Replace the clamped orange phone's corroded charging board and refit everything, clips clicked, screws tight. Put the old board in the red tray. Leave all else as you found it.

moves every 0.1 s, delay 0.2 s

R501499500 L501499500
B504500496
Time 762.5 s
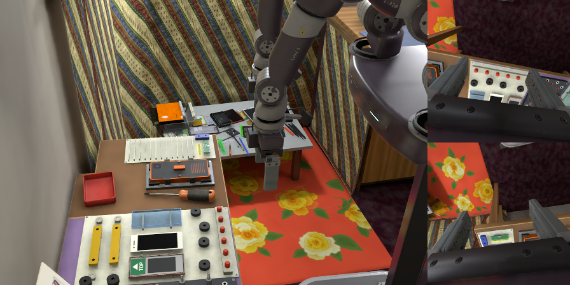C535 R533698570501600500512500401094e545572570 L529687488501600500512500401094e561568484

B513501487
B526502474
B538503463
L496502499 B547503454
B552503449
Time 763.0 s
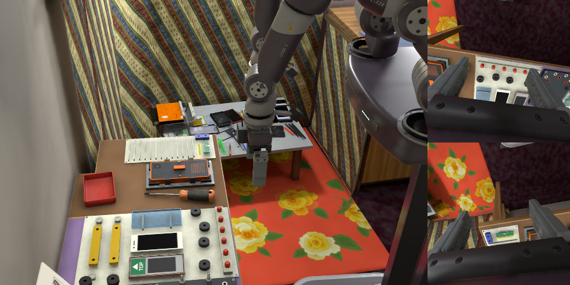C535 R528698575500600500505500400094e539572574 L517686494500600500505500400094e548568487

B554503447
B553503448
B549502451
B542502458
B531502469
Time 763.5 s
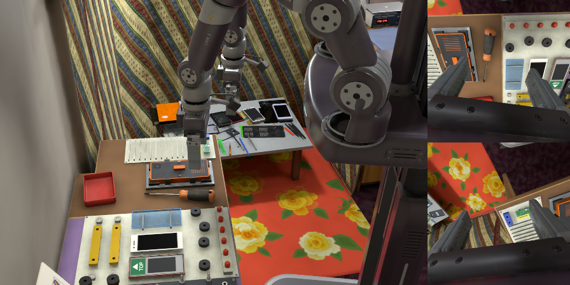C535 R509698590501600500485500401094e522572586 L483687512501600500485500401094e513568499

B518501482
hold
hold
hold
hold
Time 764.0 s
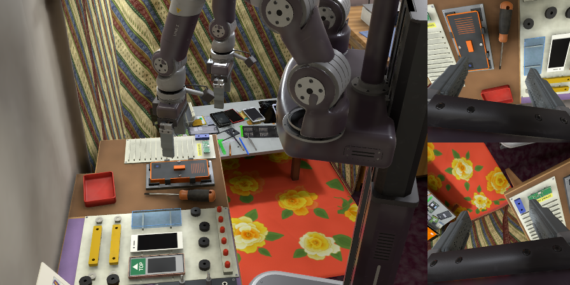C535 R506698595501600500479500402094e517572591 L475687519501600500479500402094e503567504

hold
hold
hold
hold
hold
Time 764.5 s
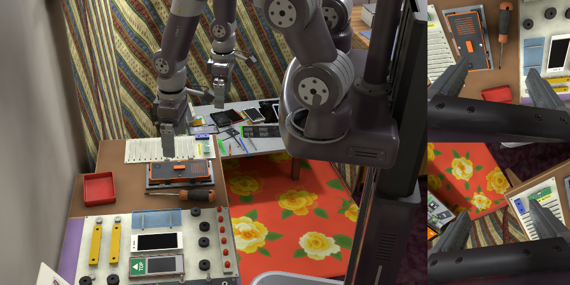C535 R505699595501600500479500402094e517572591 L474687519501600500479500402094e503568505

hold
R497498489500500500466 L502495491503499502462
R493497478500499500500 L505490482507497503500
R490494466 L508484472511496505500
R488493458500499499500 L510480465513495507500
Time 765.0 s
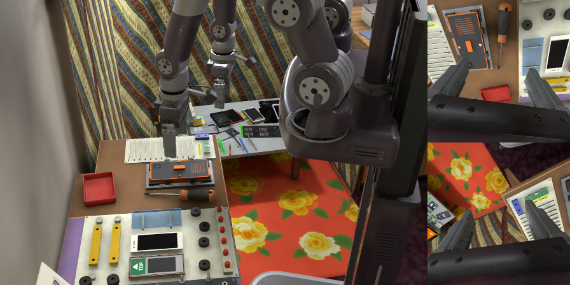C535 R504698591501600500479500402060e516572587 L475685516498600505481504402061e505565500

R486493454500498499500 L510478461514494507500
R486493453500498499500 L511479462515494507500
R485493453 L511479464515495507500e539496466
R485494454499499499500 L510479465514495507500e528493473
R484494454499498499500 L509479465513494507500e521493477
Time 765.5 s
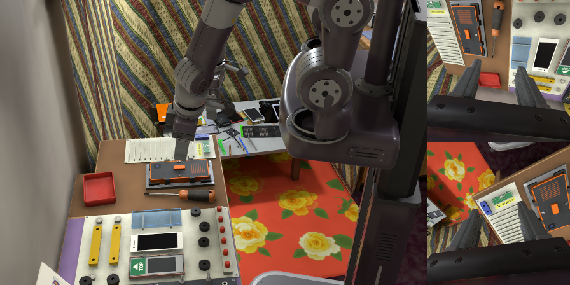C535 R497694566503600501482502402060e514570567 L481674496482594530489529405056e526559479

R485494453 L508480467513495506500e513492479
R485493453499499499500e500500483 L507484475510496504500e503493483
R486493454499498499500e503503487 L505490483506498503500e499495487
R485493454499498500500e502506474 L503495492503499501500e500498494
R485493454499498500500e500502485 L502497499501500500500e499499498
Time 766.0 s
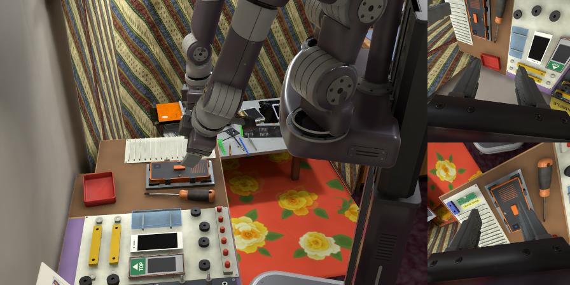C535 R489691541505600501485502401060e516571551 L485665481469583546493547412056e533556469

R486494456499498499500e498509477 Le499499499
R488495460
R490495469
R494497480499499500500
R498498491
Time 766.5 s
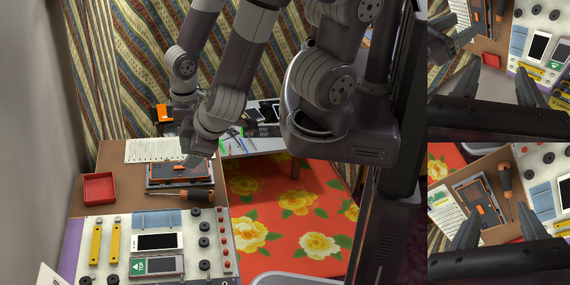C535 R482688518506600502487502401060e516576539 L485664480469582547493548412056e533555468

R500498498499500500500
R501499500
hold
hold
hold
hold
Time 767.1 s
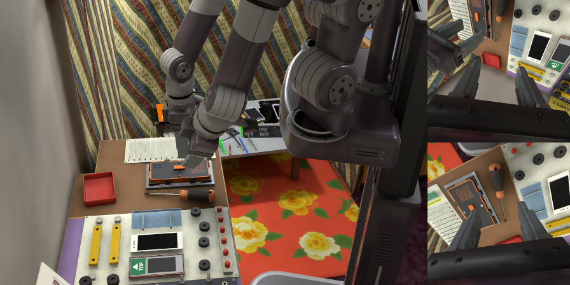C535 R482688516506600501488502401060e516577538 L486664480469582547493548412056e533555468

R502499502
L502498502
R501499502
hold
hold
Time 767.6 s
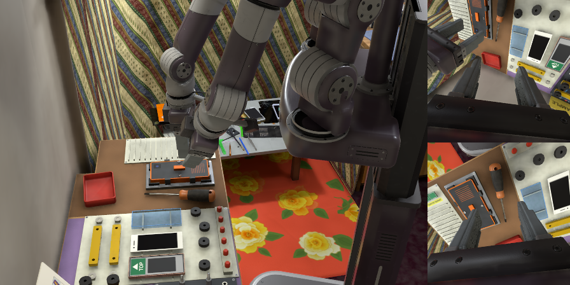C535 R482688516506600501488502401060e516576538 L486664480469582547493548412056e533555468

hold
R502500501e501502501 L501501501e500502500
R502506501e501507501 L502507501e500508500
R501513501e499514500 L502514501e499514500
R501520500e497519498 L501520501e496518498
R501519500e498518499 L500518501e497517498
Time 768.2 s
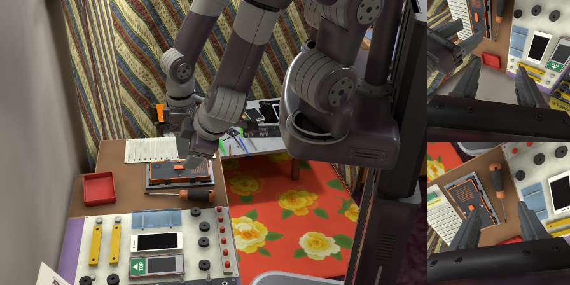C535 R482690516506600501488502401060e516580538 L486666480469582547493548412056e533559468

R501515501e500515500 L501514501e500515500
R501513501e500514500 L502513501e501515500
R501513501e500514500 L502513501e500514500
R501514501e500515500 L502514501e499514499
R501513501e500514500 L501513500e501515500
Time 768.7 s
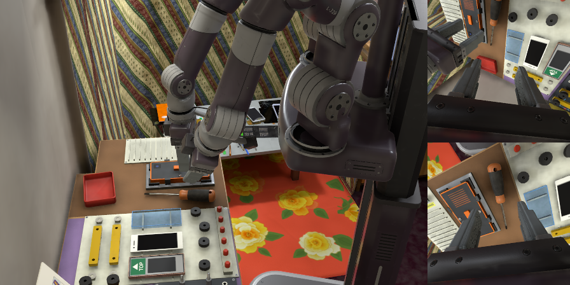C535 R482700516506600501488502401060e515589538 L486676480469582547493548412056e532567468

R501513500e500514500 L501513500e500515500
R501514501e500514500 L501513501e499514500
R501512501e500513500 L501512501e501514501
R501512501e501514501 L501513501e500514500
R501514501e501516501 L501514501e500515500
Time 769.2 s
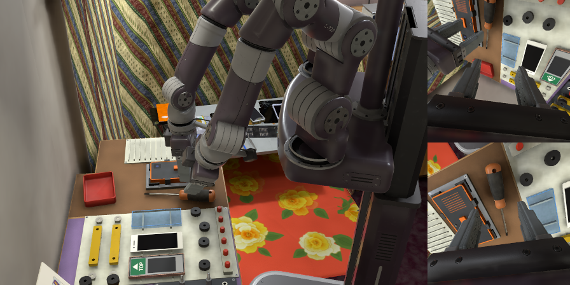C535 R482708516506600501488502401060e515596538 L486684480469582547493548412056e532575468

R501516500e500516500 L501515501e500516500
R501512500e501514500 L501512501e502514501
R501506501e502509502 L502506501e504510502
Re502504501
hold
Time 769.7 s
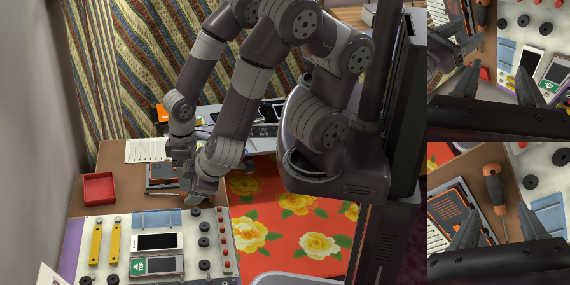C535 R482716516506600501488502401060e516604538 L486692480469582547493548412056e533583468

hold
hold
R500508501499500500478
R499516501
R499521501499499500500
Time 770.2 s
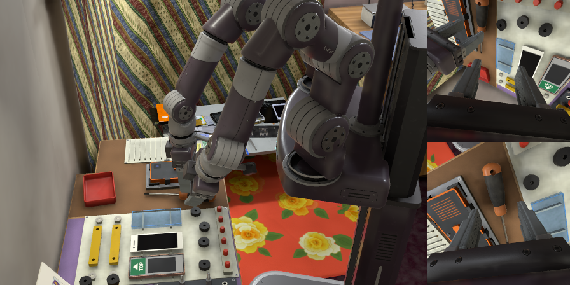C535 R482716516506600501488501401060e515605538 L486692480469582547493548412056e533583468

R500524501
R500520501
R501514501
R502507501
hold
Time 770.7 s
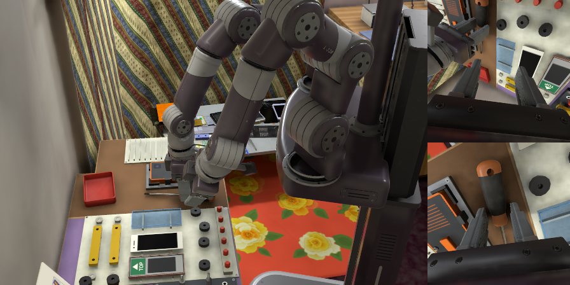C535 R481728516507600500488501401038e511613536 L486692480469582547493548412056e533583468

hold
R501499500500500500462
hold
hold
hold
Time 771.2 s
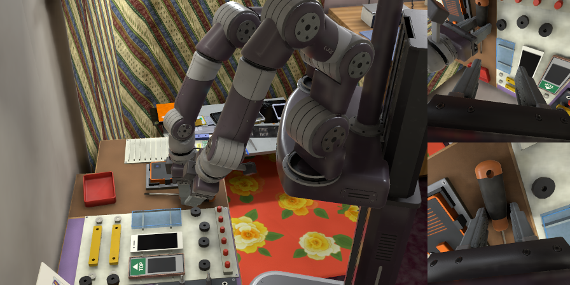C535 R481729516507600500488501401028e511614536 L486692480469582547493548412056e533583468

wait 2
R500487501
R500474501
R501468502497504499500
R501468503494509498500e505488507 Le496498498
R500476504492513497500
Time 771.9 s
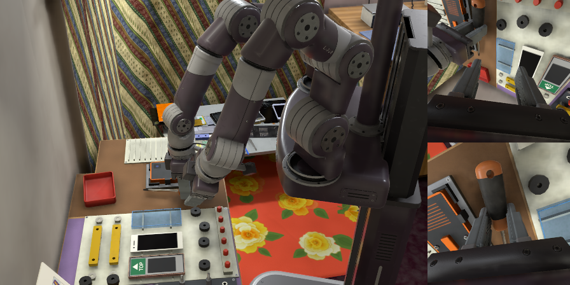C535 R481722516507600499488500401028e514607539 L486692480469582547493548412056e533583468

R499486505490515497500
R499491505490515496500
R499491504490515496500
R499491504490515497500
R499491505490515497500
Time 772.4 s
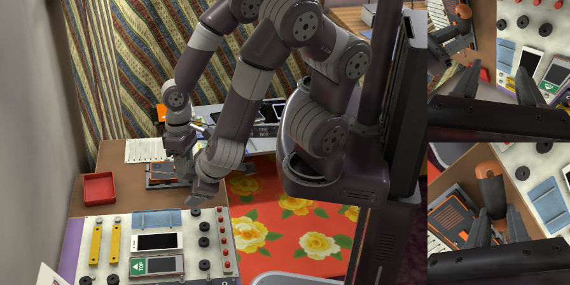C535 R480712518511598481462486409028e514602548 L486692480469582547493548412056e532582468

R499491505490515496500
R499490505490515497500
R499491505490515497500 Le496498498
R499491504490515497500
R498490504490515496500
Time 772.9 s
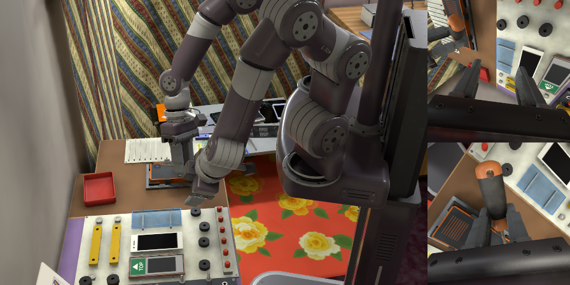C535 R479708520508591460436474428028e514599556 L486692480469582547493548412056e532582468

R498490505490515496500 L501499502501500500500
R498490506490515497500 L500494511503501500500
R498490506490515497500 L499489523505502500500
R498490505490515497500 L498485535508503501500
R497490505490515497500 L498481543511503501500
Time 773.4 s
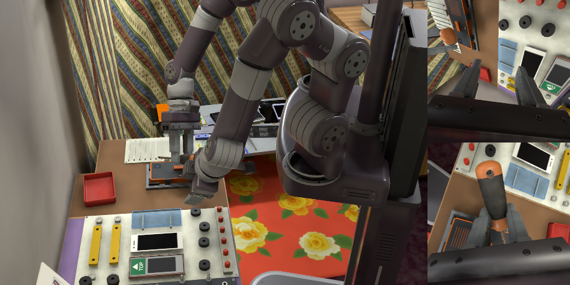C535 R477703523500582442416468455028e515598563 L485690484469581550492550414056e532581469

R498490506490514497500 L497479545512503501500
R498491506491513497500 L497480543512504501500
R498493504493511497500 L498484533510503501500
R499495502495507498500 L499489522507502501500
R500497501 L500493512504501501500
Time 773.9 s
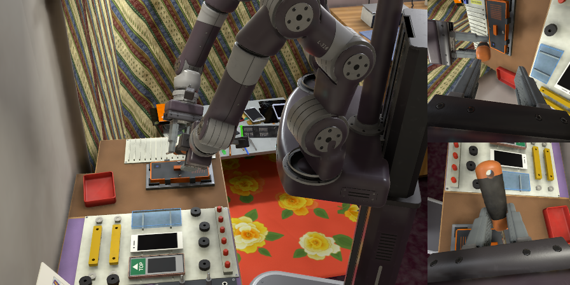C535 R475698525488571430406469485028e517597568 L483681506472570566487565425056e532580475

R501498501499501500500
hold
hold
hold
hold
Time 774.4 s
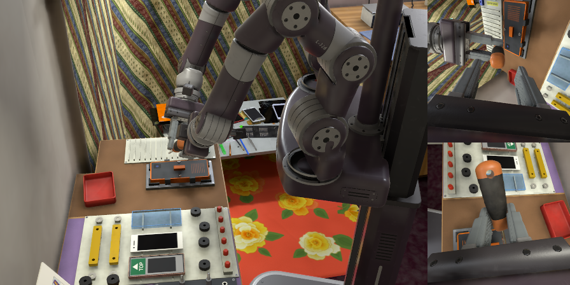C535 R475697526485568428405470491028e517597569 L482679510472566569485569429056e533580475

hold
R502499499 L501499499
R502499498
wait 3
L498507509500500500492
L495515518500500500486e480508505
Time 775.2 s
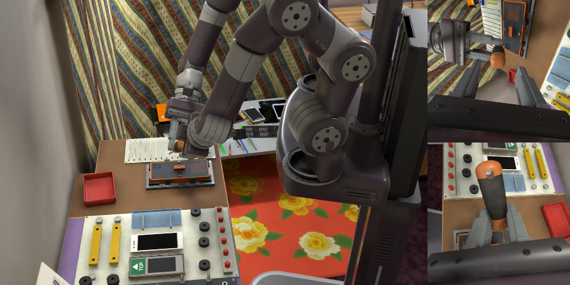C535 R475697525486568429405470491028e517597569 L482679510472566569485569429056e532581475

Re500499500 L493520522e471509508
L493522524e472513511
L494519521e480514511
L496513515
L499507508
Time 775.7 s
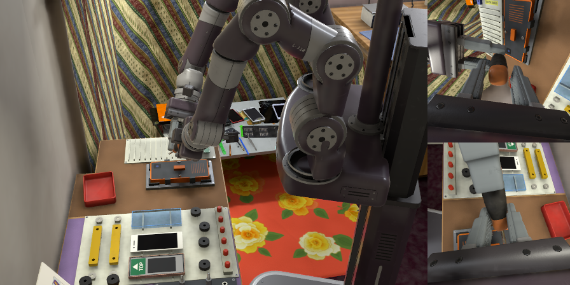C535 R475697525486568429405470491028e518597569 L477689521472566569485569429042e520587480

hold
hold
L500499500500500500460
L500499500500500500460
L501499500500500500472
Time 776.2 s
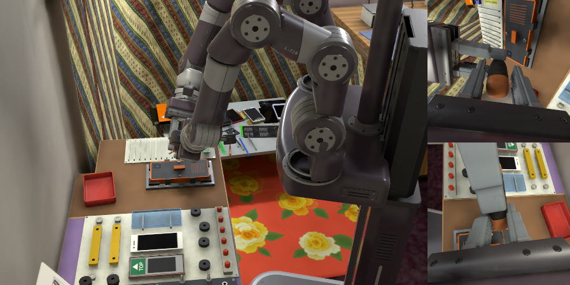C535 R475697525485568429405470491028e518597569 L477691523472566570485569429028e518588481

R501499501 L501499500
hold
hold
R501499500500500500522
hold
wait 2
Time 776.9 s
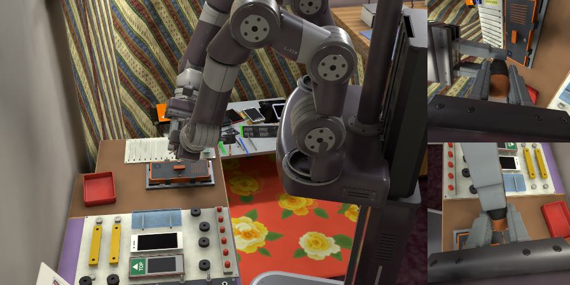C535 R475697525485568429405470491050e518597569 L477691523472566570485569429027e518588481

R502495505
R504487514
R508483525502496501464
R512485536506490503500
R514494542511482506500
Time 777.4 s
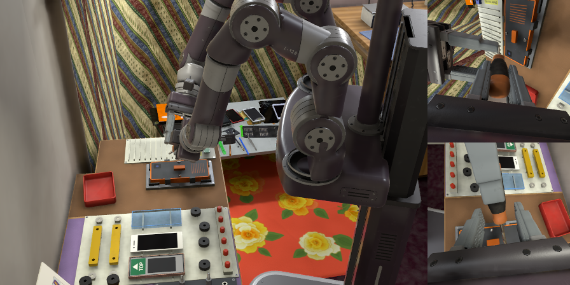C535 R476693531486569429405470489035e520594572 L477691523472566570485569429027e518588481

R515509542515475508500
R515518542517471508500 L501498500496504504500
R514521542518469508500 L501495501491512512500
R514521543519469509500 L502491502485521518500
R514520543519469510500e500501502 L503489503479529522500e514483507
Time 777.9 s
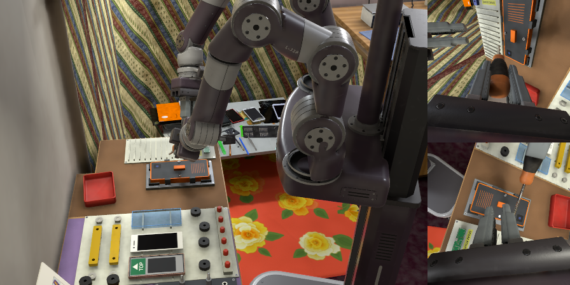C535 R483697554504584446427466441014e521592580 L477690523472569567474562426027e520587481

R513520543519469509500e501501501 L502488503476535524500e512482509
R512520544519469509500 L501488504476538523500
R511519543519470509500 L500489505477538520500
R510518542518471509500 L500490505478540518500
R509515535516475508500 L500491505479542516500
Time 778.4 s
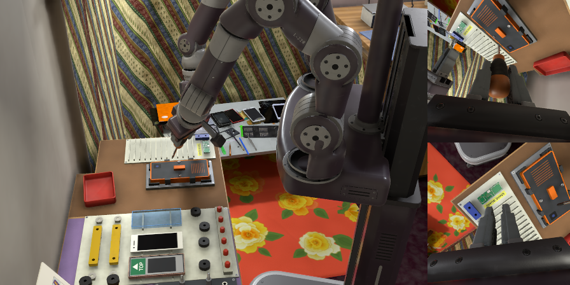C535 R488708578507598481479483404014e521593582 L477685525480585548414508449027e527579486

R506510526512481506500 L500492506479543514500
R504506516508488503500 L499493506480544512500
L499494506481545509500
L499495506482546507500
L499496506483546504500
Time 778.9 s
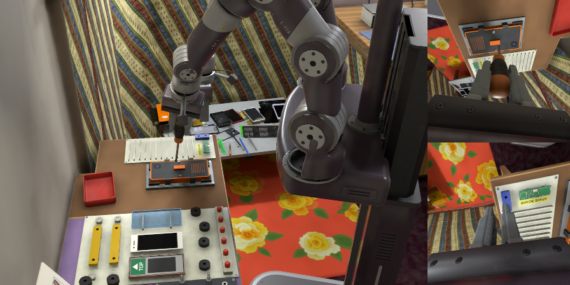C535 R490713590501600499509499400014e522594583 L476681528490596525407482533027e525575493

L499497506484547502500
L498498506486548500500
L499503504490543499500
L499509502495535499500
L500510500498523500500
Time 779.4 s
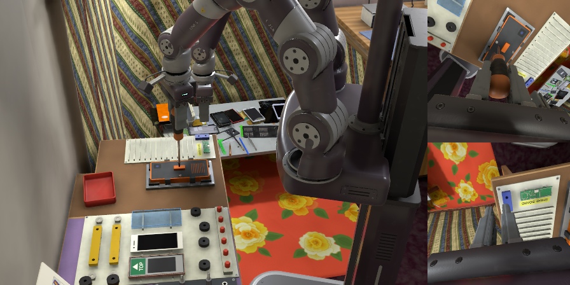C535 R490713590501600500509500400014e522594583 L475680532499600502469498595027e520578501

L501505499499510500500
hold
hold
hold
hold
hold
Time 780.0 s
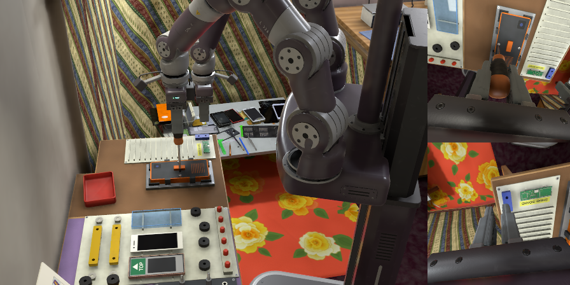C535 R490713590501600500509500400014e522594583 L475683532500600499490501599027e518580503

hold
L501499499
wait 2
L501502499500511500500
L500505499500520501500
L500505500501514501500
L501504499
L501503499
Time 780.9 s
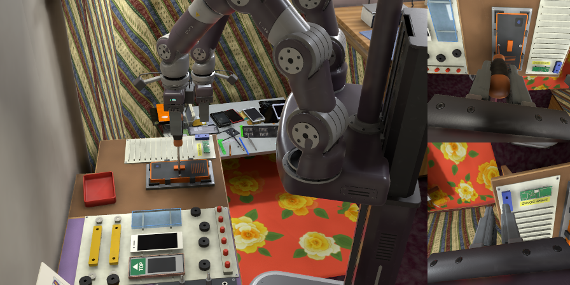C535 R490713590501600500509500400014e522594583 L474685532500600500509500600027e517581503

L501503499500496500500
L501502499500477500500
L501502499500456500500
L501502499500447500500
L501502499500446500500
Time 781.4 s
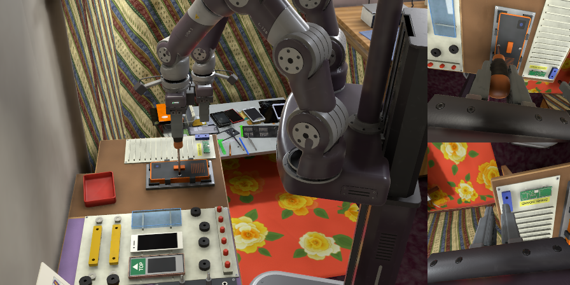C535 R491713590501600500509500400014e522594583 L474686532500600500475500597027e516581503

L501502499500445500500
L501502499500445500500
L501502499500445500500
L501502499500445500500
L501502499500445500500
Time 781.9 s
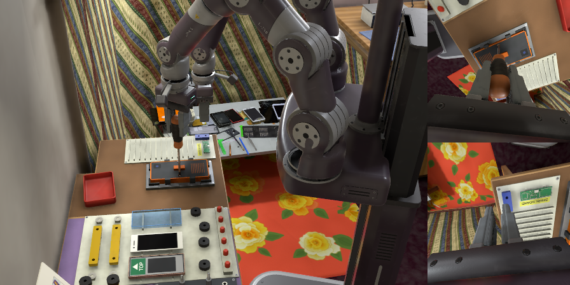C535 R490713590501600500509500400014e522595583 L475686532500600499404500528027e516581504

L501502499500445500500
L501502499500445500500
L501502499500445500500
L501502498500446500500
L501502498500445500500
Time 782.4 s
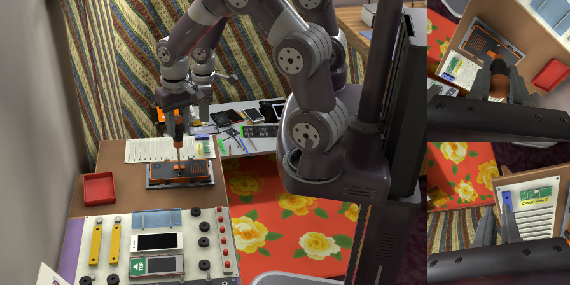C535 R490713590501600500509500400014e522595583 L475686532501600499427500432027e516582504

L501502499500445501500
L501502499500445500500
L501502499500445500500
L501502499500445500500
L501502498500445500500
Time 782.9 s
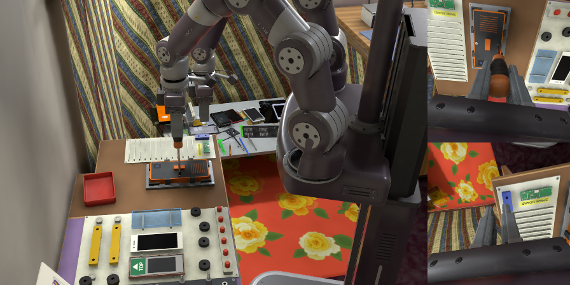C535 R490713590501600500509500400014e522595583 L475686532501600500522500402027e516582504

L501502498500445500500
L501502499500446500500
L501502499500446500500
L501502499500445500500
L501502499500446500500
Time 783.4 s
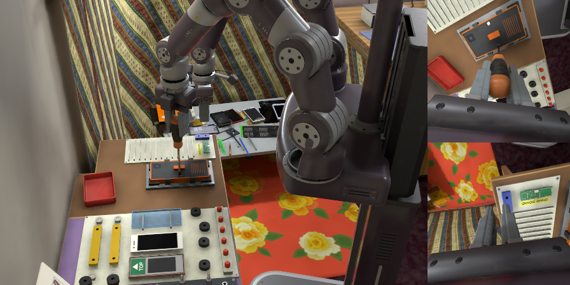C535 R490713590501600500509500400014e522594583 L474686532501600501595500470027e516581503

L501502499500446500500
L501502499500450500500
L501502499500469500500
L501502499500489500500
hold
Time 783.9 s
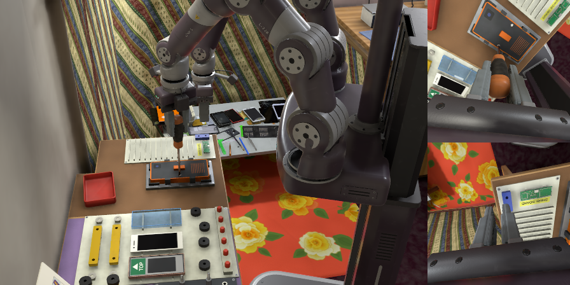C535 R490713590501600500509500400014e522594583 L474686532500600500584500555027e517581503

hold
hold
L501497499
L501493499500504500500
L501493499500524500500
L502496500500546500500
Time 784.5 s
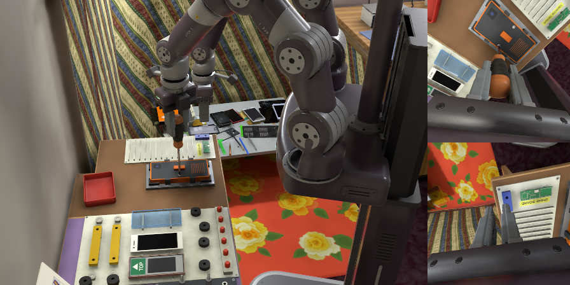C535 R490713590501600500509500400014e522594583 L474685532500600500584500554027e517581503

L502498500500555500500
L501499499500556500500
L500500499500557500500
L500500499500557500500
L501499499500556500500
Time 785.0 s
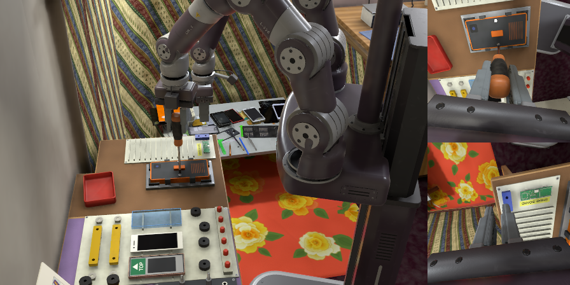C535 R490713590501600500509500400014e522594583 L475685532501600500591499460027e517581503

L501499499500556500500
L501499500500557500500
L501499500500557500500
L501499499500556500500
L501499499500556500500
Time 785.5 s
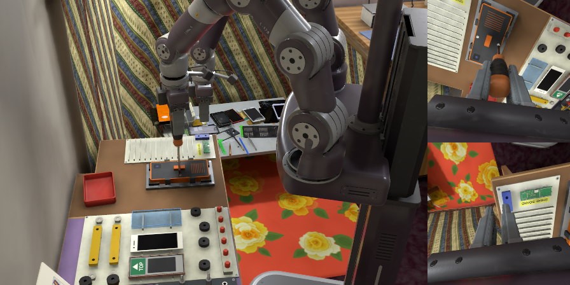C535 R490713590501600500509500400014e522594583 L475685532501600499507499400027e517581503

L501499499500557500500
L501499500500557500500
L501499500500557500500
L501499499500557500500
L500499499500557500500
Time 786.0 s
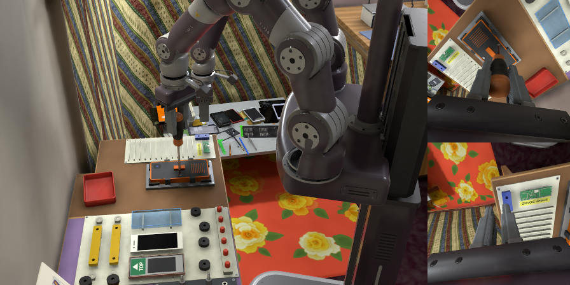C535 R490713590501600500509500400014e522594583 L475685532501600499415500448027e517581503

L500500499500556501500
L501500499500557501500
L501499500500557500500
L501498500500556500500
L501499499500553500500
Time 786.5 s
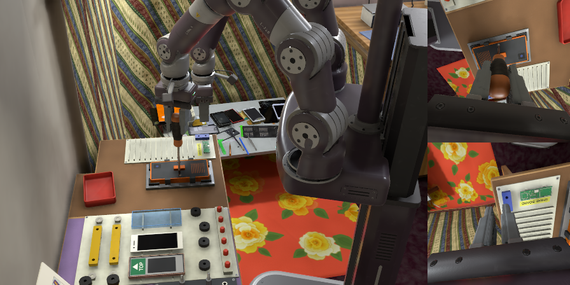C535 R490713590501600500509500400014e522594583 L475685532500600499414501551027e517581503

L501499499500533500500
hold
hold
L501499499500500500500
hold
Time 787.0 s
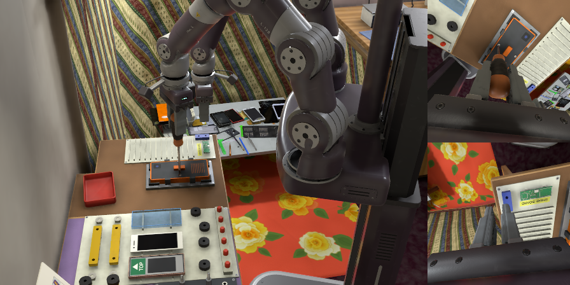C535 R490713590501600500509500400014e522594583 L475685532500600499450501587027e518581503

hold
L501502500
L500504500
L500504499
L501503499500496500500
L501502499500476500500
L501501499500455500500
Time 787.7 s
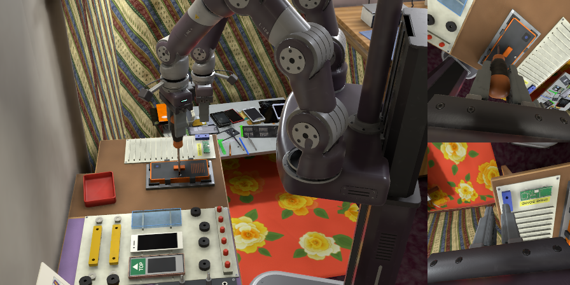C535 R490713590501600500509500400014e522594583 L474686532500600499448501585027e517582503

L501501499500446500500
L501502499500443500500
L501501499500442500500
L502502499500443500500
L501502499500443500500
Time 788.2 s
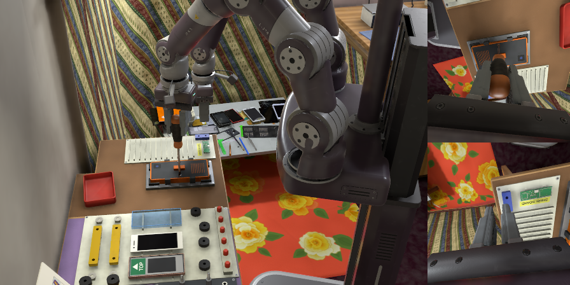C535 R490713590501600500509500400014e522594583 L474686532501600499400501504027e517582503

L501502499500443500500
L501502499500444500500
L501501499500444500500
L501501499500443500500
L501502499500443500500
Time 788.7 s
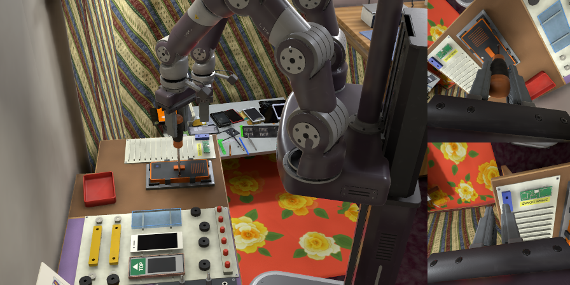C535 R490713590501600500509500400014e522595583 L475686532501600499450500413027e516582503

L501502499500444500500
L501502499500444500500
L501501499500443500500
L501502499500443500500
L501502499500443501500
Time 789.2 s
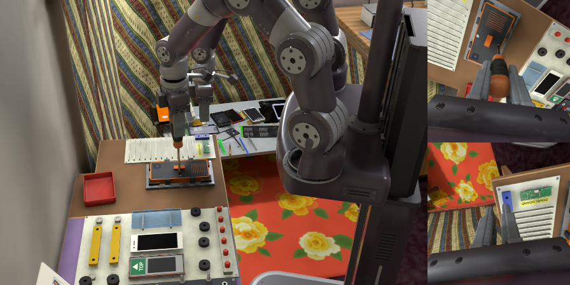C535 R490713590501600500509500400014e522595583 L474686532501600500554499416027e517582503

L501501499500443501500
L501502499500444500500
L500502499500443500500
L501501499500442500500
L501501499500446501500
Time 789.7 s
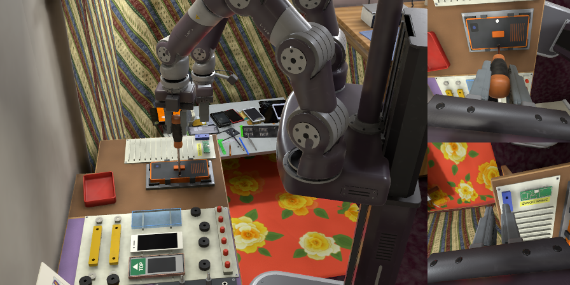C535 R490713590501600500509500400014e522595583 L474686532500600500600500508027e517582503

L501497499500468501500
L501493499500493500500
L500493499500522500500
L501496500500545500500
L501498500500555500500
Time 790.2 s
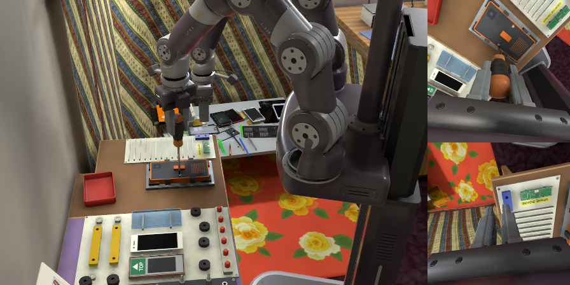C535 R490713590501600500509500400014e522594583 L474685532500600500591500542027e518581502

L501499500500557500500
L501500499500557500500
L501500499500556500500
L501499499500556500500
L501499499500557500500
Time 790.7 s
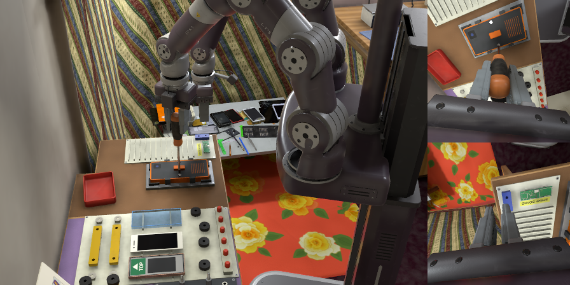C535 R490713590501600500509500400014e522594583 L475685532500600500581500441027e518581503

L501499500500557500500
L501499500500556500500
L501499499500556500500
L501499499500557500500
L501499499500557500500
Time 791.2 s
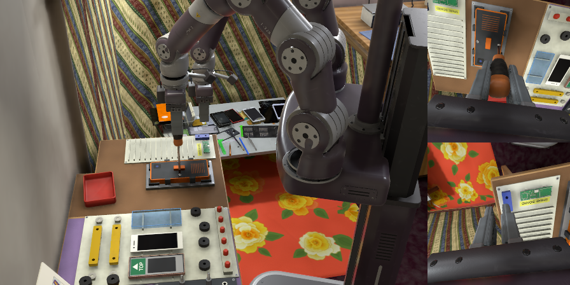C535 R490713590501600500509500400014e522594583 L475685532501600500486500401027e518581503

L501499499500557500500
L500499499500557500500
L500499499500557500500
L501499499500556501500
L501499499500557501500
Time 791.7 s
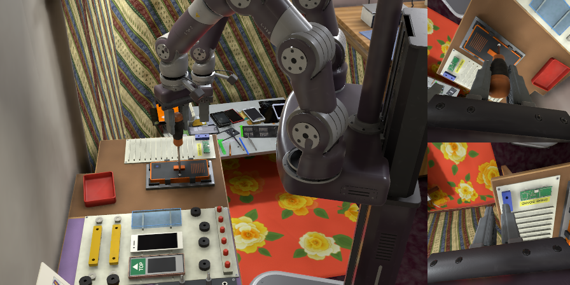C535 R490713590501600500509500400014e522594583 L474685532501600499406501467027e517581503

L501499500500557500500
L501500500500557500500
L500500499500557501500
L500499499500553501500
L501498499500532500500
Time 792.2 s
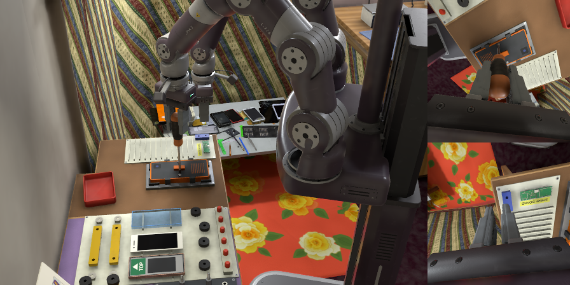C535 R490713590501600500509500400014e522594583 L474685532500600499428501569027e518581503

L501499500500511500500
L501499500
L501499499500500500500
L501499499
hold
L501502500
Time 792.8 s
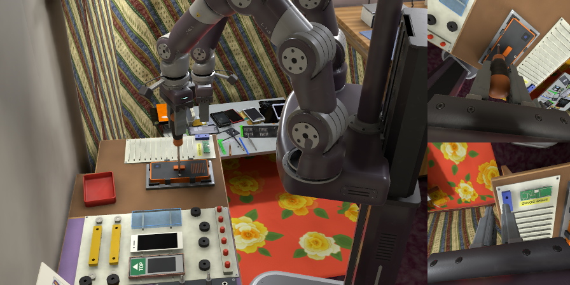C535 R490713590501600500509500400014e522594583 L474685532500600499450501587027e518581503

L501504500
L501504499
L501503499500497500500
L501502499500476500500
L501502499500454500500
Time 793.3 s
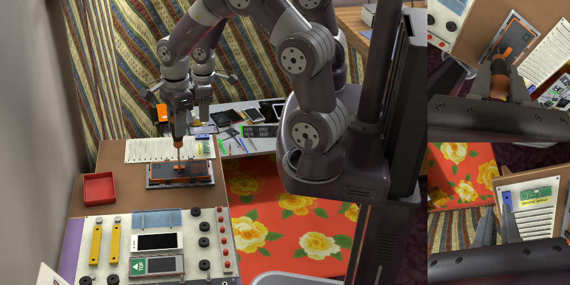C535 R490713590501600500509500400014e522594583 L474686532500600499449501586027e517582503

L501502499500445500500
L501502499500443500500
L501502499500443500500
L501502499500443500500
L501502499500443500500
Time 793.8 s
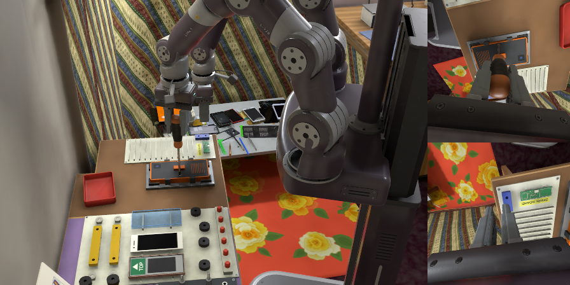C535 R490714590501600500509500400014e522595583 L474686532501600499400501504027e517582503

L502502499500442500500
L502502499500442500500
L501502499500443500500
L501502499501443500500
L501502499501443500500
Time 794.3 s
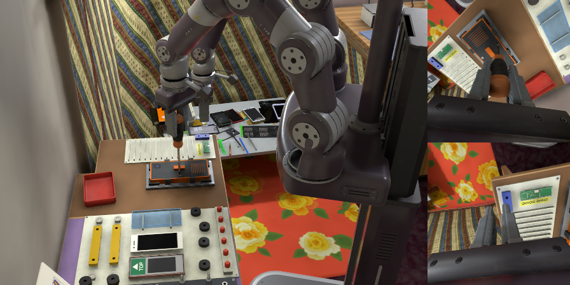C535 R490713590501600500509500400014e522594583 L474686532501600499450500413027e517582503

L501502499500443500500
L501502499500442500500
L501502499500442500500
L501502499500443500500
L501502499500443501500
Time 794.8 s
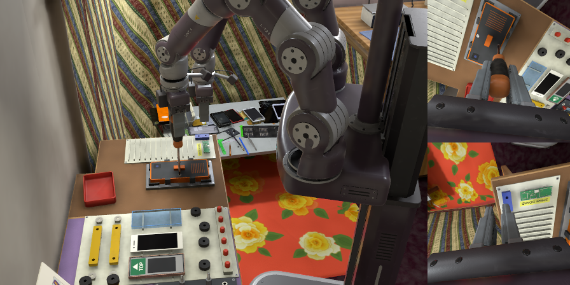C535 R490713590501600500509500400014e522595583 L474686532501600500554499416027e517582503

L501502499500443501500
L501502499500443500500
L501502499500443500500
L501502499500443501500
L501501499500446501500
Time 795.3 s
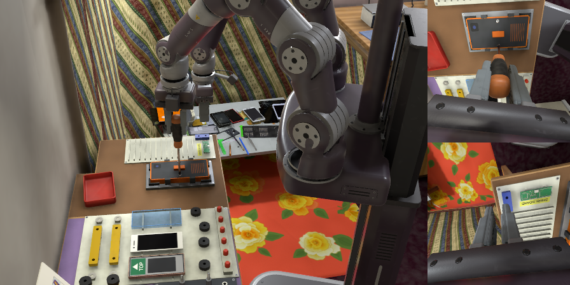C535 R490713590501600500509500400014e522595583 L474686532500600500600500508027e517582503

L501497499500467500500
L501493499500493500500
L501493499500522500500
L501496499500546500500
L501498500500555500500
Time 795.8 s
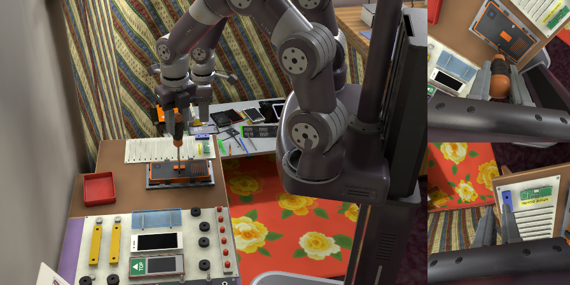C535 R490713590501600500509500400014e522594583 L475684532500600500590500543027e518581502

L501499500500556500500
L501500499500556500500
L501500499501556500500
L501499499501556500500
L501499499500557500500
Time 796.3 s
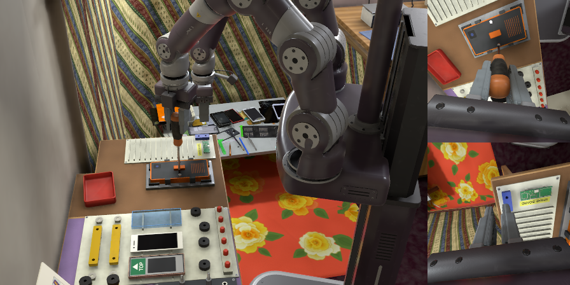C535 R490713590501600500509500400014e522594583 L475684532500600500581500441027e518581502

L501499499499557500500
L501499500500556500500
L501499500500557500500
L501499499500556500500
L501499499500556500500
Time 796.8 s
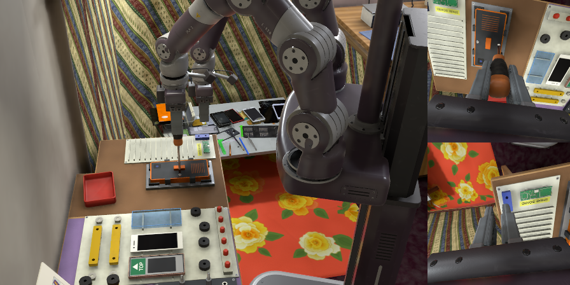C535 R490713590501600500509500400014e522594583 L475684532501600500485500401027e518581502

L501499499500557500500
L501500499500557500500
L500500499500556501500
L500499499500557501500
L501498499500557500500
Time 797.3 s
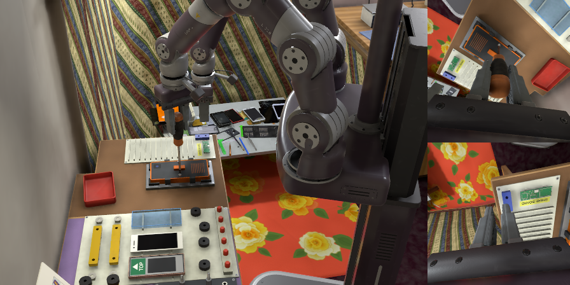C535 R490713590501600500509500400014e522594583 L474685532501600499406501467027e518582503

L501499499500557500500
L501499499500557500500
L501499500500557501500
L500499500500553501500
L501499499500532500500
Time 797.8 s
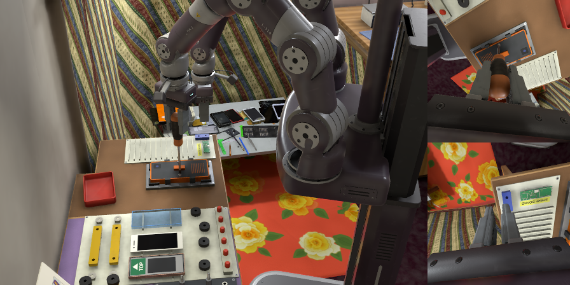C535 R490713590501600500509500400014e522594583 L474684532500600499427501569027e518581503

L501499499500511500500
hold
hold
L501501500500500500500
L501504500
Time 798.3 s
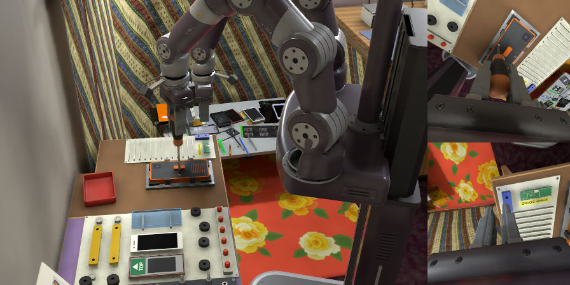C535 R490713590501600500509500400014e522594583 L474685532500600499450501587027e518581503

L501504500
L501503499500496500500
L501502499500476500500
L501502499500454500500
L501502499500445500500
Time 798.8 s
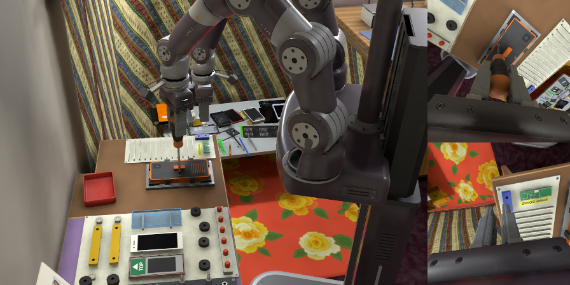C535 R490713590501600500509500400014e522594583 L474686532500600499437501578027e517582503

L501502499500443500500
L501502499500443500500
L501502499500443500500
L501502499500443500500
L501502499501443500500
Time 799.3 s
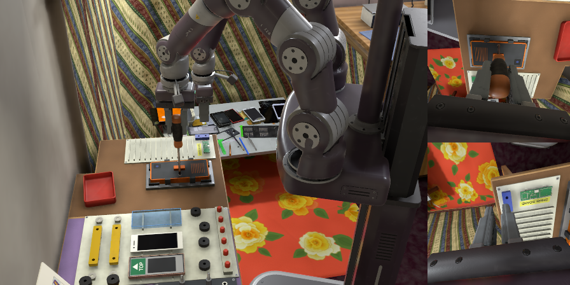C535 R490713590501600500509500400014e522594583 L475686532501600499402500482027e517582503

L501502499501443500500
L501501499500442500500
L501502499500443500500
L501502499500443500500
L501502499500443500500
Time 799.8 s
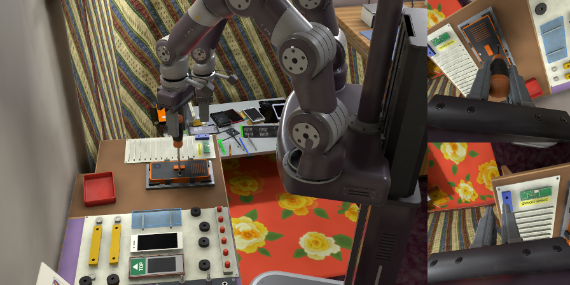C535 R490713590501600500509500400014e522595583 L475686532501600500470500405027e517582503

L501501499500443500500
L501502499500443500500
L501502499500444500500
L501502499500443500500
L501502499500443500500
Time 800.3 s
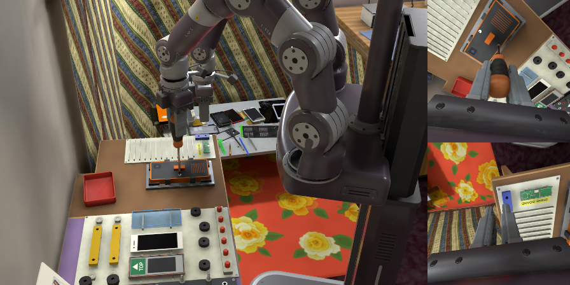C535 R490713590501600500509500400014e522594583 L475686532501600500571500429027e517582503

L501502499500443500500
L501502499500444500500
L501502499500443500500
L501501499500447500500
L501497499500467500500
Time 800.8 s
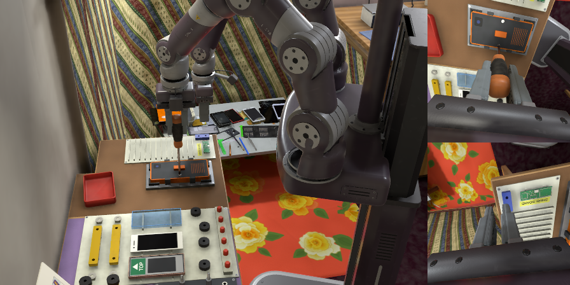C535 R490713590501600500509500400014e522594583 L474686532500600500595500530027e517582503

L501493499500493500500
L501493499500523501500
L501496500500546501500
L501499500500555500500
L501499499500556499500
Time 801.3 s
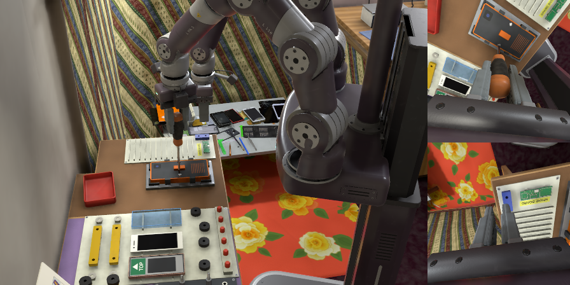C535 R490713590501600500509500400014e522594583 L475684532500600500597500523027e518581502

L501499499500556500500
L501499499500556500500
L501499499500556500500
L501499500500557500500
L501499500500557500500
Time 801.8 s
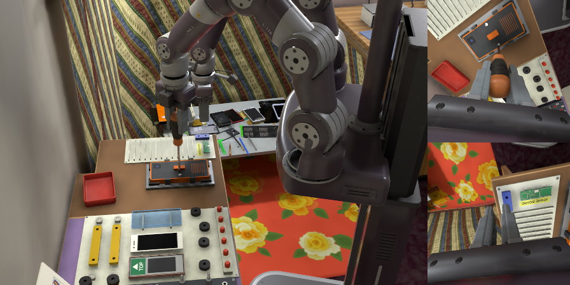C535 R490713590501600500509500400014e522594583 L475684532501600500566500425027e518581502

L501500499500556500500
L501500499500557500500
L501499499500557500500
L501499499500557500500
L500499499500557500500
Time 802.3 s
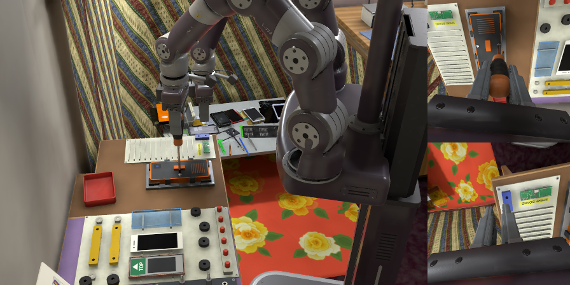C535 R490713590501600500509500400014e522594583 L475684532501600500464500407027e518582502

L501499499500556500500
L501499499500557501500
L501499500500557501500
L501499500500557500500
L500499499500557500500
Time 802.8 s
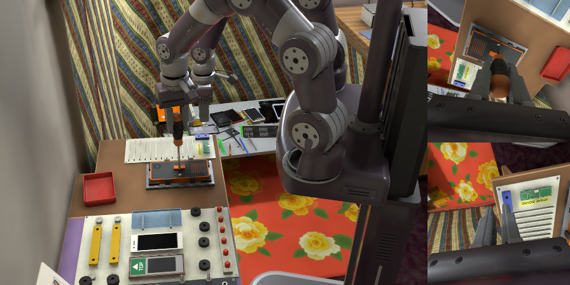C535 R490713590501600500509500400014e522594583 L475684532500600499401500489027e518581502

L500499499500557500500
L501499499500556501500
L501499499500553501500
L501499499500533500500
L501499500500511500500
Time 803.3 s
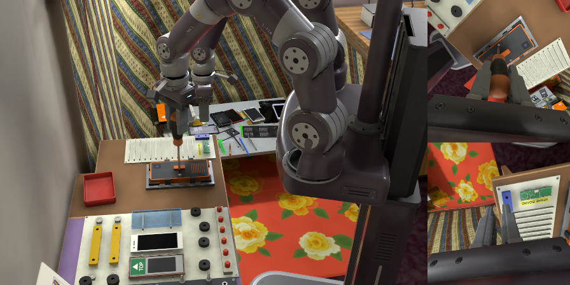C535 R490713590501600500509500400014e522594583 L474684532500600499442500581027e518581502

hold
L501499499500500500500
hold
L501500499
L501502500
L501503500
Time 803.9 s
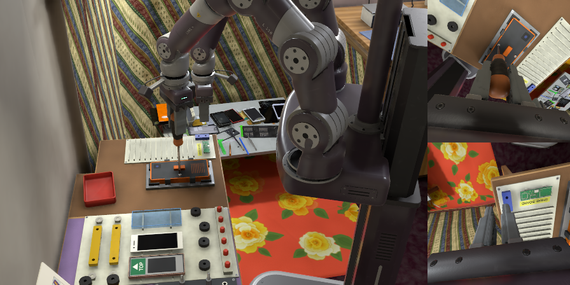C535 R490713590501600500509500400014e522594583 L474684532500600499450501587027e518581502

L501504499
L501503499500496500500
L501501499500476500500
L501501499500455500500
L501501499500445500500
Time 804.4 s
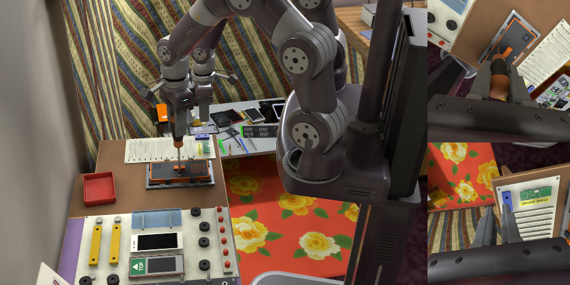C535 R490713590501600500509500400014e522594583 L475686532500600499437500578027e518582503

L501502499500443500500
L501501499500443500500
L501501499500443500500
L501501499500442500500
L501502499500443500500
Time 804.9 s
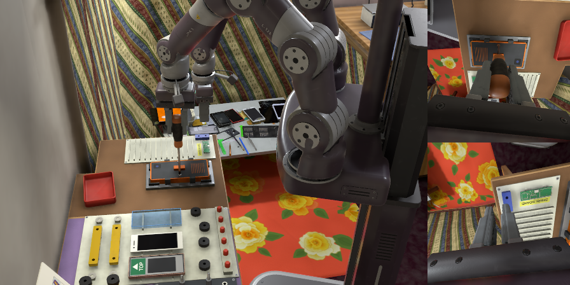C535 R490713590501600500509500400014e522594583 L475686532500600499402500482027e517582503

L501501499500443500500
L501501499500443500500
L500502499500443500500
L500502499500442500500
Re501500500 L501502499501442500500e497498501
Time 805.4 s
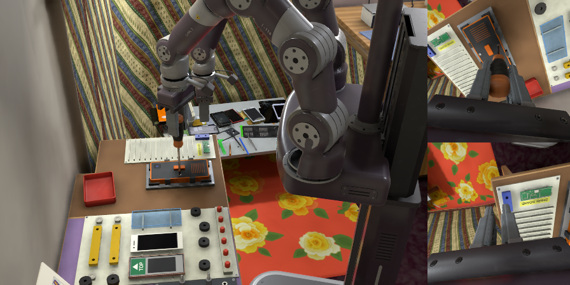C535 R490713590501600500509500400014e522594583 L475686532501600499469500405027e517582503

L501502499501443500500
L501502499500443500500
L501502500500443500500
L501502499500443500500
L501501499500444500500
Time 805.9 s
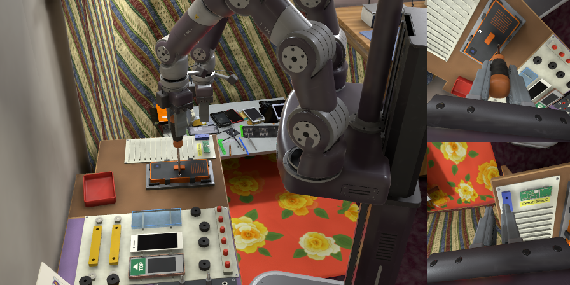C535 R490714590501600500509500400014e522595583 L475686532501600500571499430027e517582503

L501502499500443501500
L501501499500443501500
L501502499500443500500
L500501499500446500500
L501497499500467500500
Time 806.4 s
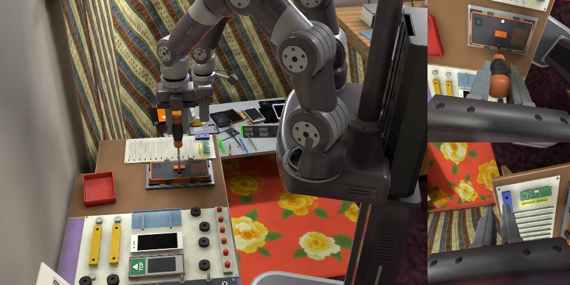C535 R490713590501600500509500400014e522595583 L474686532500600500596500530027e517582503

L501493499500493500500
L501493499500522501500
L501496500500545501500
L501498500500555500500
L501499500500557499500
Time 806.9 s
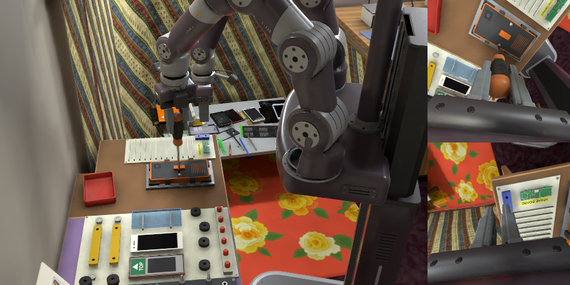C535 R490713590501600500509500400014e522595583 L474684532499600500597500524027e518581502

L501499499500556500500
L501499499500556500500
L501499499500557500500
L501499499500557500500
L501500499500556500500
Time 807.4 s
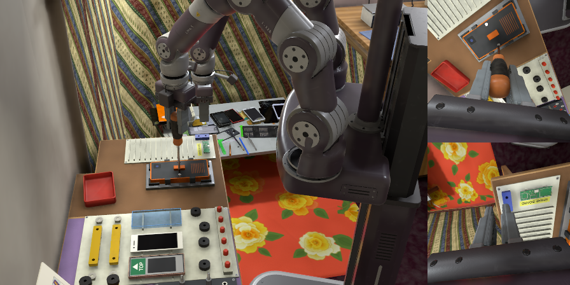C535 R490713590501600500509500400014e522595583 L474684532501600500566500425027e518581502

L501500500500556500500
L501499499500557500500
L501499499500557500500
L501499499500557500500
L501499499500556500500
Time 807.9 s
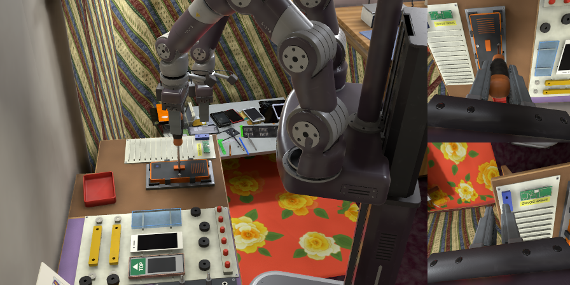C535 R490713590501600500509500400014e522595583 L475684532501600500464500407027e518581502

L501499499500556500500
L501499499500556500500
L501499500500557501500
L500499500500557501500
L500499499500557500500
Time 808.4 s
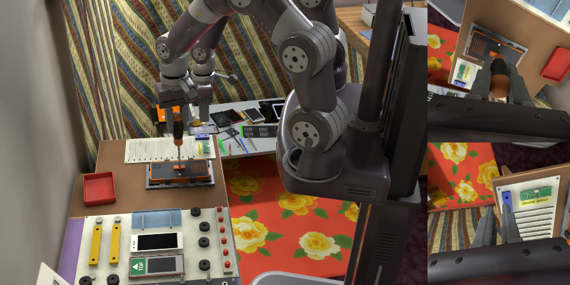C535 R490713590501600500509500400014e522595583 L475684532501600499401501488027e518581503

L501499499500557500500
L501499499500557501500
L501499499500553501500
L501499500500533500500
L501499500500511500500
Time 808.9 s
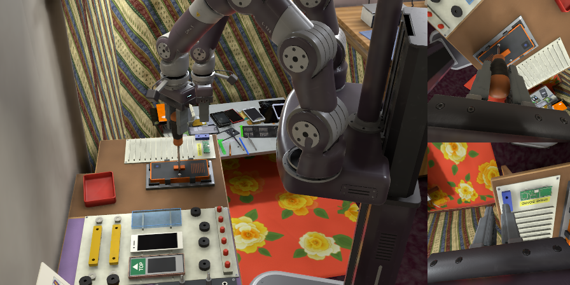C535 R490713590501600500509500400014e522595583 L474684532500600499442500581027e518581503

hold
L501499499500500500500
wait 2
L500502499
L500504499
L501504500
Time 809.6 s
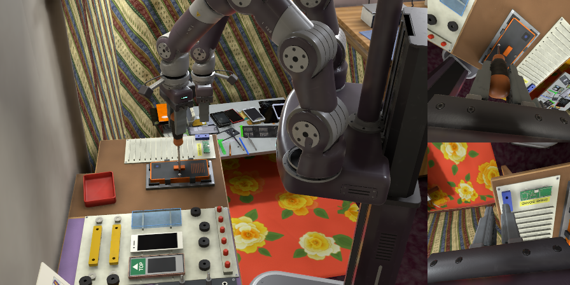C535 R490713590501600500509500400014e522595583 L474685532500600499450501587027e518581503

L502503500500496500500
L501502499500476500500
L501501499500455500500
L501501499500445500500
L501501499500443500500
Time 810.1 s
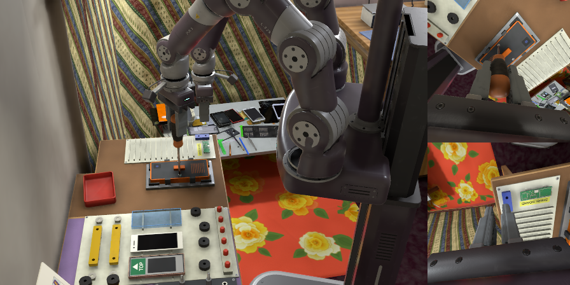C535 R491713590501600500509500400014e522595583 L474686532500600499423501564027e517582503

L501501499500442500500
L501501499500443500500
L501501499500443500500
L501501499500442500500
L501501499500442500500
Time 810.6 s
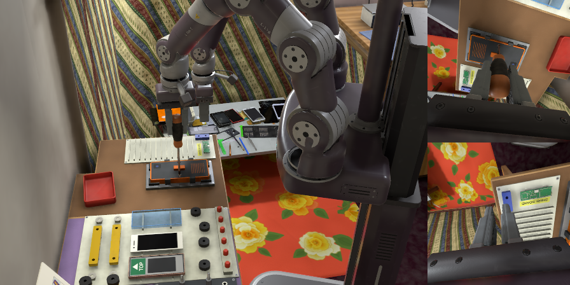C535 R490713590501600500509500400014e522595583 L474686532501600499407500462027e517582503

L501501499500443500500
L501501499500443500500
L501501499501443500500
L501501499501443500500
L501501500500442500500
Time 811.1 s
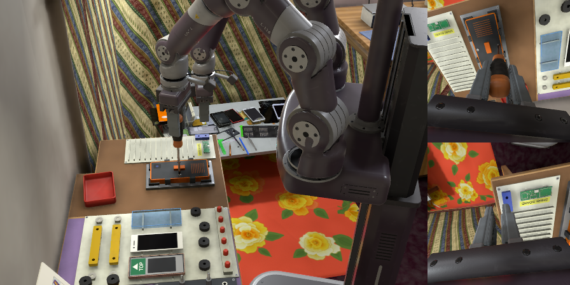C535 R490713590501600500509500400014e522595583 L474686532501600500490500400027e517582503

L501501500500442500500
L501501499500442500500
L501501499500442500500
L501501499500443500500
L501501499500443500500
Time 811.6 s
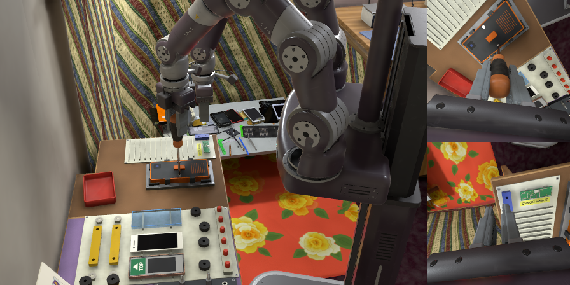C535 R490713590501600500509500400014e522595583 L474686532501600500584500446027e517582503

L501501499500443500500
L501501499500443500500
L501501499500447501500
L501501499500467501500
L501501499500489500500
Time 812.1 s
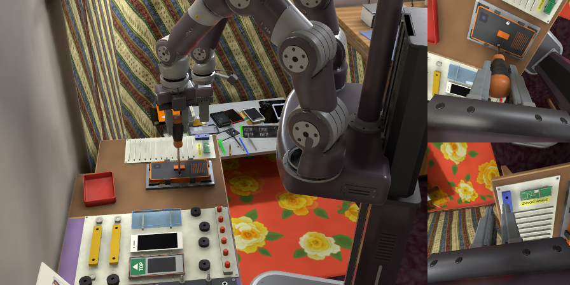C535 R490713590501600500509500400014e522595583 L474686532500600500588500548027e517582503

L501501499500498500500
hold
hold
hold
hold
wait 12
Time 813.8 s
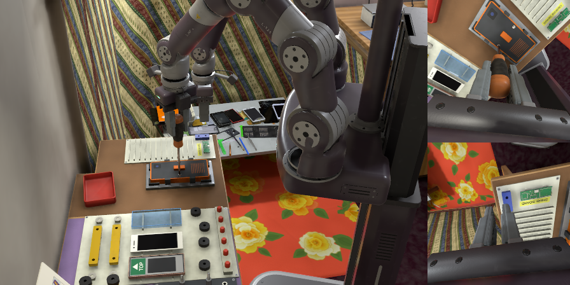C535 R490713590501600500509500400014e522595583 L474686532500600500583500556027e517582503

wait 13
L501495499
L501490499500504500500
L500490500500523500500
L501494501500543500500
L501496502500552500500
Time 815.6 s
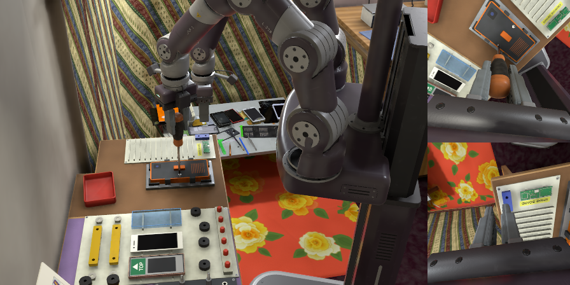C535 R490713590501600500509500400014e522595583 L474683532500600500587500550027e518580502

L500496503500554500500
L500497504500554500500
L501498504500554500500
L501498505500554500500
L501498506501553500500
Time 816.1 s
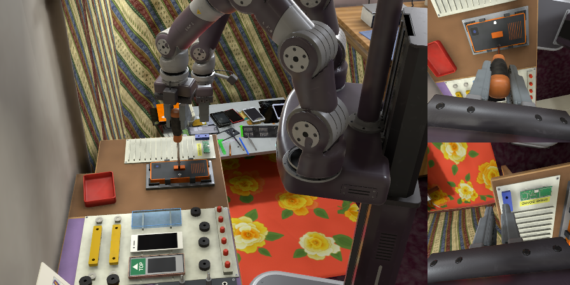C535 R490713590501600500509500400014e522595583 L474682533500600500589500454027e518581503

L501498506500554500500
L500498506500554500500
L500499507500554500500
L500500507500554500500
L500499507500554500500
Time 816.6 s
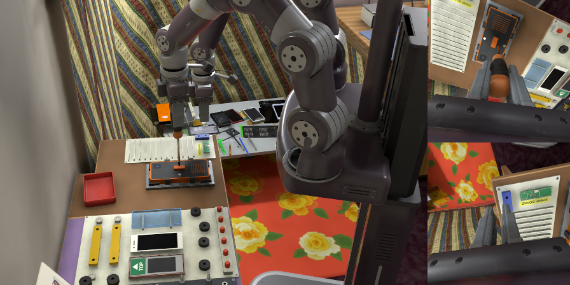C535 R490713590501600500509500400014e522595583 L474681537501600500506500400027e518581505

L501499507500555500500
L501500507500554500500
L500500507500553500500
L500500507500554501500
L500501506501555501500
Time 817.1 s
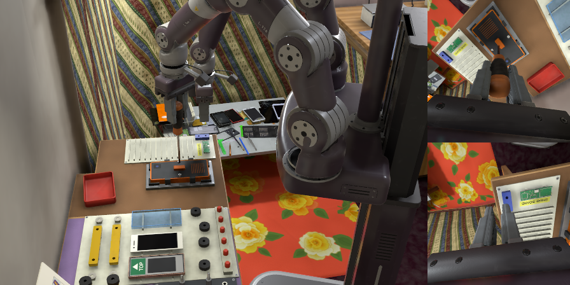C535 R490713590501600500509500400014e522595583 L474682541501600499417500444027e517583508

L500501506500554500500
L500501506500554500500
L500501505500554500500
L501502504500554500500
L501502504500554500500
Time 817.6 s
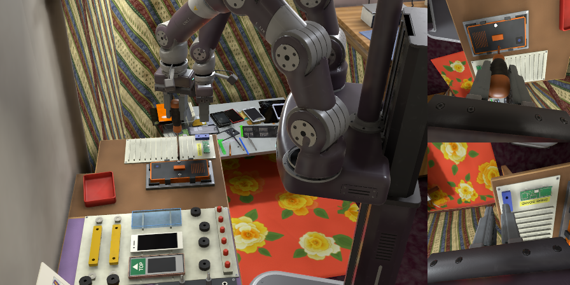C535 R490713590501600500509500400014e522595583 L473683545500600499410501543027e516585510

L500502503501554501500
L500502501501554501500
L501502500500550500500
L501501500500531500500
hold
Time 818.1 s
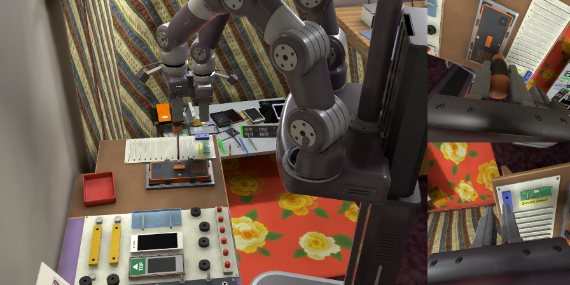C535 R490713590501600500509500400014e522595583 L473685547499600500491500600027e515586511

L501499499500501500500
L501498499500500500500
hold
hold
hold
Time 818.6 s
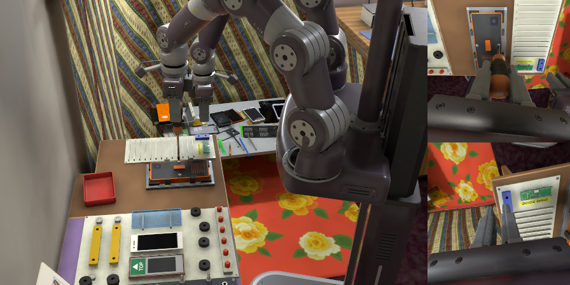C535 R490713590501600500509500400014e522595583 L473685547500600500509500600027e515586511

L501502499
L501505499
L500505499
L500503499500497500500
L501502499500477500500
L501502499500456500500
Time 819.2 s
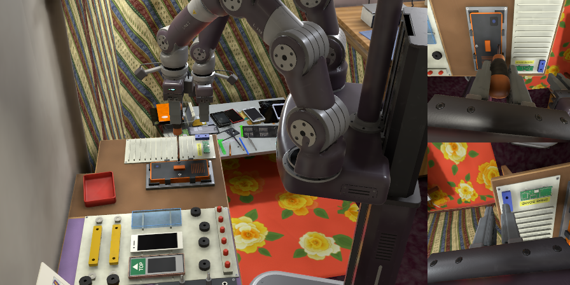C535 R490713590501600500509500400014e522594583 L473687547500600500508500600027e515587512

L501502499500448500500
L501502499500446500500
L501502499500445500500
L501502499500445500500
L501502499500445500500
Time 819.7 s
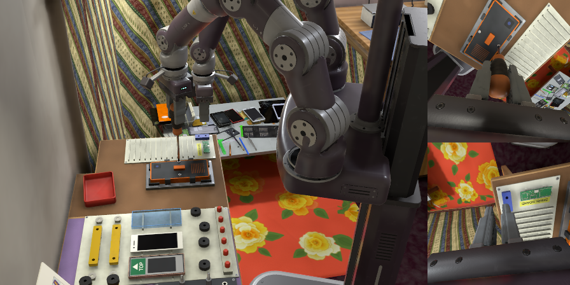C535 R490713590501600500509500400014e522595583 L473686547500600499431501572027e515587512

L501502499500445500500
L501502499500446500500
L501502499500446500500
L501502499500445500500
L501502499500445500500
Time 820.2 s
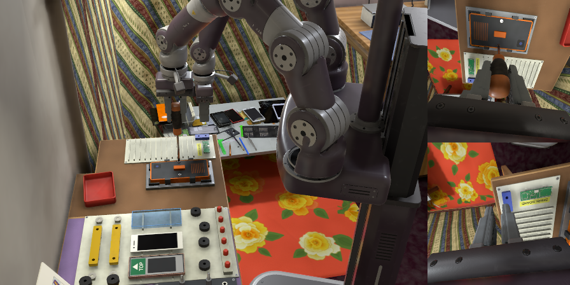C535 R490713590501600500509500400014e522595583 L473686547501600499403500477027e514587512

L501502499500445500500
L501502499500445500500
L501502499500445501500
L501502499500445501500
L501502499500445500500
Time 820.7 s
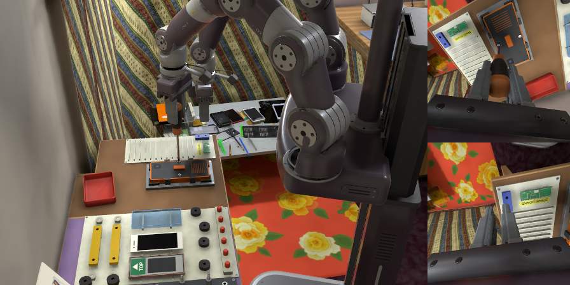C535 R490713590501600500509500400014e522595583 L473686547501600499471500404027e514587512

L501502499501446500500
L501502499500445501500
L501502499500445501500
L501502499500446500500
L501502499500445500500
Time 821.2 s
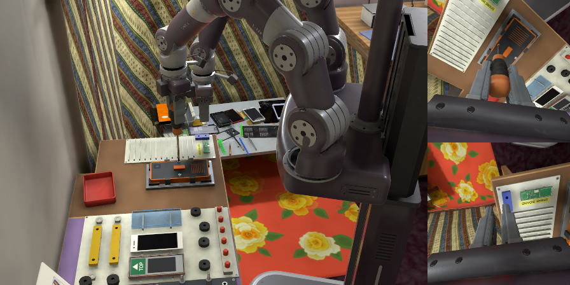C535 R490713590501600500509500400014e522595583 L473686548501600500568499426027e514587512

L501502499500445501500
L501502499500445501500
L501502499500445500500
L501502499500449500500
L501502499500468501500
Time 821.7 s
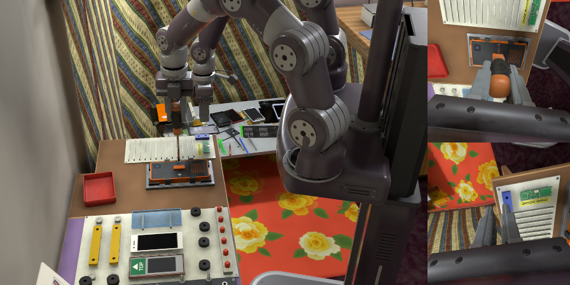C535 R490713590501600500509500400014e522595583 L473686548500600500598500521027e514587512

L501502499500488501500
hold
hold
hold
L501497498
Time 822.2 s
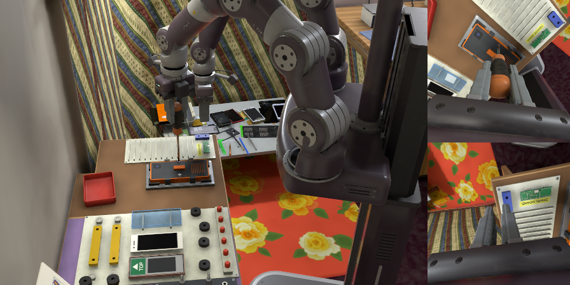C535 R490713590501600500509500400014e522595583 L473686548500600500583500556027e515587512

L501493498501504500500
L501493499500524500500
L501496499500546500500
L501498500500555500500
L501499500500556500500
L501500499500556500500
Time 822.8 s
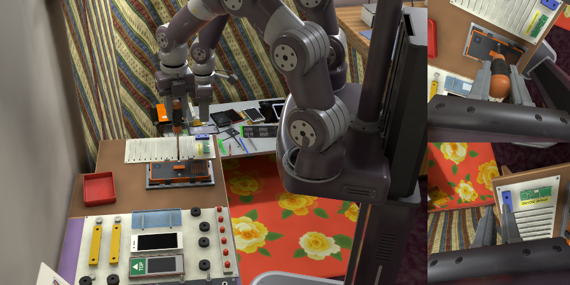C535 R490713590501600500509500400014e522594583 L473684547500600500599500512027e515586511

L501499499500556500500
L501499499500556500500
L501499499500557500500
L501499499500557500500
L501499499500557500500
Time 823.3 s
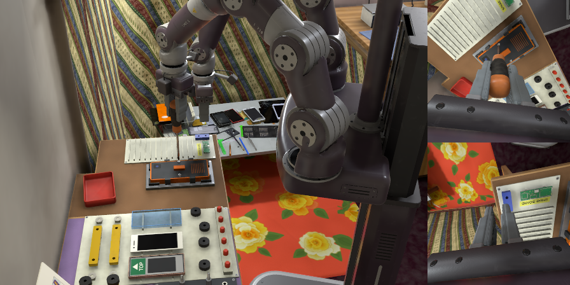C535 R490713590501600500509500400014e522594583 L473685547501600500558500418027e515586511

L501499499500556500500
L501500499500557500500
L501500499500557500500
L501499499500557500500
L501499499500556500500
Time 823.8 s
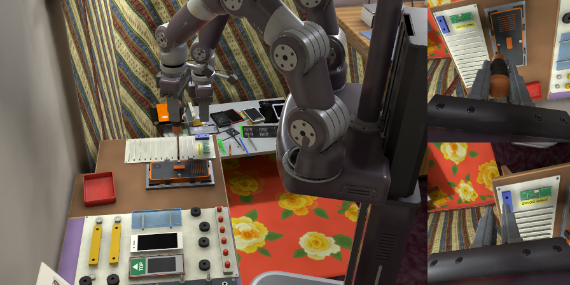C535 R490713590501600500509500400014e522595583 L473685547501600500454500411027e515586511

L500499499500557500500
L500499499500557500500
L501499499500556501500
L501499499500557501500
L501499499500557500500
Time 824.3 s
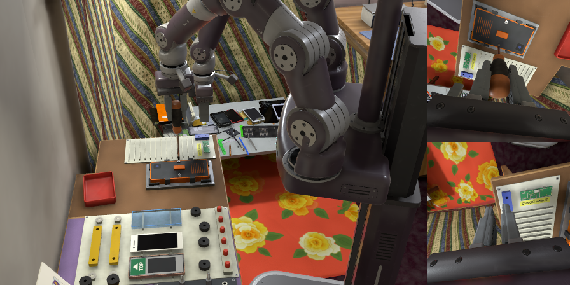C535 R490713590501600500509500400014e522595583 L473685547501600499400501500027e515586511

L500499499500557500500
L500499499500553500500
L501499499500533500500
hold
hold
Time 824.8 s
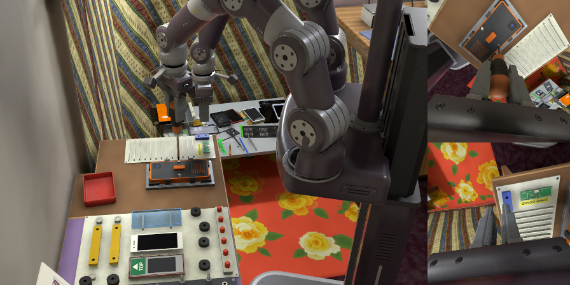C535 R490713590501600500509500400014e522595583 L473685547500600499447501585027e515586511

hold
hold
L501501500500501500500
L501504500
L501505499
L501503499500496500500
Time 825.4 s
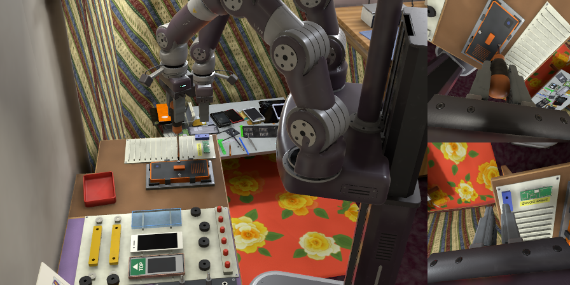C535 R490713590501600500509500400014e522595583 L473685547500600499451501587027e515586512

L501501499500476500500
L501501499500454500500
L501501499500444500500
L501501499500442500500
L501501499500443500500
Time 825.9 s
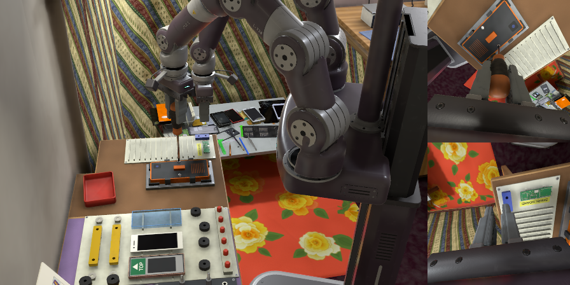C535 R490713590501600500509500400014e522595583 L473686547500600499417501555027e515587512

L501501499501442500500
L501501499501442500500
L501501499500443500500
L501501499500443500500
L501501499500442500500
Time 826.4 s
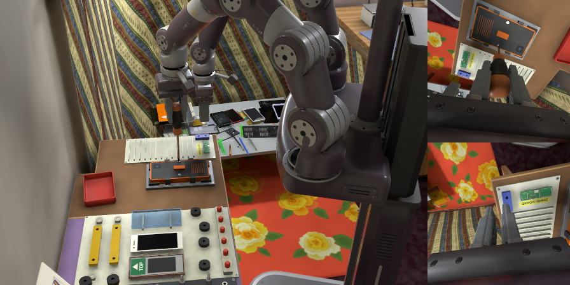C535 R490713590501600500509500400014e522595583 L473686547501600499412500452027e515587512

L501501499500443500500
L501501499500443500500
L501501499500442500500
L501501499500442500500
L501501499500442500500
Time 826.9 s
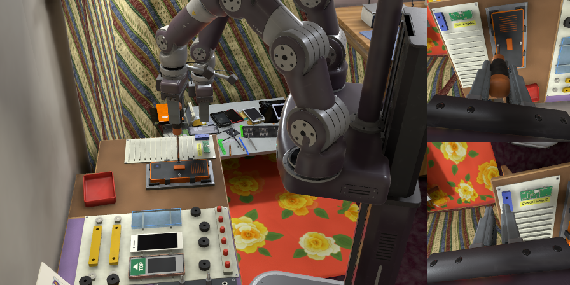C535 R490713590501600500509500400014e522595583 L473686547501600499501499400027e515587512

L501501499500442501500
L501501499500443501500
L500501499500443500500
L500501499500443500500
L501501499500442501500
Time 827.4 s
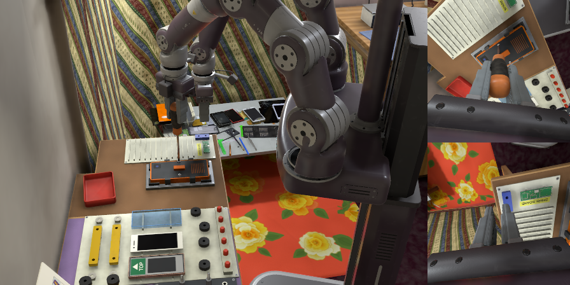C535 R490713590501600500509500400014e522595583 L473686547500600500589499455027e515587512

L501501499500443501500
L501501499500447500500
L500497499500467500500
L501493499500491500500
L501493499500521501500
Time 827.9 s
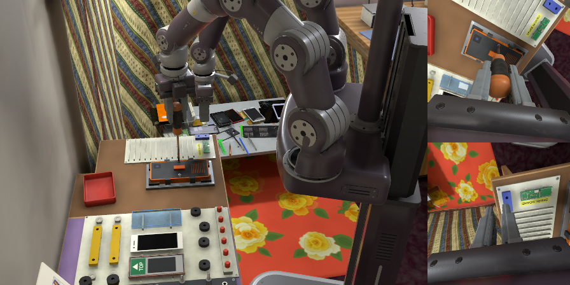C535 R490713590501600500509500400014e522595583 L473686547500600500586500552027e515587511

L502496499500545501500
L501498499500555500500
L501499499500557499500
L501500500500556500500
L501499500500556500500
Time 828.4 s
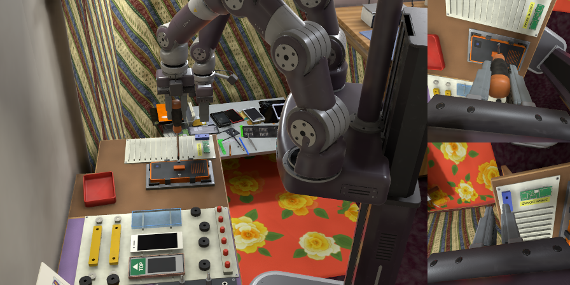C535 R490713590501600500509500400014e522595583 L473684547500600500600500491027e515586511

L501499499500556500500
L501499499500557500500
L501499499500557500500
L501499499500558500500
L501499499500556500500
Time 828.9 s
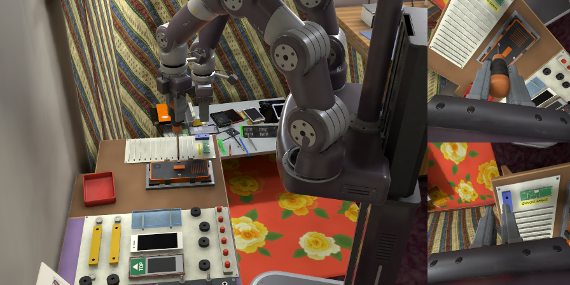C535 R490713590501600500509500400014e522594583 L473684547501600500538500408027e515586511

L501499499500557500500
L501499499500557500500
L501499499500557500500
L500499499500557500500
L500499499500557501500
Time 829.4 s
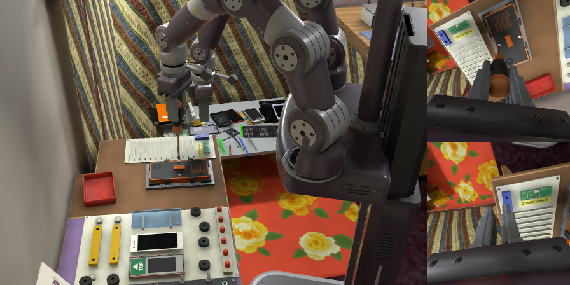C535 R490713590501600500509500400014e522595583 L473685547501600500436500423027e515586511

L501499499500557501500
L501499499500556500500
L501499499500556500500
L500499499500557500500
L500499499500557500500
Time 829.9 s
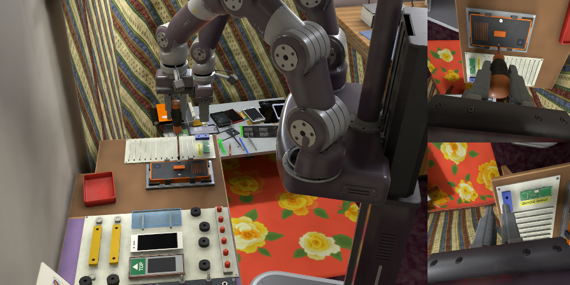C535 R490713590501600500509500400014e522595583 L473685547501600499402501521027e515586511

L500499499500553501500
L501499499500533501500
L501499499500512500500
L501499499
hold
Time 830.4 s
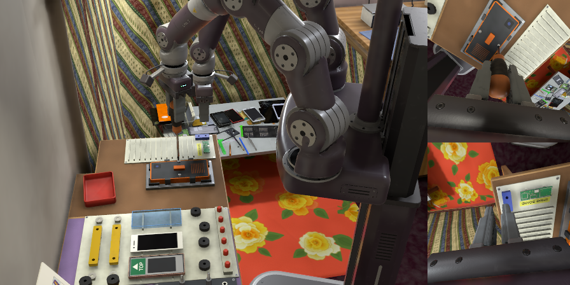C535 R490713590501600500509500400014e522595583 L473685547500600499450501587027e515586511

hold
L501501500
L501504500
L501504499
L501503499500496500500
L501501499500476500500
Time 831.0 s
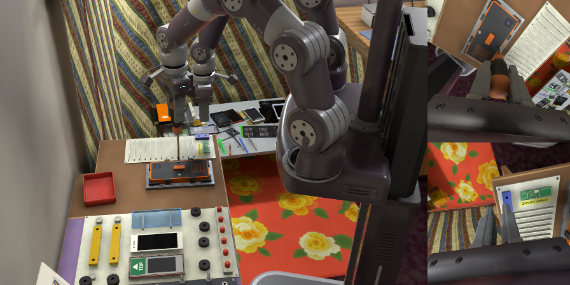C535 R490713590501600500509500400014e522595583 L473686547500600499450501587027e515587512

L501501499500455500500
L501501499500445500500
L501501499500442500500
L501501499500442500500
L501501499500442500500
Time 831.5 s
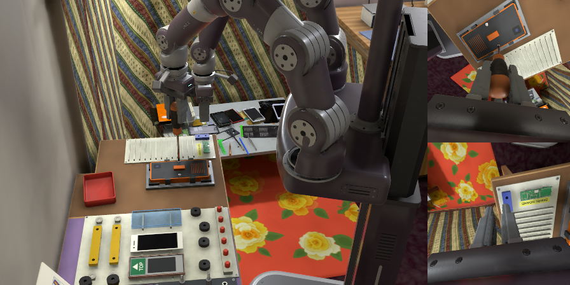C535 R490713590501600500509500400014e522595583 L473686547500600499407501536027e515587512

L501501499500442500500
L501501499501443500500
L501501499501443500500
L501501499500442500500
L501501500500443500500
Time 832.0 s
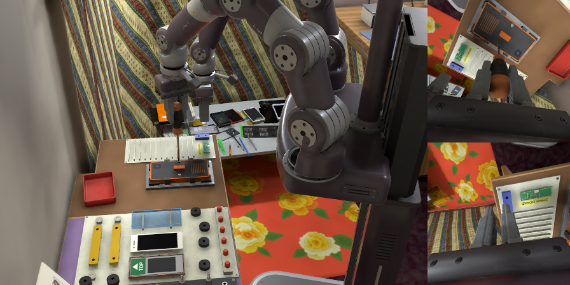C535 R490713590501600500509500400014e522595583 L473686547501600499425500434027e515587511

L501501500500442500500
L501501499501443500500
L501501499501443500500
L501501499500442500500
L501501500500442500500
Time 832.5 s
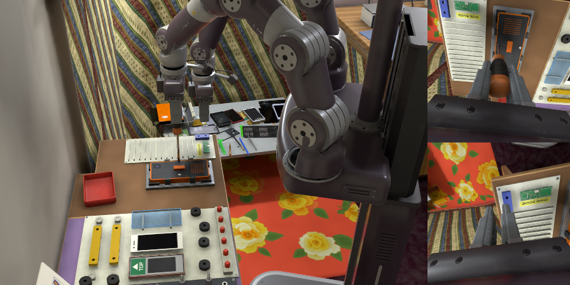C535 R490713590501600500509500400014e522595583 L473686547501600500523500403027e515587511

L501501500500442500500
L501501499500443500500
L501501499501442501500
L501501499500443501500
L500501499500442500500
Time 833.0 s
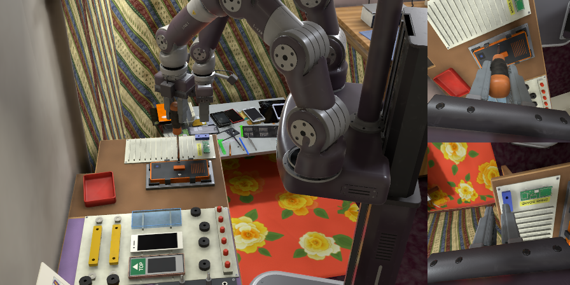C535 R490713590501600500509500400014e522595583 L473686547501600500597499475027e515587511

L500501499500447500500
L501497499500467500500
L501493499500492501500
L501493499500522501500
L501496499500545500500
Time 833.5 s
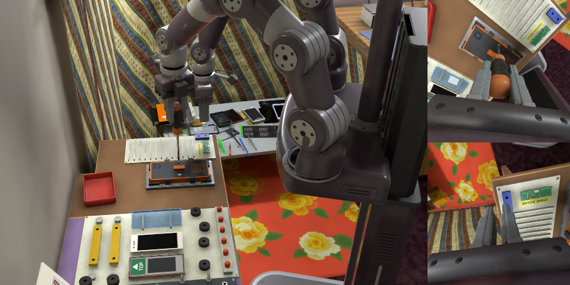C535 R490714590501600500509500400014e522595583 L473685547500600500584500555027e515586511

L501498499500555500500
L501499500500557500500
L501500500500557500500
L501500499500556500500
L501499499500556500500
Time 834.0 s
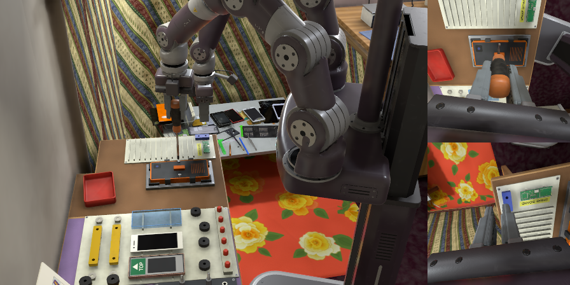C535 R490713590501600500509500400014e522595583 L473684548500600500595500469027e516586511

L501499499500556500500
L501499499500556500500
L501499499500557500500
L501499499499557500500
L501499499499557500500
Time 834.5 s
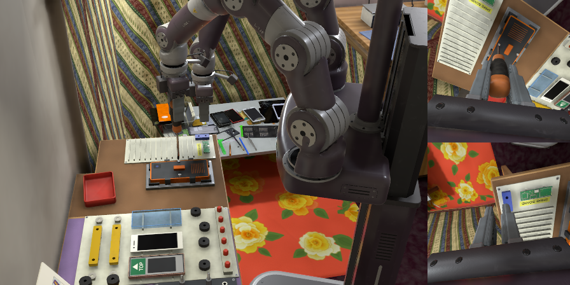C535 R490713590501600500509500400014e522595583 L473684547501600500518500402027e515586511

L501499499500556500500
L501499499500556500500
L501499499500557500500
L501499499500557500500
L500499499500556500500
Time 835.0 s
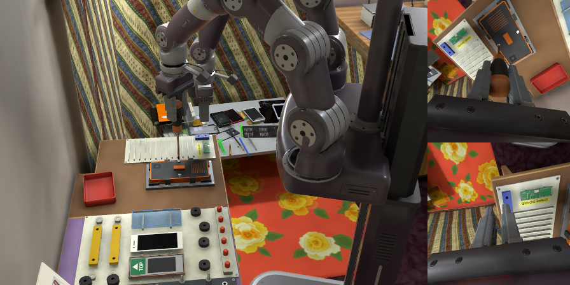C535 R490713590501600500509500400014e522595583 L473684547501600499421500439027e515586511

L500499499500557500500
L501499499500557500500
L501499499500557501500
L501499499500556501500
L501499499500553500500
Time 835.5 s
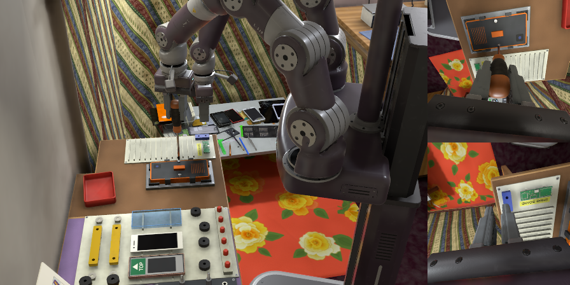C535 R490713590501600500509500400014e522595583 L473684547501600499409501542027e515586511

L500499499500533500500
hold
hold
L501499499500500500500
hold
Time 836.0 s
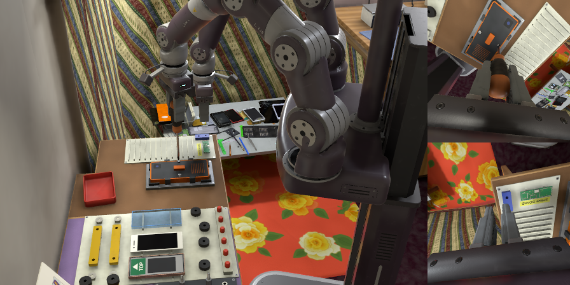C535 R490713590501600500509500400014e522595583 L473685547500600499450501587027e516586511

hold
L501501500
L501504500
L501504499
L501503499501497500500
L501501499500476500500
L501501499500454500500
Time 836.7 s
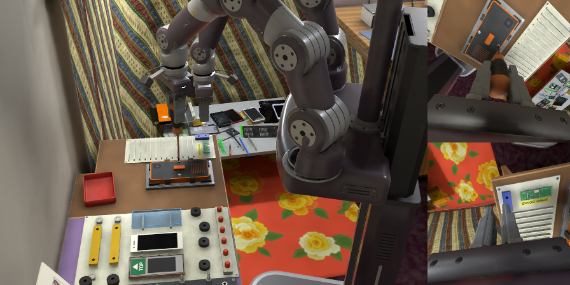C535 R490713590501600500509500400014e522594583 L473686547500600499450501586027e515587511

L501501499500445500500
L501501499500443500500
L501501499500443500500
L501501499501443500500
L501501499501443500500
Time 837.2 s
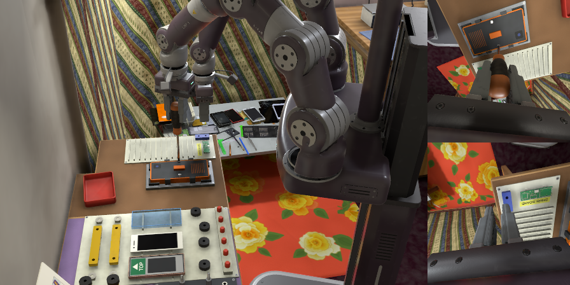C535 R490713590501600500509500400014e522595583 L473686547500600499401500515027e515587512

L501501499500442500500
L501501500500443500500
L501501499500443500500
L501501499500443500500
L501501499500443500500
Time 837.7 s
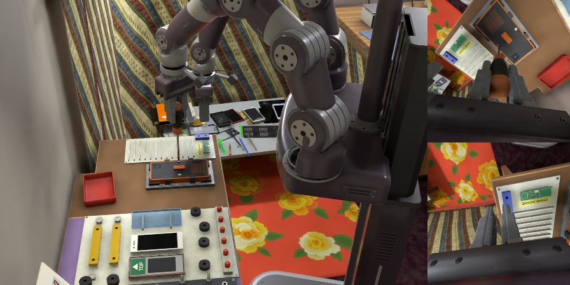C535 R490713590501600500509500400014e522595583 L473686547501600499441500419027e515587512

L501501499500442501500
L501501499500442501500
L501501499500442500500
L501501499501443500500
L501501499500442501500
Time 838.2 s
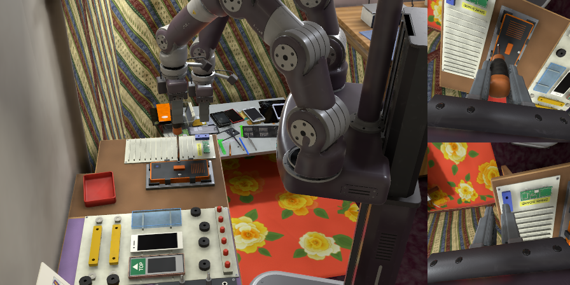C535 R490713590501600500509500400014e522595583 L473686547501600499544499410027e515587511

L501501499500442500500
L500501499500443500500
L501501499500442500500
L501501499500442501500
L501500499500447501500
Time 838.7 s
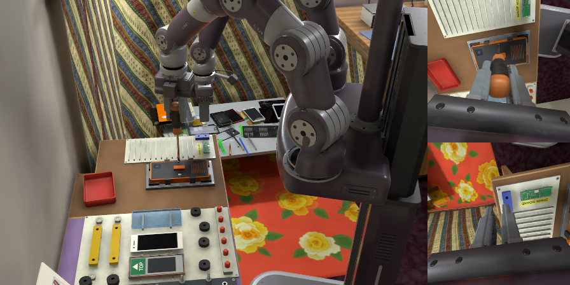C535 R490713590501600500509500400014e522595583 L473686547501600500600499497027e515587511

L501497499500467500500
L501493499500492500500
L501493499500522500500
L501496500500546500500
L501498500500554500500
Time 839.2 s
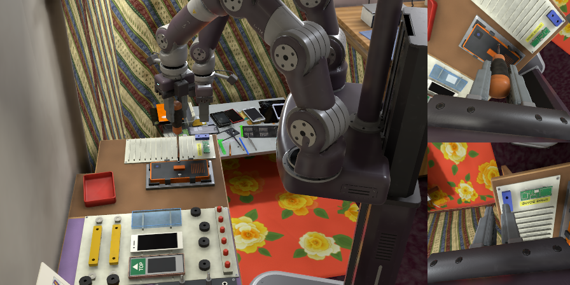C535 R490713590501600500509500400014e522595583 L473684547500600500587500550027e516586511

L501499499500556500500
L501499499500557500500
L501499499500556500500
L501499499500556500500
L501500499500557500500
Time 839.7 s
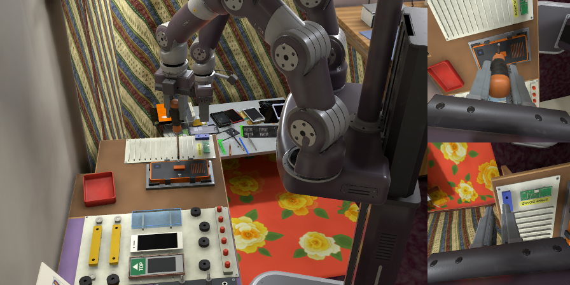C535 R490713590501600500509500400014e522595583 L473684547500600500586500450027e516586511

L501500499500556500500
L501499499500556500500
L501499499500557500500
L501499499500557500500
L501499499500557500500
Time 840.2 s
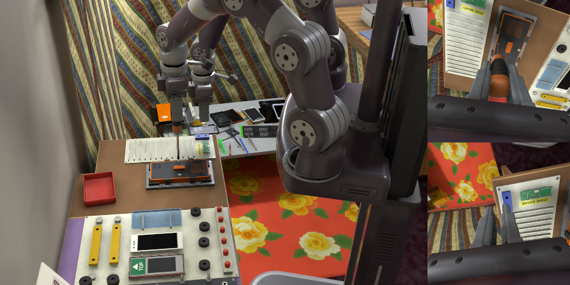C535 R490713590501600500509500400014e522595583 L473684547500600500496500400027e516586511

L501499499500557500500
L500499499499556500500
L500499499499557500500
L501499499500557500500
L501499499500557500500
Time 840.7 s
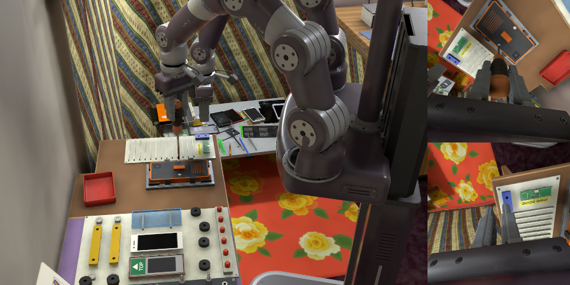C535 R490713590501600500509500400014e522595583 L473684547501600499410500457027e515586511

L501499499500556500500
L501499499500556500500
L501499499500557500500
L500499499500553500500
L500499499501533500500
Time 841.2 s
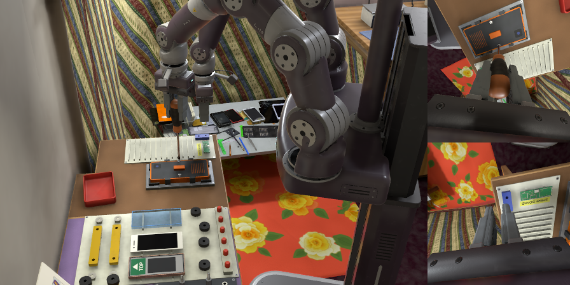C535 R490713590501600500509500400014e522595583 L473684547500600499420501560027e515586511

hold
L501499499500502501500
hold
L501499500500500500500
hold
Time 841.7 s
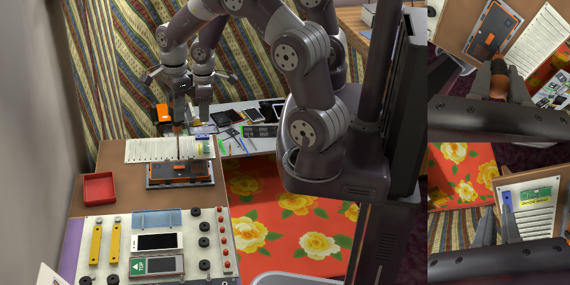C535 R490713590501600500509500400014e522595583 L473684547500600499451501587027e516586511

L501501499
L501503499
L501504499
L501503499500496500500
L501501499500476500500
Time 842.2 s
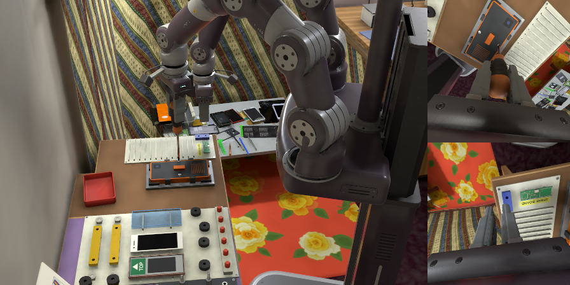C535 R490713590501600500509500400014e522595583 L473686547500600499450501587027e515587511

L501501499500455500500
L501501499500445500500
L501501499500442500500
L501501499500443500500
L501501499500443500500
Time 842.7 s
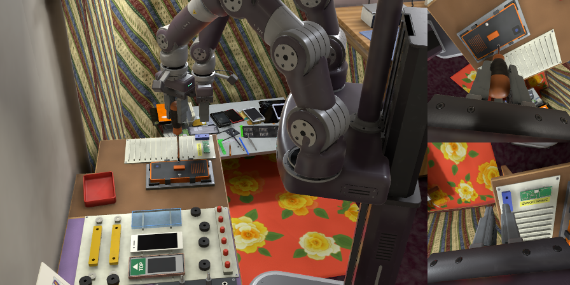C535 R490713590501600500509500400014e522595583 L473686547500600499407500536027e515587512

L501501499501443500500
L501501499501443500500
L501501499500442500500
L501501500500442500500
L501501500500443500500
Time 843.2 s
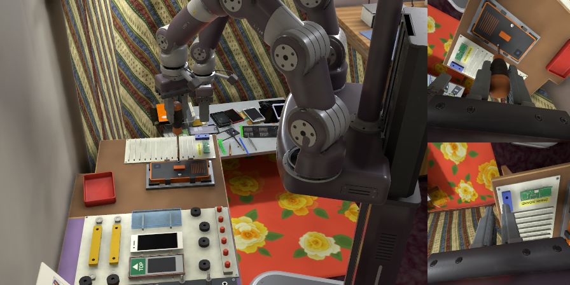C535 R490713590501600500509500400014e522595583 L473686547501600499425500434027e515587511

L501501499501443500500
L501501499501443500500
L501501499501442500500
L501501500500442500500
L501501500500442500500
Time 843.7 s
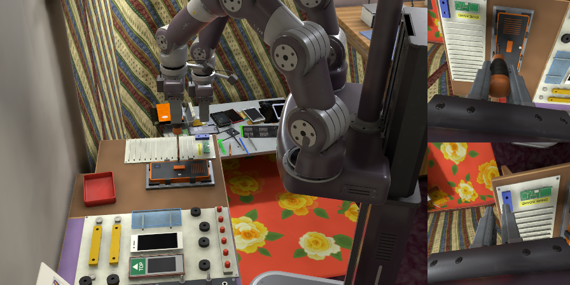C535 R490713590501600500509500400014e522595583 L473686547501600500523500403027e515587511

L501501500500442500500
L501501499501442501500
L501501499501442501500
L501501499500443500500
L500501499500443500500
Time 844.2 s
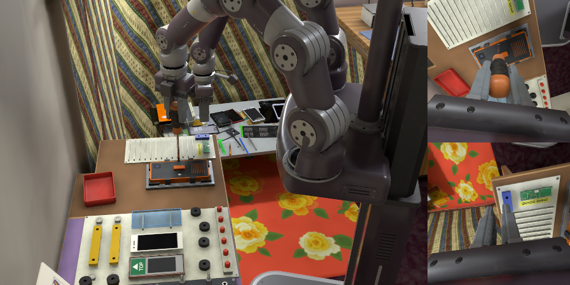C535 R490713590501600500509500400014e522595583 L473686547500600500597500476027e515587511

L500500499500447500500
L501496499500467500500
L501492499500492501500
L501493499500522501500
L502497499500546500500
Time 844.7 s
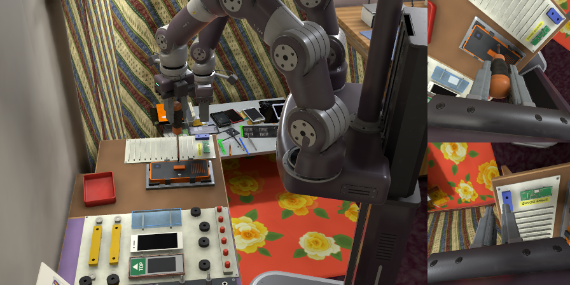C535 R490714590501600500509500400014e522595583 L473685547500600500584500555027e516586511

L501499500500555500500
L501499500500556500500
L501499499500556499500
L501499499500556499500
L501500499500557500500
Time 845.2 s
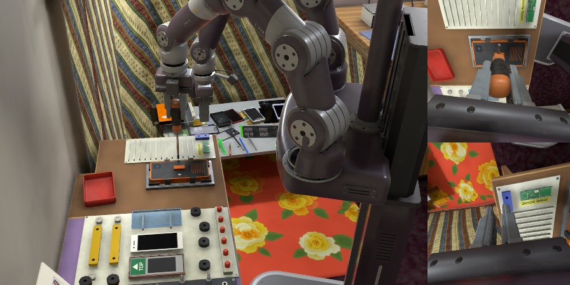C535 R490713590501600500509500400014e522595583 L473684548500600500595500470027e516586511

L501500499500557500500
L501499499500557500500
L501499499500557500500
L501499499500557500500
L501499499500556500500
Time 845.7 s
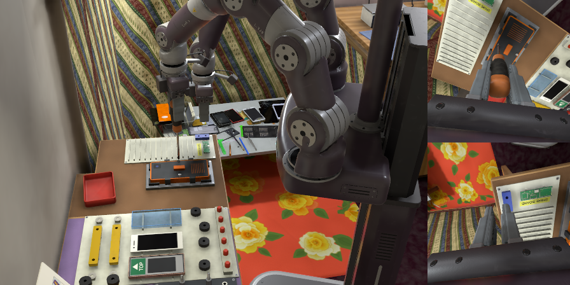C535 R490713590501600500509500400014e522595583 L473684547501600500517500402027e515586511

L501499499500557500500
L501499499500557500500
L501499499500557500500
L501499499500556500500
L500499499500556500500
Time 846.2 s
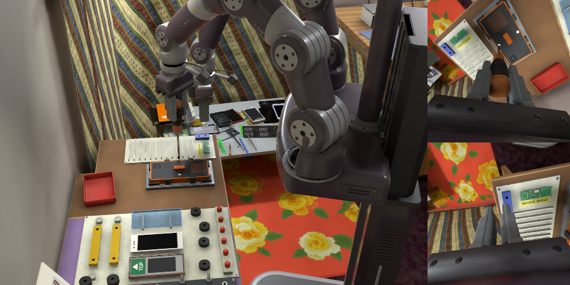C535 R490713590501600500509500400014e522595583 L473684547501600499421500439027e515586511

L500499499500557500500
L501499499500557501500
L501499499500557501500
L501499499500557500500
L500499499500553500500
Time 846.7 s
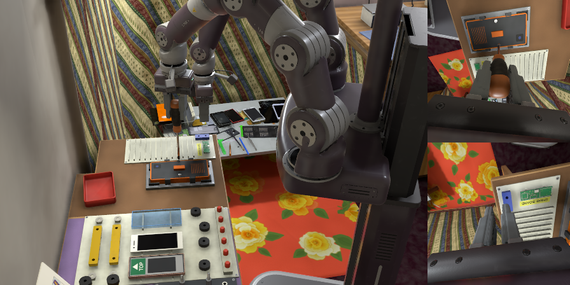C535 R490713590501600500509500400014e522595583 L473684547500600499409501542027e516586511

L500499499500532500500
L501499499500511500500
hold
hold
L500501500
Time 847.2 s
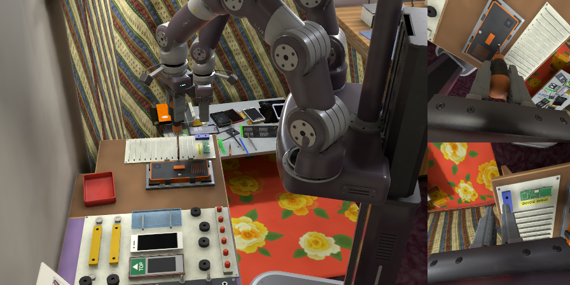C535 R490713590501600500509500400014e522595583 L473684547500600499451501587027e516586511

L500504500
L501504499
L501503499500496500500
L501501499500476500500
L501501499500455500500
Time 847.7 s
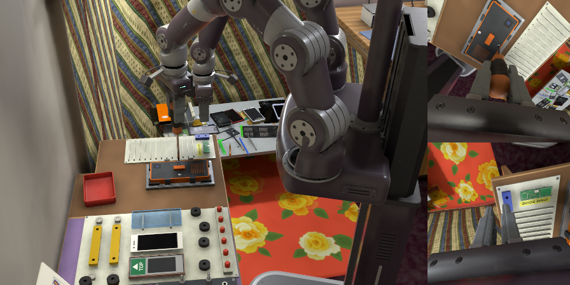C535 R490713590501600500509500400014e522594583 L473686547500600499450501586027e515587512

L501501499500445500500
L501501499500443500500
L502501499500442500500
L502501499500443500500
L501501499500443500500
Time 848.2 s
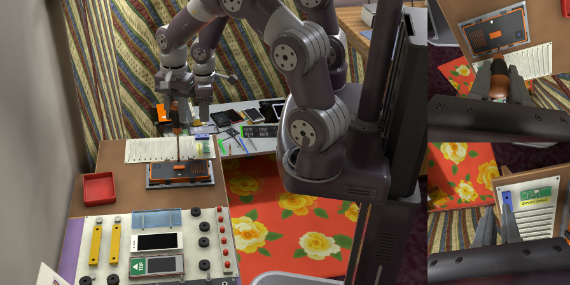C535 R490713590501600500509500400014e522595583 L473686547501600499401501515027e515587512

L501501499501442500500
L501501499501442500500
L501501499500443500500
L501501499500443500500
L501501500500442500500
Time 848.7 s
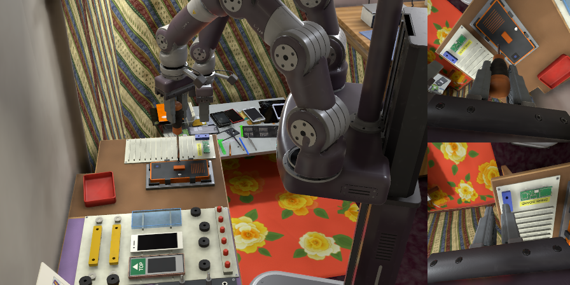C535 R490713590501600500509500400014e522595583 L473686547501600500440500420027e515587511

L501501500500442500500
L501501499501443500500
L501501499501442501500
L501501499500442500500
L501501500500442500500
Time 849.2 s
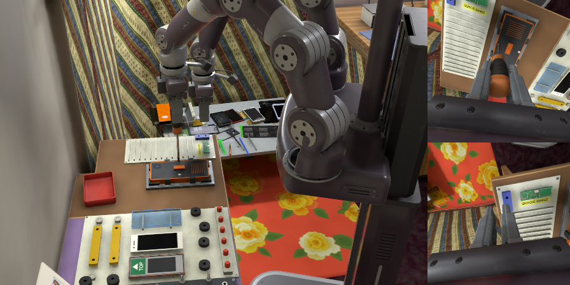C535 R490713590501600500509500400014e522595583 L473686547501600500543500410027e515587511

L501501499500443500500
L501501499500442500500
L501501499500442501500
L501501499500443501500
L501501499500446500500
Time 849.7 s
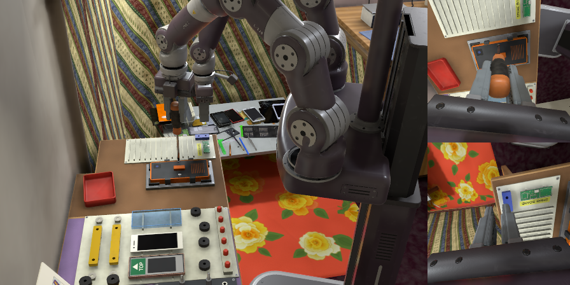C535 R490713590501600500509500400014e522595583 L473686547500600500600500497027e515587511

L501501499500467500500
L501501499500488500500
hold
hold
L501489498
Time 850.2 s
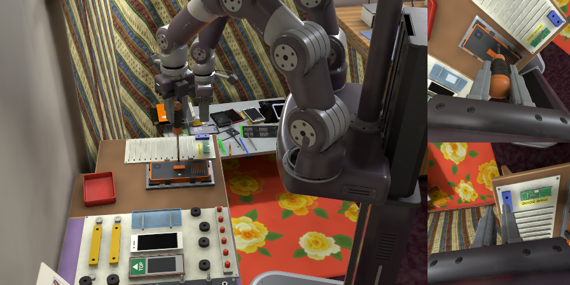C535 R490713590501600500509500400014e522595583 L473686547500600500583500556027e515587511

L502479494500502500500
L504480477500509500500
L506488459500516500500
L507494450500519500500
L507497448499519500500
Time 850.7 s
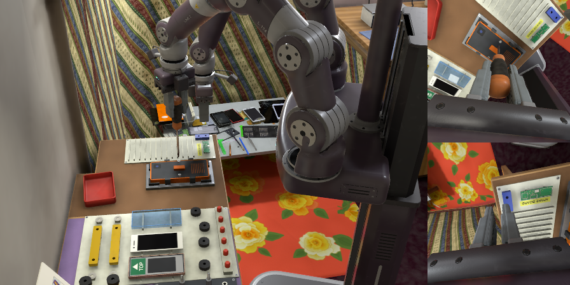C535 R490714590501600499509499400014e522595583 L474679541500600500588500548027e520581504

L507498447499520500500
R500500499 L507499447499520500500
R497500491 L508499447499520500500
R492500481 L508499447499520500500
R487501471 L508499446499521499500
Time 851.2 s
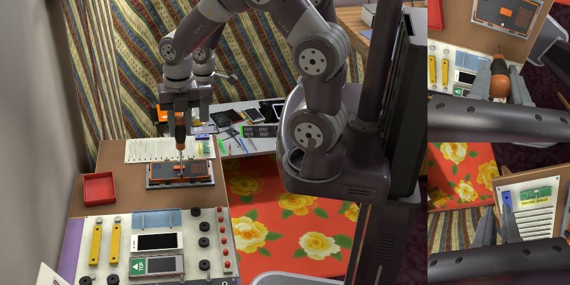C535 R490714590501600500509499400014e522595582 L478678513499600501599500513027e527574489

R484502464 L507498447499521500500
R482502461 L507498448499520500500
R481502459 L507499447498520500500
R481502458 L507499447498520500500
R482502459 L508499448499520500500
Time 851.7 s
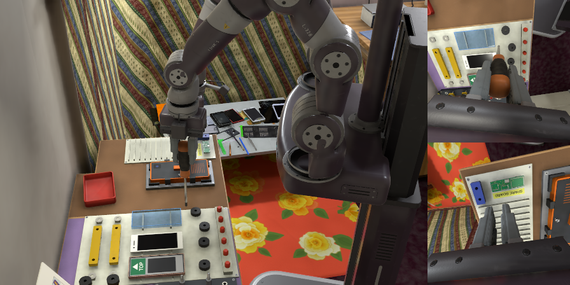C535 R482715572501600500509500400014e517598570 L483677485500600502597501474027e533572479

R482502461 L508498450499520500500
R484502464 L507498453498519499500
R488501473 L506499463498514499500
R492500483 L504499475499509500500
R496499492 L503499488499505500500
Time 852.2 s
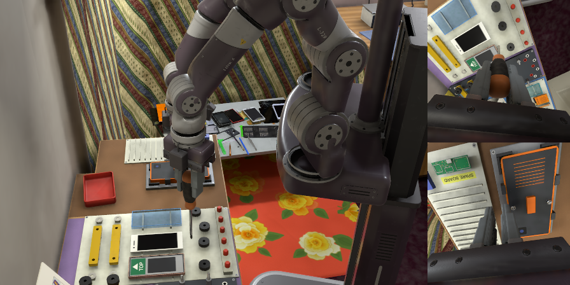C535 R473716551501600501509501400014e513603558 L487677458501600501581500442027e535572473

R500499498 L502499497
hold
R501499501500500501500
hold
hold
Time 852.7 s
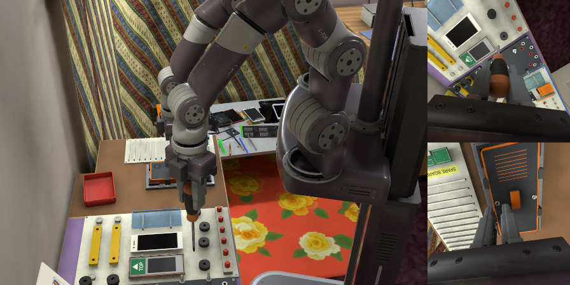C535 R471716547501600500509500400014e513604557 L488677453501600501577500437027e534572472

hold
hold
L501498502
R500499501
hold
R501500501 L501499501
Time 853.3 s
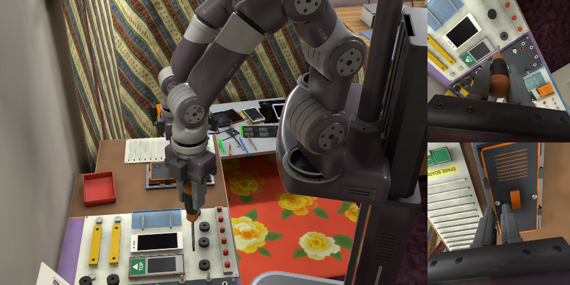C535 R471716547500600500509500400014e513604557 L488677453501600501577500437027e534572472

hold
hold
R504504501
R506509501
R506511501
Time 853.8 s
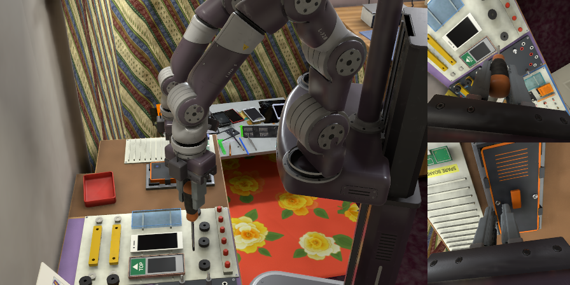C535 R472717548500600500509500400014e512604557 L487677454501600501577500437027e534572472

R505509501
R504506501
R502504501
hold
hold
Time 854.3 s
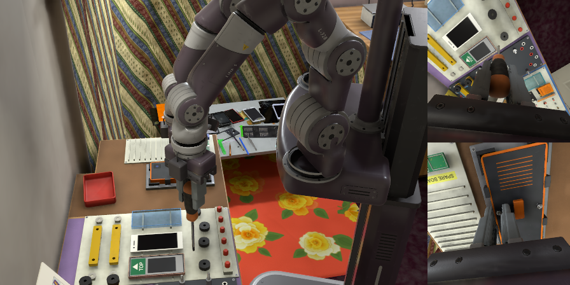C535 R473722548500600500509500400014e511607557 L487677454501600501577500437027e534572472

R501499501500500500493
hold
hold
R501499501500500500497
hold
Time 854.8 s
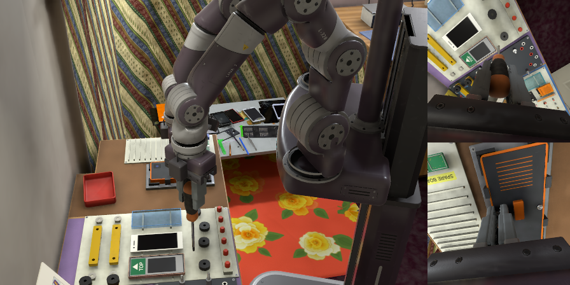C535 R473722548501600500509500400007e511607557 L487677454501600501577500437027e534572472

hold
hold
R501497501
R501496501
R501497501
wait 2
R501497500
R501493501
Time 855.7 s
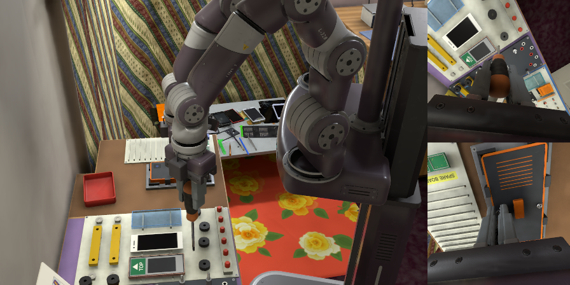C535 R473721548501600500509500400007e512606557 L487677454501600501577500437027e534572472

R503487504
R505483510
R509486523
R514493536
R517498543
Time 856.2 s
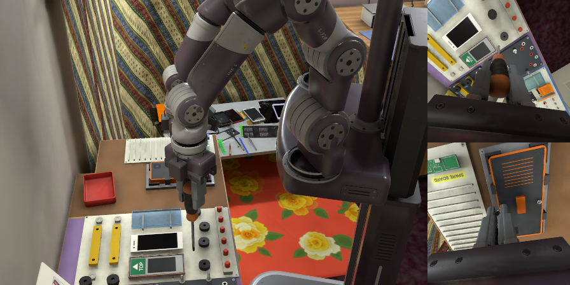C535 R475715553500600500509500400007e515601561 L488677453501600501577500437027e534572472

R518499546
R518500546
R517501544
R516508539
R513516531
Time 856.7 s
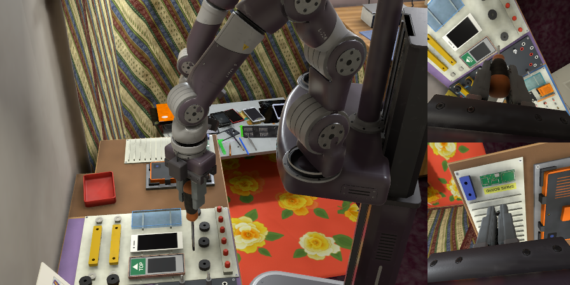C535 R483715577500600499509499400007e518597575 L487677454501600501577500437027e534572472

R508519518
R503517507
R501510501
hold
hold
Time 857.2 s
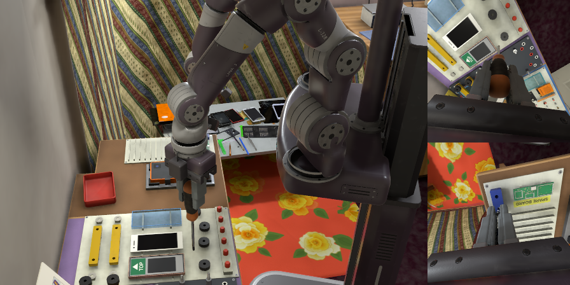C535 R486723586501600500509500400007e515603581 L487677454501600501577500437027e534572472

hold
hold
hold
R501502501
R501505501
R501505500
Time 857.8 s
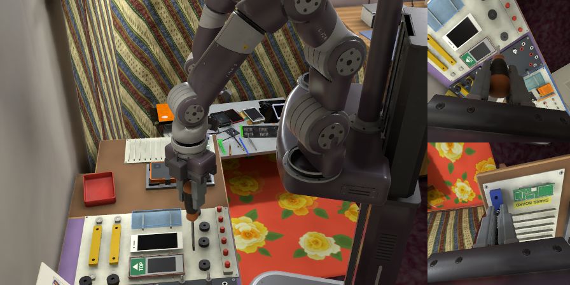C535 R486723586501600500509500400007e515603581 L487677454501600501577500437027e534572472

R501504500
R501502500
hold
hold
hold
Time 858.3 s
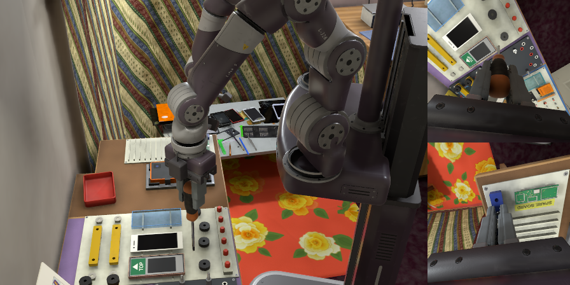C535 R486726586501600500509500400007e514605581 L488677454501600501577500437027e534572472

hold
R501499500500500500507
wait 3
R501498500
R501495500
R501489500
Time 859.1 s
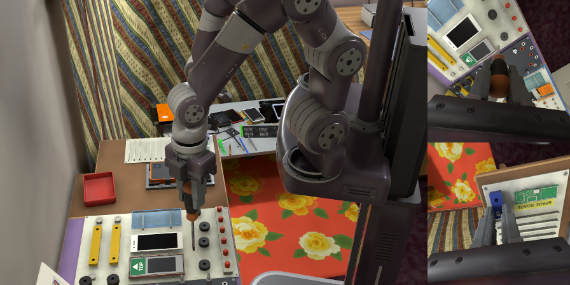C535 R486725586501600500509500400014e514604581 L488677454501600501577500437027e534572472

R500480499
R498476490
R494478475
R490484462
R488493455
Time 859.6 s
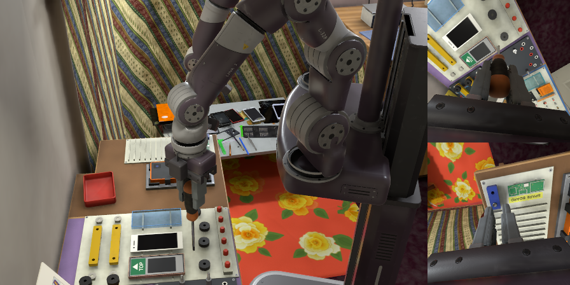C535 R485716580500600500509500400014e518597577 L488677454501600500577500437027e534572472

R487498452
R487500452
R488500451
R488499451
R488499452
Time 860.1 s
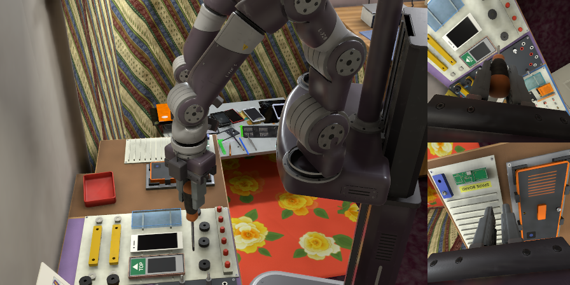C535 R478714555501600501509501400014e516599561 L487677454501600500577500437027e534572472

R488500454
R490502463
R494506475
R497506487
R500503496
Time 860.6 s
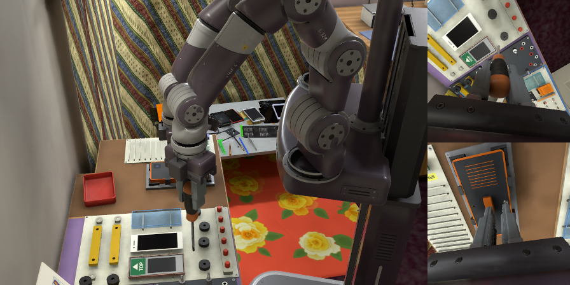C535 R473715533501600501509501400014e514604549 L487677453501600501577500437027e534572472

hold
hold
hold
hold
R503505501
R505510501
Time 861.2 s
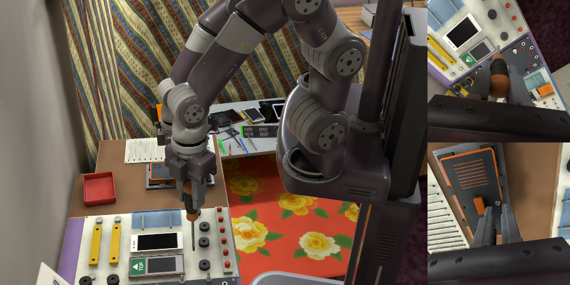C535 R473716532501600501509501400014e514605548 L487677454501600501577500437027e534572472

R506511501
R505508501
R504506501
R502503501
R501501501
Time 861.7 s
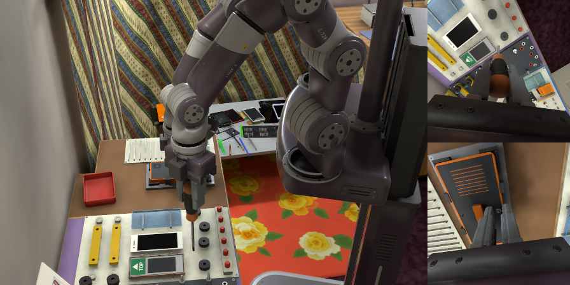C535 R475721532501600501509500400014e513608547 L487677454501600501577500437027e534572472

hold
R501499501500500500492
hold
hold
hold
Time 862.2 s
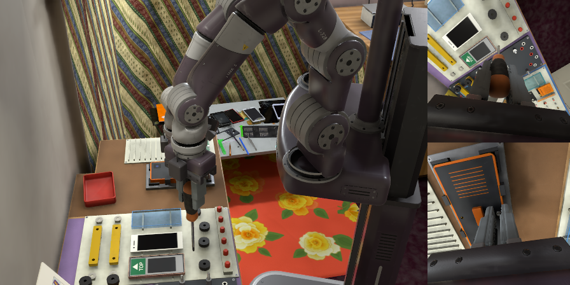C535 R475722532501600501509501400007e513608547 L487677454501600501577500437027e534572472

R501499500499500501497
R501499500499500501504
R502499501500500500500
R501498501
R501496500
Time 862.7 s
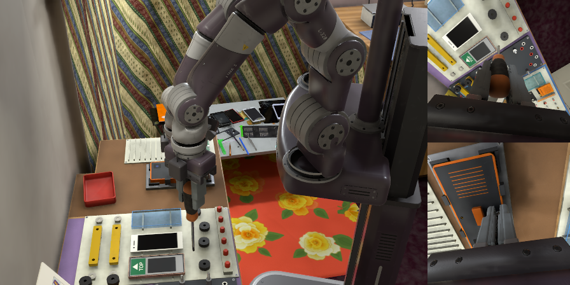C535 R475722532500600500509500400007e513608548 L487677454501600501577500437027e534572472

hold
hold
R501499501
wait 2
R501497501
R502493501
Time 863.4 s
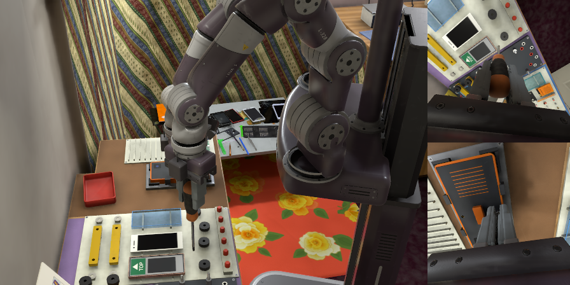C535 R475721532501600500509500400007e513608548 L487677454501600501577500437027e534572472

R503484504
R505478510
R510482526
R515490542
R517496550
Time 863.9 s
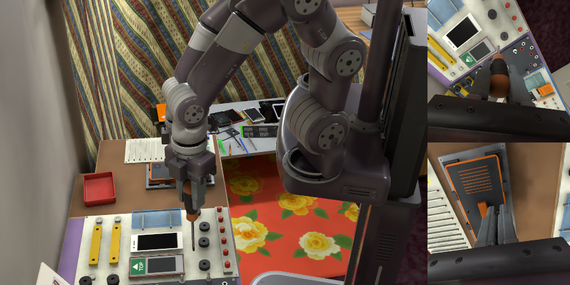C535 R476714535500600500509500400007e516601552 L488677453501600501577500437027e534572472

R518499552
R518499551
R519499551
R519500552
R518502550
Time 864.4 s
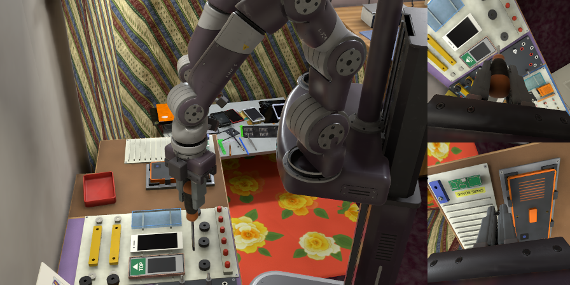C535 R484713562500600499509499400007e520595568 L487677454501600501577500437027e534572472

R516510544
R513520536
R507523521
R503521507
R502512500
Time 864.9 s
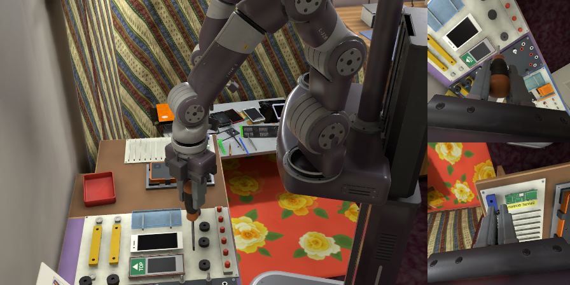C535 R492719586501600499509499400007e519599581 L488677454501600501577500437027e534572472

R501503500
hold
hold
R500500500
hold
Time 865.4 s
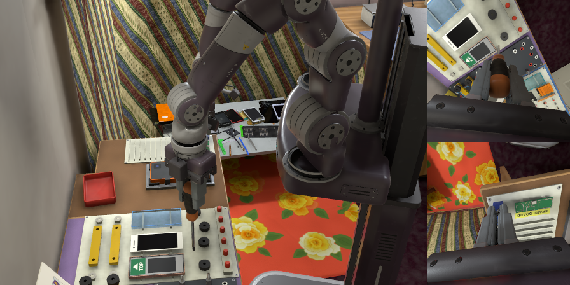C535 R492723586500600500509500400007e518601582 L488677454501600501577500437027e534572472

hold
hold
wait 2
R501502500
R501505500
R500505500
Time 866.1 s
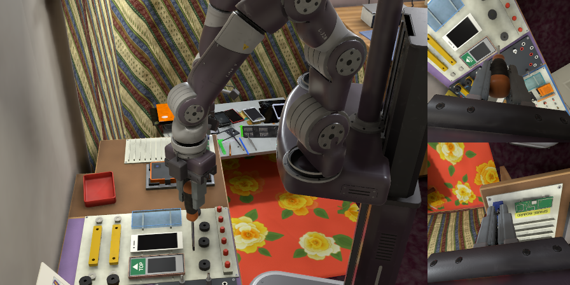C535 R492724586501600500509500400007e517601582 L488677454501600501577500437027e534572472

R500504500
R501502500
hold
hold
hold
hold
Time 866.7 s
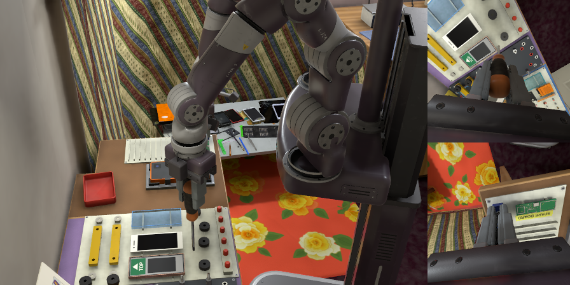C535 R491726586500600500509500400007e516603582 L487677454501600501577500437027e534572472

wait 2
R501500500500500500510
R501500500500500500506
hold
R501499500
R501497500
R501495500
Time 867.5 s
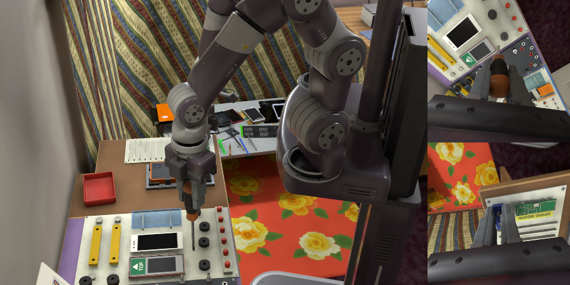C535 R492726586501600500509500400013e516603582 L487677454501600501577500437027e534572472

R501489500
R501481499
R498477492500500500515
R492477480
R487483469
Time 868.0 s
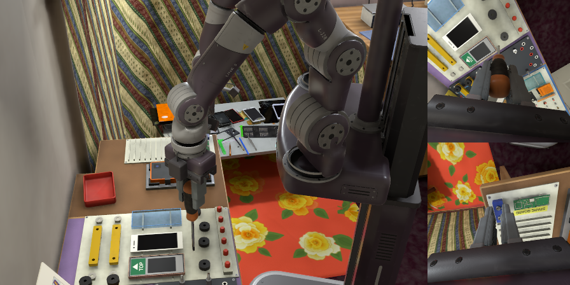C535 R491718585500600500509500400015e520597580 L488677454501600500577500437027e534572472

R482492461
R481499457
R481500457
R481500457
R481500457
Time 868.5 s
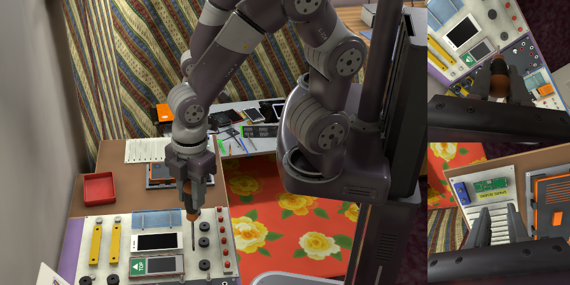C535 R482714564501600501509501400028e518597567 L487677454501600500577500437027e534572472

R482499458
R483499461
R487503469
R492507480
R496508491
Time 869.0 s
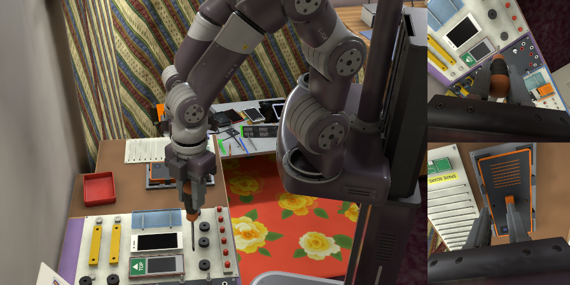C535 R473715542501600501509501400028e514602554 L487677454501600501577500437027e534572472

hold
hold
hold
hold
hold
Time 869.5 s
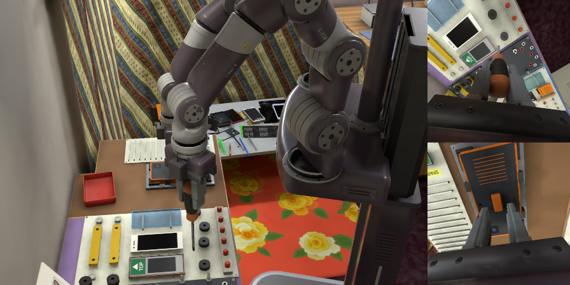C535 R472717540501600500509500400028e513605553 L488677454501600501577500437027e534572472

R503505501
R506511501
R507511501
R506509501
R504506501
R502504501
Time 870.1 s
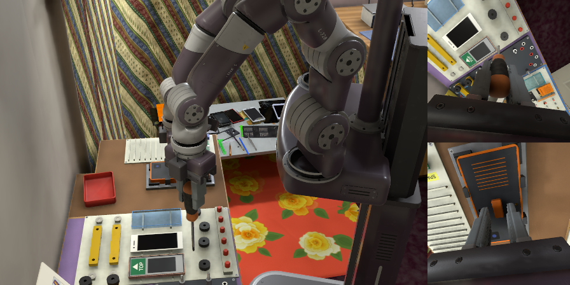C535 R474721540501600500509500400028e512607552 L487677454501600501577500437027e534572472

hold
hold
R501499500500500500479
R501499500
hold
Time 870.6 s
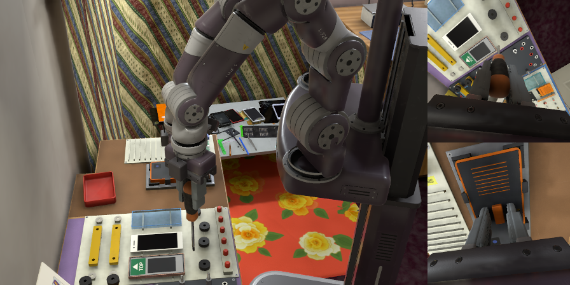C535 R474723540501600500509500400028e512608552 L487677454501600501577500437027e534572472

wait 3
R501497501
R501495501
R501492500
R501489500
R501484500
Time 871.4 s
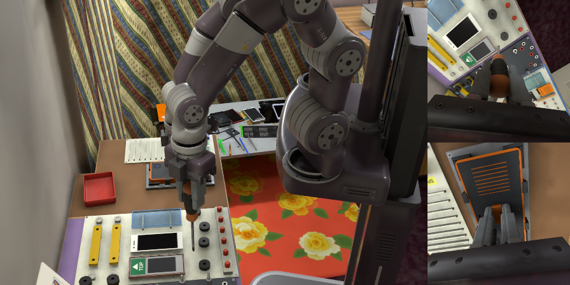C535 R474723540501600500509500400014e512607552 L487677454501600501577500437027e534572472

R500480501
R499482506
R495485514
R487490527
R480497538
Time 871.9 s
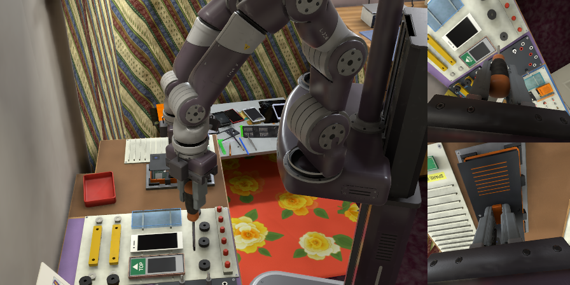C535 R473714542500600500509500400014e514602555 L488677453501600501577500437027e534572472

R477500544
R477500545
R477499545
R478502543
R481513535
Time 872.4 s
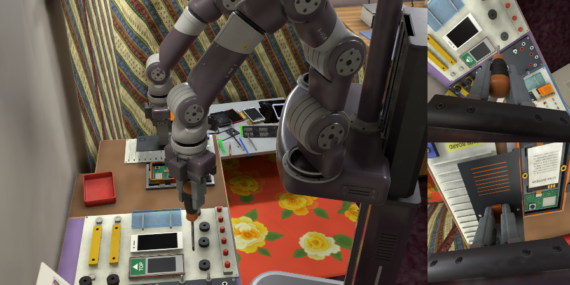C535 R459714565501600499509499400014e507606568 L487677454501600501577500437027e534572472

R486525526
R494526514
R499521504
R501513500
R502506499
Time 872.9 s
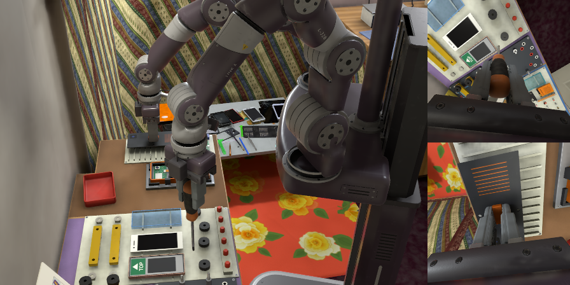C535 R452724576501600500509500400014e501618574 L487677454501600501577500437027e535572472

hold
R501501500
hold
hold
R501500501500500500510
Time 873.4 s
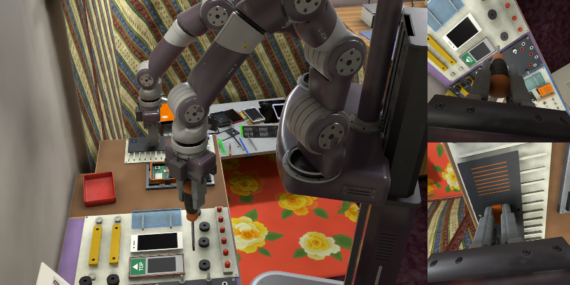C535 R452726576501600500509500400014e501619574 L488677454501600501577500437027e534572472

hold
R501499500
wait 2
R501497501
R501495501
R501493500
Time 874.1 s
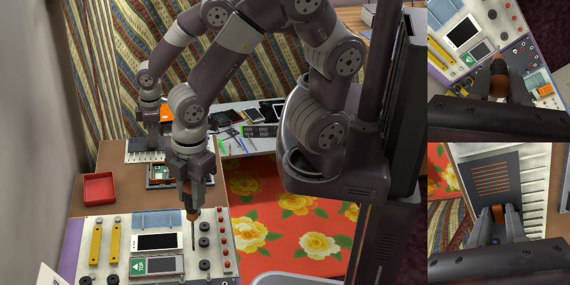C535 R452726576501600500509500400024e501619574 L487677454501600501577500437027e534572472

R501490500500501500500
R503482499500503500500
R506477496500506500487
R513482488500516500500
R521490480500526500500
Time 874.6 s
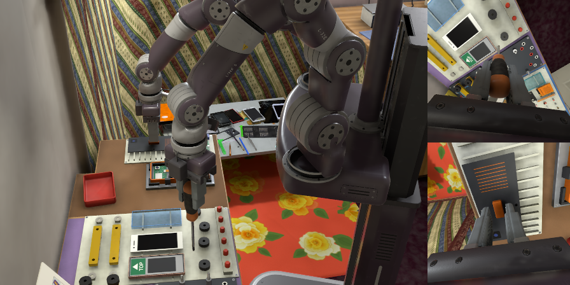C535 R453718575501600500504500400022e504613573 L487677454501600501577500437027e534572472

R525495476500531500500
R526498476499532500500
R526499476499532500500
R525499476500532500500
R526500476500533499500
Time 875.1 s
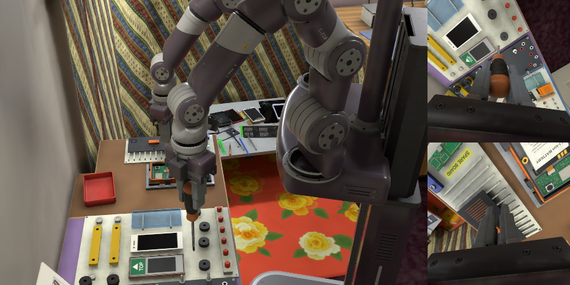C535 R467716563500600500450500413011e510604567 L488677454501600501577500437027e534572472

R526500476499533500500
R526499476499533500500
R526499476499532500500
R524499477500531500500
R522501479500529499500
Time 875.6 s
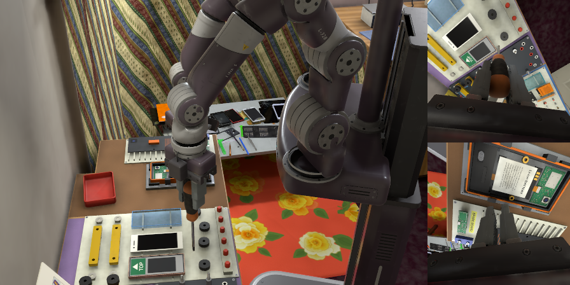C535 R481716550500600500409500459011e517599558 L488677454501600501577500437027e534572472

R516506485499521500500
R510511492499512500500
R505508498
R502502500
hold
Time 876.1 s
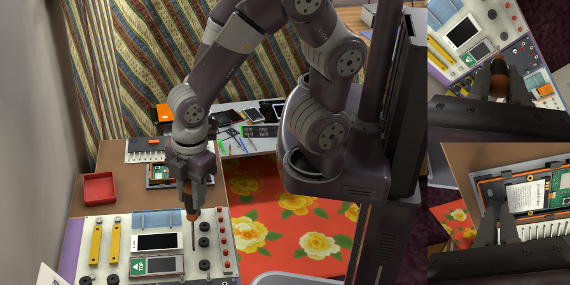C535 R488719543500600500400500491011e519600553 L487677454501600501577500437027e534572472

hold
hold
R500504500
R500509499
R501509498
R501507499
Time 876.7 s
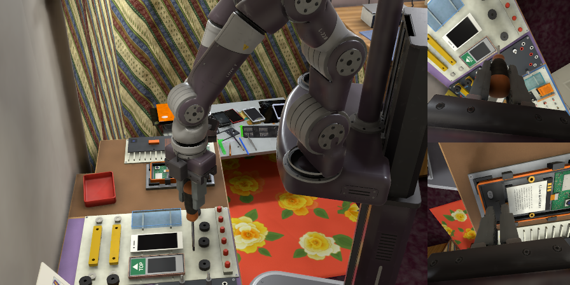C535 R488721543500600500400500491011e518602553 L488677454501600501577500437027e534572472

R501505500
R501503500
R502502501
R502501501
hold
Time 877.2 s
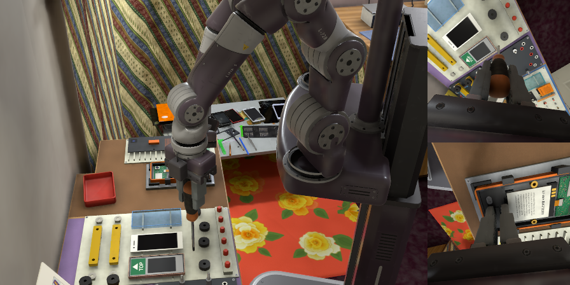C535 R488724542500600500400500490011e516604552 L487677454501600501577500437027e534572472

hold
R502501501500499500489
hold
R501501501500500500500
hold
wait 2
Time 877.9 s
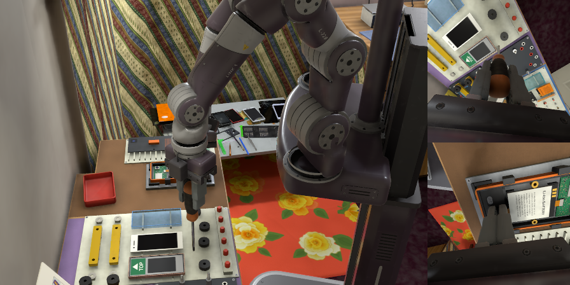C535 R488724542500600500401500490004e516604552 L488677454501600501577500437027e534572472

R501499501
R501497501
R501494501
R501491501
R501487501
R502486500
R502489493
R503491485
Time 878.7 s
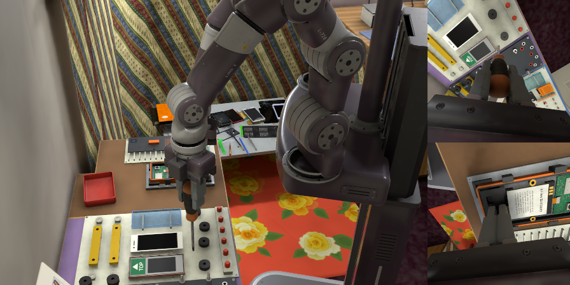C535 R488720543500600500401500490004e518600553 L488677454501600501577500437027e534572472

R505494473
R507498463
R508500458499501500500
R508502458499501500500
R507513469
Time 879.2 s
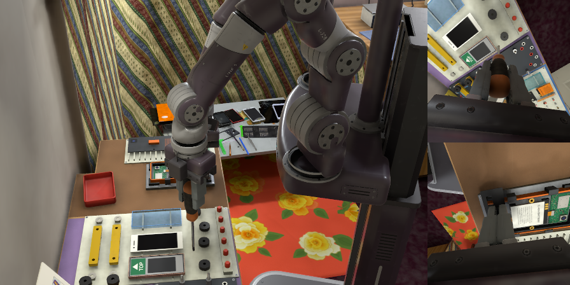C535 R491717529500600501400500490004e522600544 L487677454501600500577500437027e534572472

R504524480
R502524491
R501518498
R502511501
R501505501
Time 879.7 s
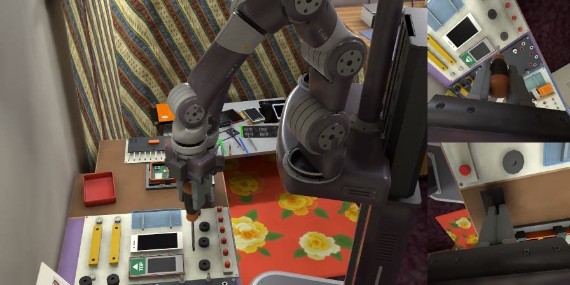C535 R493727517501600501400501491004e520609536 L487677454501600501577500437027e534572472

R501502501
hold
R501500501
hold
hold
R501500500500500500510
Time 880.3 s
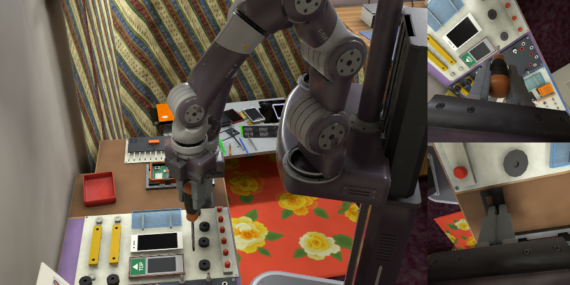C535 R493729517500600500400500491004e520610535 L488677454501600501577500437027e534572472

R501500500500500500508
hold
hold
R501498501
R501496501
R501490501
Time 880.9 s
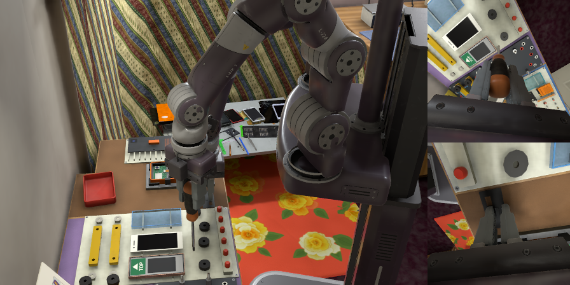C535 R493729517500600500400501491012e520610535 L488677454501600501577500437027e534572472

R501482501
R496476506500500500540
R490475516500500500540
R482481526500500500540
R477491535500500500529
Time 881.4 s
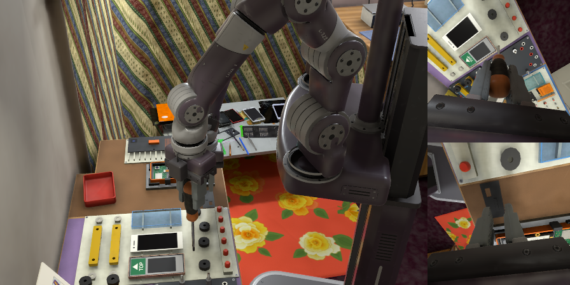C535 R491719520500600500400500491051e522603540 L488677453501600501577500437027e534572472

R474497538
R475500536
R480502529
R487505520
R494505511
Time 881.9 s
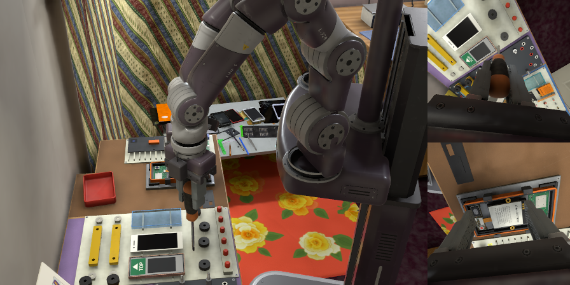C535 R477717537501600499400501491080e515603551 L487677454501600501577500437027e534572472

hold
R500500501
hold
R501499501
hold
hold
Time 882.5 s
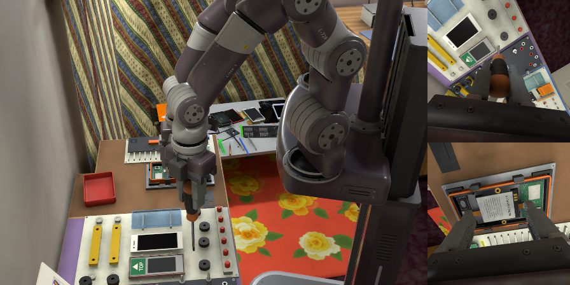C535 R475719540500600500400500491080e513605552 L487677454501600501577500437027e534572472

R501504500500500500497
R501509500
R501510501
R501508501
R501506501
R501503500
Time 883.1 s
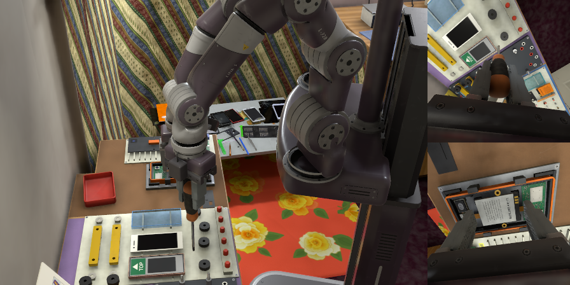C535 R475723540501600500400501491077e512608552 L487677454501600501577500437027e534572472

R501501500
R501501501
hold
hold
R501499500500500500486
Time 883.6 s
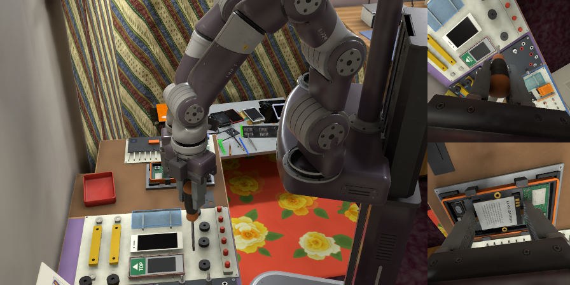C535 R475725540500600500400500491077e511609552 L488677454501600501577500437027e534572472

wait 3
R501499501500500500494
hold
hold
R501497500
R501495500
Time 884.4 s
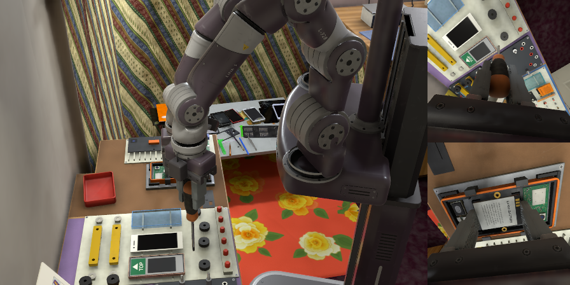C535 R475725540501600500400501491068e511609552 L487677454501600501577500437027e534572472

R501492501
R501489500
R499486496
R496484489
R490489476
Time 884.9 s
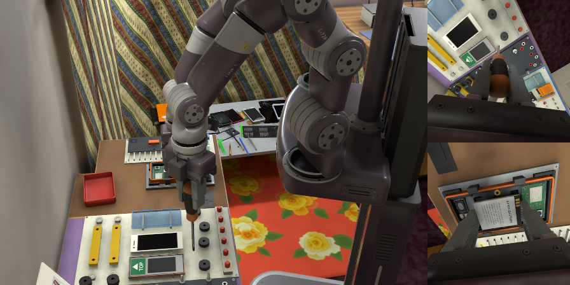C535 R475720539501600500400501491067e513606552 L488677454501600501577500437027e534572472

R484496464
R481499458
R482501458
R487512467499501501500
R491523478
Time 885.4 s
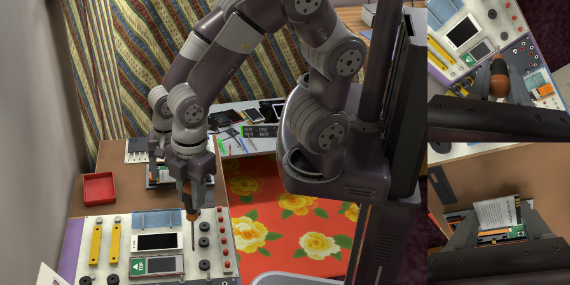C535 R467718520501600501400501491067e511612541 L487677453501600501577500437027e534572472

R495525490
R499520498
R501511500
R501505500
R501502501
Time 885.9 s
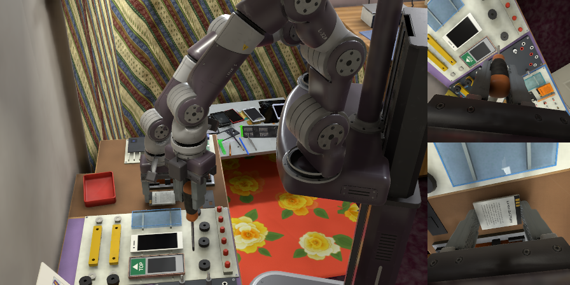C535 R464729514501600500400501492067e508622537 L487677454501600501577500437027e534572472

hold
hold
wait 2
R502499500500500500510
R502500500500500500509
R501499501
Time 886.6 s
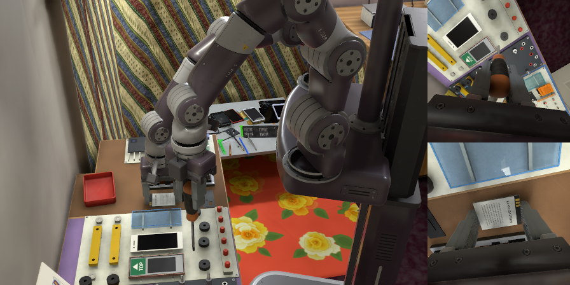C535 R464729514500600500400500492067e508623537 L487677454501600501577500437027e534572472

hold
hold
R501497501
R501492500
R501484500
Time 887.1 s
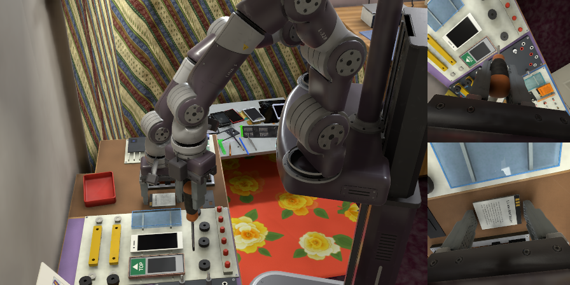C535 R464729514501600500400501492076e508623537 L487677454501600501577500437027e534572472

R503476502501500500460
R510473512504500500460
R518474524508500501460
R526483533512500501470
R530492539514499500500
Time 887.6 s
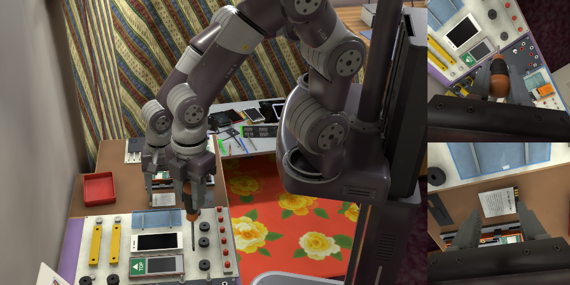C535 R467719517500600504400500492037e512611539 L487677454501600501577500437027e534572472

R531497541515499500500
R532498541516500501500
R531500539515500501500
R528502536514500501500
R519508524510500500500
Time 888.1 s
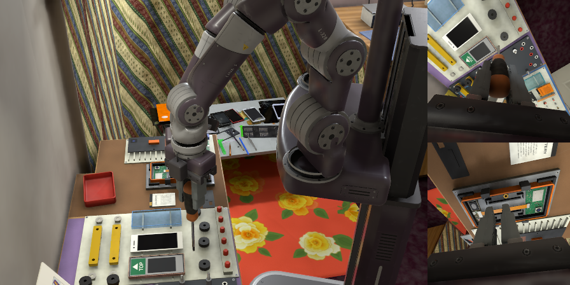C535 R482715538497595530400500491013e520603541 L487677454501600501577500437027e534572472

R510513511
R504510505
R501503502501500500500
hold
hold
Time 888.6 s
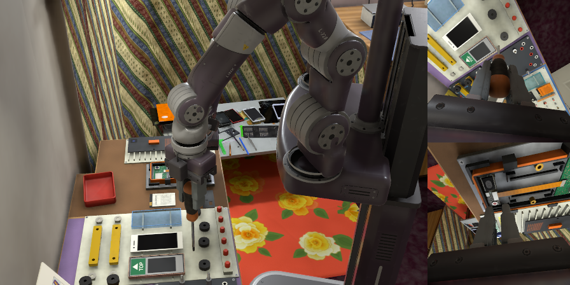C535 R488720547497591540400500491013e520606541 L487677454501600501577500437027e534572472

hold
R501501501503500500500
R501503501507500501500
R501504500511500501500
R501504500513500501500
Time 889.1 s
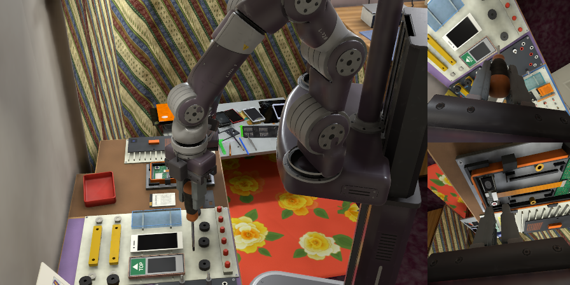C535 R488720547497590544400501491013e519608539 L488677454501600501577500437027e534572472

R501503500511500501500
R501503501507500501500
R501503501504500501500
R501503501
hold
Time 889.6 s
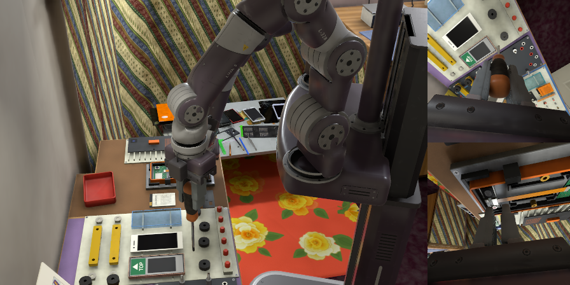C535 R488722547495580560400500491013e519616532 L487677453501600501577500437027e534572472

R502500501499500500487
hold
R502499500
hold
hold
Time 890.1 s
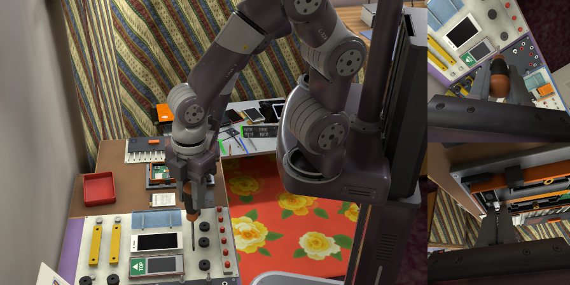C535 R489723547495580560400500491007e519616532 L488677454501600501577500437027e534572472

R501499500500499500500
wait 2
R501497500
R501496500
R501494500
R501491500
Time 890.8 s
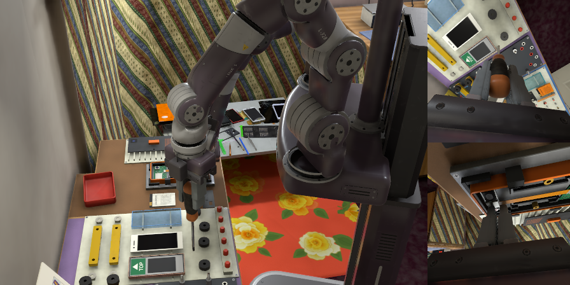C535 R489723547494580560400500491007e519616532 L487677454501600501577500437027e534572472

R501490500
R501489501
R500487498500498500500 L501499501
R498487494500495500500
R496491488500489500500
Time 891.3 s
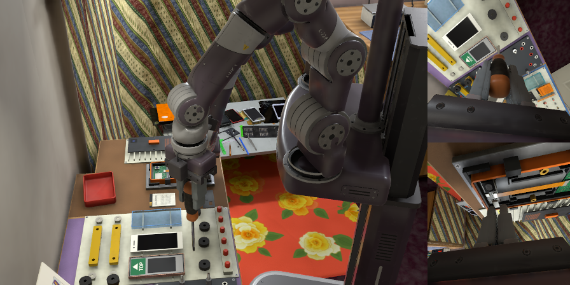C535 R488718547494580560401500490007e521611533 L488677454501600501577500437027e534572472

R494497483500485500500
R493499480500483500500
R493499480500483500500
R493500480500483501500
R493500480500483501500
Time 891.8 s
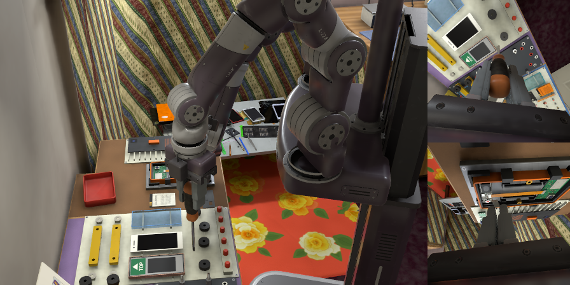C535 R485715538480580557406500466007e525610529 L488677453501600501577500437027e534572472

R493499480500483500500
R492499479499483500500
R492499480499482500500
R493501480500483500500
R494512484500486500500
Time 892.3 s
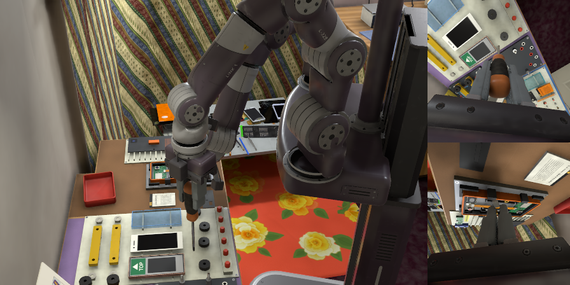C535 R481715526462580547422500437007e529610525 L488677454501600501577500437027e534572472

R496523489499490500500
R498524494499494501500
R500520499
R501513501
R501505501
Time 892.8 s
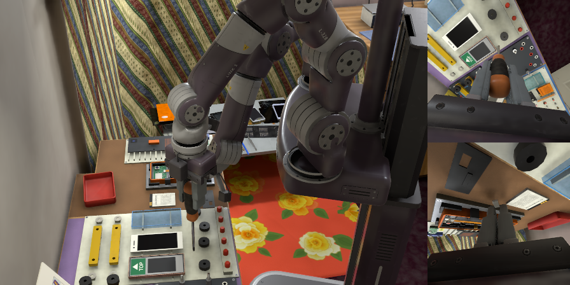C535 R479724519454580539436500423007e528619522 L488677454501600501577500437027e534572472

R501501501
R501501501
hold
hold
R501499501500500500510
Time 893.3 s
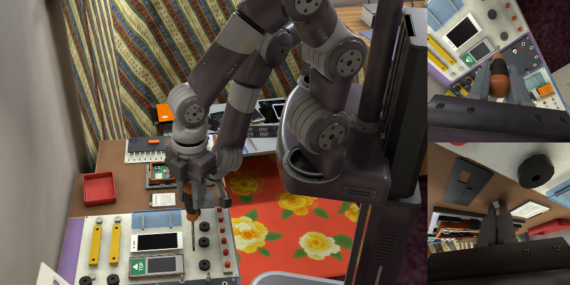C535 R479727520454580538436500423007e528620522 L488677454501600501577500437027e534572472

R501499501500500500506
hold
hold
hold
R500497501
R500493501
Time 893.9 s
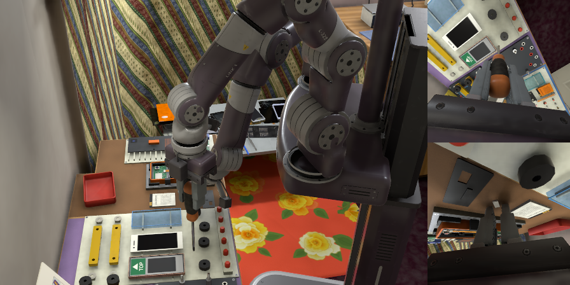C535 R479727520454580538436500423013e528620522 L488677454501600501577500437027e534572472

R501485500
R501478501499499499500
R500477505497493494500
R498481510494487489500
R496490513491482484500
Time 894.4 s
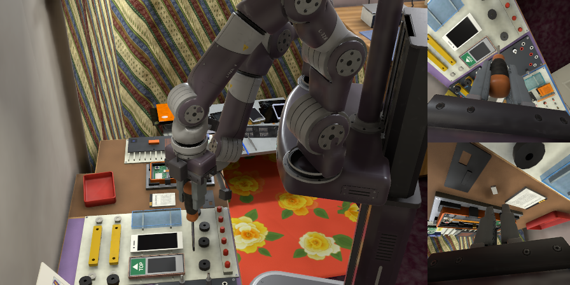C535 R478719520455583534440501420013e529611526 L488677453501600501577500437027e534572472

R496499514490480482500
R496503512491482484500
R496503510492484486500
R497502510493484488500
R498500511494486495500
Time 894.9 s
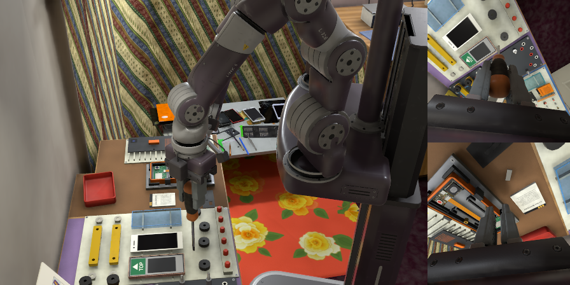C535 R476718526476597508470500405013e519601539 L488677454501600501577500437027e534572472

R498500511494487500500
R499500510494487501500
R499499510495488506500 Le498497499
R497498515496488517500
R497496517497489525500
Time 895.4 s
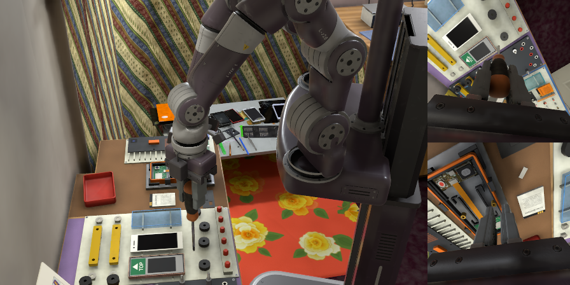C535 R474718532477597491494490401013e513598548 L487677454501600501577500437027e534571472

R499494519500490528500
R500495514505492526500
R499498509516499522500
R499503506521504517500
R501511503515503510500
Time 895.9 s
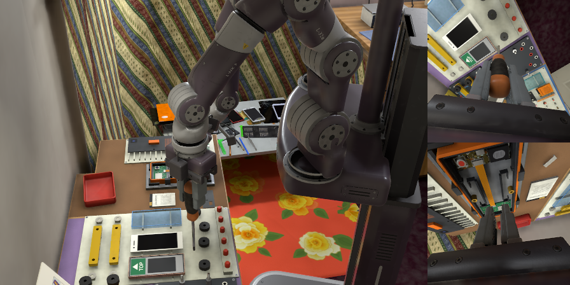C535 R472716540437577491513499401013e518603549 L488677454501600500577500437027e534571471

R502513501506501504500
R502508500
hold
R501500500
Re484499490
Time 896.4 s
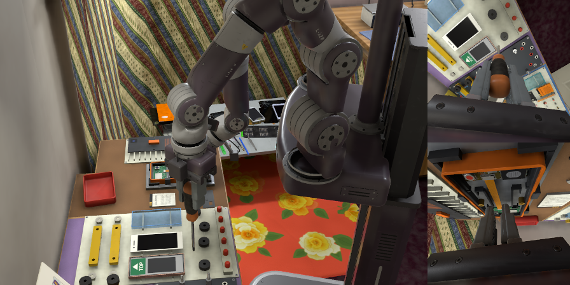C535 R472721541430571503510513401013e517610542 L487677454501600501577500437027e534571472

hold
hold
R501501501
R500503501
R500504500
R501503500
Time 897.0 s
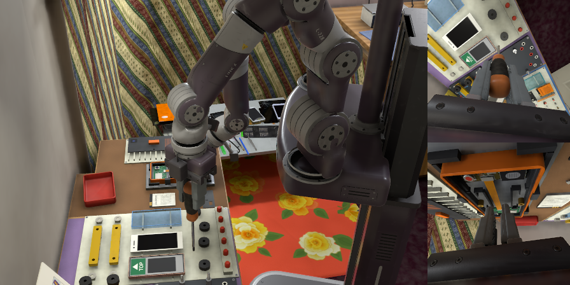C535 R472721541430572503510513401013e517611541 L488677454501600501577500437027e534571471

R502503501
R501502501
R501501501
hold
hold
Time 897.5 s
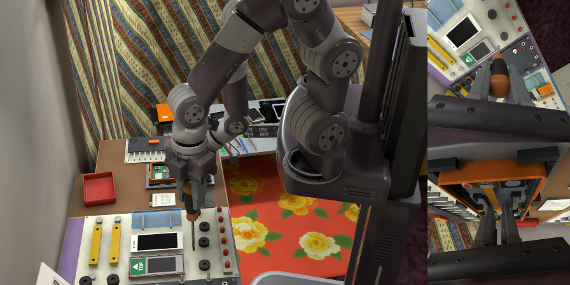C535 R472723541430571503510513401013e516613541 L488677454501600501577500437027e534571471

R501501501500500500497
hold
R501501501500500499496
R501501500
hold
hold
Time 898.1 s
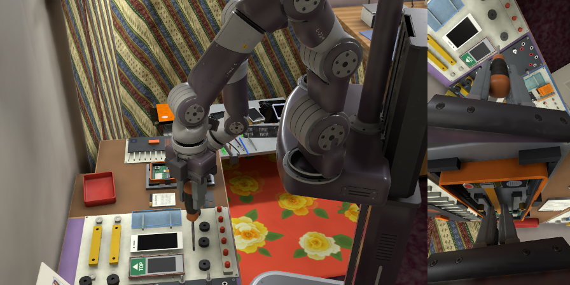C535 R472723541430571503509514401009e516613541 L488677454501600501577500437027e534571471

hold
hold
R501501500500500500495
R501501500500500500495
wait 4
R501501500497500499500
R501500500494500499500
R501500500492500499500
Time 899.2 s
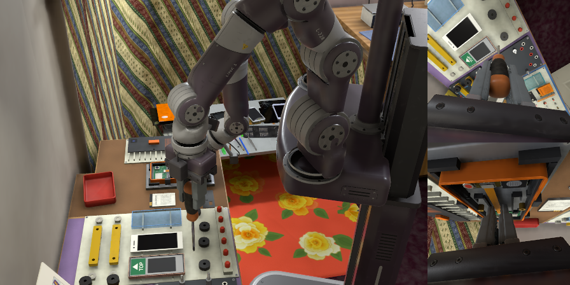C535 R472723541430571503509514401009e516613541 L488677454501600501577500437027e534571471

R502501501493500499500
R502501502494500499500
R502501502494500499500
R501501502
R501500502
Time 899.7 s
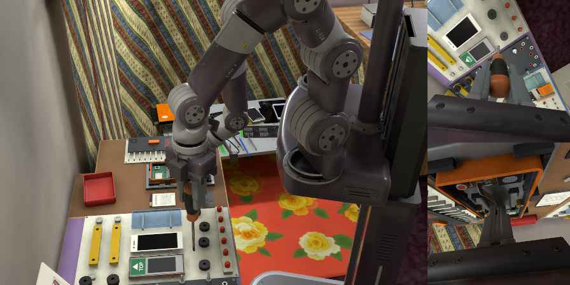C535 R472722540431572494510502401002e515612546 L488677453501600501577500437027e534571471

R501499502
hold
R501499501
R501498501
R501498501
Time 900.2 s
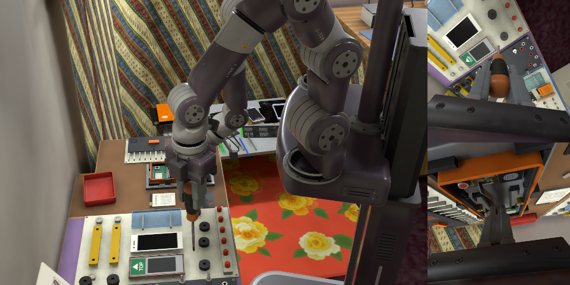C535 R472722541431572493510500400001e515611546 L488677454501600501577500437027e534571471

hold
hold
hold
hold
hold
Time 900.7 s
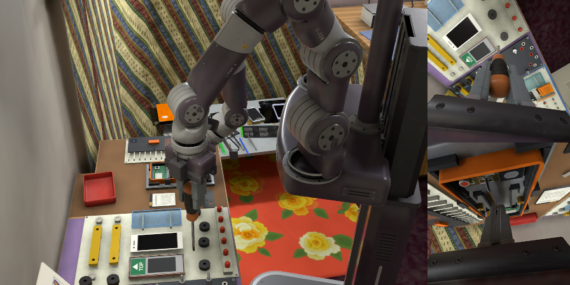C535 R472721541431572493510500400000e516611547 L488677454501600501577500437027e534571472

hold
hold
hold
hold
hold
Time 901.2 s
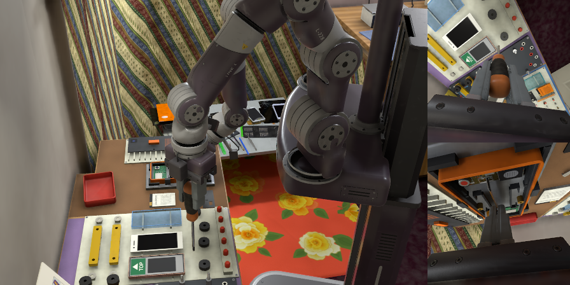C535 R472721541431572493510500400000e516610547 L488677454501600501577500437027e534571471

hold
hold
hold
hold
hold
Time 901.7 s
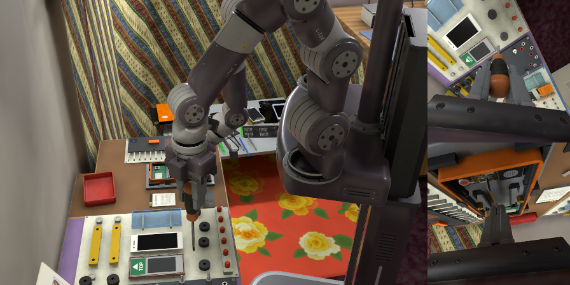C535 R472721541431572493510500400001e516611547 L488677454501600501577500437027e534571471

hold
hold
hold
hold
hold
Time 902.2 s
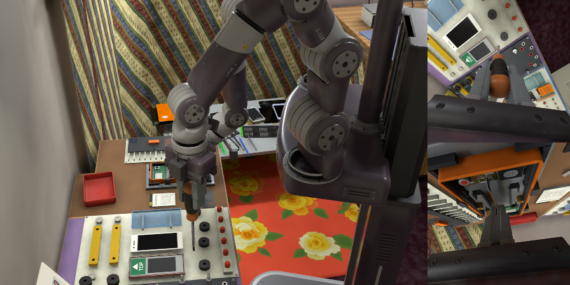C535 R472721541431572493510500400001e516611547 L488677454501600501577500437027e534571471

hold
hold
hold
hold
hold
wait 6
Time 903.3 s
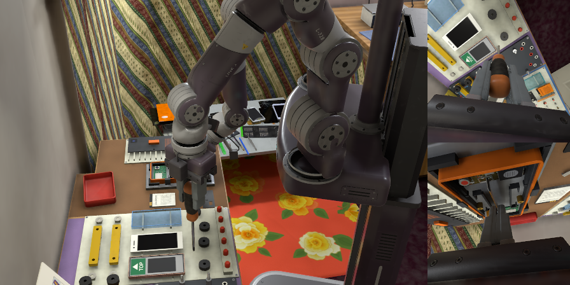C535 R472721541431572493510500400001e516611547 L488677454501600501577500437027e534571471

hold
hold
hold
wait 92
R501498500
R501497501
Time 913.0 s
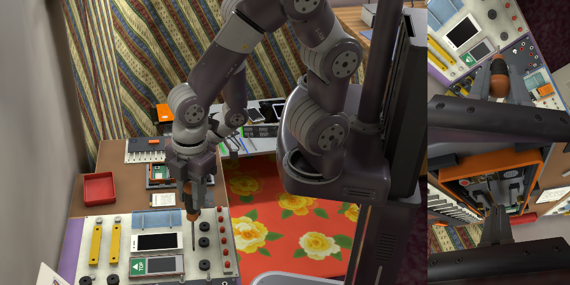C535 R472721541431572493510500400001e516611547 L488677454501600501577500437027e534571471

R501494501
R501491501
R500487502501501500500
R499484503502501500500
R497488507505501500500
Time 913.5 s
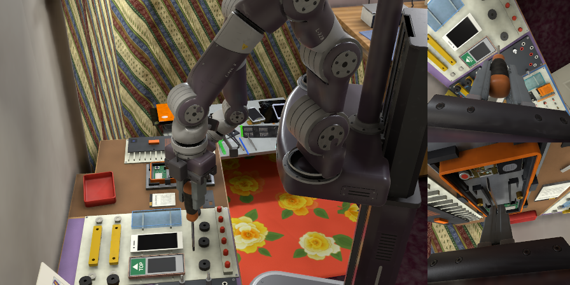C535 R472718541431572493510500400000e517607547 L488677454501600501577500437027e534571471

R494493512509501500500
R493498514511501500500
R492499514511502500500
R492499515511502500500
R493500515511502500500
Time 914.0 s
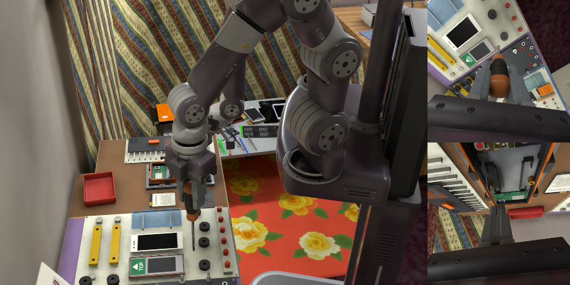C535 R469714546431572505508514401000e518604547 L488677454501600501577500437027e534571472

R493500515511502500500
R493499514511501500500
R493499515511501500500
R492499515511502501500
R493499514511502501500
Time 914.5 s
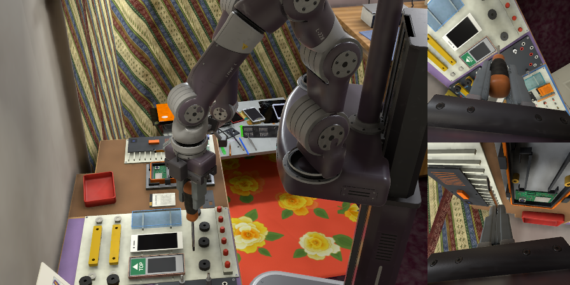C535 R464714554431569522505535406000e514606546 L488677454501600501577500437027e534571472

R493501513511502500500
R495508512509501500500
R497514508506501500500
R499515505
R501512502
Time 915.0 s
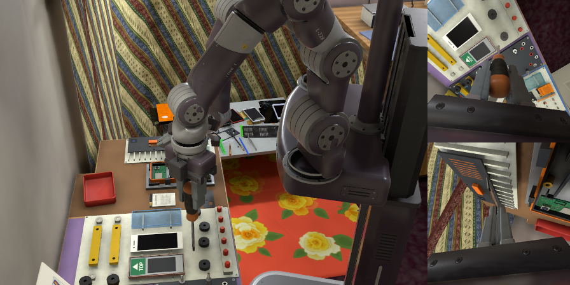C535 R459717561432563536503552414000e510613544 L488677454501600501577500437027e534571472

R501508501
R501504500
R501502500
R501501500
hold
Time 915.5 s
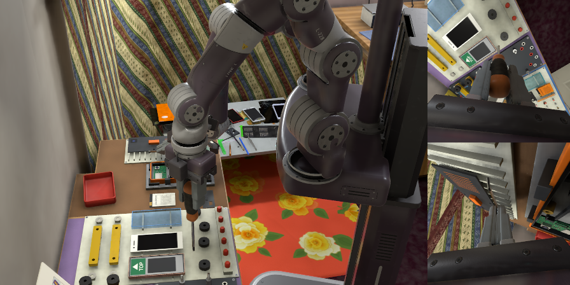C535 R459722561432563537502553415000e509618544 L488677454501600501577500437027e534571472

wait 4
R501500501
R501501501
R501502501
hold
hold
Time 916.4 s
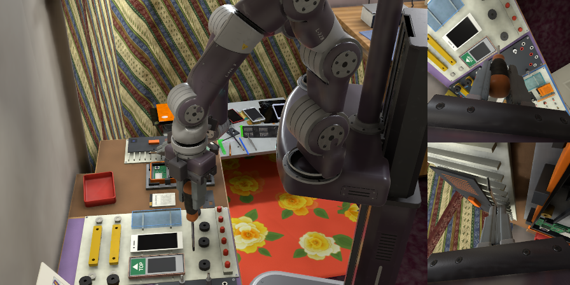C535 R459723561432563537502553415000e508619544 L487677454501600501577500437027e534571471

hold
R502499500500500501509
hold
hold
hold
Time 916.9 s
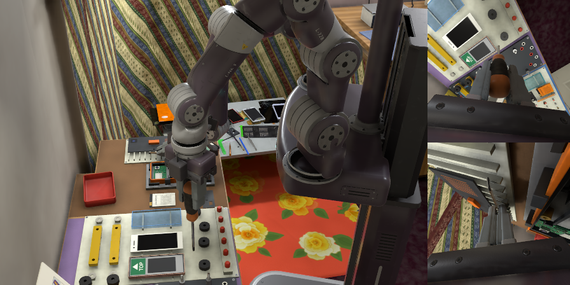C535 R459724561431562537502553415009e508619544 L487677454501600501577500437027e534571471

hold
R501499499
R501499497
R501499497
R501497497
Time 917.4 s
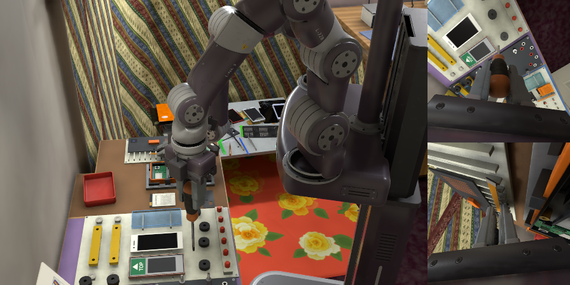C535 R459724561431562537502553415009e509619543 L487677454501600501577500437027e534571471

R501496497
R501494498
R501492499
R501493499
hold
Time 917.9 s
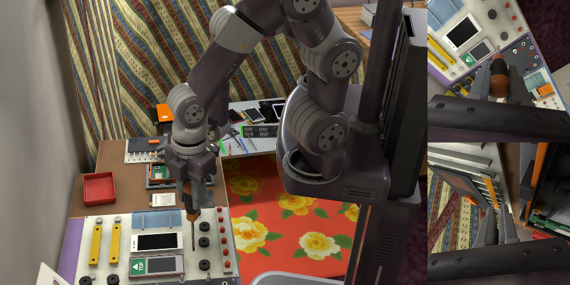C535 R459722559431562537502553415009e510617542 L487677454501600501577500437027e534571471

hold
R501499501
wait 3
R502489501496500499503
R502481500491500499500
R503487500481500498500
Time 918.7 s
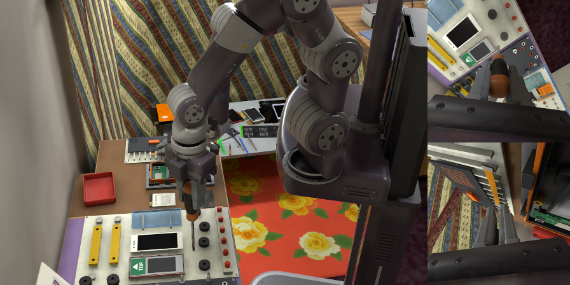C535 R459720559431563537502552415011e511614543 L487677454501600501577500437027e534571471

R505497500472500496500
R506501500468499494500
R506501499467499493500
R511502498473506488500
R516503495482514481500
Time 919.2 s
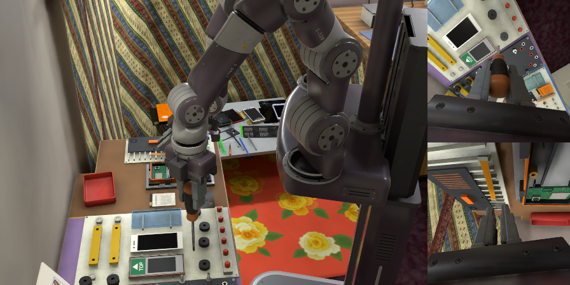C535 R460716558437578504505510401012e514604561 L488677454501600501577500437027e534571471

R517502492489519476500
R517502491492520475500
R515501492494518478500
R513501494497516482500
R512502494499514484500
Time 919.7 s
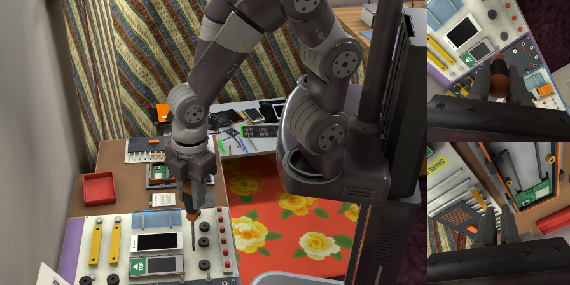C535 R469718555470595496473487405012e513599562 L488677454501600501577500437027e534571471

R513501493499517486500
R516499492498524489500
R517498493502527493500
R516497493510526498500e499495478 Le500501500
R515497494515525501500
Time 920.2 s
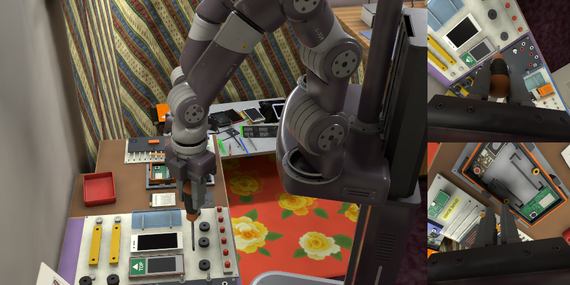C535 R476718551495600500438497422012e512600558 L487677454501600501577500437027e534571472

R515498494515527502500
R515497494513530502500
R516497494511530502500
R516498494510528502500
R512505496507520501500
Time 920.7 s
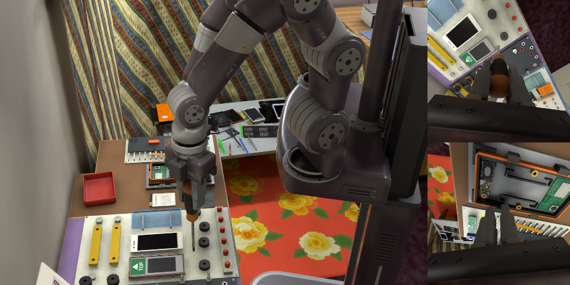C535 R484717548500596526407510464012e514600545 L488677453501600501577500437027e534572472

R507512498504511500500
R504510500502505500500
R502504500
R501500500
hold
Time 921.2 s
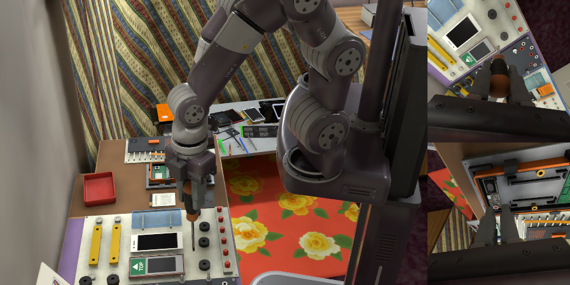C535 R488721546507593536401511491012e513605541 L487677454501600501577500437027e534571472

hold
hold
R501502501
R501506502500501500500
R501506502
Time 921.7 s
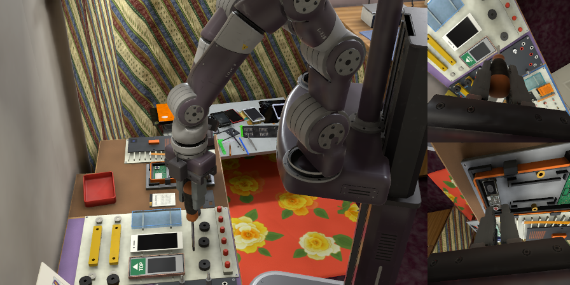C535 R488721546507593535401511491012e513606541 L487677454501600501577500437027e534571472

R501505501
R501504501
R501502501
R501501500
R502501500
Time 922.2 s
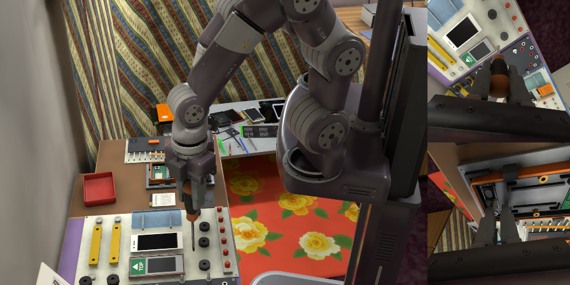C535 R488724547507593535401511492012e512608540 L487677454501600501577500437027e534571472

hold
hold
R501500501
hold
hold
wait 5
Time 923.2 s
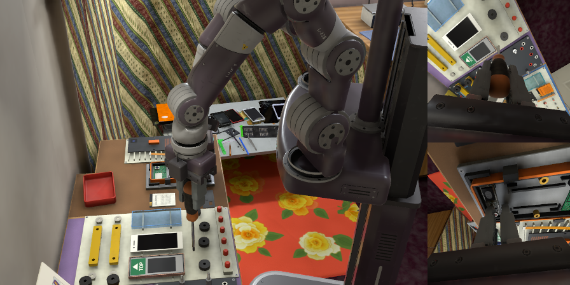C535 R488724546507593535401511492012e512608540 L488677454501600501577500437027e534571472

hold
hold
hold
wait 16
R501500501499500500496
hold
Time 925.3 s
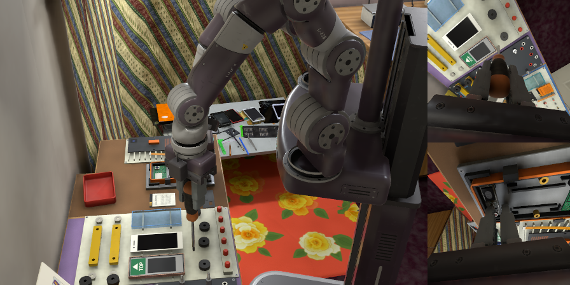C535 R488724546507593535401511492012e512608540 L488677454501600501577500437027e534571472

hold
hold
R501500500501500500497
R502499499502500500500
R502498499503500501500
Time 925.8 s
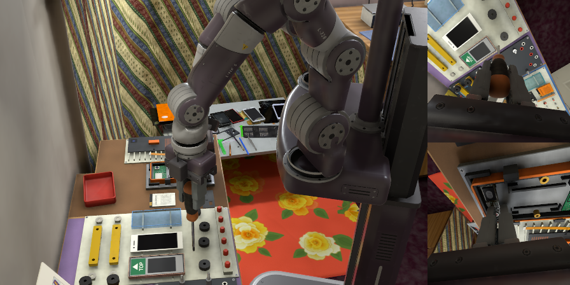C535 R488724546508593535401511492007e512608540 L488677454501600501577500437027e534572472

R501498500503500501500
R501498501
R501498502
R501497502
R501496501499500500500
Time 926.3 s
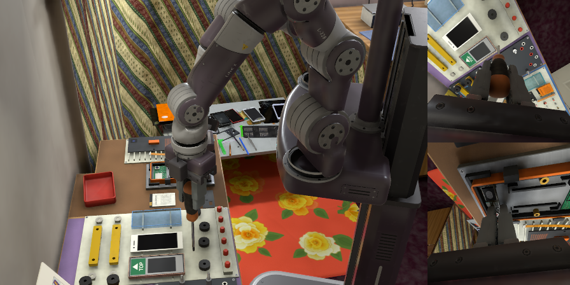C535 R488724546507592539401511492007e512609539 L488677453501600501577500437027e534571472

R501494501498500500500
R500494500498500500500
R500494500498500500500
R500492502498500500500
R498490507
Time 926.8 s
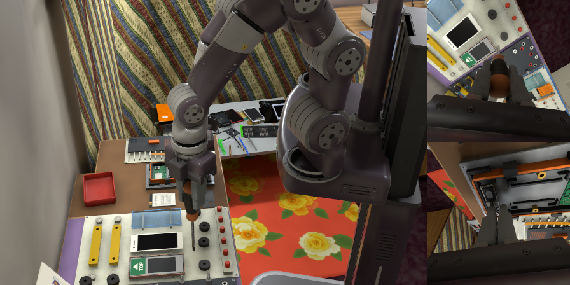C535 R488721546507593536401511492007e513606540 L488677454501600501577500437027e534572472

R497489515499500500500
R494492528
R491497539
R489499544
R489500545
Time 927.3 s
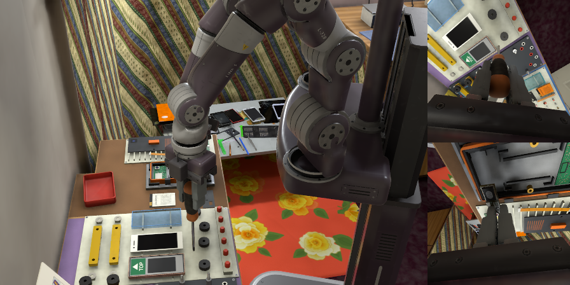C535 R485717558507594534401511492007e512602549 L488677454501600501577500437027e534571472

R490505542
R492510536
R496514522
R499515508
R500511502
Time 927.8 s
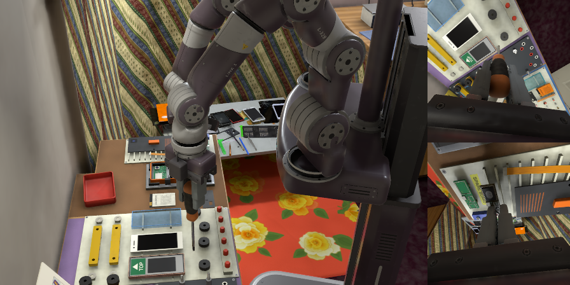C535 R479721577507594534401511492007e507606562 L488677454501600501577500437027e534571472

R500505500
R501503500
R501502500
hold
hold
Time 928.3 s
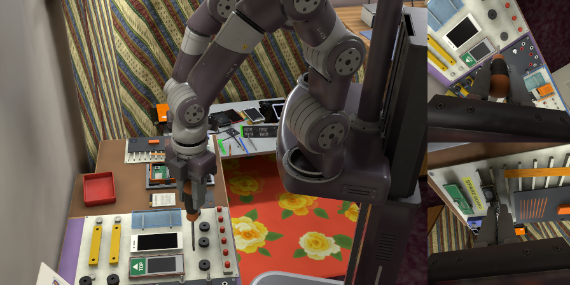C535 R479725577507594534401511492007e505609562 L488677454501600501577500437027e534571472

hold
R501499501500500500507
hold
hold
R501497500
R501494500499500500500
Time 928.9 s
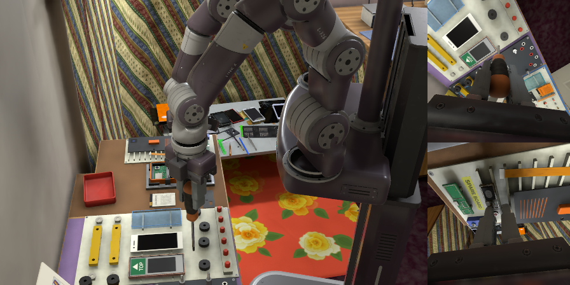C535 R478725577507594534401511492014e505609562 L487677454501600501577500437027e534571472

R502493501495500501500
R503494502489500503500
R504495503483501504500
R504497504480501504500
R502498504483501504500
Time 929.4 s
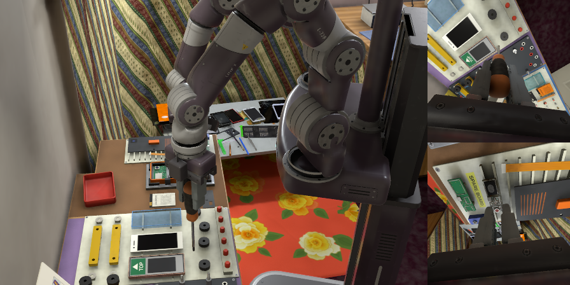C535 R479722578505598519401506491014e507603568 L488677454501600501577500437027e534571472

R501498503488500504500
R502499501493500502500
hold
hold
R501499500
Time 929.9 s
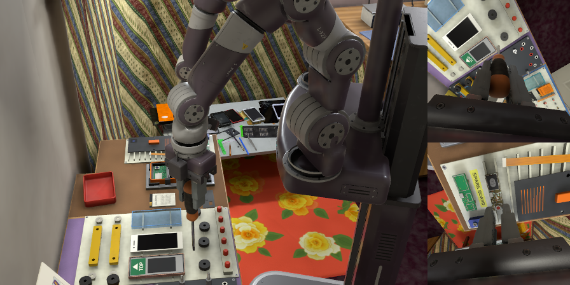C535 R480722579500600500400500491014e508601577 L488677454501600501577500437027e534571472

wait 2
R501501502504500500500
R501502503507500500500
R501502503507500501500
R501502503506501501500
R501503502
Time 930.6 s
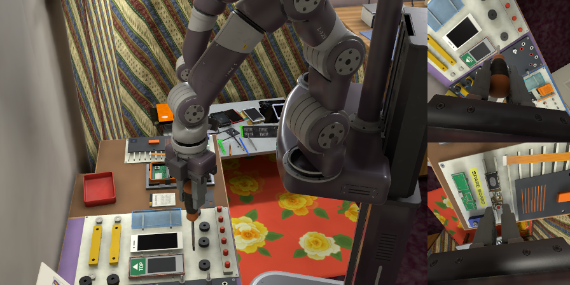C535 R480723580500600506400501491014e508601574 L488677454501600501577500437027e534571472

R500505501
R501505501
R501503501
hold
hold
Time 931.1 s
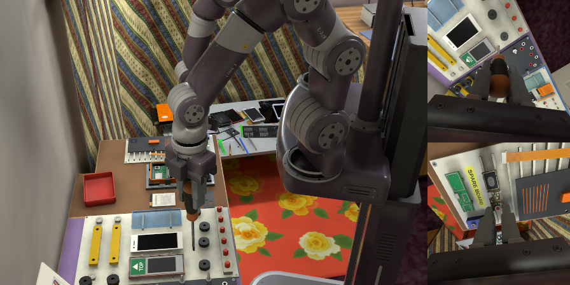C535 R480725580500599510400500492014e507604574 L488677454501600501577500437027e534571472

hold
R501500500500500500497
R501500500500500500496
R501499500500500500497
hold
hold
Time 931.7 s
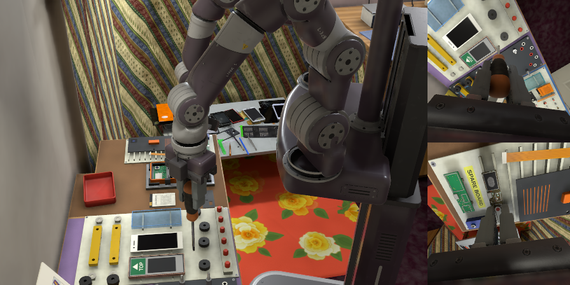C535 R480725580500599510400500492008e507604574 L488677454501600501577500437027e534571472

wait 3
R501497501
R502495500
R507495499498500500500
R514495498497500500500
R522497498495500500500
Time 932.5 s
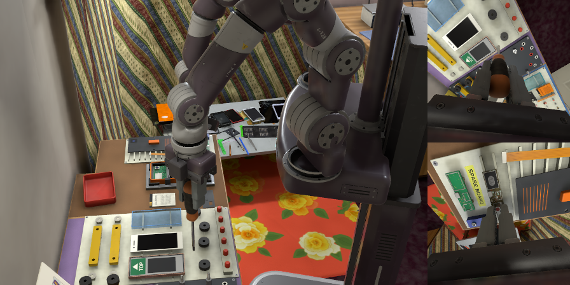C535 R481724580500600509400500492009e508602574 L488677454501600501577500437027e534571472

R526500497493500499500
R521502498494500499500
R514503498497500500500
R508503499
hold
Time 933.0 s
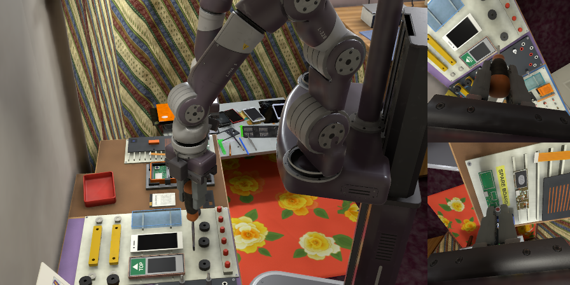C535 R491724579500600500400500492009e510600577 L488677454501600501577500437027e534571472

R501500500
R501500500
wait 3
R501500500
R501501500
hold
R500500500
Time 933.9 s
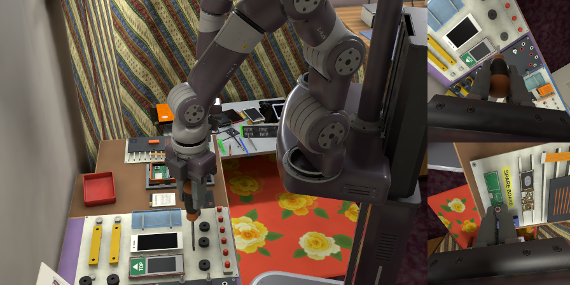C535 R492725579501600500400501492009e510600577 L488677454501600501577500437027e534571472

hold
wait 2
R501499501500500500506
hold
R501500500
hold
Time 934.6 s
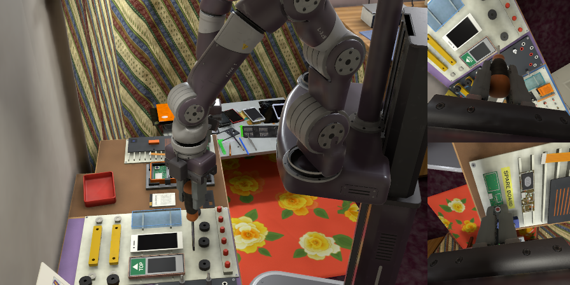C535 R492725579501600500400501492015e509600577 L488677454501600501577500437027e534571472

R501498500
R501495500
R498493498
R493492493
R487493487500500500505
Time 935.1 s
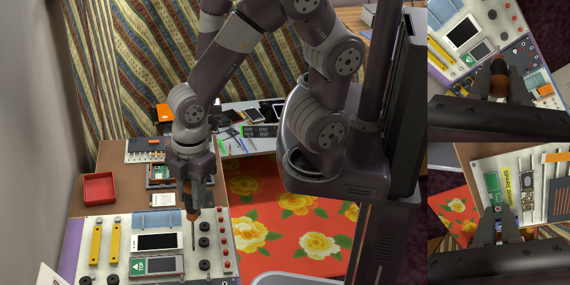C535 R492724579501600500400501492015e510599577 L488677454501600501577500437027e534571472

R480495482
R479497481
R484498485
R491499491
hold
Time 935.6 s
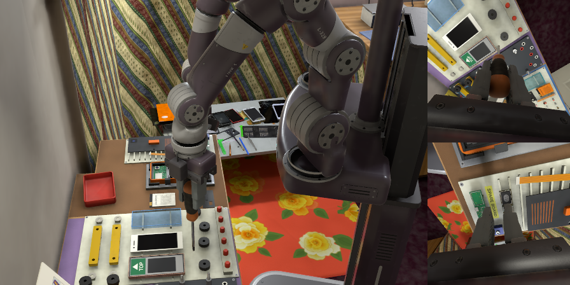C535 R483722571501600501400501492020e509600570 L487677454501600501577500437027e534571472

R501499500
hold
hold
hold
R501505498499499500500
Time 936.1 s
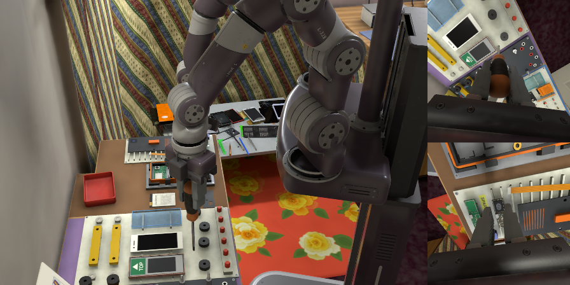C535 R481722569501600500400501492020e508600570 L488677454501600501577500437027e534571472

R501510495
R501508496
R500503499
R501501500
R501501500
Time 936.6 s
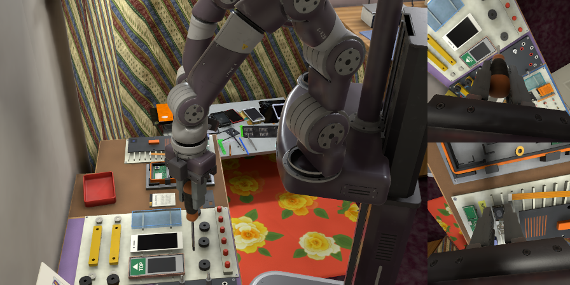C535 R481725567501600500400501491020e507603569 L487677454501600501577500437027e534571472

hold
hold
hold
R501499501500500501497
hold
R501499500500500500497
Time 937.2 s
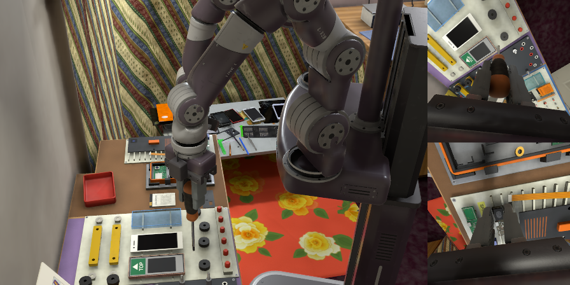C535 R481726567500600500400500491017e507603569 L488677454501600501577500437027e534571472

hold
R501500500500500500497
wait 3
R501498501
R502496501
R507494500
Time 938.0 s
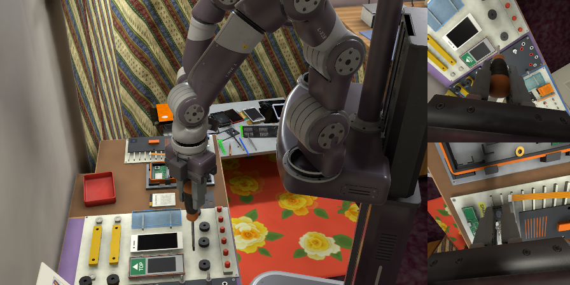C535 R481725567500600500400500491014e507603569 L488677454501600501577500437027e534571472

R514494499
R521496498
R526498497
R521501498500501500500
R514503499
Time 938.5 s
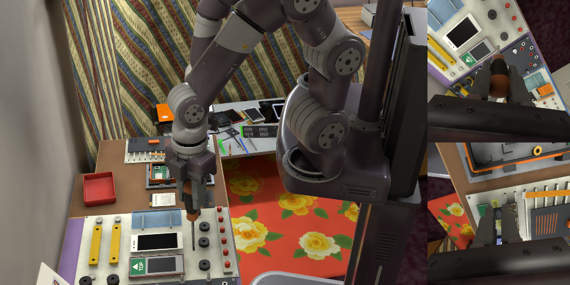C535 R489723567500600500400500491014e510599568 L488677454501600501577500437027e534571472

R507502500
R503502500
hold
hold
hold
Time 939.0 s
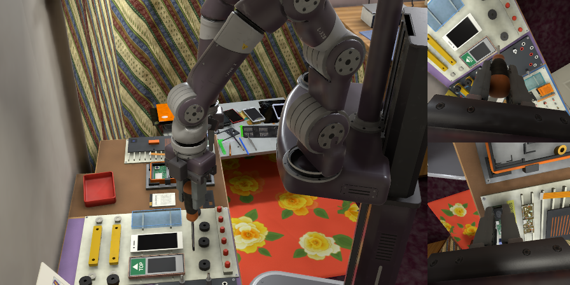C535 R493725567500600500400500492014e510600568 L488677454501600501577500437027e534572472

R501499501
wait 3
R501500500
R501501500
hold
R501500500
R501500500
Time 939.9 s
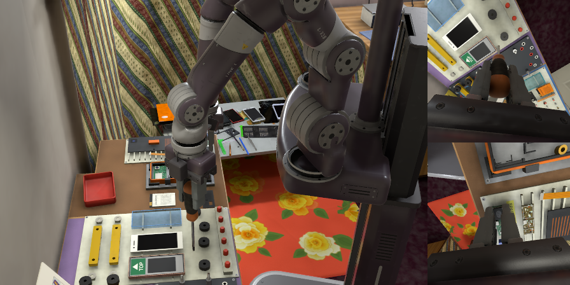C535 R493725567500600500400500492014e510600568 L488677454501600501577500437027e534571472

hold
hold
R501500501500500500506
hold
R501499500
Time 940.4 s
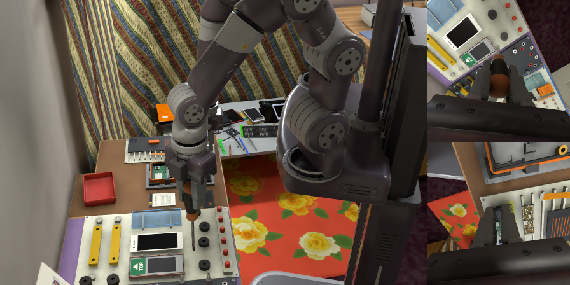C535 R493726567500600500400500492020e510600568 L488677454501600501577500437027e534571472

R501496500
R502494501
R501493505505499499500
R499492510511499497497
R496493516517499496500
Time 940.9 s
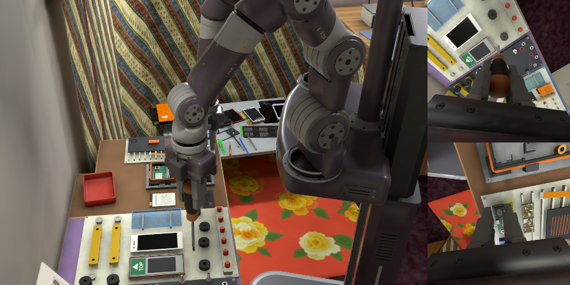C535 R493724567501600503400501491020e511599567 L488677454501600501577500437027e534571472

R495495520521499496497
R495496518519499497500
R497497513513499498500
R499498507507499499500
R501499502503500499500
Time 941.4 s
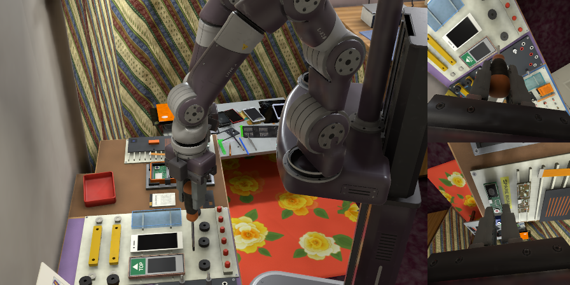C535 R490721576506594532401510491014e511602561 L487677454501600501577500437027e534571472

hold
hold
hold
R501503501
R501506501
R501506501
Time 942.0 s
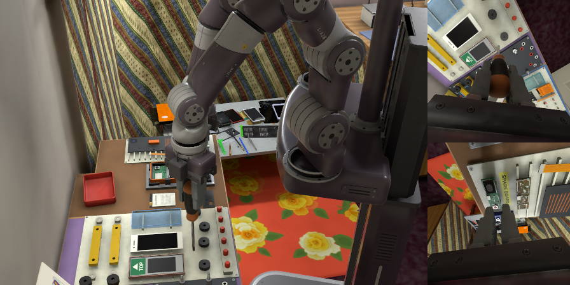C535 R490721576507593535401511491014e511603560 L488677454501600501577500437027e534571472

R502505500
R502503500
R501502500
R501502501
hold
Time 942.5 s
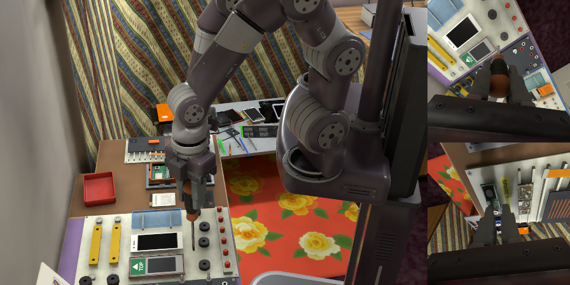C535 R490725576507593535401511491014e510605560 L488677454501600501577500437027e534571472

R501500500500500500497
hold
hold
hold
hold
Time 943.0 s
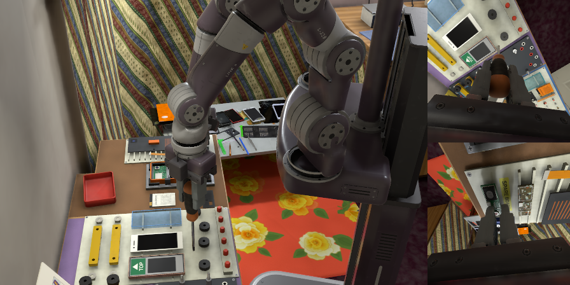C535 R490725576507593535401511491011e509606560 L488677454501600501577500437027e534571472

R501500501500500501497
hold
R501501501
hold
hold
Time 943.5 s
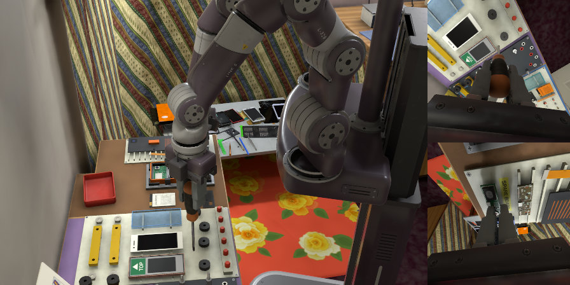C535 R490725576507593535401510491008e510606560 L488677454501600501577500437027e534572472

hold
R501500501500500500497
hold
R501499501
R501498501
hold
R501497500
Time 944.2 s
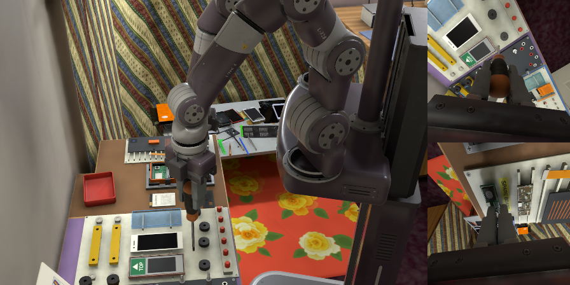C535 R490725576507593535401511491007e510606560 L487677454501600501577500437027e534572472

R502495500
R501493500
R501488498
R500483493
R499486480
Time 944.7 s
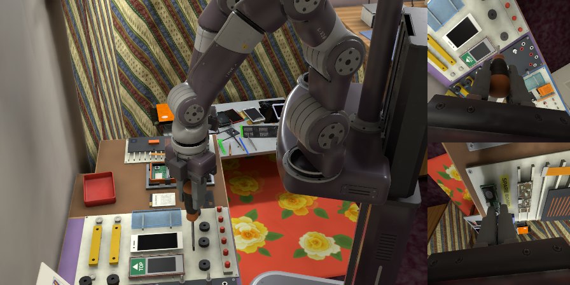C535 R490722576507593535401510491007e511603560 L488677454501600501577500437027e534571472

R498492466
R497496459e499500473 Le500501500
R497499457
R497500459
R497501464
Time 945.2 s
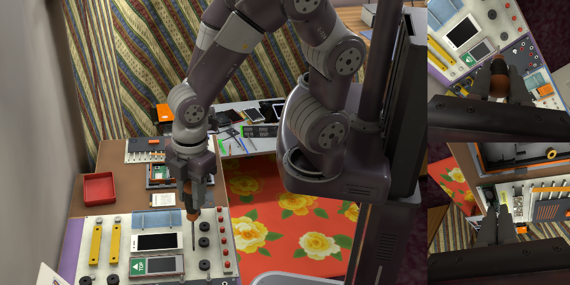C535 R489717561507593536401510491007e513601548 L488677454501600501577500437027e534572472

R499505475
R500508488
R500506496
hold
hold
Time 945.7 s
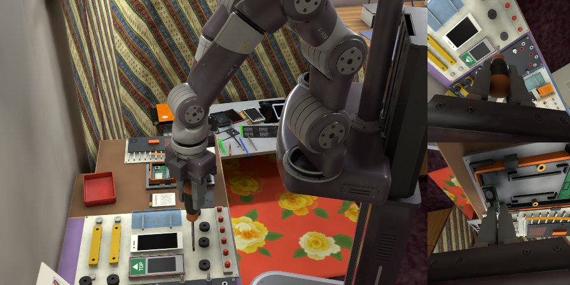C535 R488720547507593536401510491007e514605541 L488677454501600501577500437027e534572472

hold
hold
R501503501501500498500
R501505501502500495500
R501505500502500494500
R502504501502500495500
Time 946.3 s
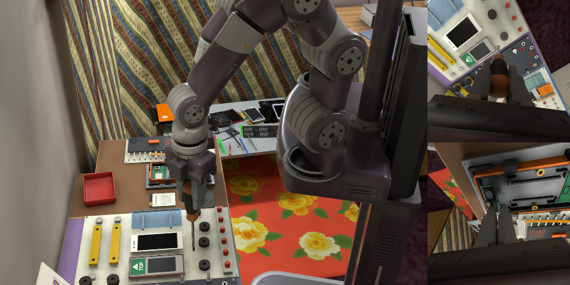C535 R488721546509593537401513491007e512607540 L488677454501600501577500437027e534572472

R502503501501500497500
R502502501
R502502501
R501502501
R501501499
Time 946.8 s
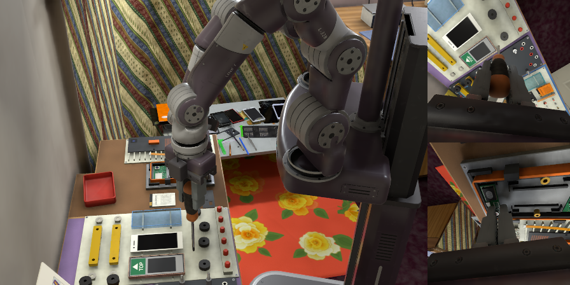C535 R489723546515591539402520492007e510610540 L488677454501600501577500437027e534572472

hold
R501500499498500500500
R501500500497500500500
R500500500
R499499500499500501500
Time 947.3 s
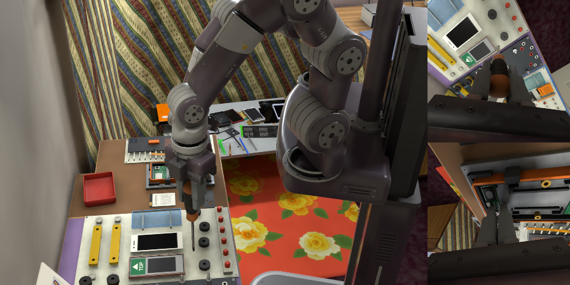C535 R489724546515591537402520491007e510610540 L487677454501600501577500437027e534572472

R500500501499500505500
R501500501499500509500
R502500500499500507500
hold
hold
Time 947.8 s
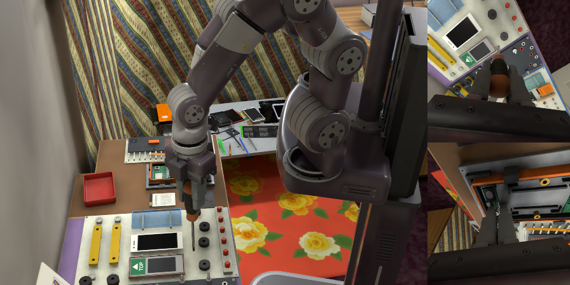C535 R488724546507593535401511491007e512608540 L488677453501600501577500437027e534572472

hold
R502500501500500500505
hold
hold
R501498501
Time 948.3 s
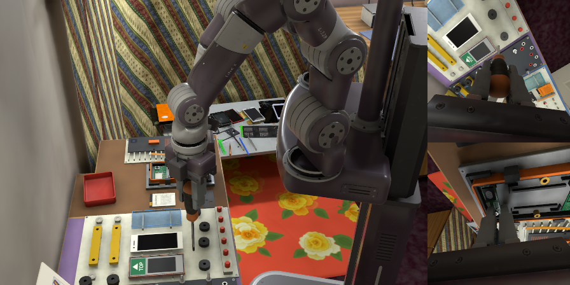C535 R489724546507593535401510491012e512608540 L488677454501600501577500437027e534572472

R501496501
R501493501
R501490501
R500486504501500501500
R499484510502500501513
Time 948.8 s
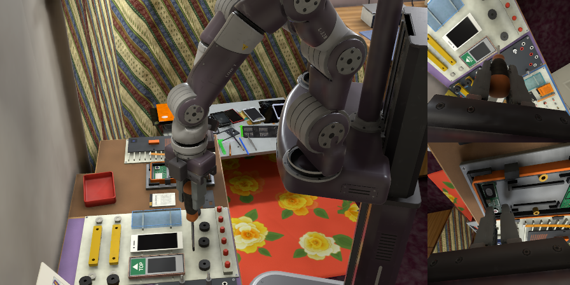C535 R489722546507593535401511491012e513606541 L487677454501600501577500437027e534572472

R496488522505500502500
R492494534507500504500
R491497541508499505500
R491498543509499505500
R491499540509500505500
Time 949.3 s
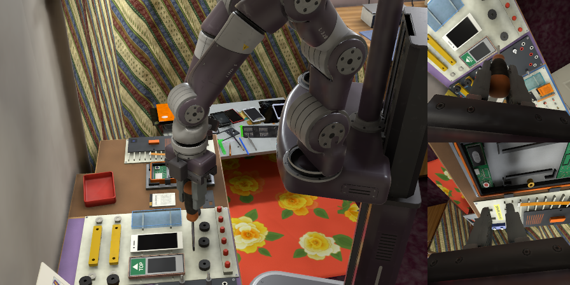C535 R485717560501590544401506491025e513603546 L488677454501600501577500437027e534572472

R492501535508500505500
R495506524506499503500
R498509511
R501507504502500501500
R501502501
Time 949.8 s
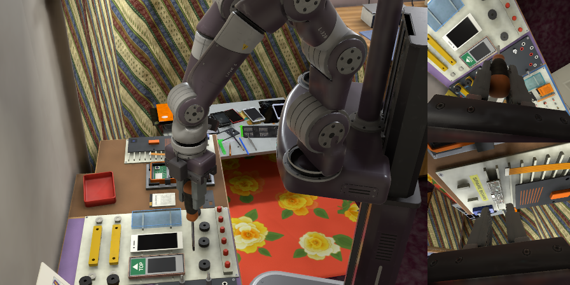C535 R481719575496585553400501491025e510607552 L488677454501600501577500437027e534572472

hold
hold
hold
R501507501
R501513500
R501510500
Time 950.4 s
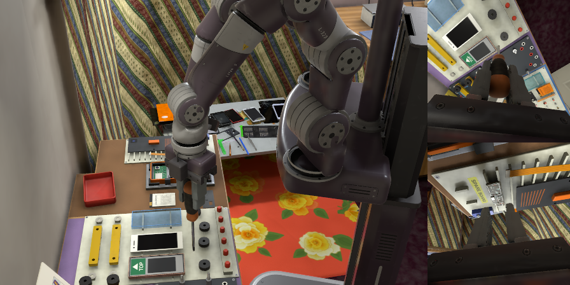C535 R480720575495584554400500491025e509609551 L488677454501600501577500437027e534572472

R501504500
R502502501
R501501501
hold
hold
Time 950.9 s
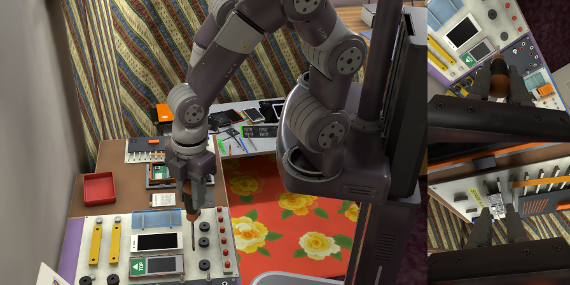C535 R481725575495584554400500491025e508612551 L488677454501600501577500437027e534572472

hold
R501499500500500500497
hold
R501500501500500500497
hold
R501499501500500500497
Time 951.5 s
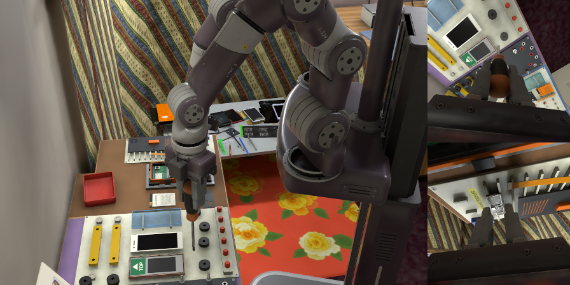C535 R480725575495584554400500491019e508612551 L488677454501600501577500437027e534572472

hold
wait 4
R501497500
R501493500
R501484500
R498476498499498500500
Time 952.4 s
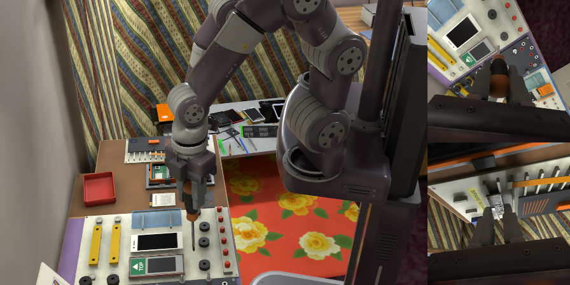C535 R480724575495584554400500491018e508611551 L488677454501600501577500437027e534572472

R485476488500493500500
R472481478500488500500
R463489471500484500500
R460496469500482500500
R459499468500482501500
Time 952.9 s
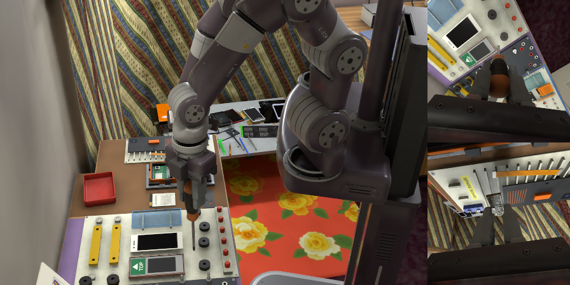C535 R472714567488584553403500478018e511605548 L488677454501600501577500437027e534572472

R459500468500482501500
R459500468500481501500
R459499468500481501500
R459499468499481501500
R458499467499481501500
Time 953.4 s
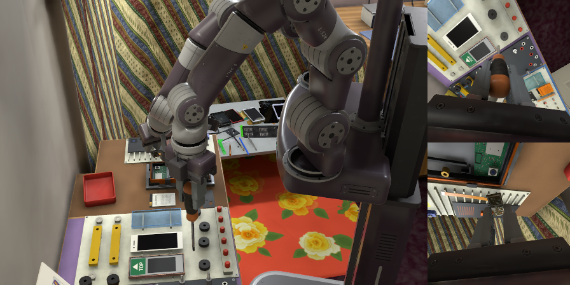C535 R449714549471584546416501446018e507614541 L488677454501600501577500437027e534572472

R458499467500481501500
R459500468500481501500
R461503470499482501500
R465507473499484501500
R478513483500490501500
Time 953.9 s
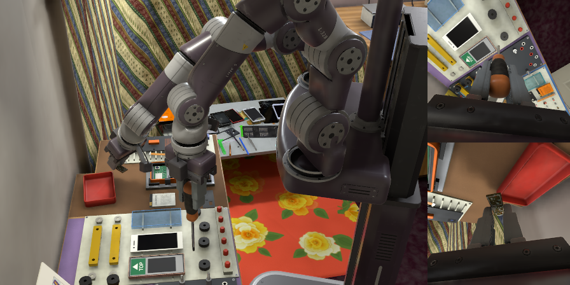C535 R427714530457584533440501420018e503629536 L488677454501600501577500437027e534572472

R491517493500495501500
R497511499
R500503501
R501500501499500501500
hold
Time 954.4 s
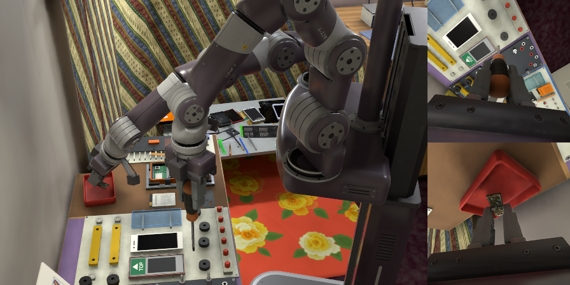C535 R418720523453584527451501413018e501641535 L488677454501600501577500437027e534572472

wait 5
R501498501
hold
hold
hold
R502505502
R501511502
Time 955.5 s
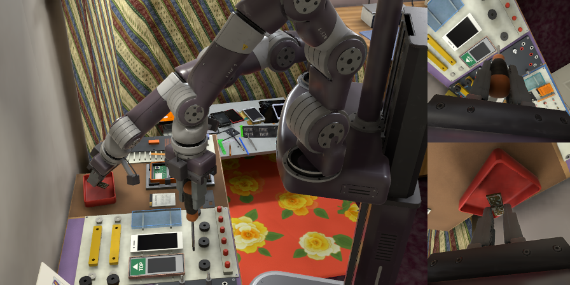C535 R418720523453584527450500413018e501640535 L488677454501600501577500437027e534572472

R501512502
R501510502
R501507502
R501503501
R501502501
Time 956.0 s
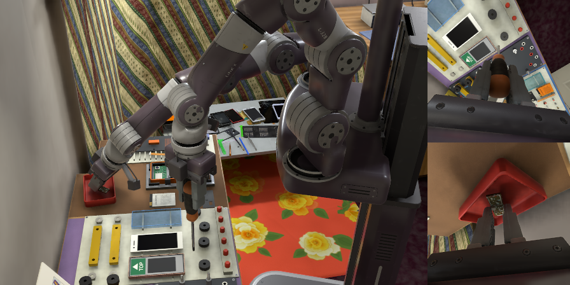C535 R418726524453584527450500413018e501645536 L487677454501600501577500437027e534572472

hold
hold
hold
R502499500500500500509
hold
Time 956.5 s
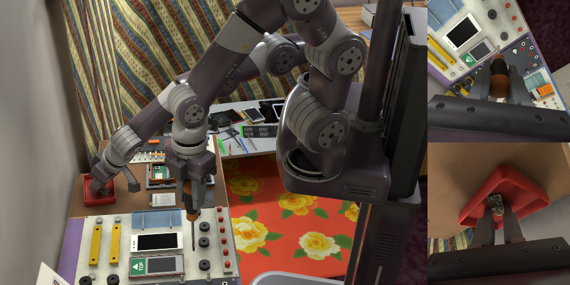C535 R418727524453584527450500413018e501646536 L488677454501600501577500437027e534572472

hold
hold
R501498501
R501495501
R501493501
R501492501
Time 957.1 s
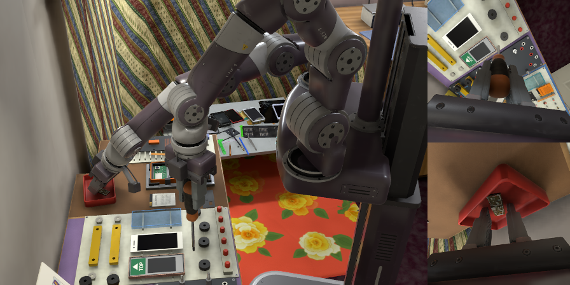C535 R418726524453584527450500413027e501646536 L488677454501600501577500437027e534572472

R501490501
R501487501
R503484502
R505479503500499498500
R513479509498497494497
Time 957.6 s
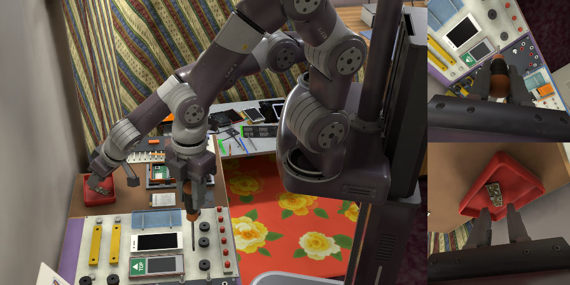C535 R418721524453584527451500413027e501640536 L487677454501600501577500437027e534572472

R526486518496494489500
R536493525495492485497
R540497529495491482500
R540500529495490481497
R540501529494490481500
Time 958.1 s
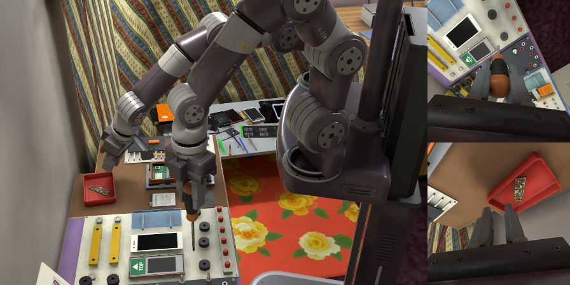C535 R432714534469594517462504408022e502619545 L488677454501600501577500437027e534572472

R541501530494490481497
R541500529494490482500
R541500528494490482500
R541500529494490481500
R539503528495490482500
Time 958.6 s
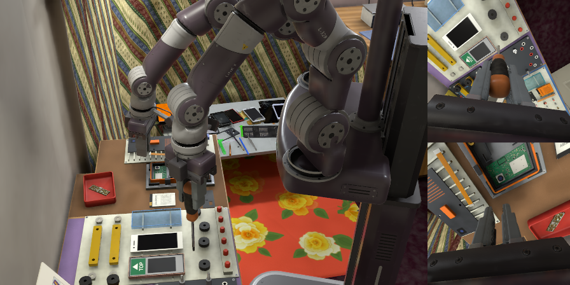C535 R453714551500600504482504402016e503609558 L488677454501600501577500437027e534572472

R535509525496491484500
R527513518497494488500
R514516509498497493500
R505513503
R502506501
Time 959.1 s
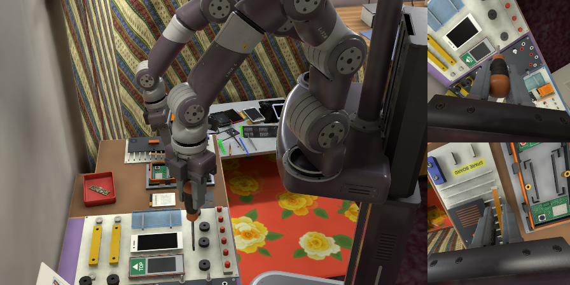C535 R468720562524597499496500400016e500612566 L488677454501600501577500437027e534572472

hold
hold
hold
hold
R500507500
R500513500
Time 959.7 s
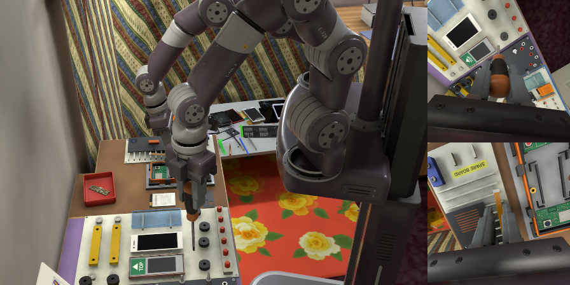C535 R468721562525597499496500400016e500614566 L488677454501600501577500437027e534572472

R501511500
R501505500
hold
R502500500
hold
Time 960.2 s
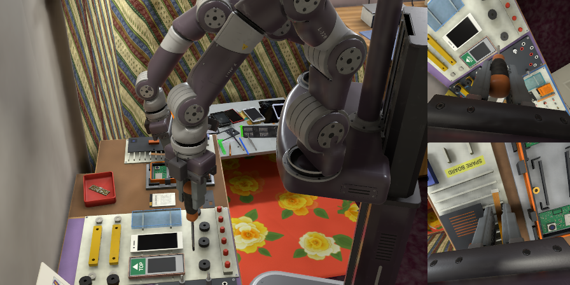C535 R468726562525597499496500400016e498617566 L487677454501600501577500437027e534572472

R501500501
hold
hold
R501499500500500500497
hold
R501499500500500500497
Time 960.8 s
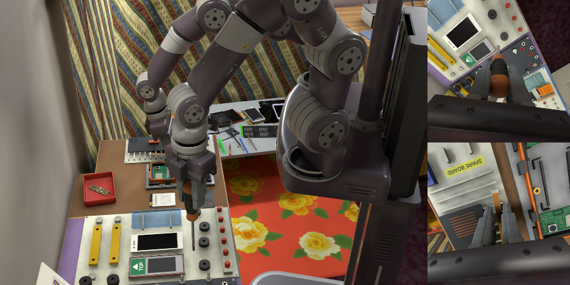C535 R468726562525597499496500400015e498617566 L488677454501600501577500437027e534572472

hold
R501499501500500500497
hold
hold
hold
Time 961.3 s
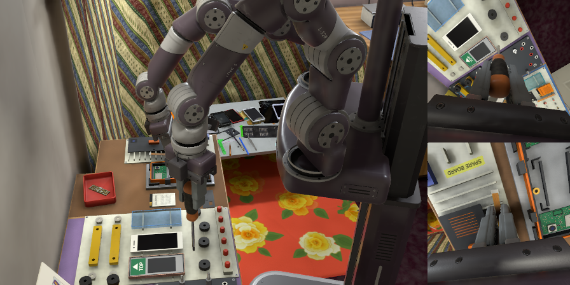C535 R468726562525597499496500400009e498617566 L488677454501600501577500437027e534572472

R501497500
R501494500
R501487500
R502481498500499500500
R507479489500498500500
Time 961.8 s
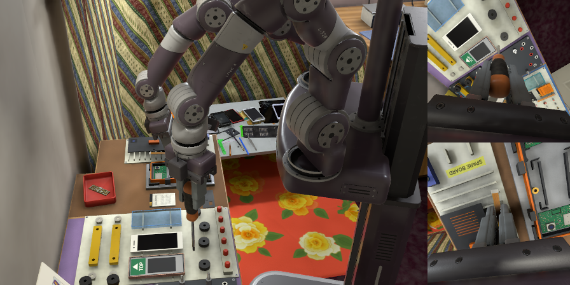C535 R468724562525597499496500400009e499615566 L488677454501600501577500437027e534572472

R514482479500496500500
R519489470500495500500
R522497465500494500500
R520503468500494500500
R517508473499495499500
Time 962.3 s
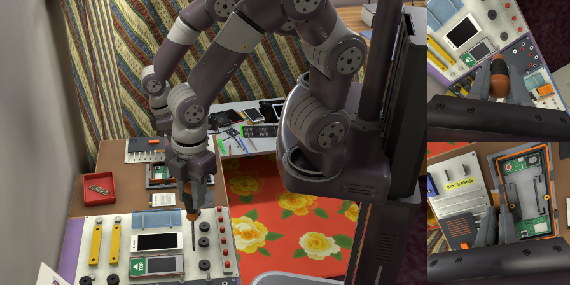C535 R476717549524597502504501400009e504607558 L488677454501600501577500437027e534572472

R510511484
R505513494500499500500
R502510499
R501504501
hold
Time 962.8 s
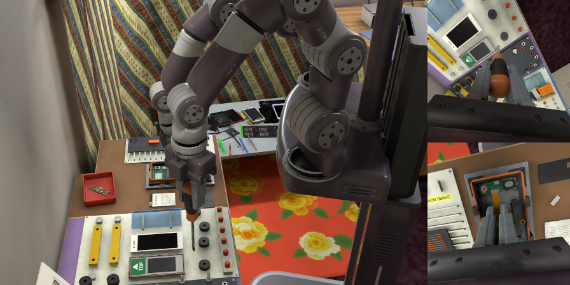C535 R480722542525597503509501400009e505610551 L487677454501600501577500437027e534572472

R502500501
hold
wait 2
R501500501
R501502501
hold
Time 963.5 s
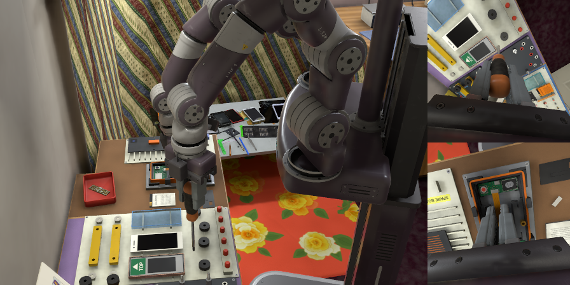C535 R481723542525597503509501400009e505610552 L488677454501600501577500437027e534572472

R501501500
hold
hold
hold
R501499501500500500504
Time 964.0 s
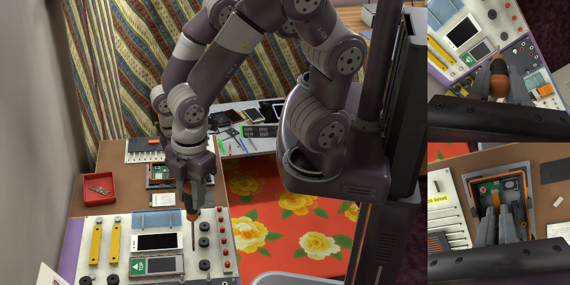C535 R481724542525597503509501400009e504611551 L488677454501600501577500437027e534572472

hold
R501498501
R501496501
R500496500500500502500
R499498499499500504500
R498500499499500506497
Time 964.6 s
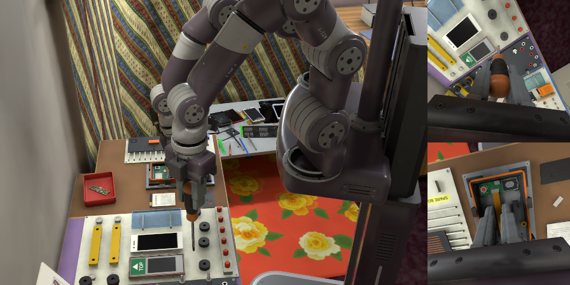C535 R480723542524597503509501400013e505610552 L488677454501600501577500437027e534572472

R498500500499500506500
R499500500499500504497
hold
R501499500500500501497
hold
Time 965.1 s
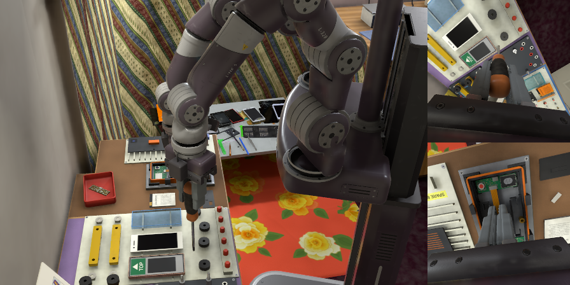C535 R479723541516599501509500400004e506608552 L488677454501600501577500437027e534572472

R501499501
hold
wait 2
R501501500
R501503500
R501503501
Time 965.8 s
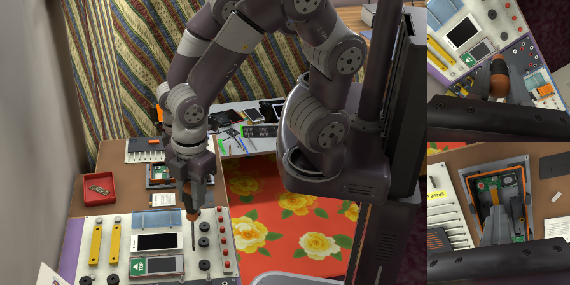C535 R479723541516599501509500400000e506608552 L488677454501600501577500437027e534572472

R501501501
R501501501
hold
R501502501
hold
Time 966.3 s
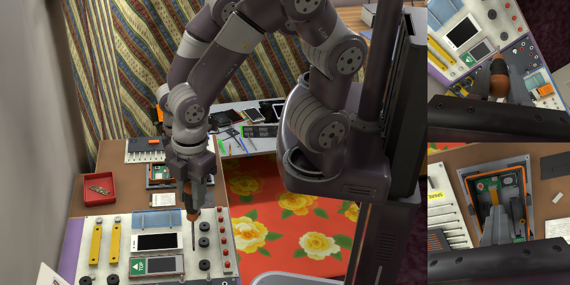C535 R479724541516599501509500400000e506609551 L488677454501600501577500437027e534572472

R501504501
R501505501
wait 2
R501503501
R501501501
R501498501
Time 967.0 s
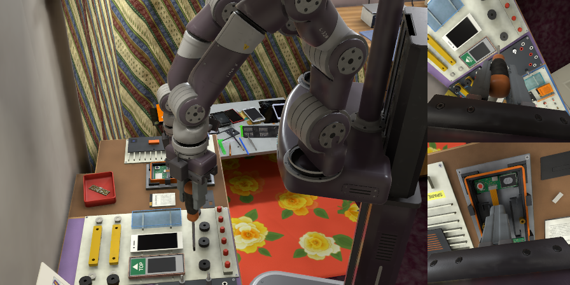C535 R479724541515599501509500400000e506609552 L488677454501600501577500437027e534572472

R501493500
R501485498501501501500
R501481495501505502513
R501485488502513506500
R501492480503520509500
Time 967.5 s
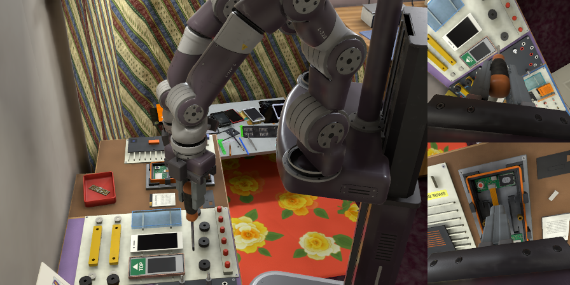C535 R479719540514599502505501400003e508604551 L487677454501600501577500437027e534572472

R500496476503524511500
R500498475504526512500
R501499474504526512500
R501500475503525511500e509500476 Le500501500
R500505477502523511500e507506476
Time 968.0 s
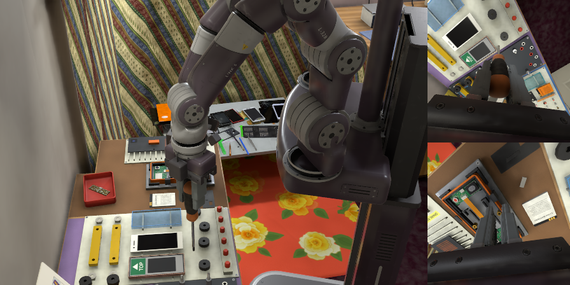C535 R479717527495600507461504408013e515601541 L487677454501600501577500437027e534572472

R500511481502520510500e506513478 Le501500500
R501514490501513506500e501515487
R501513497e496513494
R501509501500501500500e496508498
R501502501e499502499
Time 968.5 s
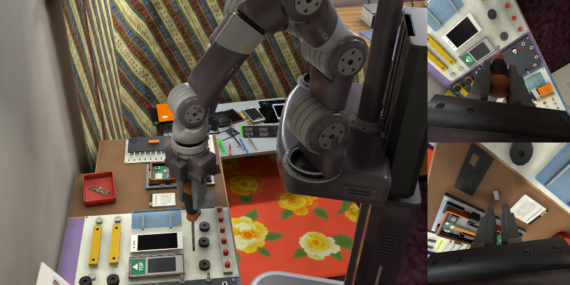C535 R479723519484598513436500423013e517607532 L488677454501600501577500437027e534572472

Re500501499
hold
hold
R501506501500499500500
R501513501
R501510500
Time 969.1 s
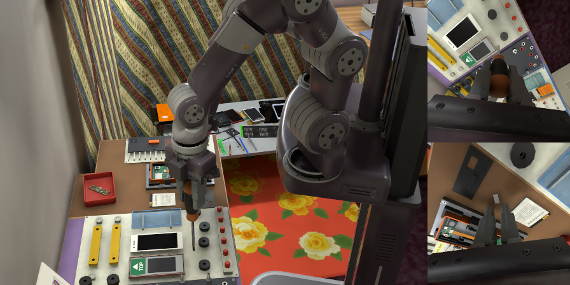C535 R480725519485598513437501423013e516608531 L488677454501600501577500437027e534572472

R501504500
R501501500
R501501501
hold
hold
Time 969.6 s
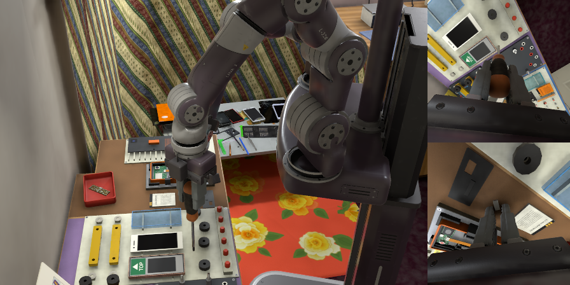C535 R480729519485598513437501422013e516611531 L488677454501600501577500437027e534572472

hold
R501499500500499500497
R501499500500499500496
hold
R501499501500500501497
hold
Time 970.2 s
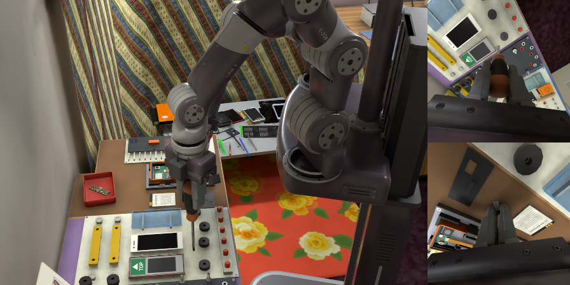C535 R479729519485598513438501422008e516611531 L488677454501600501577500437027e534572472

hold
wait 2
R501497501
R501494501
R502485501
R502477502500501500500
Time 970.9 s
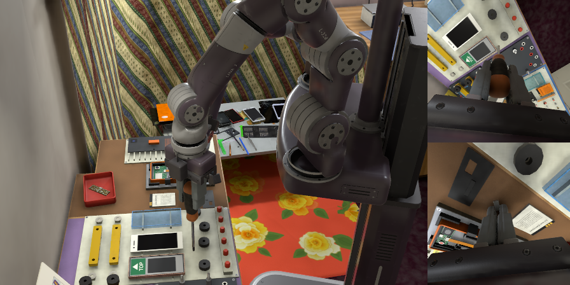C535 R479728519484598513438500422007e516610531 L488677454501600501577500437027e534572472

R504476507499507500500
R506479515500512500500
R507488519500515500500
R508496520500517499500
R509499521500518499500
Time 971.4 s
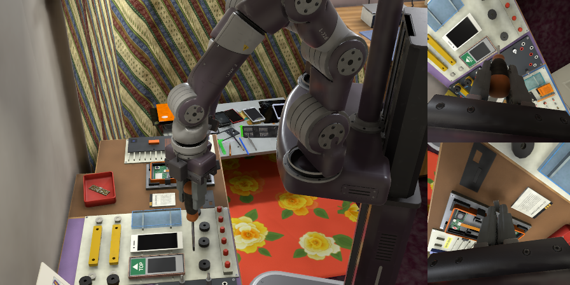C535 R481717523485598515428499430007e519601536 L488677454501600501577500437027e534572472

R509499522501518500500
R509499522501517500500
R509500522500517500500
R509500522500517500500
R509499521500518500500
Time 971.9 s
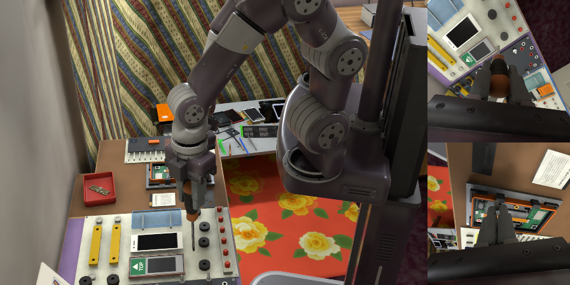C535 R485717535492598519409500458007e518599541 L488677454501600501577500437027e534572472

R508500520501517500500
R507502519501515500500
R506508513500510500500
R504514507500505500500
R501511503
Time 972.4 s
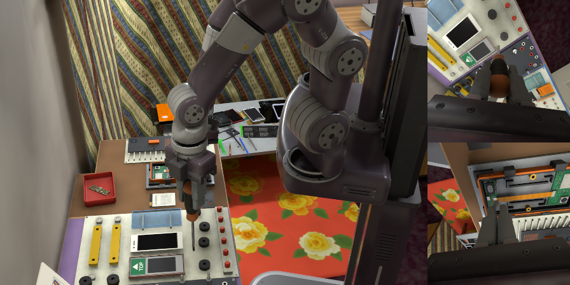C535 R488718545498598521401501488007e516599546 L488677454501600501577500437027e534572472

R501506501
R501502500500500501500
R501501500
hold
hold
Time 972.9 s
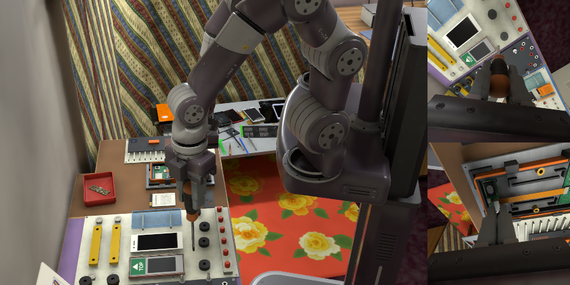C535 R489723546498598521400500490007e515603545 L487677454501600501577500437027e534572472

hold
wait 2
R501501501
R501502501
R501502500
R501501500
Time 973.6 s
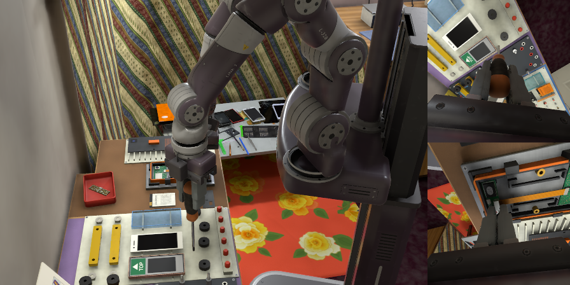C535 R489724546498598521400500490007e515603545 L488677454501600501577500437027e534572472

hold
R501500501
hold
hold
R501500501500500500505
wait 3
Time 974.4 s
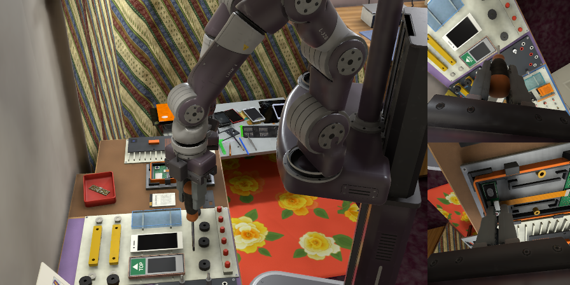C535 R489724546498598521400500490011e515603545 L488677454501600501577500437027e534572472

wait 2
R501499501
R501497501
R501495501500500500497
R501496500
R501497500499501500497
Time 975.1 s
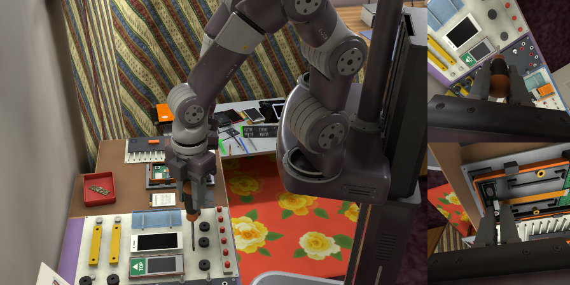C535 R489723546498598521400500490006e515603545 L487677454501600501577500437027e534572472

hold
R501499500
hold
hold
hold
R501501501
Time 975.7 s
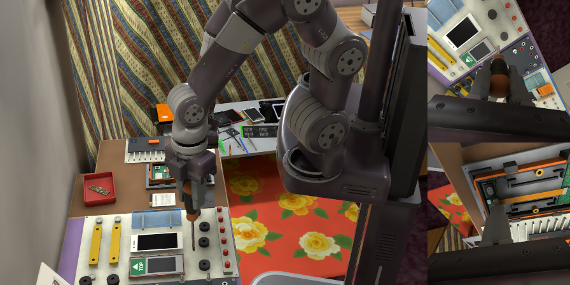C535 R489723546499598520400500491000e515602546 L488677454501600501577500437027e534572472

R501502501
R501502501
R501501501
R501501501
hold
R501502501
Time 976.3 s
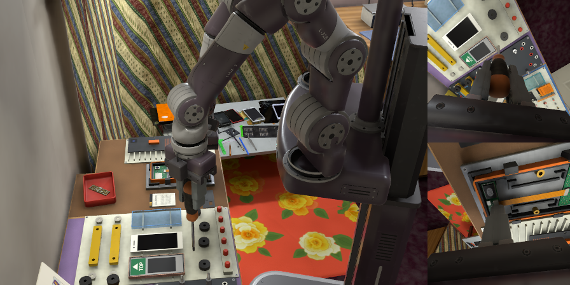C535 R489723546499598520400500491000e515603546 L488677454501600501577500437027e534572472

R501502500
R501503500
R501505501
hold
hold
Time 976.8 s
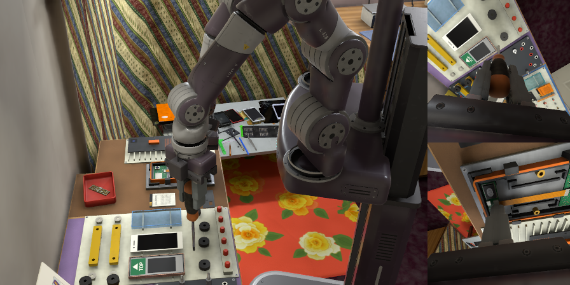C535 R489724546498598520400500491000e514603545 L488677454501600501577500437027e534572472

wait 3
R501503501
R501500501
R501497501
R501492500
R500485498
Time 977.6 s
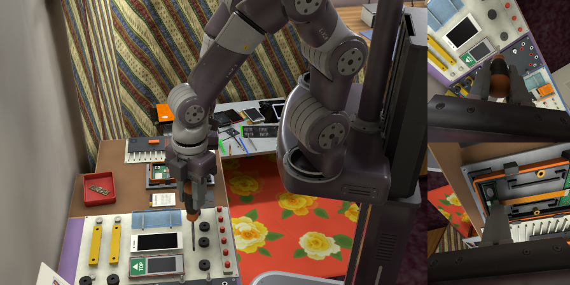C535 R489724546499598520400500491000e515603546 L487677454501600501577500437027e534572472

R497480495499500500540
R487483484497500500540
R478490472495500500540
R473496466493500499540
R471499463492500499500
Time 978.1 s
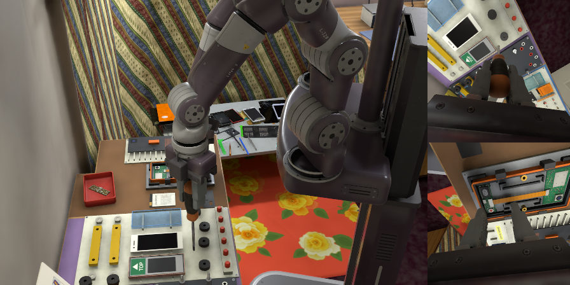C535 R483716539499599517400500491053e516599545 L488677454501600501577500437027e534572472

R471501463492500500500
R471502464493500500500
R474506468493500500500
R479512473494500501500
R487516484496500501500
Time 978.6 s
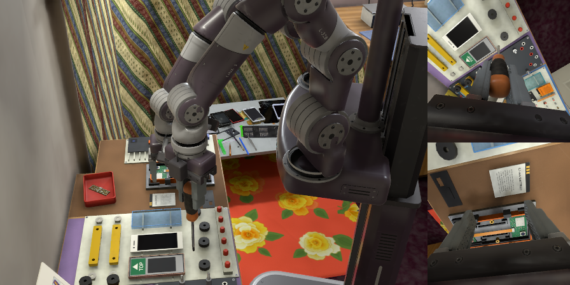C535 R468717518501600504400501491080e510610539 L488677454501600501577500437027e535572472

R495516494
R499510500
R501503501
hold
hold
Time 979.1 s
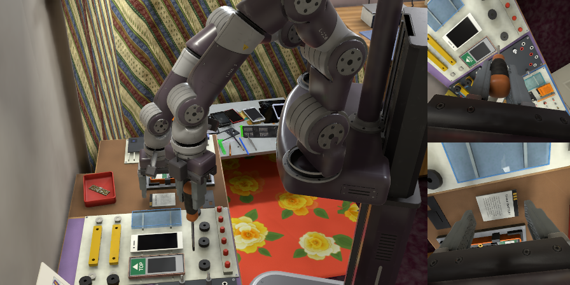C535 R464724514501600500400501491080e507617537 L488677454501600501577500437027e535572472

hold
R501504500500500500497
R501509500
R501510500
R500508500
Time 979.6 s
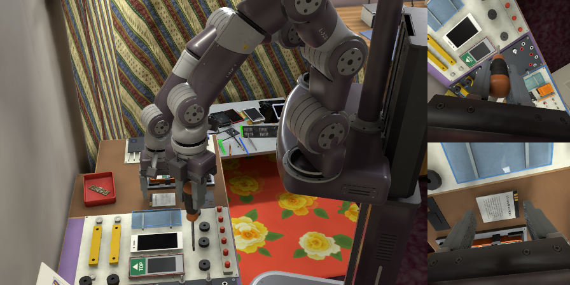C535 R464726514501600501400501491077e507618537 L488677454501600501577500437027e535572472

R501506500
R501503501
R501501501
R501500501
hold
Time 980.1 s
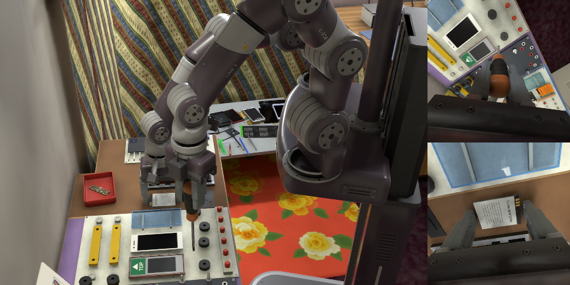C535 R464729514501600500400501491077e506621536 L488677454501600501577500437027e535572472

R501500501499500500487
hold
hold
R501499500500500500494
R501499500500500500494
hold
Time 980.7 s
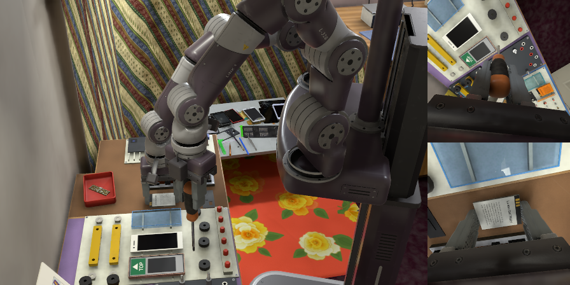C535 R464729514501600500400501491068e506621536 L488677454501600501577500437027e534572472

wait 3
R501497501
R501494501
R501486501
R502478503
R507475513
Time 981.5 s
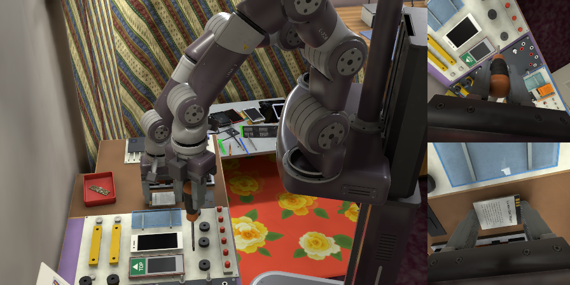C535 R464727514501600500400500491067e507619537 L487677454501600501577500437027e535572472

R513478525
R517486536
R519495542
R520500542
R519503538
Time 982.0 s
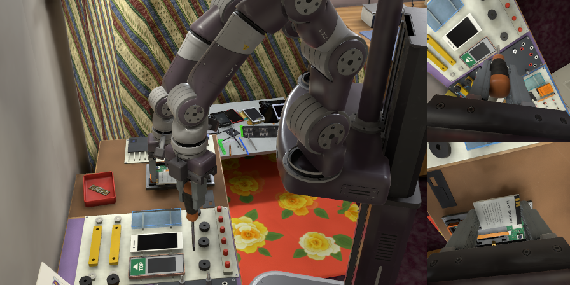C535 R470718528500600499400500491067e510606546 L488677454501600501577500437027e534572472

R513508526
R506512513
R503510505e493505500 Le500501500
R501504501
hold
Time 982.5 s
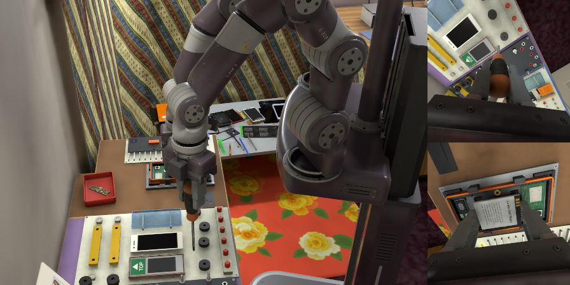C535 R475722540501600500400501491067e509605551 L487677454501600501577500437027e535572472

hold
hold
hold
hold
R501501501
R501503502
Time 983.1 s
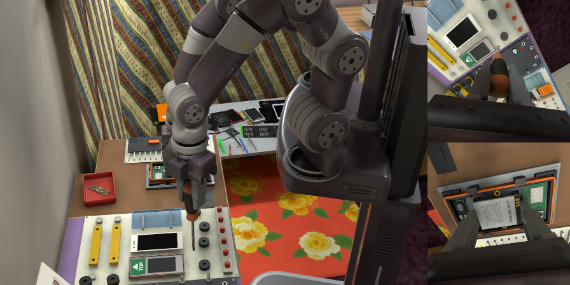C535 R475722540501600500400501491067e509605551 L488677454501600501577500437027e535572472

R501503502
R501502501
R501502500
R501502501
R501502501
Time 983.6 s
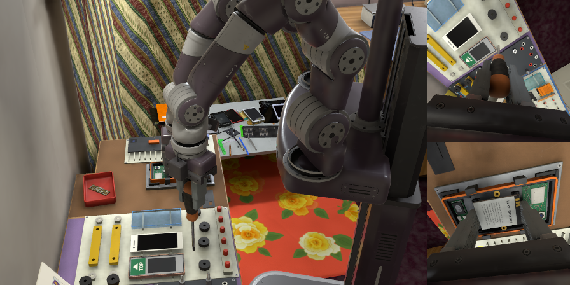C535 R475724540501600500400501491067e508606551 L488677454501600501577500437027e535572472

R501502501
R501503501
hold
R501504501
R501505501
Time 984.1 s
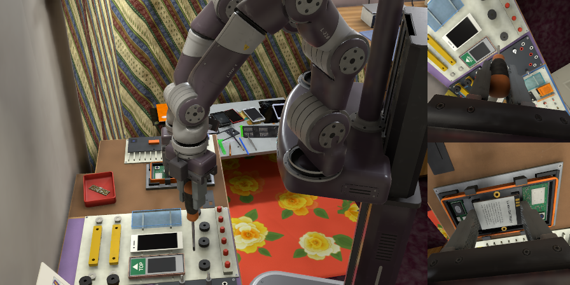C535 R475724540500600499400500491067e508606551 L488677454501600501577500437027e534572472

R501505501
R501506501
hold
hold
R501503501
R501500501500500500510
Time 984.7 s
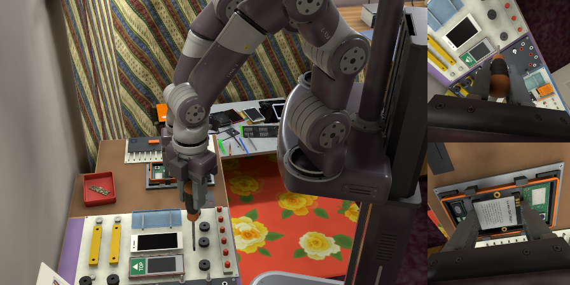C535 R475725540500600500400500491067e508607551 L488677454501600501577500437027e534572472

R501500501500500500506
R501498500
R502496500
R502492500
R503486499
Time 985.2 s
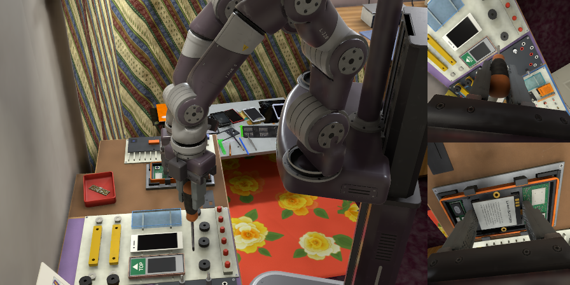C535 R475724540501600500400501491073e508606551 L487677454501600501577500437027e535572472

R506482494500500500460
R513485483500500500460
R522492472500500500467
R527497466
R528499464
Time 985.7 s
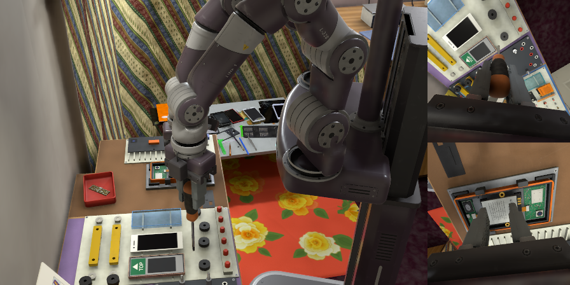C535 R479718535500600500400500491019e513600547 L488677454501600501577500437027e535572472

R526505467
R521511473
R513514485
R506515495
R501509500
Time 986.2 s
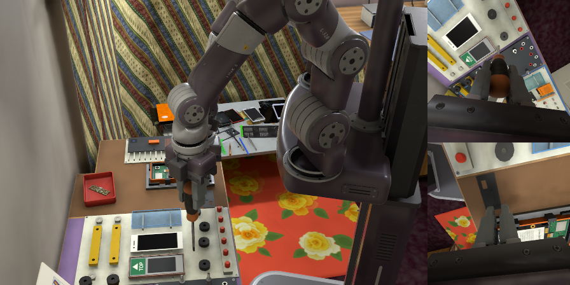C535 R493721518500600501400500491010e519602535 L488677453501600501577500437027e535572472

R501503501
hold
R501499500
hold
hold
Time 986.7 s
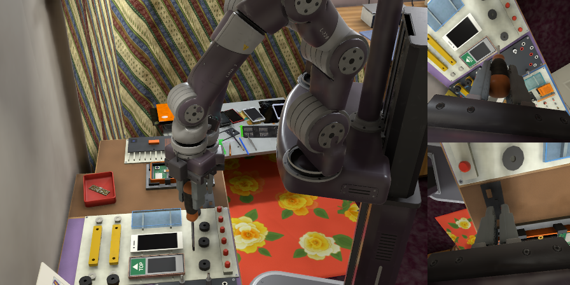C535 R493724518500600500400500491010e518604535 L488677454501600501577500437027e535572472

hold
R501504500500499500500
R502509499
R502510499500499500500
R502508499
R501505500
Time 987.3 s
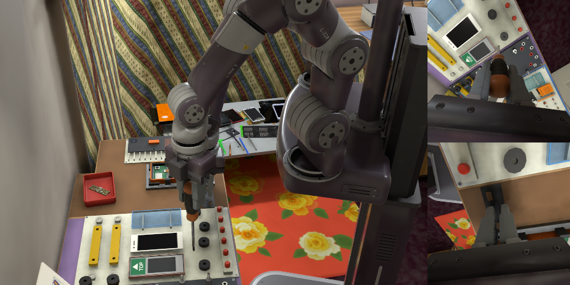C535 R493727517501600500401501490010e517606534 L488677454501600501577500437027e535572472

R501503501
hold
R501501501
hold
hold
R501500500500500500497
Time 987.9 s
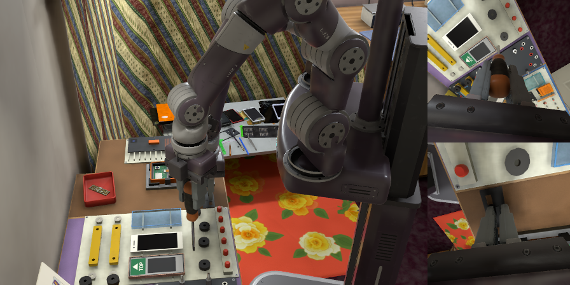C535 R493729517501600500401501490010e516608533 L488677454501600501577500437027e535572472

hold
R501500501500500500497
hold
hold
R501500501500500500508
hold
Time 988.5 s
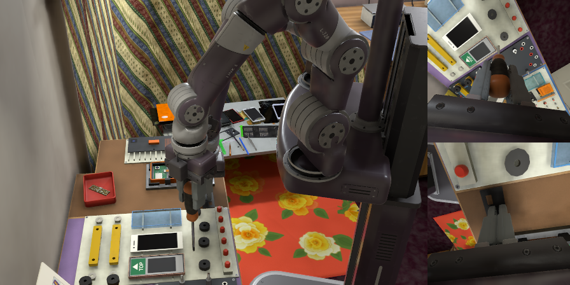C535 R493729517501600500401501490005e516608533 L488677454501600501577500437027e535572472

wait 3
R502498500
R502495500
R501487501
R500480503
R499476513
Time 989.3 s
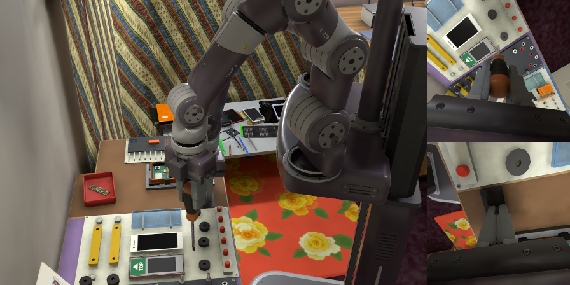C535 R494728517501600500401501490005e517606534 L488677454501600501577500437027e535572472

R496477524
R494486535
R493495543500501500500
R493500543
R495503539501501500500
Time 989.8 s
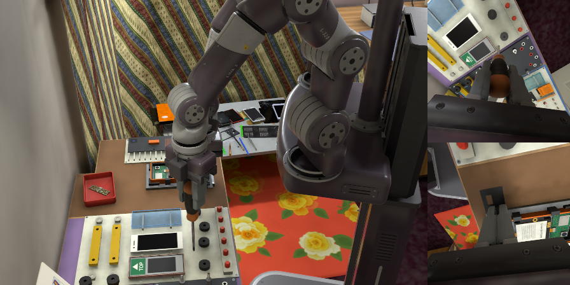C535 R491718529501600500401501490005e517597545 L488677454501600501577500437027e535572472

R497507526
R499511513
R500509505
R500505502
hold
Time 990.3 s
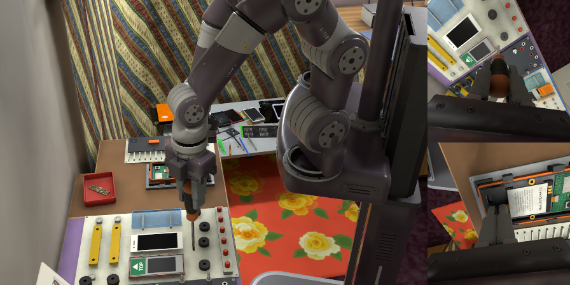C535 R488722543501600500400501491005e513600552 L488677454501600501577500437027e535572472

hold
R502499500
hold
hold
hold
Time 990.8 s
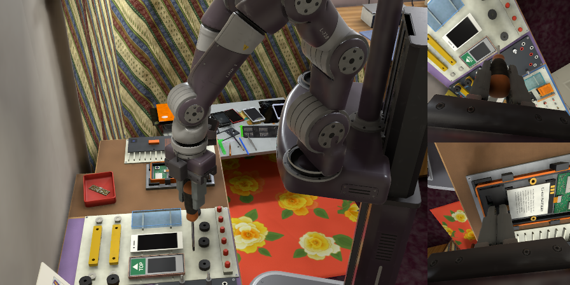C535 R488722543501600500400501491005e513600552 L488677454501600501577500437027e535572472

R501501500
R501502500
R502502501
R502502501
R501502501
hold
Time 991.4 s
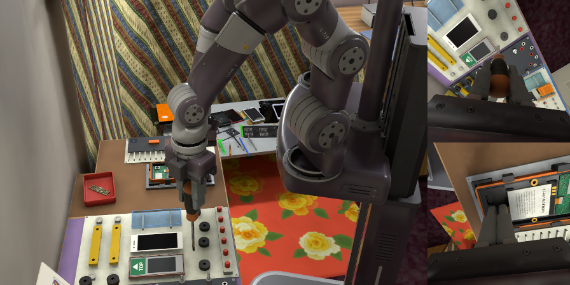C535 R488723543501600500400501491005e513601551 L488677454501600501577500437027e535572472

R501502501
hold
R501502500
R502503500
R502504501
R502506501
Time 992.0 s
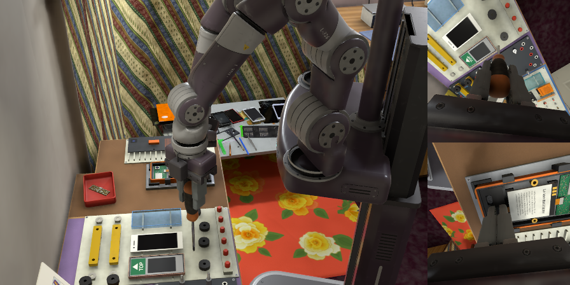C535 R488724543501600500400501491005e512601551 L488677454501600501577500437027e534572472

R502507501
R502508501
R502509501
R502510501
hold
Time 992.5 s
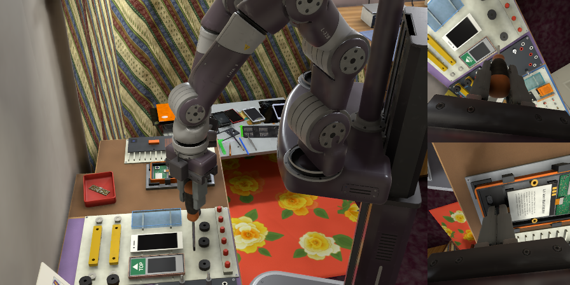C535 R488724543500600500400500491005e512602551 L488677454501600501577500437027e534572472

hold
hold
R502504501
R502500501500500499510
R502499501500500500505
hold
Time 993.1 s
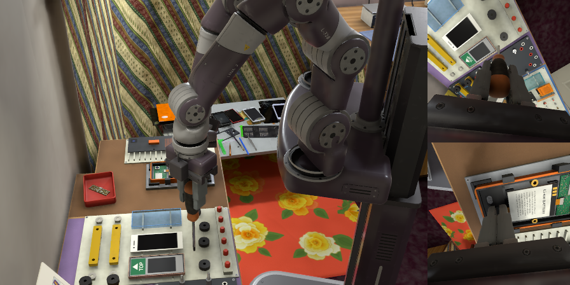C535 R488724543500600500400501491005e512602551 L488677454501600501577500437027e535572472

R501500501500500500500
R501499500
R501496500
R500492501
R499484503500497500500
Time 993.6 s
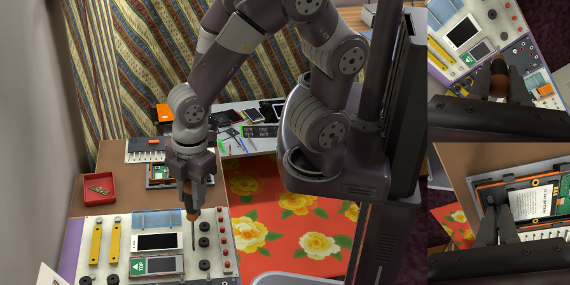C535 R488724543501600500400501491010e513601551 L488677454501600501577500437027e535572472

R496478506500493500518
R487483513500483500500
R479491521500473500500
R475497525500469500500
R474499526500468500500
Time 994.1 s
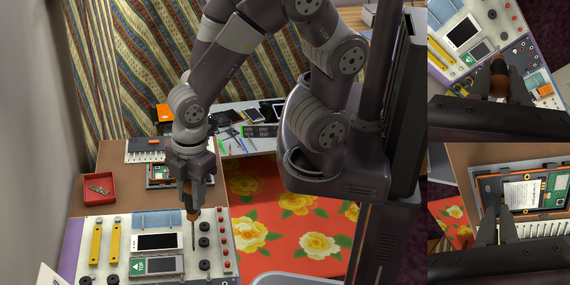C535 R484716547501600500404501472010e514597556 L488677454501600501577500437027e535572472

R475500525500467500500
R475500525500467501500
R475499525500468501500
R475499525501468501500
R474500525501467501500
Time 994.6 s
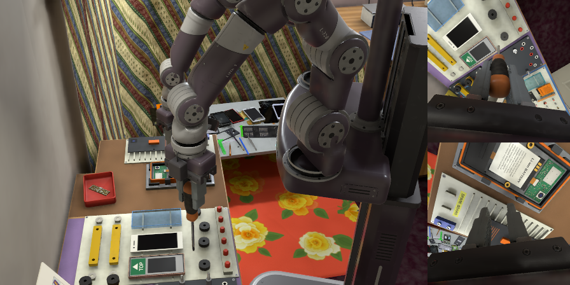C535 R468716560501600499438500421028e507602566 L488677454501600501577500437027e535572472

R474500525500467501500
R476500524500469501500
R478501522501471501500
R485507515501480500500
R493512507500490500500
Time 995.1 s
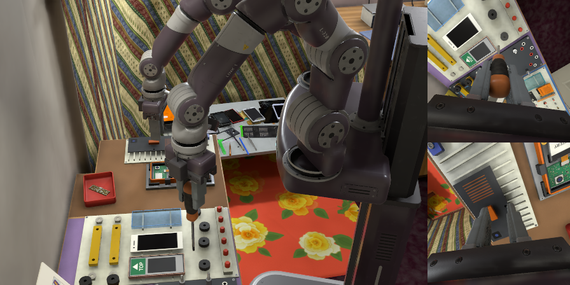C535 R454716573501600499494499400028e502610573 L487677454501600501577500437027e535572472

R498509503500496501500
R500503501
hold
hold
hold
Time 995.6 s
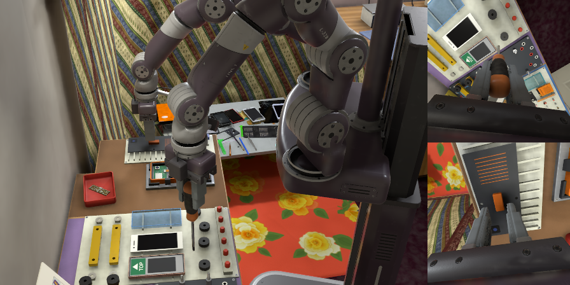C535 R450720576501600500509500400028e500614574 L488677454501600501577500437027e535572472

hold
R504505500
R506510500
R506511500
R504509500
R503506500
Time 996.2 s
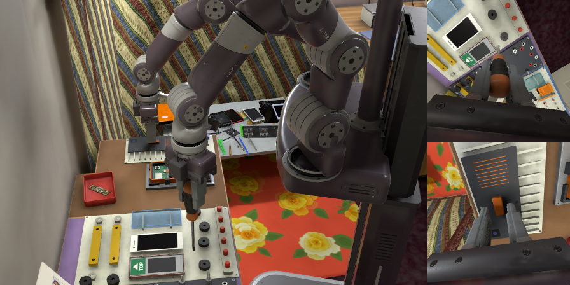C535 R451723576501600500509500400028e499616574 L488677454501600501577500437027e535572472

R501503500
R501501501
hold
R501499500500500500479
hold
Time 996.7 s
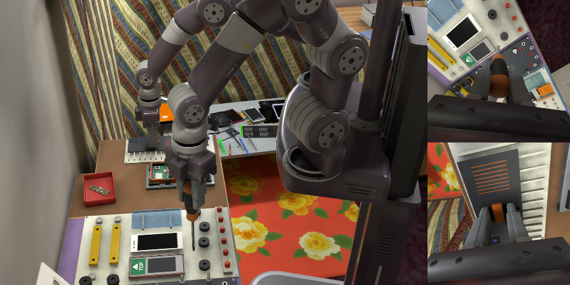C535 R452726576500600500509500400028e499617574 L488677454501600501577500437027e535572472

hold
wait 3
R502497501
R502493501
R501485500
R502477497
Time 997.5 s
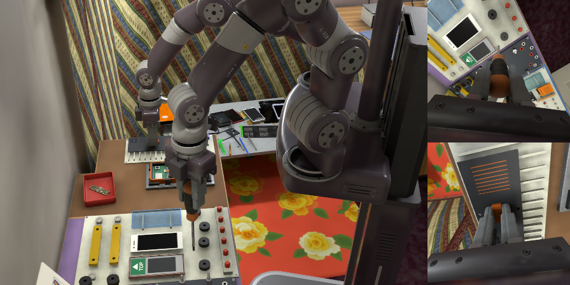C535 R452725576500600500509500400014e499616574 L488677454501600501577500437027e535572472

R509475485
R517478472
R523487462
R525495457
R526499456
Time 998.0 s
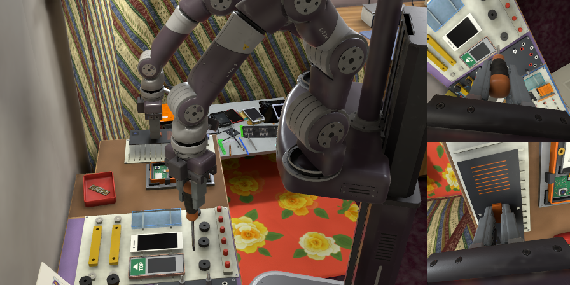C535 R457714567500600500509500400014e505604568 L488677454501600500577500437027e535572472

R525500456
R525502458
R522505463
R515511476
R508515489
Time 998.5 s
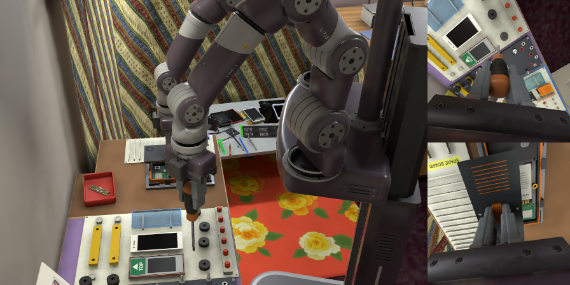C535 R471715545500600501509501400014e511601554 L488677454501600501577500437027e535572472

R503512497
R501506500
hold
hold
hold
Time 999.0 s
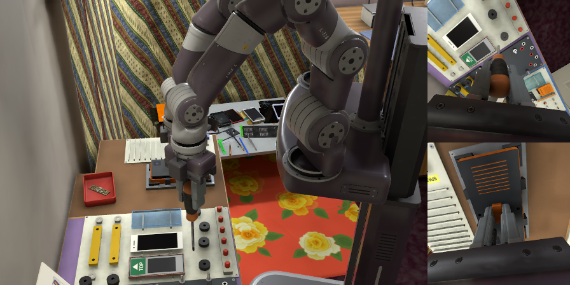C535 R474720540501600500509500400014e510604551 L487677454501600501577500437027e535572472

hold
hold
R502501501502500499500
R503502501504500498500
R502502501
R501502501
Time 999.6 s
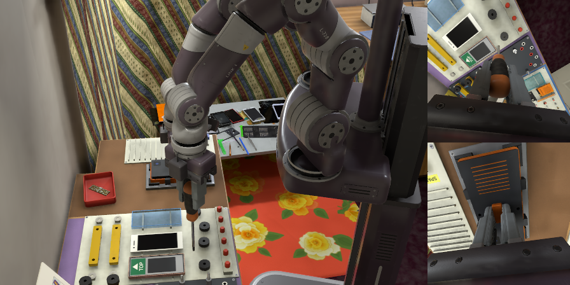C535 R474721540502600502509502400014e509605550 L488677454501600501577500437027e535572472

R500501500
hold
R500499499
R500499499
R500500500499500501500
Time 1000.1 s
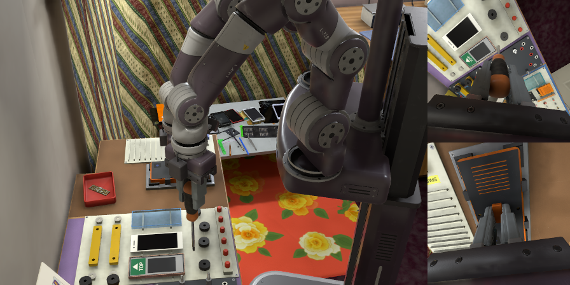C535 R474722540502600504509503400014e509606550 L488677454501600501577500437027e535572472

R500501500498500501500
R500502500498500501500
R500502500498500502500
R501503500498500501500
R501504500
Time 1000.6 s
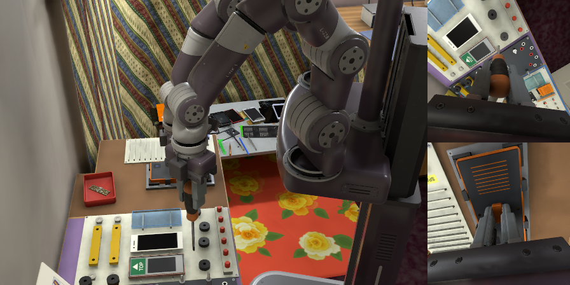C535 R474722540501600501509501400014e509606551 L488677454501600501577500437027e534572472

R501506500
hold
R501506501
hold
hold
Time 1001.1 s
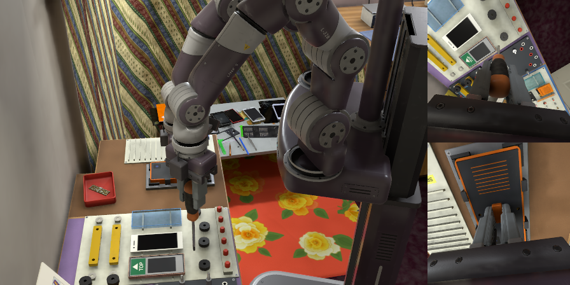C535 R474723540500600500509500400014e508606551 L488677454501600501577500437027e534572472

hold
R501502500
R501500500500500500510
R501499500
hold
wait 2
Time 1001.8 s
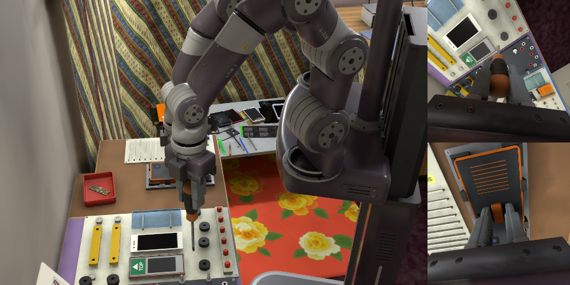C535 R474723539501600500509500400024e509606551 L487677454501600501577500437027e535572472

R501497501
R501495501
R501493501
R502490502
R503485506
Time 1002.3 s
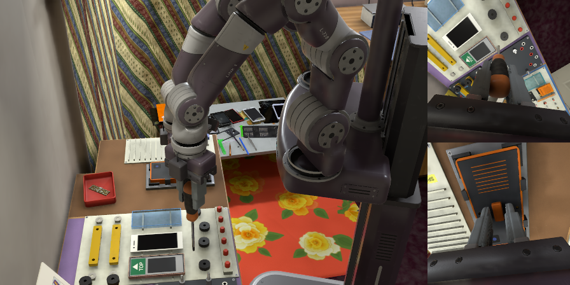C535 R474721540500600500509500400024e509604551 L487677454501600501577500437027e535572472

R504481512500500500490
R508487527
R512495541
R513498549
R513499551
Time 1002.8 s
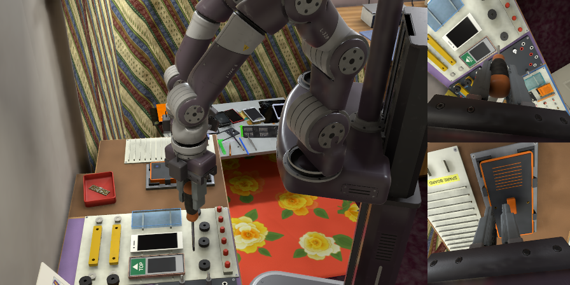C535 R477714551500600500509500400014e512598559 L488677454501600501577500437027e535572472

R514500550
R514500550
R513502548
R513507543
R508512528
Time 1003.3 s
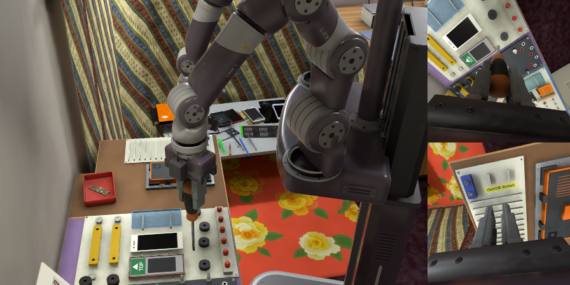C535 R483715578500600499509499400014e514595576 L488677454501600501577500437027e535572472

R504515512e490510509 Le500501500
R501510503
R501503501
hold
R501499500
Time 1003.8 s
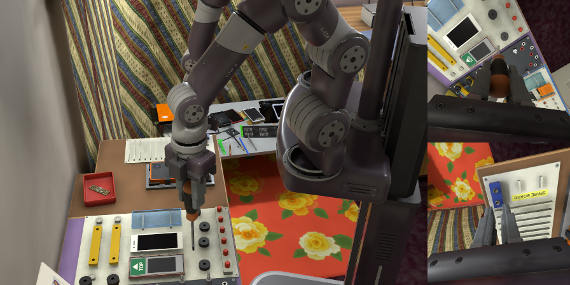C535 R484720585501600500509500400014e511598581 L487677454501600501577500437027e535572472

hold
hold
hold
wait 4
R503505500
R505511500
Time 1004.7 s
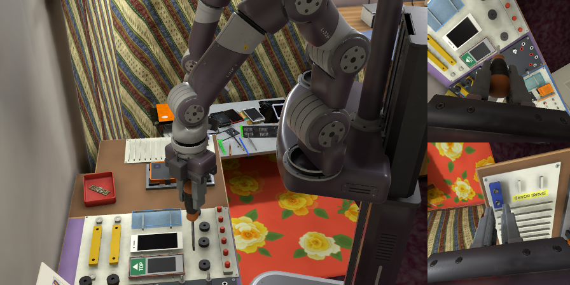C535 R484720585500600500509500400014e511598581 L488677454501600501577500437027e535572472

R505511501
R505509501
R503506501
R501503500
R501501500
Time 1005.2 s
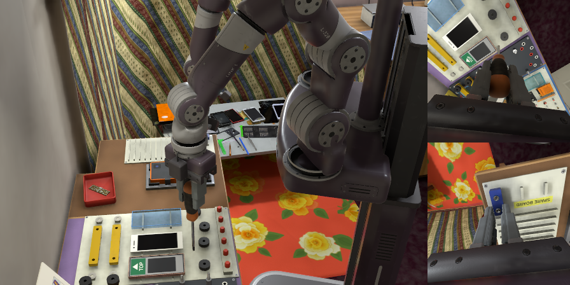C535 R486725586501600500509500400014e509602582 L488677454501600501577500437027e535572472

R501500500
hold
R501499500500500500493
hold
hold
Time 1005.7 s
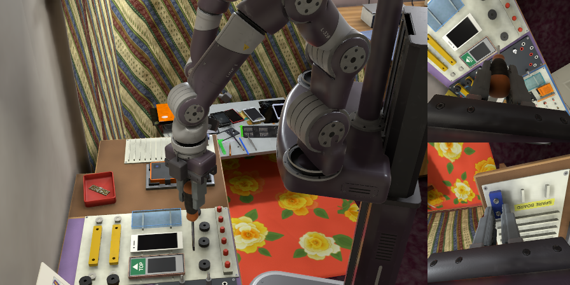C535 R486726586501600500509500400008e509603582 L488677454501600501577500437027e535572472

R500499500500500500497
hold
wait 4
R501498501
R501497501
R501497500
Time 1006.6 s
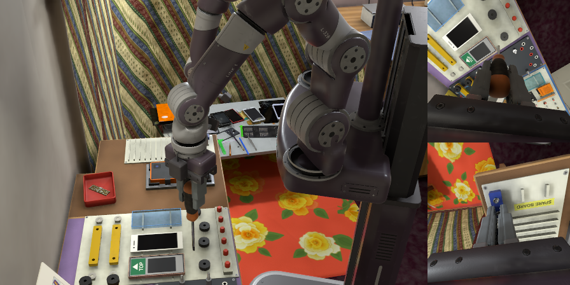C535 R486726586501600500509500400007e509602582 L488677454501600501577500437027e535572472

hold
hold
hold
R501497500
R501493500
R501485499
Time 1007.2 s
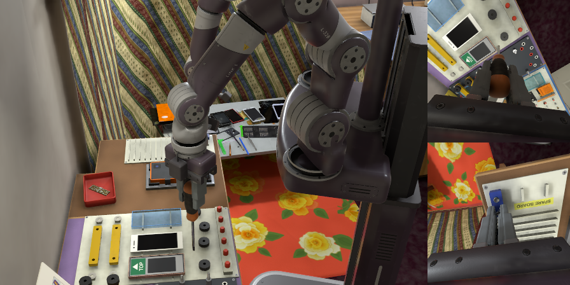C535 R486725586501600500509500400007e510602582 L488677454501600501577500437027e535572472

R500479496
R495479484
R490483470
R486490460
R484497456
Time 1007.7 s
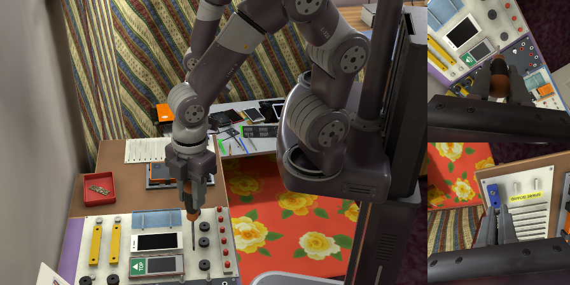C535 R484716581500600500509500400007e513595576 L488677454501600500577500437027e535572472

R485500454
R485500455
R485502457
R488506463
R493511476
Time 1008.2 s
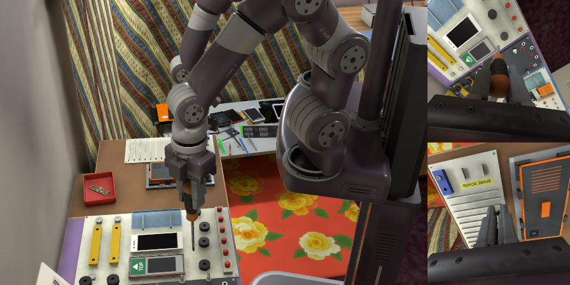C535 R476715556501600501509501400007e511598560 L487677454501600500577500437027e535572472

R497514490
R499510498
hold
hold
R502499500
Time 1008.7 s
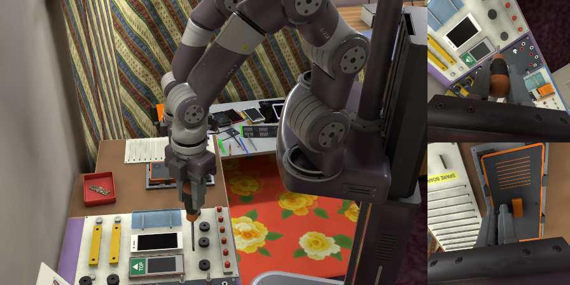C535 R473720548501600500509500400007e508603556 L487677454501600501577500437027e535572472

hold
hold
hold
R501502501
R500504500
R500504500
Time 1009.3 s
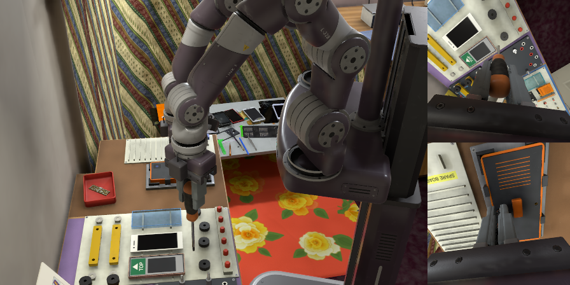C535 R473720547501600500509500400007e508603556 L488677454501600501577500437027e535572472

R501503500
hold
R501499500
hold
hold
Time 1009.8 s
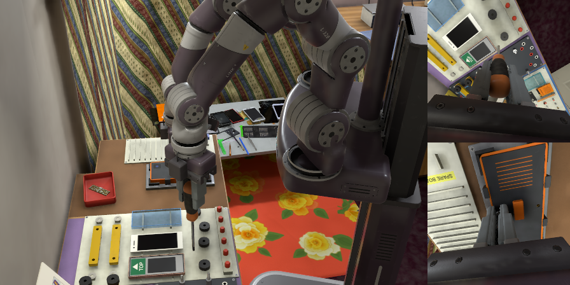C535 R473722548501600500509500400007e507605556 L488677454501600501577500437027e535572472

R501499500500500500507
hold
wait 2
R501498501
R501495501
R502489502
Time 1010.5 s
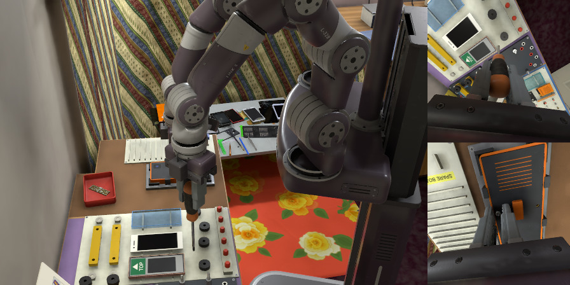C535 R473722547501600500509500400014e508604556 L488677454501600501577500437027e535572472

R503482505
R508482514
R514488528
R518495539
R520498543
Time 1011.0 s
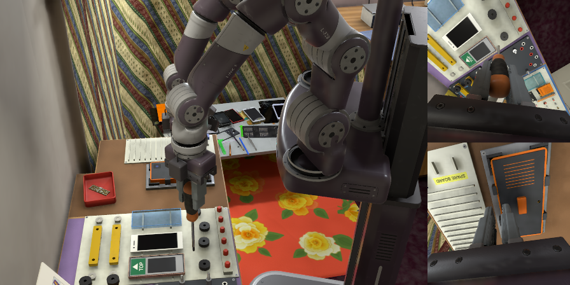C535 R476715554500600500509500400014e511598561 L488677453501600501577500437027e535572472

R521500544500500500500
R521500544
R521501542
R519504539
R515509530
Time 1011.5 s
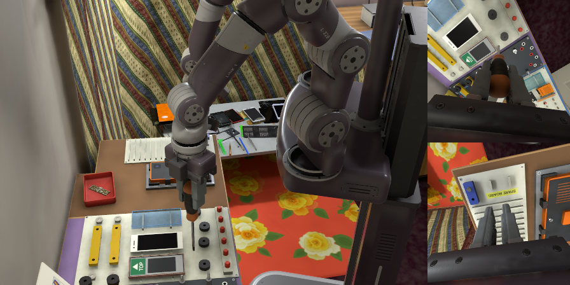C535 R486715577500600499509499400014e515594576 L488677454501600501577500437027e535572472

R508514515
R504513505
hold
hold
hold
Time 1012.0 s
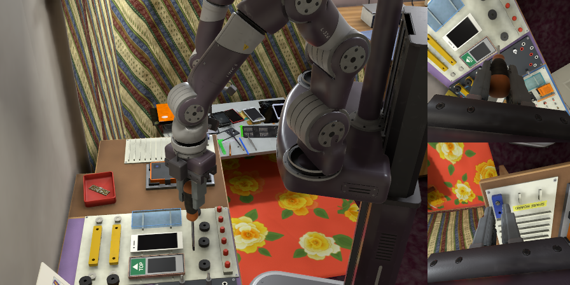C535 R490720586501600500509499400014e513597582 L487677454501600501577500437027e535572472

hold
hold
R502505501
R504510501
R505511501
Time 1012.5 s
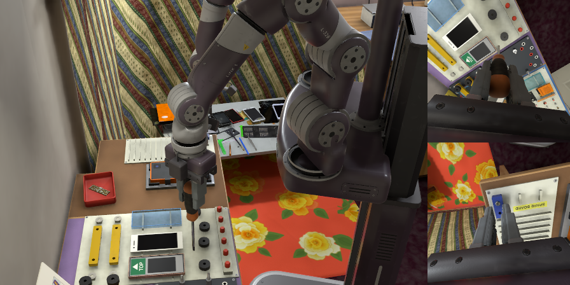C535 R490721586501600500509500400014e513598582 L488677454501600501577500437027e535572472

R505509500
R503506500
R502503500
hold
R501500500
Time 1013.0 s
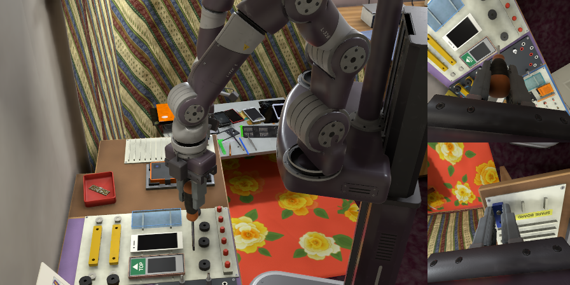C535 R491726586501600500509500400014e511601583 L488677454501600501577500437027e535572472

R500500500500500500492
hold
R501499500
hold
R501499500500500500497
R501499500500500500504
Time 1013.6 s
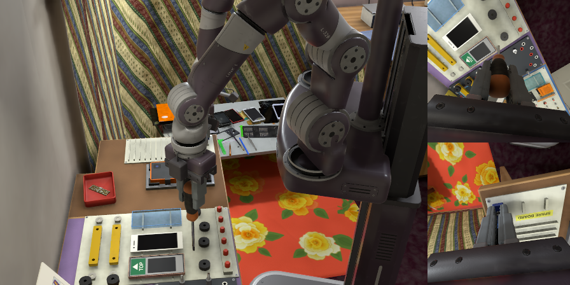C535 R491726586501600500509500400007e511601583 L488677454501600501577500437027e535572472

hold
R501498500
R501497501
R501497501
R501498500
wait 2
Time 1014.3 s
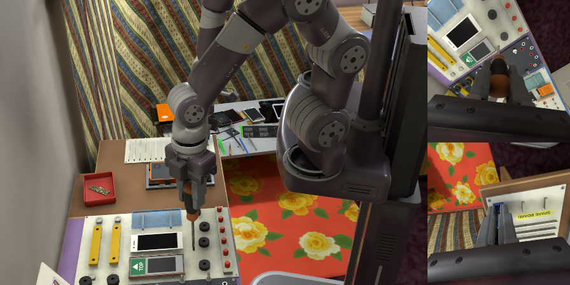C535 R491725586501600500509500400007e511601583 L488677454501600501577500437027e535572472

R501497500
R501493500
R501484500
R499475496
R495474482
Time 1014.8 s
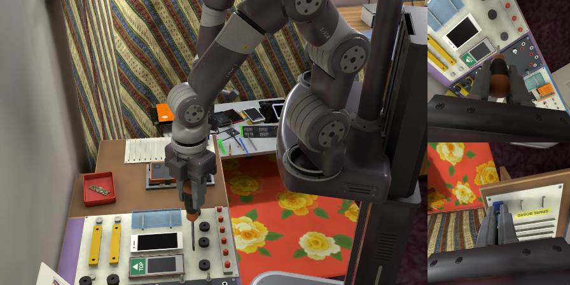C535 R491721586501600500509500400007e513598582 L488677454501600501577500437027e535572472

R489479466
R485488455
R484496450
R484499449
R484500448
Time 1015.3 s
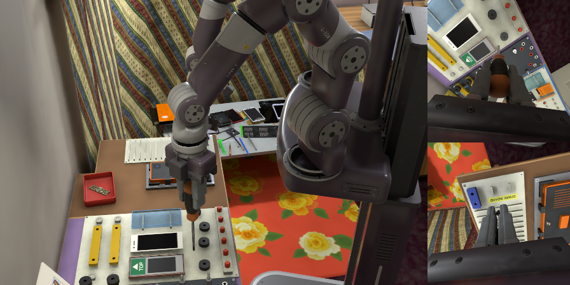C535 R486713568501600501509501400007e516592569 L488677454501600500577500437027e535572472

R484500448
R484500449
R485505452
R486510457
R491516473
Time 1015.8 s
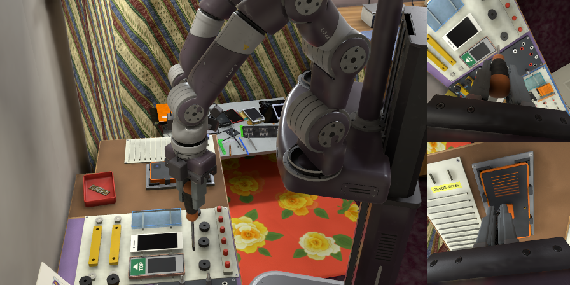C535 R477713539501600501509501400007e513598551 L488677454501600500577500437027e535572472

R497518489
R500512498
hold
hold
hold
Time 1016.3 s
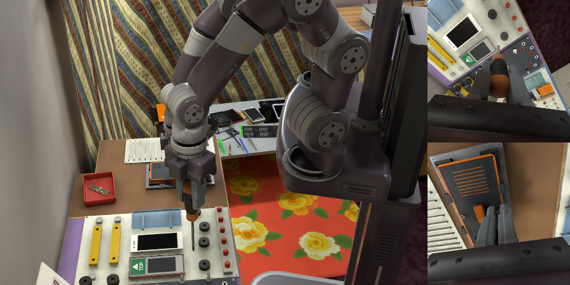C535 R475720532501600500509500400007e510604547 L488677454501600501577500437027e535572472

hold
hold
R501502501
R501504500
R501504500
R501503501
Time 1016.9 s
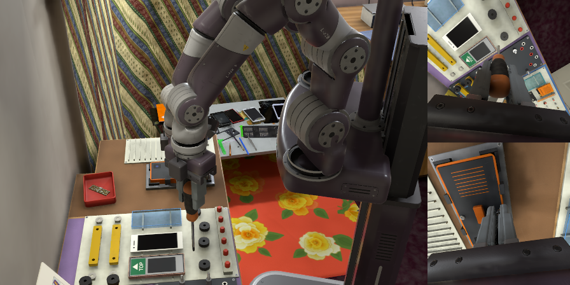C535 R475721532501600500509500400007e510605546 L488677454501600501577500437027e535572472

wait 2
R501499500
hold
R501499500500500500510
R501499500500500500507
hold
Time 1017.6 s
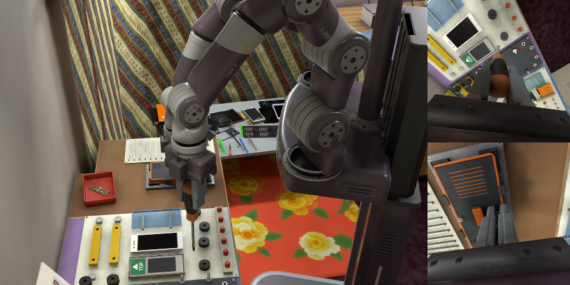C535 R475722532501600500509500400007e510606546 L488677454501600501577500437027e535572472

hold
R501499501 L501499503
R501496501 L500499512
R501492501e502498500 L499499523500501500500e498495506
R502485503e503498501 L497499534e495493508
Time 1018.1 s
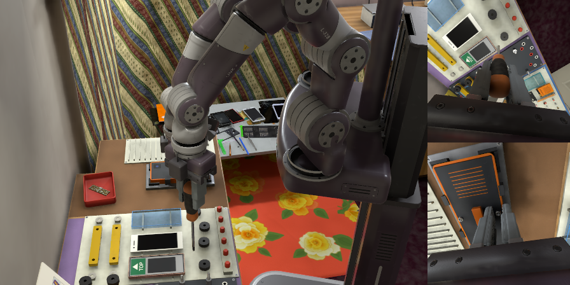C535 R475722532501600501509500400014e510606546 L487677455501600501577500437027e535572473

R503478509 L495499543501501501500
R508481524 L495499548501502501500
R512488538 L495498550
R515494546 L494498551501501500500
R515498550 L494499551501502500500
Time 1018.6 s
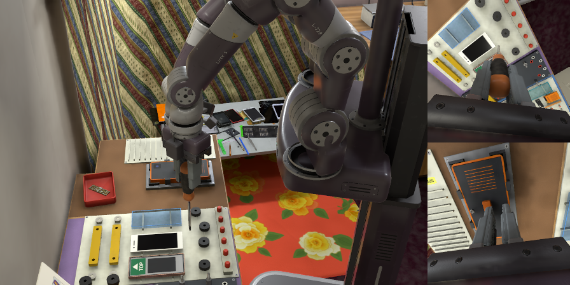C535 R477714539501600500509500400014e514598553 L484677475501600500576499435027e533571479

R516500550500500500500 L495499550
R516500549 L495499549501501501500
R517500549 L495499549501502500500
R516500550 L494499550
R515501548 L494499550501501501500
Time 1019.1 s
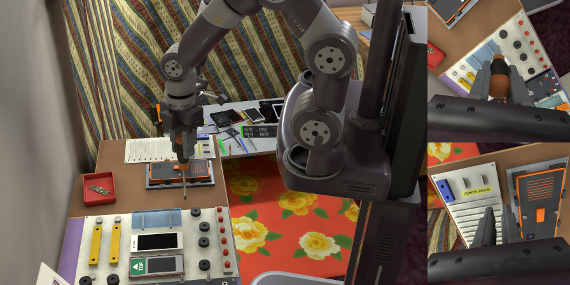C535 R484713566500600499509499400014e516593570 L480677502501600499574499433027e527573488

R514500544 L494500549501501501500
R511499535 L495503546502501500500
R508500524 L496507539502501500500
R505500512 L497512523
L499514508
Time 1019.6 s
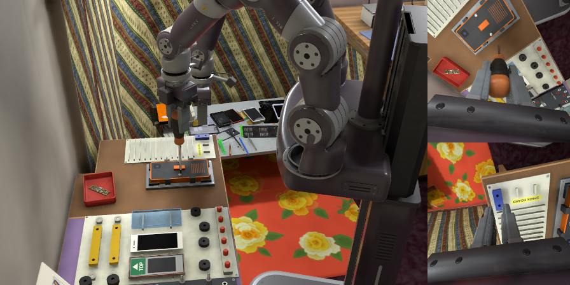C535 R490713589500600499509499400014e519593583 L476679528501600499573499431027e520578501

L500509500
hold
hold
hold
hold
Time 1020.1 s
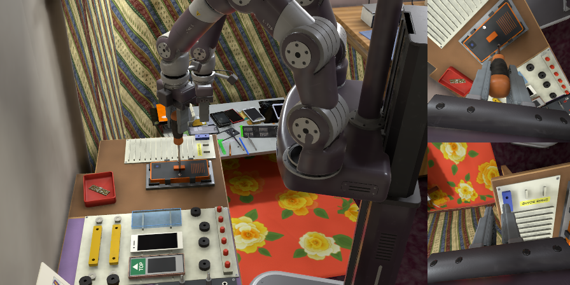C535 R491713590501600500509499400014e519593584 L475684532500600500572500431027e518580503

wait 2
R500499499 L500499498
hold
R501499499
R501499499
hold
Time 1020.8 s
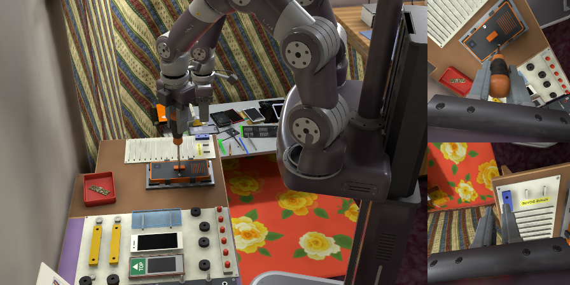C535 R490713590501600500509499400014e519593584 L475684532500600500573500431027e518580503

L501500500500501500500
L502501500
L503502499500502500500
L502502499
L501503500
L501503500
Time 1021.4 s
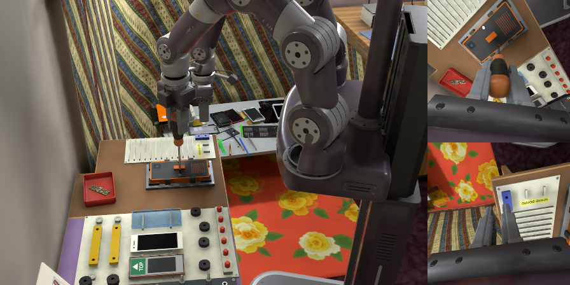C535 R490713590501600500509499400014e519593584 L475685532501600500571500429027e517580503

L501503499500503500500
L501504499500521500500
L501504499500541500500
L501502500500550499500
L501502500500552499500
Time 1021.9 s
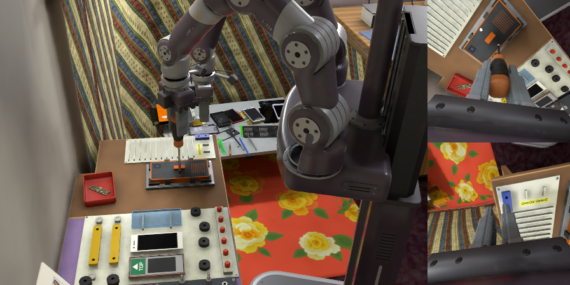C535 R490713590501600500509499400014e519593584 L475686532500600500545500411027e517581503

L502501499500553500500
L502501499500553500500
L501502499500553499500
L501502499500553499500
L502502499500553500500
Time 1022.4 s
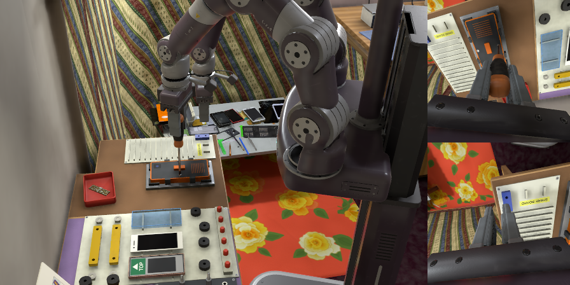C535 R490713590501600500509499400014e519593584 L475686532501600499449500414027e517581504

L502502499500554500500
L501502499500554499500
L501502499500553499500
L502502499500552500500
L502501499500553500500
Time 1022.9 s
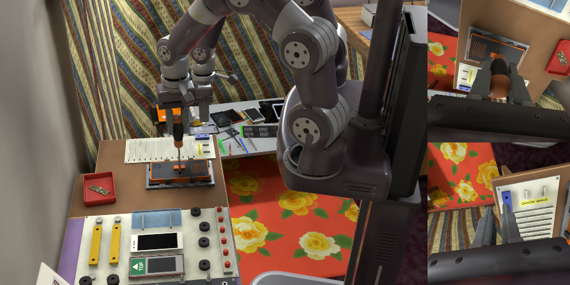C535 R490713590501600500509499400014e519593584 L475686532500600499400500498027e517581504

L501502499500553500500
L501502499500553499500
L501502499500553500500
L501502499500552500500
L501502500499553500500
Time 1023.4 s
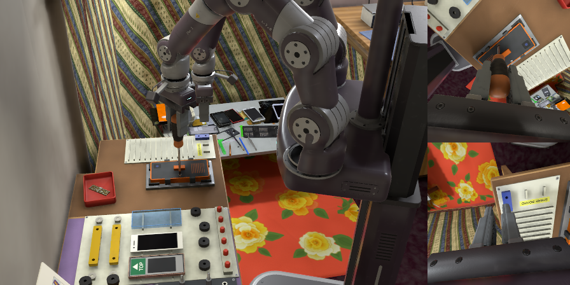C535 R490713590501600500509499400014e519593584 L475686532500600499445500583027e517581503

L501501500499549500500
L501502499500531500500
hold
hold
hold
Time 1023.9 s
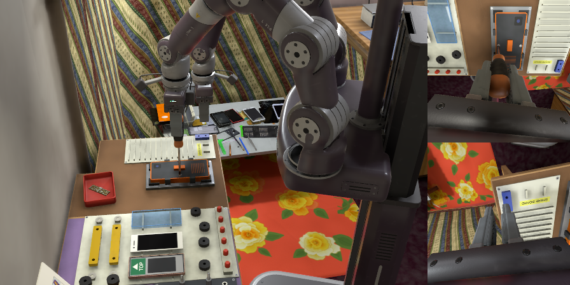C535 R490713590501600500509499400014e519593584 L475686532499600500509501600027e517581503

hold
L501497499
L501493499500496500500
L501493499500476500500
L501496499500454500500
L501498499500445500500
L501499500500443500500
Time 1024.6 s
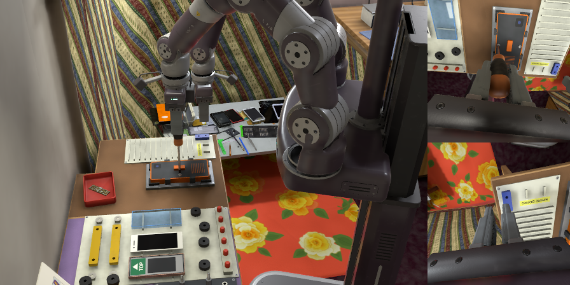C535 R490713590501600500509499400014e519593584 L475684532500600499484501599027e518580503

L501500500500444500500
L501500499500444500500
L501499499500443500500
L502499499500443500500
L501499500500443500500
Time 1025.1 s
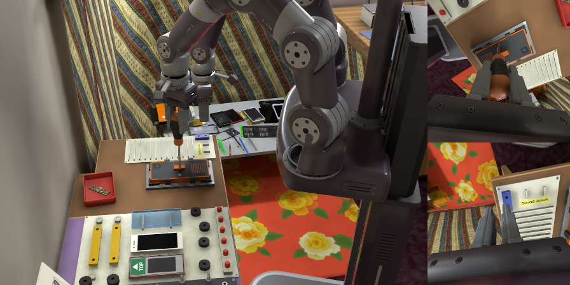C535 R490713590501600500509499400014e519593584 L475684532500600499405501532027e517580503

L501499500500443500500
L501499500500443500500
L501499499500444500500
L501499499500443501500
L501499500500443501500
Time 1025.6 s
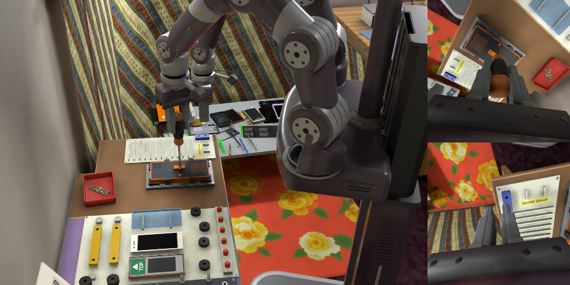C535 R490713590501600500509499400014e519593584 L475684532501600499427500431027e517580503

L501500500501443500500
L501500500501443500500
L501499499500444500500
L501498499500444500500
L501499500500443500500
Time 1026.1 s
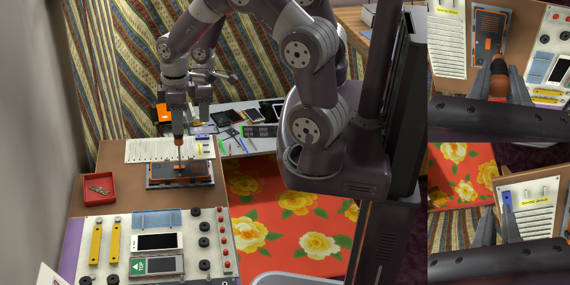C535 R490713590501600500509499400014e519593584 L475684532501600500527499404027e517580503

L500499500500443501500
L500499499500443501500
L501499499501447500500
L501499499501467500500
hold
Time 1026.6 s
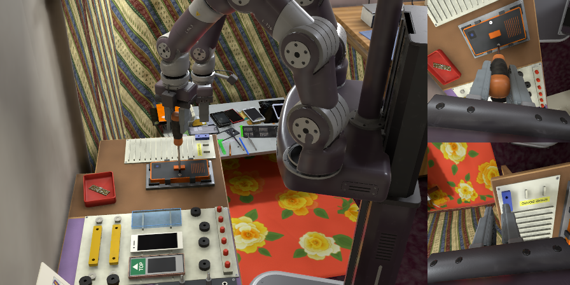C535 R490713590501600500509499400014e519593584 L475684532500600500598500479027e517580503

hold
L501499500499500500500
hold
hold
hold
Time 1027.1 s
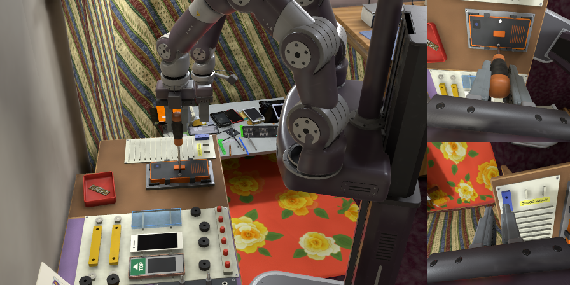C535 R490713590501600500509499400014e519593584 L475684532500600500600500498027e517580503

L501502499
L500504499501501500500
L500504499
L501503499500505500500
L501502499500524501500
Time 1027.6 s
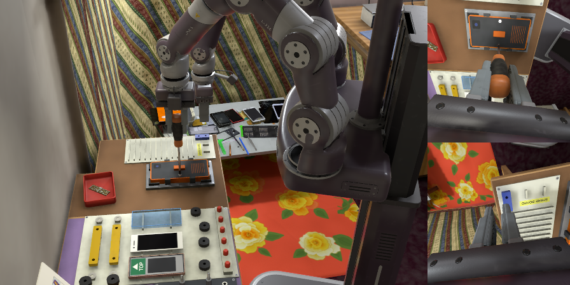C535 R490713590501600500509499400014e519593584 L475686532500600500600500497027e517581503

L501502499500544501500
L501502500500553500500
L501502500500557500500
L501502499500557500500
L501502499500557500500
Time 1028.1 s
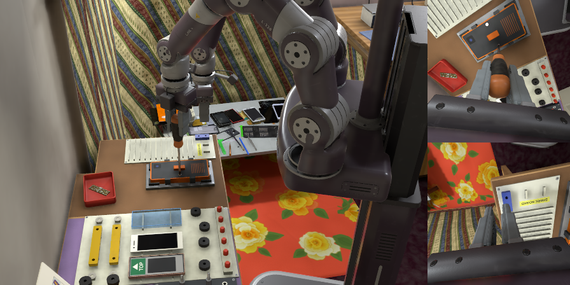C535 R490713590501600500509499400014e519593584 L475686532500600500569500428027e517581503

L501502499500558500500
L501502499500557500500
L501502499500557500500
L501502500500557500500
L501502500500557500500
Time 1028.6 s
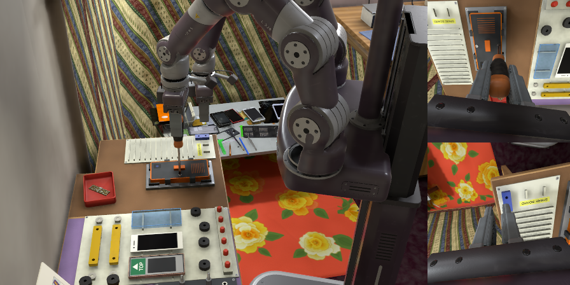C535 R490713590501600500509499400014e519593584 L475686532501600500468500405027e517581503

L501502499500557500500
L501502499500557500500
L501502499500557500500
L501502499500557500500
L501502499500557500500
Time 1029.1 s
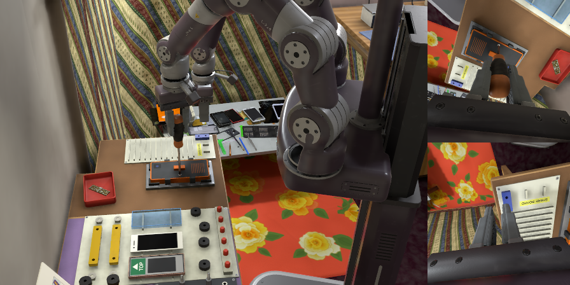C535 R490713590501600500509499400014e519593584 L475686532500600499401500484027e516581504

L501502499500557500500
L501502499499557500500
L501502499499557500500
L501502499500556500500
L501502499500556500500
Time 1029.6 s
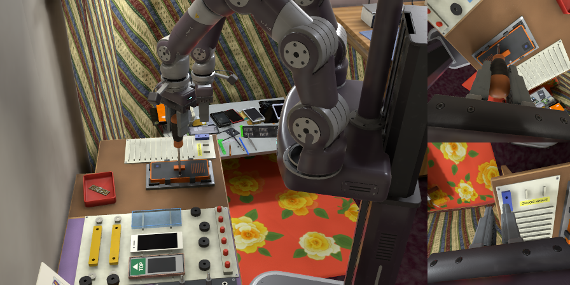C535 R490713590501600500509499400014e519593584 L475686532500600499441501581027e517581504

L501501499500553500500
L501497499500533500500
L501493499500507500500
L501493499500477500500
L501496499500455500500
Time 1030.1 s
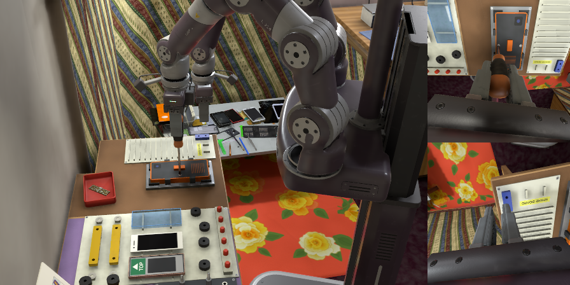C535 R490713590501600500509499400014e519593584 L474685532500600500507500600027e517580503

L501499499500445500500
L501499499500444500500
L501499500500443500500
L501499500500444500500
L501499499500444500500
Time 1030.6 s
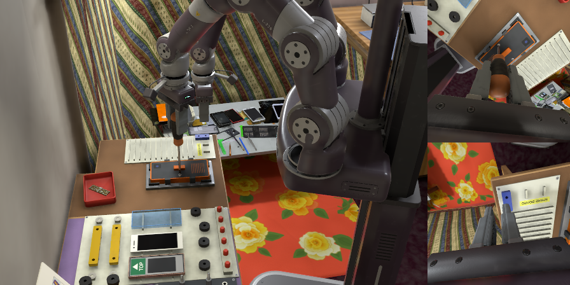C535 R490713590501600500509499400014e519593584 L475684532500600499420500560027e517580503

L501499499500443500500
L501499500500443500500
L501500500500443500500
L501500500500444500500
L501499499500443500500
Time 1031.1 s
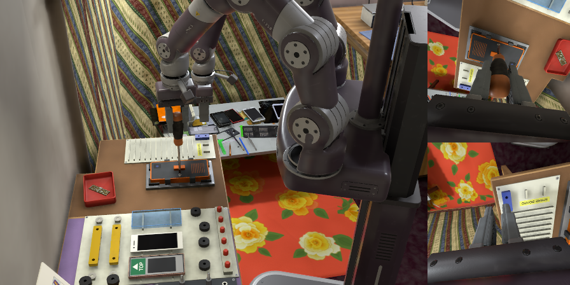C535 R490713590501600500509499400014e519593584 L475684532501600499409500458027e517580503

L501498499500443500500
L501499500501444500500
L501499500501443500500
L501499500500443500500
L501499500500444500500
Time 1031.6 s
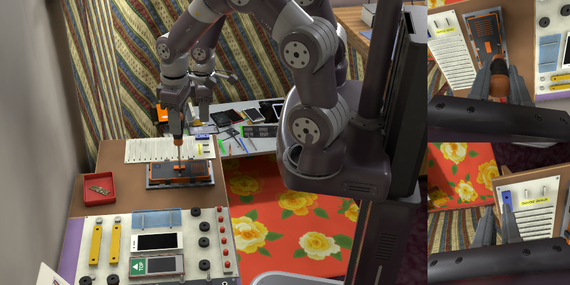C535 R490713590501600500509499400014e519593584 L475684532501600500496500400027e517580503

L501499499500443501500
L501499499500443501500
L501500499500443500500
L501500499500444500500
L500499500500447500500
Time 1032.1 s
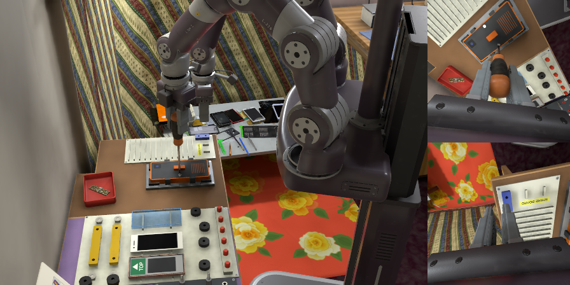C535 R490713590501600500509499400014e519593584 L475684532500600500586500450027e517580503

L500499500501467500500
L501499499
L501499499500498501500
L501499499
hold
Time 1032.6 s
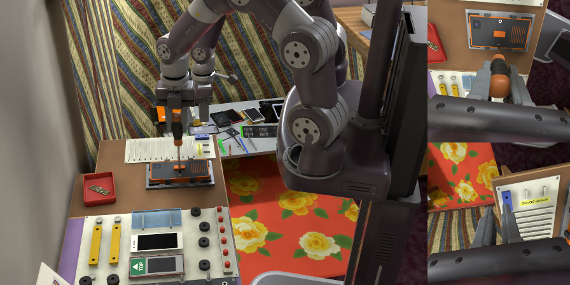C535 R490713590501600500509499400014e519593584 L475685532500600500600500498027e517580503

hold
L501501500500501500500
L501504500500502500500
L501504499
L501503499500504500500
L501501499500523500500
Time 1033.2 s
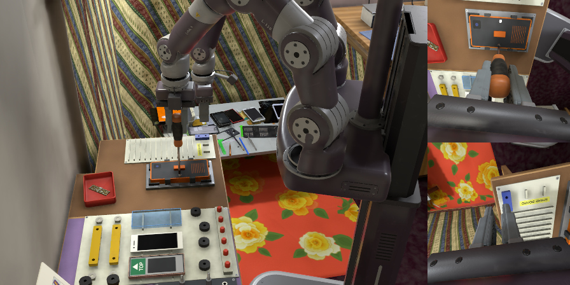C535 R490713590501600500509499400014e519593584 L475686532500600500600500497027e517581503

L501501499500544500500
L501501500500554500500
L501501500500556500500
L501501499500557500500
L501501499500557500500
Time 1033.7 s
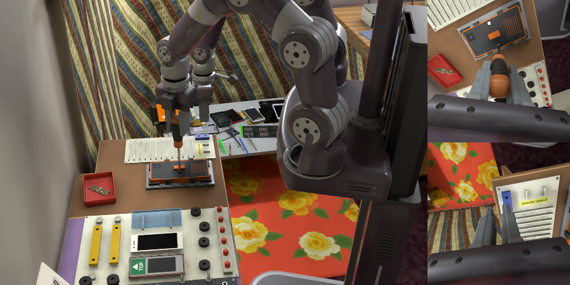C535 R490713590501600500509499400014e519593584 L475686532500600500576500436027e516581504

L501501499500557500500
L501501500500557500500
L501501499500557500500
L501501499500556500500
L501501499500557500500
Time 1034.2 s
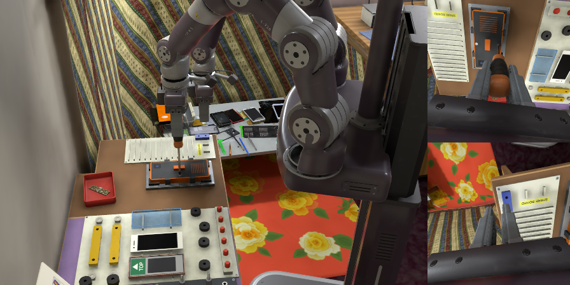C535 R490713590501600500509499400014e519593584 L475686532500600499478500402027e516581504

L501502500500557500500
L501501500500557500500
L501501499500557500500
L501501499500557500500
L501501499500556500500
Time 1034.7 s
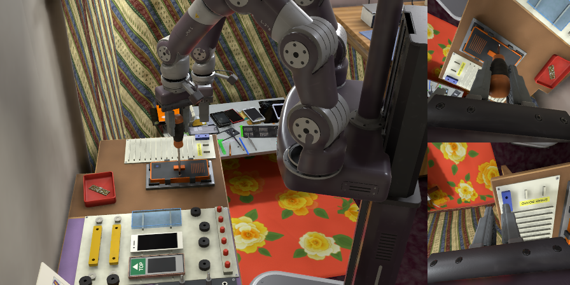C535 R490713590501600500509499400014e519593584 L475686532500600499403500474027e517581504

L501501500499556500500
L501501499499557500500
L501501499500557500500
L501501499500557500500
L501501499500557500500
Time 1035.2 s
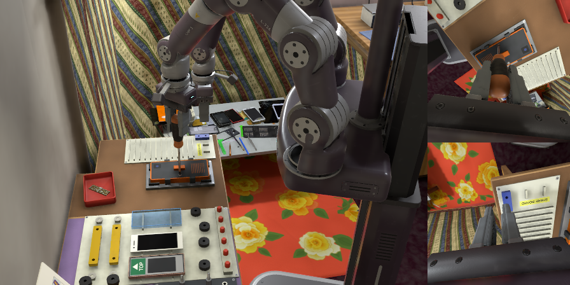C535 R490713590501600500509499400014e519593584 L475686532500600499432500573027e517581504

L501501499500553500500
L501497499500533500500
L501493499500508500500
L500493499500478500500
L501496499500454500500
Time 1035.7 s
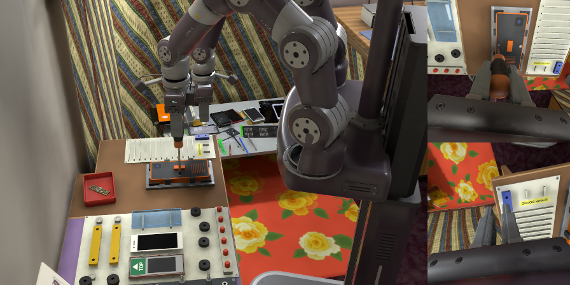C535 R490714590501600500509499400014e519593584 L475686532500600500508500600027e517580503

L501498500500444500500
L501499500500443500500
L501499499500444500500
L501499499500444500500
L501499499500444500500
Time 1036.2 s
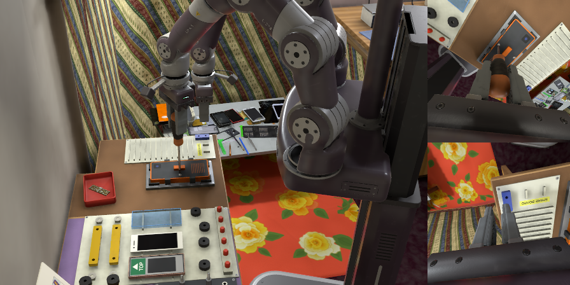C535 R490713590501600500509499400014e519593584 L475684532500600499427501569027e517580503

L501499500500444500500
L501499500500443500500
L501499500500443500500
L501499500500443500500
L501499499501444500500
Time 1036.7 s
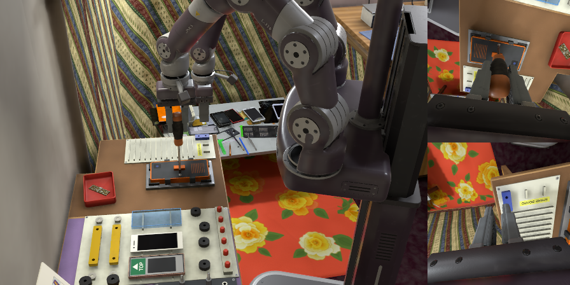C535 R490713590501600500509499400014e519593584 L475684532501600499405500468027e517580503

L501499499501444500500
L501499500500443500500
L501500500500443500500
L501500500500443500500
L501499499500443500500
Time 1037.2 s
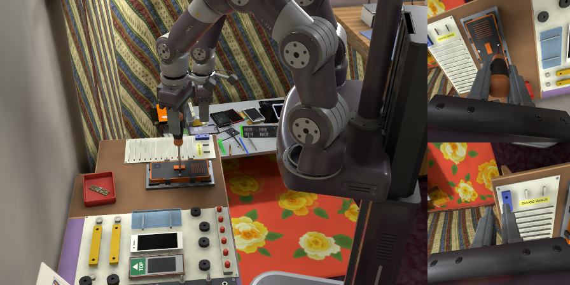C535 R490713590501600500509499400014e519593584 L475684532501600500484500401027e517580503

L500498499500443501500
L500499499500444501500
L501499500501443500500
L501499500501443500500
L501499499500447500500
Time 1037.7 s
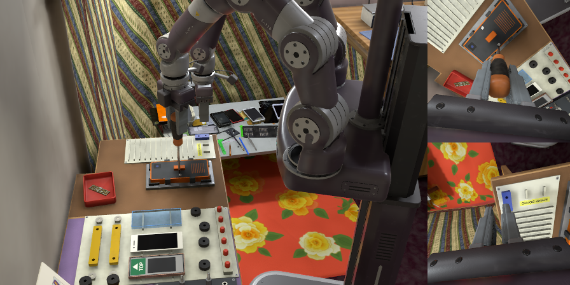C535 R490713590501600500509499400014e519593584 L475685532500600500580500440027e517580503

L501499499500467500500
hold
hold
L501499499500500500500
hold
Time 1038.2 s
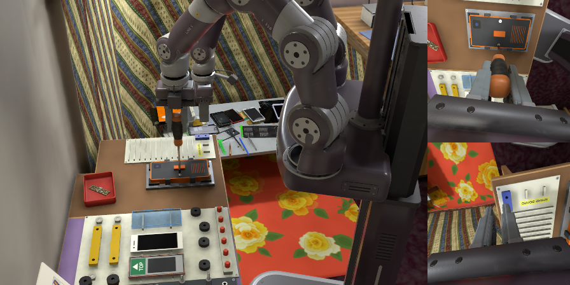C535 R490713590501600500509499400014e519593584 L475684532500600500600500498027e517580503

L501500500
L501502500500501500500
L501504499
L500504499500501501500
L501503499500505501500
L501501500500523500500
L501501500500544500500
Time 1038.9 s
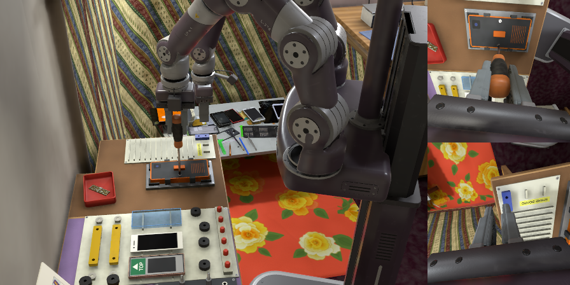C535 R490713590501600500509499400014e519593584 L475686532500600500600500496027e517581504

L501501499500554500500
L501501499500556500500
L501501499500557500500
L501501499500557500500
L501501499500557500500
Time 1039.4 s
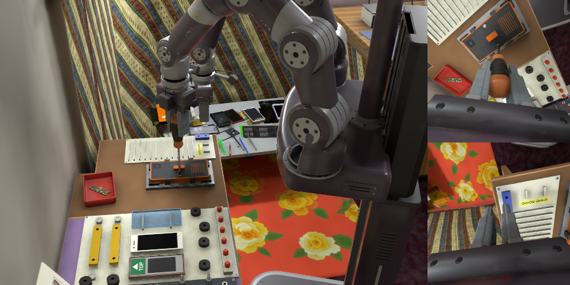C535 R490713590501600500509499400014e519593584 L475686532500600500561500420027e516581504

L501501500500556500500
L501501500500557500500
L501501499500557500500
L501501499500556500500
L501501499500556500500
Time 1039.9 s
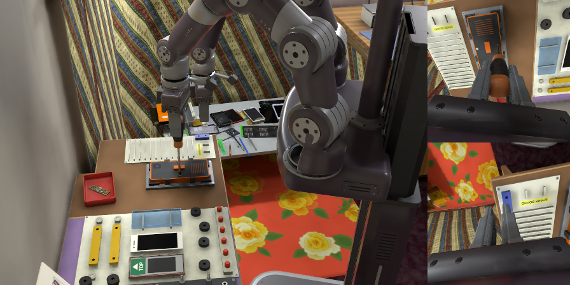C535 R490713590501600500509499400014e519593584 L475686532500600499457500410027e516581504

L501501500500557500500
L501501500500557500500
L501501499500557500500
L501501499500557500500
L501501499499557500500
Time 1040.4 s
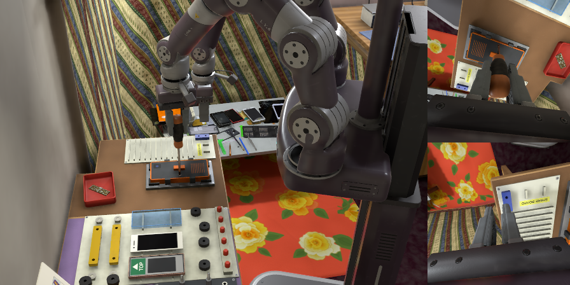C535 R490713590501600500509499400014e519593584 L475686532500600499400500496027e516581504

L501501500499556500500
L501501499500556500500
L501501499500557500500
L501501499500557500500
L501501499500553500500
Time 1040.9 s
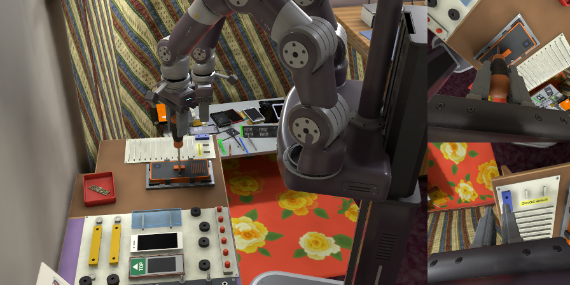C535 R490713590501600500509499400014e519593584 L475686532500600499450500587027e516581504

L501501499500532500500
L501501499499511500500
hold
L501501499500500500500
hold
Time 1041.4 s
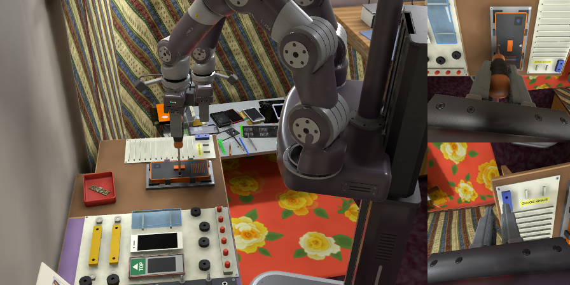C535 R490713590501600500509499400014e519593584 L475686532500600499510501600027e517581504

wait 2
L501497499
L501493499500496500500
L500493499500476500500
L500496499500454500500
L501498500500444500500
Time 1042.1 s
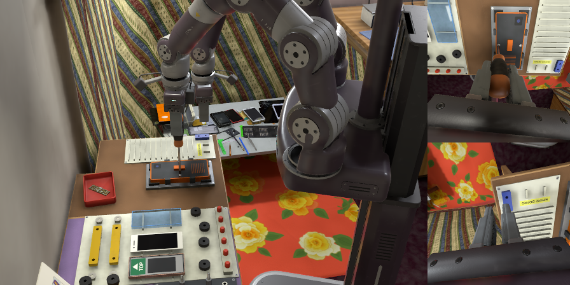C535 R490713590501600500509499400014e519593584 L475685532500600499494501600027e517580503

L501499500500444500500
L501499499500444500500
L501499499500443500500
L502499499500443500500
L502499499500443500500
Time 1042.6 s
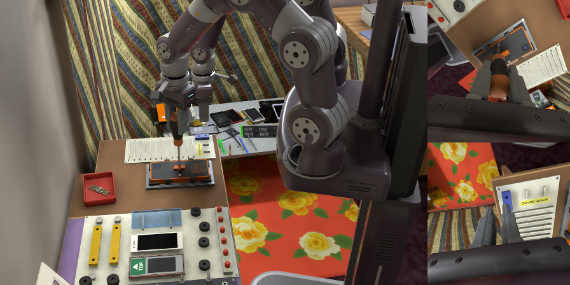C535 R490713590501600500509499400014e519593584 L475685532500600499409501542027e517580503

L501499500500444500500
L501499500500443500500
L501499500500443500500
L501499500500443500500
L501499499500443500500
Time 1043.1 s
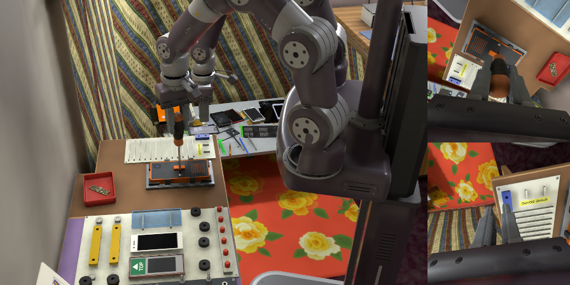C535 R490713590501600500509499400014e519593584 L475684532501600499420500440027e517580503

L501500499501443501500
L500500500501443501500
L501499500500443500500
L501499500500444500500
L501499499500444500500
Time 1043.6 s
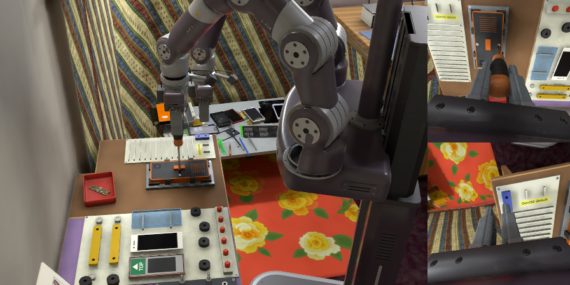C535 R490713590501600500509499400014e519593584 L475685532501600500517500402027e517580503

L501499499501443500500
L500499499501443500500
L500499499500444500500
L501499500500448500500
L501499500500467501500
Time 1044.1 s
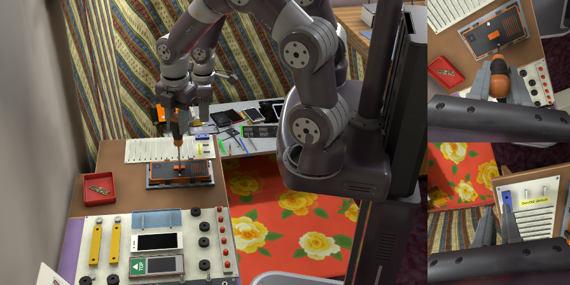C535 R490713590501600500509499400014e519593584 L475685532501600500595500469027e517580503

hold
L501499499500498500500
hold
hold
L501501500500501500500
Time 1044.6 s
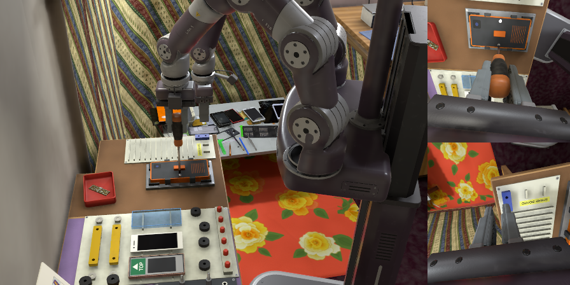C535 R490713590501600500509499400014e519593584 L475685532500600500600500499027e517580503

L501503500500502500500
L501504499
L501503499500504500500
L501502499500523500500
L501501499500544500500
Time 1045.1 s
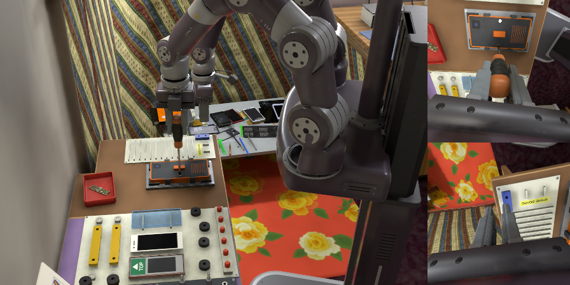C535 R490713590501600500509499400014e519593584 L475686532500600500600500495027e516581504

L501501499500554500500
L501501500500557500500
L501501500500556500500
L501501499500557500500
L501501499500557500500
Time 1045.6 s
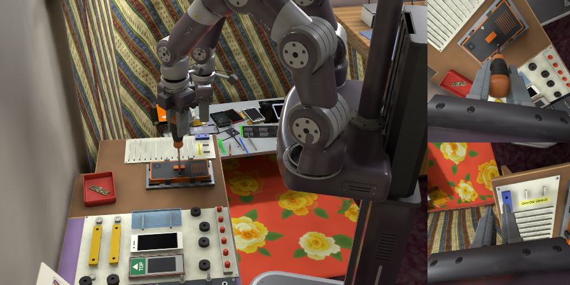C535 R490713590501600500509499400014e519593584 L475686532501600500551499414027e516581504

L501501499500556500500
L501501499500556500500
L501501499500557500500
L501501500500557500500
L501501500500557500500
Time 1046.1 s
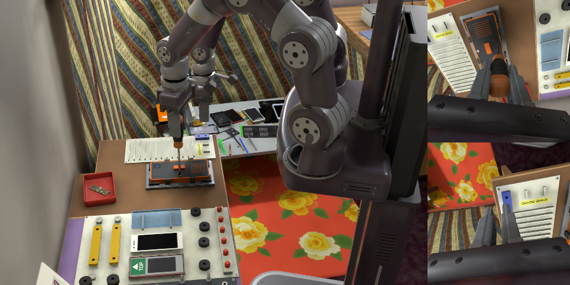C535 R490713590501600500509499400014e519593584 L475686532501600500448500415027e516581504

L501501499500557500500
L501501499500557500500
L501501499500557500500
L501501499500557500500
L501501499500556500500
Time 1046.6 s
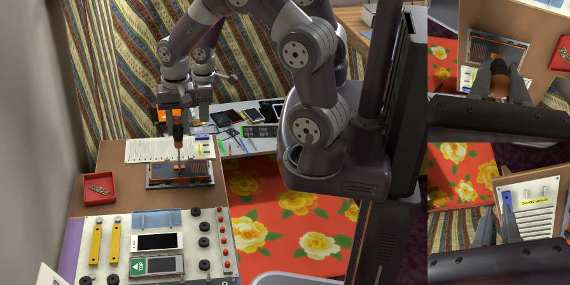C535 R490713590501600500509499400014e519593584 L475686532500600499400500507027e516581504

L501501499499556500500
L501501500499557500500
L501501499500557500500
L501501499500557500500
L501501499500553500500
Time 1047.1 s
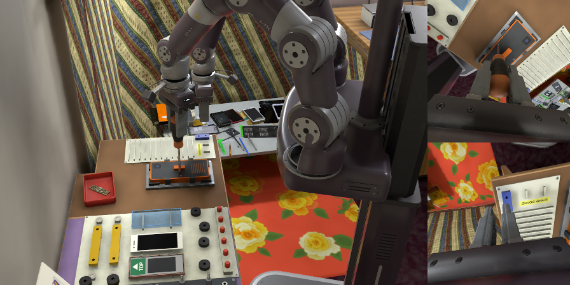C535 R490713590501600500509499400014e519593584 L475686532500600499460501592027e516581504

L500501499500532500500
L500501499500511500500
hold
L501501499
hold
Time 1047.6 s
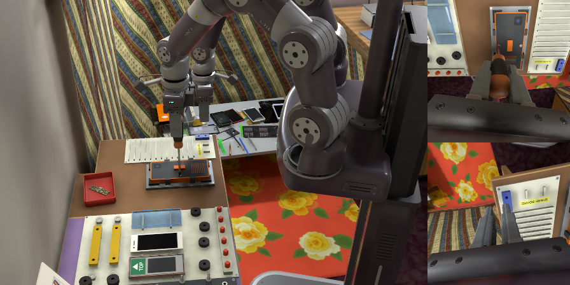C535 R490713590501600500509499400014e519593584 L475686532500600500510500599027e516581504

L501496499
L501493499500495500500
L501493499500475500500
L501496500500454500500
L501498500500445500500
L501499499500444500500
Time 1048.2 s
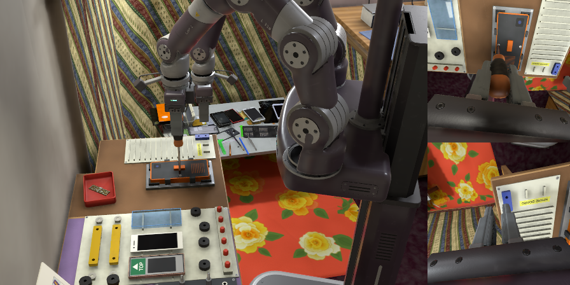C535 R490713590501600500509499400014e519593584 L475685532500600499484500599027e517580503

L501499499500444500500
L501499499500443500500
L501499500500443500500
L501500500500443500500
L501500499500444500500
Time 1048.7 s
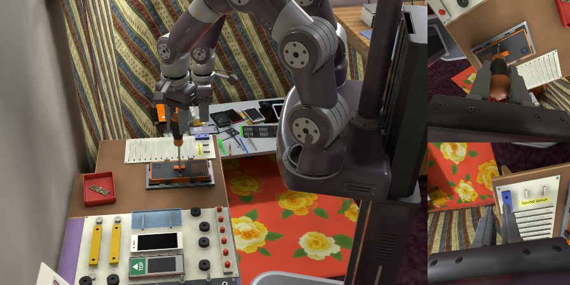C535 R490713590501600500509499400014e519593584 L475685532500600499405501532027e517580503

L501499499500443500500
L501499500500443500500
L501499500500444500500
L501499499500444500500
L501499499500443500500
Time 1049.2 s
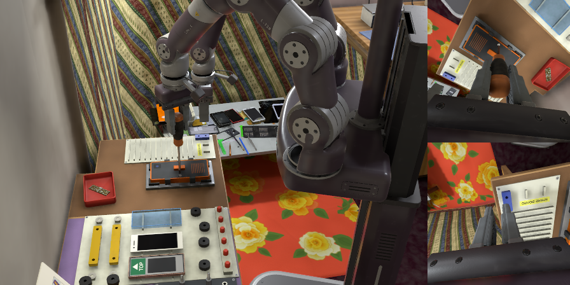C535 R490713590501600500509499400014e519593584 L475685532501600499428500431027e517580503

L501499500501443500500
L501499500501443500500
L501499499500444500500
L500499499500443500500
L500499500500443501500
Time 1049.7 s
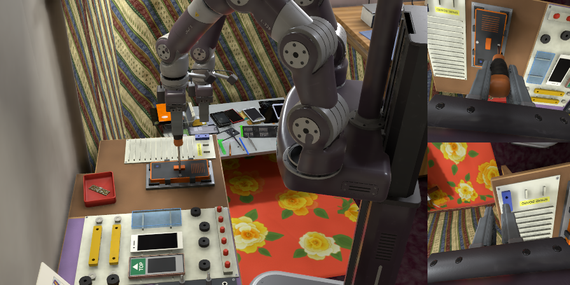C535 R490713590501600500509499400014e519593584 L475685532501600500528500404027e517580503

L501499500500444501500
L501499499500444500500
L501499499500447500500
L501499500500468500500
L501499500500489500500
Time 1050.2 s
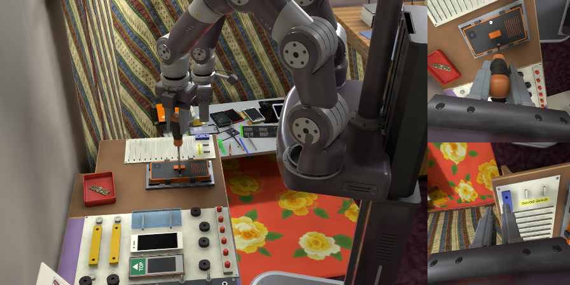C535 R490713590501600500509499400014e519593584 L475685532500600500598500479027e517580503

hold
hold
L501502499500501501500
L501504499500502500500
L501504499
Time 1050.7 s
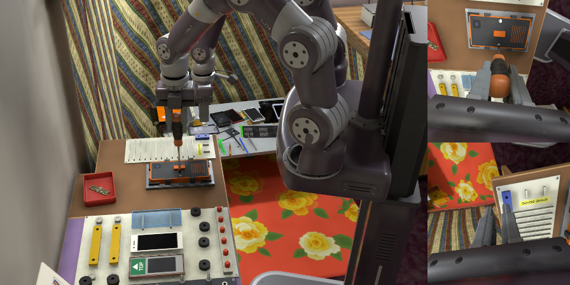C535 R490713590501600500509499400014e519593584 L475685532500600500600500498027e517580503

L500503499501504500500
L501502499500523500500
L501501500500544501500
L501501500500554500500
L501501499500557500500
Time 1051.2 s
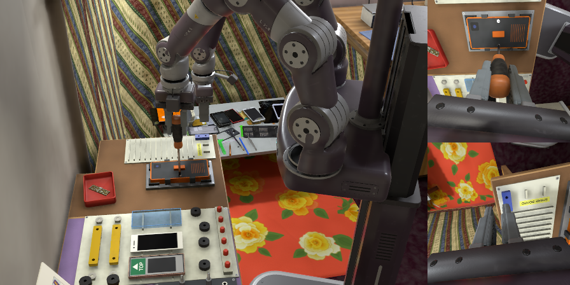C535 R490713590501600500509499400014e519593584 L475686532500600500596500473027e516581504

L501501499500557500500
L501501499500557500500
L501501499500558500500
L501502499500556500500
L501502500500543500500
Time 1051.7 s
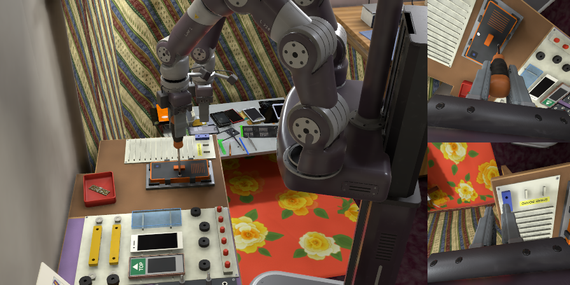C535 R490713590501600500509499400014e519593584 L475686532501600500523499403027e516581504

L501502500500528500500
L501499500500500500500
hold
hold
L501499499
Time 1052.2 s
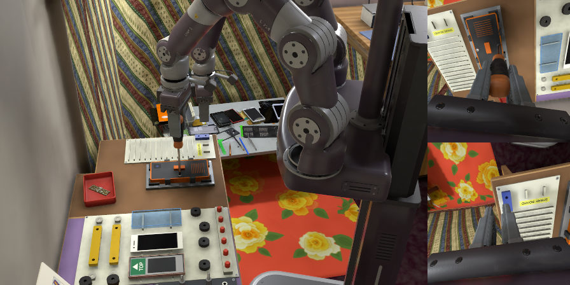C535 R490714590501600500509499400014e519593584 L475686532501600499479499402027e516581504

hold
hold
L501496499
L501492499
L501489502501491500500
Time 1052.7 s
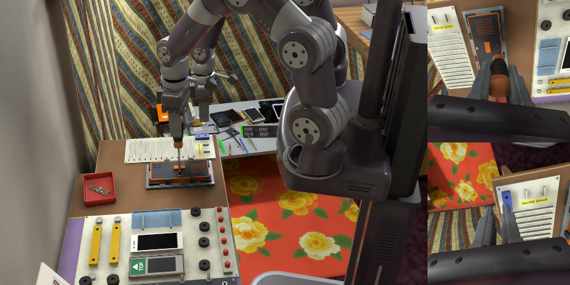C535 R490713590501600500509499400014e519593584 L475686532501600499480499402027e516581504

L500490507501478500500
L500492514500470500500
L499495520500468500500
L499497523500467500500
L499500524501467500500
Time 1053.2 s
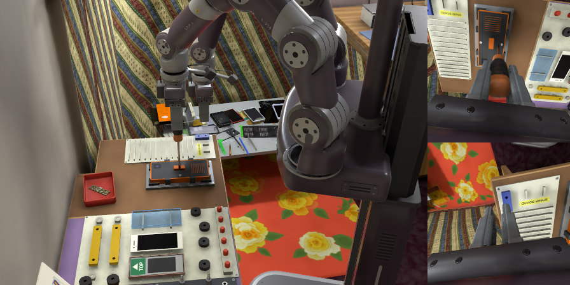C535 R490713590501600500509500400014e519593584 L474682536501600500514500401027e517581506

L499503520501467500500
L500506515501467500500
L500505508501476500500
L501502502500490500500
hold
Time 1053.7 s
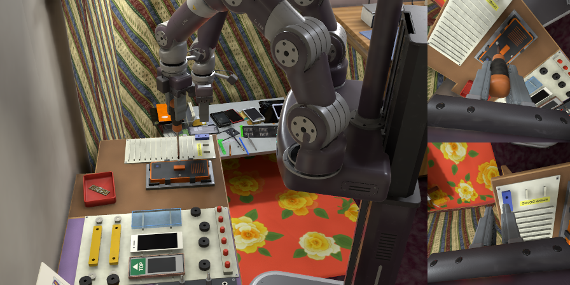C535 R490713590501600500509499400014e519593584 L473684547501600500569499428027e515584511

L501499499500500501500
hold
hold
L501501499500501500500
L502504499500502500500
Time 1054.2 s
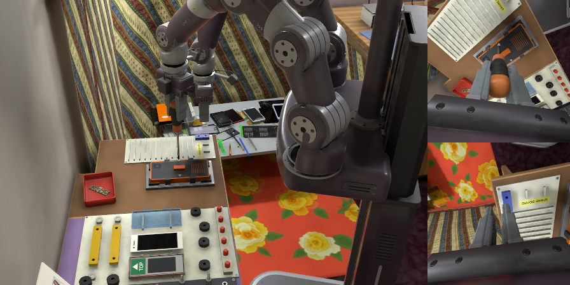C535 R490713590501600500509499400014e519593584 L473684548500600500572500431027e515584512

L502504499
L501503499500504500500
L501502499501521500500
L501502499501541500500
L501502500500550499500
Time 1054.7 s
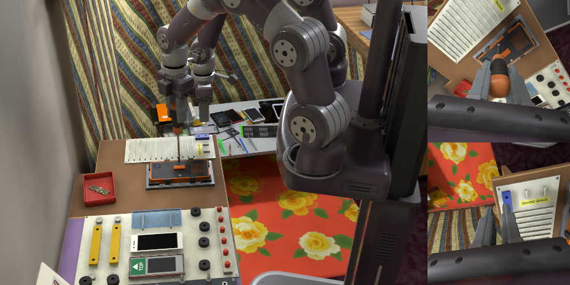C535 R490713590501600500509499400014e519593584 L473686547500600500566500425027e515585512

L501501500500552499500
L501501499500553500500
L501501499501553500500
L501501499500553500500
L501501499500553500500
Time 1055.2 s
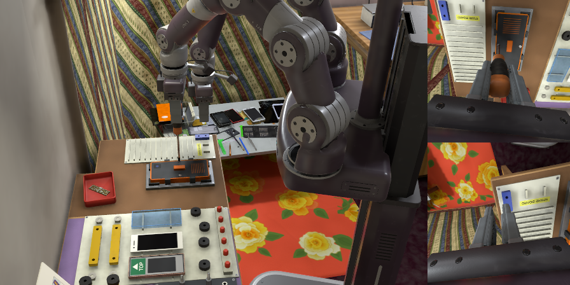C535 R490713590501600500509499400014e519593584 L473686547501600500477500403027e514585512

L501501499500553500500
L501501499500553500500
L501501499500554500500
L501501499500554500500
L501501499500553500500
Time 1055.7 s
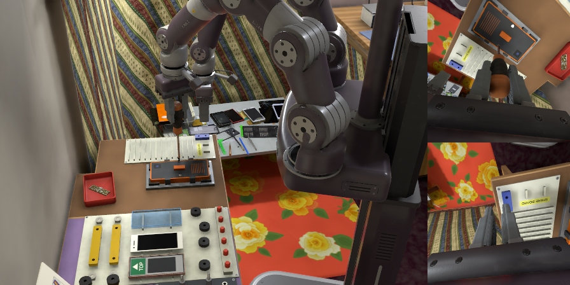C535 R490713590501600500509499400014e519593584 L473686547500600499405500468027e514585512

L501501499500553500500
L501501499500553500500
L501501499500554500500
L501501499500554500500
L501501499500553500500
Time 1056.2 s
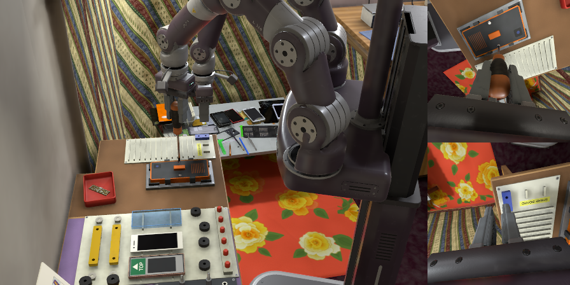C535 R490713590501600500509499400014e519593584 L473686547500600499422500563027e514585512

L501501499500553500500
L501501499500549500500
L501501499500531500500
hold
L501501499500502500500
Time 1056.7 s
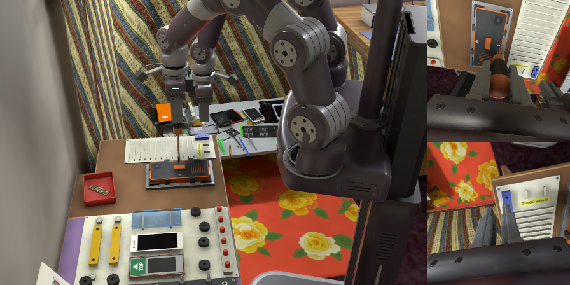C535 R490713590501600500509499400014e519593584 L473686547500600499505501600027e514585512

hold
hold
L501496499
L501492499500496500500
L501493499500476500500
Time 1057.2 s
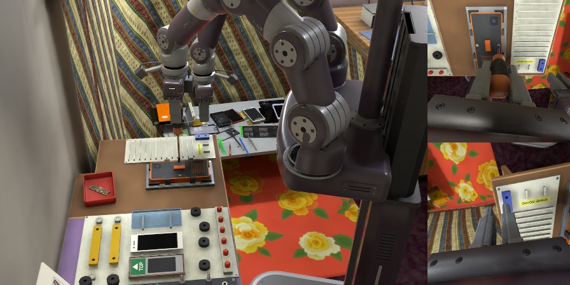C535 R490713590501600500509499400014e519593584 L473686547500600499509501600027e515585512

L501497499500454500500
L501499499500445500500
L501499499500444500500
L501499499500443500500
L501499499500443500500
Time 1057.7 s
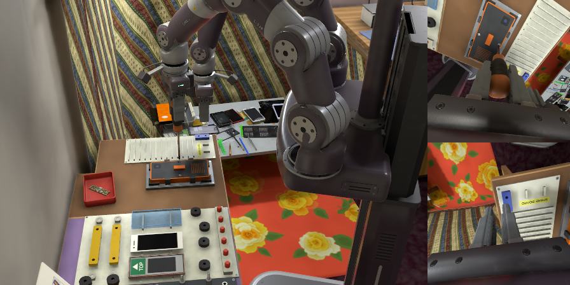C535 R490713590501600500509499400014e519593584 L473684547500600499444501583027e515584512

L501499499500443500500
L501499499500443500500
L501499499500443500500
L501499499500443500500
L501499500500443500500
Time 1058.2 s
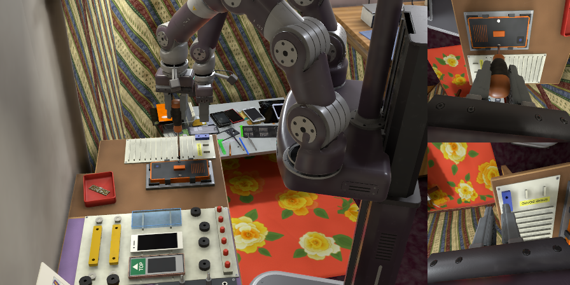C535 R490713590501600500509499400014e519593584 L473684547501600499401500489027e515584512

L501499500501443500500
L501499499501443500500
L501499499500443500500
L501499500500443500500
L501499500500443500500
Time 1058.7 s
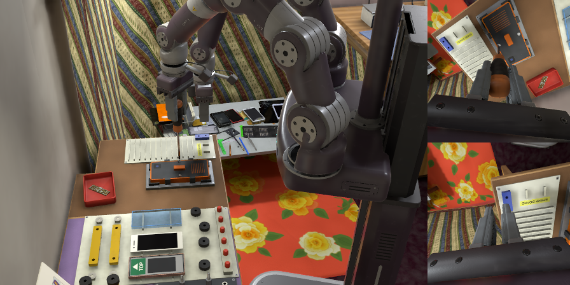C535 R490713590501600500509499400014e519593584 L473684547501600500464500407027e515584511

L500499499500444500500
L500499499501444500500
L501499499501444500500
L501499499500443500500
L501499500500443500500
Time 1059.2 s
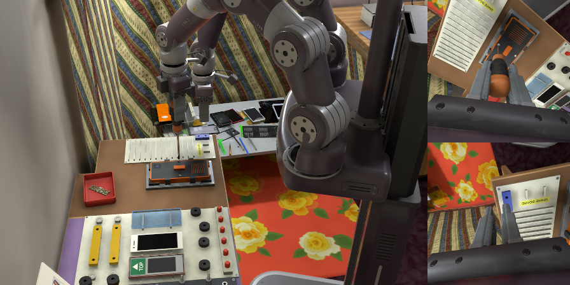C535 R490713590501600500509499400014e519593584 L473684547501600501565500424027e515584511

L501499500500448500500
L500499499500467500500
hold
L501499499
L501499499500500500500
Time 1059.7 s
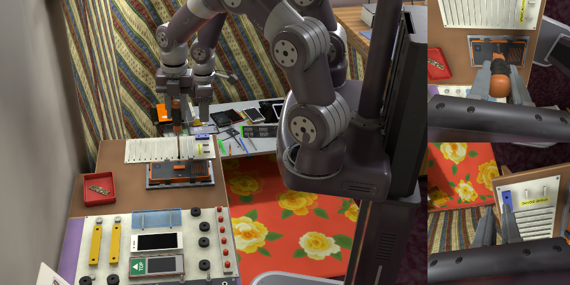C535 R490713590501600500509499400014e519593584 L473684547500600500600500498027e515584511

hold
hold
L501502500
L501504500500501500500
L501504499
L501503499500505501500
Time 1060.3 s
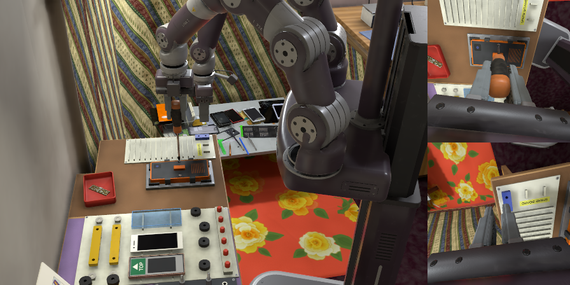C535 R490713590501600500509499400014e519593584 L473685548501600500600499498027e514585512

L501502499501524501500
L501501499501544501500
L501501500500554500500
L501501500500557500500
L501501499501557500500
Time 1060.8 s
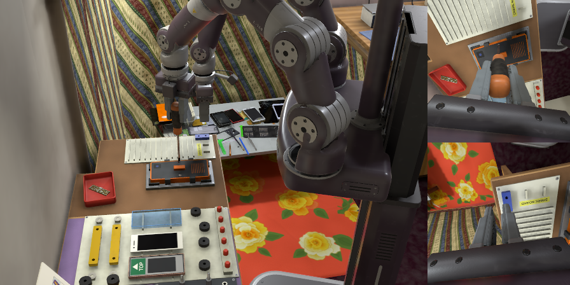C535 R490713590501600500509499400014e519593584 L473686548500600500583500444027e514585512

L501501499501557500500
L501501500500558500500
L501501500500558500500
L501501499501558500500
L501501499501557500500
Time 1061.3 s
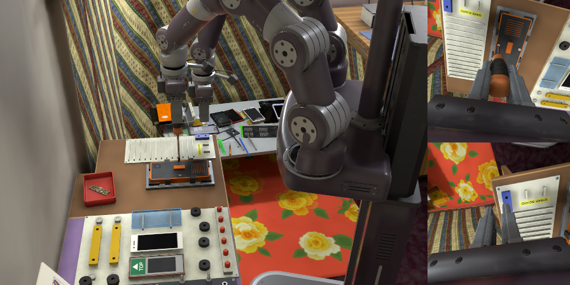C535 R490713590501600500509499400014e519593584 L473686547501600500489500401027e514585512

L502501500500557500500
L502501500500557500500
L501501499500558500500
L501501499501558500500
L501501499501558500500
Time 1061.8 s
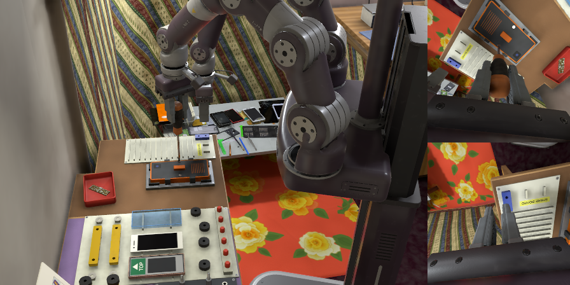C535 R490713590501600500509499400014e519593584 L473686547500600499407500463027e514585512

L501501499500558500500
L501501499500557500500
L501501499500557500500
L501501499500557500500
L501501499500558500500
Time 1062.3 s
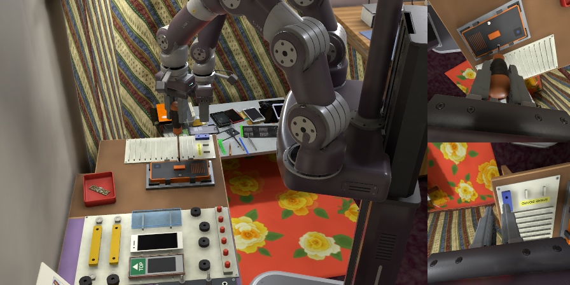C535 R490713590501600500509499400014e519593584 L473686547500600499424500565027e514585512

L501501499500558500500
L501500499500553500500
L501497499500533500500
L501493499500508500500
L501493499500478500500
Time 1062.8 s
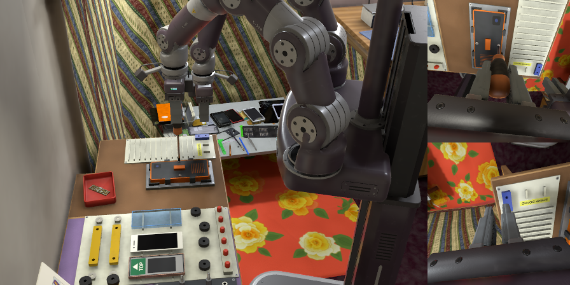C535 R490713590501600500509499400014e519593584 L473686547500600499508501600027e515585512

L501496499500454500500
L501498499500445500500
L501499499500443500500
L501499499500443500500
L501499499500444500500
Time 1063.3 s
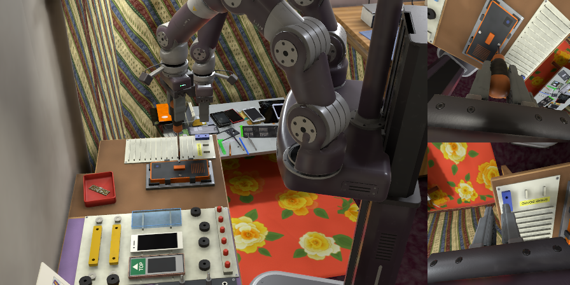C535 R490713590501600500509499400014e519593584 L473684547500600499435501576027e515585512

L501499499500444500500
L501499500500444500500
L501499500500443500500
L501499499500443500500
L501499499500443500500
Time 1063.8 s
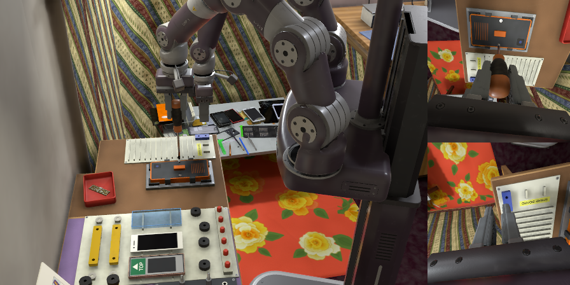C535 R490713590501600500509499400014e519593584 L473684547501600499402500479027e515585512

L501499499501443500500
L501499500501443500500
L501499500500444500500
L501499500500444500500
L501499499501444500500
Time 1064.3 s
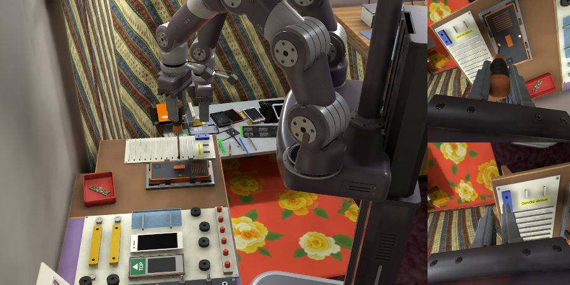C535 R490713590501600500509499400014e519593584 L473684548501600500474500403027e515585512

L501499499501443500500
L501499499500443500500
L501499499500443500500
L500499500501443500500
L500499499501443500500
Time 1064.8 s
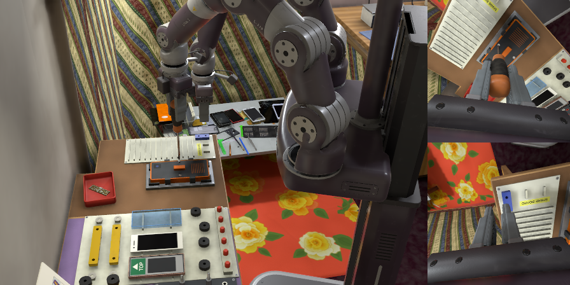C535 R490713590501600500509499400014e519593584 L473684548500600500573500432027e515584511

L501499499500447500500
L501499499500468500500
L501499499500489500500
hold
hold
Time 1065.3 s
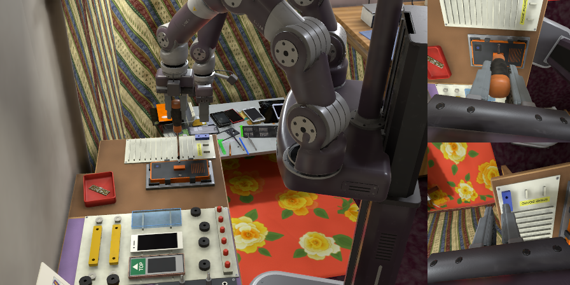C535 R490713590501600500509499400014e519593584 L473684548500600500600500498027e515584511

L501502500
L501504500500501500500
L501504499
L501503499500505500500
L501502499500524500500
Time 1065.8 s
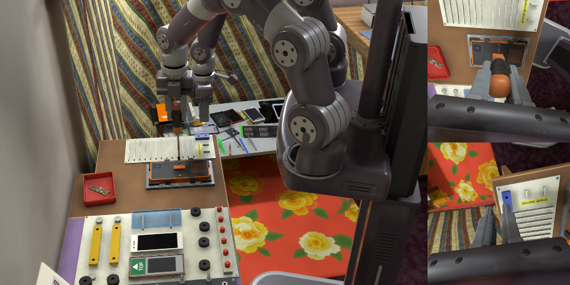C535 R490713590501600500509499400014e519593584 L473686548500600500600500497027e515585512

L501501499500544500500
L501501499500553500500
L501501499500557500500
L501501499501558500500
L501501499501558500500
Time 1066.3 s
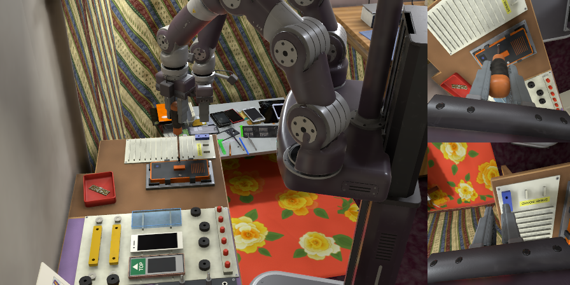C535 R490713590501600500509499400014e519593584 L473686548500600500570500428027e514585512

L501501500500557500500
L501501500500557500500
L501501500500558500500
L501501499501558500500
L501501499501558500500
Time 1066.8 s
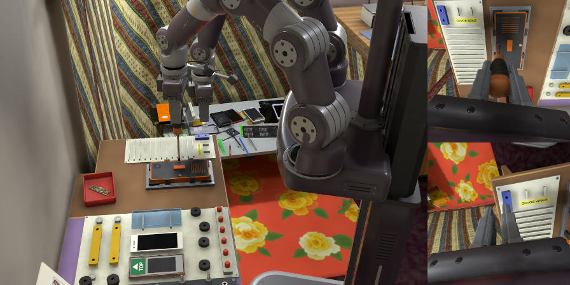C535 R490713590501600500509499400014e519593584 L473686547501600499468500405027e514586512

L501501500500557500500
L501501500500557500500
L501501499500558500500
L502501499500557500500
L502501499500558500500
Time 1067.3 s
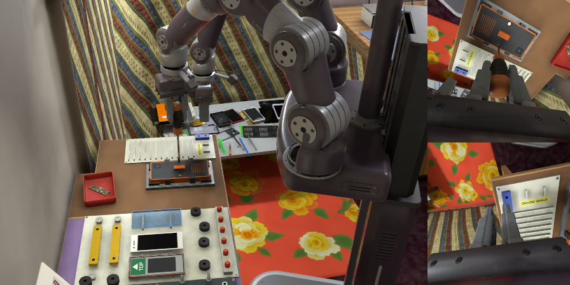C535 R490713590501600500509499400014e519593584 L473686547500600499401500484027e514586512

L501501499500557500500
L501501499500557499500
L501501499500557499500
L501501499500557500500
L501501499500557500500
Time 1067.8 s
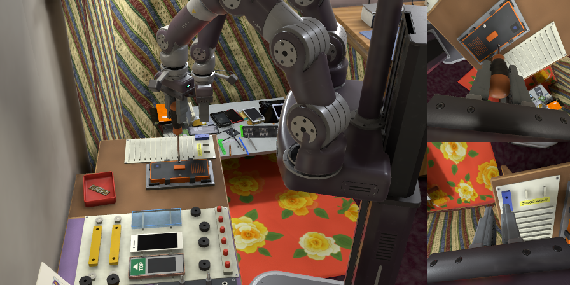C535 R490713590501600500509499400014e519593584 L473686547500600499440501580027e514586512

L501501499500554500500
L501497499500534500500
L501493499500508500500
L501493499500478500500
L501496499500455500500
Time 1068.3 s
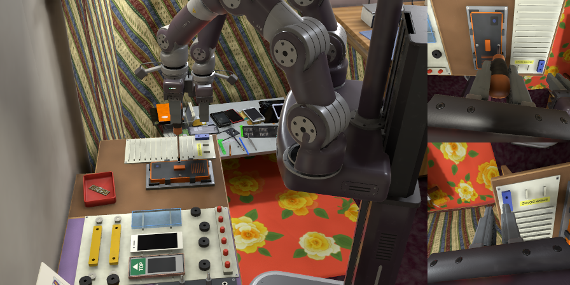C535 R490713590501600500509499400014e519593584 L473685548500600499507501600027e515585512

L501498499500445500500
L501499499500443500500
L501499499500443500500
L501499499500443500500
L501499499500444500500
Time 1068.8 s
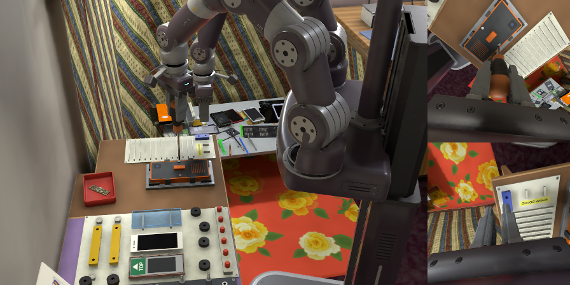C535 R490713590501600500509499400014e519593584 L473684547500600499420501560027e515585512

L501500499500444500500
L501499499500443500500
L501499500500443500500
L501499500501443500500
L501499499501443500500
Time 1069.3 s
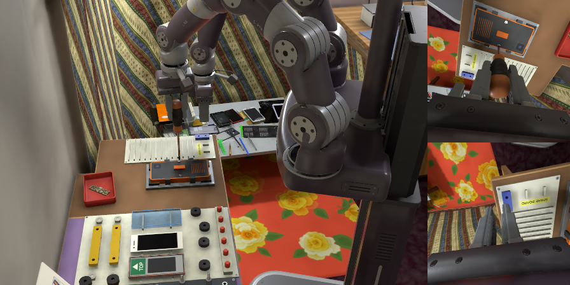C535 R490713590501600500509499400014e519593584 L473684547501600499409500458027e515585512

L501499499500444500500
L501499500500443500500
L501499500500443500500
L501499499501444500500
L501499499501443500500
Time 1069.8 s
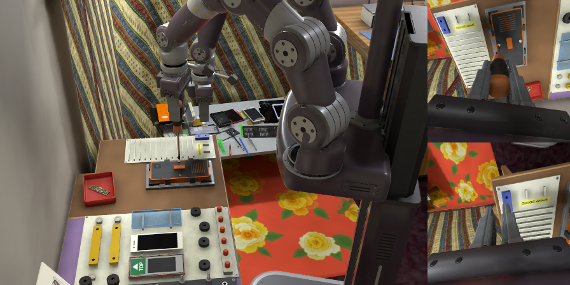C535 R490713590501600500509499400014e519593584 L473684548501600500495500400027e515585512

L501499499500443500500
L500499500500443500500
L500499500500443500500
L501499499500443500500
L501499499501447500500
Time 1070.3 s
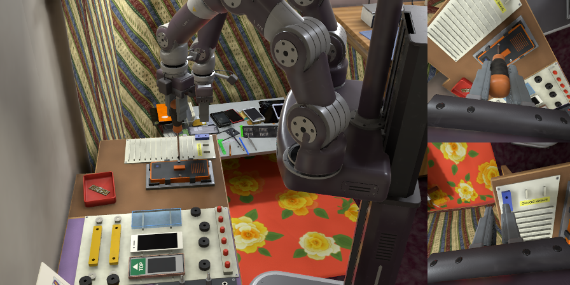C535 R490713590501600500509499400014e519593584 L473685548500600500586500450027e515585512

L501499499501467501500
L501499499500489501500
hold
hold
L501502499500501499500
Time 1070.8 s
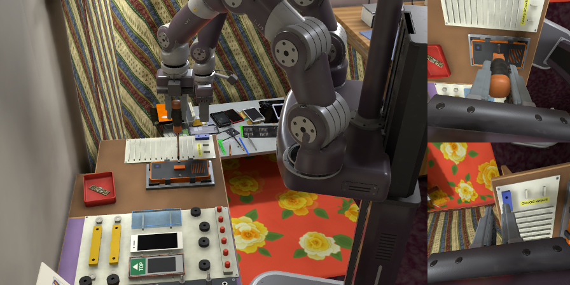C535 R490713590501600500509499400014e519593584 L473685548499600500600501499027e515584511

L501504499500502500500
L500504499
L501503499500504500500
L501501500500523500500
L501501500500544500500
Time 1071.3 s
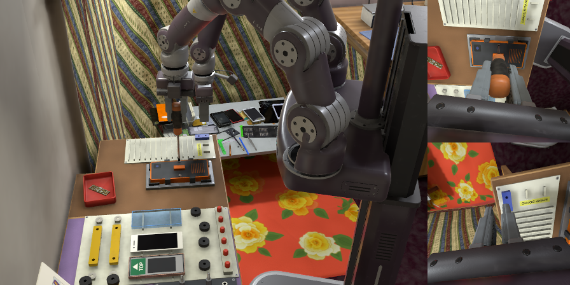C535 R490713590501600500509499400014e519593584 L473686548500600500600500495027e514585512

L501501499500554500500
L501501499501557500500
L501501499501557500500
L501501500500557500500
L501501500500558500500
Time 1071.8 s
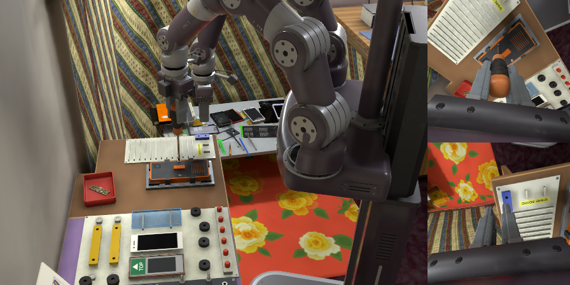C535 R490713590501600500509499400014e519593584 L473686547500600500552500415027e514585512

L501501500500558500500
L501501499501557500500
L501501499501557500500
L501501500500557500500
L501501500500558500500
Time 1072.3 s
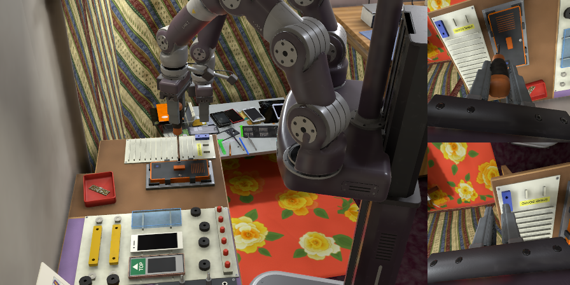C535 R490713590501600500509499400014e519593584 L473686547501600500449500414027e514585512

L501501500500558500500
L502501499500557500500
L502501499500558500500
L501501499500558500500
L501501499500557499500
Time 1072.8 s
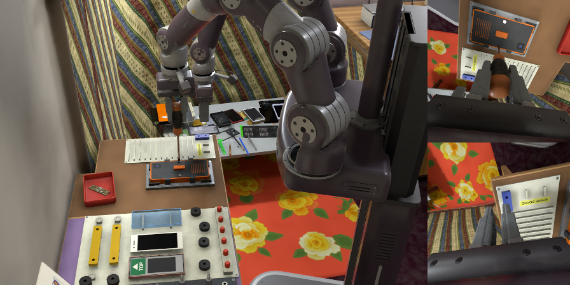C535 R490713590501600500509499400014e519593584 L473686547500600499400500506027e514586512

L501501499500557499500
L501501499500557500500
L501501499500557500500
L501501499500558500500
L501501499500553500500
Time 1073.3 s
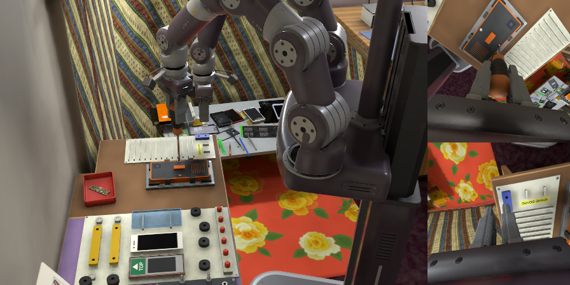C535 R490713590501600500509499400014e519593584 L473686547500600499459501591027e514586512

L501501499500534500500
hold
hold
hold
L501497499
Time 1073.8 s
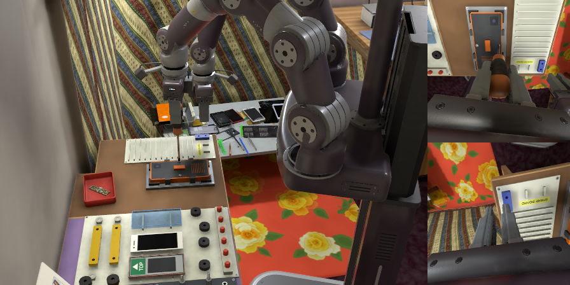C535 R490713590501600500509499400014e519593584 L473686548500600499509501600027e514586512

L501493499500497500500
L501493499500476500500
L501496499500454500500
L501498499500445500500
L501499499500444500500
L501500499500444500500
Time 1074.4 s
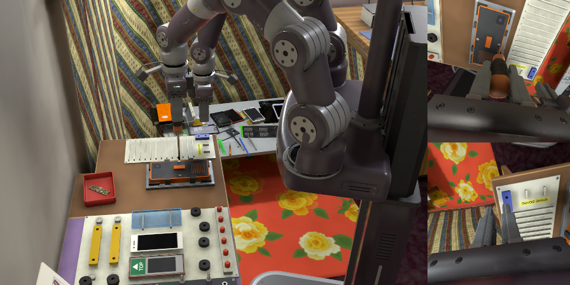C535 R490713590501600500509499400014e519593584 L473684547500600499463501593027e515585512

L501499499500443500500
L501499499500443500500
L501499499500443500500
L501499500500443500500
L501499500500444500500
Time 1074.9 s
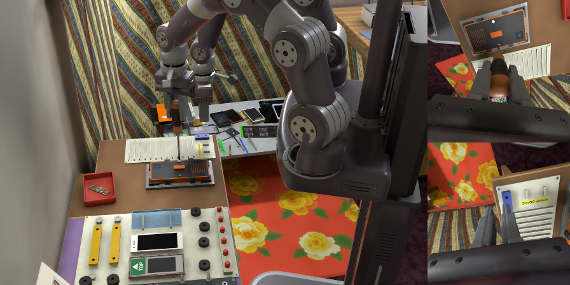C535 R490713590501600500509499400014e519593584 L473685547500600499401501511027e515585512

L502499499500444500500
L502499499501444500500
L501499500501443500500
L500499500500443500500
L500499499500443500500
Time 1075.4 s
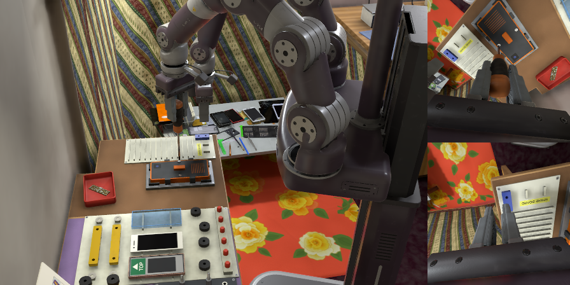C535 R490713590501600500509499400014e519593584 L473685547501600500444500417027e515585512

L501499499501443500500
L501499499501443500500
L501499499500444500500
L501499500500443500500
L500499500500443500500
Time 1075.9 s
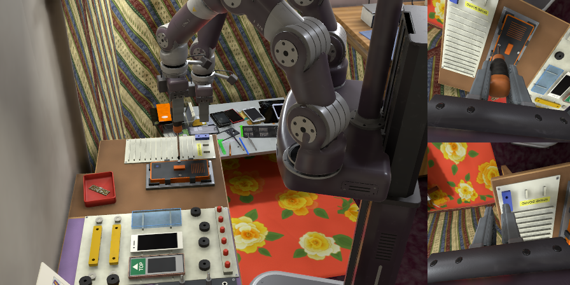C535 R490713590501600500509499400014e519593584 L473685547500600500548500412027e515585511

L500499499500444500500
L501499499501447500500
L501499499501467501500
hold
hold
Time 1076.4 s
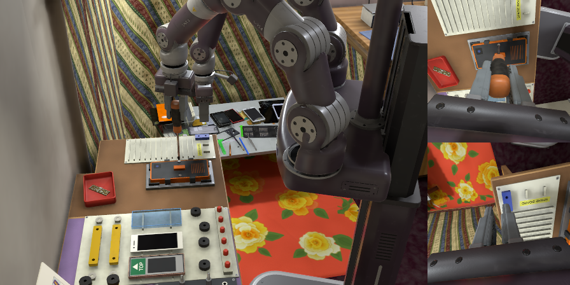C535 R490713590501600500509499400014e519593584 L473685548500600501600500494027e515585511

L501499499500500499500
hold
hold
L501502500500501501500
L501504499
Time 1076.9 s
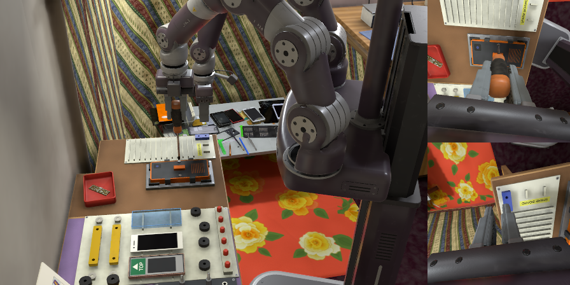C535 R490713590501600500509499400014e519593584 L473685548500600501600500498027e515585511

L501504499500501500500
L501503499500505500500
L501502500500523500500
L501501500500544500500
L501501499500554500500
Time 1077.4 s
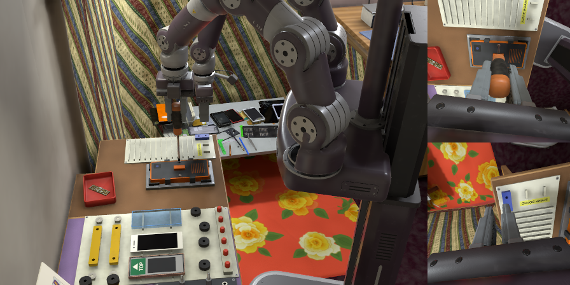C535 R490713590501600500509499400014e519593584 L473686548500600500599500489027e514585512

L501501499500556500500
L501501499501558500500
L501501499500558500500
L501501500500557500500
L501501500500558500500
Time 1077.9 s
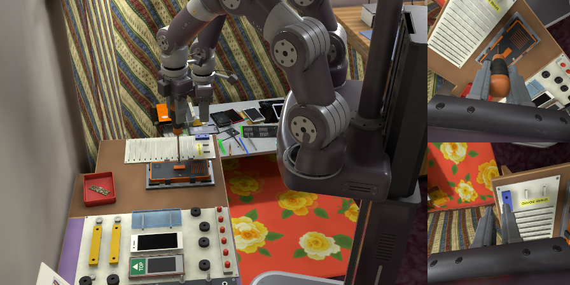C535 R490713590501600500509499400014e519593584 L473686547500600500543500410027e514586512

L501501499501558500500
L501501499501557500500
L501501500500557500500
L501501500500558500500
L502501499500558500500
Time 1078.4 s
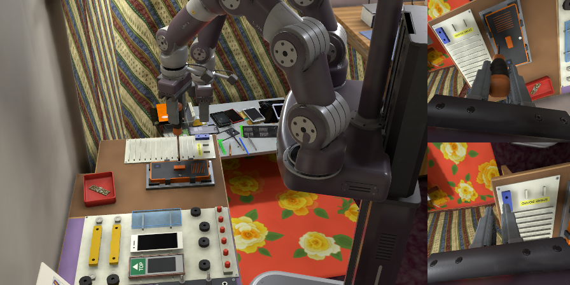C535 R490713590501600500509499400014e519593584 L473686547501600500440500420027e514586512

L502501499501558500500
L501501499500557500500
L501501499500557500500
L501501499500558500500
L501501499500558500500
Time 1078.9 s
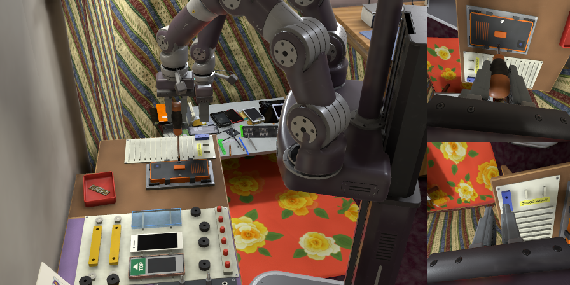C535 R490713590501600500509499400014e519593584 L473686547500600499401500516027e514586512

L501501499500558500500
L501501499500558500500
L501501499500557500500
L501501499500553500500
L501501499500534500500
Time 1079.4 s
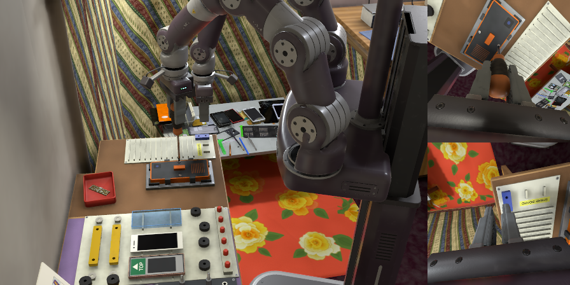C535 R490713590501600500509499400014e519593584 L473686547500600499469501595027e514586512

hold
hold
hold
L501497499
L501493499500497500500
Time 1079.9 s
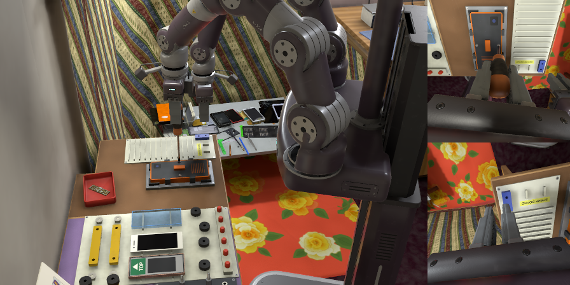C535 R490713590501600500509499400014e519593584 L473686547500600499509501600027e514586512

L501493499500476500500
L501496499500454500500
L501498499500446500500
L501499499500444500500
L501500499500443500500
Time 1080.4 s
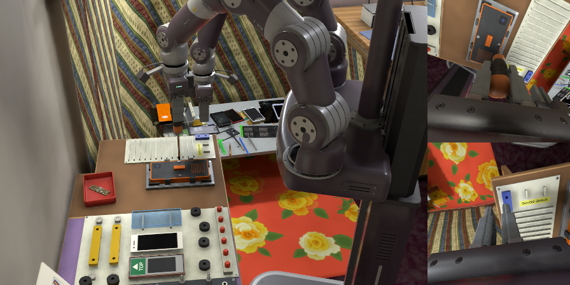C535 R490713590501600500509499400014e519593584 L473685547500600499453501588027e515585512

L501500499500443500500
L501499500500444500500
L501499500500443500500
L501499499500444500500
L501499499500444500500
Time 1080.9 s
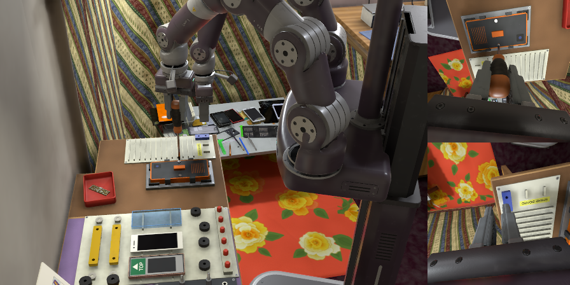C535 R490713590501600500509499400014e519593584 L473685548500600499400500500027e515585512

L501499499501443500500
L501499499501443500500
L501499499500443500500
L501499500500443500500
L501499500501443500500
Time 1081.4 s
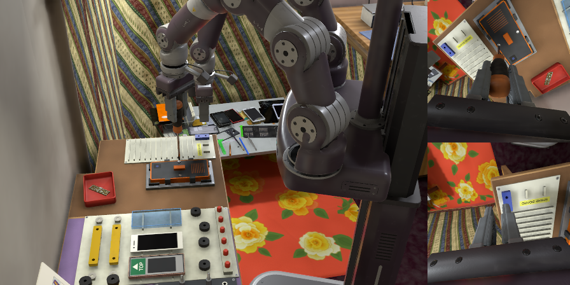C535 R490713590501600500509499400014e519593584 L473685547501600500454500411027e515585512

L501499500501443500500
L501499499500443500500
L501499499500443500500
L500499500501444500500
L500499499501443500500
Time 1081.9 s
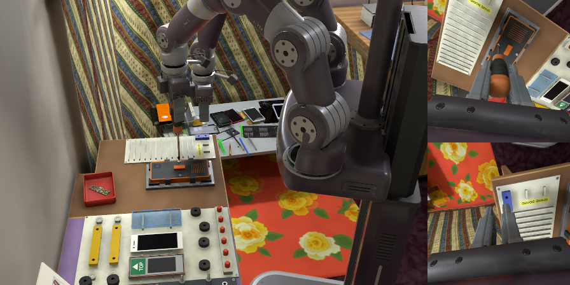C535 R490713590501600500509499400014e519593584 L473685548500600500557500418027e515585512

L501499499500443500500
L501499499500447500500
L501499499500468500500
L501499499500489500500
hold
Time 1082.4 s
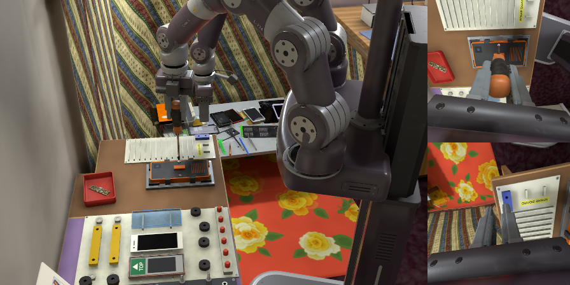C535 R490713590501600500509499400014e519593584 L473685548500600500600500497027e515585512

hold
L501501499
L500504499500501500500
L500504499
L501503500500504500500
L501502500500524501500
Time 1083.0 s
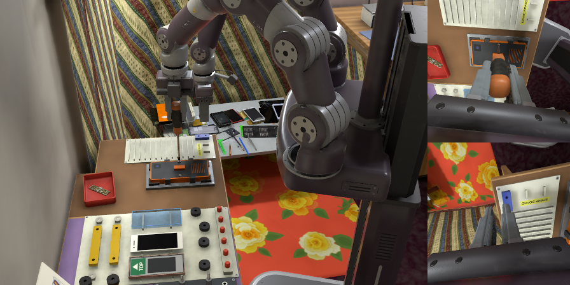C535 R490713590501600500509499400014e519593584 L473686548500600500600500497027e514586512

L502501499501545501500
L501501499501554500500
L501501500500556500500
L501501500500557500500
L501501500500558500500
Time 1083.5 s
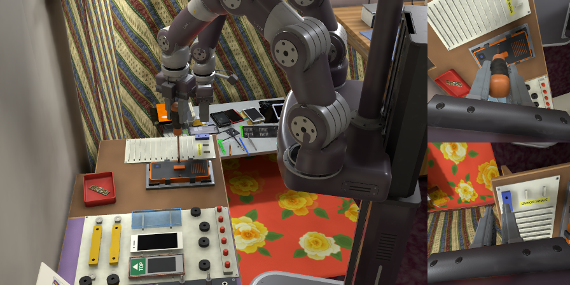C535 R490713590501600500509499400014e519593584 L473686547500600500577500436027e514586512

L501501499501558500500
L501501499501556500500
L501501500500543500500
L501502500500529500500
L501502500501523500500
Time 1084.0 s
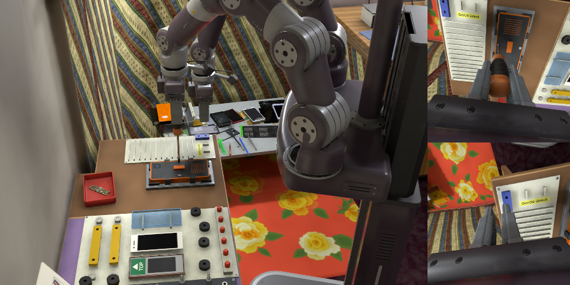C535 R490713590501600500509500400014e519593584 L473686547500600500486500401027e514586512

L502502500501522500500
L501499500500493500500
hold
L500499499
hold
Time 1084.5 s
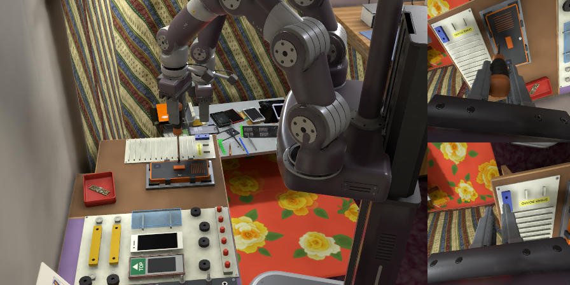C535 R490713590501600500509499400014e519593584 L473686548501600499470499404027e514586512

hold
L502494499
L502489499501500500500
L502482498502499501500
L501479495503497501500
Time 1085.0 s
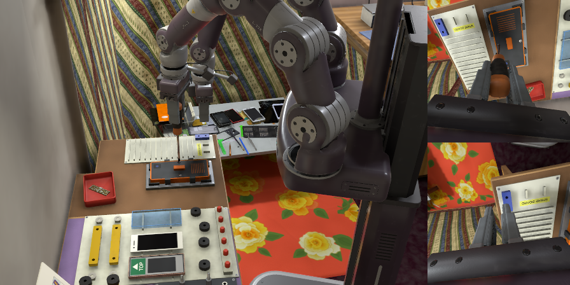C535 R490713590501600500509499400014e519593584 L473685547501600500471500404027e515585511

L503486490507496503500
L504495486511496504500
L504500483513496505500
R500498497500501500538 L504502482513496505500
R499495489496507498500 L504503483513496504500
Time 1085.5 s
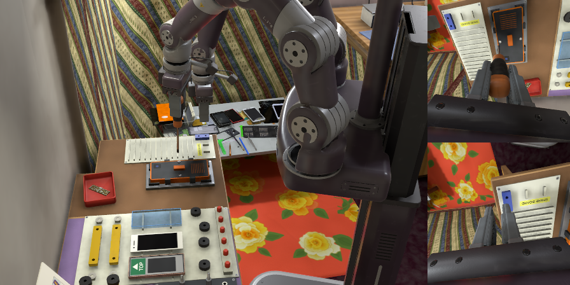C535 R490713590501600499509499400014e519593584 L474679543495599513476512404027e522578502

R497491480492514496500 L503505483514497504500
R494486470488521494500 L503506483514497504500
R492482461484527492500 L503507483514496504500
R491480457482530491500e498499499 L503508484514496504500e512514481
R490479456481530491500 L502509484514497504500
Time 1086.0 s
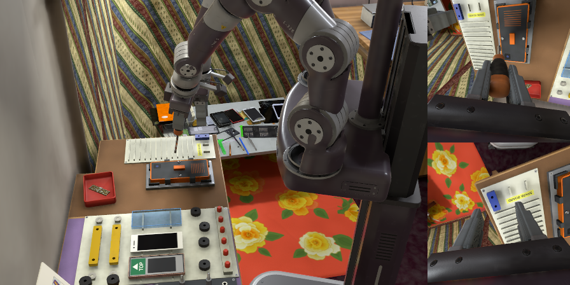C535 R489709580507599485483487402052e518591582 L476682534484591538481535408027e528579490

R489479456481530491500 L502510486514498503500e500513487
R488479456481530491500e497499499 L501510487514497503500e491511490
R488479457481531491500e497500499 L500511487514497503500e488514490
R488478458482531491500 L501510488514497502500e487515490
R488477459482530491500e502498496 L501507491511498501500e486512492
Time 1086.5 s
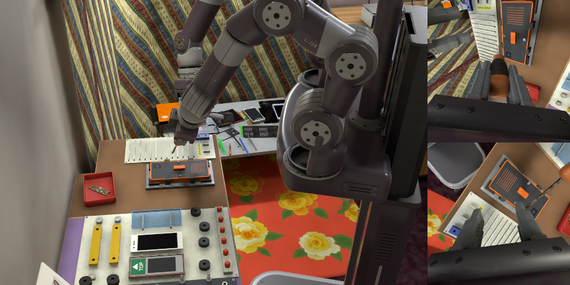C535 R483698556505587450430468436052e518590579 L477688526475576560484558420027e528587483

R489479462483528492500 L501505495507498501500e489509495
R491484471487522494500 L501503498
R494489481490515496500
R497493491494508498500
hold
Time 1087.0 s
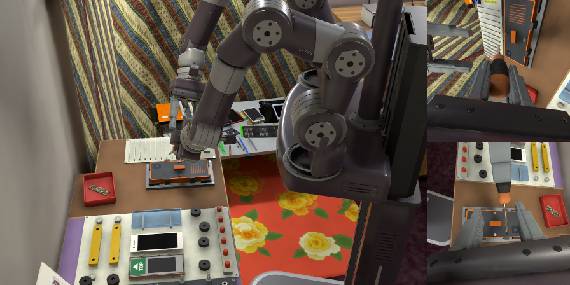C535 R478689537488571430406470486052e520588575 L477691523471566569485568428027e524591480

R501499500 L501499500501500500500
hold
hold
hold
hold
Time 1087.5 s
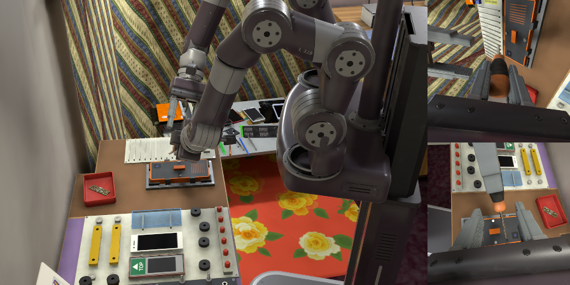C535 R477688535486569429405471491052e520588575 L477691523471566570485569429027e523591480

hold
L501499501
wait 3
R500505493500500500496
R498512487500499501492
R497516483
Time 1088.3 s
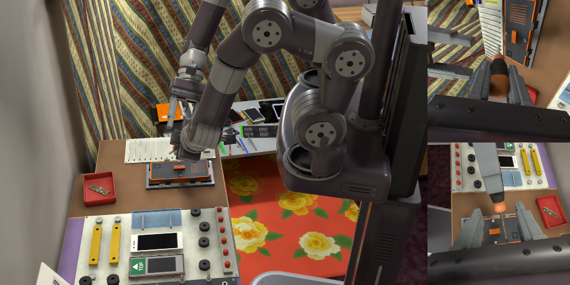C535 R477688535486569429405471491051e519589574 L477691523471566570485569429027e523591480

R497517482
R497514485
R499510489
R500504494
R501501498
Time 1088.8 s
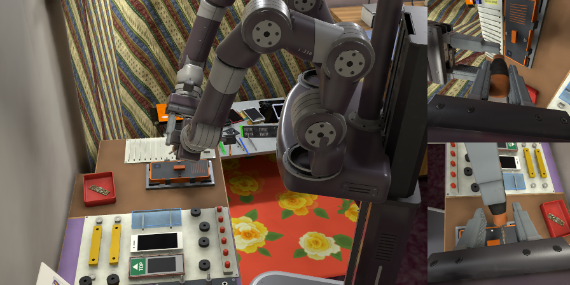C535 R475697526486569429405470490044e514595569 L477691523471566570485569429027e523591480

hold
R501499501500500500460
R501499500500500500460
R501499500500500500461
hold
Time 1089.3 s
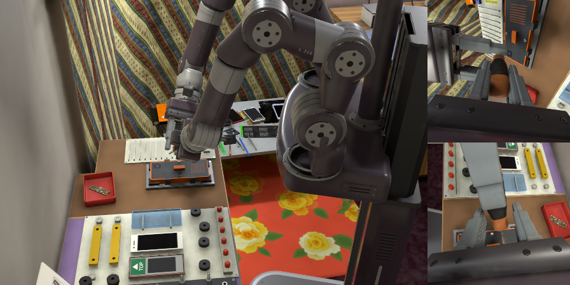C535 R475697525486569429405470490028e514596569 L477691523471566570485569429027e523591480

hold
hold
L502499500500501500523
hold
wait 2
L502495497
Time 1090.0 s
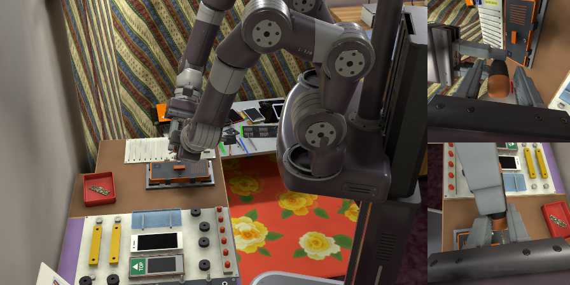C535 R475697525486569429405471490028e514596569 L477691523472566570485569429050e523591480

L505489490e504491495
Re504502500 L508484482e504482492
Re506503500 L510478475e505477489
R502500499501498501500 L510483468497499500506
R502502499503495502500 L508495460493498500500
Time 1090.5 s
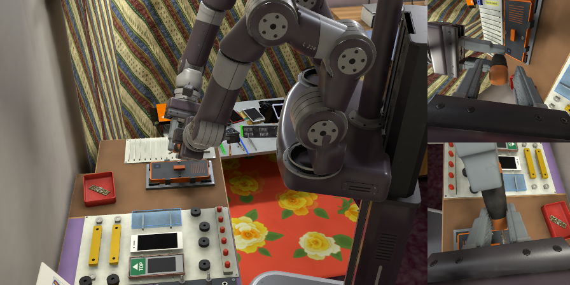C535 R475698525486569428405471490028e515596569 L480684515472566570484569429050e526584477

R503505498506492502500 L506507456491497499500
R503506496508489502500 L505513456489496499500
R504507495509487503500 L505515456489496499500
R505508495509486504500 L504514459489497499500
R505508496509486504500 L504512466490498499500
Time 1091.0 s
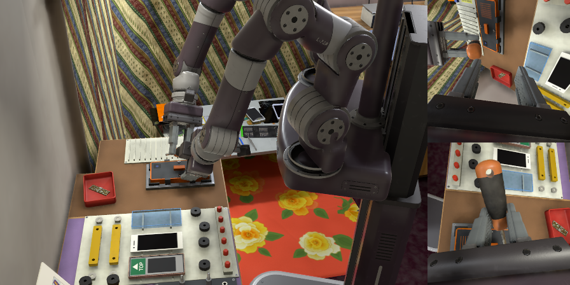C535 R476701524495576435410469471028e514597565 L484687492469576557490557418056e530581470

R504508496509486503500 L503509475493498499500
R504507496509486503500 L502505485496498499500
R504507497509486504500 L502502494497499500500
R504507497509486504500
R504507496509486503500
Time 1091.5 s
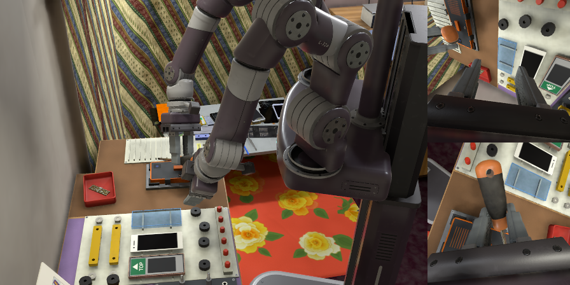C535 R478706521505586449424470442028e512598559 L485692481469582548493548413056e530581467

R504508497509486503500 L501499501500500500500
R503508497509486504500
R503507496510486504500
R503507497510486504500
R504507497509486504500
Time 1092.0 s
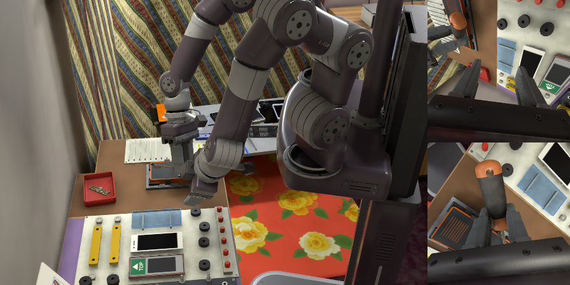C535 R479710519510594467445478419028e512599551 L485692481469582547493548412056e530581467

R503507497509486503500
R503506497509486503500
R503506497509486504500
R502507497509486504500
R502508497509487503500
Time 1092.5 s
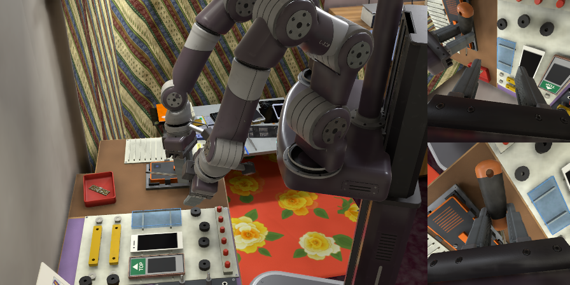C535 R481715517510599487471490405028e513602543 L485692481469582547493548412056e530581467

R503515498507489503500
R502526499505493502500
R501528500502497501500
R501520500500499501500
R502511501
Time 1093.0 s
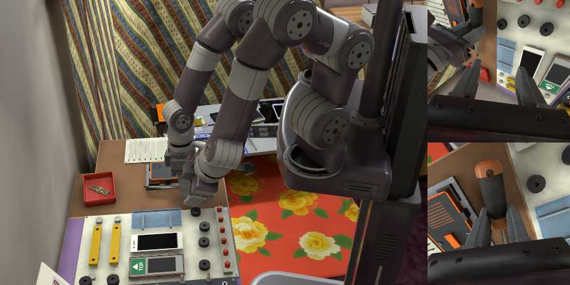C535 R481726516507600500488501401028e511611536 L485692481469582547493548412056e530581467

hold
R501500501
L501499500
hold
R501499500500500500510
hold
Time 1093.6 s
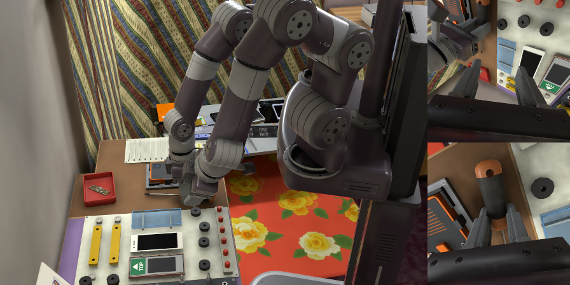C535 R481729516506600499489500401028e510613536 L485692481469582547493548412056e530581467

hold
hold
R501495501
R501486501
R501477501
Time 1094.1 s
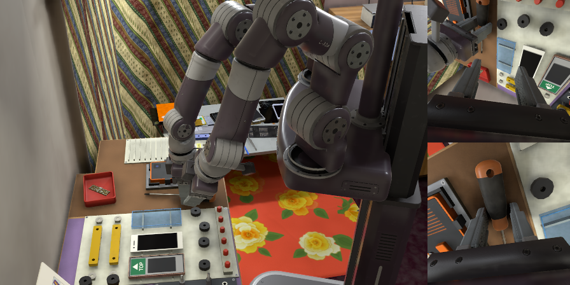C535 R481728516507600499489500401038e511612536 L485692481469582547493548412056e530581467

R501471501
R501472501
R501478501
R500486500
hold
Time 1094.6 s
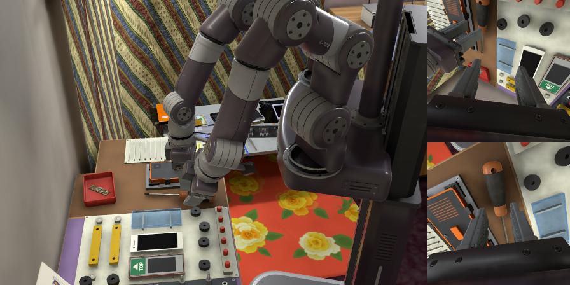C535 R481715516506600499489500401038e515602538 L485692481469582547493548412056e530581467

hold
hold
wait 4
R501499501
R501499502
hold
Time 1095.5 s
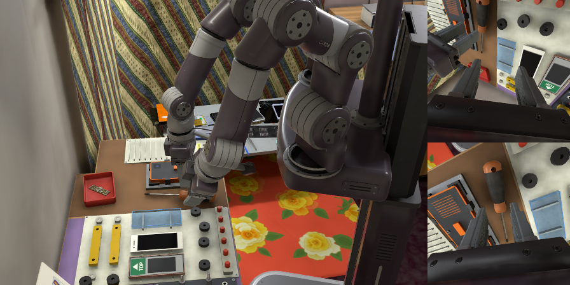C535 R481714516507600499489500401038e515602538 L485692481469582547493548412056e530581467

hold
hold
hold
hold
hold
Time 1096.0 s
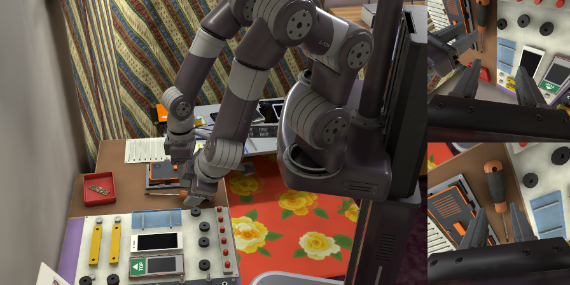C535 R481714516507600499489500401038e515602538 L485692481469582547493548412056e530581467

hold
hold
hold
hold
hold
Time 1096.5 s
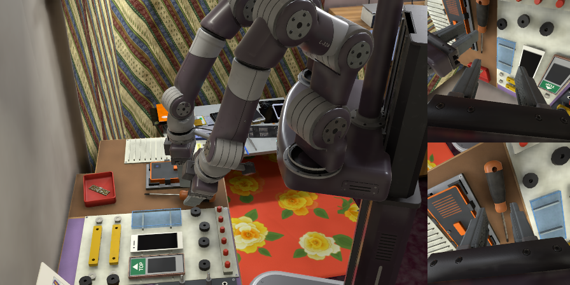C535 R481714516507600499489500401038e515602538 L485692481469582547493548412056e530581467

done
